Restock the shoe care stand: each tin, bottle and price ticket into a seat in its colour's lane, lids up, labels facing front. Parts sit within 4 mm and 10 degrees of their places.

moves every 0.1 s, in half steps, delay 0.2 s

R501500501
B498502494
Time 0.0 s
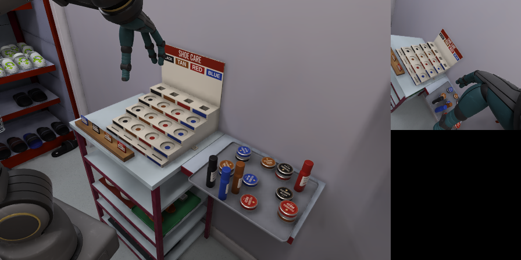C535 R473542364500600500543500590080t513490603i518589604m503590605e401532313

B495508480
B490516462
B486523447
B484526438
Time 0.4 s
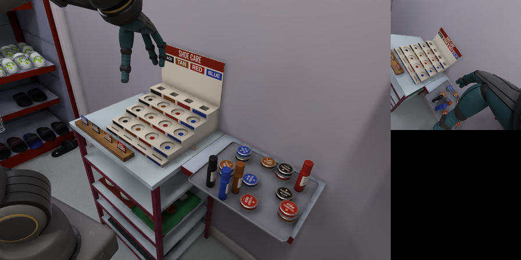C535 R473542361500600500546500589080t513490603i518589604m503590605e400532313

B484526437
B486522444
B490516459
B495509478
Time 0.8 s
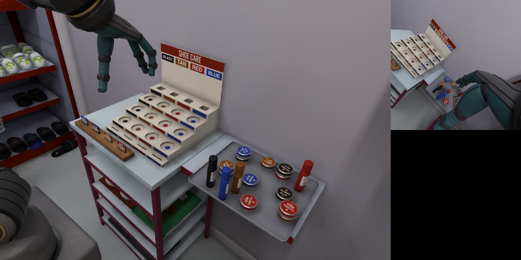C535 R468542350501600500560500580080t513490603i518589604m503590605e389532315

hold
hold
hold
hold
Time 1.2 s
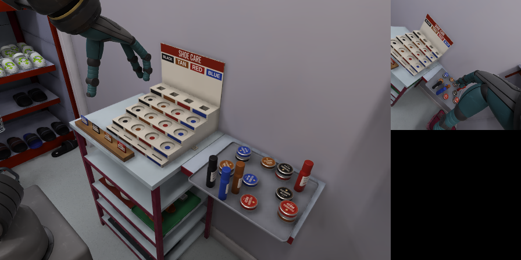C535 R467542346501600500565500576080t513490603i518589604m503590605e384532316

R518512518t500501500i500499500m500499500
R535528537t500506501i500494501m500493500
R557548564t500511501i500489501m500488500
R569562584t500515501i500486501m500488500
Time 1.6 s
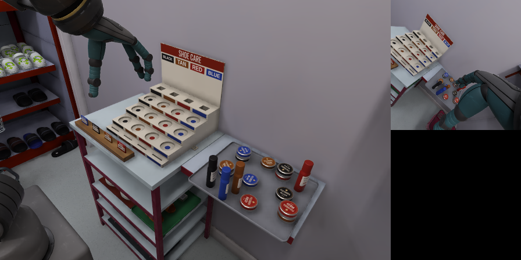C535 R468542347501600500565500576080t513491604i518588605m503589605e385532316

R573570597t500513500i500488500m500488500
R569576604t500511500i500489500m500488500
R562578610t500512500i500490500m500488500
R554580612t500513500i500489500m500488500
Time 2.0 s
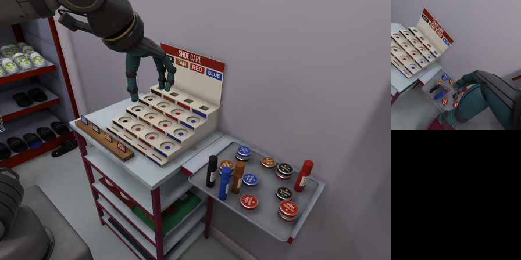C535 R479552361500600499565500576054t513506605i518572606m503574605e392530318

R545582616t500511500i500488500m500488500
R535584618t500510500i500488500m500488500
R523586619t500503500i500494500m500495500
R512586619t500504500i500496500m500496500
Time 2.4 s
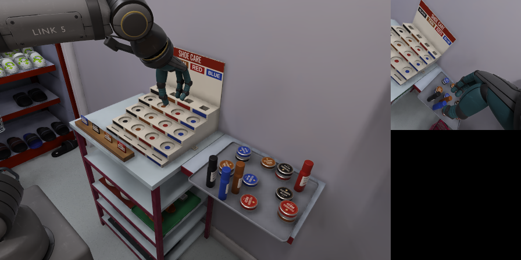C535 R487565379500600499565501576027t513519605i518559606m503559606e402529322

R498588619t500502499i500497499
R487588620t501510497i500492497m500496498
R472588617t500501500i500499500m500499500
R459586612t500506498i500496499m500497499
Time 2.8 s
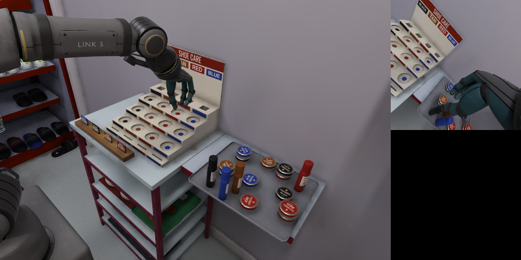C535 R489580398500600499565500576016t513524604i518552605m503553605e413529326

R446584607t501511497i499494498m500496499
R433582601t500499500i500501500m500500501
R422580592t500495502i500505502m500502501
R411578584502498501500m500503501
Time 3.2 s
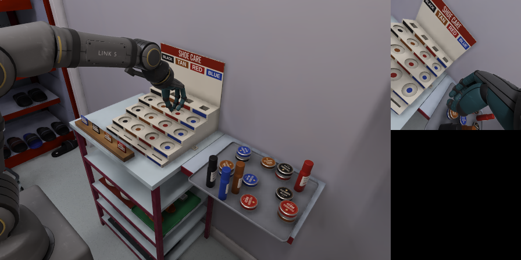C535 R482594417500600500565500576002t513533602i517546603m503550604e420531333

R401574572i500503501
R391572560
R381568546
R375564531
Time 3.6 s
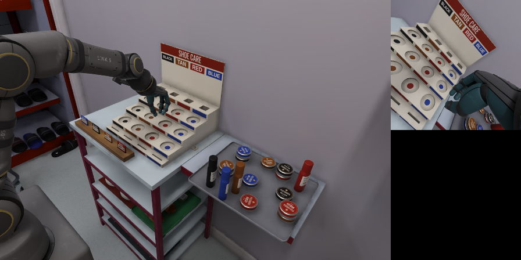C535 R467607431500600500564500577013t513527604i517552606m503552605e422534341

R370558511500500500500
R371552495
R389542482
R413530477
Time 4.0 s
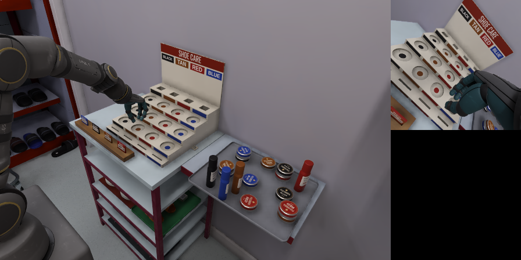C535 R446618435500600500564500577013t513526604i517552606m503553605e417535346

R448516482
hold
R493502496
hold
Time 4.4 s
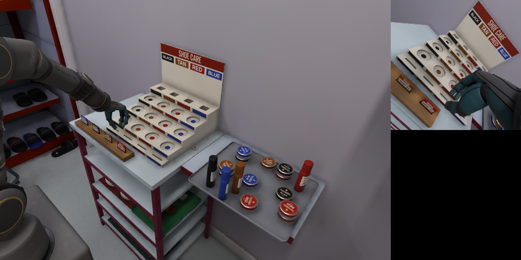C535 R432623432500600500564500577013t513526604i517552606m503553605e411533345

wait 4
R504498500
hold
hold
hold
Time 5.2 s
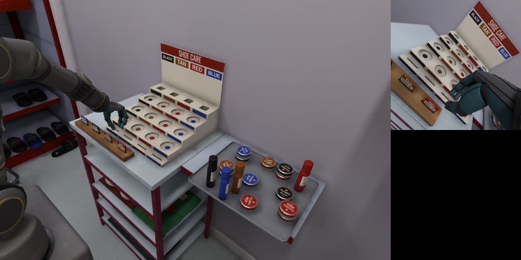C535 R432623432500600500564500577013t513526604i517552606m503553605e411533345

R504516502499500502500
R503538506496500503500
R505566512493500505500
R504584514491500509500
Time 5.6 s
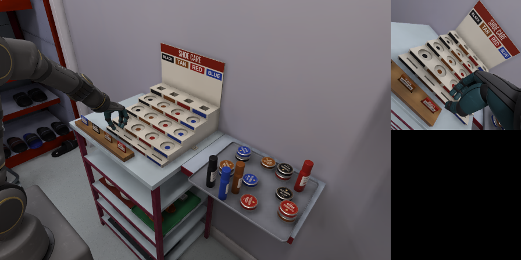C535 R432624432500600500564500577013t513526604i517552606m503553605e411533345

R504586514491502509500
R504576509e519532550
R503560506495500504500e513526539
R502546501e506520528
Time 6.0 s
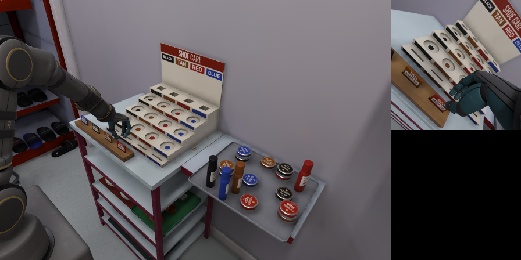C535 R432637434496600495564507576013t513526604i517552606m503553605e413538353

R502528501e501512516
Re498506508
hold
Rt500503500i500497500m500497500
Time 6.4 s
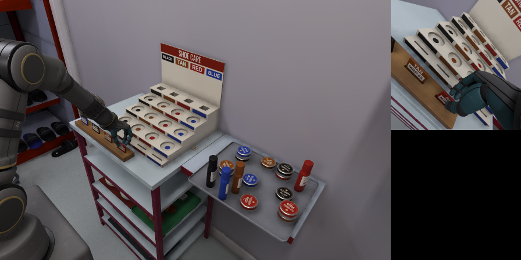C535 R433644435494600493564509576013t513526604i517552606m503553605e415542359

Rt500505500i500494500m500495500
Rm500495500
Rt500504500i500494500m500494500
Rt500504500i500494500m500494500
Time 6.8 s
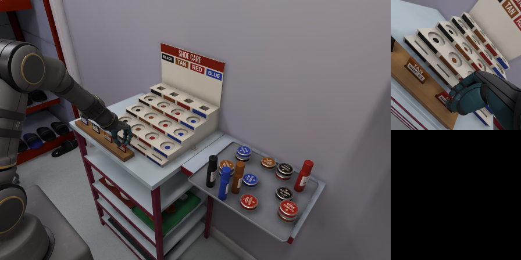C535 R433645435494600493564509576007t513529604i517549606m503549606e415542359

Rt499504500m500495500
Rt500503499i500497499m500499499
Rt501508497i500496498m500499498
Rt501512495i499493497m500498498
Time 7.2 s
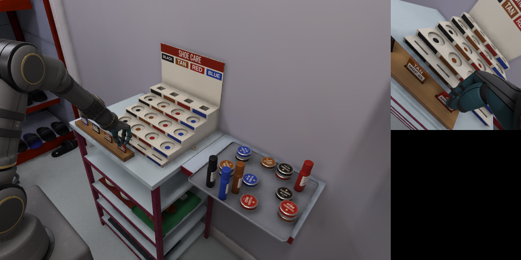C535 R433644435494600493564509576001t513531605i518544606m503544606e415542359

hold
Ri499492497m500496498
hold
hold
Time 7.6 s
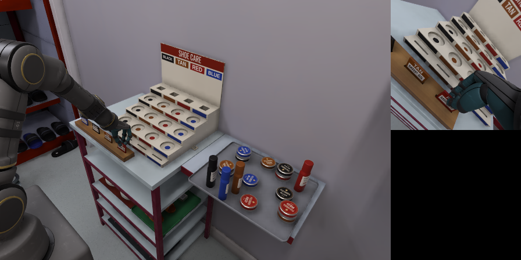C535 R433645435494600493564509576000t513533604i517545606m503545605e415542359

R501486498
R504472500
R515464506500500496500
R530464511501500489500
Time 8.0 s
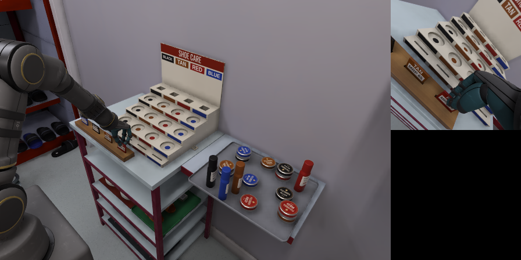C535 R433644435494600493564509576000t513532604i517544606m503545605e415542359

R554478522502500483500
R575490530503500477500
R575504530503500477500
R561510525501498480500
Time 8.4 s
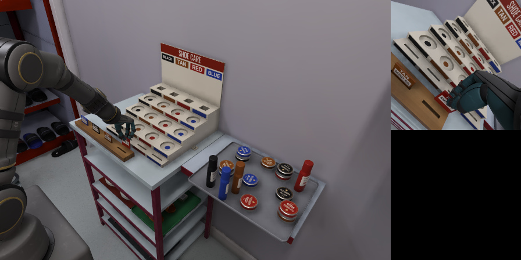C535 R438639437500600494564504576000t513532604i517544606m503545605e415541358

R537510515502498488500
R520506508
R510502503502500496500
hold
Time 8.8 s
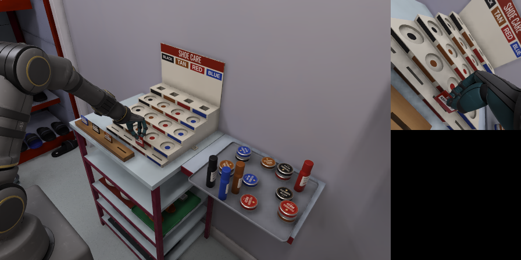C535 R448640441511599495564497577000t513532604i517544606m503545605e416544362

hold
hold
hold
R501502498504500497500
R501506498506500497500
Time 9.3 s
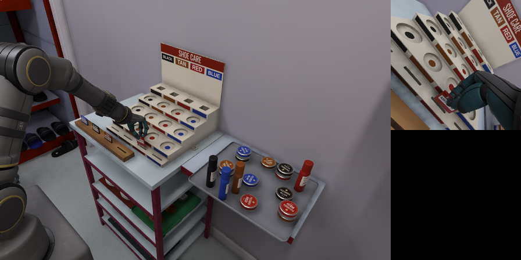C535 R449640442512599495564496577000t513532604i517544606m503545605e415545363

R501510498509498496500
R500510500
R500512500504500500500
R503510499504500502500
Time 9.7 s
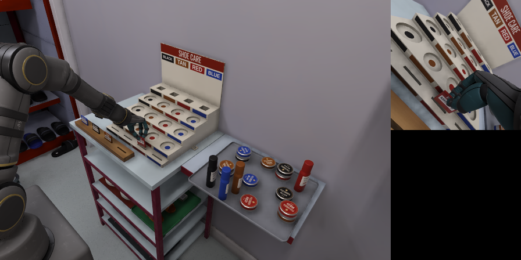C535 R449642442514599499564492577000t513532604i517544606m503545605e413545363

R504510500506500505500
R505510498507500508500
R506510497508500511500
R507510495510500512500
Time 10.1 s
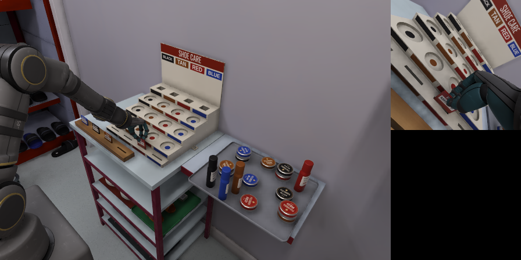C535 R449643442512599501564491577000t513532604i517544606m503545605e412545364

R507510495510500512500e505500498
R505510494508500511500e506500501
R505506496504500509500e506500501
hold
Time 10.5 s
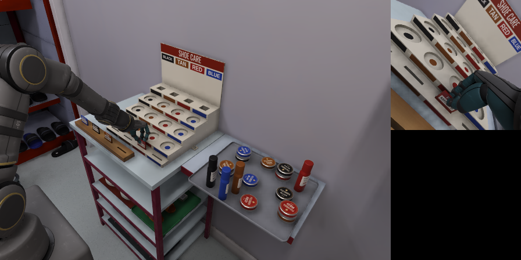C535 R449645441506600506564491576000t513532604i517544606m503545605e412546364

hold
hold
hold
Rt500505498i500496498m500498499
R501498498t499500500i500499500m500499500
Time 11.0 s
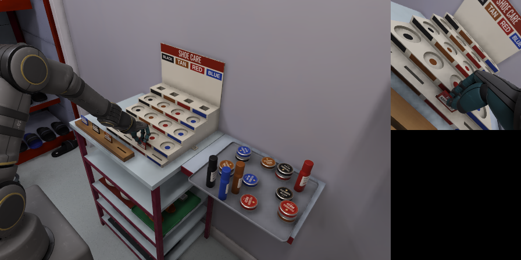C535 R450646441503600508564492576000t513532604i517544606m503545605e413546365

Rt500499500i500501500m500501500
Rt500499500i500502500m500502500
Rt500498500i500502500m500503500
Rt500498500i500503500m500503500
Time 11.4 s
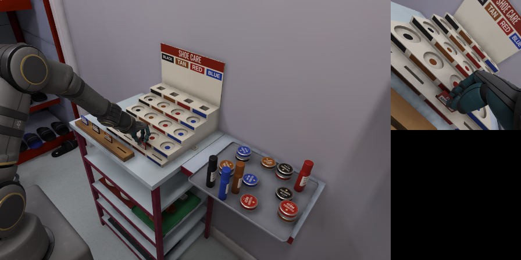C535 R450646441503600508564492576002t513531604i517545606m503546605e413545364

Rt500495500i500507500m500506500
Rt500497500
hold
R500500500m501503501
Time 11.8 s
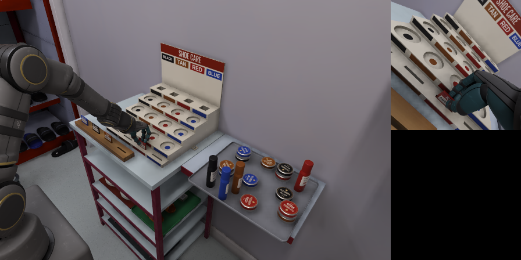C535 R450646441503600508564492576010t513527604i517550606m503550605e413545364

hold
R500492500i501502500m501503501
R500476500
R488464505
R463460510496500503500m499500500
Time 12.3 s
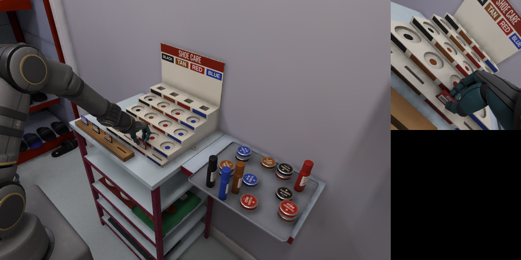C535 R449646441503600508564492576013t513526604i517552605m504552605e413545364

R430466517493500505500i500499500
R401472525487500507500m500499500
R380480530486500509500
R371486531484500509500
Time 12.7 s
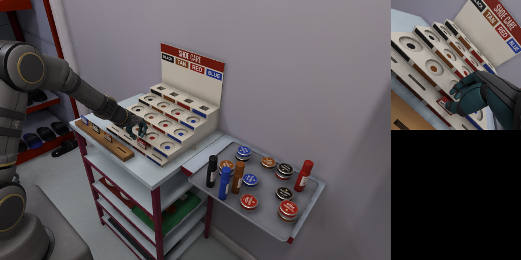C535 R444640442502600506565494576014t513526604i518553605m503554605e414543361

R380492530485498510500
R402500523487498507500
R433504515493498505500
R464504508496500503500
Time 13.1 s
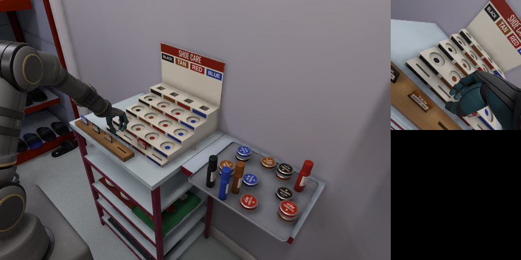C535 R424637447497600498565503576014t513526604i518552605m504553606e412544362

hold
hold
hold
hold
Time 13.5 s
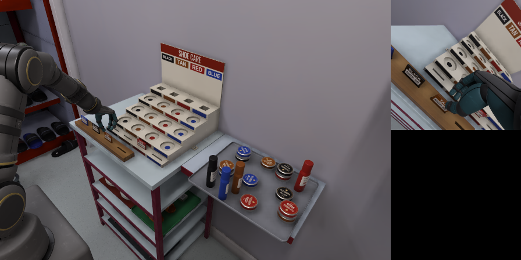C535 R415638449495600494564507576014t513526604i518552605m504553606e410545365

R503512499499500502500
R503526499
R503538499497500501500
R503538499
R503526499
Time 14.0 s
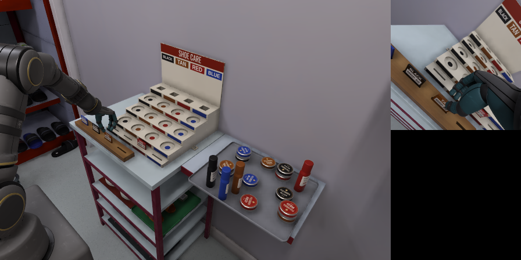C535 R415639449495600494564508576014t513526604i518552605m504553606e410546366

R503514499
hold
Rt500502500i500497500m500497500
Rt500504500i500495500m500494500
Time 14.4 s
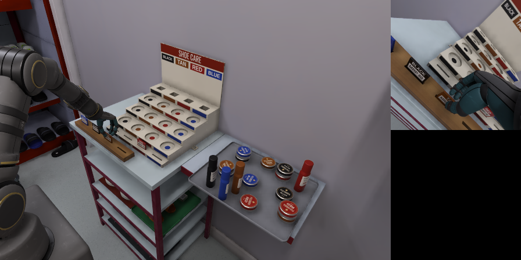C535 R416644449495600493564509576014t513526604i518552605m504553606e410548368

Rt500504500i500495500
Rt500504500i500494500m500494500
Rt500504500i500494500m500494500
Rt500504500i500494499
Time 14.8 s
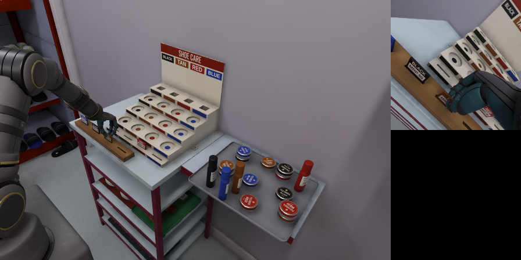C535 R416645449495600493564509576008t513529604i518549606m504549606e410548368

Rt500502499i499498499m500499499
Rt501506497i499497498m500499498
Rt501511496i499495498m500498498
Rt501511496i499493497m500497498
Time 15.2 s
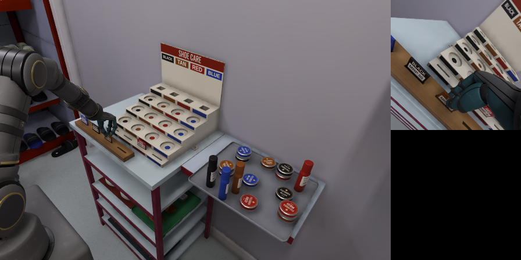C535 R416645449495600493564509576001t513530605i518544606m504544606e410548368

hold
Rt501509497m500496498
hold
hold
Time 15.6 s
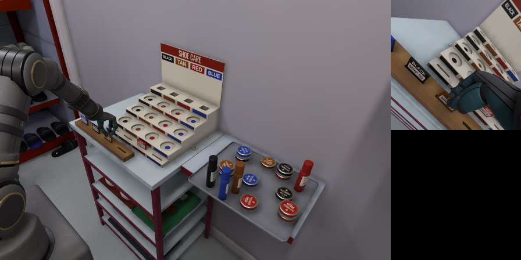C535 R416645449495600493564509576000t513532604i517544605m504545605e410548368

R501486498
R503472499
R513464505499500497500
R530464511500500491500
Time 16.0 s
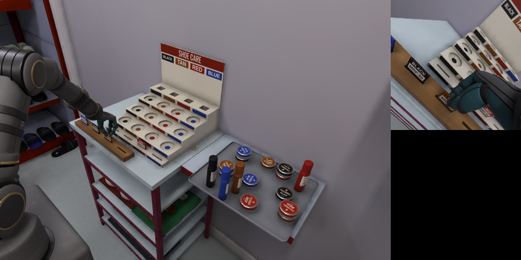C535 R415644449495600493564509576000t513532604i517544605m503544605e410548368

R558478524499500484500
R577490534499500477500
R576504531499498477500
R561510525499498481500
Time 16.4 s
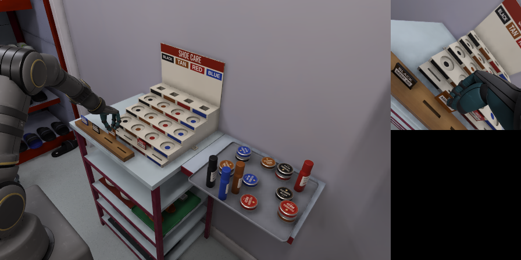C535 R421639452500600493565505576000t513532604i517544605m503544605e411547367

R537510515
R520508508501500494500
hold
hold
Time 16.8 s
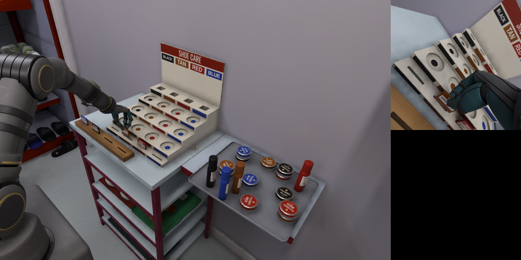C535 R431640456510599492564500577000t513532604i517544605m503544605e412552371

hold
hold
R501500498503500499500
R502504496506498497500
R502508496
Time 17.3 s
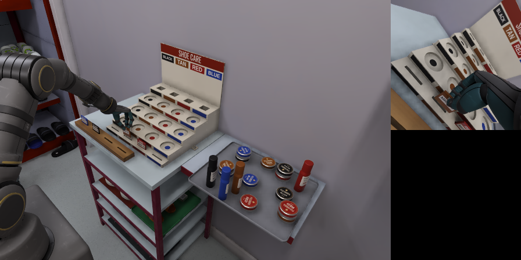C535 R431641456511599493564499577000t513532604i517544605m503544605e411552371

R503510499506498497500
R502510501t500510497m500497499
R503510499504498500500
R503510499504500505500
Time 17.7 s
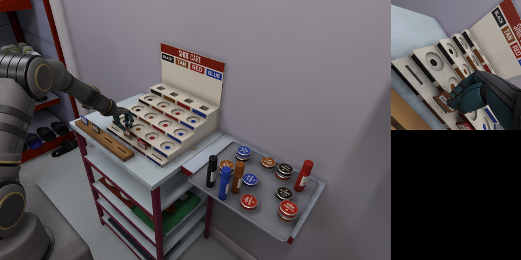C535 R431642456513599496563495577000t513532604i517544605m503544605e410552371

R504510497505500507500
R505508496506500510500
R505508494508500511500
R507508495510500512500
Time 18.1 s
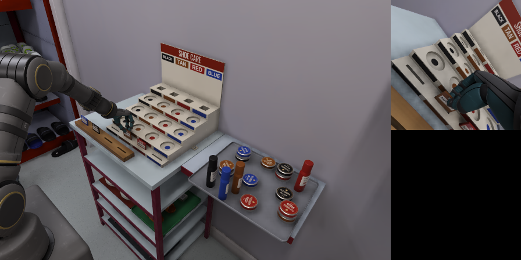C535 R432644456511599499563494577000t512532604i517544605m503545605e410552371

R507510495510500512500
R507508495508500511500
hold
hold
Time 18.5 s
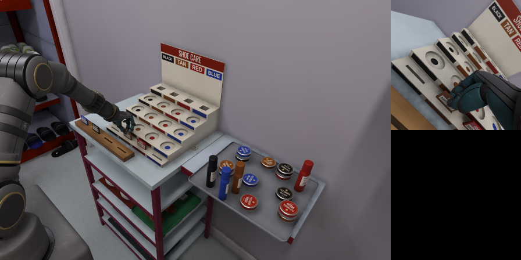C535 R432646455504600503564495577000t512532604i517544605m503545605e410551371

hold
hold
Rt500505498i500497499m500498499
Rt501500500i500499500m500499500
Rt500499500i500501500m500501500
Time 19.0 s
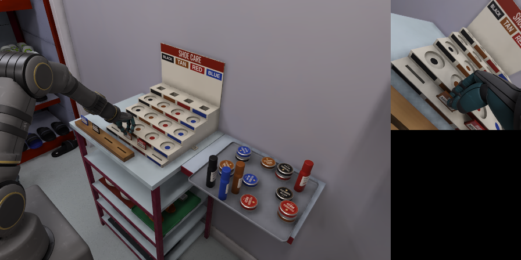C535 R433646455502600505564495577000t512532604i517544605m503545605e411551370

Rt500499500i500502500m500502500
Rt500498500i500502500m500503500
R501498498t500497500i500503500m500503500
Rt500495500i500506500m500506500
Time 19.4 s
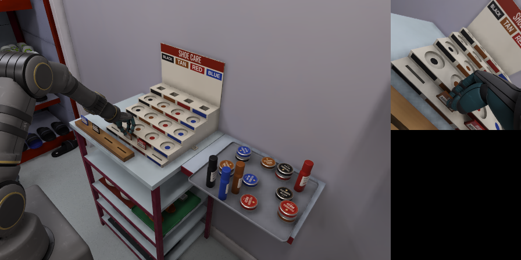C535 R433646455502600505564495577003t512530604i517546605m503546606e411551370

Rt500497500
hold
Rm501504500
Rt501500500
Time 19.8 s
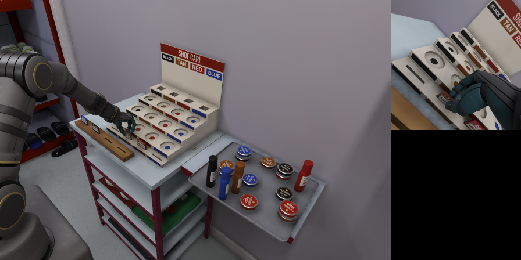C535 R432646455502600505564495577011t512527604i517551605m503550605e411551370

R502492501i501501500
R500476500m500503501
R486464504
R460460508499500502500m500500501e502488488
R429464515497500501500m500499500
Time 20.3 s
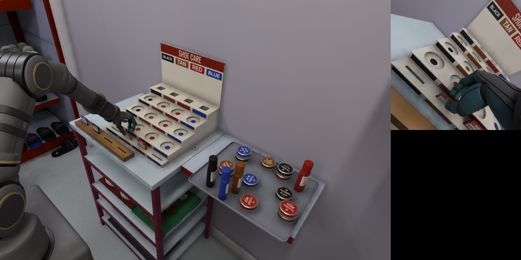C535 R432645455502600505564495577014t513526604i518552605m504553605e411550370

R398472521495500502500
R380480527495500502500
R368486528494500503500
R378492526
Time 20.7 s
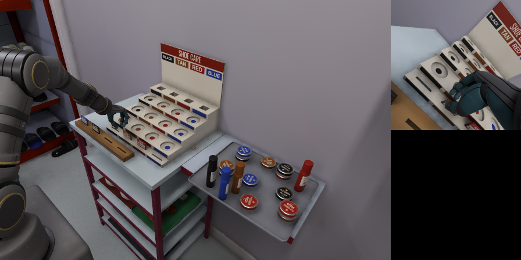C535 R423639457502600504564496577014t513526604i518553605m504553605e410549368

R401498520496502503500
R432502514
R465502506497500501500
R487502502
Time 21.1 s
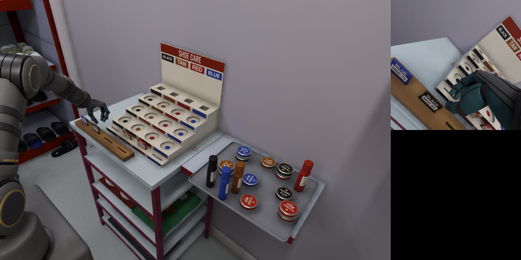C535 R402637462501600501564499577014t513526604i518553605m504553605e403553372

hold
hold
hold
R505510503497500505500
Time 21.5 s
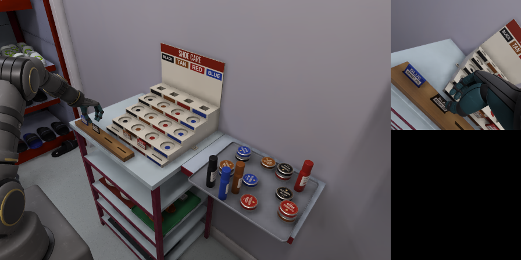C535 R398638463500600499564500577014t513526604i518553605m504553605e401555373

R507522504493500510500
R507536504491500509500
R505540503
R504530502
R503516499499500502500
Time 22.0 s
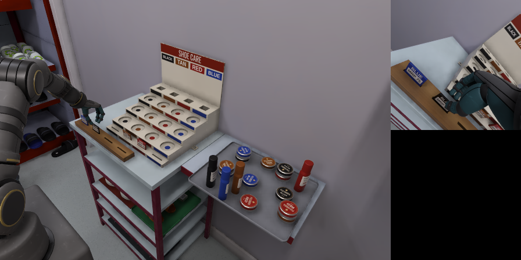C535 R398641463497600496564505577014t513526604i518553605m504553605e403557375

hold
Rt500502500i500497500m500497500
Rt500504500i500495500m500495500
Rt500504500i500495500m500495500
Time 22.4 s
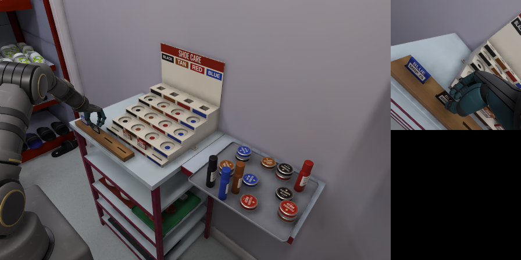C535 R399645463496600495564507576014t513526604i518553605m504553605e403559376

Rt500504500i500494500m500495500
Rt500504500i500494500m500495500
Rt500504500i500494500m500495500
Rt500501500i499497500m500499500
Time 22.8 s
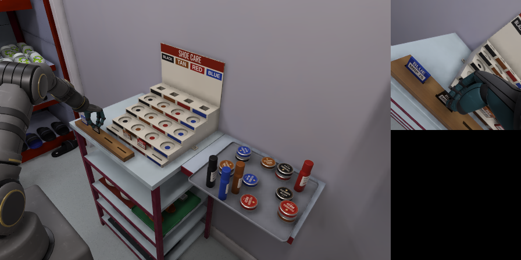C535 R399645463495600495564507576005t513530604i518547606m504548605e403559376

Rt500505498i499496498m500499499
Rt501509496i499494497m500499498
Rt501512496i499494497m500497498
Rt501510496
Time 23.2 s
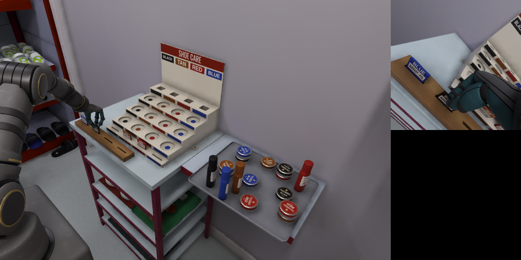C535 R399645463495600495564507576001t513531605i518544606m504545606e403559376

Rt501510497i499493497
Ri500492497
R500492500
R502478501
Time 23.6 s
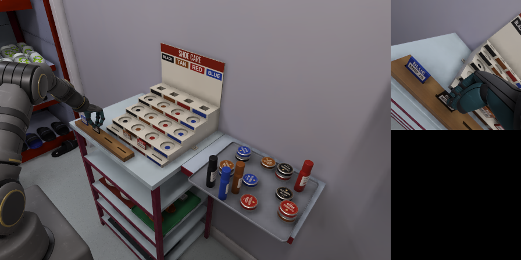C535 R399645463495600495564507576000t513533604i517544605m504545605e403559376

R508466502501500498500
R521462507500500496500
R543472516499502488500
R570484530497502480500
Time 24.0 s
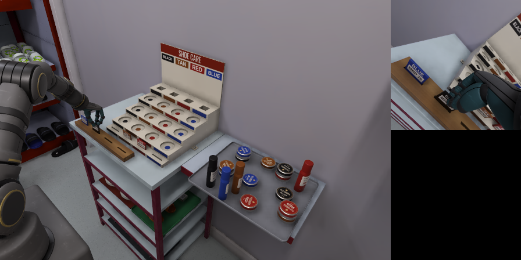C535 R399643463496600495564507576000t513532604i518544605m504545605e403558376

R579500535496502478500
R570510530497502480500
R551512520498502487500
R528508510
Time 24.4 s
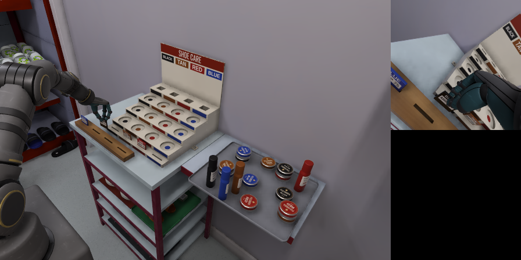C535 R408639467504600494565502576000t513532604i518544605m504545605e405561377

R516504504500500496500
R506500501
hold
hold
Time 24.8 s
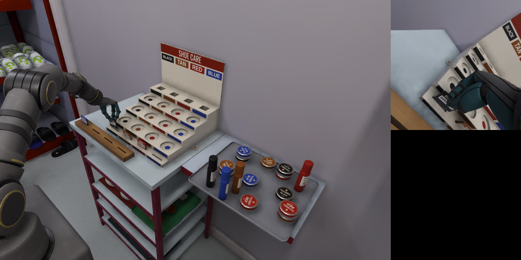C535 R415641470510599492566499575000t513532604i518544605m504545605e405565380

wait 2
R501500498500502500500
R501504498504504497500
R501508498504506497500
R503510499
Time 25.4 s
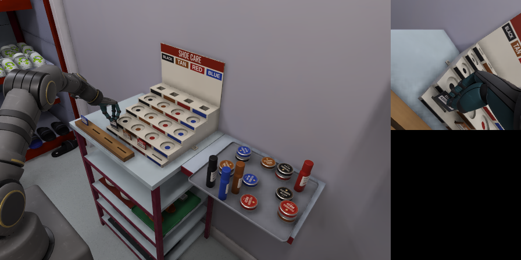C535 R415641470511599493566498575000t513532604i518544605m504545605e405565380

R504510502503504499500
R504510502
R503510499504500505500
R502510496505500507500
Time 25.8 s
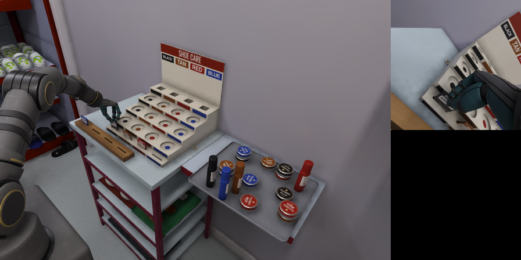C535 R415642470512599494568496573000t513532604i518544605m504545605e404565380

R505510496508500511500
R505510494510500512500
R507508495510500512500
R507508495510500512500
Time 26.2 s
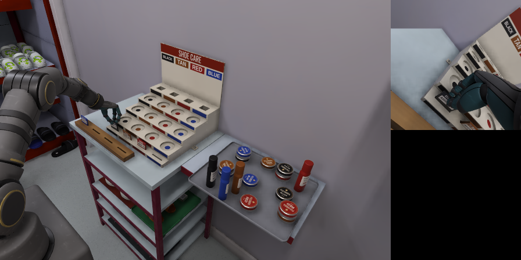C535 R415644470508600497568496573000t513532604i518544605m504545605e405565380

R506506497506500510500
R504504497
hold
hold
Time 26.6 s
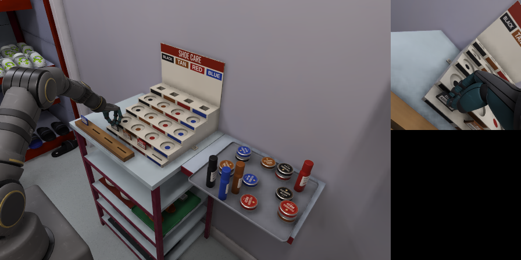C535 R416646470502600502568497573000t513532604i518544605m504545605e406563379

hold
Rt501505498i499496498m500499499
R501498498t499500500i500499500m500499500
Rt500499500i500501500m500501500
Rt500499500i500502500m500502500
R501498498t500498500i500502500m500503500
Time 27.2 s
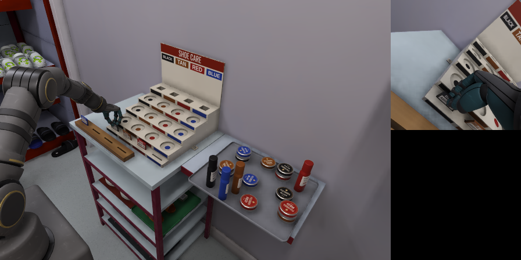C535 R416646470501600502568498573000t513532604i518544605m504546605e406563379

Rt500497500i500503500m500503500
Rt500495500i500507500m500505500
Rt500497500
Ri500504500
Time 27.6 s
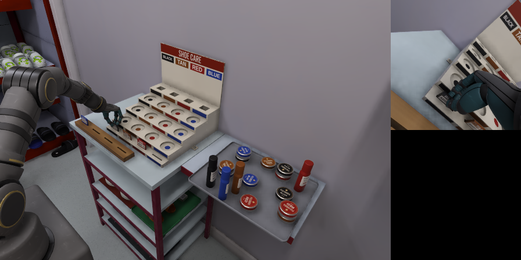C535 R416646470501600502568497573006t512529604i518547606m504548605e406562378

Ri500502500m500503501
Ri500502500m500503501
R503490499
R503476499i500502500m500504501
R487464502
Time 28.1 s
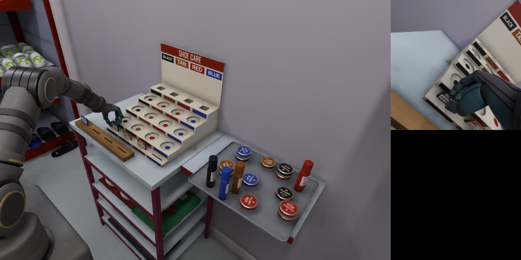C535 R415646469501600502568497573012t512526604i518551605m504551605e406562378

R462460507m499500500
R426464515499496502500m500498500e482508504
R398472523i500499500
R380480527497494501500
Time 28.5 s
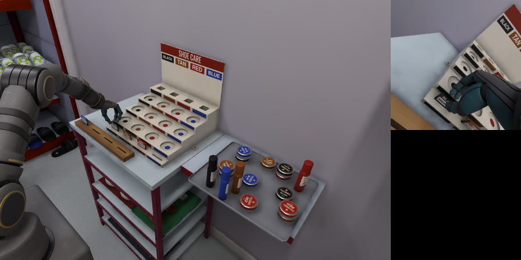C535 R415642470501600502568498573015t512526604i518553605m504555606e406561377

R371484527497494501500
R380490525497494501500
R402498518
R434504513
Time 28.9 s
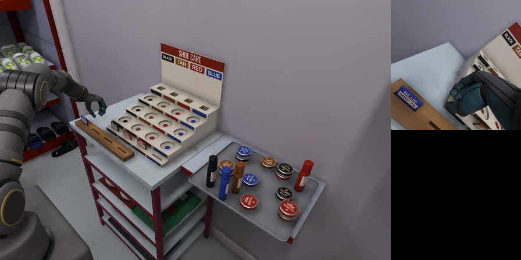C535 R395637474501600501566499575014t512526604i518552605m504553606e399566380

R465504506
hold
hold
hold
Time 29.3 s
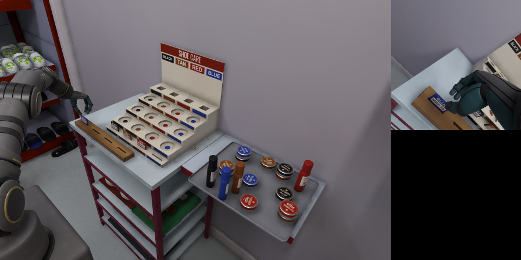C535 R382638477500600500565500576013t512526604i518552605m504552605e392574382

R503510504495498506500
R504520505490498511500
R506536505
R505540503495500506500
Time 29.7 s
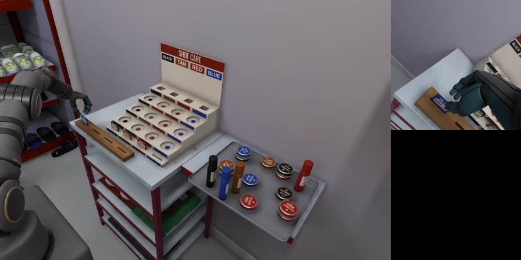C535 R381638477500600500565500576013t512526604i518552605m504552605e392575382

R502532501
hold
hold
Rt500503500i500498500m500497500
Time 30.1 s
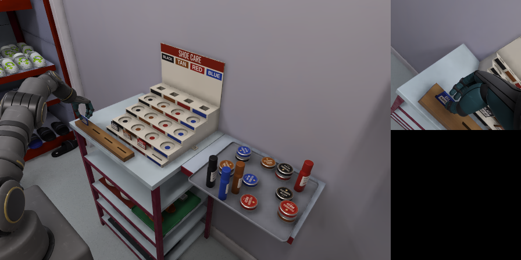C535 R382644478495600495564506576013t512526604i518552605m504552605e393581384

Rt500505500i500496500m500494500
Ri500496500
Rt500505500i500496500m500494500
Rt500505500i500495500m500494500
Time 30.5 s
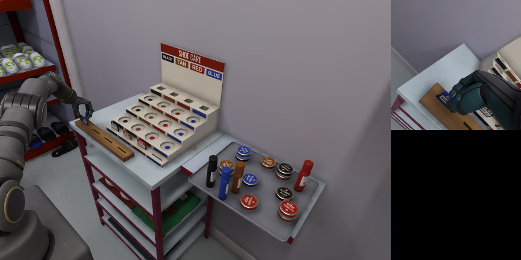C535 R381645478495600495564506576007t512529605i518550605m504549606e393582384

Rt500505500i500495500
Rt500499500i500495500m500500499
Rt501505498i500499499m500497498
Rt501510497i499497498m500496498
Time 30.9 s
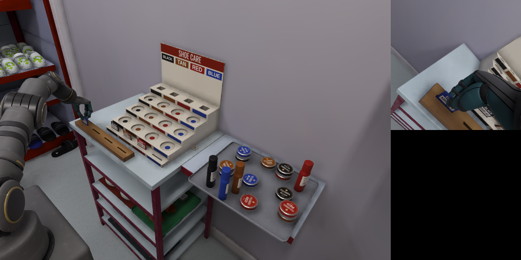C535 R381645478495600495564506576001t512531605i518545606m503545607e393582384

Rt501514495i499495497m500495498
hold
Rm500494498
hold
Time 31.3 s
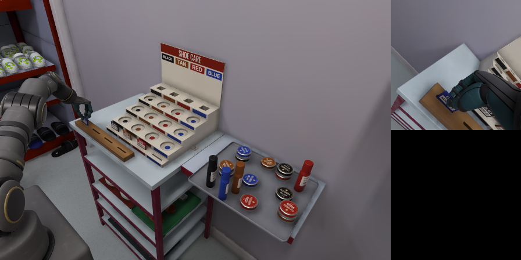C535 R381645478495600495564506576000t513533605i518545605m503545606e393582384

Rm501494497
hold
hold
R504482497
R507468495
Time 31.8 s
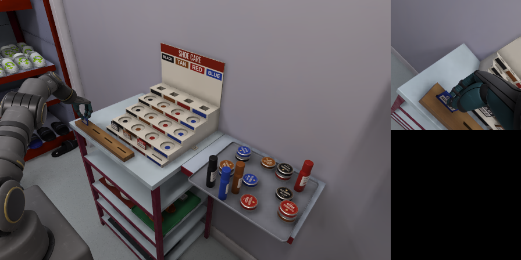C535 R381645478495600495564506576000t512533605i518545605m503544606e393582384

R530464482
R557470465499500497500
R589480443497500496500
R608488428498500495500
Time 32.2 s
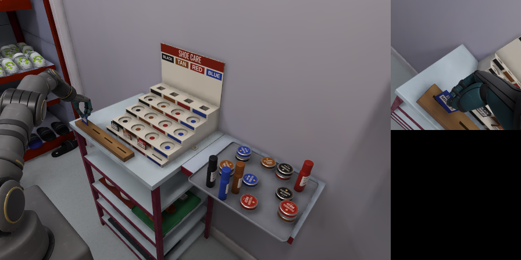C535 R382641477495600496564506576000t513533604i518545605m504544606e394578383

R618494422497500494500e559404452
R622498419497500494500
R622498419497500494500
R622498419497500492500
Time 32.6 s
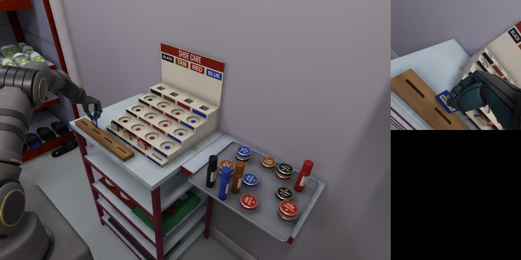C535 R398639467498600495564505576000t513533604i518545605m504544606e403560377

R622498419497500492500
R622500419497500492500
R622500419497498494500
R622500419497498494500
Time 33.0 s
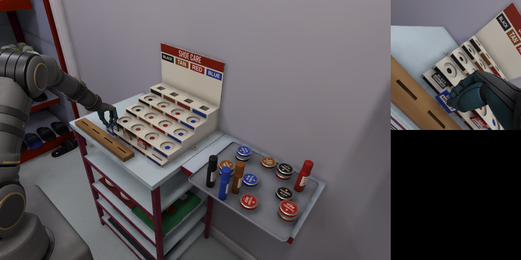C535 R418638454503600494564503577000t513533604i518545605m504544606e410549369

R623498420497500494500
R622500422497500494500
R624502428497500494500
R622506436499500493500
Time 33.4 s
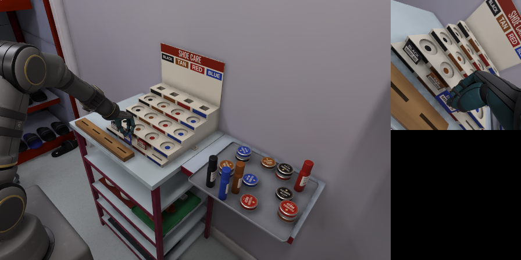C535 R439639441506600493564501577000t513533604i518545605m504544606e414543361

R606508449
R582512464500500496500
R551510480
R530506491
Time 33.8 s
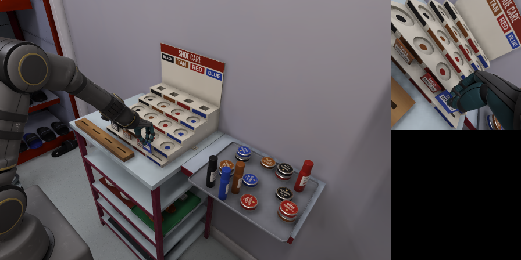C535 R458639430510599492564500577000t513533604i518545605m504544606e419541357

hold
hold
hold
R500500500
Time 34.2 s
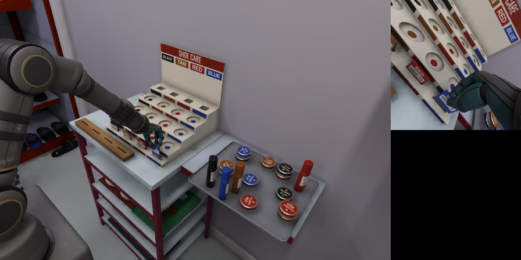C535 R465641428511599492564499577000t513533604i518545605m504544606e421541357

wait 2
R500502500500498500500t500511496
R501504498501492498500e503500499
R501506498501488498500
R501508498501488498500
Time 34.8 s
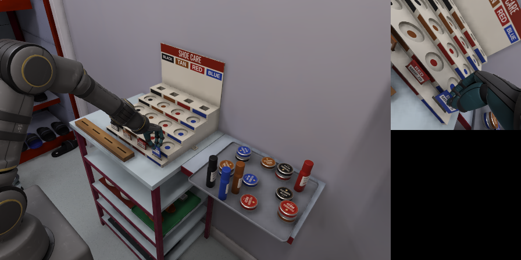C535 R465641428511599492563499578000t513533604i518545605m504544606e421541357

R500510500501490498500
R499510502502494501500
R502510501504498502500
R503510499505500507500
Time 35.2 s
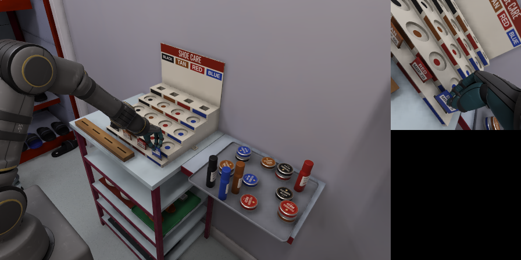C535 R465642428513599493558498581000t513533604i518545605m504544606e421542357

R506512497507500508500
R507512495510500512500e483508516
R505514494509500514500e466512525
R505512494509500514500e454516532
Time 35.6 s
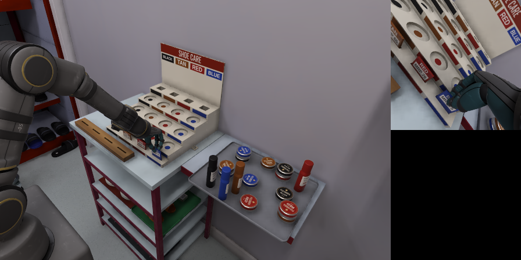C535 R466644428510599496558497582000t513533604i518545605m504544606e420542358

R505506496508500511500e457514530
hold
hold
hold
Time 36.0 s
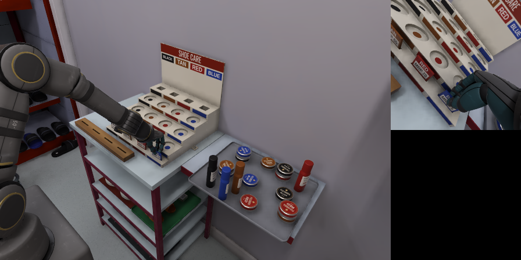C535 R466646427502600501558498582000t513533604i518545605m504544606e414545363

hold
Rt499508497i500495498m500496498
R501498498t500503499i500498499m500499499
Rt500499500i500501500m500501500
Rt500499500i500502500m500501500
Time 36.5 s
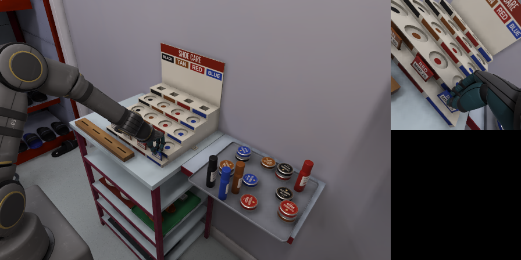C535 R466646427502600502558497582000t513533604i518545605m504544606e413545364

Rt500498500i500502500m500502500
Rt500498500i500503500m500503500
Rt500495500i500506500m500507500
Ri500504500
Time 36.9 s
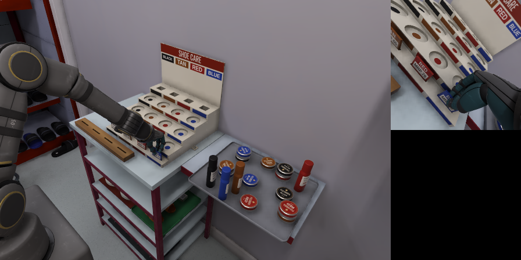C535 R466646427502600502558497582003t513531605i518547605m504546606e413545364

Ri500503500m500506500
Rm500505500
Rm500505500
R502492501m500505501
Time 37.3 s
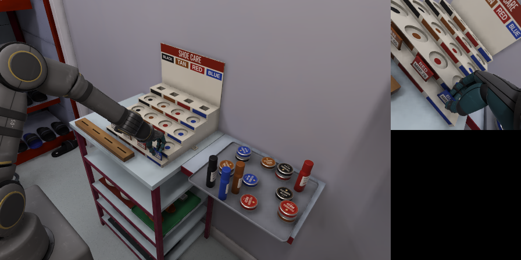C535 R466646427502600502558497582012t512526605i518552605m504550605e413545364

R503474499
R515458490500498500500
R535446469499496502500m500500501
R558442445498490504500m500498500
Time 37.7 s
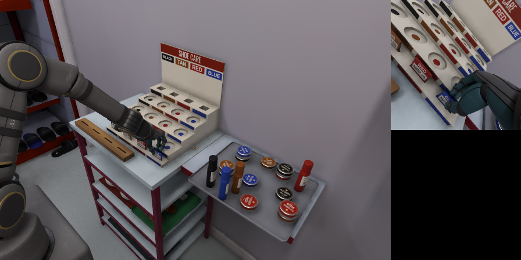C535 R466644427502600502558497582015t513526605i518552605m504555605e413544363

R576442425496486503500
R588442411496484503500t500494500i500506501m500504500
R593444404497482501500t500489500i500512501m500510500
R597444402499482502500t500484500i500516500m500514500
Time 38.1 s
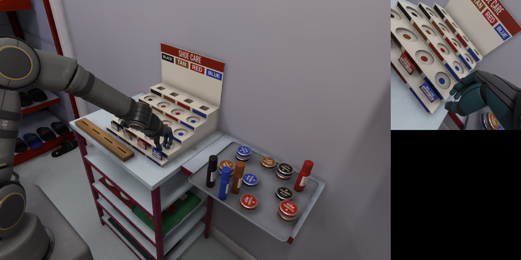C535 R475634418501600501553499585015t513526605i518553605m504554605e415540357

R597446402500482500500t500482500i500517500m500515500
R597448402500482500500t500484500i500515500m500515500
R596448404500482500500
R599450403500482500500i500504499
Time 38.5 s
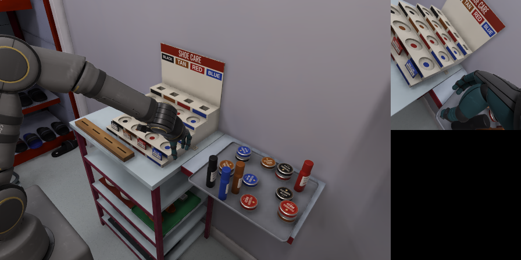C535 R491625402500600500544499590050t512508605i518571606m504570606e420538351

R599452403500482500500
R599454403500482500500
R599454403500482500500
R599456403500482500500
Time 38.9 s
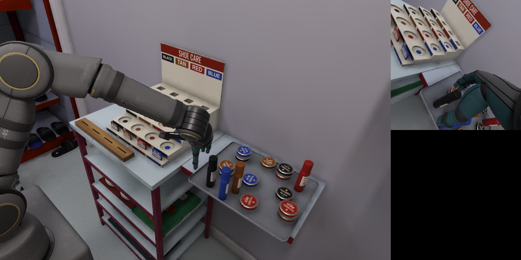C535 R507617386500600501534499594064t512500605i518577605m504577606e428539349

R600456404500482500500
R592464411498484499500
R576474425498488499500
R552486448
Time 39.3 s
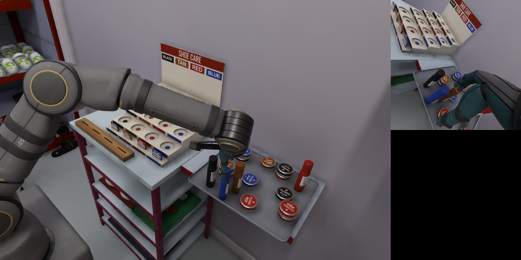C535 R524609370500600501524499597064t512500605i518578605m504577606e442546347

R528492472500496500500
hold
hold
hold
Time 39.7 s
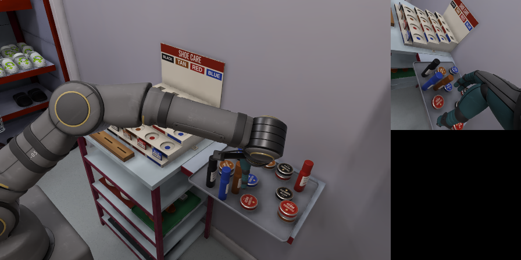C535 R532607362500600500520500598064t512500605i518578605m504577606e452553342

hold
hold
hold
R497500501
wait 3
B501500500
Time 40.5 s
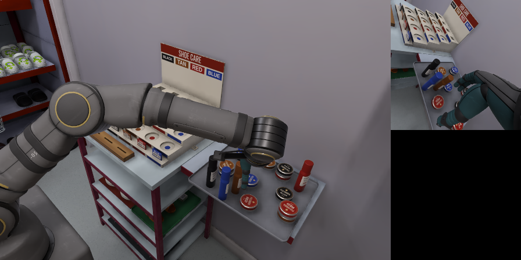C535 R532607362500600500520500598064t512500605i518578605m504577606e452553342

B508497500
B521493500
B536488500
B547484500
B554481500
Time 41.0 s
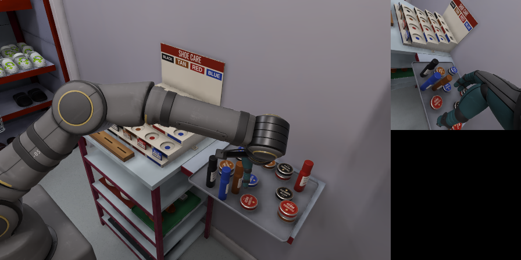C535 R534606363501600500520500598064t512500605i518578605m504577606e455553344

B556480500
B553481500
B546484500
R498498499 B534488500
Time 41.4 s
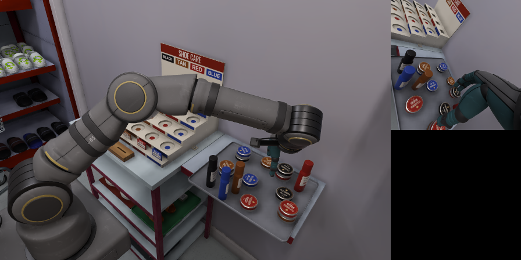C535 R554607375500600500520500598064t512500605i518578605m504577606e474553355

B519494500
hold
hold
hold
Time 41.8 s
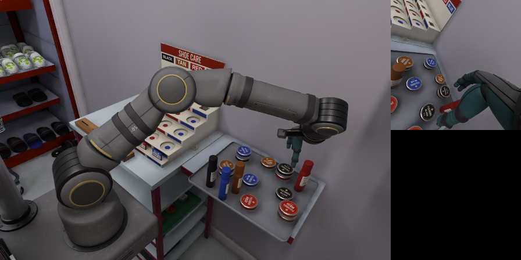C535 R569607383500600500520500598064t512500605i518578605m504577606e488553363

hold
hold
hold
hold
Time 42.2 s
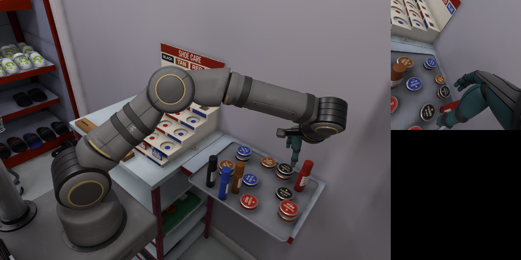C535 R568607383500600500520500598064t512500605i518578605m504577606e488553363

R486512518500498500500
R472524540500496500500
R451542567500494500500
R437554585500492500500
R427564595499490502500
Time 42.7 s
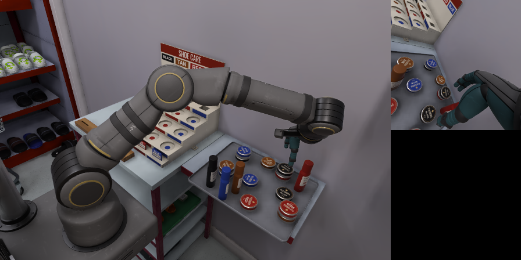C535 R566609385500600500519500598064t512500605i518578605m504577606e487552364

R422568597497488501500
R418570592497488501500
R411570582500488500500
R401572563500490500500
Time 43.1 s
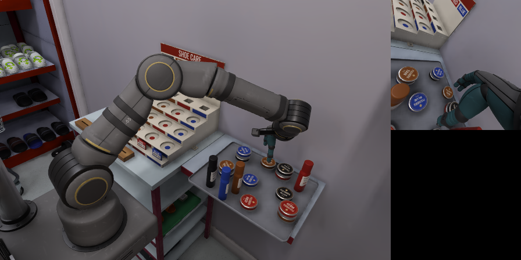C535 R555618400500600500514500599064t512500605i518578605m504577606e480549371

R394570539502492501500
R404562515500494500500
R424550498
R454530494500498500500
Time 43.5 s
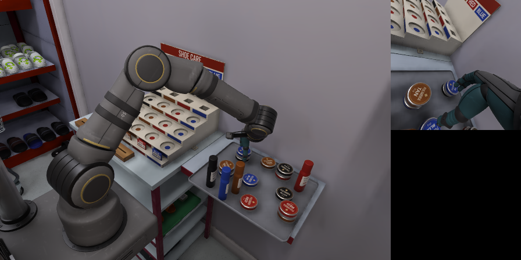C535 R539630411500600499508501600064t512500605i518578605m504577606e472546374

hold
R495504497
hold
hold
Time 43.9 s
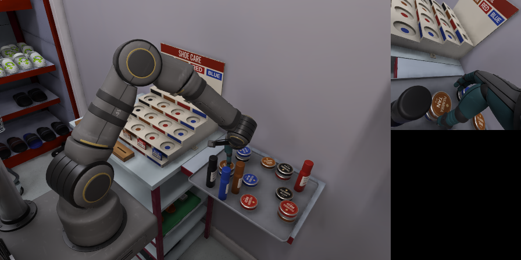C535 R529637411500600500506500600064t512500605i518578605m504577606e469543374

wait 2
R501516498
R501534498502502501500
R501546498
R500546500
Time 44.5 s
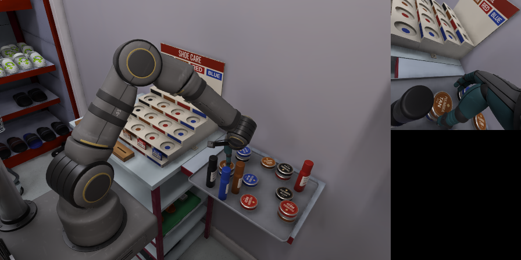C535 R529637411500600500506500600064t512500605i518578605m504577606e469544374

R500532500
hold
hold
Rt500501500i500496501m500498500
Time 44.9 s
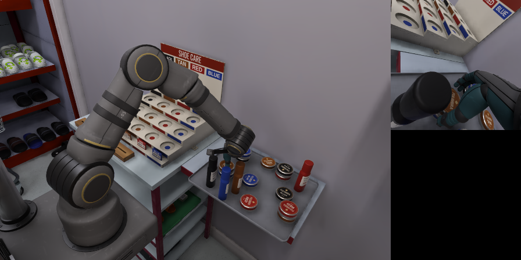C535 R529644411500600500507500600064t512500605i518578605m504577606e472547376

Rt500503500i500494501m500495500
Ri500494500
Rt500503500m500495500
Rt500503500i500497500m500495500
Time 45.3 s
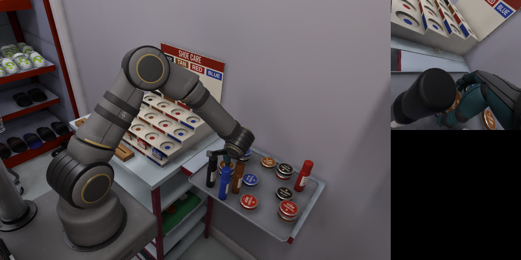C535 R529645411500600500507500600061t512501605i518574606m504575606e472547376

Rt500503500i500495500m500495500
Rt500503500m500495500
Rt500498500i500496500m500494500
Rt500502500i500499500m500499500
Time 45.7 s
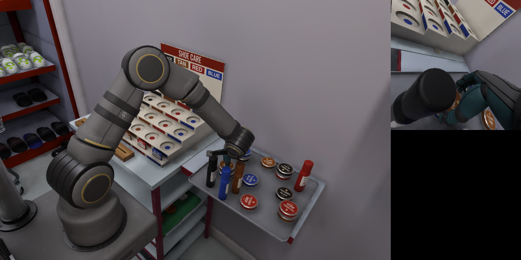C535 R529645411500600500507500600053t513504605i518570606m504570606e472547376

Rt500510500i500495499m500499499
Rt501518499i500492499m500498499
Rt501518499i499491499m500495499
Rt501517499i499489499m500493499
Rt501517498i499488498
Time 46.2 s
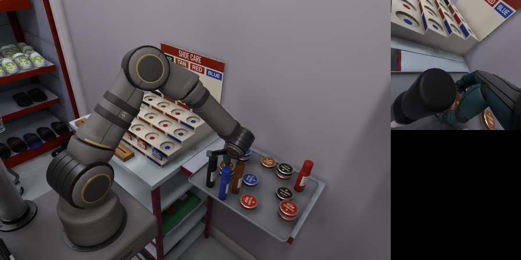C535 R529645411500600500507500600049t512505605i518567605m504568605e472547376

hold
hold
Rt500509500i500495500m500497500
Rt500501500i500501500m500501500
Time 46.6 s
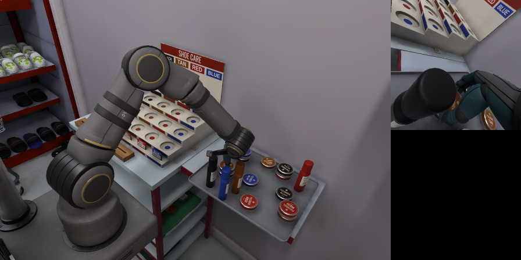C535 R529645411500600500507500600048t513506605i518567605m503567605e472547376

Rt500499500i500501500m500501500
Rt500499500i500502500m500502500
Rt500498500i500502500m500502500
Rt500498500i500503500m500503500
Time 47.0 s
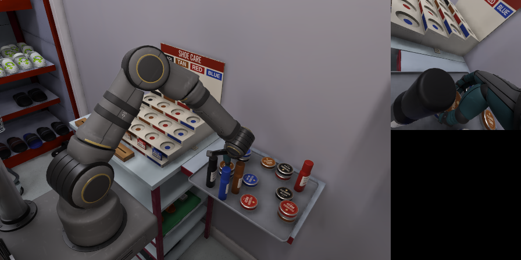C535 R529645411500600500507500600052t512504604i518569605m503569606e472547376

Rt500492500i500511500m500511500
Rt500495500i500510500
Rt500498500
hold
hold
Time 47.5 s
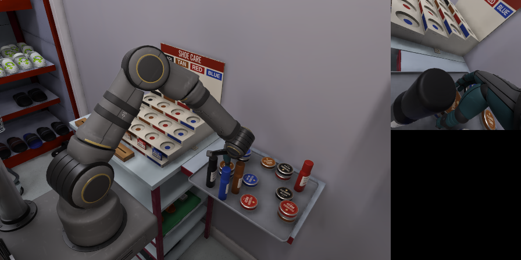C535 R529645411500600500507500600069t512498604i518579606m503579606e472547376

hold
R500484500
R500468500t500502500i500498500m500498500
R500454500t500503500m500500499
R500454500498500499500t501509501i500495501m500498500
R502466501t500502500i500499500m500500499
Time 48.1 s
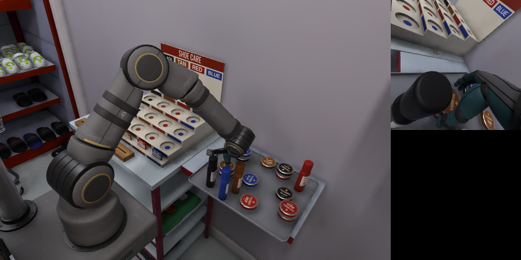C535 R529643411500600500507500600068t512499605i518579605m503580606e471546375

Rt500499500m500499500
hold
R501498498
hold
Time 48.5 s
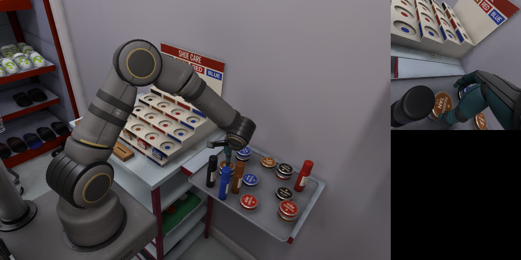C535 R529637411500600500507500600062t513503605i518577606m503579605e469543373

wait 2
R501516498500502500500
R502534496
R502546496
R501546498
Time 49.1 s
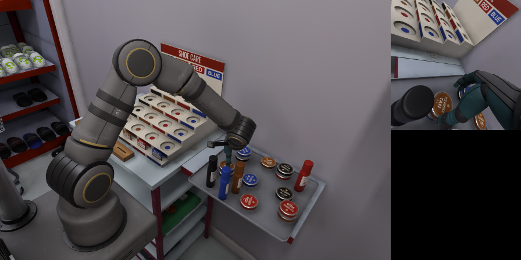C535 R529637411500600500507500600064t513501605i518577605m503578605e469543373

R500532500
hold
hold
Rt500501500i500498500m500497500
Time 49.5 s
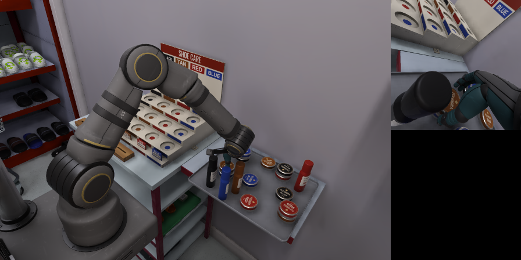C535 R529644410500600500508500600064t513501605i518577605m503578605e472546375

Rt500503500i500495500m500495500
Rm500495500
Rt500503500i500495500m500495500
Rt500503500i500495500m500495500
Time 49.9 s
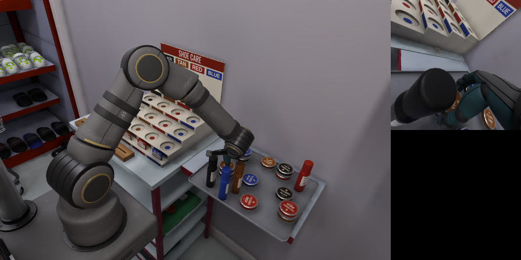C535 R529645411500600500508500600060t513502605i518575605m503576605e472547376

Rt500503500i500495500m500495500
Rt500503500i500495500m500495500
Rt500499500i500501500m500495500
Rt500504500i500498500m500499500
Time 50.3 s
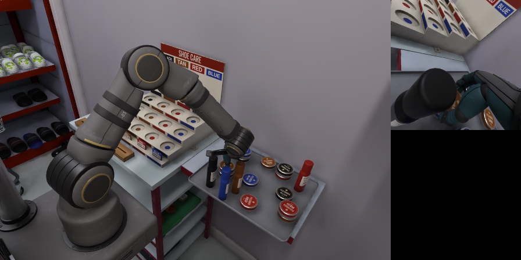C535 R529645411500600500508500600051t513505605i518569605m503569605e472547376

Rt500511500i500494500m500499500
Rt501518499i500490499m500497499
Rm500495499
Rt501517498i499489498m500493498
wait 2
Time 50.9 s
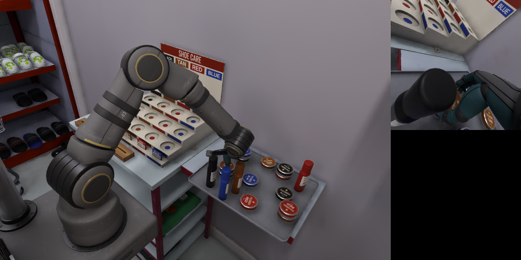C535 R529645411500600500508500600049t513507605i518568606m503569605e472547376

Rt500509500i500495500m500497500
Rt500501500i501500500m500501500
Rt500499500i500501500
Rt500499500i500502500m500502500
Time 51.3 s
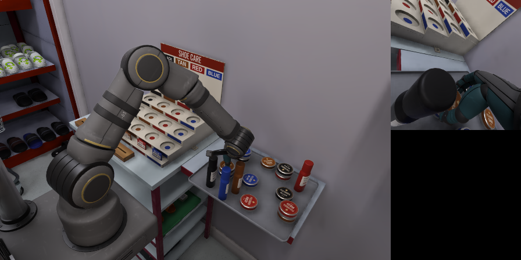C535 R529645411500600500508500600049t513506605i518568605m503568605e472547376

Rt500498500i500502500m500502500
Rt500498500i500503500m500503500
Rt500493500i500510500m500510500
Rt500495500
hold
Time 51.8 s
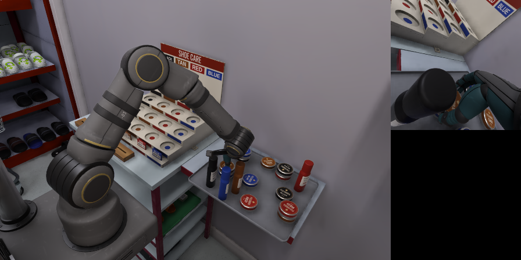C535 R529645411500600500508500600056t513503605i518572605m503572605e472547376

Rm501502500
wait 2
R501484498
R501468498t500502500i500498500m500498500
R501454498t500504500i500497500
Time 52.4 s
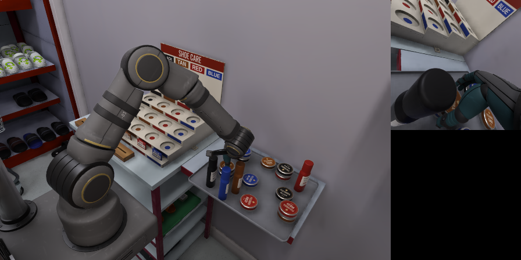C535 R529645411500600500508500600069t513499605i518580605m504580605e472547376

R500452500501500503500t500502500i500498500
R500466500t500504500i500497500m500498500
R502480501t500499500i499500500m500499500
R501494498500500500500t500499500i500501500
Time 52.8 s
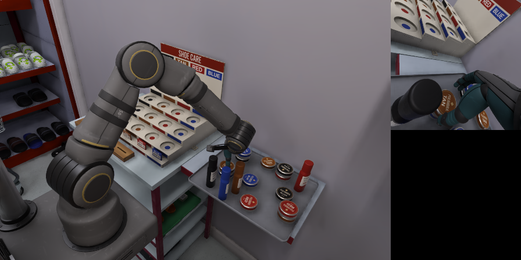C535 R529639410500600500508500600064t513501605i518578605m504578605e470544374

hold
hold
hold
R502516501500498500500
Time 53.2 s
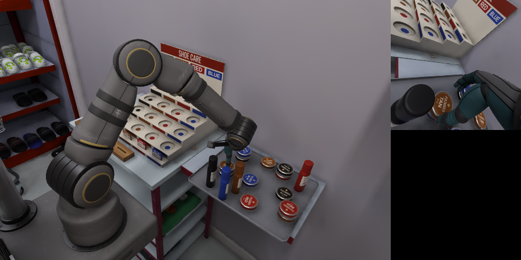C535 R529637410500600500508500600064t513501605i518578605m504577605e469543373

R502534501500496500500
R502546501
R502546501
R501532498
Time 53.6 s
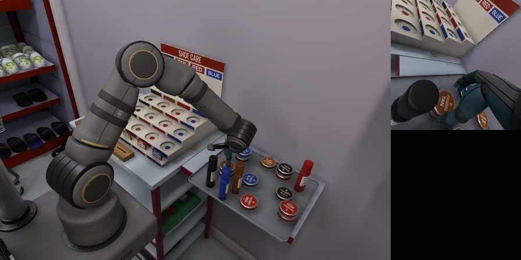C535 R529640410500600500507500600064t513501605i518578605m504577605e470544374

hold
hold
Rt500502500i500497500m500497500
Rt500504500i500495500m500495500
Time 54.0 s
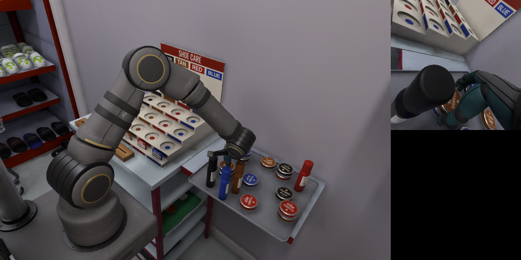C535 R530645410500600500506500600064t513501605i518578605m504577605e473547376

Rt500504500i500495500m500495500
Rt500504500i500495500m500495500
Rt500504500i500495500m500495500
Rt500504500i500495500m500495500
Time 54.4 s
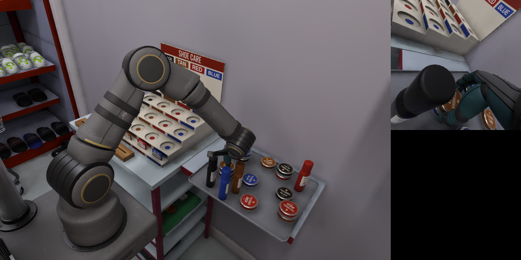C535 R530645410500600500506500600056t513504605i518573605m504573605e473547376

Rt500499500i500495500m500495500
Rt500503500i500498500m500499500
Rt500511500i500495500m500498500
Rt501519498i499492499m500497499
Ri499491499m500496499
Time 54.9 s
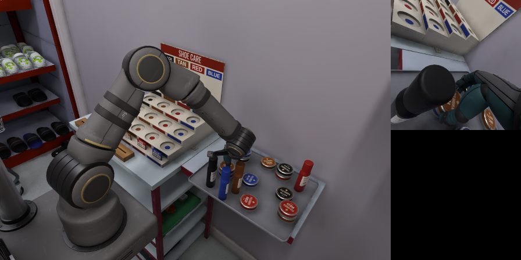C535 R530645410500600500506500600051t513505605i518569605m504569605e473547376

Rt501518498i499489499m500493499
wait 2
Rt500508500i500494500m500496500
Rt500501500i500501500m500501500
Rt500499500
Rt500499500i500502500m500502500
Rt500498500i500502500m500502500
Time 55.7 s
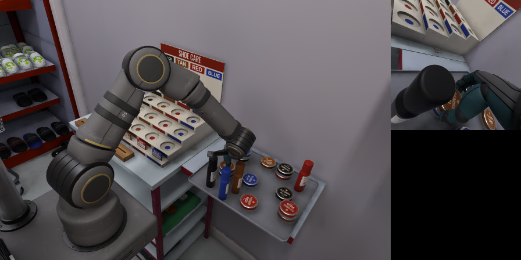C535 R530645410500600500506500600051t513506605i518571606m503570606e473547376

Rt500498500i500503500m500503500
Rt500492500i500508500m500508500
Rt500494500
hold
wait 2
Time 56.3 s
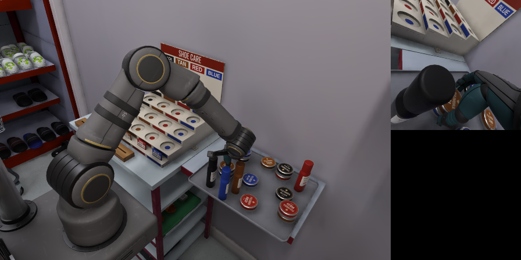C535 R530645410500600500506500600065t513500605i518578606m503578606e473547376

hold
R500484500
R500468500t500502500i500498500m500499500
R500454500t500504500
R500454500t500501500i500499500
R502466501t500504500i500498500m500498499
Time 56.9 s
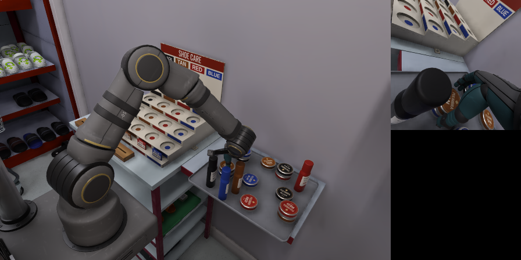C535 R530643410500600500506500600067t513499605i518579606m503579606e472546375

Rt500499500i500500499m500499500
R500494500i500501500
R500498500i500501500
hold
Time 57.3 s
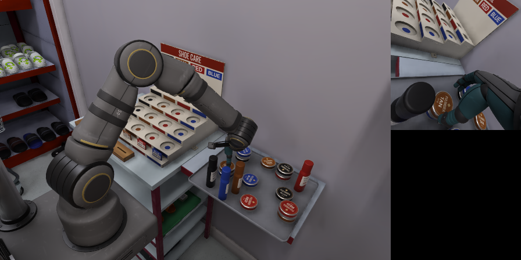C535 R530637410500600500506500600062t513503605i518577605m503577605e469544373

hold
R502516501
R503534499500498500500
R501546498
R501546498
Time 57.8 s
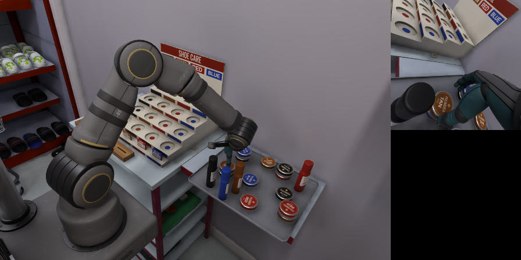C535 R530638410500600500506500600064t513501605i518578605m503578606e469544373

R501532498
hold
hold
R500500500t500502500i500497500m500498500
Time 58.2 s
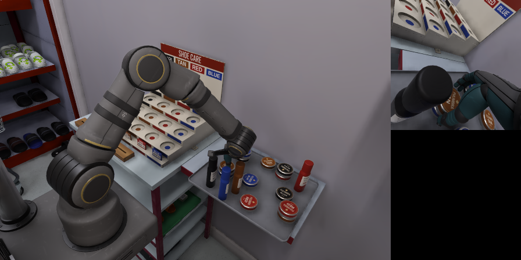C535 R530645410500600500505500600064t513501605i518578605m503577606e473547375

Rt500504500i500495500m500495500
Ri500495500
Rt500504500i500495500m500495500
Rt500504500i500495500m500495500
Rt500504500i500495500m500495500
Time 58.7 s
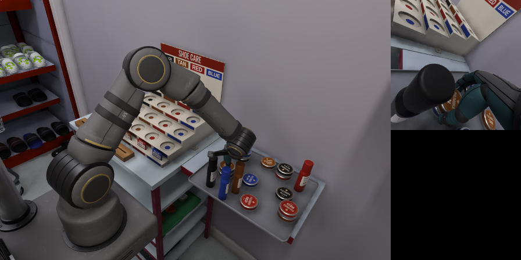C535 R530645410500600500505500600057t513504605i518574605m503574606e473547376

Rt500500499i500495500m500495500
Rt500502500i500499500m500499499
Rt500510500i500496500m500498499
Rt501517499i500492499m500497499
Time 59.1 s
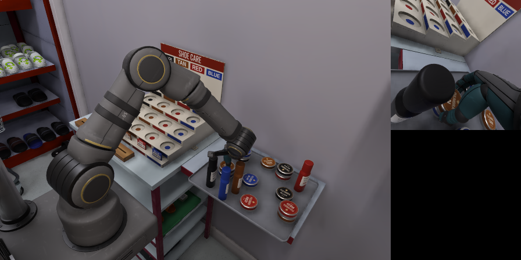C535 R530645410500600500505500600051t513506605i518570605m503569606e473547376

Rt501518499i500490499m500495499
Rt501518498i500488499m500493499
hold
hold
Rt500509500i500494500m500497500
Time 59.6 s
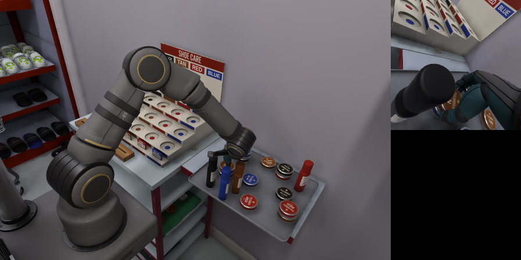C535 R530645410500600500505500600048t513508605i518568605m503569605e473547376

Rt499500500i500501500m500501500
Rt500499500
Rt500499500i500502500m500502500
Rt500498500i500502500m500502500
Rt500498500i500503500m500503500
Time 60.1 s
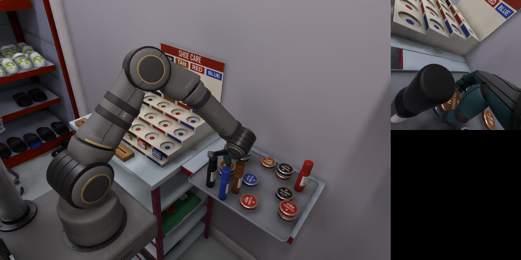C535 R530645410500600500505500600053t513505605i518571606m503571605e473547376

Rt500492500i500509500m500509500
Rt500494500m500508500
hold
hold
hold
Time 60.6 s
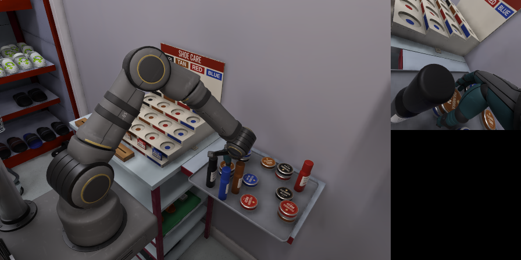C535 R530645410500600500505500600067t512499605i518579606m503579605e473547376

hold
Rt500504500i499496500m500495500
hold
Rt500504500m500495500
Rt500504500i500497500m500495500
Rt500504500i500497500m500495500
Rt500504500i500497500m500495500
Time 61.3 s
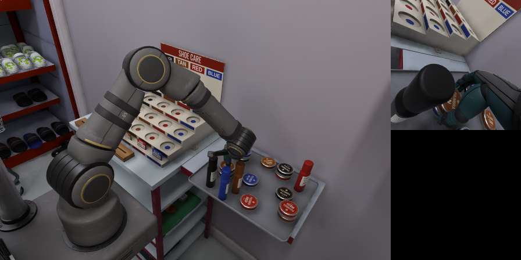C535 R530645410500600500505500600060t513503605i517576606m503575605e473547376

Rt500504500i500497500m500495500
Rt500504500i500497500m500495500
Rt500499500i500497500m500500499
Ri500496500m500501500
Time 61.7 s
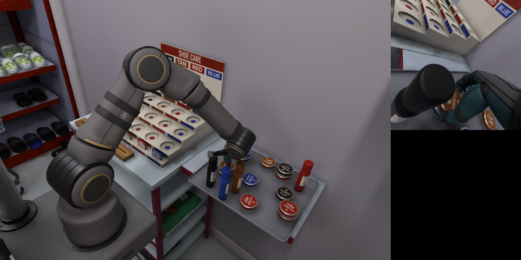C535 R530645410500600500505500600052t513506605i517572606m503570606e473547376

Ri500496500
Ri500496500
Rt500505500i500499500m500498500
Rt501512499i500496499m500496499
Rt501518499i500492499m500494499
Ri500490499
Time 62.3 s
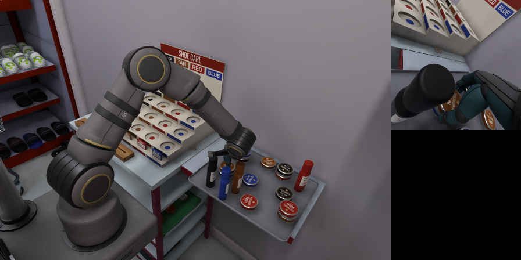C535 R530645410500600500505500600052t513504605i517568606m503570606e473547376

Rt501517499i500488499m501492499
Rt500517498
hold
hold
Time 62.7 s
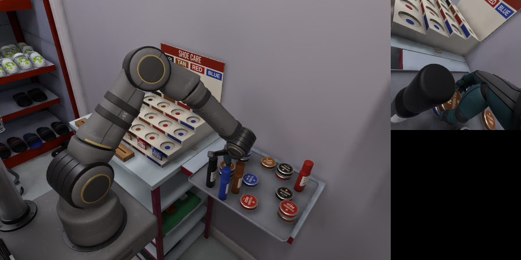C535 R530645410500600500505500600048t513508605i518569605m503569605e473547376

R499488502
R495474504
R482462522500496500500
R463456544500492500500
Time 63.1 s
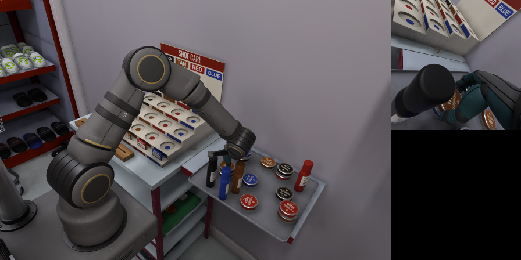C535 R530645410500600500505500600048t512507605i518568605m504568605e473547375

R443450569500486500500
R427448586500482500500t502518498
R420446596500478500500
R416446600502478501500
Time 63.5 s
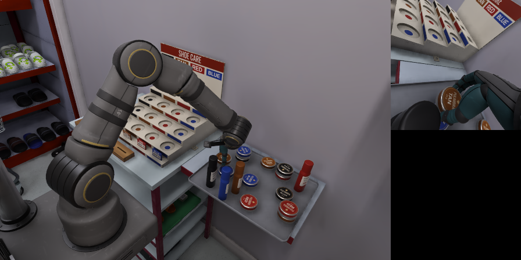C535 R525638416500600500502500600048t512507605i518568605m504568605e468543374

R415450602502476501500
R415456605502476501500
R414466608502476501500
R414474611500478500500
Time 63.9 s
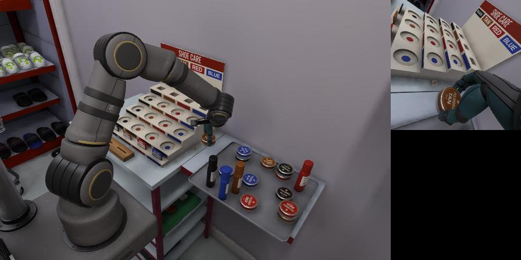C535 R511629432500600500489500599048t513507605i518568605m504568605e460540375

R413484613500478500500
R413492613500478500500
R415498614500476500500
R415500614500478500500
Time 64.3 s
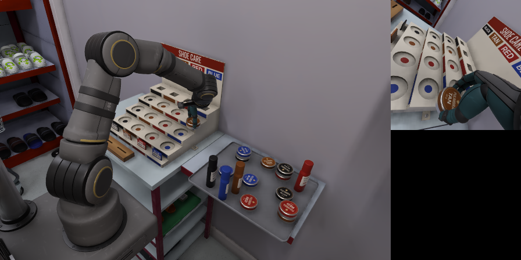C535 R497625451500600500476500597048t513507605i518568605m504568605e455542379

R415502614502478501500
R415504614502478501500
R417504615502478501500
R419506611500480500500
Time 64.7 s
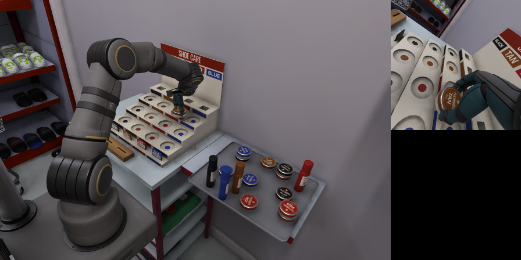C535 R483625469500600499464501593048t513507605i518568605m504568605e452548388

R431508592501484498500
R448510570503488499500
R470508541
R486504522502496501500
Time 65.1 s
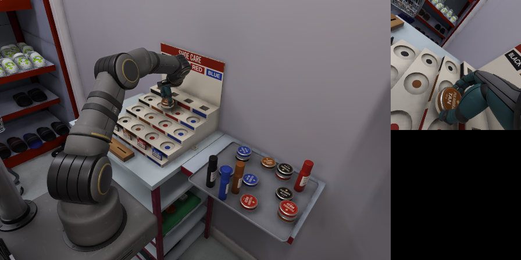C535 R469626488500600499453501588048t513507605i518568605m504568605e450561398

hold
hold
hold
hold
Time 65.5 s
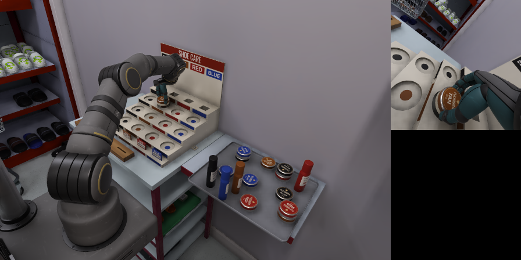C535 R465627494500600500450500587048t513507605i518568605m504568605e451567401

hold
hold
R502498496
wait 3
R503498499
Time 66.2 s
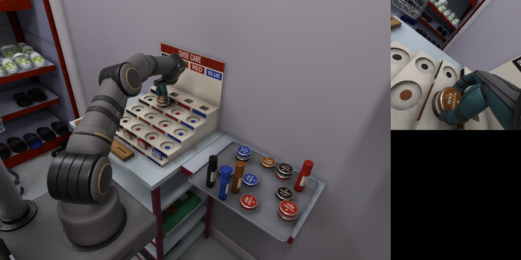C535 R465627493500600500450500587048t513507605i518568605m504568605e451567401

R504502497500498500500
R504506497
R502510496
R501510498500498500500
R501512498
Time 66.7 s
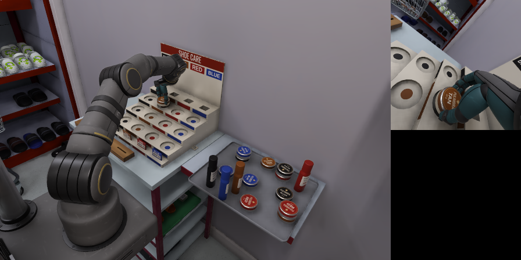C535 R465628493500600500449500586048t513507605i518568605m504568605e451567401

R501510498
R501510498
R501510498
hold
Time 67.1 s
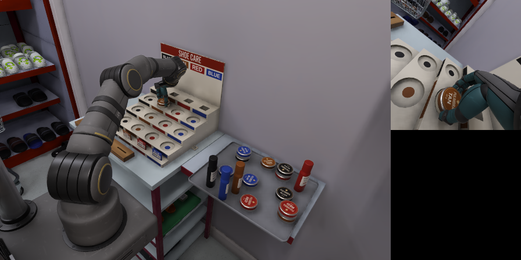C535 R465630493500600500449500586048t513507605i518568605m504568605e451568401

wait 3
Rt501509499i499494499m500497499
Rt499500500i500499500m500499500
Rt500499500i500501500m500501500
Rt500499500i500502500m500502500
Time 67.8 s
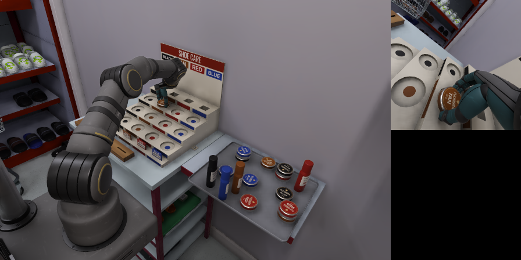C535 R465631493500600500449500586049t514507604i518568605m504569605e451568402

Rt500499500i500502500m500502500
Rt500498500i500503500m500503500
Rt500494500i500507500m500507500
Rt500496500
hold
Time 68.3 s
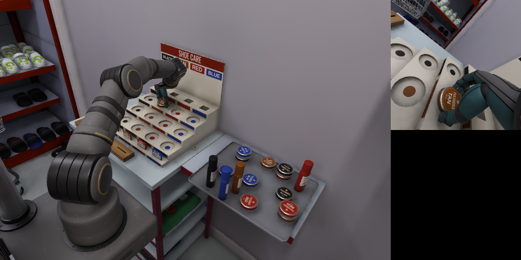C535 R465631493500600500449500586053t513505604i518571605m504571605e451568402

Rt499500500
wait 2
R503484499
R505468494
R523460478
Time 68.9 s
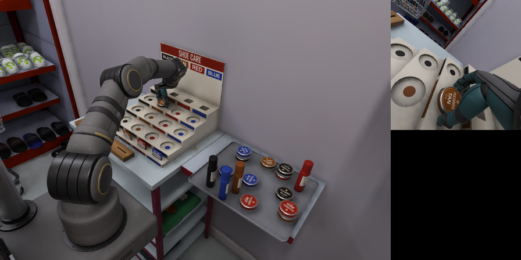C535 R465631493500600500449500586064t513501605i518577605m504577605e451568402

R543466457
R569476433
R587486417502502501500
R597494406
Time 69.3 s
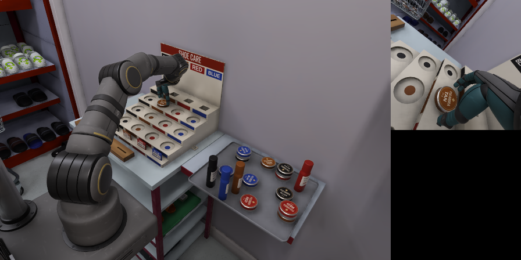C535 R468626490500600500449500586064t513501605i518577605m504577605e451564400

R601500402
R601506402500502500500
R603508403500504500500
R603510403
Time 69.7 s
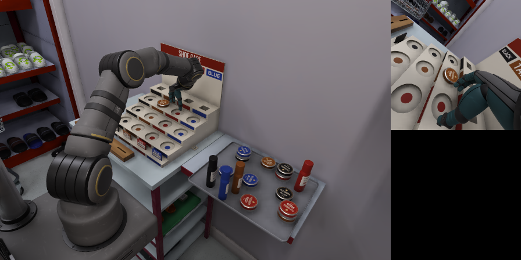C535 R483624476500600501449499586064t513501605i518577605m504577605e456556393

R605510404500504500500
R606512407500504500500
R608514410500506500500
R612516417498506499500
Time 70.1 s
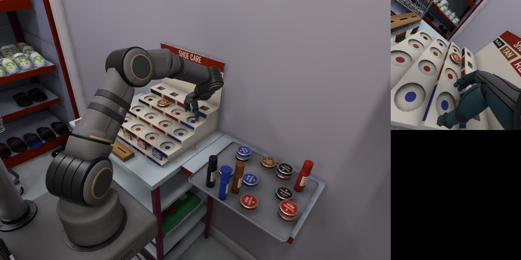C535 R499626460500600502451499587064t513501605i518577605m504577605e462552388

R615520423497508501500
R620524432497508501500
R621526437498508499500
R622528440500508500500
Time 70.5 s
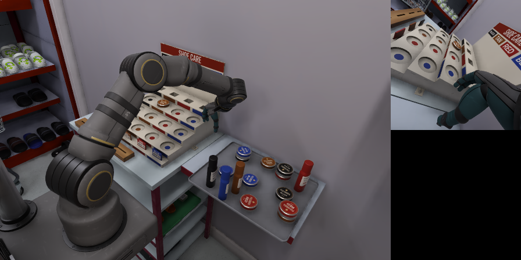C535 R518629446500600501454499589064t513501605i518577605m504577605e470554385

R618530443500508500500
R602530452
R579526462500504500500
R546518477
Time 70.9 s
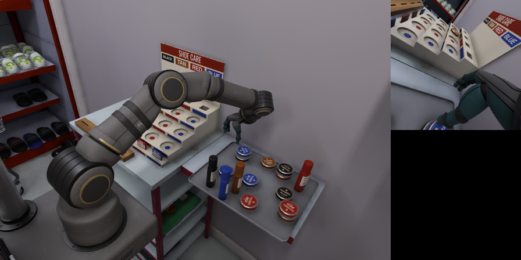C535 R538633436500600501458499591064t513501605i518577605m504577605e483565383

hold
hold
hold
hold
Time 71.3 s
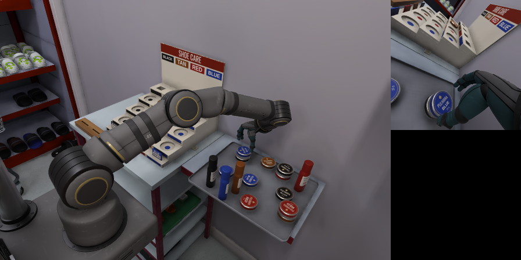C535 R548637431500600501460499592064t513501605i518577605m504577605e491573380

hold
hold
R499498502
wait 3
R499516502
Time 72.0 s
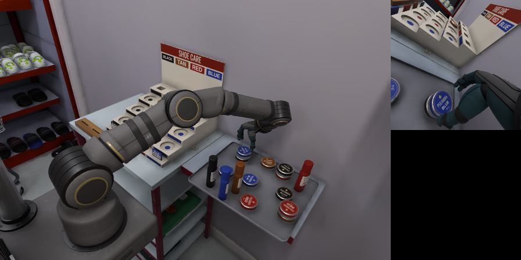C535 R548637432500600501460499592064t513501605i518577605m504577605e491573380

R498534504498500499500
R498546504
R498546504
R499532502
hold
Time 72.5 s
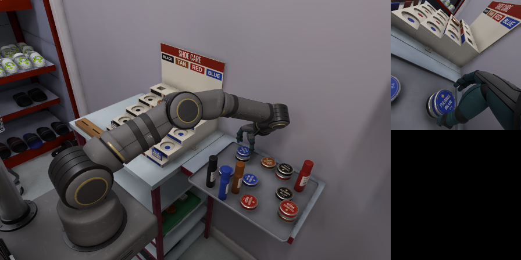C535 R548640432500600500460500592064t513501605i518577605m504577605e491575381

hold
Rt500503500i500498500m500497500
Rt500505500i500496500m500495500
Ri500495500
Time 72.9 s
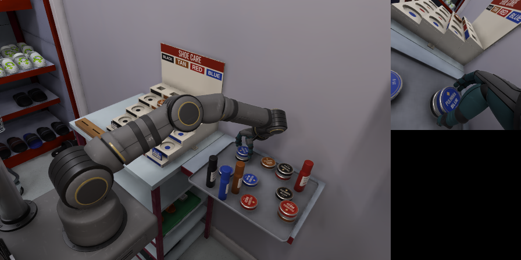C535 R548645432500600500460500592064t513501605i518577605m504577605e491577381

Rt500505500i500495500m500495500
Rt500505500i500495500m500495500
Ri500495500m500495500
Rt500499500i499500500m500495500
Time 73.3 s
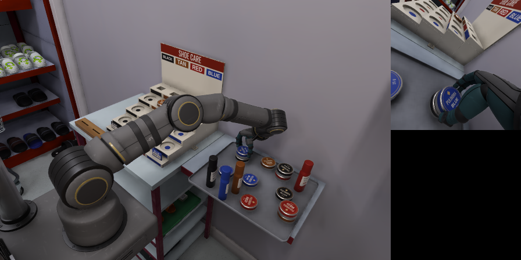C535 R548645432500600500460500592054t513506605i518572605m504572605e491577381

Rt500504500i500498500m500499500
Rt500512499i500494499m500498499
Rt501519498i500490499m500497499
Ri499490499m500495499
Rt501518498i499488499m500493499
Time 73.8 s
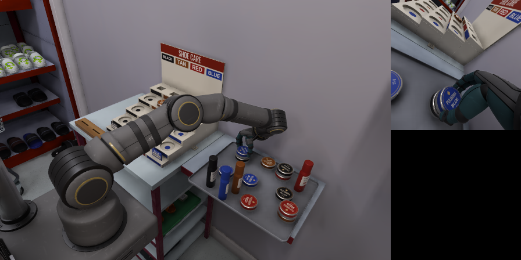C535 R548645432500600500460500592049t513508604i518570605m504569605e491577381

Rm500492499
hold
Rm500493499
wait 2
R499488497
R497476496
R491460491
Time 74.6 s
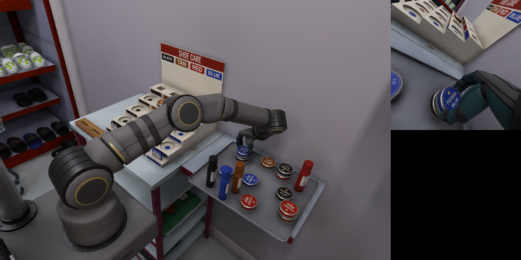C535 R548645432500600500460500592048t513508604i518569605m503569605e491577381

R482448479e480442492
R468432463
R455418444
R446408435
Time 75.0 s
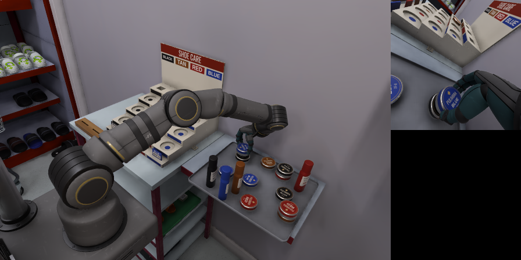C535 R546640431500600500460500592048t513508604i518569605m503569605e489572381

R440406430
R441406428
R440412430
R449426439
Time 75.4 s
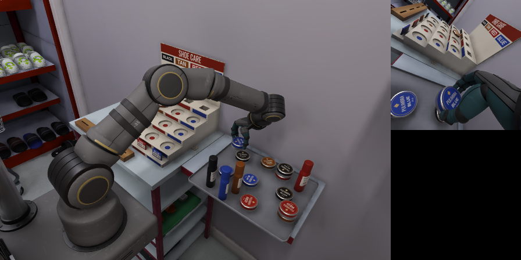C535 R539626422501600500460500592048t513508604i518569605m503569605e481555377

R460446452
R477470470
R490486485
hold
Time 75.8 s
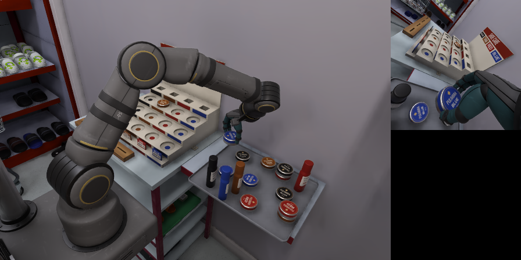C535 R530613411501600500460500592048t513508604i518569605m503569605e471543370

hold
hold
hold
R505496516504504500500
R512484554514512499500
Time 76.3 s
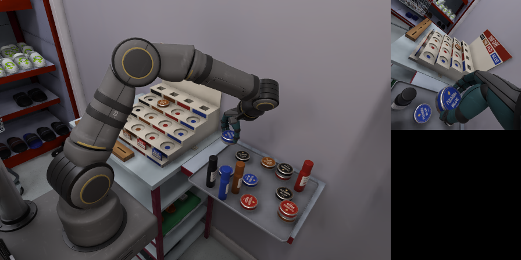C535 R528612409500600500460500592048t513508604i518569605m503569605e469541369

R525464606531526493500
R535442639545542488500e491494500
R541426641554556483500e478482486
R540420618556566480500e466470471
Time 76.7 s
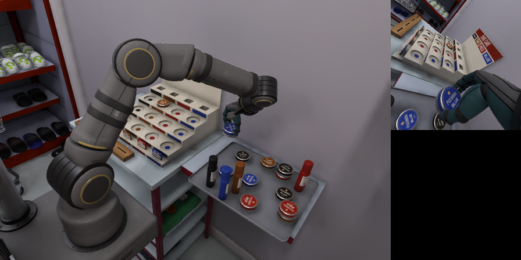C535 R531609420502600509468492594048t513508604i518569605m503569605e469542370

R534426586552568475500e456464463
R526442554544564476500e455464461
R516462529533554477500e462472464
R510480512523542483500
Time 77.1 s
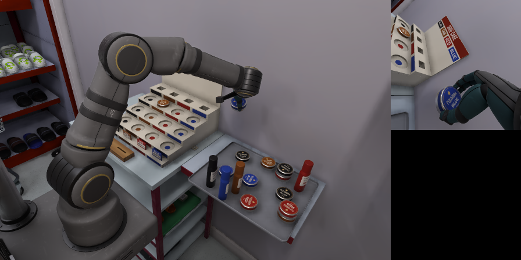C535 R537596440522591534499465594048t513508604i518569605m503569605e465538367

R505492503514530487500
R503496499509518491500
hold
hold
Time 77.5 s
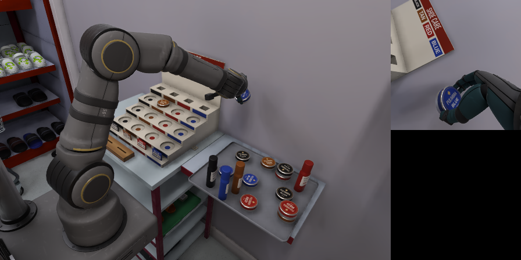C535 R539592443539583539516452586048t513508604i518569605m503569605e460535362

hold
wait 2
R500500500499504502500
R500500500497512505500
R495502497495524513500
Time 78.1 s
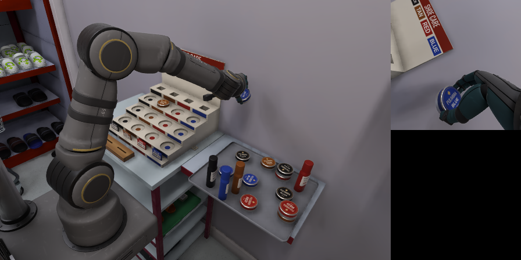C535 R540592443541582539517451585048t513508604i518569605m503569605e459534361

R487508491494538520500e489490478
R476518485496544525500e488488471
R470522480497540523500e488488471
R469524481497530519500e484492483
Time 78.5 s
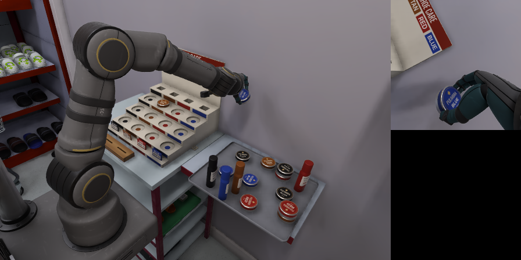C535 R539593442540585533529454584048t513508604i518569605m503569605e458533360

R472522485497520514500
R478518491497512510500t500518498m502493499
R487510495499508506500
R495506497
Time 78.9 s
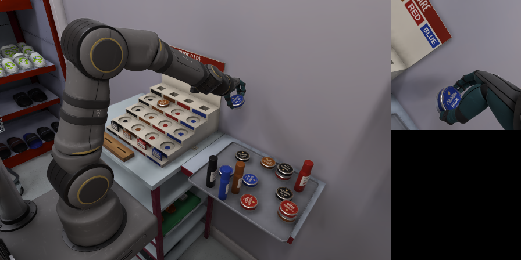C535 R534597439536590524550460576048t513508604i518569605m503569605e455532356

hold
R500500500
hold
hold
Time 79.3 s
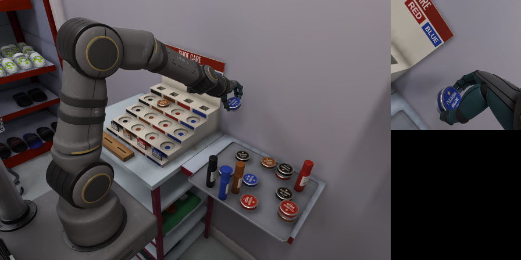C535 R532598438534591522554461575048t512508604i518569605m504569606e454531357

hold
R496502498498502504500
R478516491493510512500
R442538476487520529500
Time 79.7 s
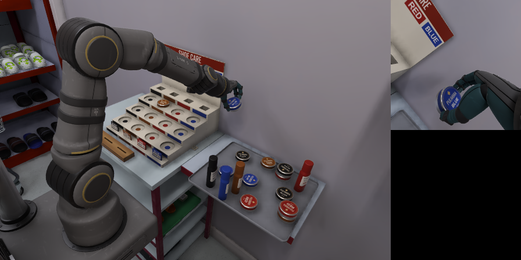C535 R532598438534591522554462575048t512508604i518569605m504569606e453531357

R401560461478526545500
R370570452470526557500t502518498
R372562455470518552500
R406540468478510538500
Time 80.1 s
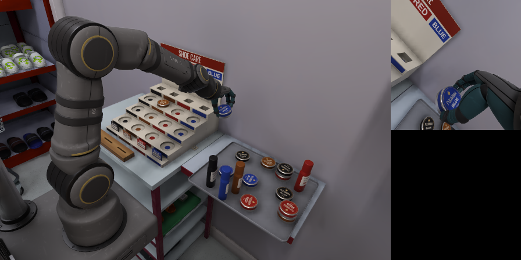C535 R522605434520597512567477571048t512508604i518569605m504569606e452531354

R449520485
hold
hold
hold
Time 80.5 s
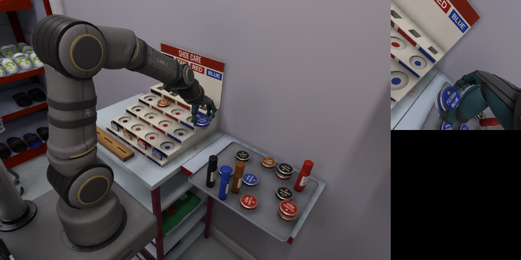C535 R506611428501600500574499567048t513508604i518569605m504569606e448530351

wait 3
R503500499
hold
hold
R501502507500508500500
R499504515500518500500
R495508527499530502500
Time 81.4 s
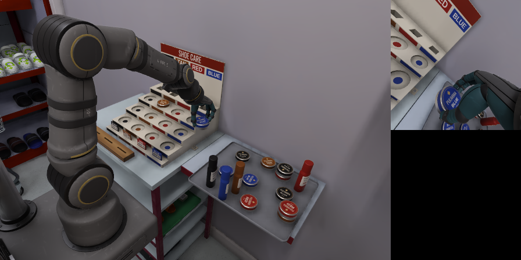C535 R506612428500600499574500567048t513508604i518569605m504569606e448530351

R494512537500540500500
R492514545500546500500t503518498m500493498
R492514550501548498500
R491514552501548498500
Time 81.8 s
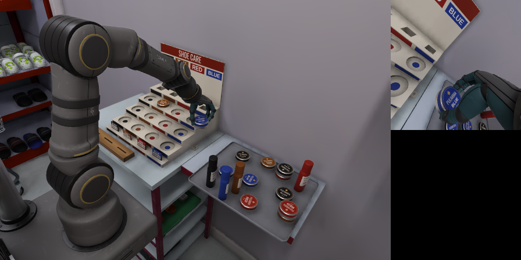C535 R505613432500600499582501557048t513508604i518569605m504569606e450530355

R491516552501548498500
R491516552501548498500
R493516553500548500500t500519498m500494499
R492518554502548501500
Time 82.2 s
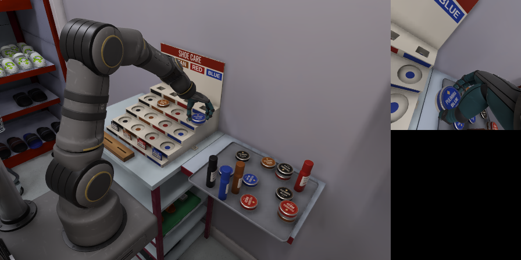C535 R504615440500600499595500532048t515508604i518569605m504568605e453534364

R492518554502548501500
R493520553500548500500
R494520551500548500500
R494520551500548500500
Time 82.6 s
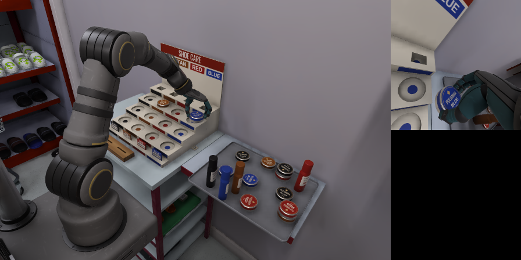C535 R502618449500600499600500505048t514508605i518569605m504568605e455540376

R492520550501546498500t499518498
R491522547501546498500
R494524542501546498500
R496524534500538500500
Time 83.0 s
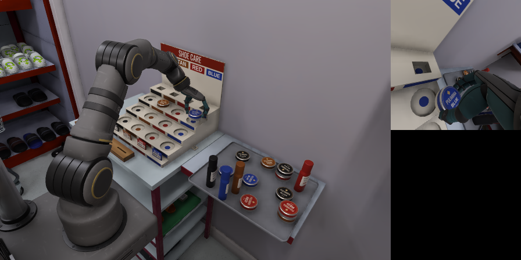C535 R501622458499600499597500477048t514508605i518569605m504568605e456551389

R497522523500530500500
R497514514502518501500
R499508506
hold
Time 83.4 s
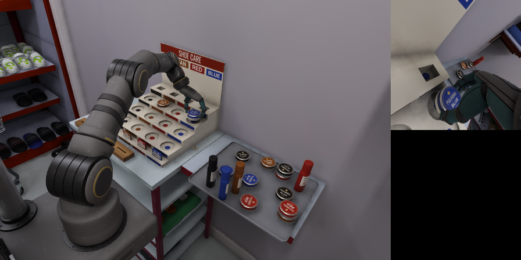C535 R500626464500600499589500455048t513508604i518569605m504569605e457564399

hold
R503498499500500500500
hold
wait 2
R501502498
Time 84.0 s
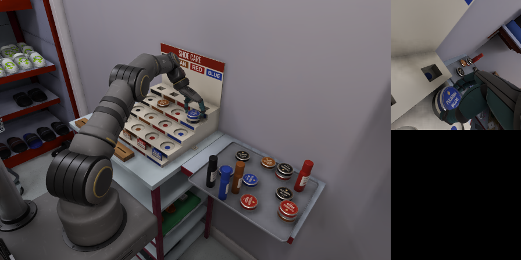C535 R499627465500600500588500452048t513508604i518569605m504569605e457567400

R501506498502502501500
R501508498
R501510498
R501510498
R501512498
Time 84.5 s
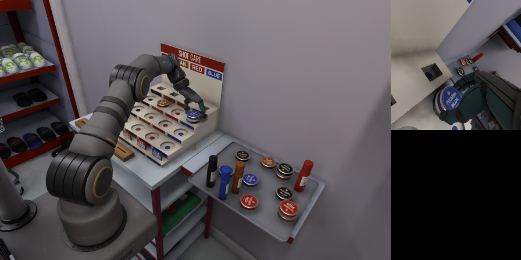C535 R499628465499600500587501451048t513508604i518569605m504569605e457567400

R501512498
R501512498
R501508498
hold
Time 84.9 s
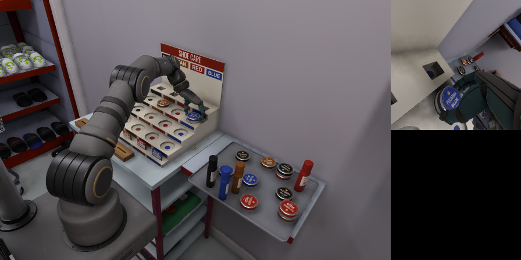C535 R499630465499600500587501451048t513508604i518569605m504569605e457568400

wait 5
R501498498
hold
hold
Rt501514498i499491499m500495499
Rt500505500i500497500m500498500
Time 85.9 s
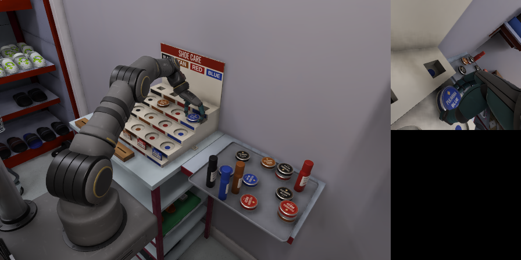C535 R499631465499600501587501451048t513508604i518569605m504569605e457568400

Rt500499500i500501500m500501500
Rt500499500
Rt500499500i500502500m500502500
Rt500498500i500502500m500503500
Rt500495500i500506500m500506500
Rt500495500i500506500m500507500
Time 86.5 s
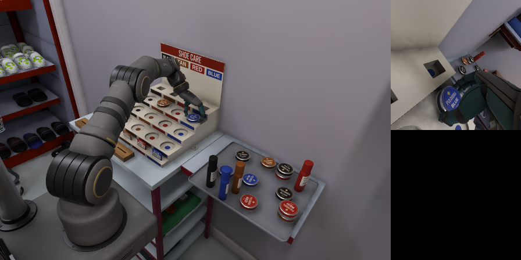C535 R499631465499600500587501451052t513506604i518571605m503570605e457568400

hold
hold
hold
hold
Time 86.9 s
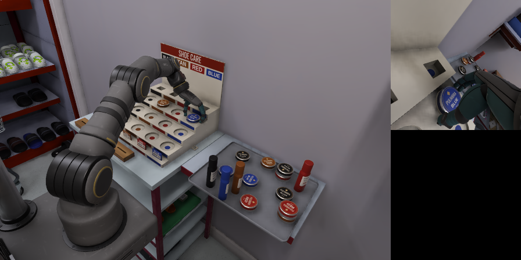C535 R499631465499600501587501451063t513501604i518577605m503577605e457568400

R501482498
R505468494
R529460479500498500500
R557466460499496502500
R588478440496494503500
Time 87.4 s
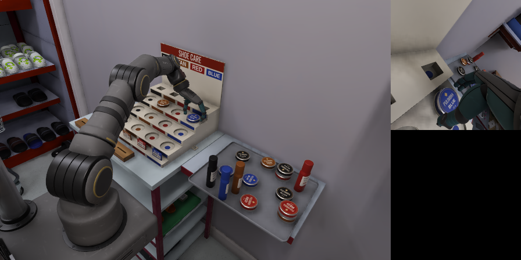C535 R500628464499600500587501451065t513500604i518577605m503578605e457567400

R607488425496494503500
R618500418496492503500
R619508416496492503500
R621514417495490502500e552484462
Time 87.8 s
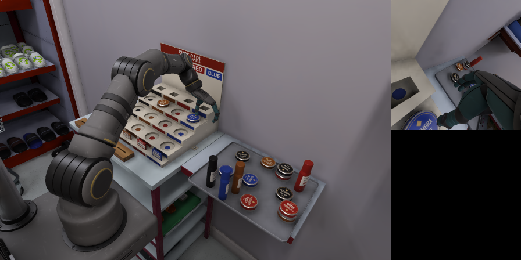C535 R511625457498600499588501453065t513500604i518577605m503578605e461560395

R621518417493490501500
R621520417493490501500
R620520418495490502500
R620520418495490502500
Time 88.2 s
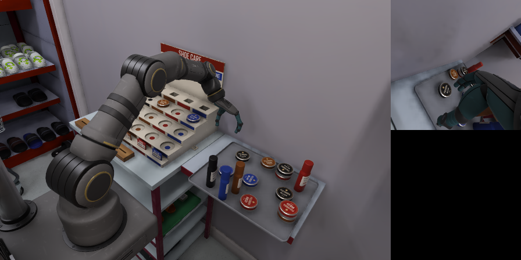C535 R533627441497600496591501459065t513500604i518577605m503578605e469557388

R622520419495490502500
R622520419493490501500
R622522419493490501500
R619524420495492502500
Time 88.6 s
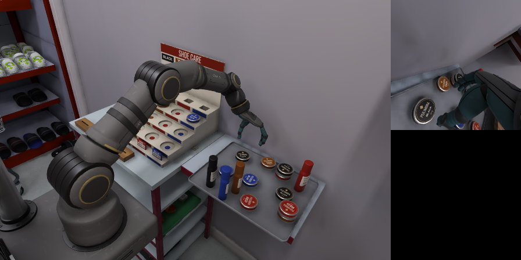C535 R553631428496600492593501464065t513500604i518577605m503578605e478559384

R616524421496492500500
R601524433497494501500
R579522449
R548516469498498499500
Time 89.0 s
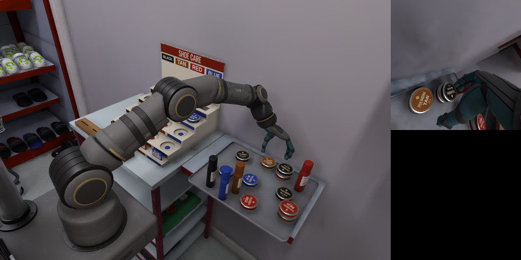C535 R573634415496599488595501469065t513500604i518578605m503578605e487567380

hold
hold
hold
hold
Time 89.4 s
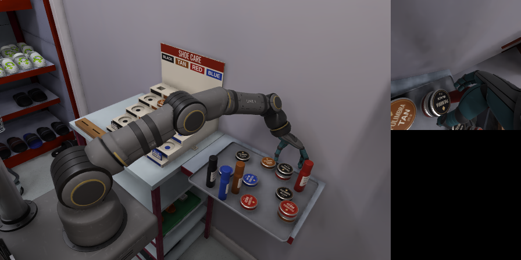C535 R581637409496599487595500470065t513500604i518578605m503578605e493575378

hold
hold
hold
R499500502
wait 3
R499516502
R499532502
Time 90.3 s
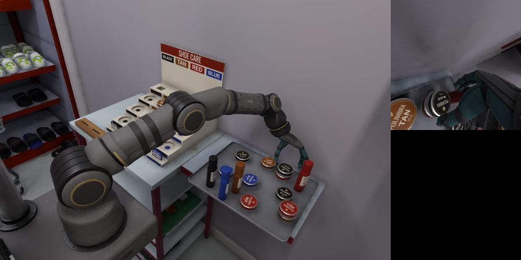C535 R581637410496599487595500470065t513500604i518578605m503578605e493575378

R499546502
R500544500
R500530500
hold
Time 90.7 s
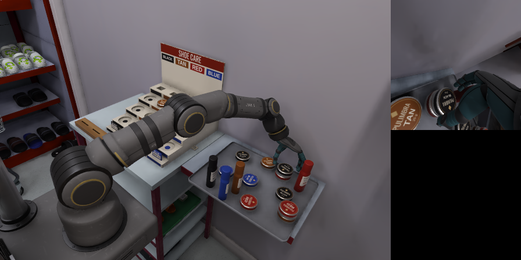C535 R581642410496599487595500470065t513500604i518578605m503578605e493577378

hold
Rt500503500i500497500m500497500
R501500498t500505500i500495500m500495500
Rt500505500i500495500m500495500
Rt500505500i500495500m500495500
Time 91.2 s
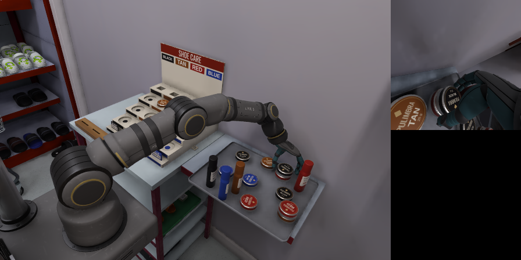C535 R581645410496599487595500470064t513501604i518577605m503577605e494578379

Rt500505500i500495500m500495500
Rt500505500i500495500m500495500
Rt500499500i499500500m500495500
Rt500504500i500498500m500499500
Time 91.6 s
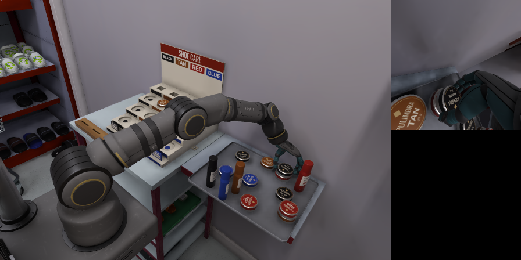C535 R581645410496599487595500470052t513506604i518571605m503571605e494579379

Rt500512500i500494500m500498500
Rt501519498i500489499m500496499
hold
Rt501518498i499488499m500493499
Rt501517498
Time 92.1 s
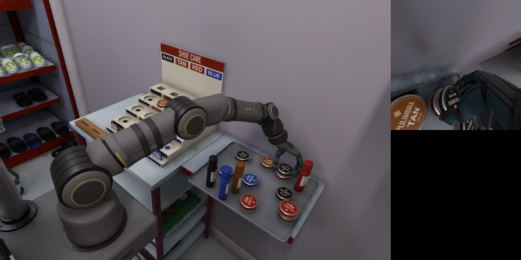C535 R581645410496599487595500470049t513508605i518569605m503570606e494578379

hold
hold
R497488501500498500500
R494476503500494500500
R481468510500486500500
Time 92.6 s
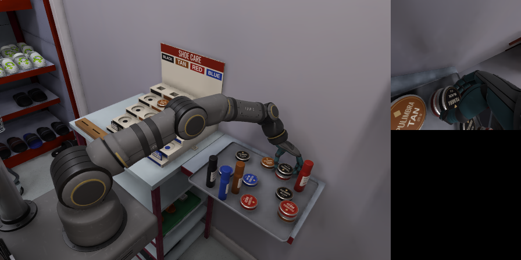C535 R581645410496599487595500470048t513508605i518569605m503570606e494578379

R464470517500476500500
R447472524500464500500
R432474530499456502500e460410481
R423476534501452503500
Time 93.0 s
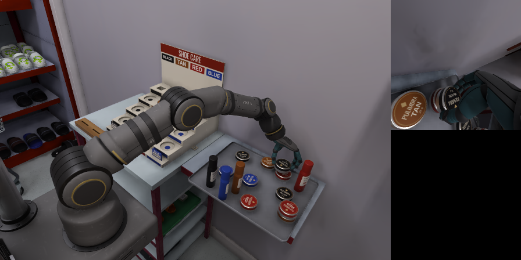C535 R577641412498599487598500478048t513508605i518569605m503570606e491572378

R421476535501452503500
R418476536501450503500
R418476536499450502500
R418476536499450502500
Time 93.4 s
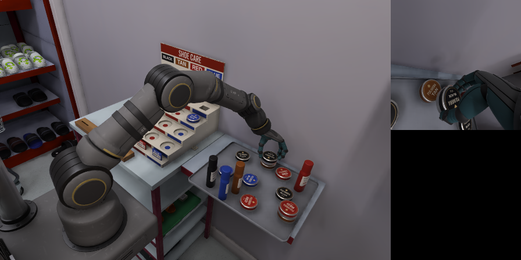C535 R565637417501599487600500505048t513508605i518569605m503570606e485558375

R420478537499452502500
R419478539501452503500
R420478537501450503500
R420478537501450503500
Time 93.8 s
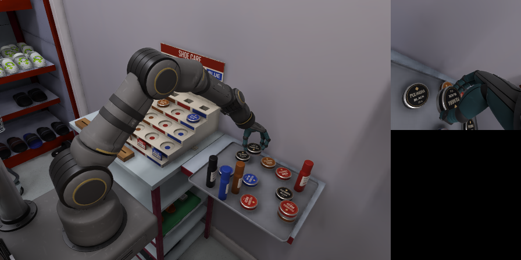C535 R552633423504599487594501533048t513508605i518569605m503570606e478548372

R420478537499450502500
R420480537499452502500
R420480537499452502500
R419480534499452502500
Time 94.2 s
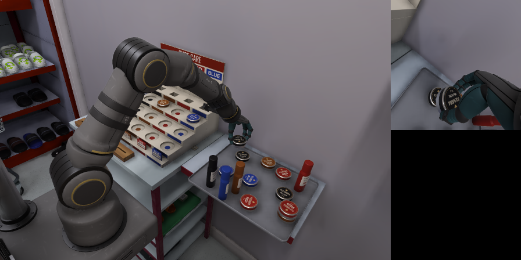C535 R538630430507599488581502559048t513508605i518569605m503570606e473542367

R418482536499450502500
R418484536501450503500
R419486534501450503500
R417488533501450503500
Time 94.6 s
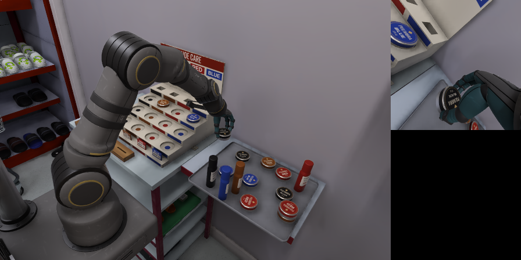C535 R525626436509599490561502579048t513508605i518569605m503570606e469539363

R415492532500450500500
R415494532500450500500
R413498531502450501500e519504481
R414500529502450501500e527510483
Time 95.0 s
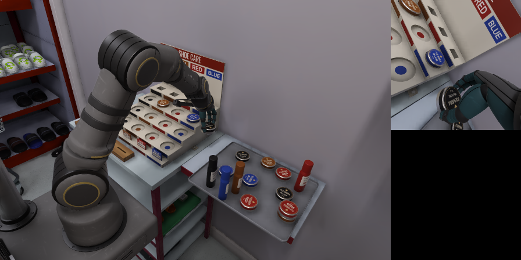C535 R511625441511599493537502593048t513508605i518569605m503570606e469537359

R414504529503450499500
R416504530503450499500
R415506532502450501500
R415506532502450501500
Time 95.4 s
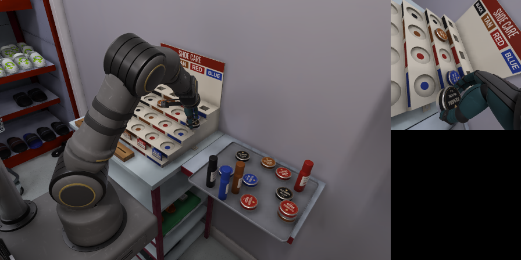C535 R496625447514599497509502600048t513508605i518569605m503570606e472538356

R415506532502450501500
R415506532502450501500
R417506533502450501500t500517498m501493499
R417506533502450501500
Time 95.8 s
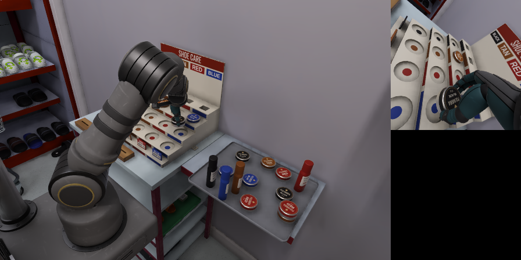C535 R484626451514599501484501599048t513508605i518569605m503570606e478542357

R417508533502450501500
R417508533502450501500
R417508533502450501500
R417508533500452500500
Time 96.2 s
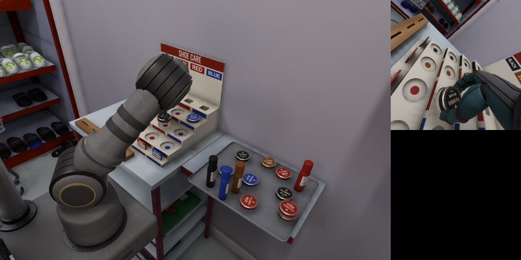C535 R468627458512599506453500588048t512508605i518569605m504570606e484548361

R417508533499452502500
R417508533499450502500
R417508533502450501500
R417508533502450501500
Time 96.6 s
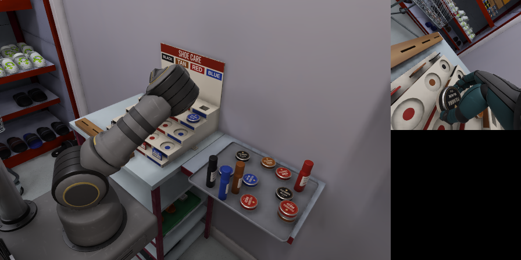C535 R454629463510599510430500572048t512508605i518569605m504570606e488556369

R417510533502450501500e487562568
R421514535502450501500e478566572
R424520537502450501500e468568574
R429530540502452501500e457572577
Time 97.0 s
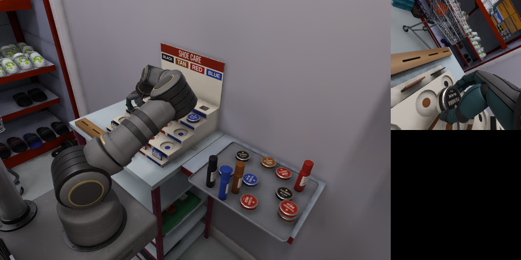C535 R440630469506599512413500549048t512508605i518569605m504570606e487565379

R436538541500454500500
R450540535500460500500
R464536526500470500500
R478524516502480501500
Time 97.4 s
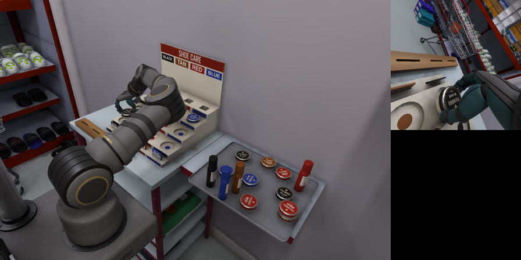C535 R428635476502599514403499523048t512508605i518569605m504570606e481577392

R489512508
R496504503
hold
R503498499500500500500
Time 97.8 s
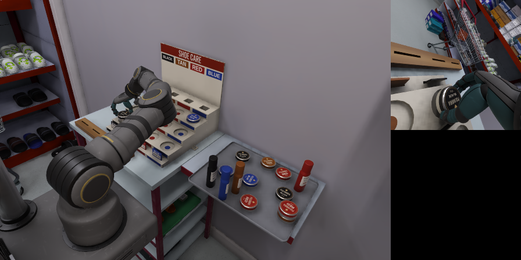C535 R424640479501599514401499511048t512508605i518569605m504570606e474584398

hold
hold
R501498498
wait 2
R501502498
R501506498500502500500
R501510498
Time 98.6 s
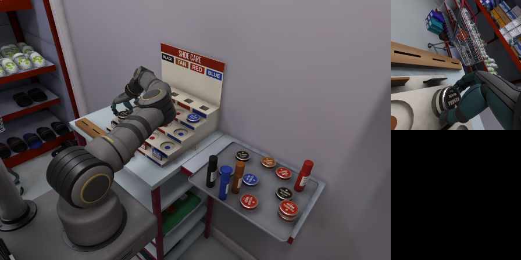C535 R424640479501599514401499511048t512508605i518569605m504570606e474584398

R503512499
R503512499
R503512499
R501510498
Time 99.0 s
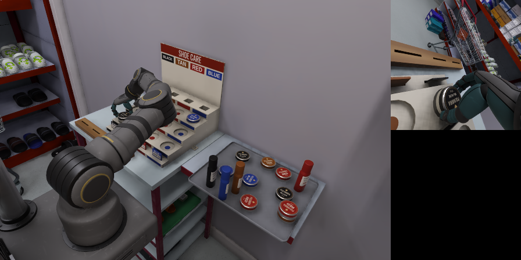C535 R424641479501599514401499512048t512508605i518569605m504570606e474584398

R501510498t502517498
hold
hold
hold
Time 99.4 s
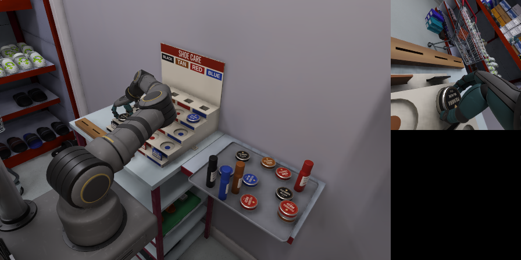C535 R424643479501599514401499512048t512508605i518569605m504570606e474585398

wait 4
R504498497
hold
hold
R501498498
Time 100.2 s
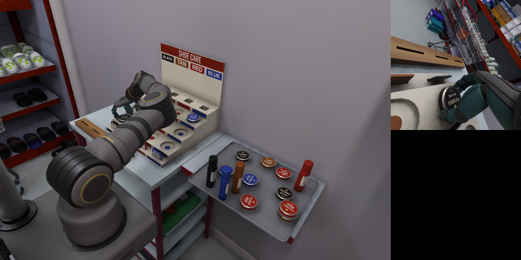C535 R425644479501599514401499512048t513508605i518569605m504569606e475586398

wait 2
Rt500509499i500494499m500497499
Rt500499500i500499500m500499500
Ri500501500m500501500
Rt500499500i500502500m500502500
Rt500499500i500503500m500503500
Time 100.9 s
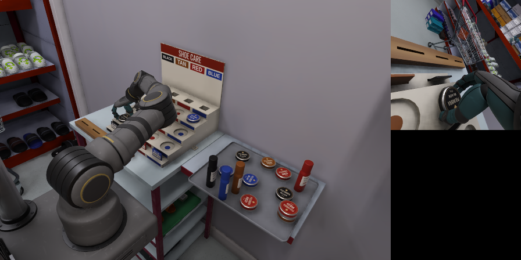C535 R425644479501599514401499512051t513506604i518570605m504570606e475585398

Rt500498500i500503500m500503500
Rt500494500i500506500m500507500
Rt500495500
Rm500504500
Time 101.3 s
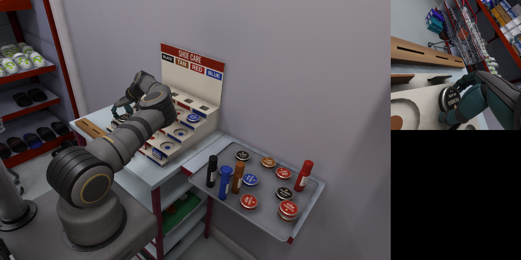C535 R425644479501599514401499512056t513505605i518573605m503573606e475585398

hold
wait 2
R501484498
R505468494500502500500
R522460480497508501500
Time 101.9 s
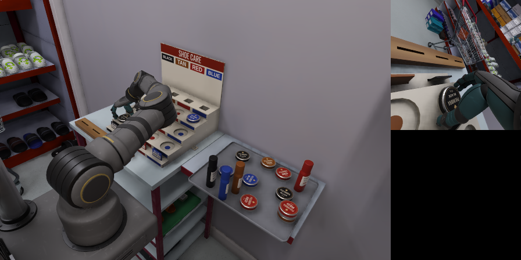C535 R425644479501599514401499512065t513500605i518577605m503578606e475585398

R541460461495514502500t500503500i500497500m500498500
R567466438490522502500t500508500i500492500m500492500
R583468419487530502500t500512500i500488500m500488500
R595472410487534502500t500511500i500490500m500489500e579452401
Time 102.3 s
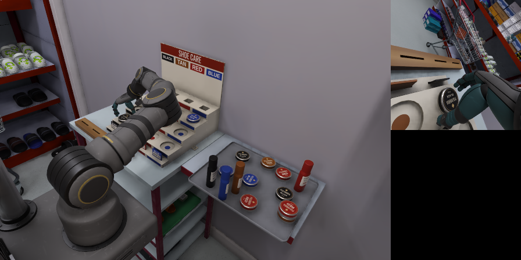C535 R428638475501599513401499517062t513502605i518576605m503577606e478581395

R597472406486536504500t500504500i500498500m500499499e570452392
R600474406486536504500i500498500m500498500e561458389
R600476406486536506500m500499500
R600476406486536506500t500506499i500494499m500496499
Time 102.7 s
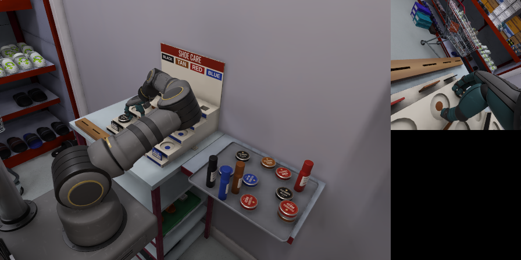C535 R444633460501600506407499536042t513512605i518566605m503567605e491573380

R600478406487536507500t499502500i500499500m500498500
R600476406487536507500t500503500i500498500m500498500
R600478404489536508500t499500500i500502500
R600476406488534510500i500501500
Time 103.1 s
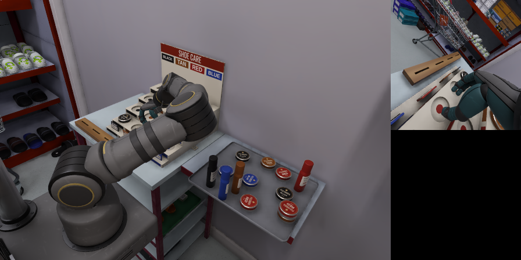C535 R460630445498600499416499554037t513514604i518563605m503565605e498566361

R600478406488534510500
R600478406488536510500m500501500e490492395
R600478406488536510500e485496399
R601476406490536511500
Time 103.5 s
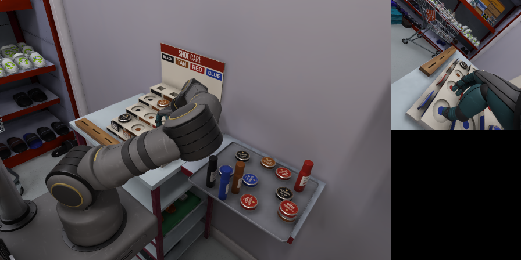C535 R476626429492599493429499570036t512515604i518564605m504564605e499562342

R601476406490536511500
R603478407492536511500
R603480407492536511500
R605482408493534512500
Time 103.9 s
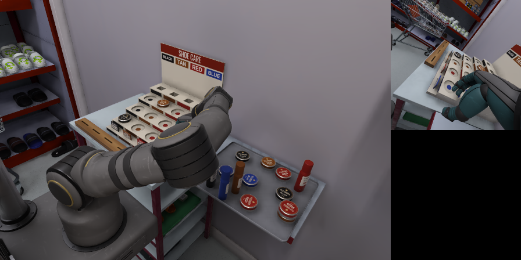C535 R493622413485598491445500584037t512515604i518564605m503565605e496562325

R605484408493534512500
R607486409493534512500
R604490415493534512500e492516469
R588498427494528511500
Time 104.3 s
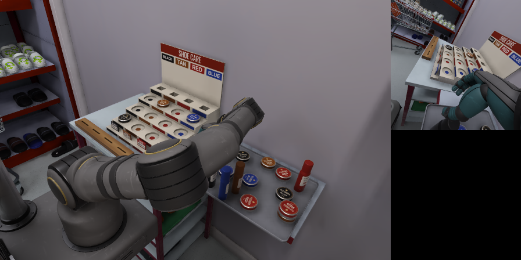C535 R510619398476597491463499593037t512515604i518564605m503565605e492562315

R568504443496522507500
R541506465497514505500
hold
hold
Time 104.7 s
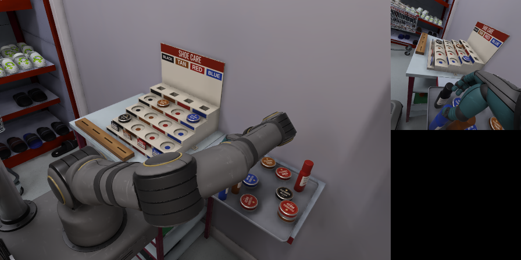C535 R524618386469595493478500598037t512515604i518564605m503565605e491565311

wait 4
R501500503
R500500504
hold
hold
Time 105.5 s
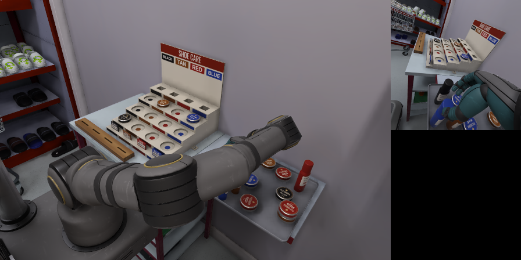C535 R525619385468594493480500598037t512515604i518564605m503565605e491565310

hold
R502506501498500508500
R503512504498502517500
R503522504495502522500
R503530504496502520500
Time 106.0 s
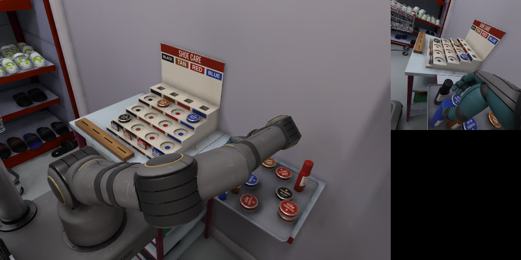C535 R525619385468594493480500598037t512515604i518564605m503565605e491566311

R504540502497502514500
R502544501
R502534501
hold
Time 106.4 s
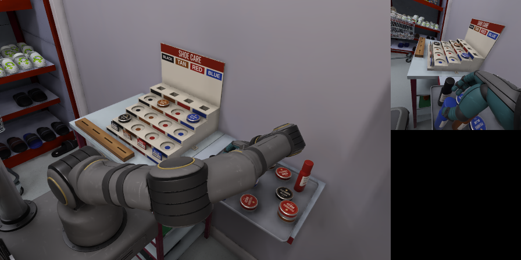C535 R525623386457590492481500598037t512515604i518564605m503565605e495570313

hold
Rt500502500i500497500m500497500
Rt500505500i500495500m500495500
Rm500495500
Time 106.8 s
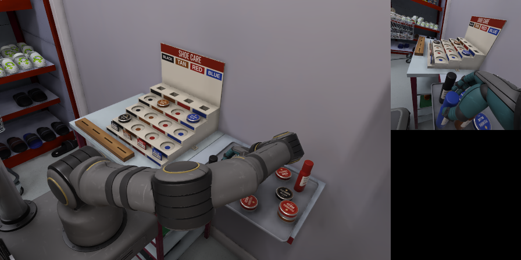C535 R525628386455589492482500598037t512515604i518564605m503565605e496572314

Rt500504500i500495500m500495500
Rt500504500i500495500m500495500
Ri500495500m500495500
Rt500499500i500497500m500495500
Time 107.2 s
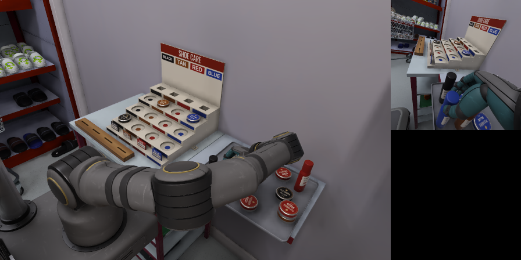C535 R525628386456589492482500598026t512519604i518558605m504558605e496572314

Rt500501500i500499500m500499500
Rt501508498i500496499m500499499
Rt502516497i499493498m500498499
Rt502518495i499490497m500496498
Rm500495498
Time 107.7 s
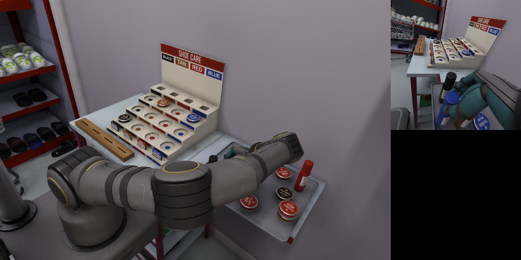C535 R525628386456589492482500598024t512519604i518555605m503555605e496572314

Ri500488497m500493498
Rt501516496
hold
hold
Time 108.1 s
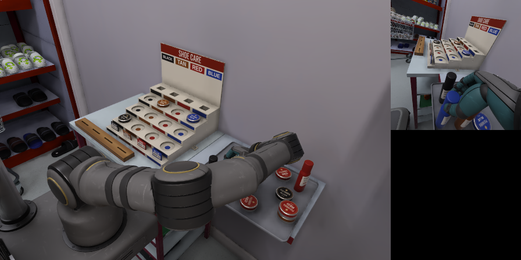C535 R525628386456589492482500598021t513522604i518555605m503556605e496572313

hold
R499488502
R499472502500502500500
R502450505500510500500
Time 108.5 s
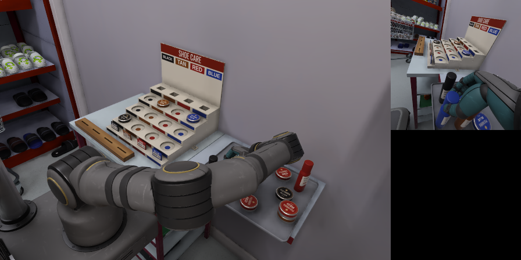C535 R525628386456589492482500598021t513521604i518554606m503555605e496572313

R504430509500522500500
R506410514498534499500
R506398519497542501500e461446488
R505392525497546501500
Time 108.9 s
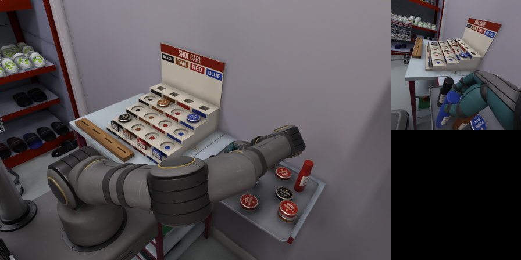C535 R525621386455589494486500599021t512521604i518554606m503555605e494568313

R506394532499548502500
R504406543500548500500
R502424553500548500500
R499450563500548500500
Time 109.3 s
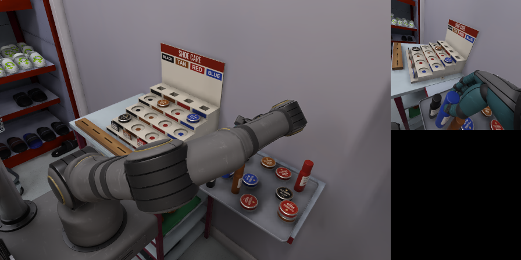C535 R526604390455589504511502599021t512521604i518554606m503555605e487559312

R498472572500550500500
R499494579499550502500
R501506584502550501500
R503510590502548501500
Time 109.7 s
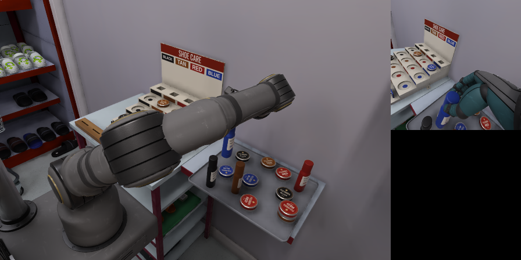C535 R526594400458589516538502592021t512521604i518554606m503555605e481550315

R504510590500548500500
R503510592500550500500
R501508593500550500500
R497506591501550498500
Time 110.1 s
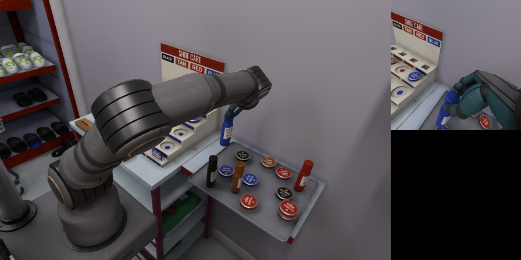C535 R527595415463589527562502578021t512521604i518554606m503555605e477543323

R491504590501550498500
R484500586499550497500
R478496585500550496500
R474492584500550496500
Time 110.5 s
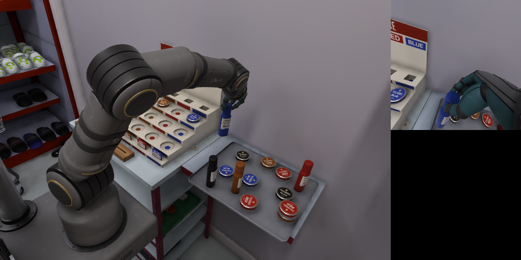C535 R527597430472589536582503558021t512521604i518554606m503555605e472536337

R471490582502552496500
R466488582502552496500
R466488582500552496500
R466492582500552496500
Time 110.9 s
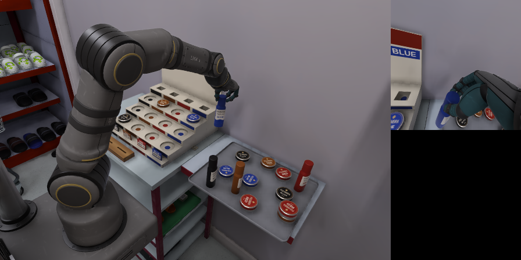C535 R523597444484589542595502532021t512521604i518554606m503555605e463533352

R466492582500552496500
R466494582502552496500
R466496582502552496500
R469498581499550497500e510562598
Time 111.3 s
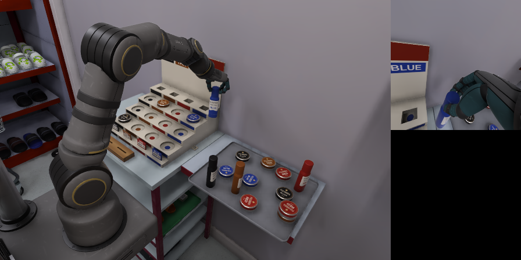C535 R518595458498590545600500504021t512521604i518554606m503555605e461536364

R469500576499548497500
R474504563499542497500
R480508546501532498500
R488506527501520498500
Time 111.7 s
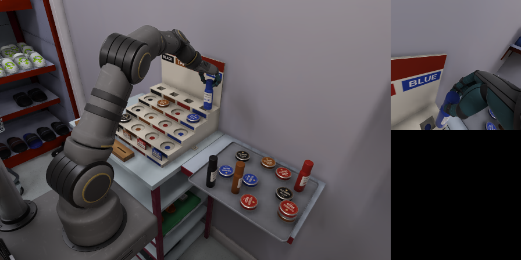C535 R513595471512590543597499475021t512521604i518554606m503555605e463545380

R495504513
R498500504500504500500
hold
hold
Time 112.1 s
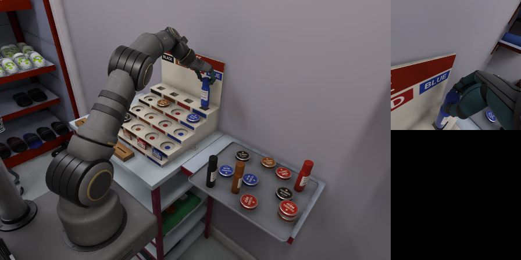C535 R510596478519589540592498461021t512521604i518554606m503555605e461553389

hold
hold
hold
R504498497
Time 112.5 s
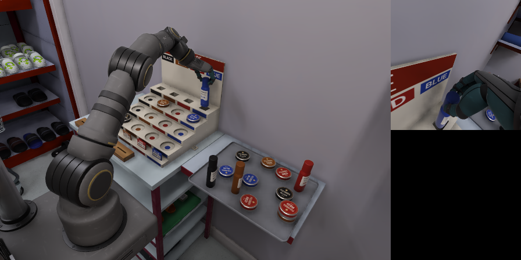C535 R510596478519589540592498461021t512521604i518554606m503555605e461554390

R505498496
hold
R502498496
hold
hold
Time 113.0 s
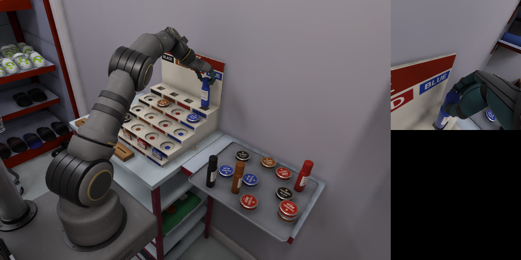C535 R510596477519589540592498461021t512521604i518554606m503555605e461553389

R501500498
R501504498499502502500
R501508498501504503500
R503512499
R503512499501504503500
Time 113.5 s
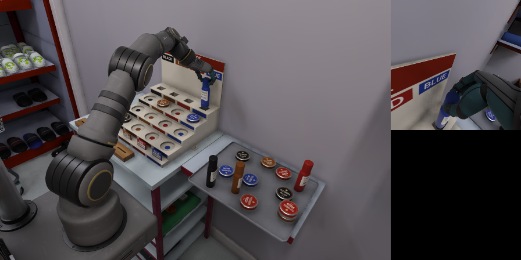C535 R510596477519590540592498460021t512521604i518554606m503555605e461553389

R501512498
R501512498
R501512498
R501512498
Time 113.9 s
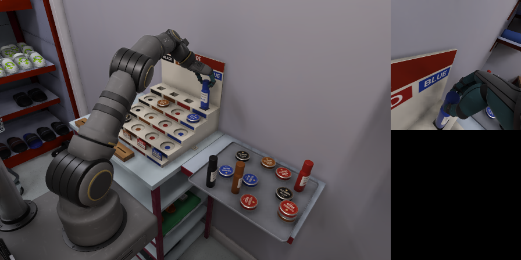C535 R510599477519590540591499458021t512521604i518554606m503555605e462554390

R501512498
R501512498
R501512498
R503512499
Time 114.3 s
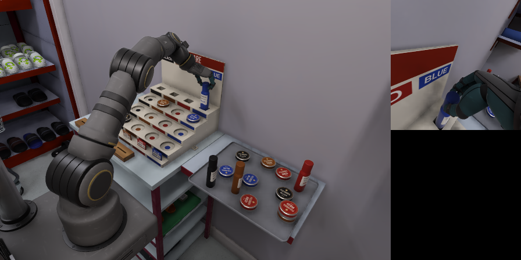C535 R510601477519590540591499458021t512521604i518554606m503555605e462555390

R501512498
R501510498i498489496m501494498
hold
hold
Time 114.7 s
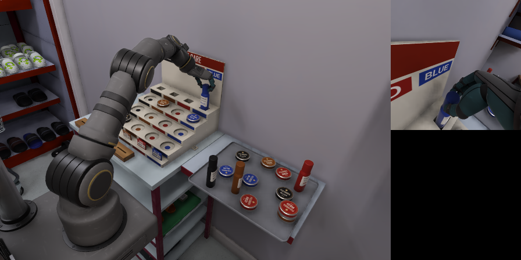C535 R510604477519590540591499458021t512521604i518554606m503555605e462555391

hold
Rt502513497i500492498m500496499
Rt501504499i500497499m500499499
Rt500499500i500501500m500501500
Rt500499500i500501500m500501500
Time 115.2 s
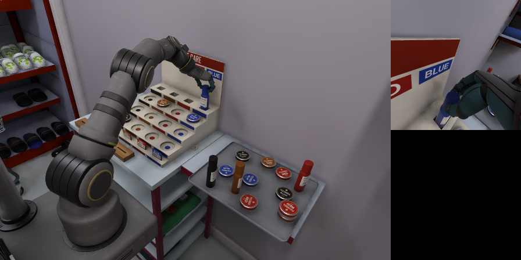C535 R510604477519590540591499458022t512521605i517555605m503555606e462555391

Rt500498500i500502500m500502500
Rt500498500i500502500m500503500
Rt500495500i500506500m500507500
Rt500495500i500507500m500507500
Rt500497500
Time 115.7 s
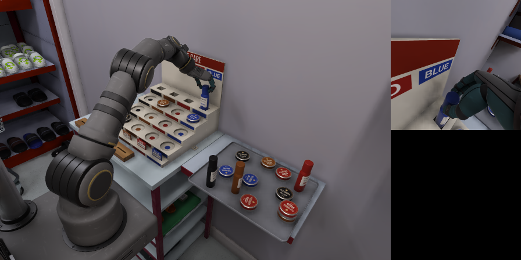C535 R510604477519590540591499458027t512518605i517557606m503557606e462555391

hold
Ri501501500
Rt500501500
hold
hold
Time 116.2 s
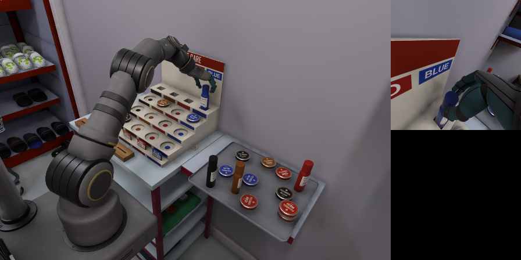C535 R510604477519590540591499458038t512514605i518564606m503564606e462555391

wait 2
R501480498
R503462495
R509454475499502502500
R518466448496504503500
R536486415493506505500
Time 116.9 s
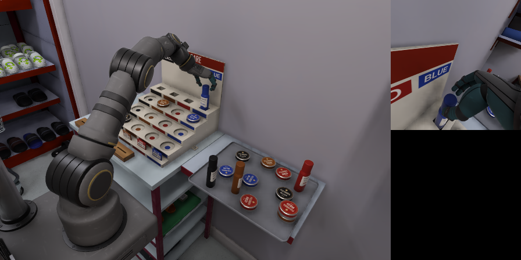C535 R510602477519590540591499458037t512515605i518564606m503564606e462554390

R548506392490510506500t500498500i500502500m500502500
R559524380487514507500t500492500i500508500m500508500
R565534376486516509500t500487500i500513500m500513500e517464441
R569540378486518509500t500488500
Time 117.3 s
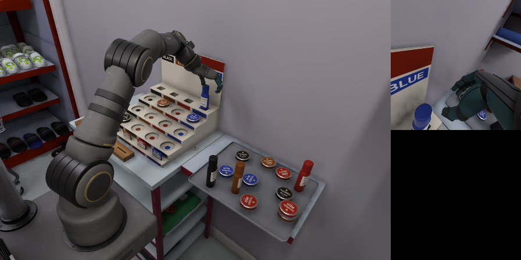C535 R516599464518592536589500455039t512514605i518565606m503565606e462547383

R571542379486518509500
R569544382486518509500
R570546383486518509500
R571546382486518509500
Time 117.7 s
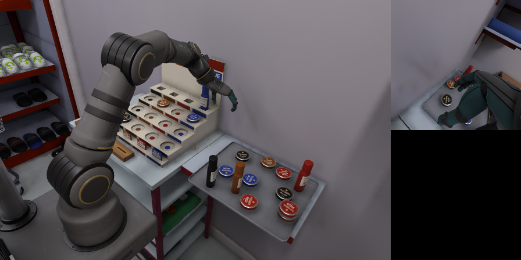C535 R527605443517595527584500446063t512501605i518577606m503577606e465542374

R571546382486518509500
R571546382488518510500
R570544383489518508500
R570546383489518508500
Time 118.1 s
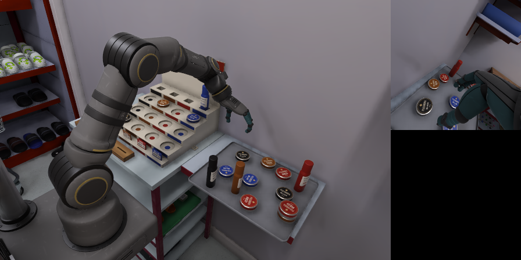C535 R538613424514597518578500438064t512500605i518577606m503578606e468540369

R571546382488518510500e541514479
R571546382490518511500
R571546382490518511500
R570546383490518511500
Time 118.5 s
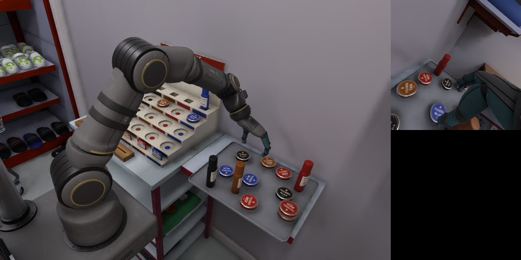C535 R549620407512599512573500431064t512500605i518577606m503578606e473542366

R570546383490518511500
R570546383490516511500
R570546385490516511500
R558544402493512510500
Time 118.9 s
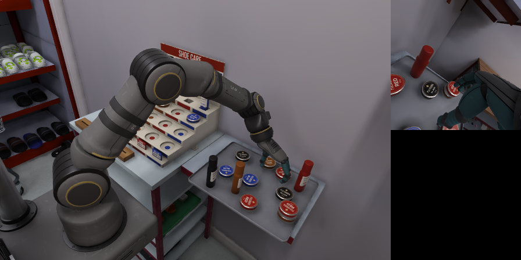C535 R562629385505600505564500423064t512500605i518577606m503578606e481546363

R545538424495510506500
R526524455
R513512480
hold
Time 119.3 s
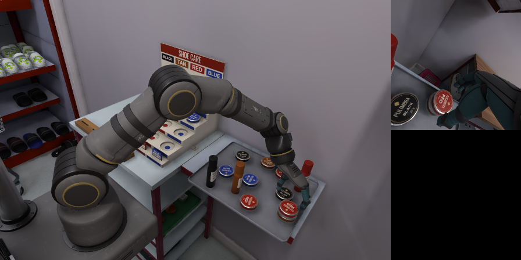C535 R571636369500600500559500419064t512500605i518577606m503578606e489553360

R501500498500500500500
hold
hold
R499516502
R498534504500498500500
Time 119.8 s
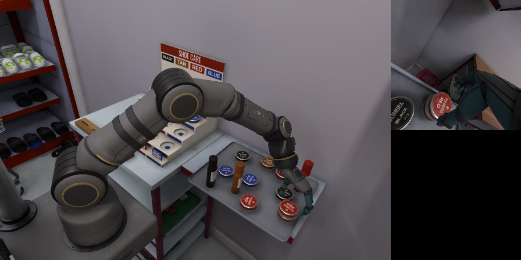C535 R572637367500600500558500419064t512500605i518577606m503578606e490554360

R498546504
R499544502e515520501
R499532502
hold
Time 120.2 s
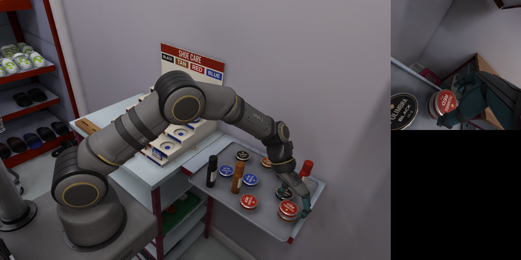C535 R572641367500600500559500419064t512500605i518577606m503578606e491555360

hold
Rt501502500i500499500m500498500
Rt501504500i500496500m500495500
hold
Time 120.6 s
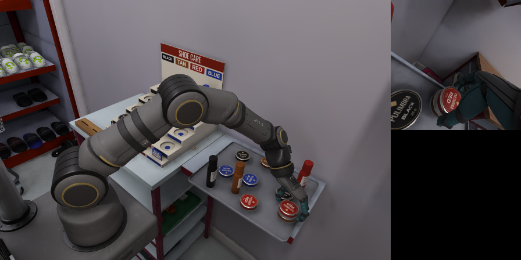C535 R572645368500600500559500419064t512501605i518577606m503577606e493557360

Rt500504500i500497500m500495500
Rt500504500i500496500m500495500
Rt500504500m500495500
Rt500504500i500496500m500495500
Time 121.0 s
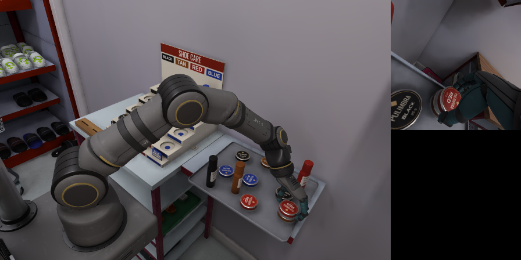C535 R572645368500600500559500419055t513505605i518573606m503572606e493557360

Rt500499500i500496500m500500499
Ri500496500
Rt500504500i500499500m500498500
Rt500512500i500496500m500496500
Rt501518498i499492499m500494499
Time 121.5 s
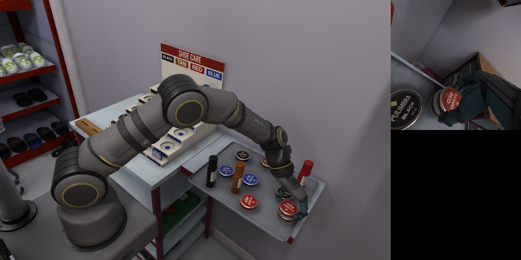C535 R572645368500600500559500419052t513505605i518569606m503570605e493557360

Rt501518498i499491499m500494499
Ri499489499m500492499
hold
hold
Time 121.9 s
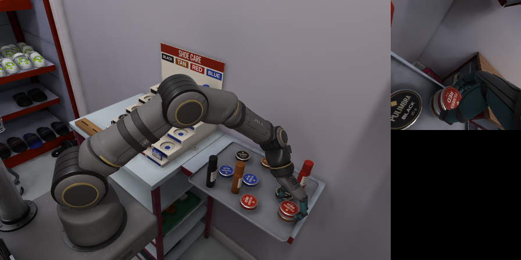C535 R572645368500600500559500419048t513508605i518569606m503569605e493557360

hold
hold
R499500502
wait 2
R499488502500498500500
R498474504500496500500
R491462513500486500500
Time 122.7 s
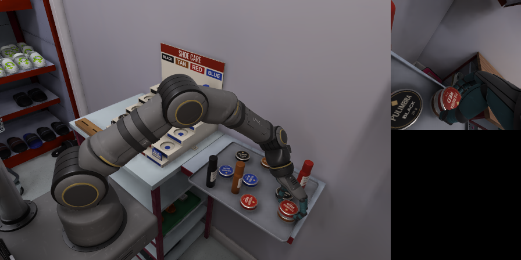C535 R571645368500600500559500419048t513508605i518569606m503568605e492557360

R483456523500474500500
R474452536500462500500
R469450542500456500500t499517498m501493498
R463450548500452500500
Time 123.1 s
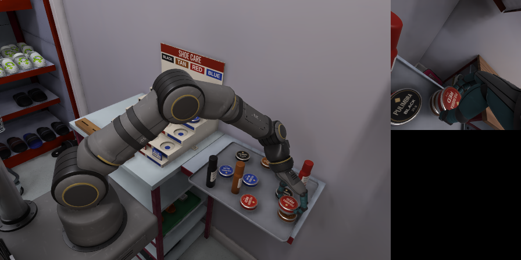C535 R570640370500600500564500423048t513508605i518569606m503568606e490554360

R462448550499450502500
R461446552499448502500
R460446554499450502500
R459448555500450500500
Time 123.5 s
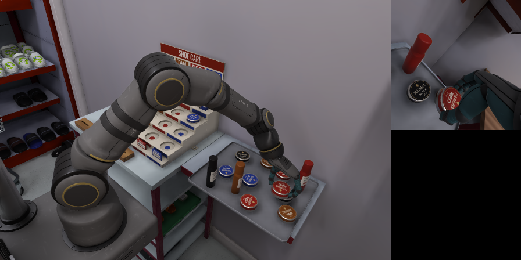C535 R565632377500600500582500443048t512508604i518569606m503568605e482545358

R459450555500450500500
R457452556500448500500
R457456556502448501500
R454462557502450501500
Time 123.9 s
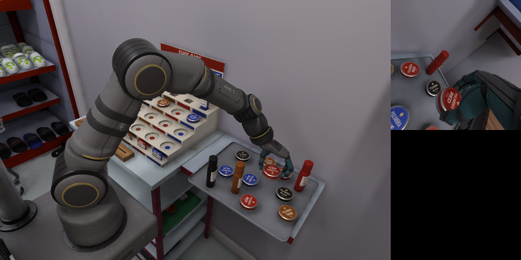C535 R558624386500600499595500469048t512508604i518569606m503569605e474539355

R453470559500450500500
R449480562500450500500
R449486563500450500500
R447492562500450500500t502517499
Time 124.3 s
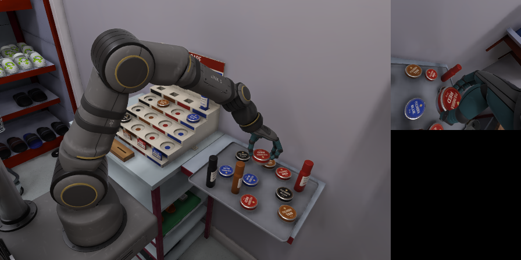C535 R550617396500600500600500497048t512508604i518569606m503569605e467535352

R448496561500450500500
R447500562502448501500
R447502562502448501500
R447502562502448501500
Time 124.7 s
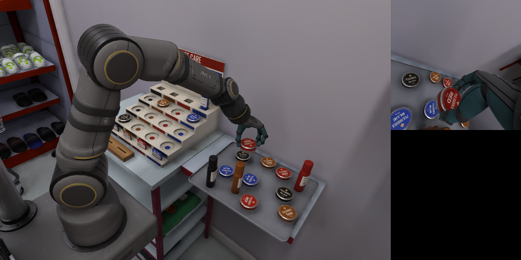C535 R542615406501600499597499526048t513508605i518569606m503568605e463533351

R447504562500450500500e510502489
R447504562500450500500
R449506563500450500500
R448504565502448501500
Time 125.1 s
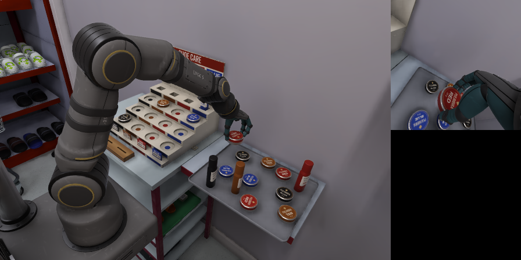C535 R534615415501600500586499550048t513508605i518569606m503568605e463533350

R448504565502448501500
R449504563502448501500
R449506563500450500500
R450506564500450500500
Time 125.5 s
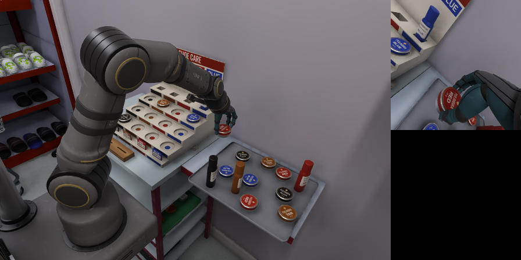C535 R524616427501600500566499576048t513508605i518569606m503568605e467534349

R449506566500450500500
R449506566502450501500
R448506565502448501500t500518498
R449506563502448501500
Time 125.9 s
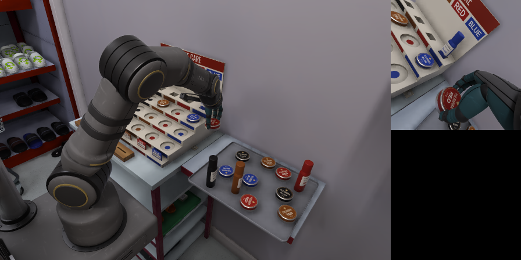C535 R515617438501600500541500591048t513508605i518569606m503568605e474538349

R450506564500448500500
R450506564500450500500
R450506564500450500500
R449508563502450501500
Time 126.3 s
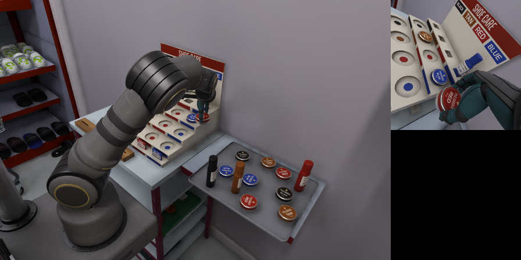C535 R506619448501600501513499599048t513508605i518569606m503568605e483545352

R449508563502450501500
R449508563502450501500
R450510564500448500500
R450512564500448500500
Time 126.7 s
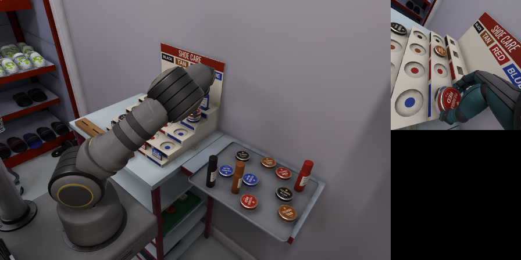C535 R498620459500600501484499599048t513508605i518569606m503568605e490554359

R451516562500450500500
R450518560502450501500
R455522555502452501500
R463524544502458501500
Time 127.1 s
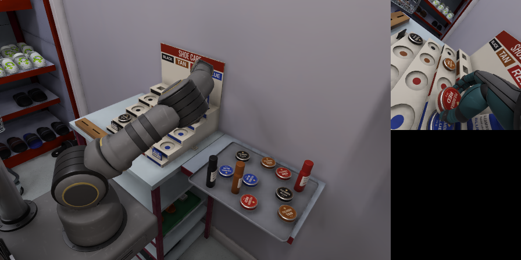C535 R490622470500600501456499590048t513508605i518569606m503568605e493565370

R472522532500468500500
R484516518500480500500
R490508511
hold
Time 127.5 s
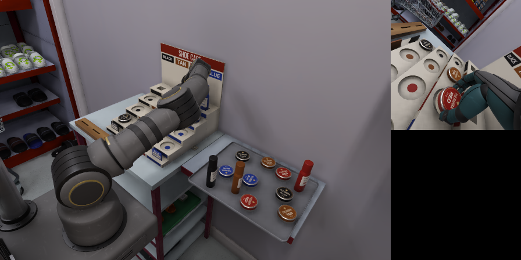C535 R483626478499600501435499576048t513508605i518569606m503568605e490575382

hold
hold
hold
hold
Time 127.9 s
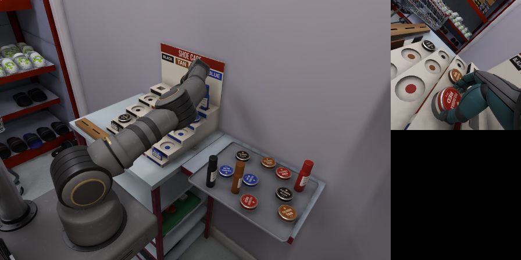C535 R481627479499600501432499573048t513508605i518569606m503568605e488576385

R501498498500498500500
R504498497
hold
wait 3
R500500500500502500500
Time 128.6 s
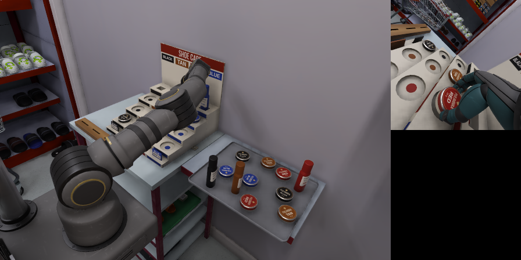C535 R482627479499600501431499572048t513508605i518569606m503568605e488577385

R500504500498504499500
R501508498
R501512498
R501512498498502499500
R501512498
R501512498
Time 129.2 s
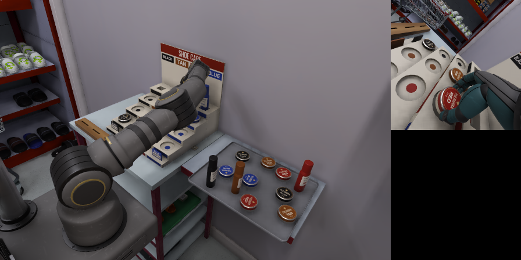C535 R482628479500600500432500574048t513508605i518569606m503568605e488577385

R501512498
hold
R500504500
hold
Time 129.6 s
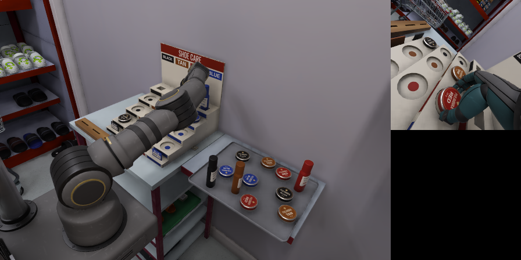C535 R482630479500600499433500574048t513508605i518569606m503568605e488577385

hold
hold
Rt500513499i500493499m500495499
Rt500504500i500497500m500498500
Rt500499500i500501500m500501500
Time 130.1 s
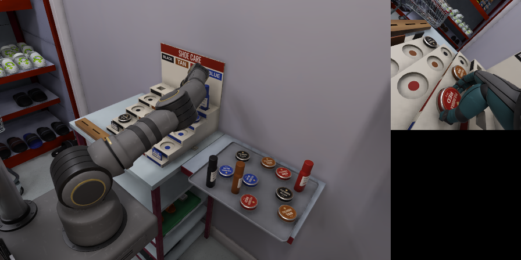C535 R482631479500600499433500574048t513508605i518569606m503568605e488578385

Rt500499500i500501500m500501500
Rt500499500i500502500m500502500
Rt500498500i500503500m500503500
Rt500495500i500507500m500507500
Rt500495500m500507500
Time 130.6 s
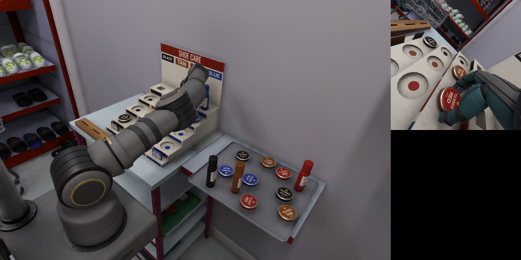C535 R482631479500600499433500574053t513505605i518571606m503570605e488578385

Rt500497500
Rm501502500
hold
hold
R501484498e502500496
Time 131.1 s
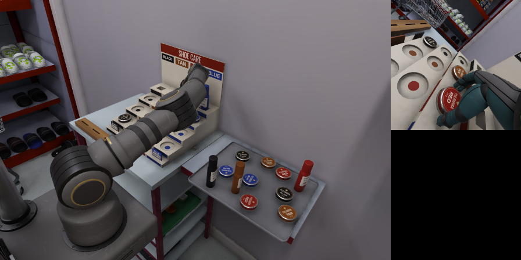C535 R482631479500600499433500574064t512501605i518577606m503577605e488578385

R505468494500502500500
R521460477500512500500
R542464454500522500500
R564474430502534501500
R581484411502542501500
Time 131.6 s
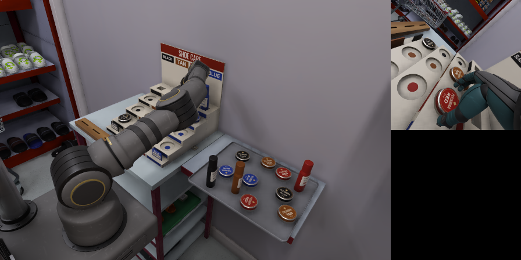C535 R483627478500600499434501575064t512501605i518577606m504577605e489576384

R590490403502548501500
R593496400500550500500
R596500404500550500500e512458400
R600506408499550502500
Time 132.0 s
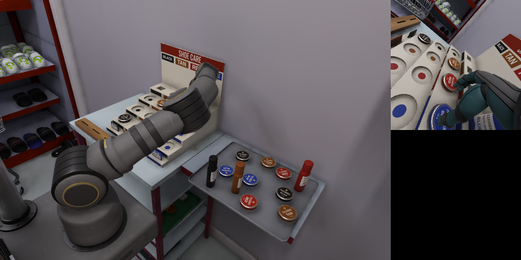C535 R494624466500600501452500588064t513501605i518577606m504577605e495567367

R604510415499548502500
R607514421499548502500
R609520426498548499500
R612524430498550499500
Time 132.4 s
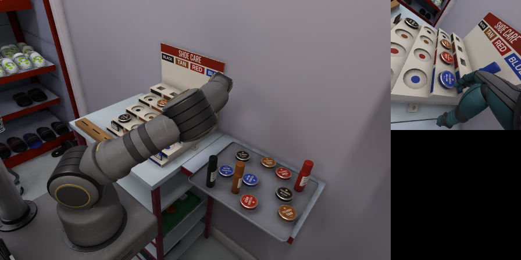C535 R511624450500600501479499598064t513501605i518577606m504577605e497561352

R614524434498550499500
R613524435500550500500
R614526438500550500500
R612528437500550500500
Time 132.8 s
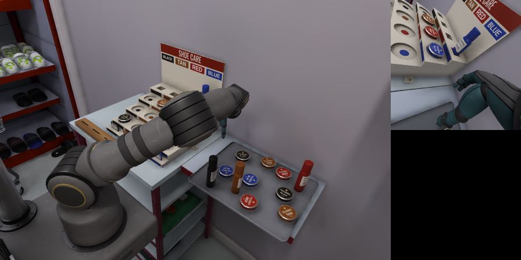C535 R529628438500600500507500600064t513501605i518577606m504577605e496558345

R614528438499550497500
R613526435499548497500
R615526436499548497500e513522505
R614528438500548500500
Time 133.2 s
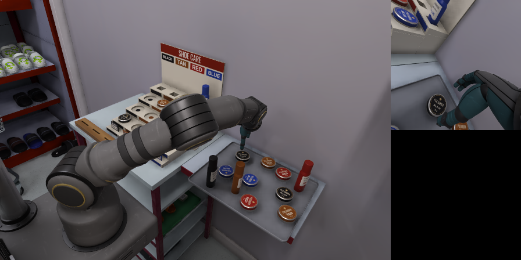C535 R548633428499600500535500594064t513501605i518577606m504577605e497559344

R612530437500550500500
R609532440500548500500
R592530449499542497500
R571526460499532497500
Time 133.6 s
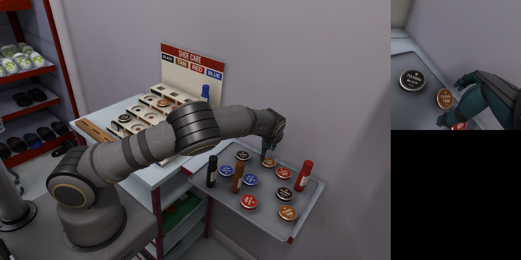C535 R567637418499600500559500581064t513501605i518577606m504577605e499564345

R542518477499520497500
hold
hold
hold
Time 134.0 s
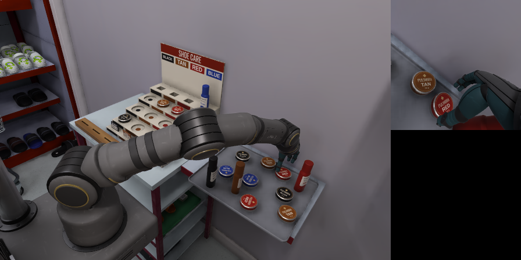C535 R580642410500600500574500567064t513501605i518577606m504577605e502569348

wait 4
R499500502
hold
hold
R501516503
R501534503499498502500
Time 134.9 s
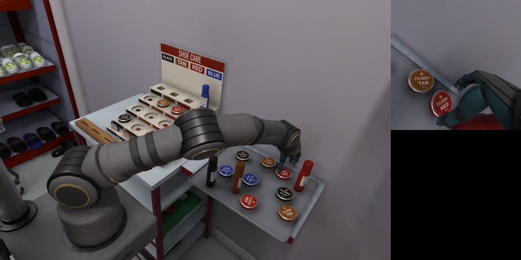C535 R580642410501600500575499566064t513501605i518577606m504577605e502569349

R501546503
R499546502
R499532502
hold
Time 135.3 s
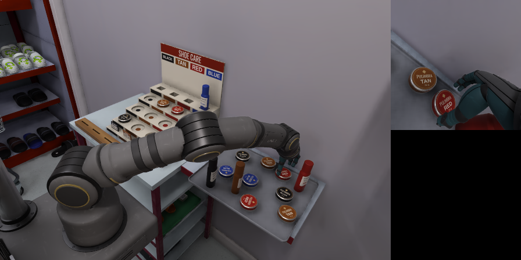C535 R581647410500600500575500566064t513501605i518577606m504577605e503572349

hold
Rt500501500i500498500m500497500
Rt500503500i500496500m500495500
Rm500495500
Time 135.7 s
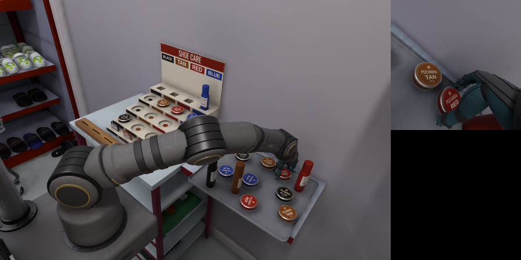C535 R581651411500600500575500566064t513501605i518577606m504577605e503574350

Rt500503500i500496500m500495500
Rt500503500i500496500m500495500
Rt500503500i500496500m500495500
Rt500503500i500496500m500495500
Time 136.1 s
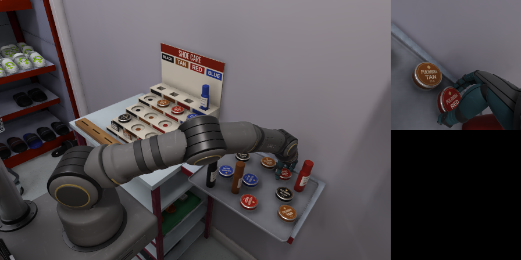C535 R581651411500600500575500566057t513503605i518573606m504572605e503574350

Rt500498500i500496500m499500500
Ri500496500m500501500
Rt500503500i500499500m500499500
Rt501512499i500496499m500496499
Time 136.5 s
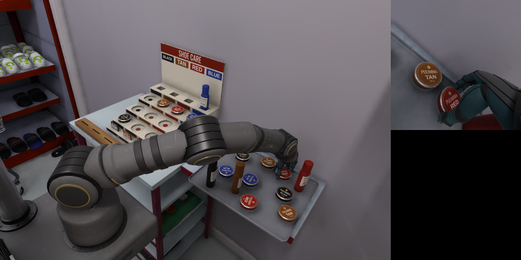C535 R581651411500600500575500566052t513504605i518569606m504568605e503574350

Rt501518499i500493499m500494499
Rt501517499i499490499m500494499
Rt500517499i499488499m500492499
hold
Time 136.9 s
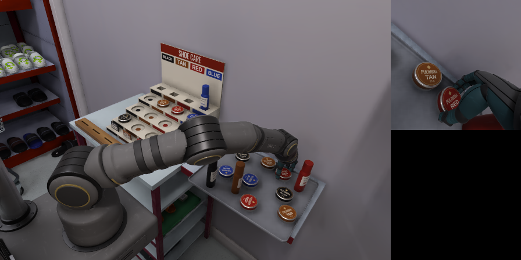C535 R581651411500600500575500566049t513506605i518568605m503568605e503574350

hold
R498488499t500518498
R495474502500502500500
R476462508500506500500
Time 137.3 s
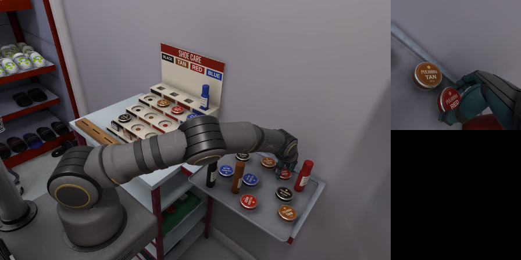C535 R581651411500600500575500566048t513506605i518567606m503567605e503574350

R450454517500512500500
R421454531499520502500
R397454541497526501500
R384458549497530501500
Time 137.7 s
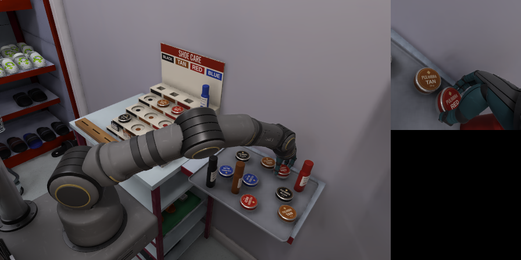C535 R577646412500600500576500564048t513506605i518567606m503567605e501568351

R380460552499532502500
R379462554500534500500e395428571
R377464553500534500500e395442562
R377466553500534500500e395454553
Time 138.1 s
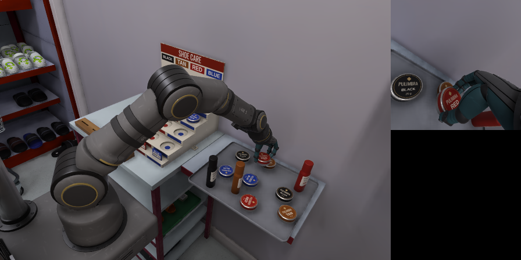C535 R559639419500600499585501552048t513506605i518567606m503567605e487551361

R376466555500532500500
R376468555500532500500
R375468556500532500500
R376470555500532500500
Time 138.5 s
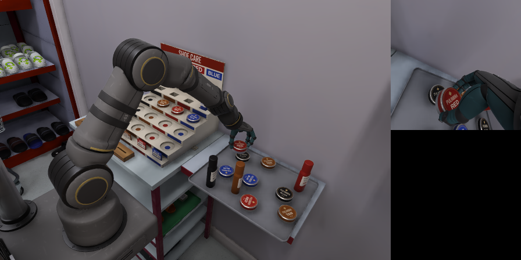C535 R539634428499600499594501535048t513506605i518567606m503567605e469542371

R375470556500532500500
R375472556500532500500
R375476556500532500500
R374484558500532500500
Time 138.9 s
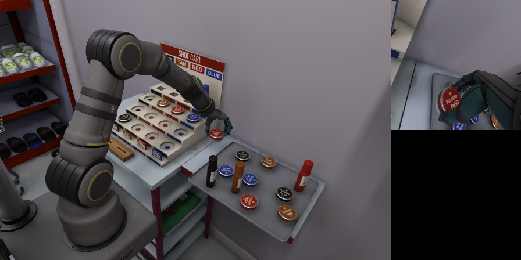C535 R519628437500600499598500517048t513506605i518567606m503567605e457539374

R376492559500532500500
R377502562500532500500
R380510565500532500500
R388522572498532499500
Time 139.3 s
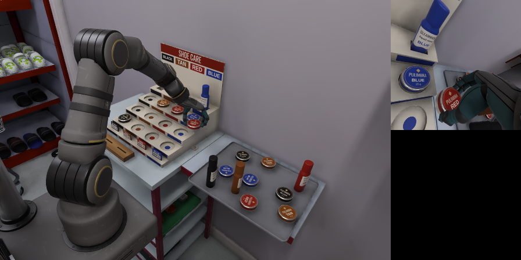C535 R498625447500600500600500499048t513506605i518567606m503567605e450541379

R396532577498530499500
R420538566499524502500
R443536552499516502500
R468524531
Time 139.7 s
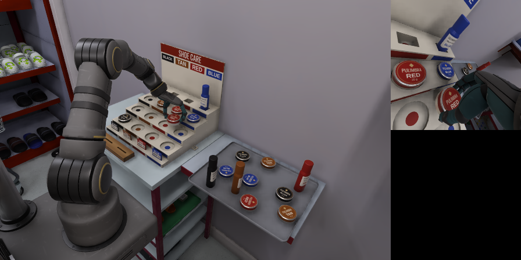C535 R478628458501600499598499480048t513506605i518567606m503567605e444549390

R484514517500504500500
hold
hold
hold
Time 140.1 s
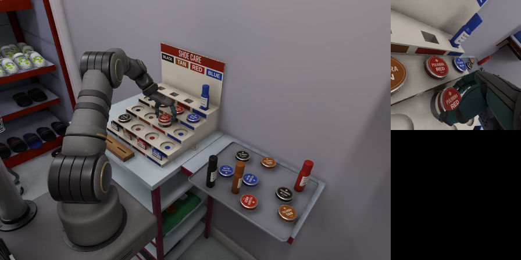C535 R471633465500600498596500473048t513506605i518567606m503567605e441558397

hold
R503498499
hold
R505498498
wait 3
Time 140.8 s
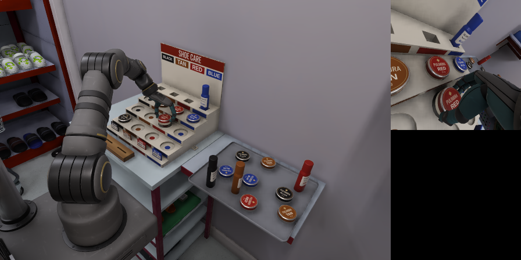C535 R471633465500600499596500473048t513506605i518567606m503567605e441558397

hold
R501500498
R501504498
R503508499503500499500
R503512499
R503512499
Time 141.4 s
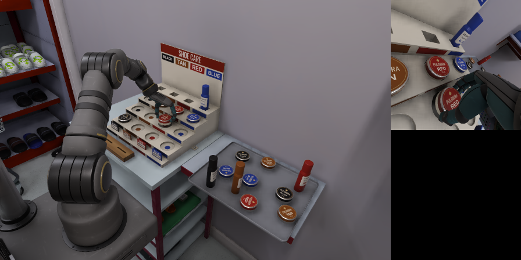C535 R471634465500600499596500473048t513506605i518567606m503567605e441558397

R501512498
R501512498
R501512498
R503508499
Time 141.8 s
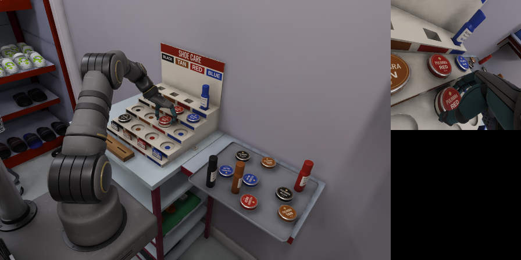C535 R471636465500600500596499473048t513506605i518567606m503567605e441559397

R503504499
hold
hold
Rt500513499i500492499m501494499
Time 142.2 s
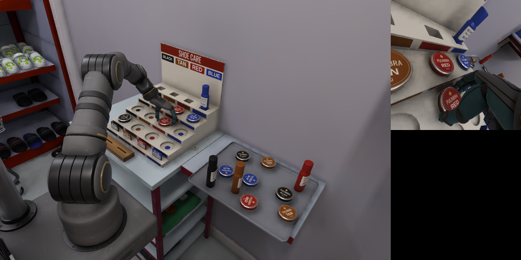C535 R471637465500600500596499473048t513506605i518567606m503567605e441559398

Rt500505500i500497500m500498500
Rt500499500i500501500m500501500
Rt500499500i500502500m500501500
Rt500499500i500502500m500502500
Rt500498500i500502500m500503500
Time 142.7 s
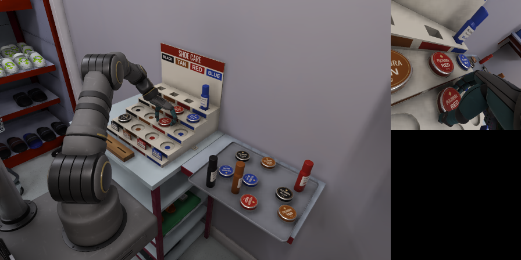C535 R471637465500600500596499473051t512504604i518568606m503568606e441559398

Rt500495500i500507500m500507500
Rt500495500i500508500m500509500
Rt500498500
Rt500501500m500503500
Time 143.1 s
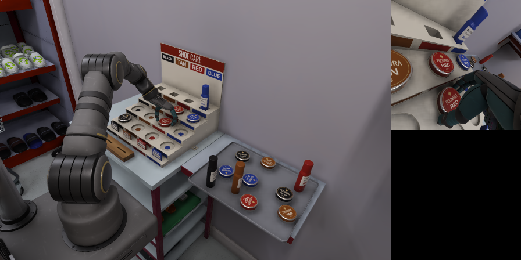C535 R471637465500600500596499473060t512501605i518573606m503573606e441559398

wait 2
R501482498
R505468494500498500500
R524456476500496500500e514460473
R548458453498492499500e522444458
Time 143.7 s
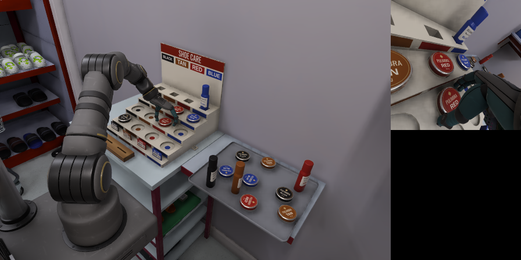C535 R471637465500600500596499473064t512501604i518578606m503578606e441559398

R577462435499488497500
R599472423499482497500
R618484426500480500500
R628496434500476500500
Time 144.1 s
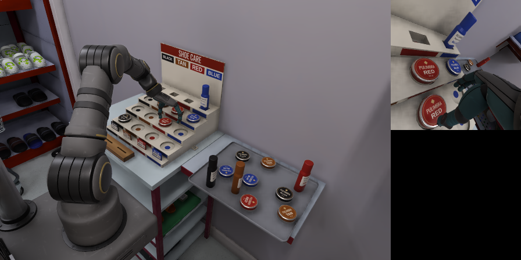C535 R477630460501600500597499477064t512501604i518578606m503578606e444551392

R635506442500476500500
R634514447500476500500
R637518450500476500500
R636520452499476502500
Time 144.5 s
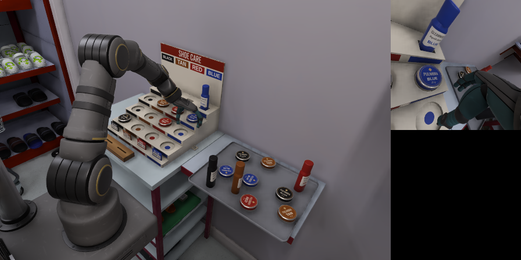C535 R497629449501600500599499489064t512501604i518578606m503578606e450544383

R638522453500474500500
R638522453502474501500
R637522455502476501500
R637522455502476501500
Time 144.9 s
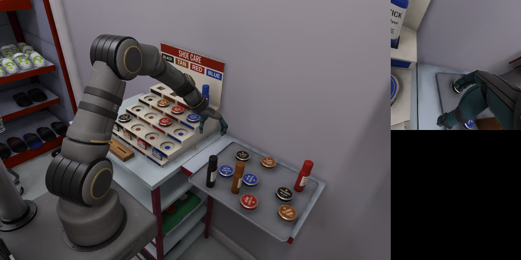C535 R519632441501600499600499503064t512501604i518578606m503578606e458544381

R635524454500476500500
R636524452500476500500
R636524452500476500500
R632526455500478500500
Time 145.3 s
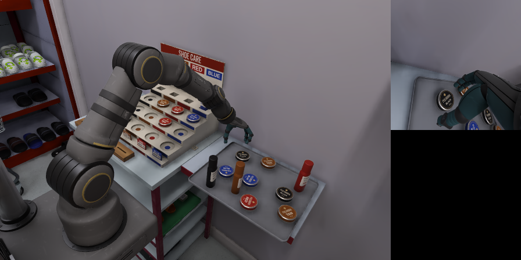C535 R542636433500600500598500517064t512501604i518578606m503578606e470548378

R614526460501482498500
R588524470503486499500
R552516482
hold
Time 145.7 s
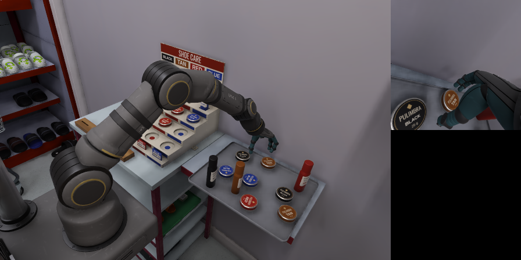C535 R561640427500600499596501528064t512501604i518578606m503578606e485556373

R508500497500498500500
hold
hold
R500500500
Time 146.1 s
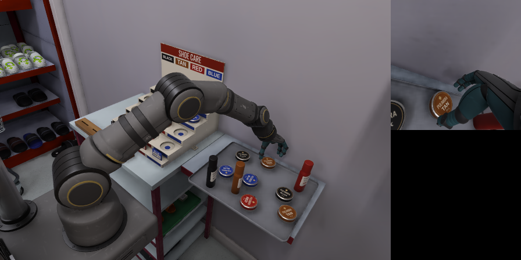C535 R570642424500600500594500533064t512501604i518578606m503578606e490561370

R500508500
R500526500
R500540500500498500500
R500546500
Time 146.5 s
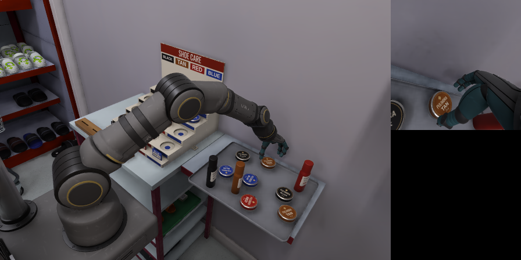C535 R570643424500600500594500533064t512501604i518578606m503578606e491561370

R501538498
R501522498
hold
R500502500
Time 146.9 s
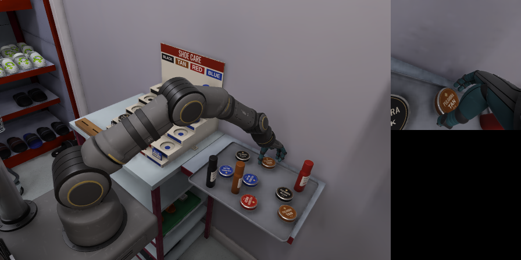C535 R570649424500600500594500534064t512501604i518578606m503578606e492564371

Rt500505500i500496500m501496500
hold
Rt500505500m500495500
Rt500505500i500496500m500495500
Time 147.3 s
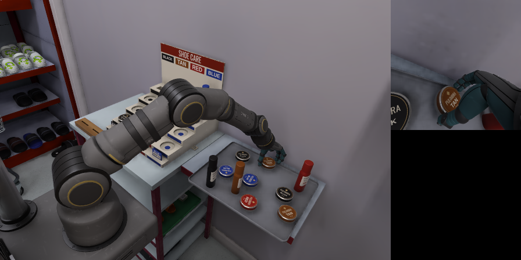C535 R571651424500600500594500534060t512503605i518576606m503576606e492565372

Rt500505500m500495500
Rt500504500i500496500m500495500
Rt500499500i500501500m500498500
Rt500506500i500497500m500498499
Rt501513499i500493500m500497499
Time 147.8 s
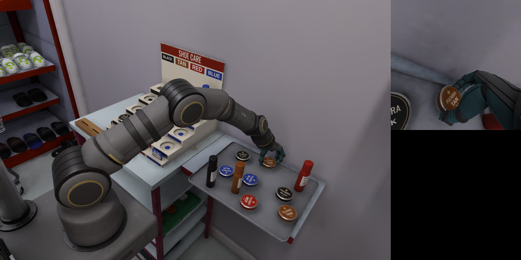C535 R570651424500600500594500534051t513507605i518572606m503570606e492565372

Rt501518498i499490499m500495499
hold
Rt501517498i499489499m500492499
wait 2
Ri500489499m501493499
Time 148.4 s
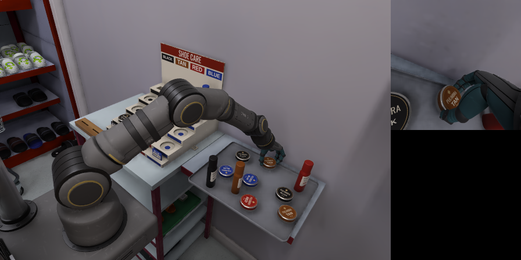C535 R570651424500600500594500534048t513509604i518571605m503570605e492565372

hold
R497500501
hold
hold
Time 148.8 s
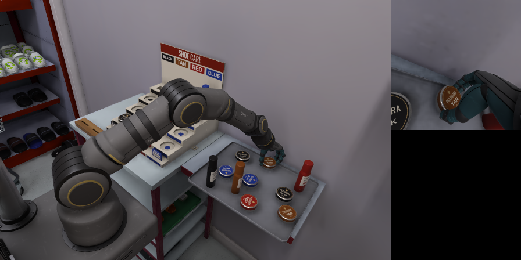C535 R570651424500600500594500534048t513509605i518571605m503569605e492565372

hold
hold
R498488499
R493476501
R472464506500504500500
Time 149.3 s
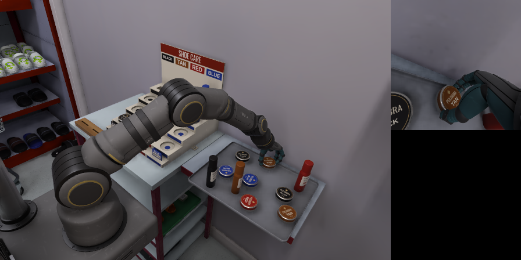C535 R570651424500600500594500534048t513509605i518571605m503569605e492564372

R449462511500508500500e459452510
R416460519500514500500e434438522
R390460524500520500500e416434530
R375462527500524500500
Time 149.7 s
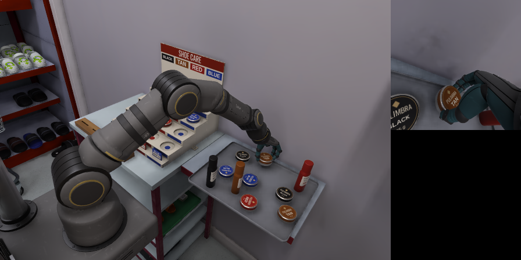C535 R565646425500600500595500532048t513509605i518571605m503569605e489560372

R368466528500526500500
R365470528499526502500
R365472528499526502500
R364474530499526502500
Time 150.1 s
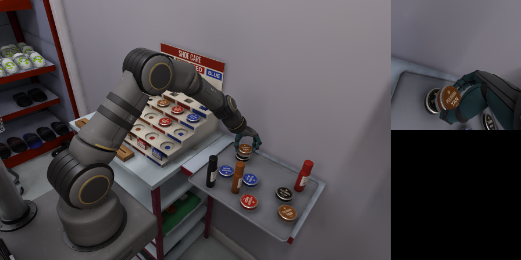C535 R545640429500600501598500519048t513509605i518570605m503569605e474549377

R364474530500526500500
R364476530500526500500
R364476530500526500500t500517498
R363478532499526502500
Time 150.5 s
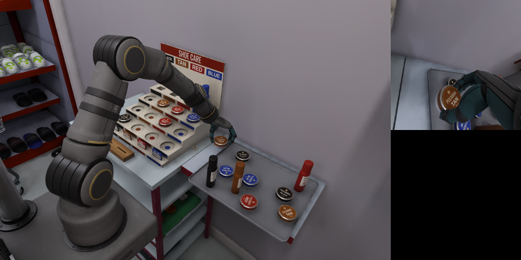C535 R522635434500600501600500505048t513509605i518570605m503569605e459543379

R364478535499526502500
R366480536497526501500
R367482538500526500500
R368484541500524500500
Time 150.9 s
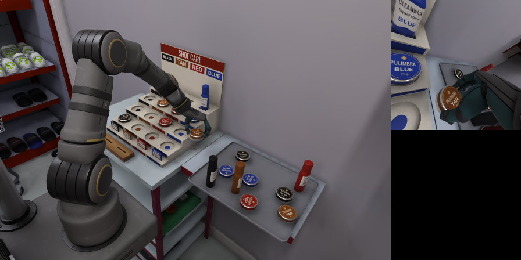C535 R500632440500600501599500490048t512509605i518570605m503569605e449541379

R368486544500524500500
R368488545500524500500
R369492546500526500500
R372504550500526500500
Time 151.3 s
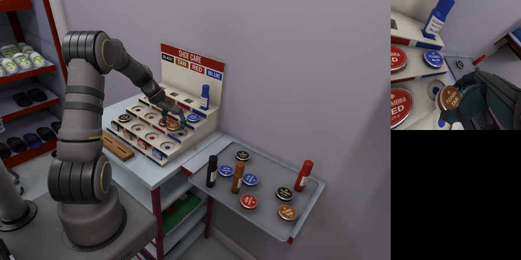C535 R478629447501600501597500476048t512509605i518570605m503569605e442542382

R376518555499526502500
R384538561499524502500
R394550564499522502500
R417552554499518502500
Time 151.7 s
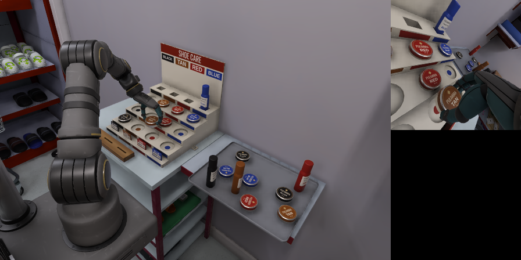C535 R456630455501600501592499461048t512509605i518570605m503569605e435549390

R442546542501512503500
R466530525502508501500
R484516514
hold
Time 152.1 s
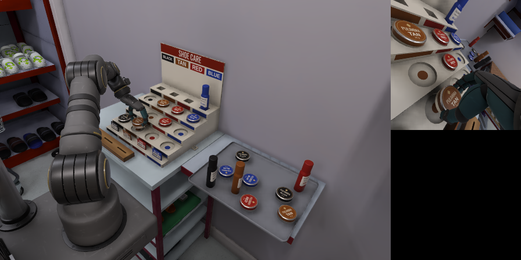C535 R442638464500600500588500452048t512509605i518570605m503569605e430565400

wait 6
R503500499
hold
hold
R503500499
R503504499499500502500
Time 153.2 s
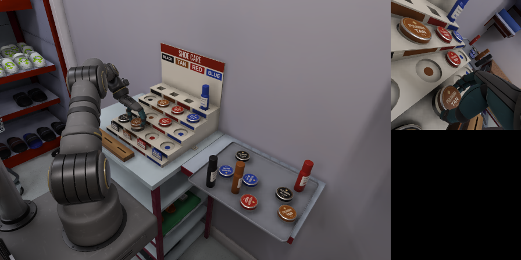C535 R441640465500600501587500451048t512509605i518570605m503569605e429569401

R503508499
R503512499
R503512499
R503512499
R503512499
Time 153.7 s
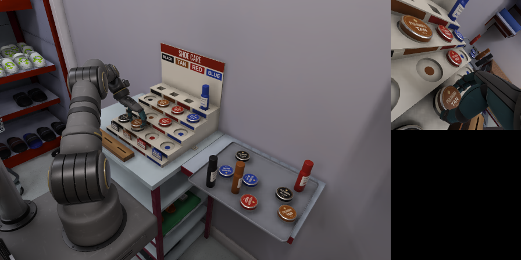C535 R441641465500600500587500451048t512509605i518570605m503569605e429570402

R501512498
R501510498
hold
hold
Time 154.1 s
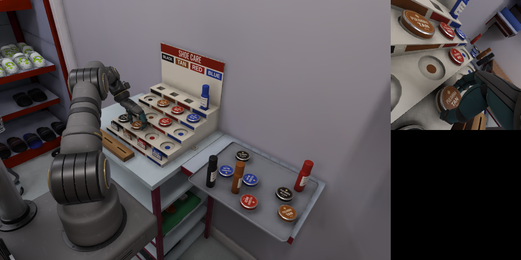C535 R441643465500600500587500451048t512509605i518570605m503569605e429571402

hold
Rt501513498i499492499m500495499
Rt500504500i500497500m500498500
Rt500499500i500501500m500501500
Rt500499500i500502500m500502500
Rt500499500i500502500m500502500
Rt500498500i500502500m500503500
Rt500494500i500505500m500506500
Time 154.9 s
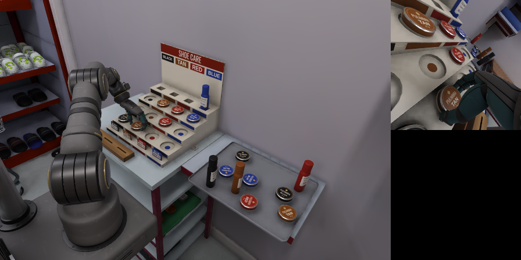C535 R441644465500600500587500451052t512507604i518572605m503571606e429571402

Ri500505500m500506500
hold
hold
hold
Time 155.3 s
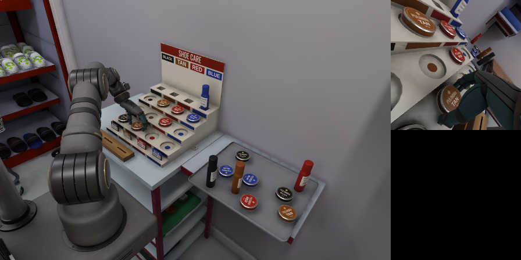C535 R441644465500600500587500451062t512502604i518577605m503577606e429571402

hold
R504482497
R508466493500498500500
R532456478499490502500e519442476
R558456458499482502500e530412459
R588462440501472503500
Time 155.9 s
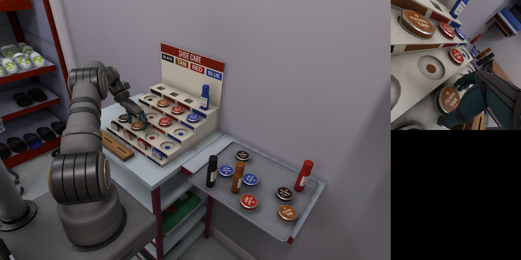C535 R442642465500600500587500451064t512501604i518578605m503578606e429570402

R609468426501466503500
R621474421501462503500
R626478420498460504500
R628478420498460504500
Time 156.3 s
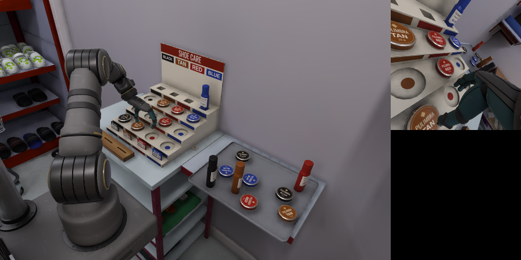C535 R453636457499600500593502463064t512501604i518578605m503578606e435554394

R627476422498460504500
R627474422500460504500
R627474422500460504500
R627474422498460504500
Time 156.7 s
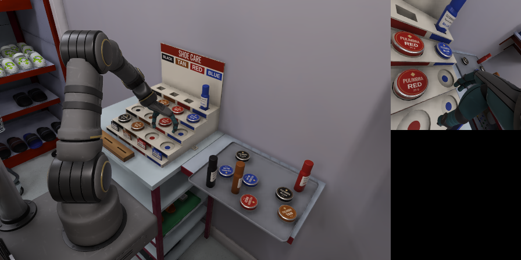C535 R474632444496600499599503486064t512501604i518578605m503578606e442541380

R627474422498460504500
R627472422498460504500
R625472421499460506500
R624470419497460505500
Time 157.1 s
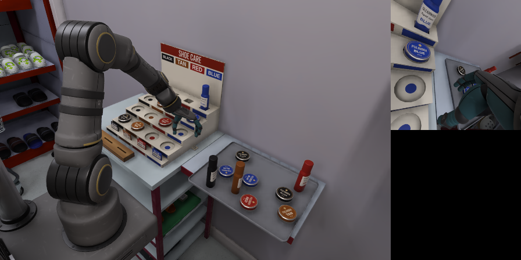C535 R495628432494600498599506509064t512501604i518578605m503578606e448534368

R620470414497460505500
R615470407498458504500
R607474400499458502500
R597484388501458498500
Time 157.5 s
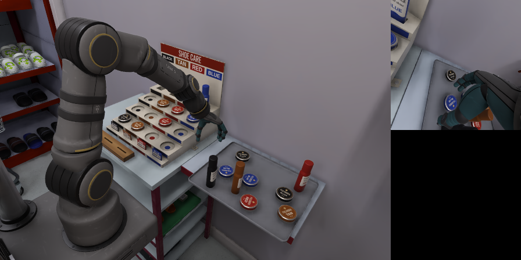C535 R515623418491599495595510531064t512501604i518578605m503578606e452532359

R586498380504458497500
R577524380505456494500
R569552387506456492500
R558582399507458490500
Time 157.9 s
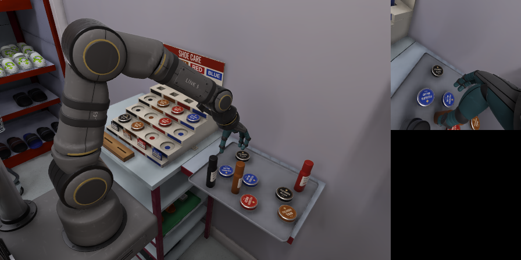C535 R532620401492599494585510552064t512501604i518578605m503578606e457531353

R548600412509462491500
R534598432509470491500
R523584451508476493500
R512552473
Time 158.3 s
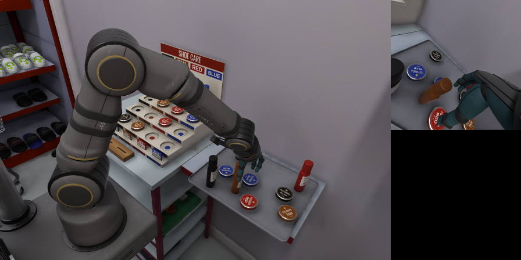C535 R542631384497600496570505571064t512501604i518578605m503578606e469535346

R505526487
hold
hold
hold
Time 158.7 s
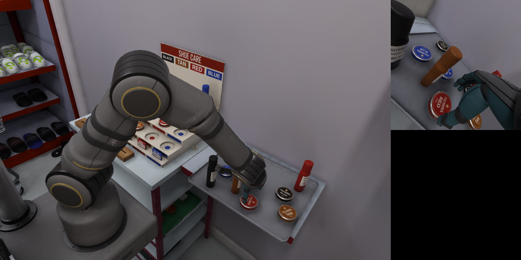C535 R545642378500600500563500578064t512501604i518578605m503578606e478540339

hold
hold
hold
R499500502
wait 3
R500518500
R499534502
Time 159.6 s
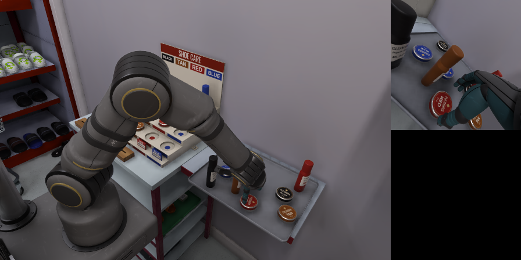C535 R544642378500600500562500578064t512501604i518578605m503578606e478540338

R499548502
R500546500
R500532500
hold
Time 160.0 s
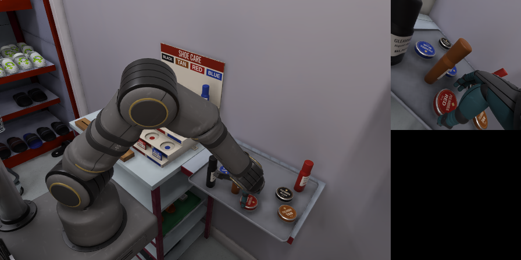C535 R544648378500600500562500578064t512501604i518578605m503578606e481542337

hold
Rt500503500i499497500m500498500
Rt500505500i499495500m500495500
Rt500505500i500495500
Rt500505500i500495500m500495500
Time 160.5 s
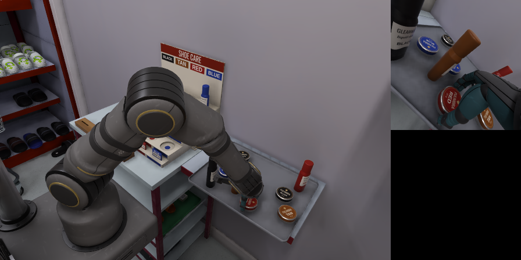C535 R544651378500600500562500578063t512501604i518577605m503578606e484545335

Rt500505500i500495500m500495500
Rt500505500i500495500m500495500
Rt500499500i500501500m500495500
Rt501504500i500498500m500499499
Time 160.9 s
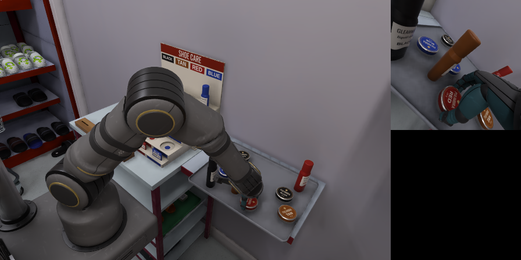C535 R544651378500600500562500578052t512507604i518571605m503571606e484545335

Rt501511499i500494499m500498499
Rt501518498i500489499m500496499
Rt501518498m500495499
Rt501518498i499488499m500493499
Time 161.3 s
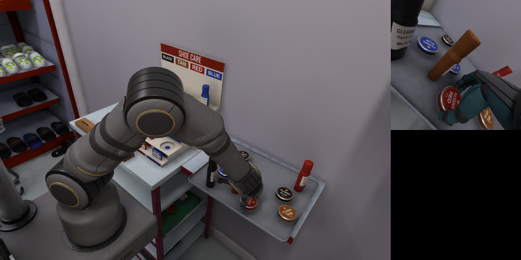C535 R544651378500600500562500578050t513507604i518570605m503570605e484545335

hold
hold
R498488499t500518498i500488499
R493476496500496500500
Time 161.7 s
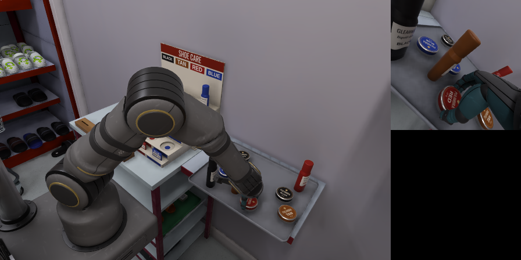C535 R544651378500600500562500578048t513509604i518570605m503569605e484545335

R473468483501488503500
R445470471502476505500
R417474465504466509500
R397476468503458511500
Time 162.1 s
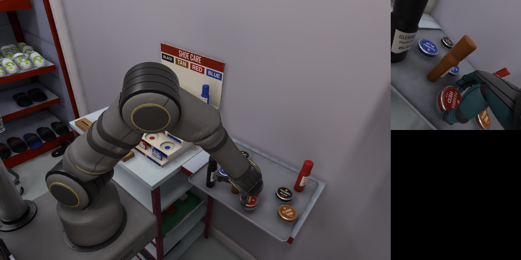C535 R544649377500600500561500579048t512508604i518570605m503569605e481542335

R384478480502454513500
R377478494501450514500
R380480514501450514500
R385482534501450514500
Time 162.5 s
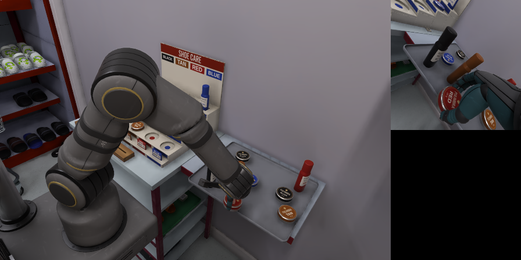C535 R528644372495600501542501591048t512508604i518570605m503569605e473537334

R398484561500450513500
R407484587499450511500
R418486608497454505500
R425488621499458502500
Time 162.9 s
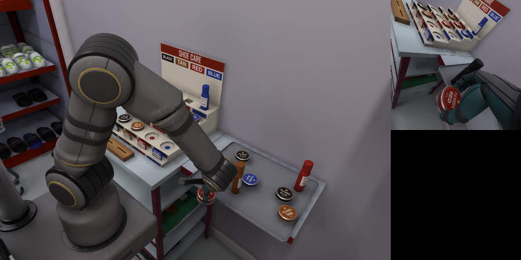C535 R508640376488599499515503599048t512508604i518570605m503569605e465533338

R427490626501462498500
R426490628503464495500
R422490626504464493500
R420492625505466491500
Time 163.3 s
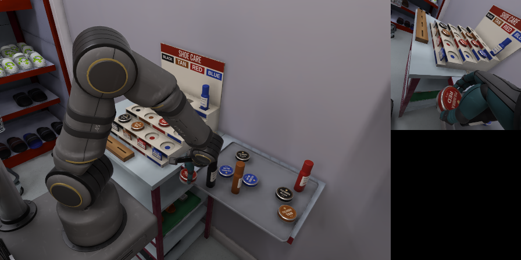C535 R495638394487599495490504599048t512508604i518570605m503569605e464532344

R420492623506466492500
R420492623506466492500
R420496623506466492500
R420500623508466493500
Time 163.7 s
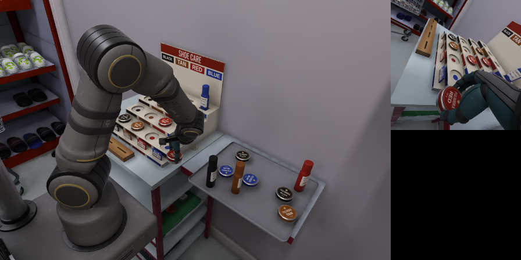C535 R482637415493600494470503595048t512508604i518570605m503569605e465533350

R418504622508466493500
R421508616507468495500
R433514598507474495500
R450516573505480496500
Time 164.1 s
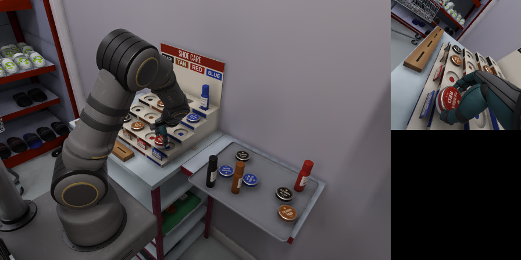C535 R469637435498600497452502588048t512508604i518570605m503569605e470537359

R470514545
R485508524503494499500
hold
Rt502518498m501494499
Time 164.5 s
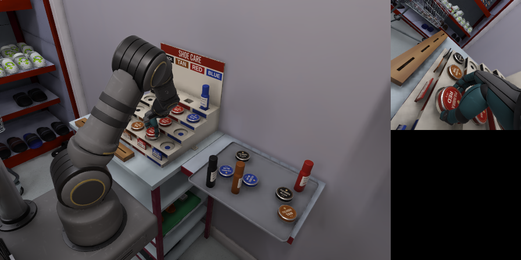C535 R459639449501600499441501581048t512508604i518570605m503569605e471543370

R500498500
hold
hold
hold
hold
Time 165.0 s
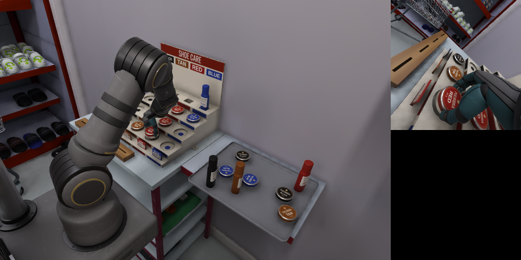C535 R458640451501600500440500580048t512508604i518570605m504569605e472544371

hold
R503500499
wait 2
R501500498
R501504498500502500500
R501508498
R501512498
R503512499
R502512501
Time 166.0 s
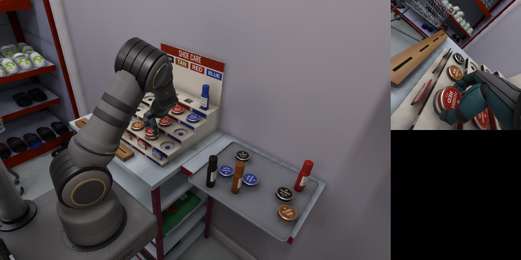C535 R458641451501600500441500581048t513508604i518570605m504569605e472544371

R502510501
R500510500
R501508498
R501506498
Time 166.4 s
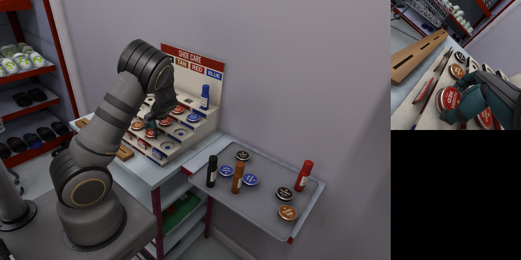C535 R458643451501600500441500581048t513508604i518570605m504569605e473545372

hold
hold
hold
Rt501514499i499491500m500495500
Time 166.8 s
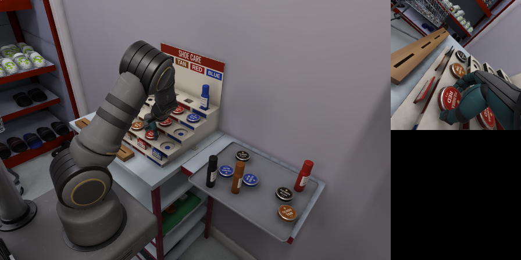C535 R458644451501600500441500581048t513508604i518570605m504569605e474546372

Rt500505500i500497500m500498500
Rt500499500i500501500m500501500
Rt500499500i500501500
Rt500498500i500502500m500502500
Rt500498500i500502500m500502500
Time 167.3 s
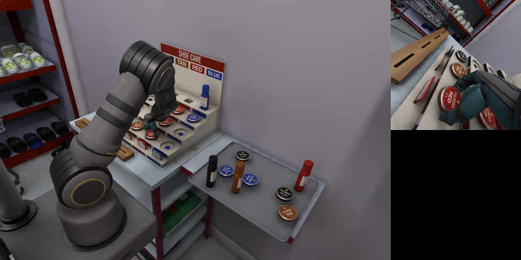C535 R458644451501600500441500581052t512507604i518571605m503571605e474546372

Rt500495500i500505500m500506500
Rt500495500i500506500m500506500
Ri500504500
hold
hold
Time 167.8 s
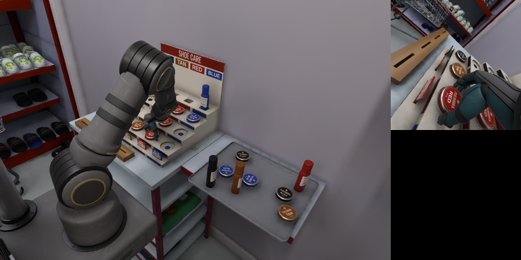C535 R458644451501600500441500581062t512502604i518577605m503577605e474546372

hold
R503482499
R507466495
R527452478496504503500
R553452460495508504500t500503500i500498500m500497500
R581452441494512508500t500509500i500492500m500492500
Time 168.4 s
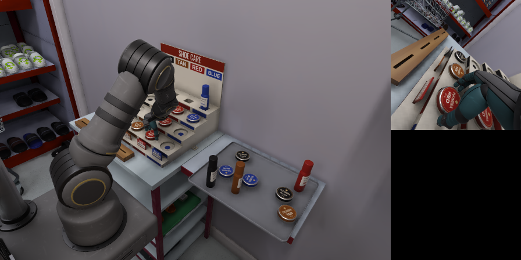C535 R459643451501600500441500581064t512501604i518577605m503578605e473544371

R599452428493514510500t500512500i500488500m500488500
R610452420492516511500t500504500i500497500m500496500
R613454415491518513500t501505500i499498500m500498500
R615456416493518514500t500501500i500498500m500498500
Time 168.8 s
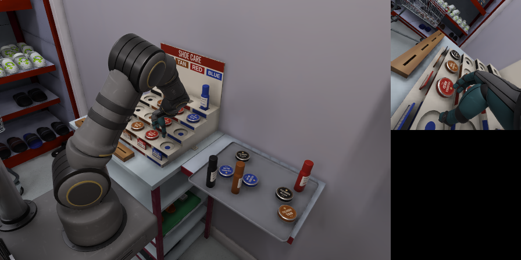C535 R470634442497600497446501584050t512508605i518570605m503570605e472540363

R615456416493520514500t500504500i500495500m500495500
R615458416493518512500t500501500i500499500m500499500
R615460414493518512500t500508499i500495499m500497499
R615464414493518512500t500501500i500498500m500499500
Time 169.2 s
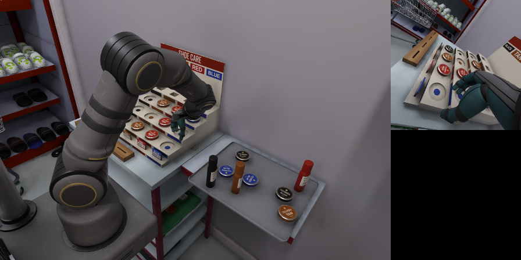C535 R488626428489599494455501589042t513511605i518567606m503567606e472537355

R618468413493518514500t500503500i500497500m500498500
R618476413494518515500t500499500i500501500
R619484411494518515500
R619492411497518514500t500499500i500501500
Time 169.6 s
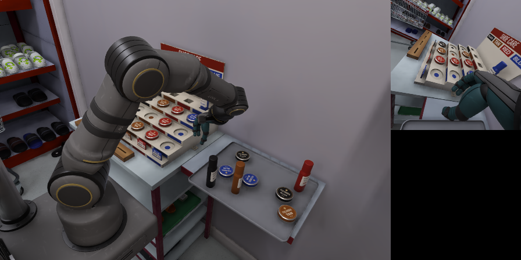C535 R507620414481598492464501593036t513515604i518564605m504564605e475538350

R616498412497518514500
R599504423497514510500
R577508439498512508500
R545508465
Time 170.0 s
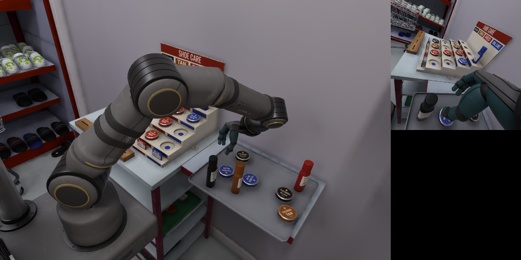C535 R526618400472596492474500597037t513515604i518564605m504564605e484545347

R523504483
hold
hold
hold
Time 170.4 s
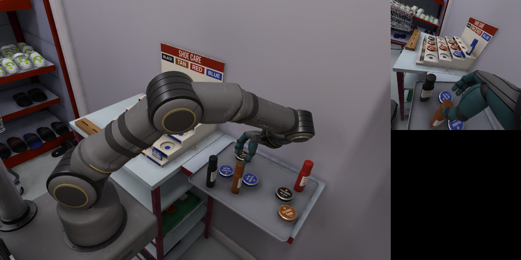C535 R536619392468594493479500598037t513515604i518564605m504564605e490550345

hold
hold
R499500502
R500500504
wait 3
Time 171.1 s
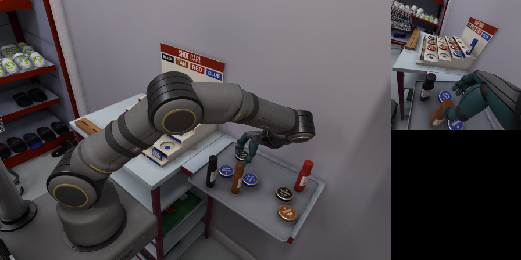C535 R536619392468595493479500598037t513515604i518564605m504564605e490550345

hold
R500516500500498500500
R502534501500496500500
R502548501
R502548501
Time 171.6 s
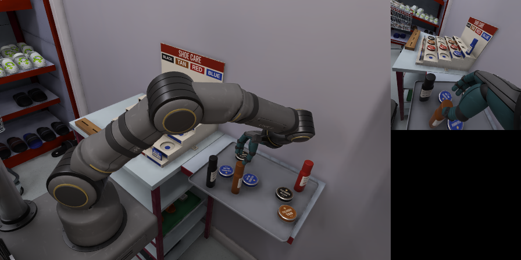C535 R536619392468595493479500598037t513515604i518564605m504564605e490550345

R500534500
hold
hold
Rt500503500i500497500m500497500
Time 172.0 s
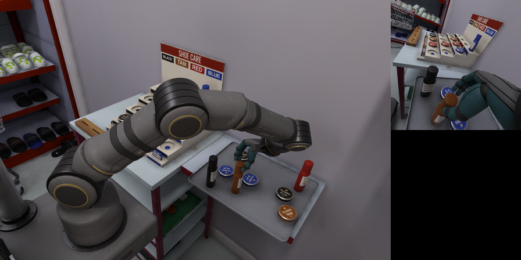C535 R536627392468595493478500597037t513515604i518564605m504564605e493553345

R500500500t500505500i500495500m500495500
Ri500495500m500495500
Rt500504500i500495500m500495500
Rt500504500i500495500m500495500
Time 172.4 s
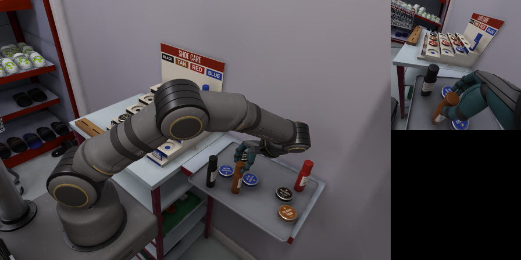C535 R536628392468595493478500597032t513517604i518562605m504561605e493554345

Rt500504500i500495500m500495500
Rt500499500i500497500m500495500
Rt500504499m500499499
Rt501511497i500495498m500498498
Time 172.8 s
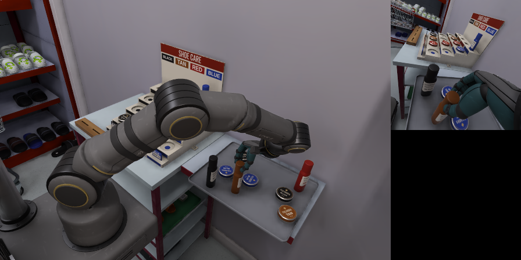C535 R536628392468595493478500597024t513520605i518556606m504555606e493554345

Rt501518495i499492497m500497498
Ri499491497m500495498
Rt501513497i499492498
Rt501510498i500493498m500496499
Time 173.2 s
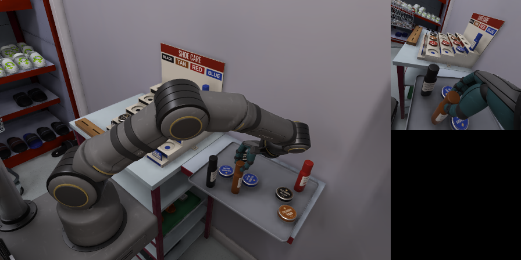C535 R536628392468595493478500597021t513522604i518556605m503555605e493554345

hold
hold
R500488500
R499476502500502500500
R497464510500508500500
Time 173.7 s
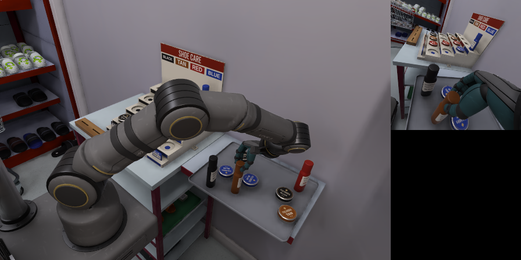C535 R536628392468595493478500597022t513521604i518556605m503555605e493554345

R493458517500518500500
R490450531500530500500t501512497
R486446540500538500500t501513497i499492498
R484444548502544501500t501515496i499491497m501495498
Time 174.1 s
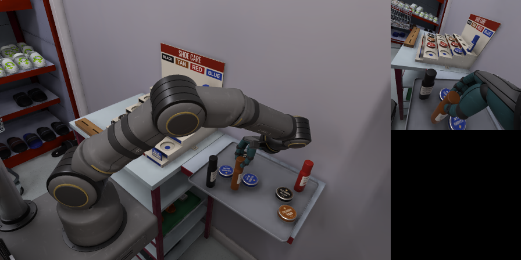C535 R536623394468595494481500598022t513521604i518556605m503555605e491551345

R482446552502546501500t502516496i499490497
R481450553502546501500
R481452553500546500500
R480454555500546500500
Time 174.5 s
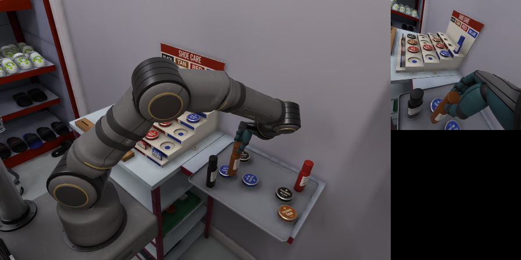C535 R533614401468595502505500600021t513521604i517555605m504555605e483543345

R482458552500546500500
R486468544500540500500
R489480535500530500500
R493490521500518500500
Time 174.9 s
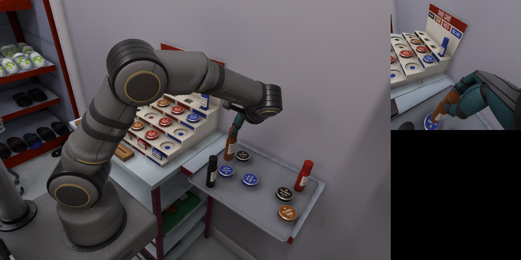C535 R530607410469595510531500595021t513522604i517555605m504555605e473537347

hold
hold
hold
B500501500
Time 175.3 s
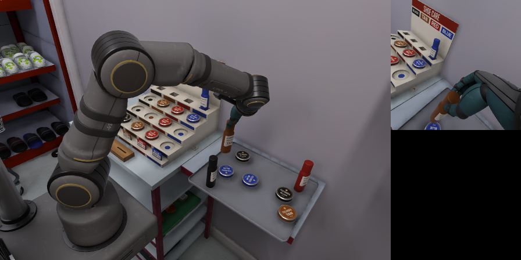C535 R529604415471595514543500590021t513522604i517555605m504555605e469535348

B500509500
B499523500
B499539500
B499551501
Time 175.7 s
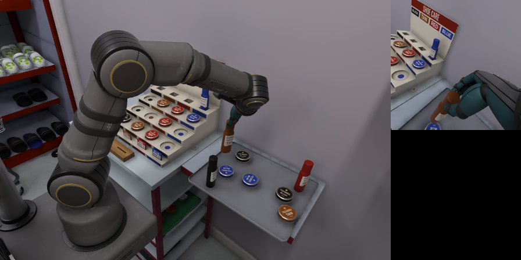C535 R528604415470594514543500590021t513522604i517555605m504555605e468535349

B499557501
B498557501
B498552500
B499543500
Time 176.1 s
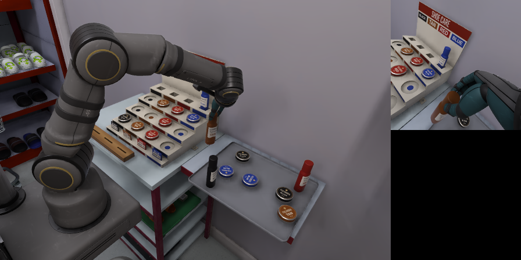C535 R513604428471595514543500590021t513522604i517555605m504555605e453535361

Rt500515496 B499528500
B500512500
hold
hold
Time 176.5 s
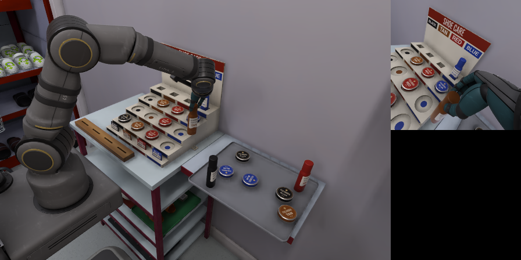C535 R498604440471595514543500590021t513522604i517555605m504555605e439535372

hold
hold
R500498500
hold
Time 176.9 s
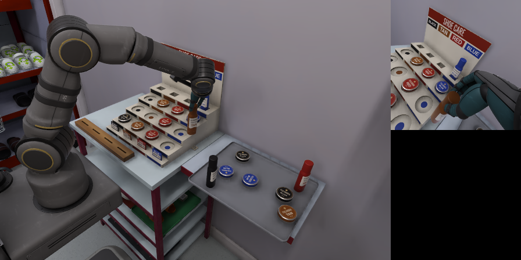C535 R499604439471595514543500590021t512522604i517555605m504555605e439535372

hold
R495492513500508500500
R489486528500516500500
R480476551499528502500
R474472566499538502500
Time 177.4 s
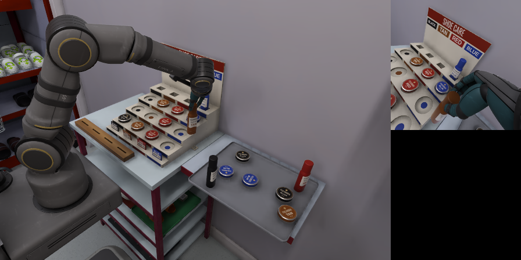C535 R498604440471595515545500589021t512522604i517555605m504555605e439535372

R470470577500544500500
R469472583498546499500t502515496
R469476588498546499500
R470480591500546500500
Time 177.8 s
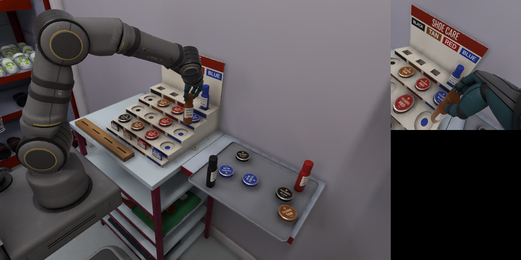C535 R494600451474594520563501578021t512522604i517555605m504555605e433533375

R469484592503546499500
R467488593503548499500
R467488593501548498500
R467488593501548498500
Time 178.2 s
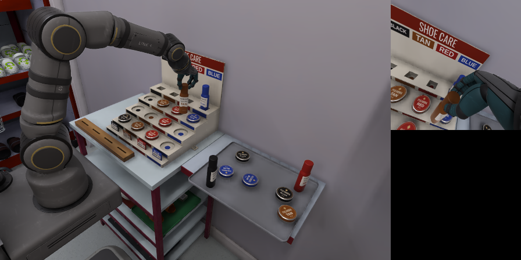C535 R489597466480595525581501559021t512522604i517555605m504555605e429532379

R469490592501548498500
R469492592502548496500
R469494592502548496500
R469496592502548496500
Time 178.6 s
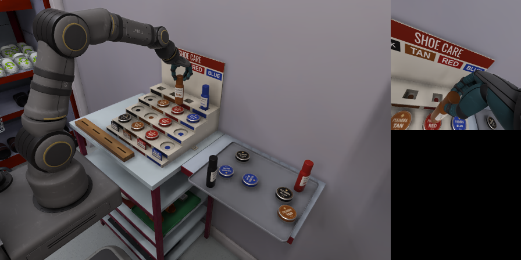C535 R484595481488595529593501536021t512522604i517555605m504555605e427534388

R472498591501548498500
R474500588501546498500
R478504572501538498500
R484506552501528498500
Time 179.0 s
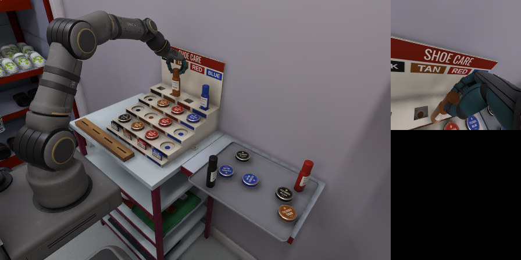C535 R480595495496595531599500513021t512522604i517555605m504555605e425541403

R490506531503518499500
hold
R499500506
R502498501500502500500
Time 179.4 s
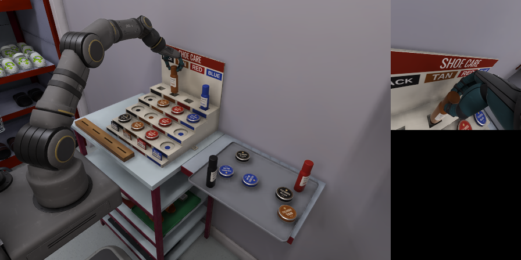C535 R476596506503595532600499493021t512522604i517555605m504555605e424551415

hold
hold
hold
hold
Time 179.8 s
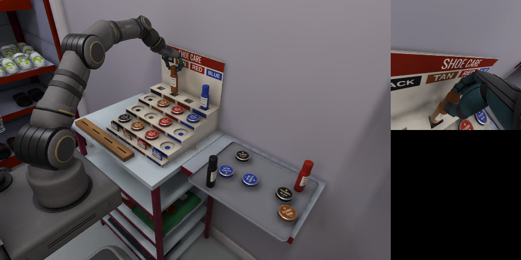C535 R476596506504595532600499492021t512522604i517555605m504555605e424553416

hold
R502500496
hold
R503498495
hold
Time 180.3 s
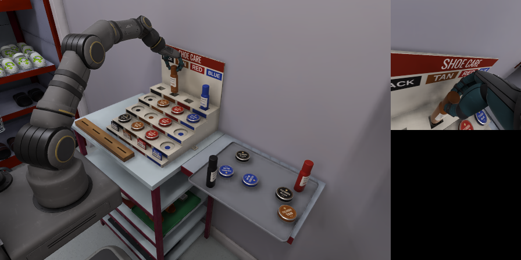C535 R476596506504595532600499492021t512522604i517555605m504555605e424553416

hold
hold
hold
R500500500499500502500
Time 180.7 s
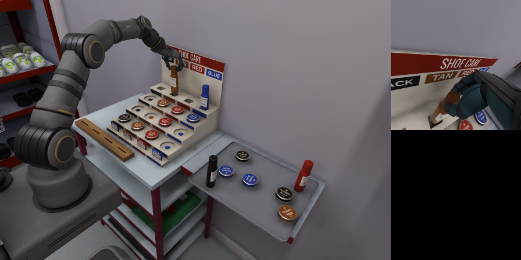C535 R477596506504595532600499492021t512522604i517555605m504555605e424552415

R502504501496500503500
R502510501
R502512501496500503500t503516496i500491498
R502512501496500503500
R502510501
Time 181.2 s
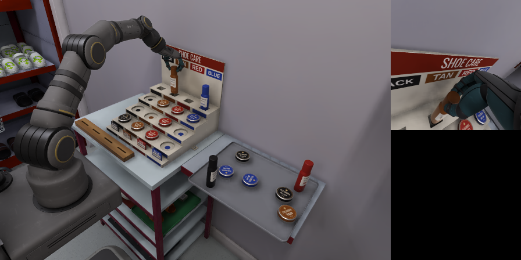C535 R477597506503595531600500492021t512522604i517555605m504555605e425553416

R502510501
R501512498
R501514498
R501512498t500515495i499490497
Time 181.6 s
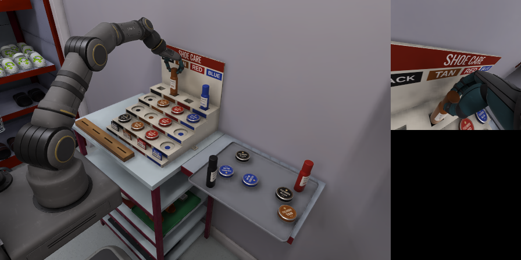C535 R477599506502596529600501492021t514522604i518556605m504555605e425555417

R501512498
R501512498
R501512498
R501512498
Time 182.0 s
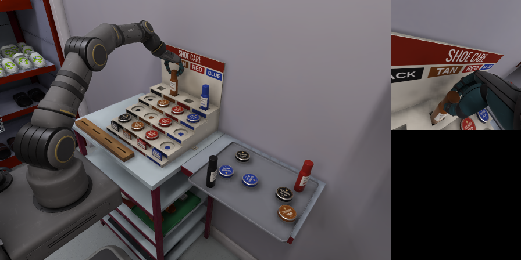C535 R477602506502596529600501492021t513522604i518556605m504556605e425555417

R501510498
hold
hold
hold
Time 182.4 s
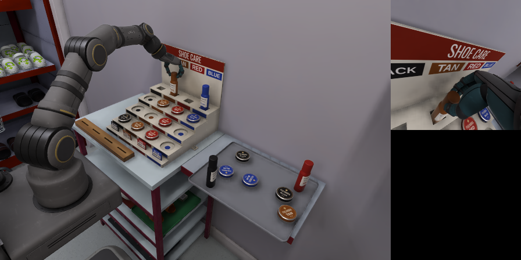C535 R477604506502596529600501492021t513522604i518556605m504556605e425555417

hold
Rt500508498i500495499m500497499
Rt500501500i500499500m500499500
Rt500499500i500501500m500501500
Rt500499500i500502500m500502500
R503500499t500499500i500502500m500503500
Rt500498500i500503500m500503500
Rt500494500i500506500m500506500
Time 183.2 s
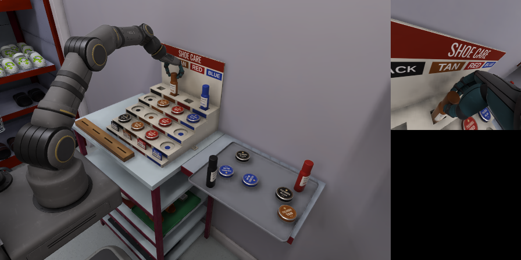C535 R476604506502596529600501492025t513520604i518557605m504557605e425555417

Rt500495500
hold
Rt500499500
hold
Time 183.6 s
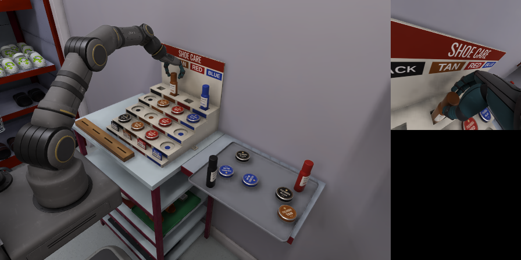C535 R477604506502596529600501492034t513516604i518563606m504562605e425555418

hold
R501480498
R503462495
R509456480502492501500
R518466457502484501500
R529486425504470500500
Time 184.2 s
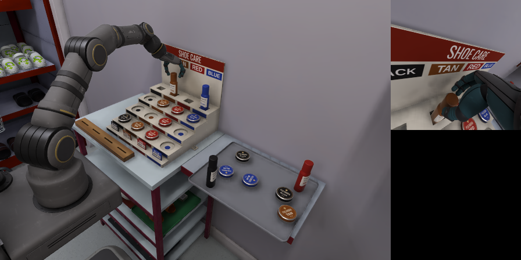C535 R477603506502596529600501492037t513514604i518564606m504564605e425555417

R537502400504462500500
R542512382504456500500
R543518376504454500500
R543522376506452501500
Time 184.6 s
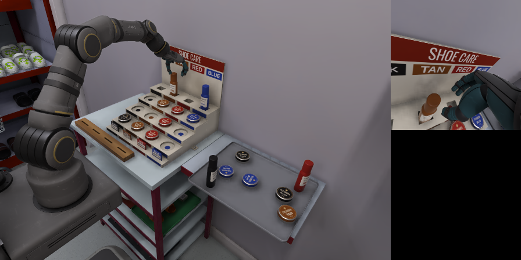C535 R480598497498595531600501506037t513514604i518564606m504564605e425544406

R543524376505452503500
R545522377505452503500
R547522378504452502500
R548522379504452502500
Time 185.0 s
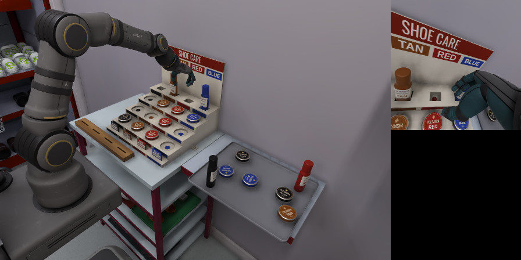C535 R487602477488594532595501532037t513514604i518564606m504564605e427534388

R548522379504452502500
R548520380505452503500
R549520381507452504500
R549520381507452504500
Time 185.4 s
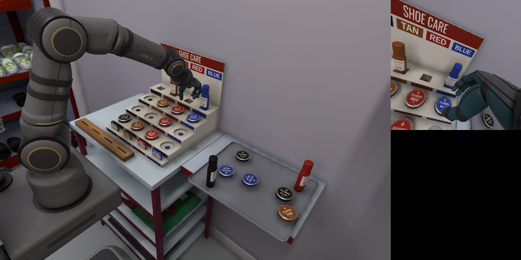C535 R494606456479593529583501556037t513514604i518564606m504564605e431532376

R549522381505452503500e561526449
R549524381505452503500e567532450
R548524380503450504500e571540452
R549524381502452505500
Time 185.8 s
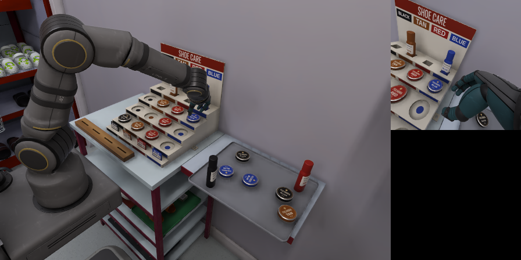C535 R501609437469592525565500576037t513514604i518564606m504564605e439535368

R547526382502452505500
R548528383502452505500
R544528387502454505500
R537528404500460504500
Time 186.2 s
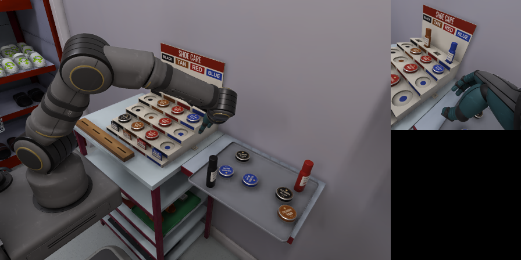C535 R509613417461591517541500591037t513514604i518564606m504564605e451542361

R528526426500470504500
R516518457
R509510480499490502500
hold
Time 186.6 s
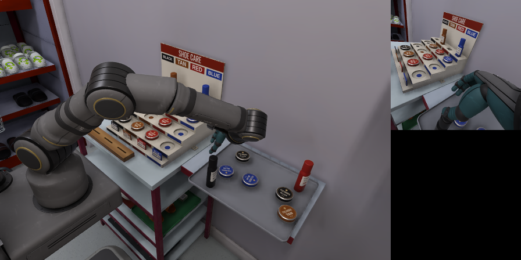C535 R515618400456589508518500598037t513514604i518564606m504564605e461553356

hold
R501498503500500500500
hold
R501508503500498500500
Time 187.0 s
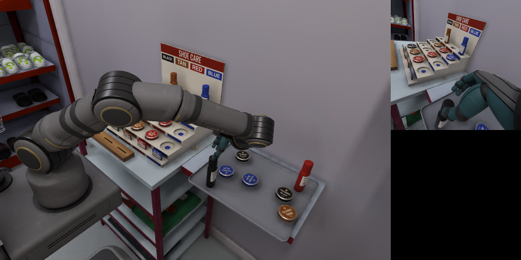C535 R517619397455589506514500599037t513514604i518564606m504564605e463555356

R498524504500494500500
R498540504500492500500
R498550504
R499542502
R499528502
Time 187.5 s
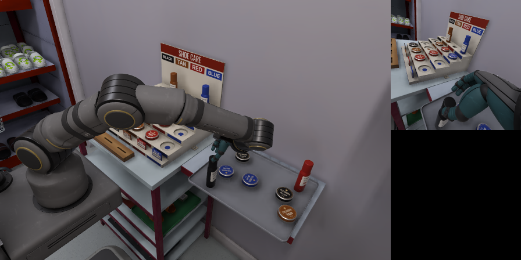C535 R516623398455589505511500599037t513514604i518564606m504564605e464557356

hold
hold
Rt500505500i500494500m500495500
hold
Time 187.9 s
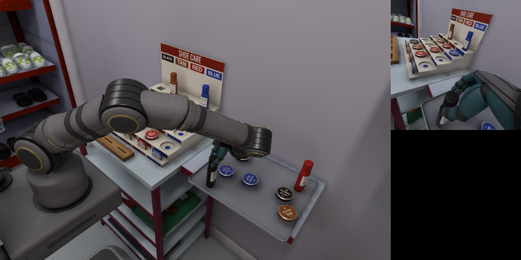C535 R516628398455589505511500599037t513514604i518564606m504564605e466559356

Rt500505500i500494500m500495500
Rt500504500i500494500m500495500
Rt500504500i500494500m500495500
Rt500499500i500496500m500495500
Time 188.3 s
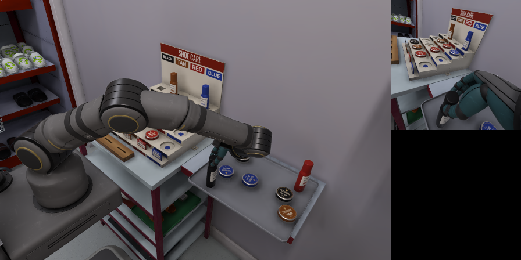C535 R516628398455589505511500599026t513519604i518558606m504559605e466559356

Ri500500499m500497500
Rt500507498i499495498m500499499
Rt501515497i499492498m500498499
Rt502519495i499489497m500496498
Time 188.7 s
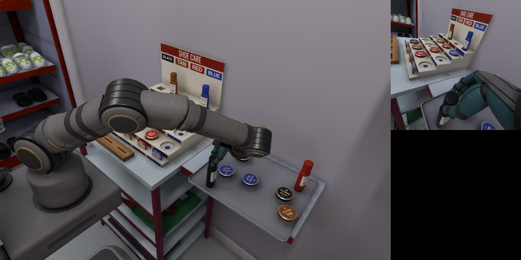C535 R516628398455589505511500599024t513518605i518555605m504554606e466559356

hold
Ri499488496m500495498
Rt501516496
hold
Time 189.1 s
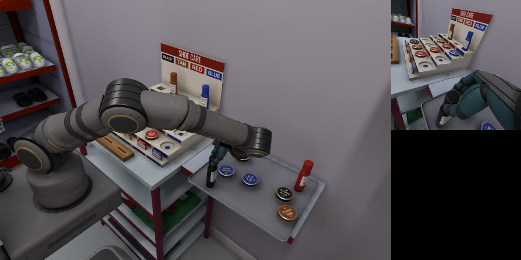C535 R516628398455589505511500599021t513521604i518555605m503555605e466559356

hold
hold
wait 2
R501500503
hold
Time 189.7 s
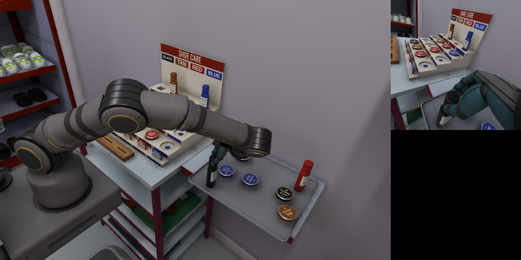C535 R516628398455589505511500599021t512521604i517555605m503555605e466559356

hold
R499500502
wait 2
R499488502
R496474507500502500500
R489464526500510500500
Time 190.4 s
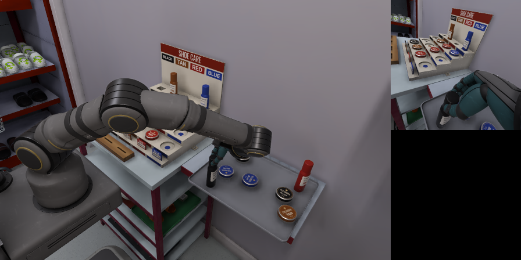C535 R516628398455589505511500599021t512521604i517555605m503555605e466559356

R476458549500518500500
R462456577497530501500
R452452599497538501500
R445450613497542501500
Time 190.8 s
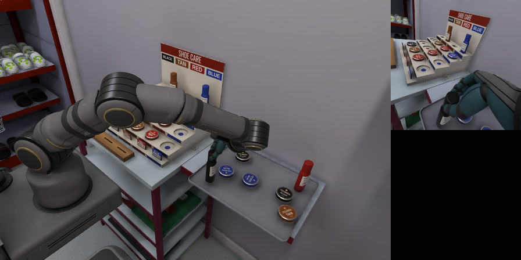C535 R515623401455589507515500599021t512521604i517555605m503555605e463555357

R443452617499544502500
R440452618499544502500
R441454620499546502500
R441454620496544503500
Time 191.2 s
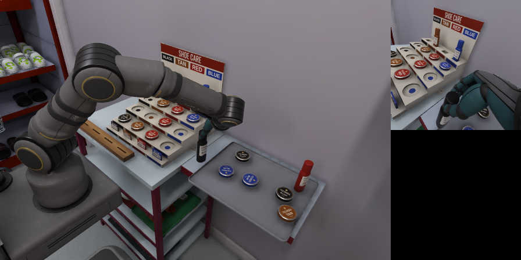C535 R506615419457589515536502593021t512521604i517555605m503555605e452543361

R441456620496544503500
R443456621496544503500
R443456621499546502500
R443456621499546502500
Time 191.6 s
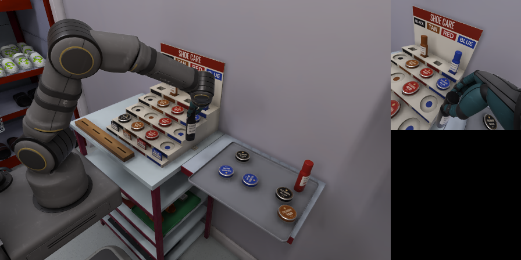C535 R497608439461589524559504581021t512521604i517554605m503555605e440535368

R441458620499546502500
R439462619500548500500
R436466620501550498500
R433474618501550498500
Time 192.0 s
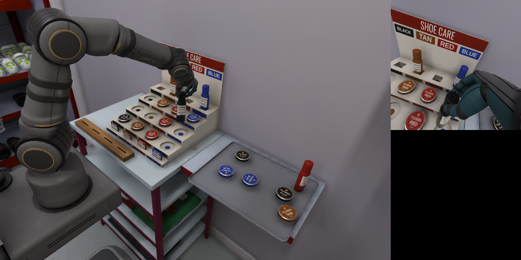C535 R487601459467589532577506563021t512521604i517554605m503555605e431532375

R431478617504552497500
R429484616502552496500
R429486616504552493500
R433490618504552493500
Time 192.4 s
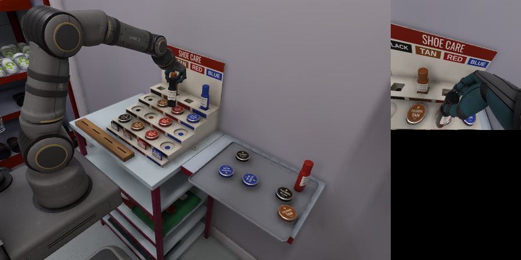C535 R477597479478589539592506539021t512521604i517554605m503555605e426532383

R441492620504552493500
R451494623503552495500
R460498623503550495500
R469502606503542495500
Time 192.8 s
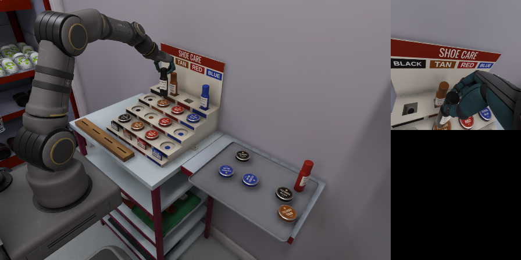C535 R466595498493589544599503511021t512521604i517554605m503555605e423538398

R477506583502532496500
R486504552501520498500
R492502528503512499500
hold
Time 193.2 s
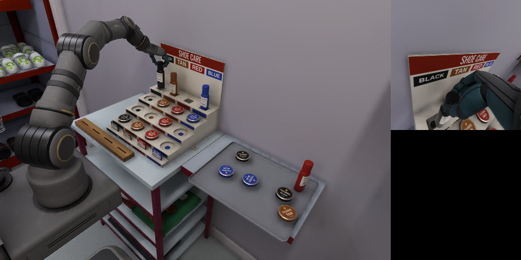C535 R461596517506589545599500486021t512521604i517554605m503555605e420556419

hold
hold
R503498499
hold
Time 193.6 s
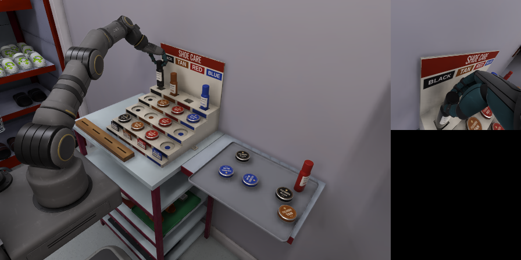C535 R459596520509589545598500480021t512521604i517554605m503555605e419564425

hold
hold
hold
R504496497
hold
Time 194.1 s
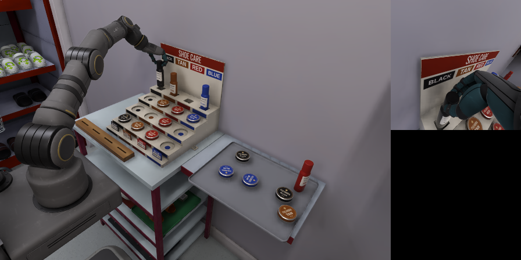C535 R460596521509589545598500481021t512521604i517554605m503555605e419564425

hold
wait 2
R502502496
R502506496499500502500
R504508497499502502500
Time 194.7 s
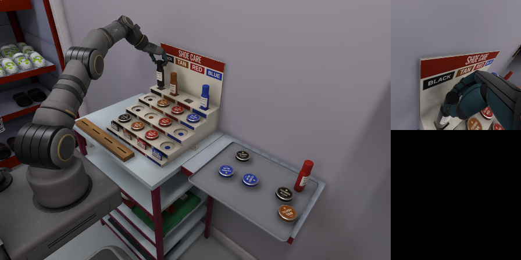C535 R460596520509589545598500481021t512521604i517554605m503555605e419564424

R503510499
R503512499t500517495i500489497
R501512498
R501512498
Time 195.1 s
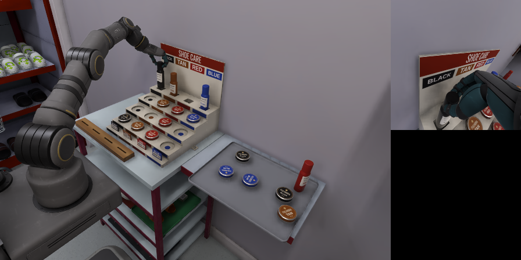C535 R460598520509589545598500480021t512521604i517554605m503555605e419565425

R501510498
R501512498
R502512496t503516496i500489497
R501512498
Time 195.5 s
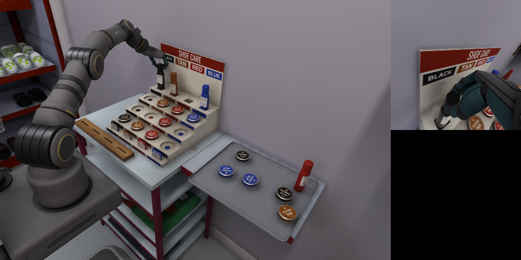C535 R460600520509589545598500480021t510521604i518554606m503555605e419565425

R501510498
R503512499
R504510497
R504508497
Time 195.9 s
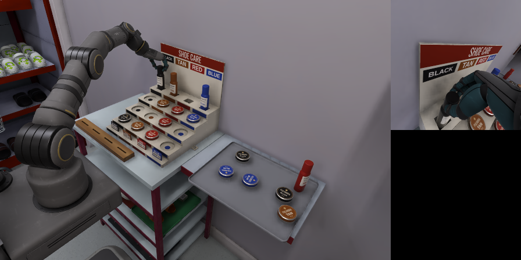C535 R460602520509589545598500480021t511521604i519554606m503555605e419564424

hold
R501500498
hold
Rt504517495
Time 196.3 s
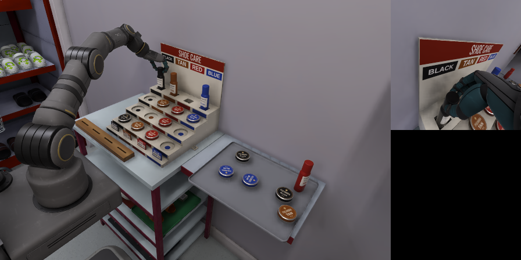C535 R460604520509589545598500480021t511521604i519554606m503555605e419564424

hold
Rt502509498i499494498m500497499
Rt499501500i500499500m500499500
Rt499499500i500501500m500501500
Rt499499500i500501500m500502500
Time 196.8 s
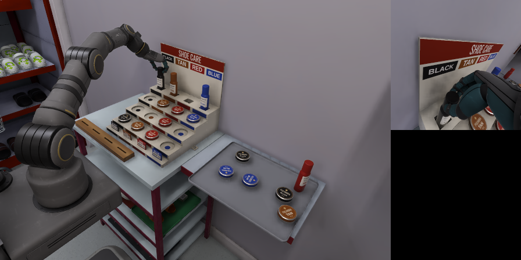C535 R460604520509589545598500480021t512521604i518555606m503555605e419564424

Rt500498500i500502500m500503500
Rt500498500i500502500m500503500
Rt500494500i500509500m500507500
Rt501496500i500507499
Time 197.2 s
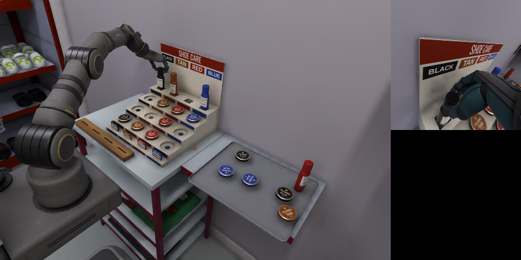C535 R460604520509589545598500480026t511519604i518557606m503557605e419564424

Ri499505499
Rt501500500
hold
hold
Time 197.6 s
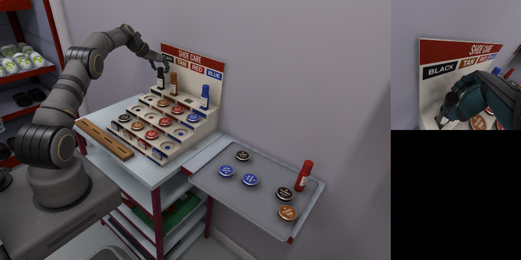C535 R460604520509589545598500480037t512514604i518564605m503564605e419564424

R501480498
R503462495
R513450480497500501500
R527452458496498500500
R546464430491498500500
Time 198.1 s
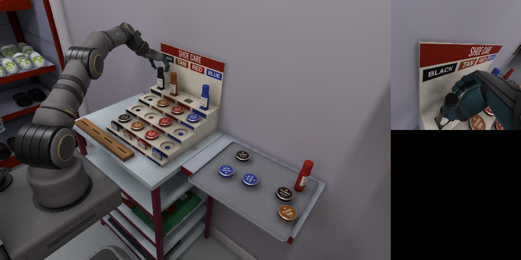C535 R460603520509589545598500480037t512515604i518564605m503564605e419564424

R559478405489496499500t500497500i500502500m500503500e522406424
R571496388487494500500t500492500i500508500m500508500
R571512384486492501500t500487500i500513500m500513500
R571530384486492501500
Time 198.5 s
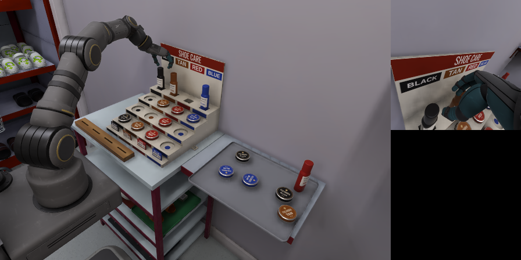C535 R466595511509591541598499481038t512514604i518565605m503565605e421553417

R569542387485492503500
R570550390485492503500
R571552393485492503500
R574554394486490501500
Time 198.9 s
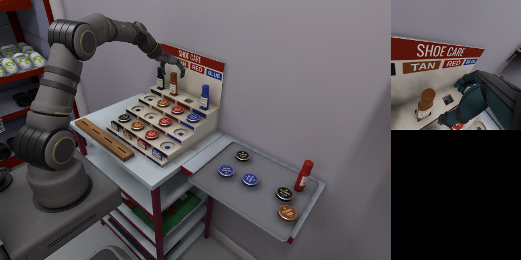C535 R477599492507594535599498486062t512502605i518577605m503577605e424542404

R578556399486490501500
R585556404486488501500
R590556412486488501500
R597556420486488501500
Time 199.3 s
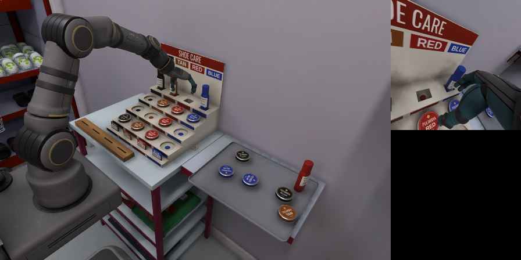C535 R488607477504596528600498490064t512501604i518577605m503578605e427537396

R603556425486488501500
R605556429486486501500
R605556429486486501500
R605556429486486501500
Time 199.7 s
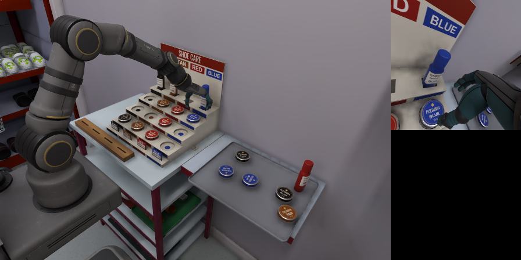C535 R505617460501598519600499498064t512501604i518577605m503578605e433539394

R605558429487486500500
R606558432487486500500
R606558432488488498500
R605558431488488498500
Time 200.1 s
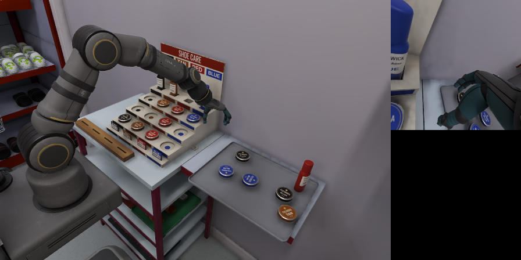C535 R522627449499599511600500507064t512501604i518577605m503578605e443544394

R601556433488488498500
R585552443489490499500
R565542458492494498500
R538528475
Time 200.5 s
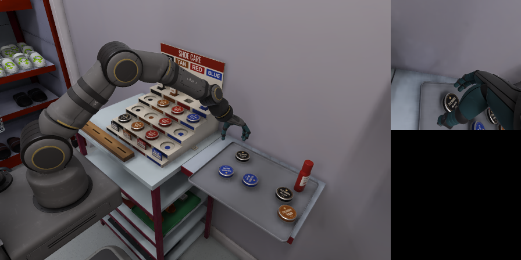C535 R539637437499600503599500514064t512501604i518577605m503578605e456553392

hold
R505504496
hold
hold
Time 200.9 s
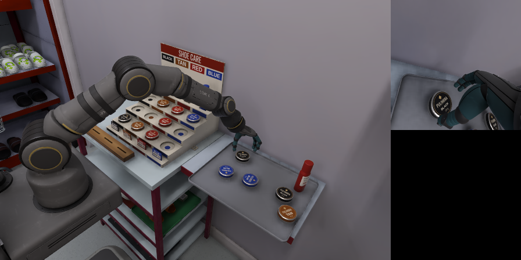C535 R548642432500600500599500516064t512501604i518577605m503578605e462559390

hold
R500498500500498500500
R500508500
R499524502500500500500
R499540502500502500500e510520507
R498546504
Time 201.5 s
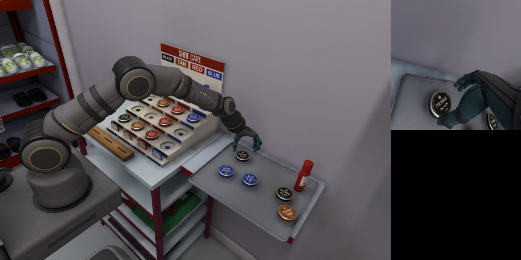C535 R548642431500600500599500517064t512501604i518577605m503578605e462559390

R499540502
hold
hold
hold
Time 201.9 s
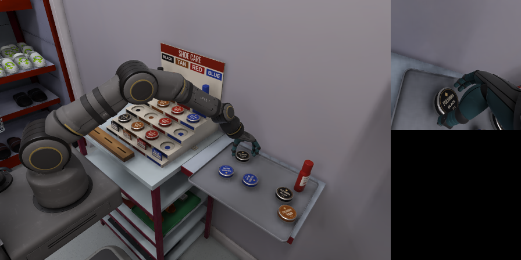C535 R548649432500600500599500516064t512501604i518577605m503578605e463563391

R501500498t501505500i500494500m500495500
hold
Rt500505500i500494500m500495500
Rt500505500i500494500m500495500
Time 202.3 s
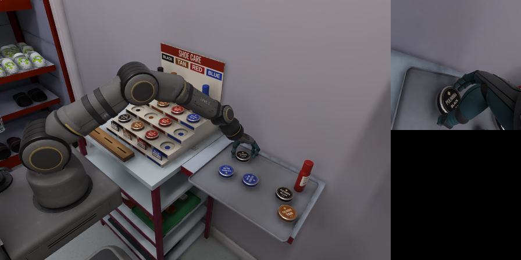C535 R548650432500600500599500516062t512502604i518576605m503577605e464563392

Rt500505500i500495500m500495500
Rt500499500i500499500m500495500
Rt500501500m501500500
Rt500508500i500496500m501499499
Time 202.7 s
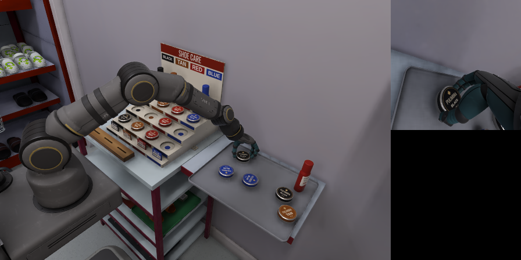C535 R548651432500600500599500516051t513506604i518570605m503570606e464563392

Rt501515499i500492499m500497499
Rt501519498i500488499m500494499
Rt501517498
Rt501518498i499488499m500493499
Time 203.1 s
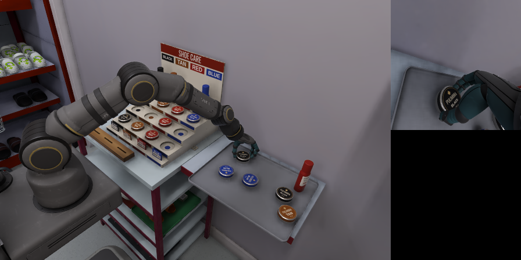C535 R548651432500600500599500516049t513508604i518570605m503570605e464563392

hold
hold
hold
hold
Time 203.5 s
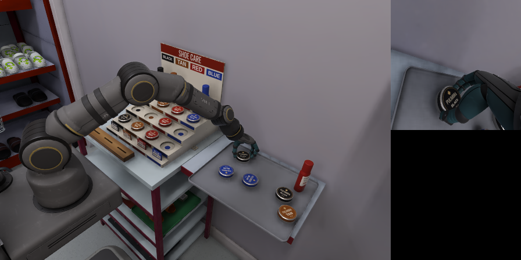C535 R548651432500600500599500516048t513508604i518569605m503569605e464563392

R499500502
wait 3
R497488501
R492474502
R472456510500504500500
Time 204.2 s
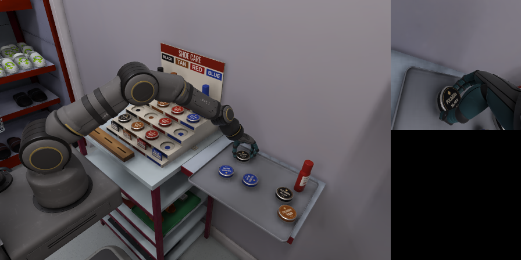C535 R548651432500600500599500516048t513508604i518569605m503569605e464563392

R449446520500506500500
R420436532500510500500
R400430540500514500500
R388426545502516501500
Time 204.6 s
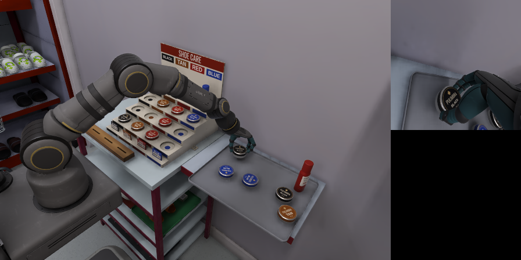C535 R542644434500600500599500514048t513508604i518569605m503569605e460559392

R382428548502518501500
R379430549501520503500
R379432549499520502500
R377438553499520502500
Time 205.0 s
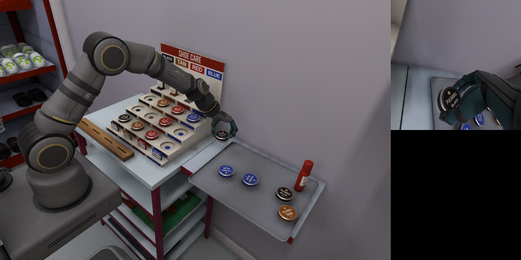C535 R524632441500600501600500505048t513508604i518569605m503569605e446547396

R375448556500520500500e439470495
R374464562500520500500
R372478566500520500500
R372490570497520501500
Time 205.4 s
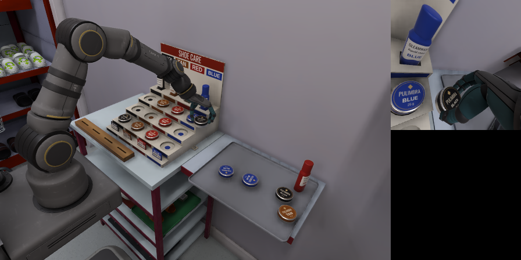C535 R504622450500600501600500494048t513508604i518569605m503569605e433540396

R373498573497520501500
R375504574497520501500
R375508574500518500500
R375512574500518500500
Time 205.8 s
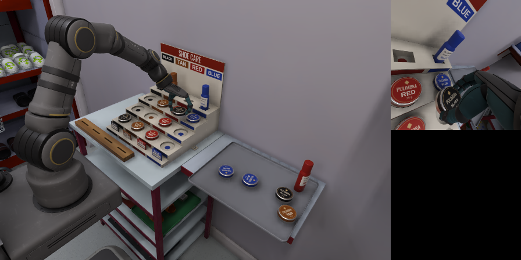C535 R483621462500600500598500482048t513508604i518569605m503569605e426539399

R377516575498518499500
R377522578498518499500
R381526580499518502500
R386534582499518502500
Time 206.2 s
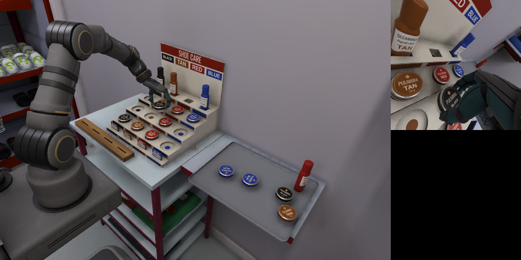C535 R462623474501600500596499472048t513508604i518569605m503569605e421544407

R393540582499516502500
R415542570500512500500
R438538553500508500500
R464526533
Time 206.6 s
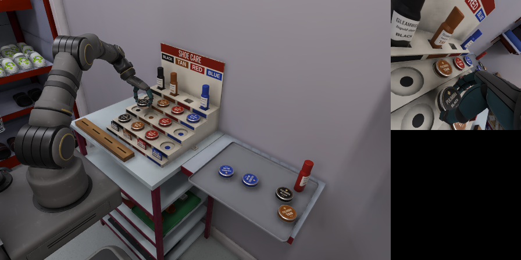C535 R443629488501600499593499462048t513508604i518569605m503569605e415556419

R482514517
hold
hold
hold
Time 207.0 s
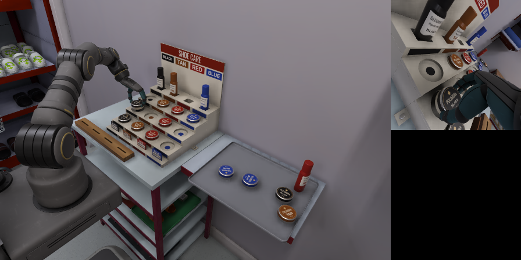C535 R436633494501600499592499460048t513508604i518569605m503569605e412566426

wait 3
R504498497
hold
hold
R503498499
hold
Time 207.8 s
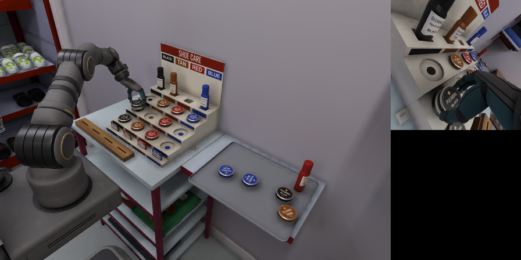C535 R436633494500600499592499460048t513508604i518569605m503569605e412567426

hold
R503500499
R503506499502500501500
R503510499
R501512498
R501512498
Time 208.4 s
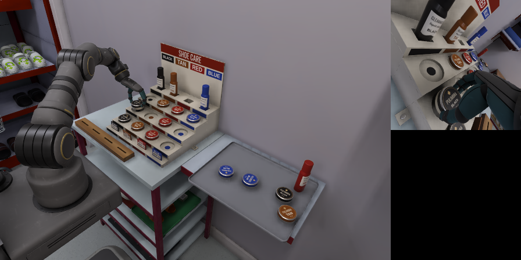C535 R437634494500600499592499460048t513508604i518569605m503569605e412567426

R501512498
R503512499
R503512499
hold
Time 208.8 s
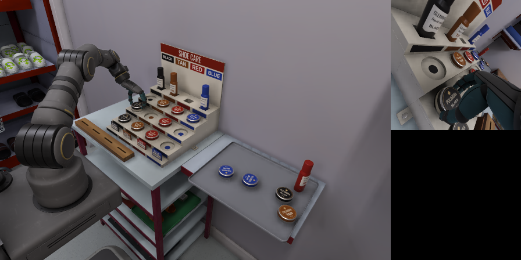C535 R437636494500600500592500460048t513508604i518569605m503569605e412567426

R501504498
hold
R501500498
hold
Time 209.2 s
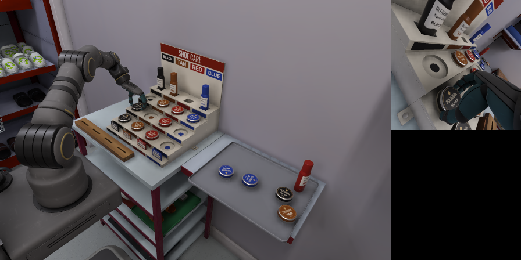C535 R437637494500600499592500460048t513508604i518569605m503569605e412568427

hold
Rt500509500i500494500m500497500
Rt500499500i500499500m500499500
Ri500501500m500501500
Rt500499500i500502500m500502500
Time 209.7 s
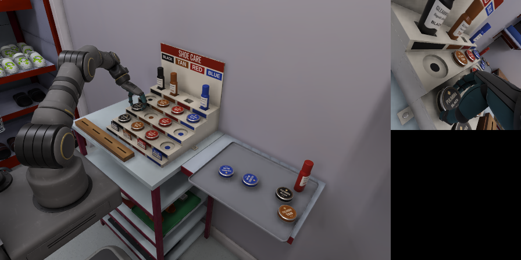C535 R437637494500600500592500460049t513508604i518569605m503569605e412568427

Rt500499500i500503500m500503500
Rt500498500i500503500m500503500
Rt500494500i500506500m500507500
Rt500496500
Rm501504500
hold
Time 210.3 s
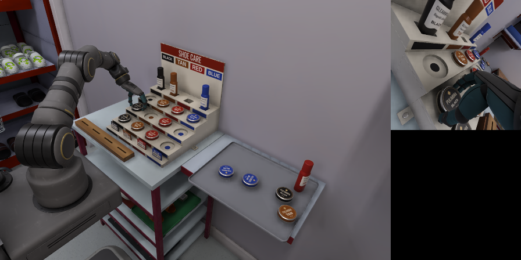C535 R437637494500600499592500460058t512503605i518574605m503574605e412568427

hold
hold
R503482499
R507468495
R527460474
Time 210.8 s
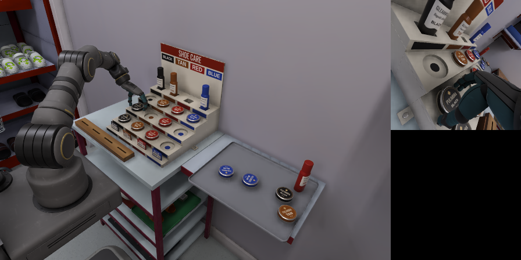C535 R437637494500600499592500460064t512501605i518577605m504578605e412568427

R551466450502500501500
R579476424502498501500e536414444
R594484407
R604490397501498503500
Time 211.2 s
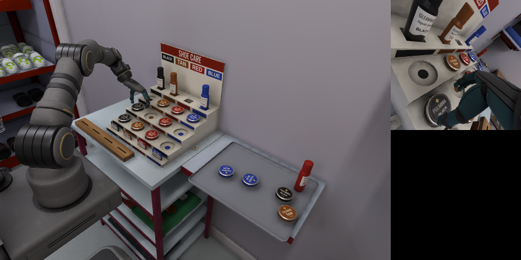C535 R442632489500600500592500460064t512501605i518577605m504578605e413562424

R606494393501498503500
R609496393
R608498394501498503500
R610500395
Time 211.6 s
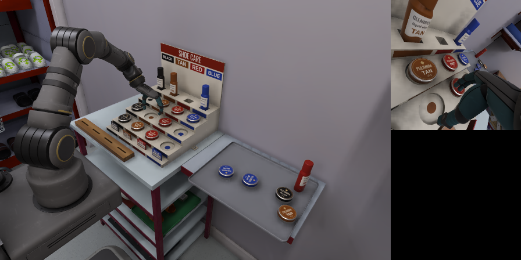C535 R458630473499600501592501461064t512501605i518577605m504578605e420548413

R609502397
R611506398
R610510400
R611516402498500499500
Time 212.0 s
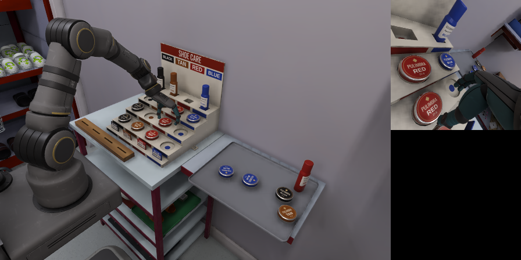C535 R476631456498600502593503462064t512501605i518577605m504578605e424541403

R612520403
R614522404499500497500
R614524404
R614524404
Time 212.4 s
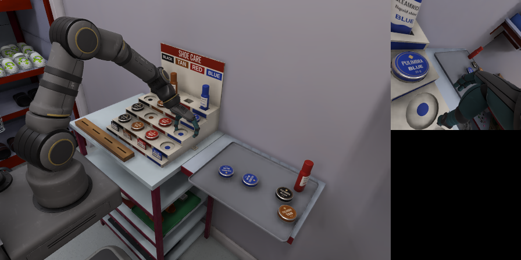C535 R495633440498600501593502462064t512501605i518577605m504578605e429539398

R613524406499502497500
R613526406
R610526409e562526485
R594526421e559526483
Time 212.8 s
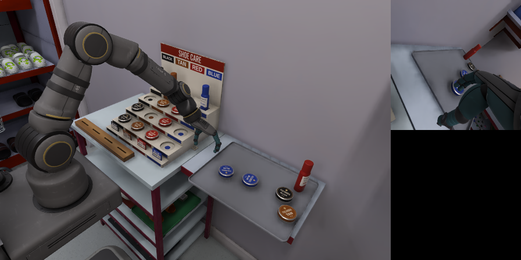C535 R513637424499600501592501462064t512501605i518577605m504578605e436541396

R574524437
R545516463
R521508482
hold
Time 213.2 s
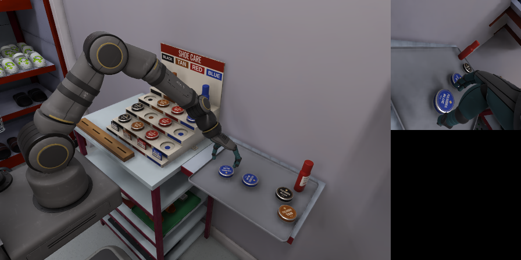C535 R528642412499600501592501462064t512501605i518577605m504578605e446546394

hold
R500500500
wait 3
R499500502
hold
hold
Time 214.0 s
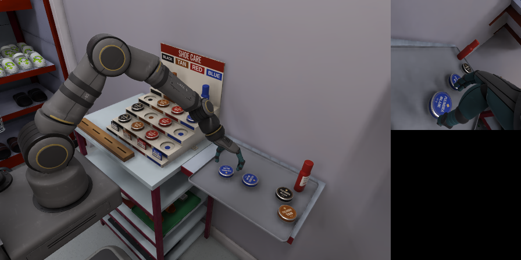C535 R530642410500600501592501461064t512501605i518577605m504578605e448547394

hold
R500518500
R500534500498500499500
R500546500
R501544503
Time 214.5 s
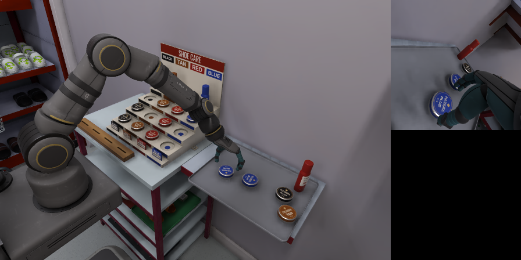C535 R530643410500600501592501461064t512501605i518577605m504578605e448547394

R500532500
hold
hold
Rt500503500i500498500m500497500
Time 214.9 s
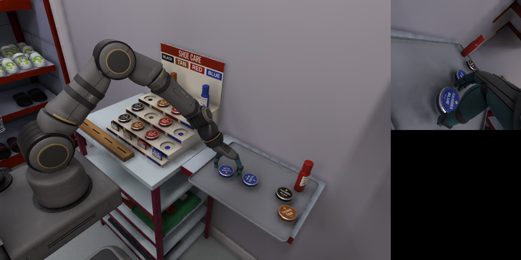C535 R530650410500600500592500461064t512501605i518577605m504578605e450551398

Rt500505500i500495500m500495500
hold
Rt500505500i500495500m500495500
Rt500504500i500495500m500495500
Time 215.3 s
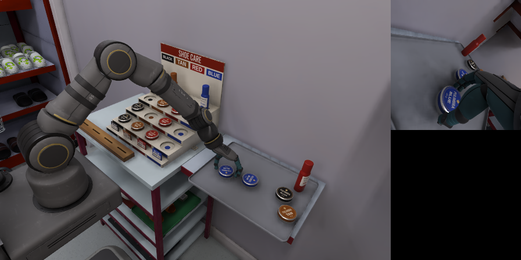C535 R530651410500600500592500461061t512502605i518576605m504576605e450551398

Rt500504500i500495500m500495500
Rt500499500i500501500m500498500
Rt500506500i500497500
Rt501513499i500493499m500497499
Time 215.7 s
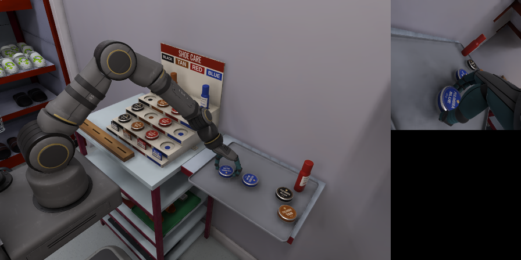C535 R530651410500600500592500461051t513506605i518570605m504570606e450551398

Rt501519498i500489499m500495499
Rt501517498
Rt501518498i499488499m500493499
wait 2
R500488500500498500500
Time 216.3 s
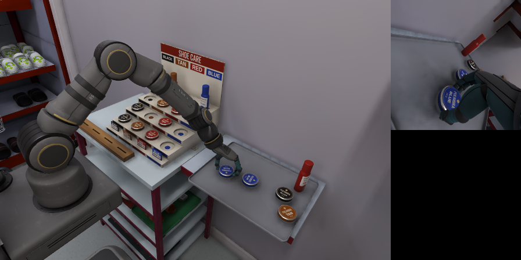C535 R530651410500600500592500461049t513508604i518570605m504570605e450551398

R499474502500496500500
R497464505500486500500
R496458512502474501500
R493458517501462503500
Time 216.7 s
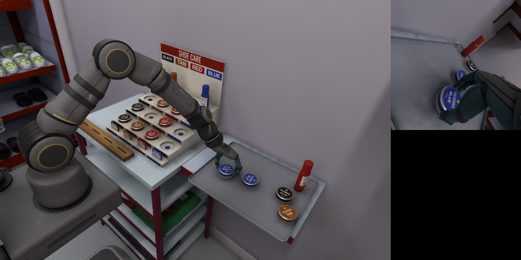C535 R530648411500600500593500463049t513508604i518570605m503569605e449550397

R491456520501454503500
R488454523499450502500
R486452527499450502500
R485454528501450503500
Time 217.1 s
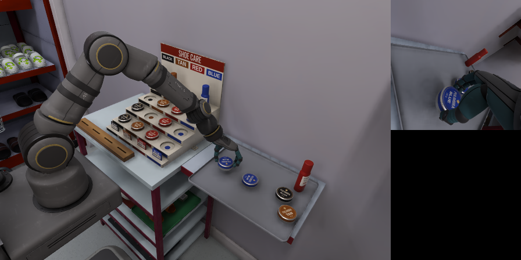C535 R529642413499600500599501483049t513508604i518570605m503569605e447545392

R484456530501450503500
R481458531501450503500
R480460530499448502500
R477466531499448502500
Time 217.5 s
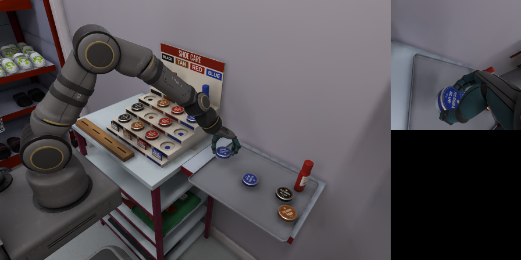C535 R526634418498600500599502512049t513508604i518570605m503569605e445541384

R475470530499448502500
R471476530502450501500
R466482530502450501500
R463488528502448501500
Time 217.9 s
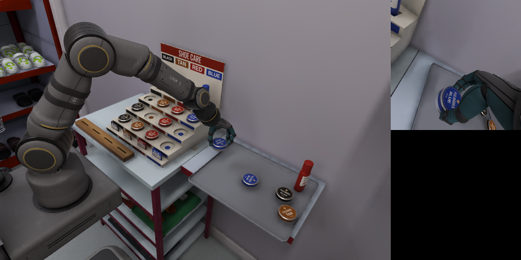C535 R522629423498600498592503540049t513508604i518570605m503569605e445538376

R463492528501448498500
R463494528501448498500
R461496527501448498500
R461498527502448501500
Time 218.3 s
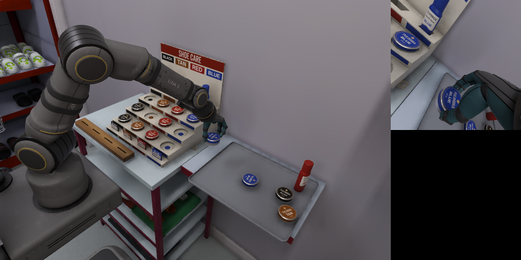C535 R516626428499600498576502565049t513508604i518570605m503569605e446538368

R459498526503450499500t500518498e531530446
R460500529503450499500e533534450
R460500529503450499500
R460500529502448501500
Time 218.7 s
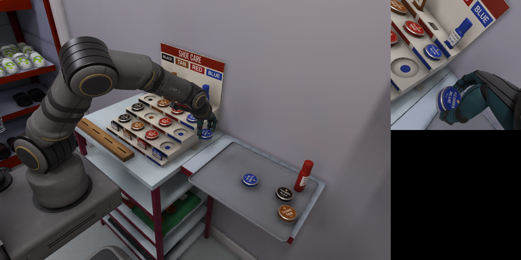C535 R509626432500600498554502584049t512508604i518569605m503569605e450541360

R461502527502448501500
R461504527502448501500
R460504529502450501500
R462504530502450501500
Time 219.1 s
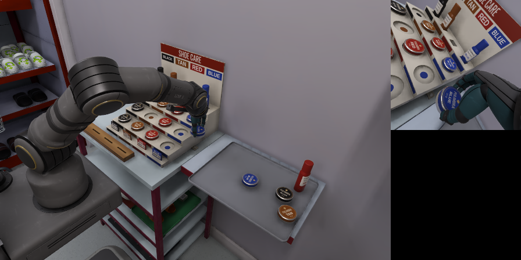C535 R502626437500600499527501596048t512508604i518569605m503569605e456548353

R463506530500450500500
R465508531500448500500
R467510532500448500500
R467512532502450501500
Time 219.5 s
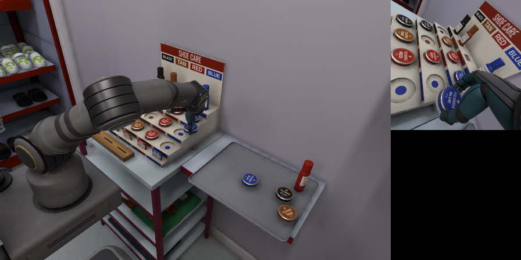C535 R496627441500600500499500600048t512508604i518569605m503569605e462555351

R470516531502450501500
R471516530502450501500
R474518527500450500500
R479518523500458500500
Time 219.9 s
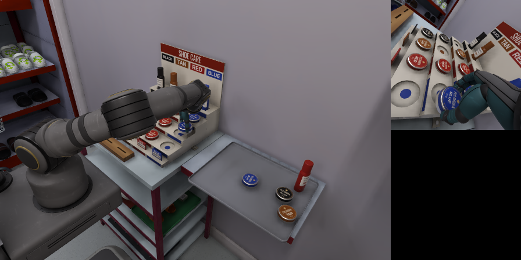C535 R491630447500600501470500595048t512508604i518569605m503569605e467562354

R484518517500468500500
R493512510500480500500
R497506505
R499502502
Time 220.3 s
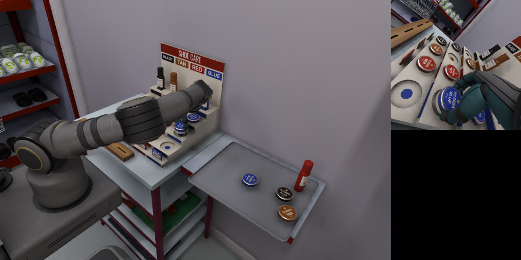C535 R487633450500600501448499586048t512508604i518569605m503569605e472569359

hold
hold
R500502500
R500506500
R500510500
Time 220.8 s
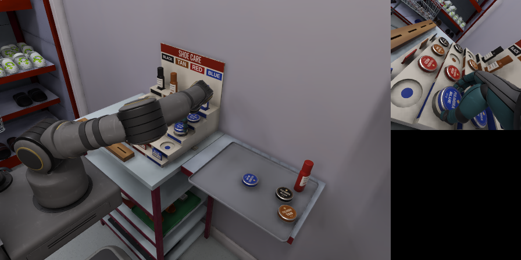C535 R487633451500600501446499584048t512508604i518569605m503569605e472570360

R500512500
R500512500500498500500
R500512500
R500512500
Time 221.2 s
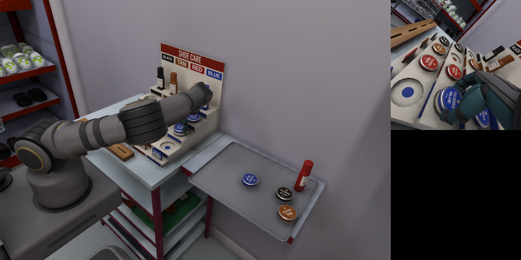C535 R487635451500600501446499584048t512508604i518569605m503569605e472571360

R500512500
R500510500
hold
hold
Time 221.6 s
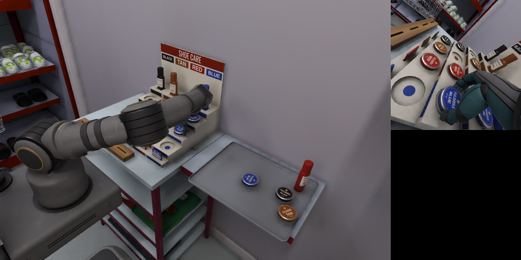C535 R487637451500600501445499584048t512508604i518569605m503569605e473572361

R500500500
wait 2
Rt501509500i500494500m500497500
Rt501500500i500499500m500499500
Rt500499500i500501500m500501500
Rt500499500i500502500m500502500
Rt500499500i500502500m500503500
Rt500498500i500503500m500503500
Rt500494500i500506500m500506500
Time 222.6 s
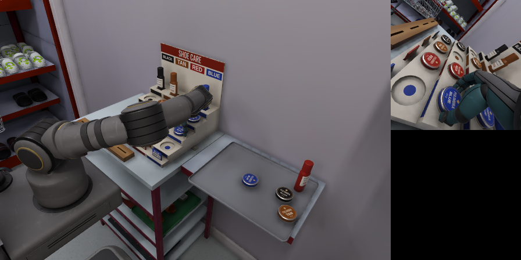C535 R487638451500600501445500584053t512506605i518572605m503572606e473572361

Rt500495500
hold
hold
hold
hold
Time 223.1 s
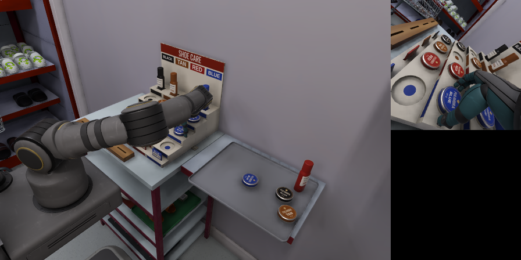C535 R487638451500600501445499584064t512500605i518577605m503577606e473572361

R500484500
R504468497500502500500
R518458483500512500500
R536462462500522500500
R558470442500534500500e482480448
R572478427500542500500e480484440
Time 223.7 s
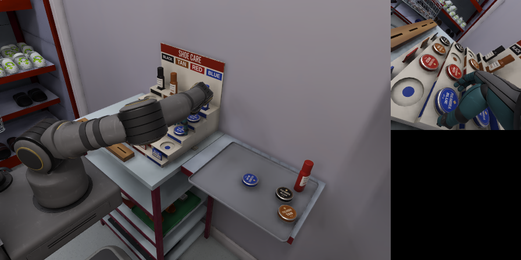C535 R488634450500600501447500585064t512500605i518578605m503577605e472570360

R583488420499546502500
R589498418499548502500
R594506421500550500500
R595512424498550499500
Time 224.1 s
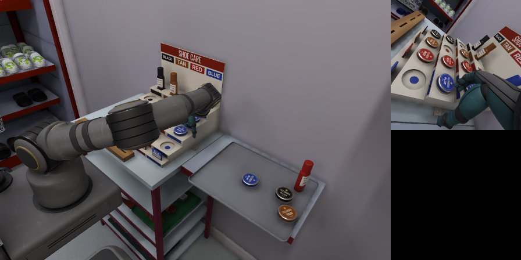C535 R498630439500600501466499594064t512500605i518578605m503577605e469567351

R596514426498550499500
R597516429498548499500
R599518428500548500500
R598520430500548500500
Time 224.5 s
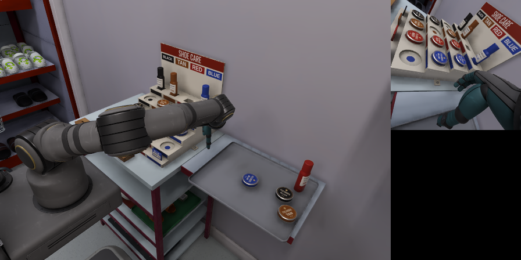C535 R514631427500600500494500600064t512500605i518578605m503577605e467566345

R598522430500548500500
R597524432498550499500e510520498
R596528433498550499500
R590534437498548499500
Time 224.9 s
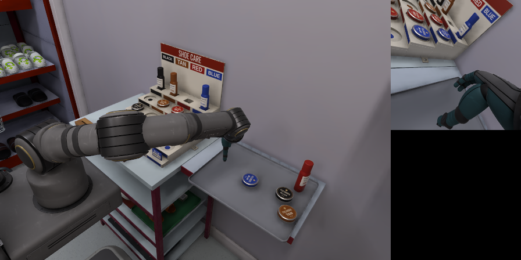C535 R530634415499600500521500598064t512500605i518578605m503577605e467568343

R576536447498540499500
R557532460498530499500
R535522478501518498500
R517512489501510498500
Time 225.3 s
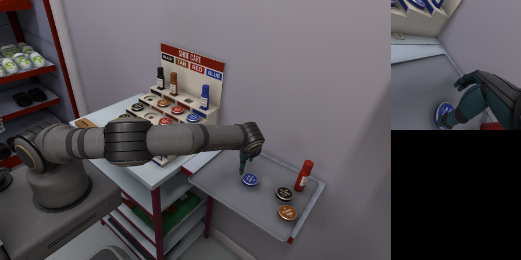C535 R545640404499600500547500588064t512500605i518578605m503577605e469572344

R504504497
hold
hold
hold
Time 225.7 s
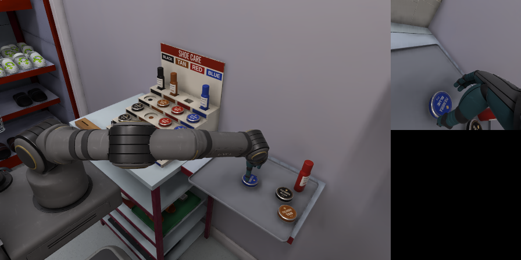C535 R550642401500600500554500584064t512500605i518578605m503577605e470574345

R499516502
R499534502
R499546502
R500544500
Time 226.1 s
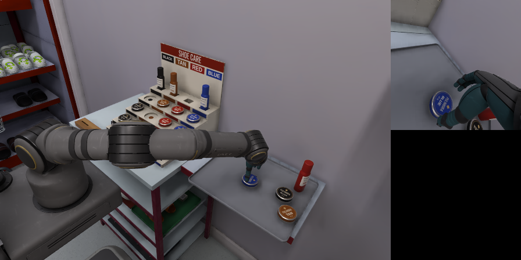C535 R549644401500600500554500584064t512500605i518578605m503577605e470574345

R499532502
R500516500498500499500
hold
Rt501502500i500497500m500498500
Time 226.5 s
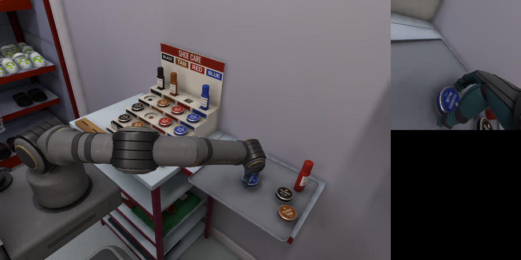C535 R549650401500600500554500584064t512500605i518578605m503577605e471577345

Rt501505500i500495500m500495500
Ri500495500
Rt500505500i500495500m500495500
Rt500505500i500495500m500495500
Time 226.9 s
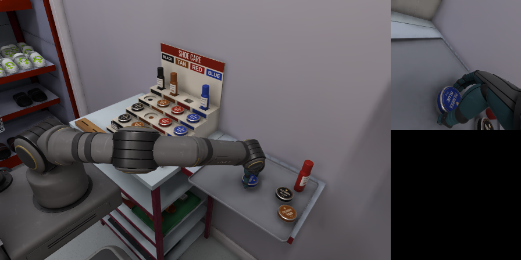C535 R549651401500600500554500584058t513503605i518574605m503574606e471577345

Ri500495500m500495500
Rt500499500i499500500m500495500
Rt500504500i500498500m500499500
Rt500511499i500494499m500498499
Rt501518499i500490499m500497499
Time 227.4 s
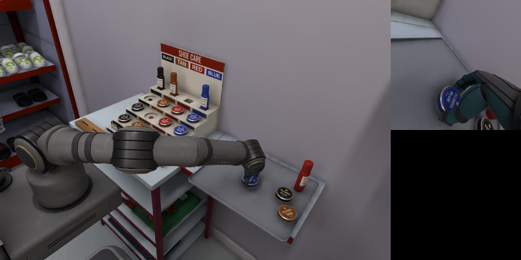C535 R549651401500600500554500584051t513506605i518570605m503569606e471577345

Rt501518498i500490499m500495499
Rt501518498i500488499m500493499
hold
Ri499488499
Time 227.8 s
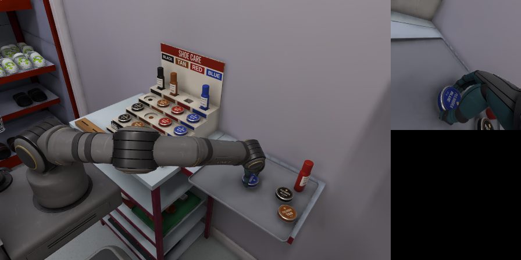C535 R549651401500600500554500584049t513508604i518569605m503570605e471577345

hold
hold
R499488502
R495476504500498500500
R482466509500490500500
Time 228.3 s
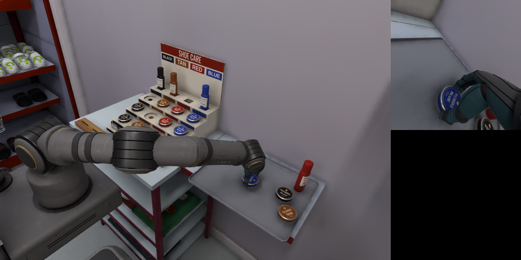C535 R549651401500600500554500584048t513508604i518569605m503569605e471577345

R465464515500480500500
R441466525500468500500
R424466532500460500500
R412468537500454500500
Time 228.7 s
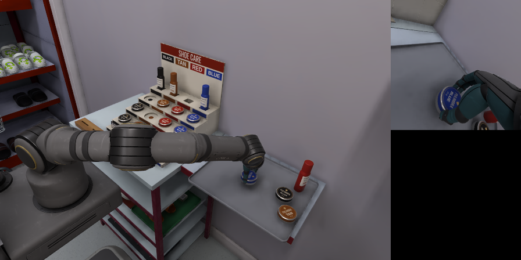C535 R547646402500600500550500586048t513508604i518569605m503569605e470575344

R409470540499452502500
R406474541499452502500e485488481
R406476541499452502500
R406476541502452501500
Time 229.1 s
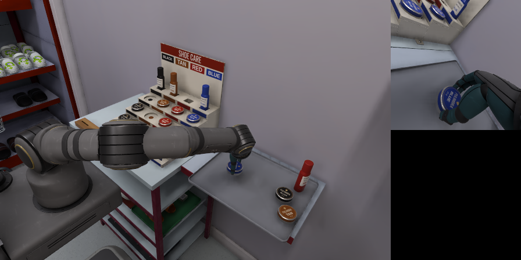C535 R534641408501600499528500596048t513508604i518569605m503569605e467570341

R406476541502452501500
R405478542502452501500
R405480542499452502500
R405480542500452500500
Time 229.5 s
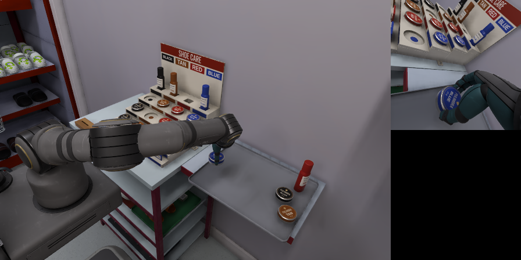C535 R518637414501600500501500600048t513508604i518569605m503569605e465568338

R407482543500452500500
R407482543500452500500
R409484544499452502500
R409492544499452502500
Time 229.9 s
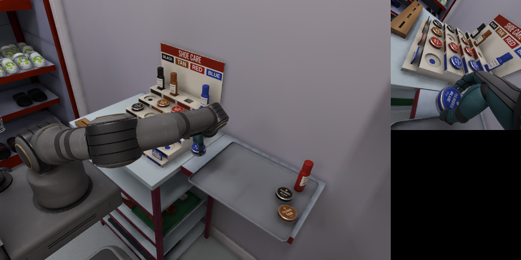C535 R502634421501600500474501597048t513508604i518569605m503569605e464566339

R412502546501452503500e518512525
R418516547502452501500e525522534
R426528547500454500500e530530541
R443536540500460500500e528528542
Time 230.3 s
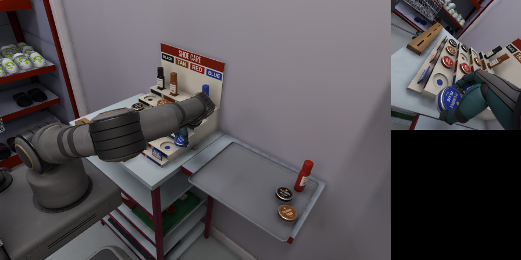C535 R487632429501600500449501586048t513508604i518569605m503569605e465566342

R459536530499470502500
R476526519499482502500
R488514510
hold
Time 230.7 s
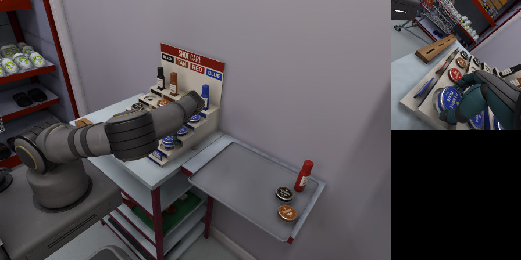C535 R477638435501600500430501571048t513508604i518569605m503569605e470570349

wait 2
R502500501
R502504501
R500508500500498500500
R500512500
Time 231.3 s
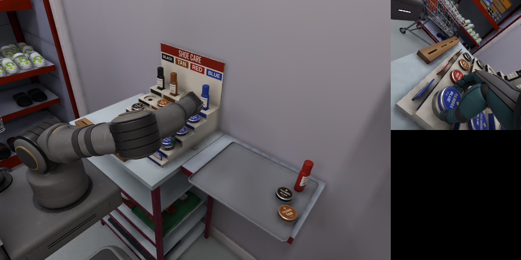C535 R475639437500600499427501568048t513508604i518569605m503569605e471571350

R500512500
R500512500
R500512500
R500514500
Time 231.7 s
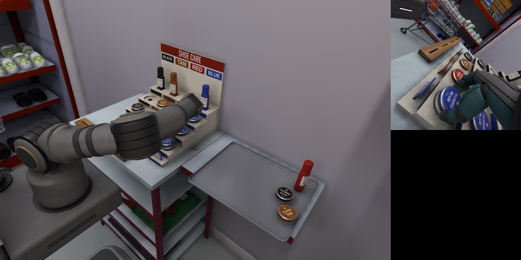C535 R475641437500600499427501568048t513508604i518569605m503569605e471572351

R500514500
hold
hold
hold
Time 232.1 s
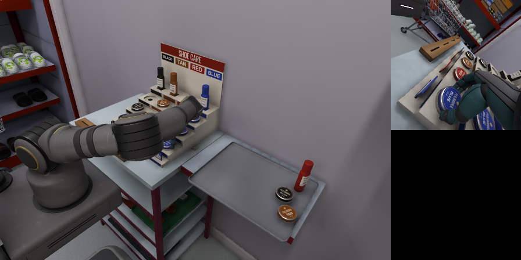C535 R475643437500600499426501568048t513508604i518569605m503569605e472573351

Rt500513499i499491499m501495499
Rt500504500i500497500m500498500
Rt500499500i500501500m500501500
Rt500499500i500502500
Rt500499500i500502500m500502500
Rt500498500i500502500m500503500
Rt500495500i500506500m500506500
Rt500495500i500506500m500506500
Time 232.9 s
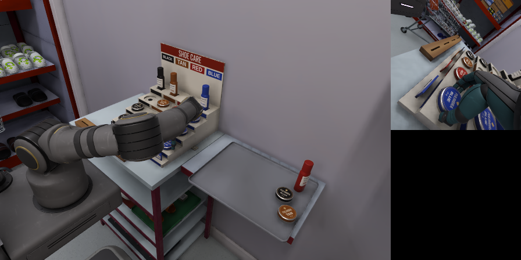C535 R475644437500600499427501568053t513506604i518571605m503571605e472573351

hold
hold
hold
hold
R500484500
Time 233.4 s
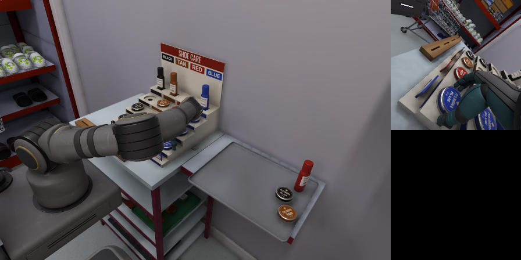C535 R475644437500600499427501568064t513501605i518577605m503577605e472573351

R502468501500502500500
R512456499499510502500
R524452497497520505500t500503500i500497500m501497500
R541452495494530506500t500508500i500491500m501492500
R554454492493538510500t500512500i500488500m500488500
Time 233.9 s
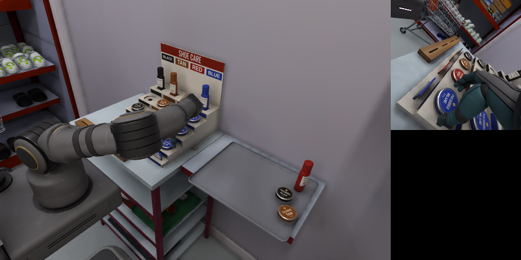C535 R475640437500600499428501569064t513500605i518577605m503577605e471571350

R564460491493544510500t500508500i500494500m500493500
R570466492493546512500t500505500i500498500m500499500
R574472494493546512500t500501500i500498500m500498500
R577476496493546512500t500503500i500497500m500497500
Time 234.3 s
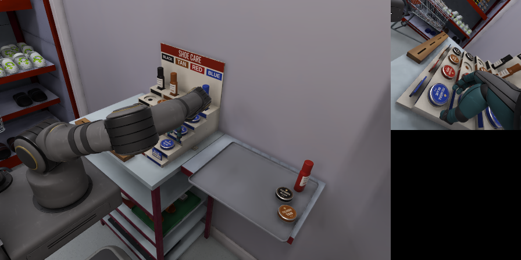C535 R483633435495600496442500582044t513510605i518567605m503567606e469568349

R578480498494546511500t500504500i500496500
R580482499496546512500t500501500i500498500
R580484499498546512500t500503500i500497500m500498500
R581486497498546512500t500501500i500501500m500499500e510514515
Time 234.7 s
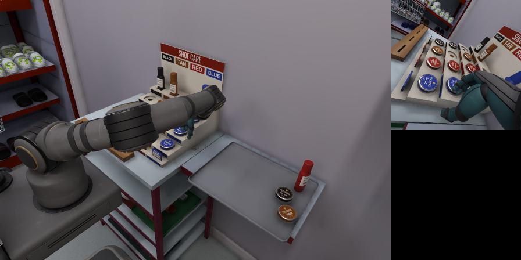C535 R495628434487599495466500594039t513513605i518565605m504565605e469567351

R581486497498546512500i500501500
R581488497498546512500i500501500
R580490499500546513500
R578490498501546512500
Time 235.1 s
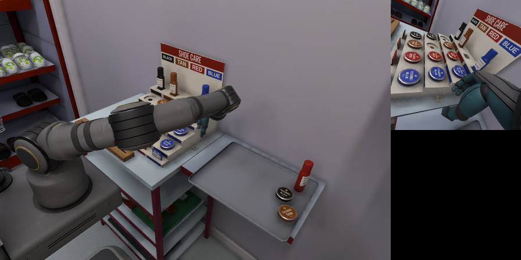C535 R508626434478598498492500600036t513515605i518564605m504564605e470568353

R576492497502546513500
R573494498503544511500
R560500498504538509500
R546504499503530506500
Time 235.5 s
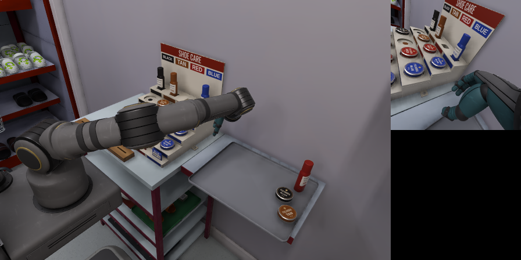C535 R521624434471596505518500598036t513515605i518564605m504564605e472571357

R527504501
R513504500501508503500
hold
hold
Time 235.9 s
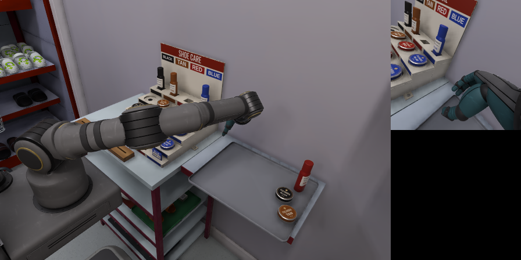C535 R529624434468594513536500593036t513515605i518564605m504564605e473573359

hold
B500499500
B500493500
B500481500
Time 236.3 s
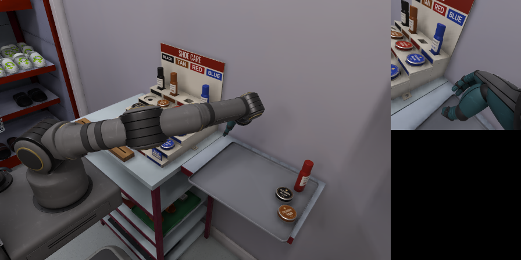C535 R530624434468594513537500593036t513515605i518564605m504564605e473573359

B500466500
B500453501
B500444501
B500438501
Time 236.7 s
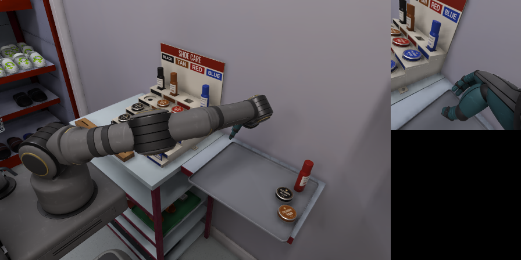C535 R537624428468594513537500593036t513515605i518564605m504564605e479573355

B501436500
B501437500
B500441501
B500449501
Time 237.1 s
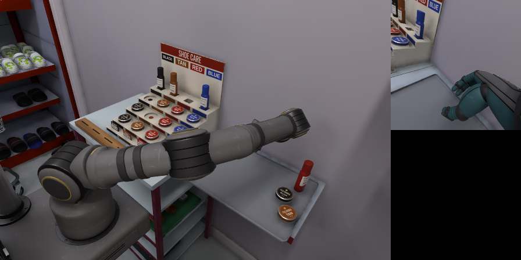C535 R556624412468594513537500593036t513515605i518564605m504564605e497573339

B500460501
B500474500
B500488500
hold
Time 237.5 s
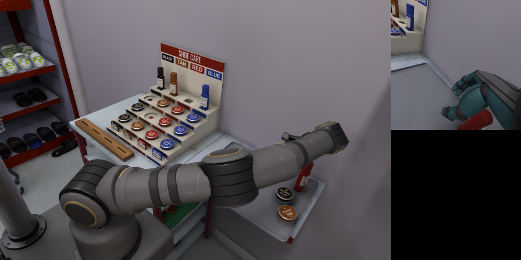C535 R572625399467594513536500593036t513515605i518564605m504564605e514573325

hold
hold
hold
hold
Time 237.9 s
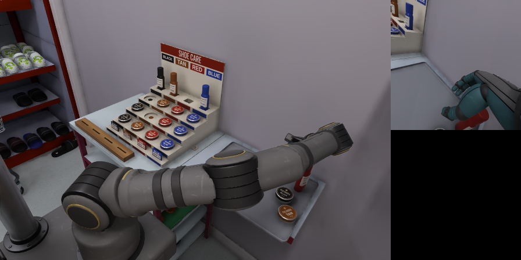C535 R572624399468594513536500593036t513515605i518564605m504564605e516573324

hold
R512492499501508503500
R526486498503516504500
R546478495503528506500
R561472492504538509500
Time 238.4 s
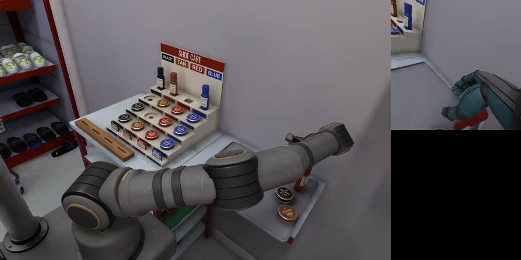C535 R573624398467593514538500592036t513515605i518564605m504564605e516573324

R573472487506544510500
R576478484508544511500
R568488484507538508500
R552498487505530507500
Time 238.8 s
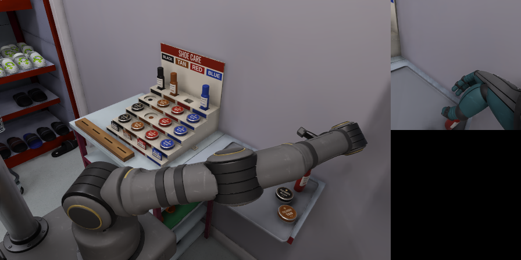C535 R583620397466591523556500583036t513515605i518564605m504564605e517574327

R532500492503518504500
hold
hold
hold
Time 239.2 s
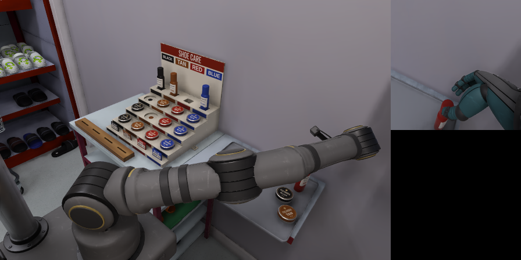C535 R591619395467589531569500572036t513515605i518564605m504564605e518578331

hold
R496508503500504500500
R495520504500508500500
R495530504501508498500
R497536501
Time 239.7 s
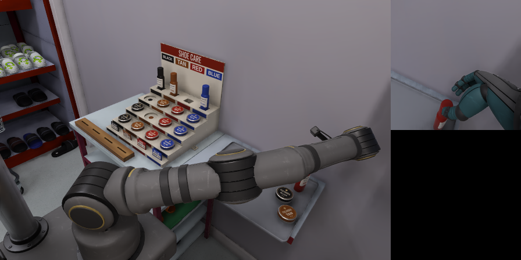C535 R592620395467589532570500571036t513515605i518564605m504564605e518578331

R497536501
R500534500500502500500
R500522500
R500512500
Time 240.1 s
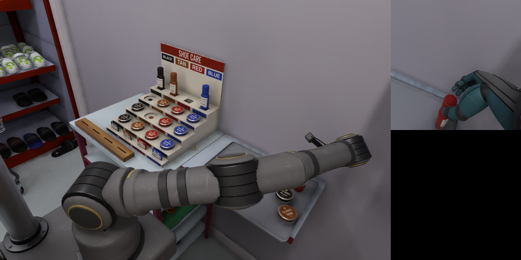C535 R591625396469589533572500569036t513515605i518564605m504564605e518578328

hold
Rt500503500i500497500m500497500
Rt500505500i500495500m500495500
Rt500505500i500495500m500495500
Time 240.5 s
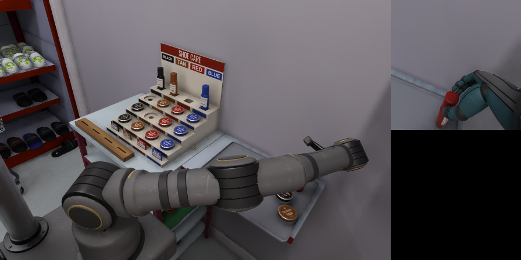C535 R591628396469589533573500569036t513515605i518564605m504564605e518579327

Rt500505500i500495500m500495500
Rt500505500i500495500m500495500
Rt500505500i500495500m500495500
Rt500499500i500499500
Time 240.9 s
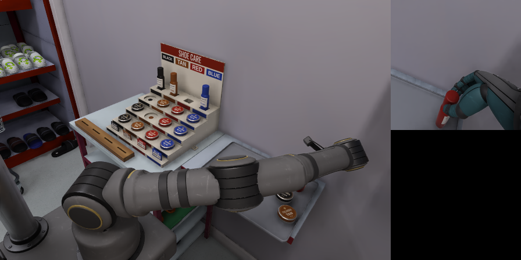C535 R591628396469589533573500569025t513520605i518558605m504558606e518579327

Rt500507498i500496499m500498499
Rt501514496i500493498m500497498
Rt501519495i500490497m500496498
Rm500495498
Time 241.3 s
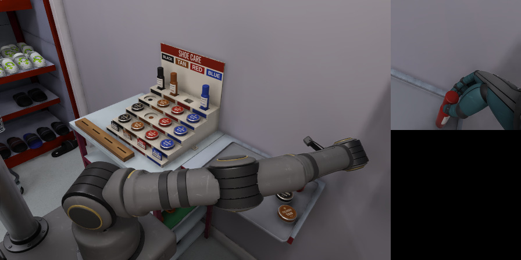C535 R591628396469589533573500569023t513520605i518556606m504555606e518579327

Ri499489497m500494498
hold
hold
R499486502
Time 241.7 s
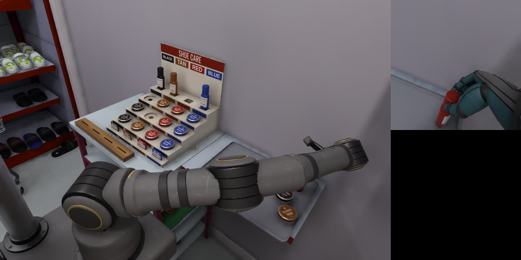C535 R591628396469589533573500569021t513522604i518556605m503556605e518579327

R497474505500502500500
R483460518500512500500
R468458535500522500500
R447460553500534500500
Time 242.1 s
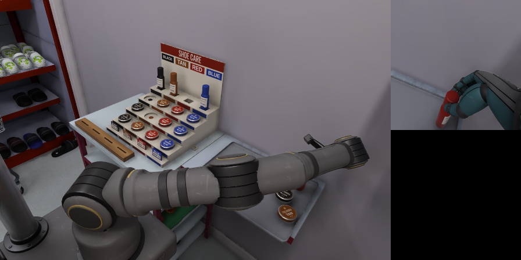C535 R591625396469589533573500568021t513522604i518556605m503556605e518578327

R433470566500542500500
R434482564500540500500
R447494553500534500500
R468500530500522500500
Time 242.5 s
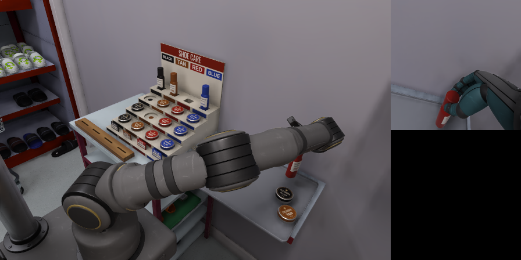C535 R583619405476589538585500553021t513522604i518556605m503556605e513565325

R485500515
hold
hold
hold
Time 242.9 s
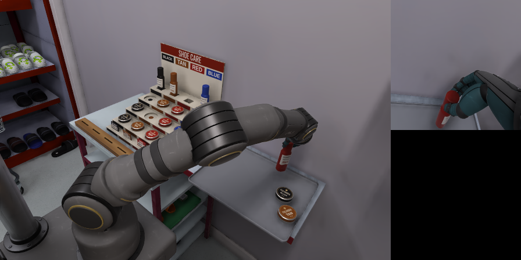C535 R577619411481589541591500542021t513522604i518556605m503556605e507555330

B500501500
B500508500
B500520500
B500535500
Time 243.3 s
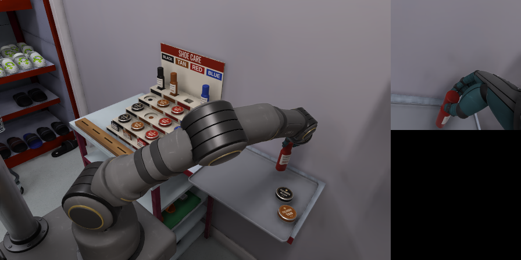C535 R577619411481589541591500542021t513522604i518556605m503556605e507555330

B500548500
B500557500
B500562500
B500563500
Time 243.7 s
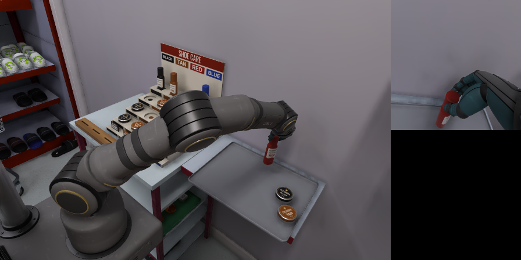C535 R568619419481589541591500542021t512522604i518556605m503556605e497555338

B500561500
B500555500
B500545500
Rt503517495 B500531500
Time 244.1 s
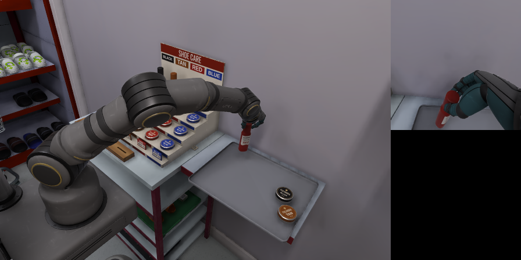C535 R546619437481589541591500542021t512522604i518556605m503556605e477555354

B500516500
hold
hold
hold
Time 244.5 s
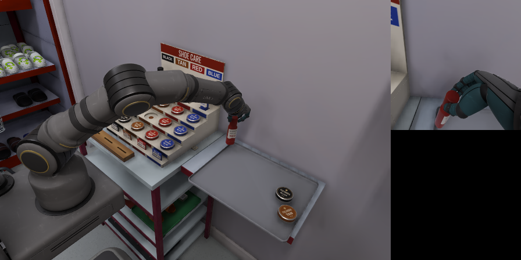C535 R537619445481589541591500542021t513522605i518556605m503555605e467555364

hold
R496496503500502500500
R483484507500508500500
R463470514498516499500
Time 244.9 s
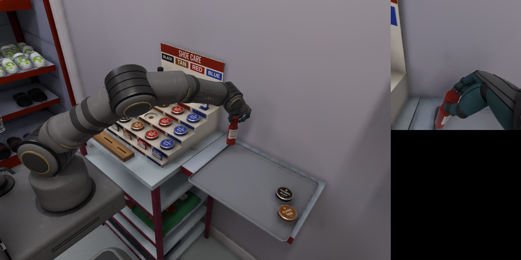C535 R537619444481589541591500542021t513522605i518556606m503555605e467555364

R438450523497528501500
R417436533497538501500
R405426538497544501500
R400422542497546501500
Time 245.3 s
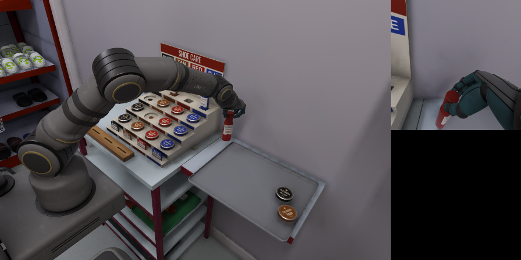C535 R531614447485590542594500533021t513522605i518556606m503555605e461548367

R401424549498546499500
R403430559498548499500t501517495i499488496
R407442573500548500500
R412454584500548500500
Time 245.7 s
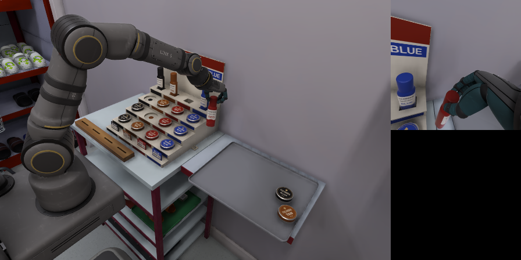C535 R517604453494590543599501511021t514522605i518556606m503555605e440535378

R423470597501548498500
R431480608502548496500e504532577
R446490618504548497500
R456498620504546497500
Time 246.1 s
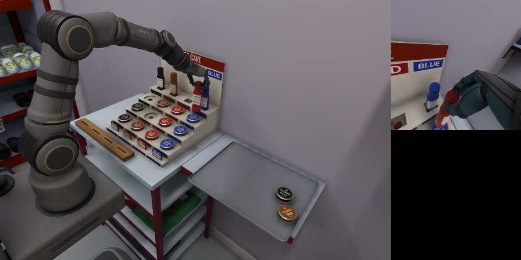C535 R501595468508590542598500481021t513522604i517556605m503555605e431534385

R470506602504538497500
R480510576501530498500
R490508544501518498500
R495504522
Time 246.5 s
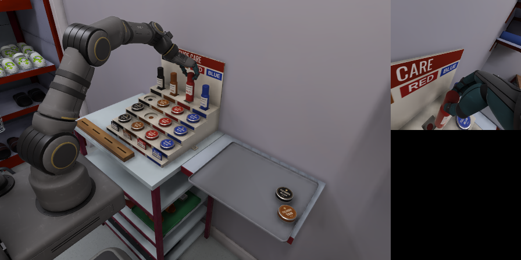C535 R494595487519590540590499457021t513522604i517556605m503555605e433544402

hold
R501498503
hold
hold
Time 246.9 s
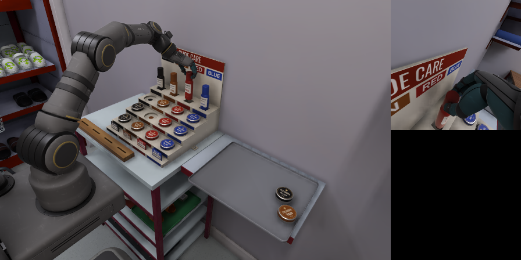C535 R493596491522589539588499452021t513522604i517556605m503555605e434550409

Rt500517495i500489497
hold
hold
hold
R502498496
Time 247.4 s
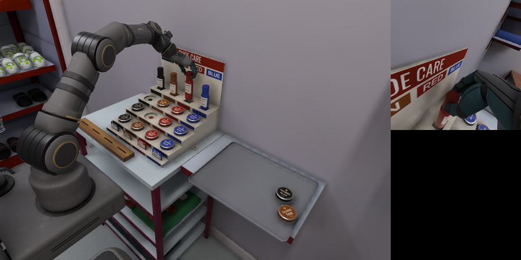C535 R493596491522589539588499452021t512522604i517556605m503555605e434551409

hold
R502498496500502500500
hold
hold
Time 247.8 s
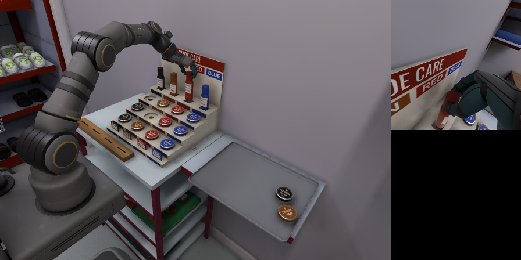C535 R493596491522589539588499452021t512522604i518556605m503555605e434550409

hold
R500500500
R499504502
R501508503499502502500
R500510504
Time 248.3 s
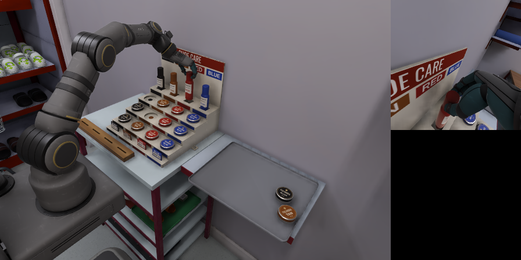C535 R493596491522589539587499452021t512522604i518556605m503556605e434551409

R501512503
R499512502
R500512500
R501512498500502500500
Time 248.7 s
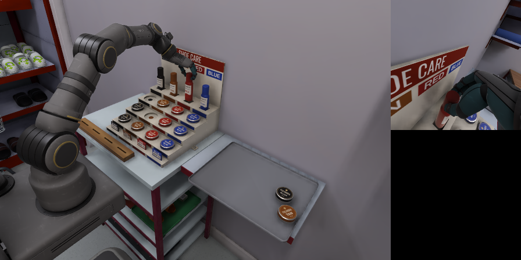C535 R493598492522590538587499451021t512522604i518556605m503556605e434552410

R501512498t502516495m501494498
R501514498
R501512498
R501512498
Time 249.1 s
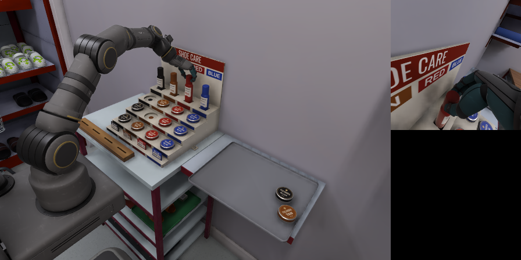C535 R493601492522590538587499450021t512522604i518556605m503556605e434553411

R501512498
R501514498
R501512498
hold
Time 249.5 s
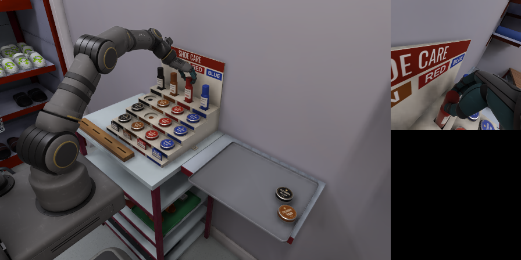C535 R493603492522590538587499450021t512522604i518556605m504556605e434553411

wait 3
Rt501509498i500494498m500497499
Rt499500500i500499500m500499500
Rt500499500i500501500m500501500
Rt500499500i500502500m500502500
Rt500499500i500503500m500503500
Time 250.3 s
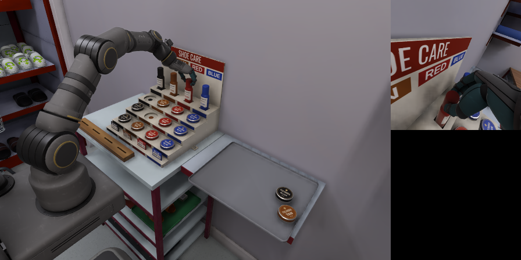C535 R493604492522590538587499450022t512521605i518556605m504556606e434553411

Rt500498500i500503500m500503500
Rt500494500i500506500m500507500
Rt500495500
hold
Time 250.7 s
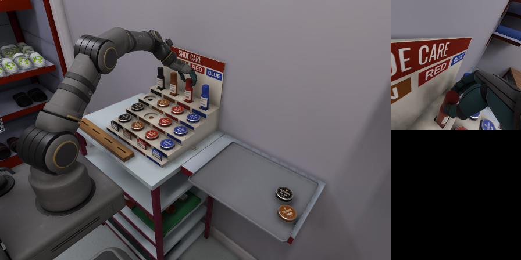C535 R493604492523590538587499450028t512519605i518560606m504559606e434553411

Rt501499500
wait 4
R503478499
R503460495
R511448476497496501500
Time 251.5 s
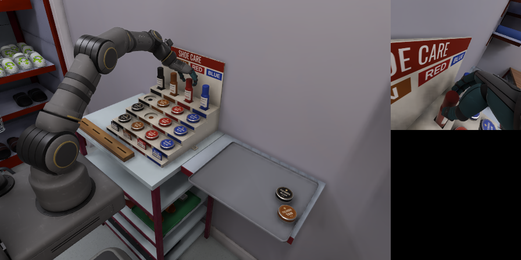C535 R493604492522590538587499450037t513514605i518564606m504565606e434553411

R521454448495492502500
R538468416492486502500
R551484391489482503500t500498500i500502500m500502500
R562502379488478505500t500492500i500508500m500507500
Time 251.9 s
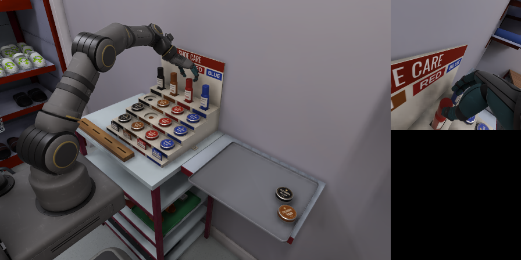C535 R494598489522590537588499452037t513514605i518564606m504565606e434550408

R569518376488476505500t500487500i500513500m500513500
R574532379488474505500
R576542384488472505500
R577546387488472505500
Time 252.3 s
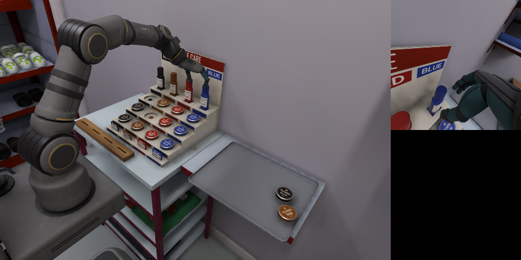C535 R503597471516593534593498462051t513508605i518572606m503571606e434540394

R577548387488472505500
R577548387489472503500
R577548387489472503500
R577548389488472501500
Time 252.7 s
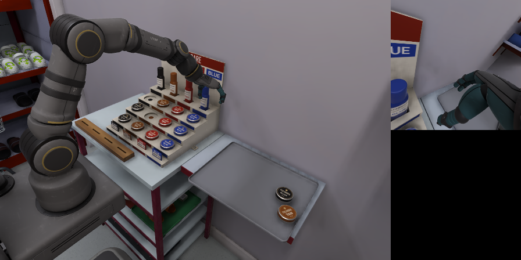C535 R514603454509595530597499476063t513501605i518577606m503578606e436536385

R577548389488474501500
R577548389488474501500e555516452
R576550388488472501500
R576548388488472501500
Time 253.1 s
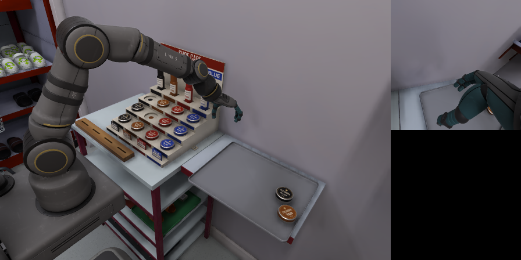C535 R528612433503597524600499494064t513501605i518577606m503578606e441537379

R577548387488472501500
R576548388488472498500
R577548389488472498500
R576548388488472498500
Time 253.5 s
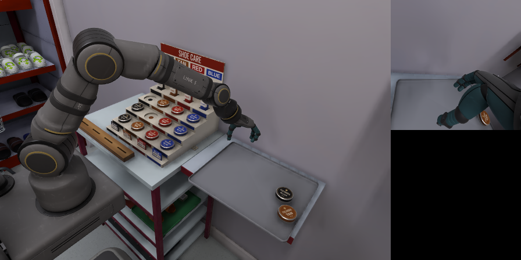C535 R540621414499598517600500509064t513501605i518577606m503578606e452541370

R576550388488472498500
R576550388488472496500
R575550390488472496500
R575550390489474494500
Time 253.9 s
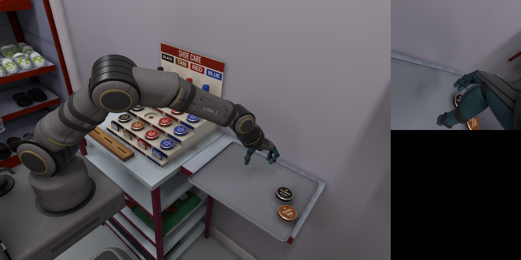C535 R553629396497599510597500525064t513501605i518577606m503578606e463550357

R573550394489474494500
R561546408491480495500
R547540430493484496500
R527526458495490497500
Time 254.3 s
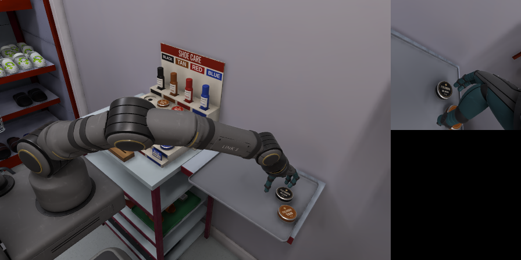C535 R566637377498600504592500540064t513501605i518577606m503578606e471566346

hold
hold
hold
hold
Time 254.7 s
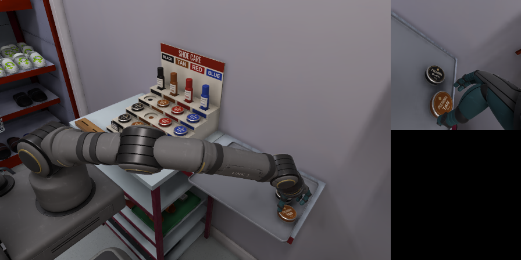C535 R572642368500600500589500546064t513501605i518577606m503578606e474577344

hold
hold
R499498502
hold
hold
R499500502
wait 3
R501516503500502500500
R501532503
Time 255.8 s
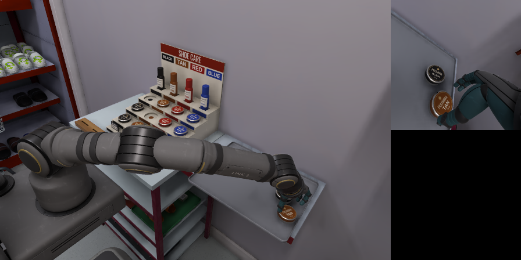C535 R572642368500600500589500546064t513501605i518577606m503578606e474576344

R501546503
R502546501
R502532501
hold
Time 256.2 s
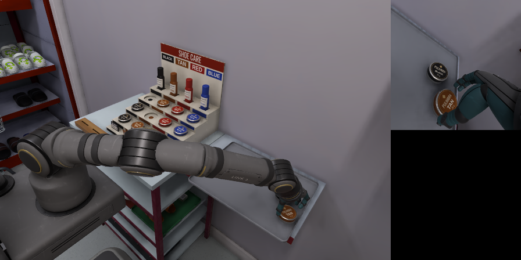C535 R572648368500600500589500546064t513501605i518577606m503578606e475578345

hold
Rt500502500i500498500m500498500
Rt500504500i500496500m500496500
Rt500504500m500496500
Rt500504500i500496500m500495500
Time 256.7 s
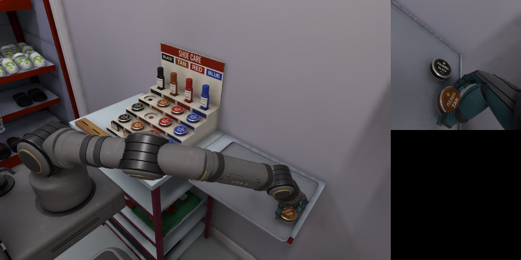C535 R572651368500600500589500546063t513501605i518577606m503578606e476581345

Rt500504500i500496500m500495500
Rt500504500i500496500m500495500
Rt500504500i500496500m500495500
Rt500501500i499500500m500499500
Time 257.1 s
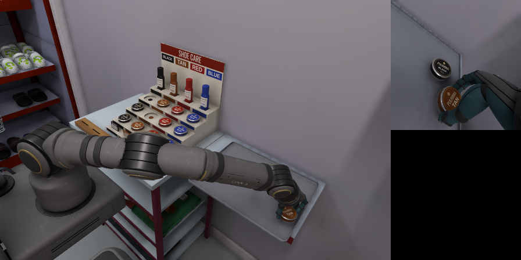C535 R572651368500600500589500546053t513506605i518572606m504572606e476581345

Rt500507500i500497500m500498499
Rt500514499i500493500m500496499
Rt501518498i500490499m500495499
Rt501516498m500494499
Rt501517498i499488499m500492499
hold
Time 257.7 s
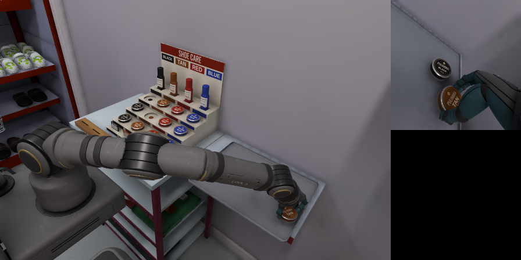C535 R572651368500600500589500546049t513508605i518570606m503570605e476581345

hold
R499488502
R494476506500502500500
R480466521500506500500e485454494
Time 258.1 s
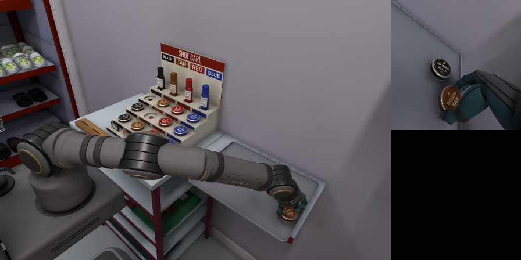C535 R572651368500600500589500546048t513509605i517570606m503569606e476581345

R459462539497510501500e477426501
R435462563497516501500
R416462580498522504500
R406464590497526505500
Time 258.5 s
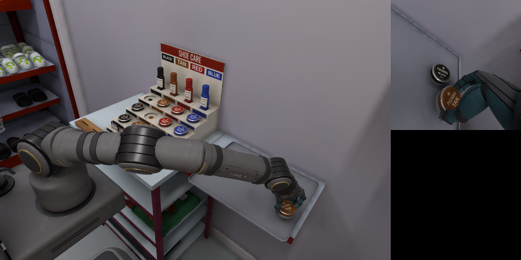C535 R569646371500600500590500543048t513509605i517570606m503569606e474575344

R402466595497528505500
R402470595497528505500
R401470597500530504500
R401472597501530503500
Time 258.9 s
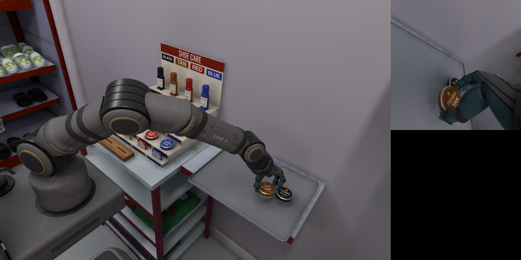C535 R557641383498600498594502533048t513509605i517570606m503569606e466555355

R399472596500530500500
R399474596501530498500
R397476595501528498500t499517498i500489499m501493499
R397478595501528498500e423472559
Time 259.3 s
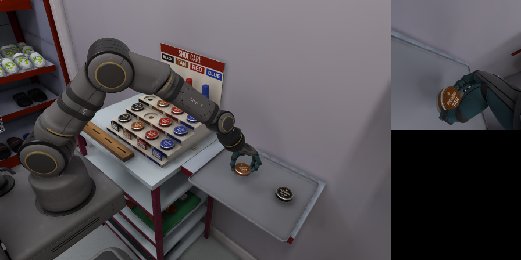C535 R538636401496600498599504515048t513509605i517570606m503569606e454543373

R396478596501528498500
R396478596501530498500
R396480596501530498500
R396482596501530498500
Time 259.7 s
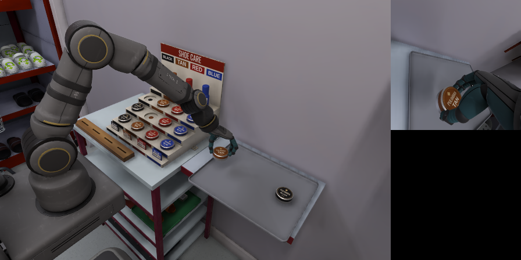C535 R521632416497600499600503499048t512509605i518570606m504570606e441538384

R397482595498528499500
R397484595498528499500
R395488594498528499500t502517498
R394492596500528500500
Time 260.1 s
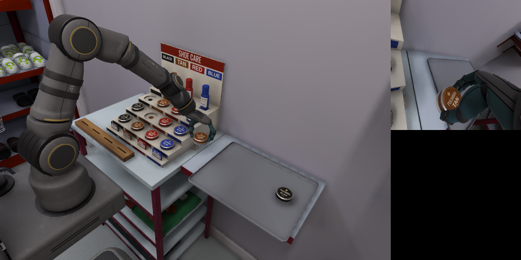C535 R504629432499600500598501482048t512509605i518570606m504570606e433536389

R394494596500528500500
R396496596500528500500
R396498596498528499500
R396502596498526499500
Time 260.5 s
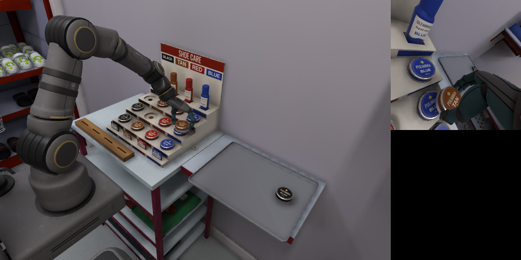C535 R487627448499600500594501466048t513509605i518570606m504570606e428539396

R399504596500526500500
R399514596500526500500
R405522592502526501500
R423528577502520501500
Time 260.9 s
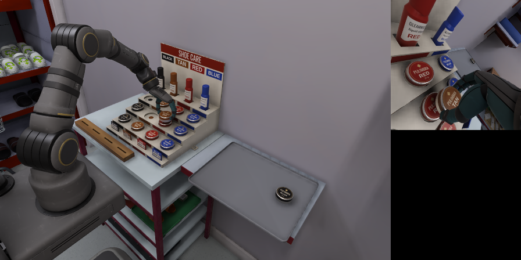C535 R469627464500600499588499452048t513509605i518570606m504570606e424546407

R445528557502514501500
R468520535
R483512518502504501500
hold
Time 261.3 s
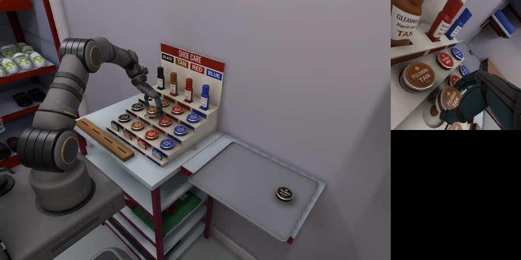C535 R456631477500600499581500441048t513509605i518570606m504570606e421557418

hold
R501500498
hold
hold
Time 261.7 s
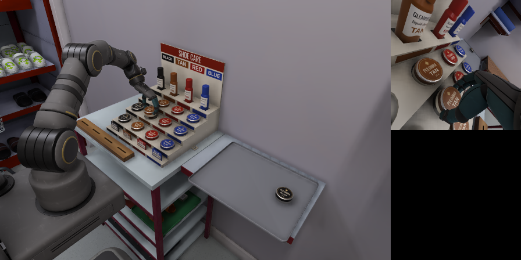C535 R453633480500600500580500440048t513509605i518570606m504570606e420560420

hold
hold
hold
R504498497
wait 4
R503502499
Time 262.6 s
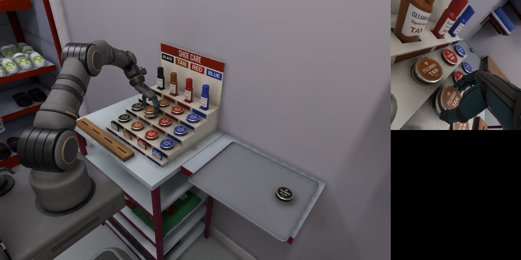C535 R453633480500600500580500440048t513509605i518570606m504570606e420560420

R504506497
R504510497498502499500
R502510496
R501512498
R501512498
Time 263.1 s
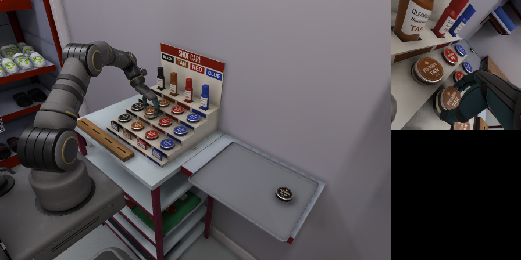C535 R454634479500600500580500439048t513509605i518570606m504570606e421560420

R503512499
R501512498
R501510498
hold
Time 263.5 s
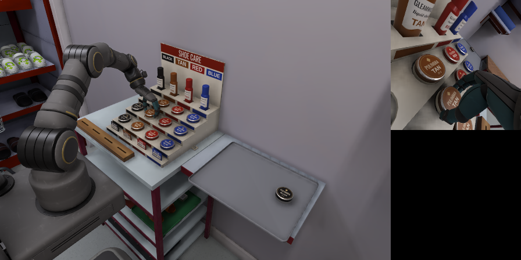C535 R454636479500600499579500439048t513509605i518570606m504570606e421562421

hold
Rt502517498m499493499
hold
hold
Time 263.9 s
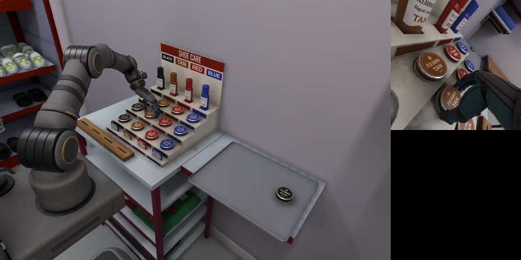C535 R454638479500600499579500439048t513509605i518570606m504570606e421562421

Rt501509499i500494499m500497499
Rt499500500i501500500m501500500
Rt499499500i500501500m501501500
Rt499499500i500502500m501502500
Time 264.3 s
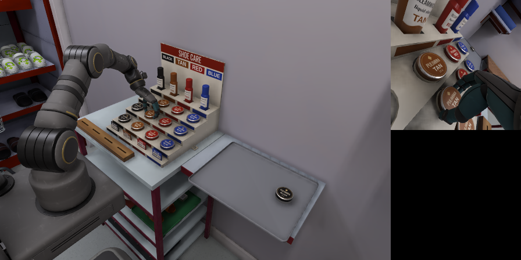C535 R454638479500600499579500439049t514508605i518570605m503569606e421562421

Rt500499500i500502500m500503500
Rt500498500i500503500m500503500
Rt500494500i500506500m500507500
Rt500495500i500505500m500505500
hold
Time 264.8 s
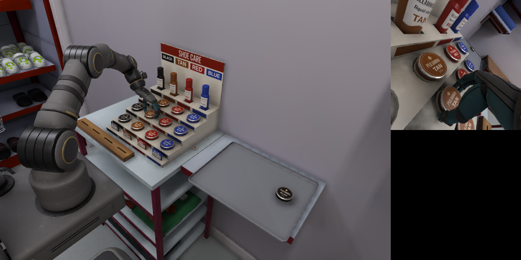C535 R454637479500600499579500439054t513506605i518573605m504573606e421562421

hold
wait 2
R503484499
R507468495
R526460480500498500500e514468478
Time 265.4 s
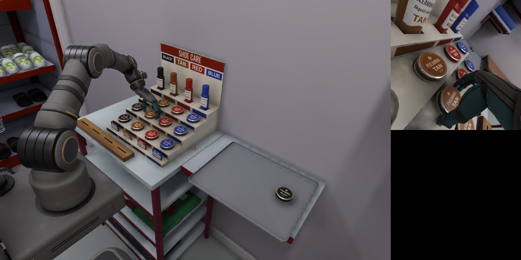C535 R454637479500600499579500439064t513501605i518578605m503577606e421562421

R549464460503496499500
R576474439504494497500
R595482424505492498500
R607488414505490498500
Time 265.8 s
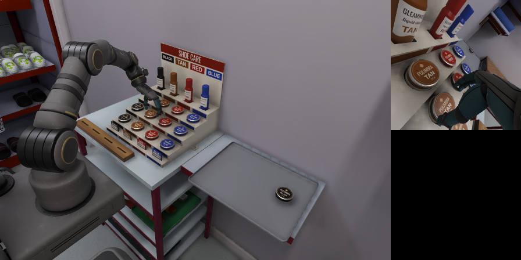C535 R457632477500600500580500440064t513501605i518578605m503577606e422558418

R610492409506490497500
R610494409505488496500
R610496409505488496500
R612500410506488497500
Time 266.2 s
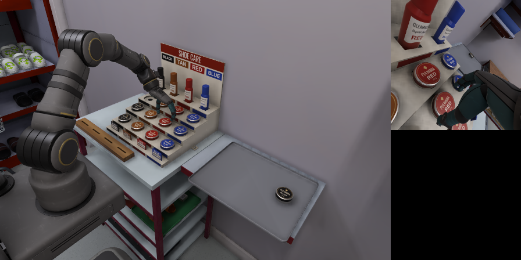C535 R473630464501600503583501444064t513501605i518578605m503577606e426548409

R612502413506488497500
R612504413506488497500
R612506413506486497500
R612510413506486497500
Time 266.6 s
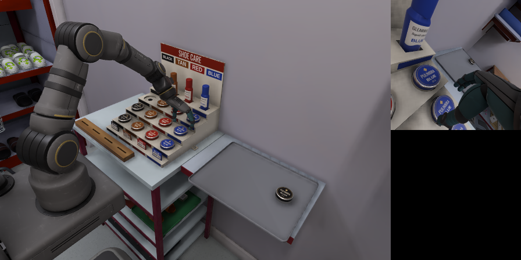C535 R492630449503600507587500450064t513501605i518578605m503577606e430542401

R613512411506486497500
R612514413506488497500
R612514413506488497500
R612514413506488497500
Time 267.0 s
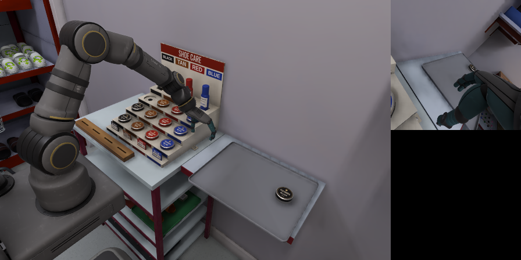C535 R510631435504599510590501457064t513501605i518578605m503577606e436541396

R612514413506488497500e563518468
R612516415506486497500e569524460
R612516415506486497500e574528451
R612516413506488497500e576534443
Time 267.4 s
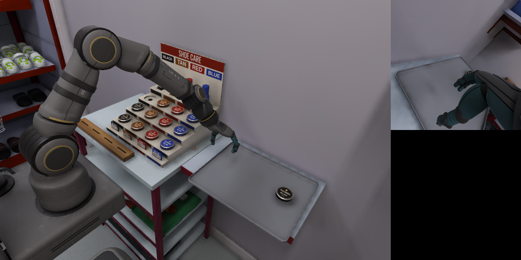C535 R529634421505599514593501464064t513501605i518578605m503577606e444543392

R612516413506488497500
R612518413506488497500
R612518415506488497500
R613518415508490498500
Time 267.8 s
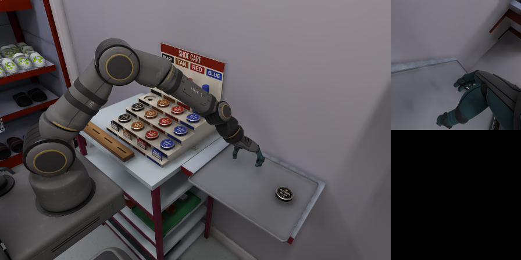C535 R547637407505598518596501471064t513501605i518578605m503577606e457548383

R610518418508490498500
R593520427506492497500
R571520443
R541514465
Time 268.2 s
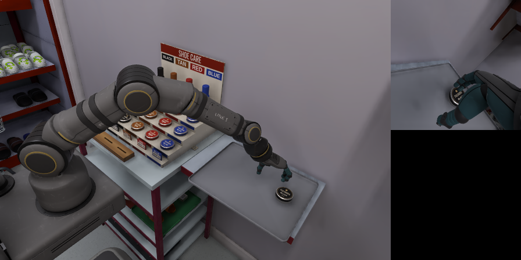C535 R566640394504598522597501477064t513501605i518578605m503577606e470559369

hold
hold
hold
R500500500502500501500
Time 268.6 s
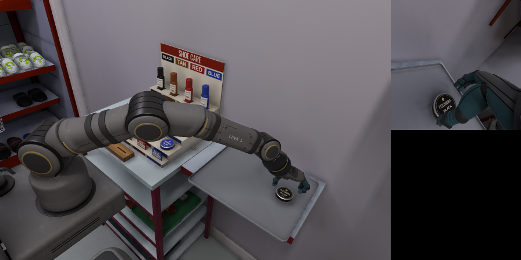C535 R575643386505597523598500479064t513501605i518578605m503577606e475569363

hold
hold
hold
R501516503
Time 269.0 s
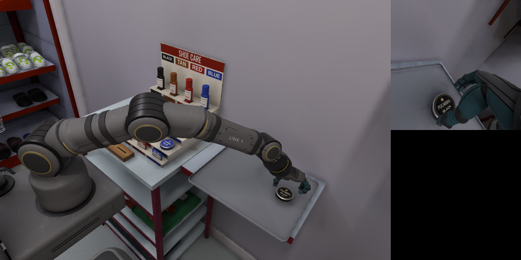C535 R575643386505597524598500479064t513501605i518578605m503577606e475569363

R499534502
R499546502
R500544500
R500532500
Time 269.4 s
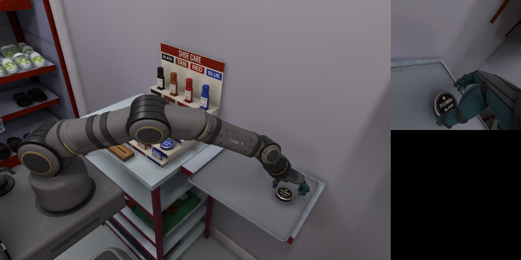C535 R575646386505597524598500479064t513501605i518578605m503577606e476571363

hold
hold
Rt500502500i500498500m500498500
Rt500505500i500495500m500495500
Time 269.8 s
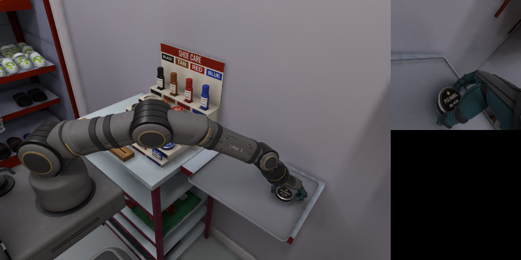C535 R575651386505597524598500479064t513501605i518578605m503577606e477574363

hold
Rt500505500i500495500m500495500
Rt500504500i500495500m500495500
Rt499504500i500495500m500495500
Rt499499500i499500500m500495500
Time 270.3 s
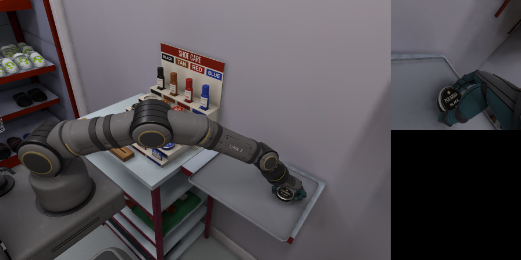C535 R575651386505597524598500479054t513505605i518573605m504572606e477574363

Rt500503500i500498500m500499499
Rt501511500i500495500m500498499
Rt501518499i500490499m500496499
Rt501518498i499490499m500495499
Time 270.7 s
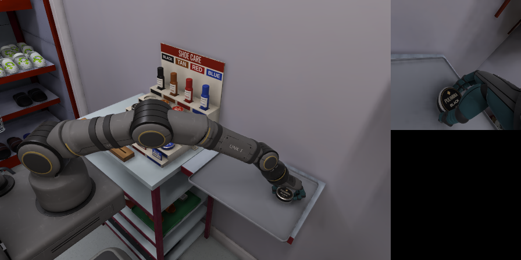C535 R575651386505597524598500479051t513506605i518570605m503569605e477574363

Ri499489499m500494499
Rm500493499
hold
hold
hold
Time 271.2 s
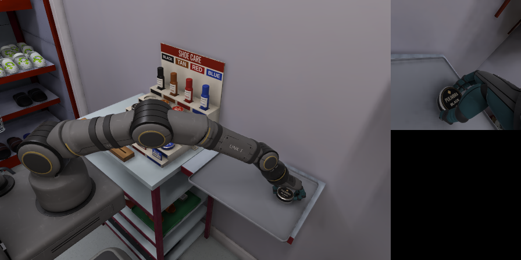C535 R575651386505597524598500479048t513508605i518570605m503569605e477574363

hold
R497500501
hold
hold
R499498502
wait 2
R498488504
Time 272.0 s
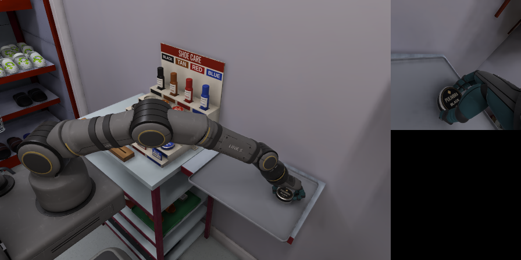C535 R575651386505597524598500479048t513508605i518570605m503569605e477573363

R494476506
R477466522
R459462539
R434460564499500502500
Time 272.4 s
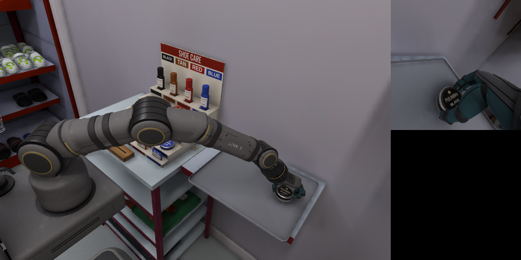C535 R574649387505597524598500479048t513508605i518570605m503569605e476572364

R418460581e451418553
R406460590e440418561
R402460595499502502500e434424564
R400460594
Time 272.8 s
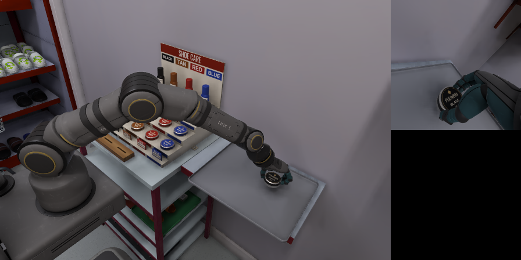C535 R564642397505597524598501479048t513508605i518570605m503569605e471561369

R399460596
R400462594
R399462596
R400464594500500500500
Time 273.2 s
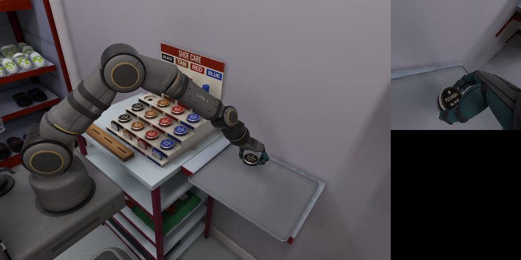C535 R547636413504597524598501478048t513508605i518570605m503569605e459549380

R397464595
R398464593
R400464594502502501500
R400464594e445480509
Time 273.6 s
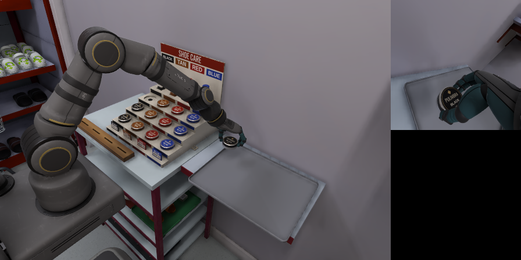C535 R530630429505597524598500478048t513508605i518570605m503569605e446542388

R399466596
R399468596
R398474597
R398484597
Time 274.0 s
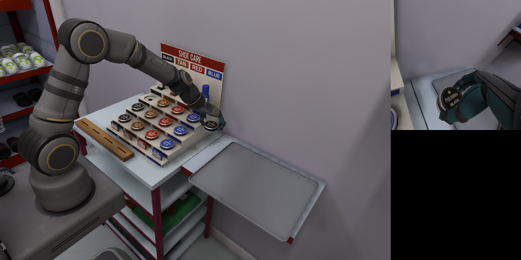C535 R514624444505597524597501477048t513508605i518570605m503569605e436539391

R397490599
R397496599t499516498m501494499
R397498599
R397498599
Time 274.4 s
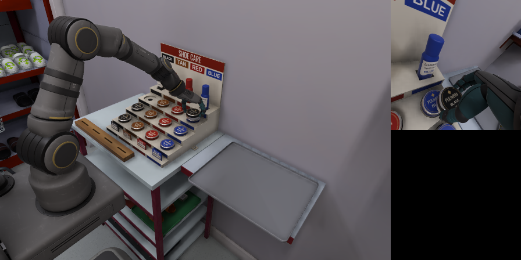C535 R496621461505597524597501477048t513508605i518570605m503569605e430538395

R397498599498500499500
R398496597
R397498599
R400500598
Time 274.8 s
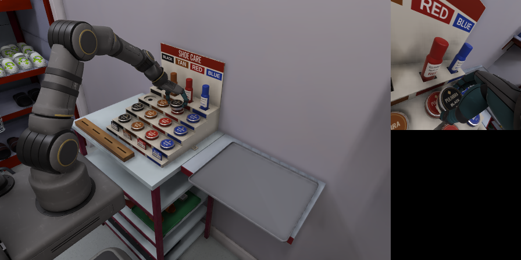C535 R479621477505597524597501477048t512508605i518569605m503569605e426542402

R399504600t502517498
R402514599500498500500
R406522595
R422530578
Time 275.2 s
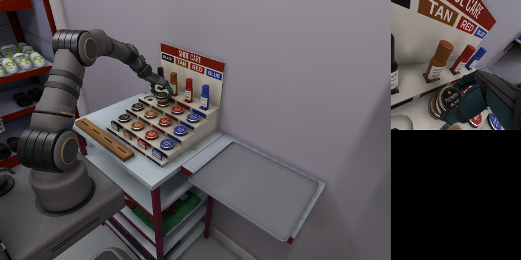C535 R462621494505597523597500477048t512508605i518569605m503569605e421549411

R444528558
R468520535
R483512518
hold
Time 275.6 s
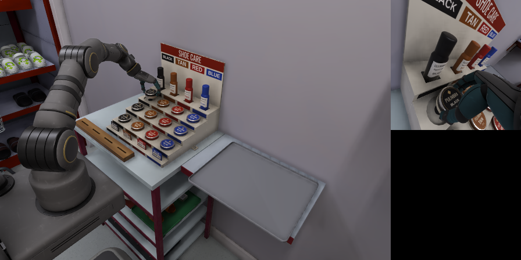C535 R450626506505597523597500478048t513508605i518569605m503569605e417562421

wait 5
R504498497
hold
hold
hold
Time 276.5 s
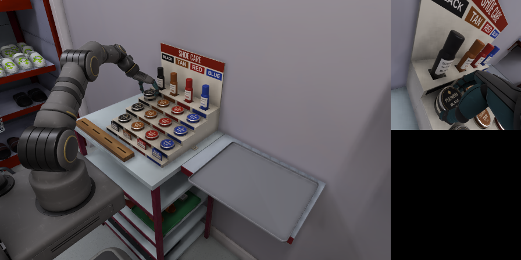C535 R448627508505597523598500478048t513508605i518569605m503569605e416566423

hold
R503500499500502500500
R503504499
R504508497
R502510496500502500500
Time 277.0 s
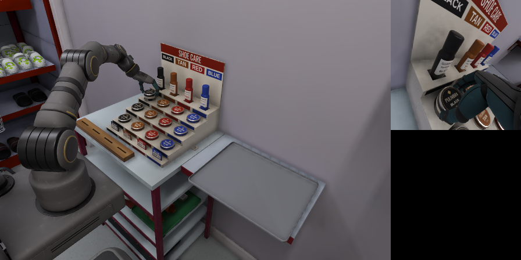C535 R448627508505597523597500478048t513508605i518569605m503569605e416566423

R502512496
R501512498
R501512498
R503510499
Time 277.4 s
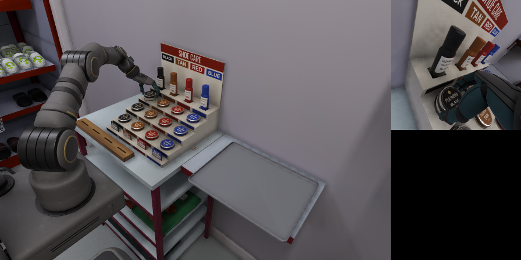C535 R449629507506597523597500476048t513508605i518569605m503569605e416567424

R503508499
hold
R501502498
hold
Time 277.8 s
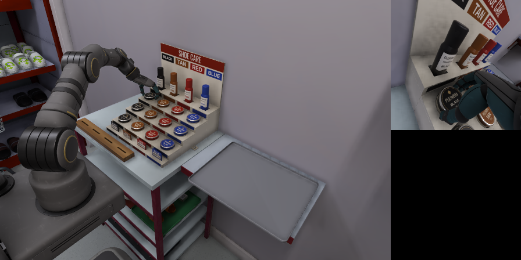C535 R449631508506597523597500476048t513508605i518569605m503569605e416567424

hold
Rt502517498i499489499
Rt502513499i499492499m500496500
Rt500504500i500497500m500499500
Rt499500500i500501500m500501500
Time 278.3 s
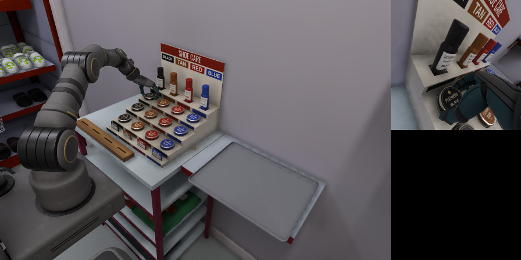C535 R449631508506597523597500476048t513508605i518569605m503569605e416567424

Rt499499500i500501500m500501500
Rt499499500i500502500m500502500
Rt500498500i500502500m500503500
Rt500495500i500506500m500507500
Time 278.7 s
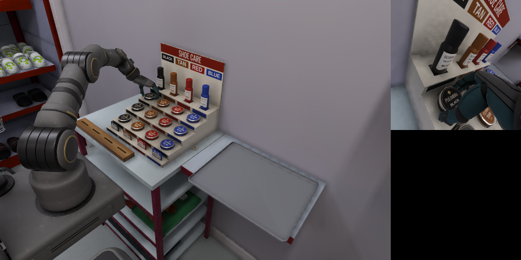C535 R449631507506597523597500476052t513506605i518571605m503570605e416567424

Rt500494500m500509500
Rt500496500i500504500m500508500
Rm500506500
hold
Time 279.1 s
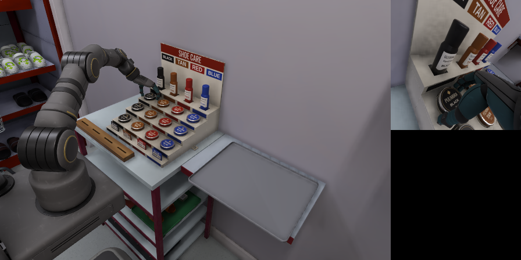C535 R449631507506597523597500476063t513501605i518577605m503578605e416567424

Rm500501500
hold
Rm500499500
Rm500498500
hold
Rm500497500
R503492499
R503478499m500498500
R497462494500498500500
R489452483497492501500
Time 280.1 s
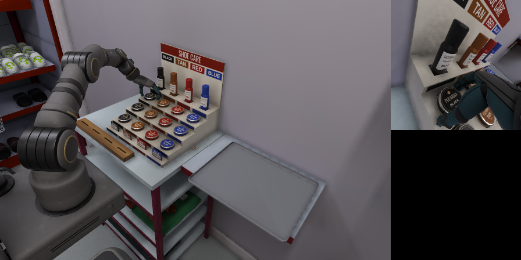C535 R449631507506597523597500476065t513500605i518577605m503579605e416567424

R473446465495482502500e498430461
R458442448490472502500
R446444432487466502500
R437448423486462501500
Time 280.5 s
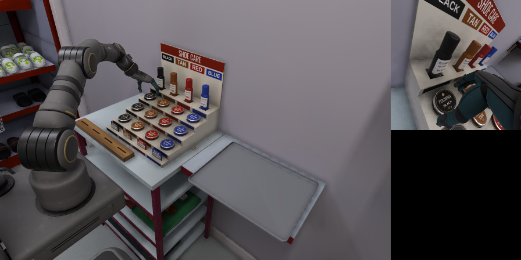C535 R447624505505597522598500480065t513500605i518577605m503578605e416561421

R439460427486464501500
R451474440488470501500
R468486458491480500500
R485494478
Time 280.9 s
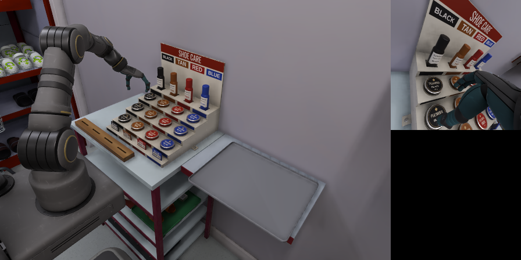C535 R437616494500599516600500500065t513500605i518577605m503578605e414546409

hold
hold
R501500498
hold
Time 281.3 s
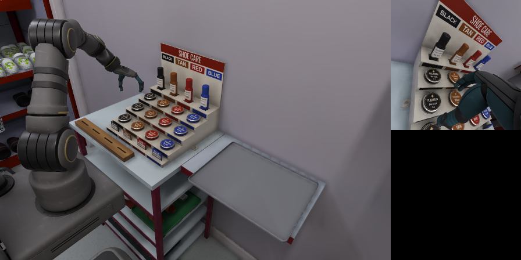C535 R433614489499599512600500509065t513500605i518577605m503578605e413542404

hold
hold
hold
hold
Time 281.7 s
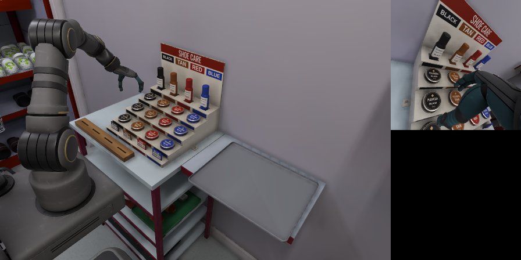C535 R432614488499599512600500509065t513500605i518577605m503578605e413542404

hold
hold
hold
hold
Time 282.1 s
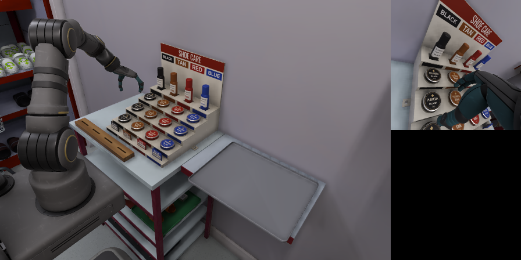C535 R432614488499599512600500509065t513500605i518577605m503578605e413542404

done
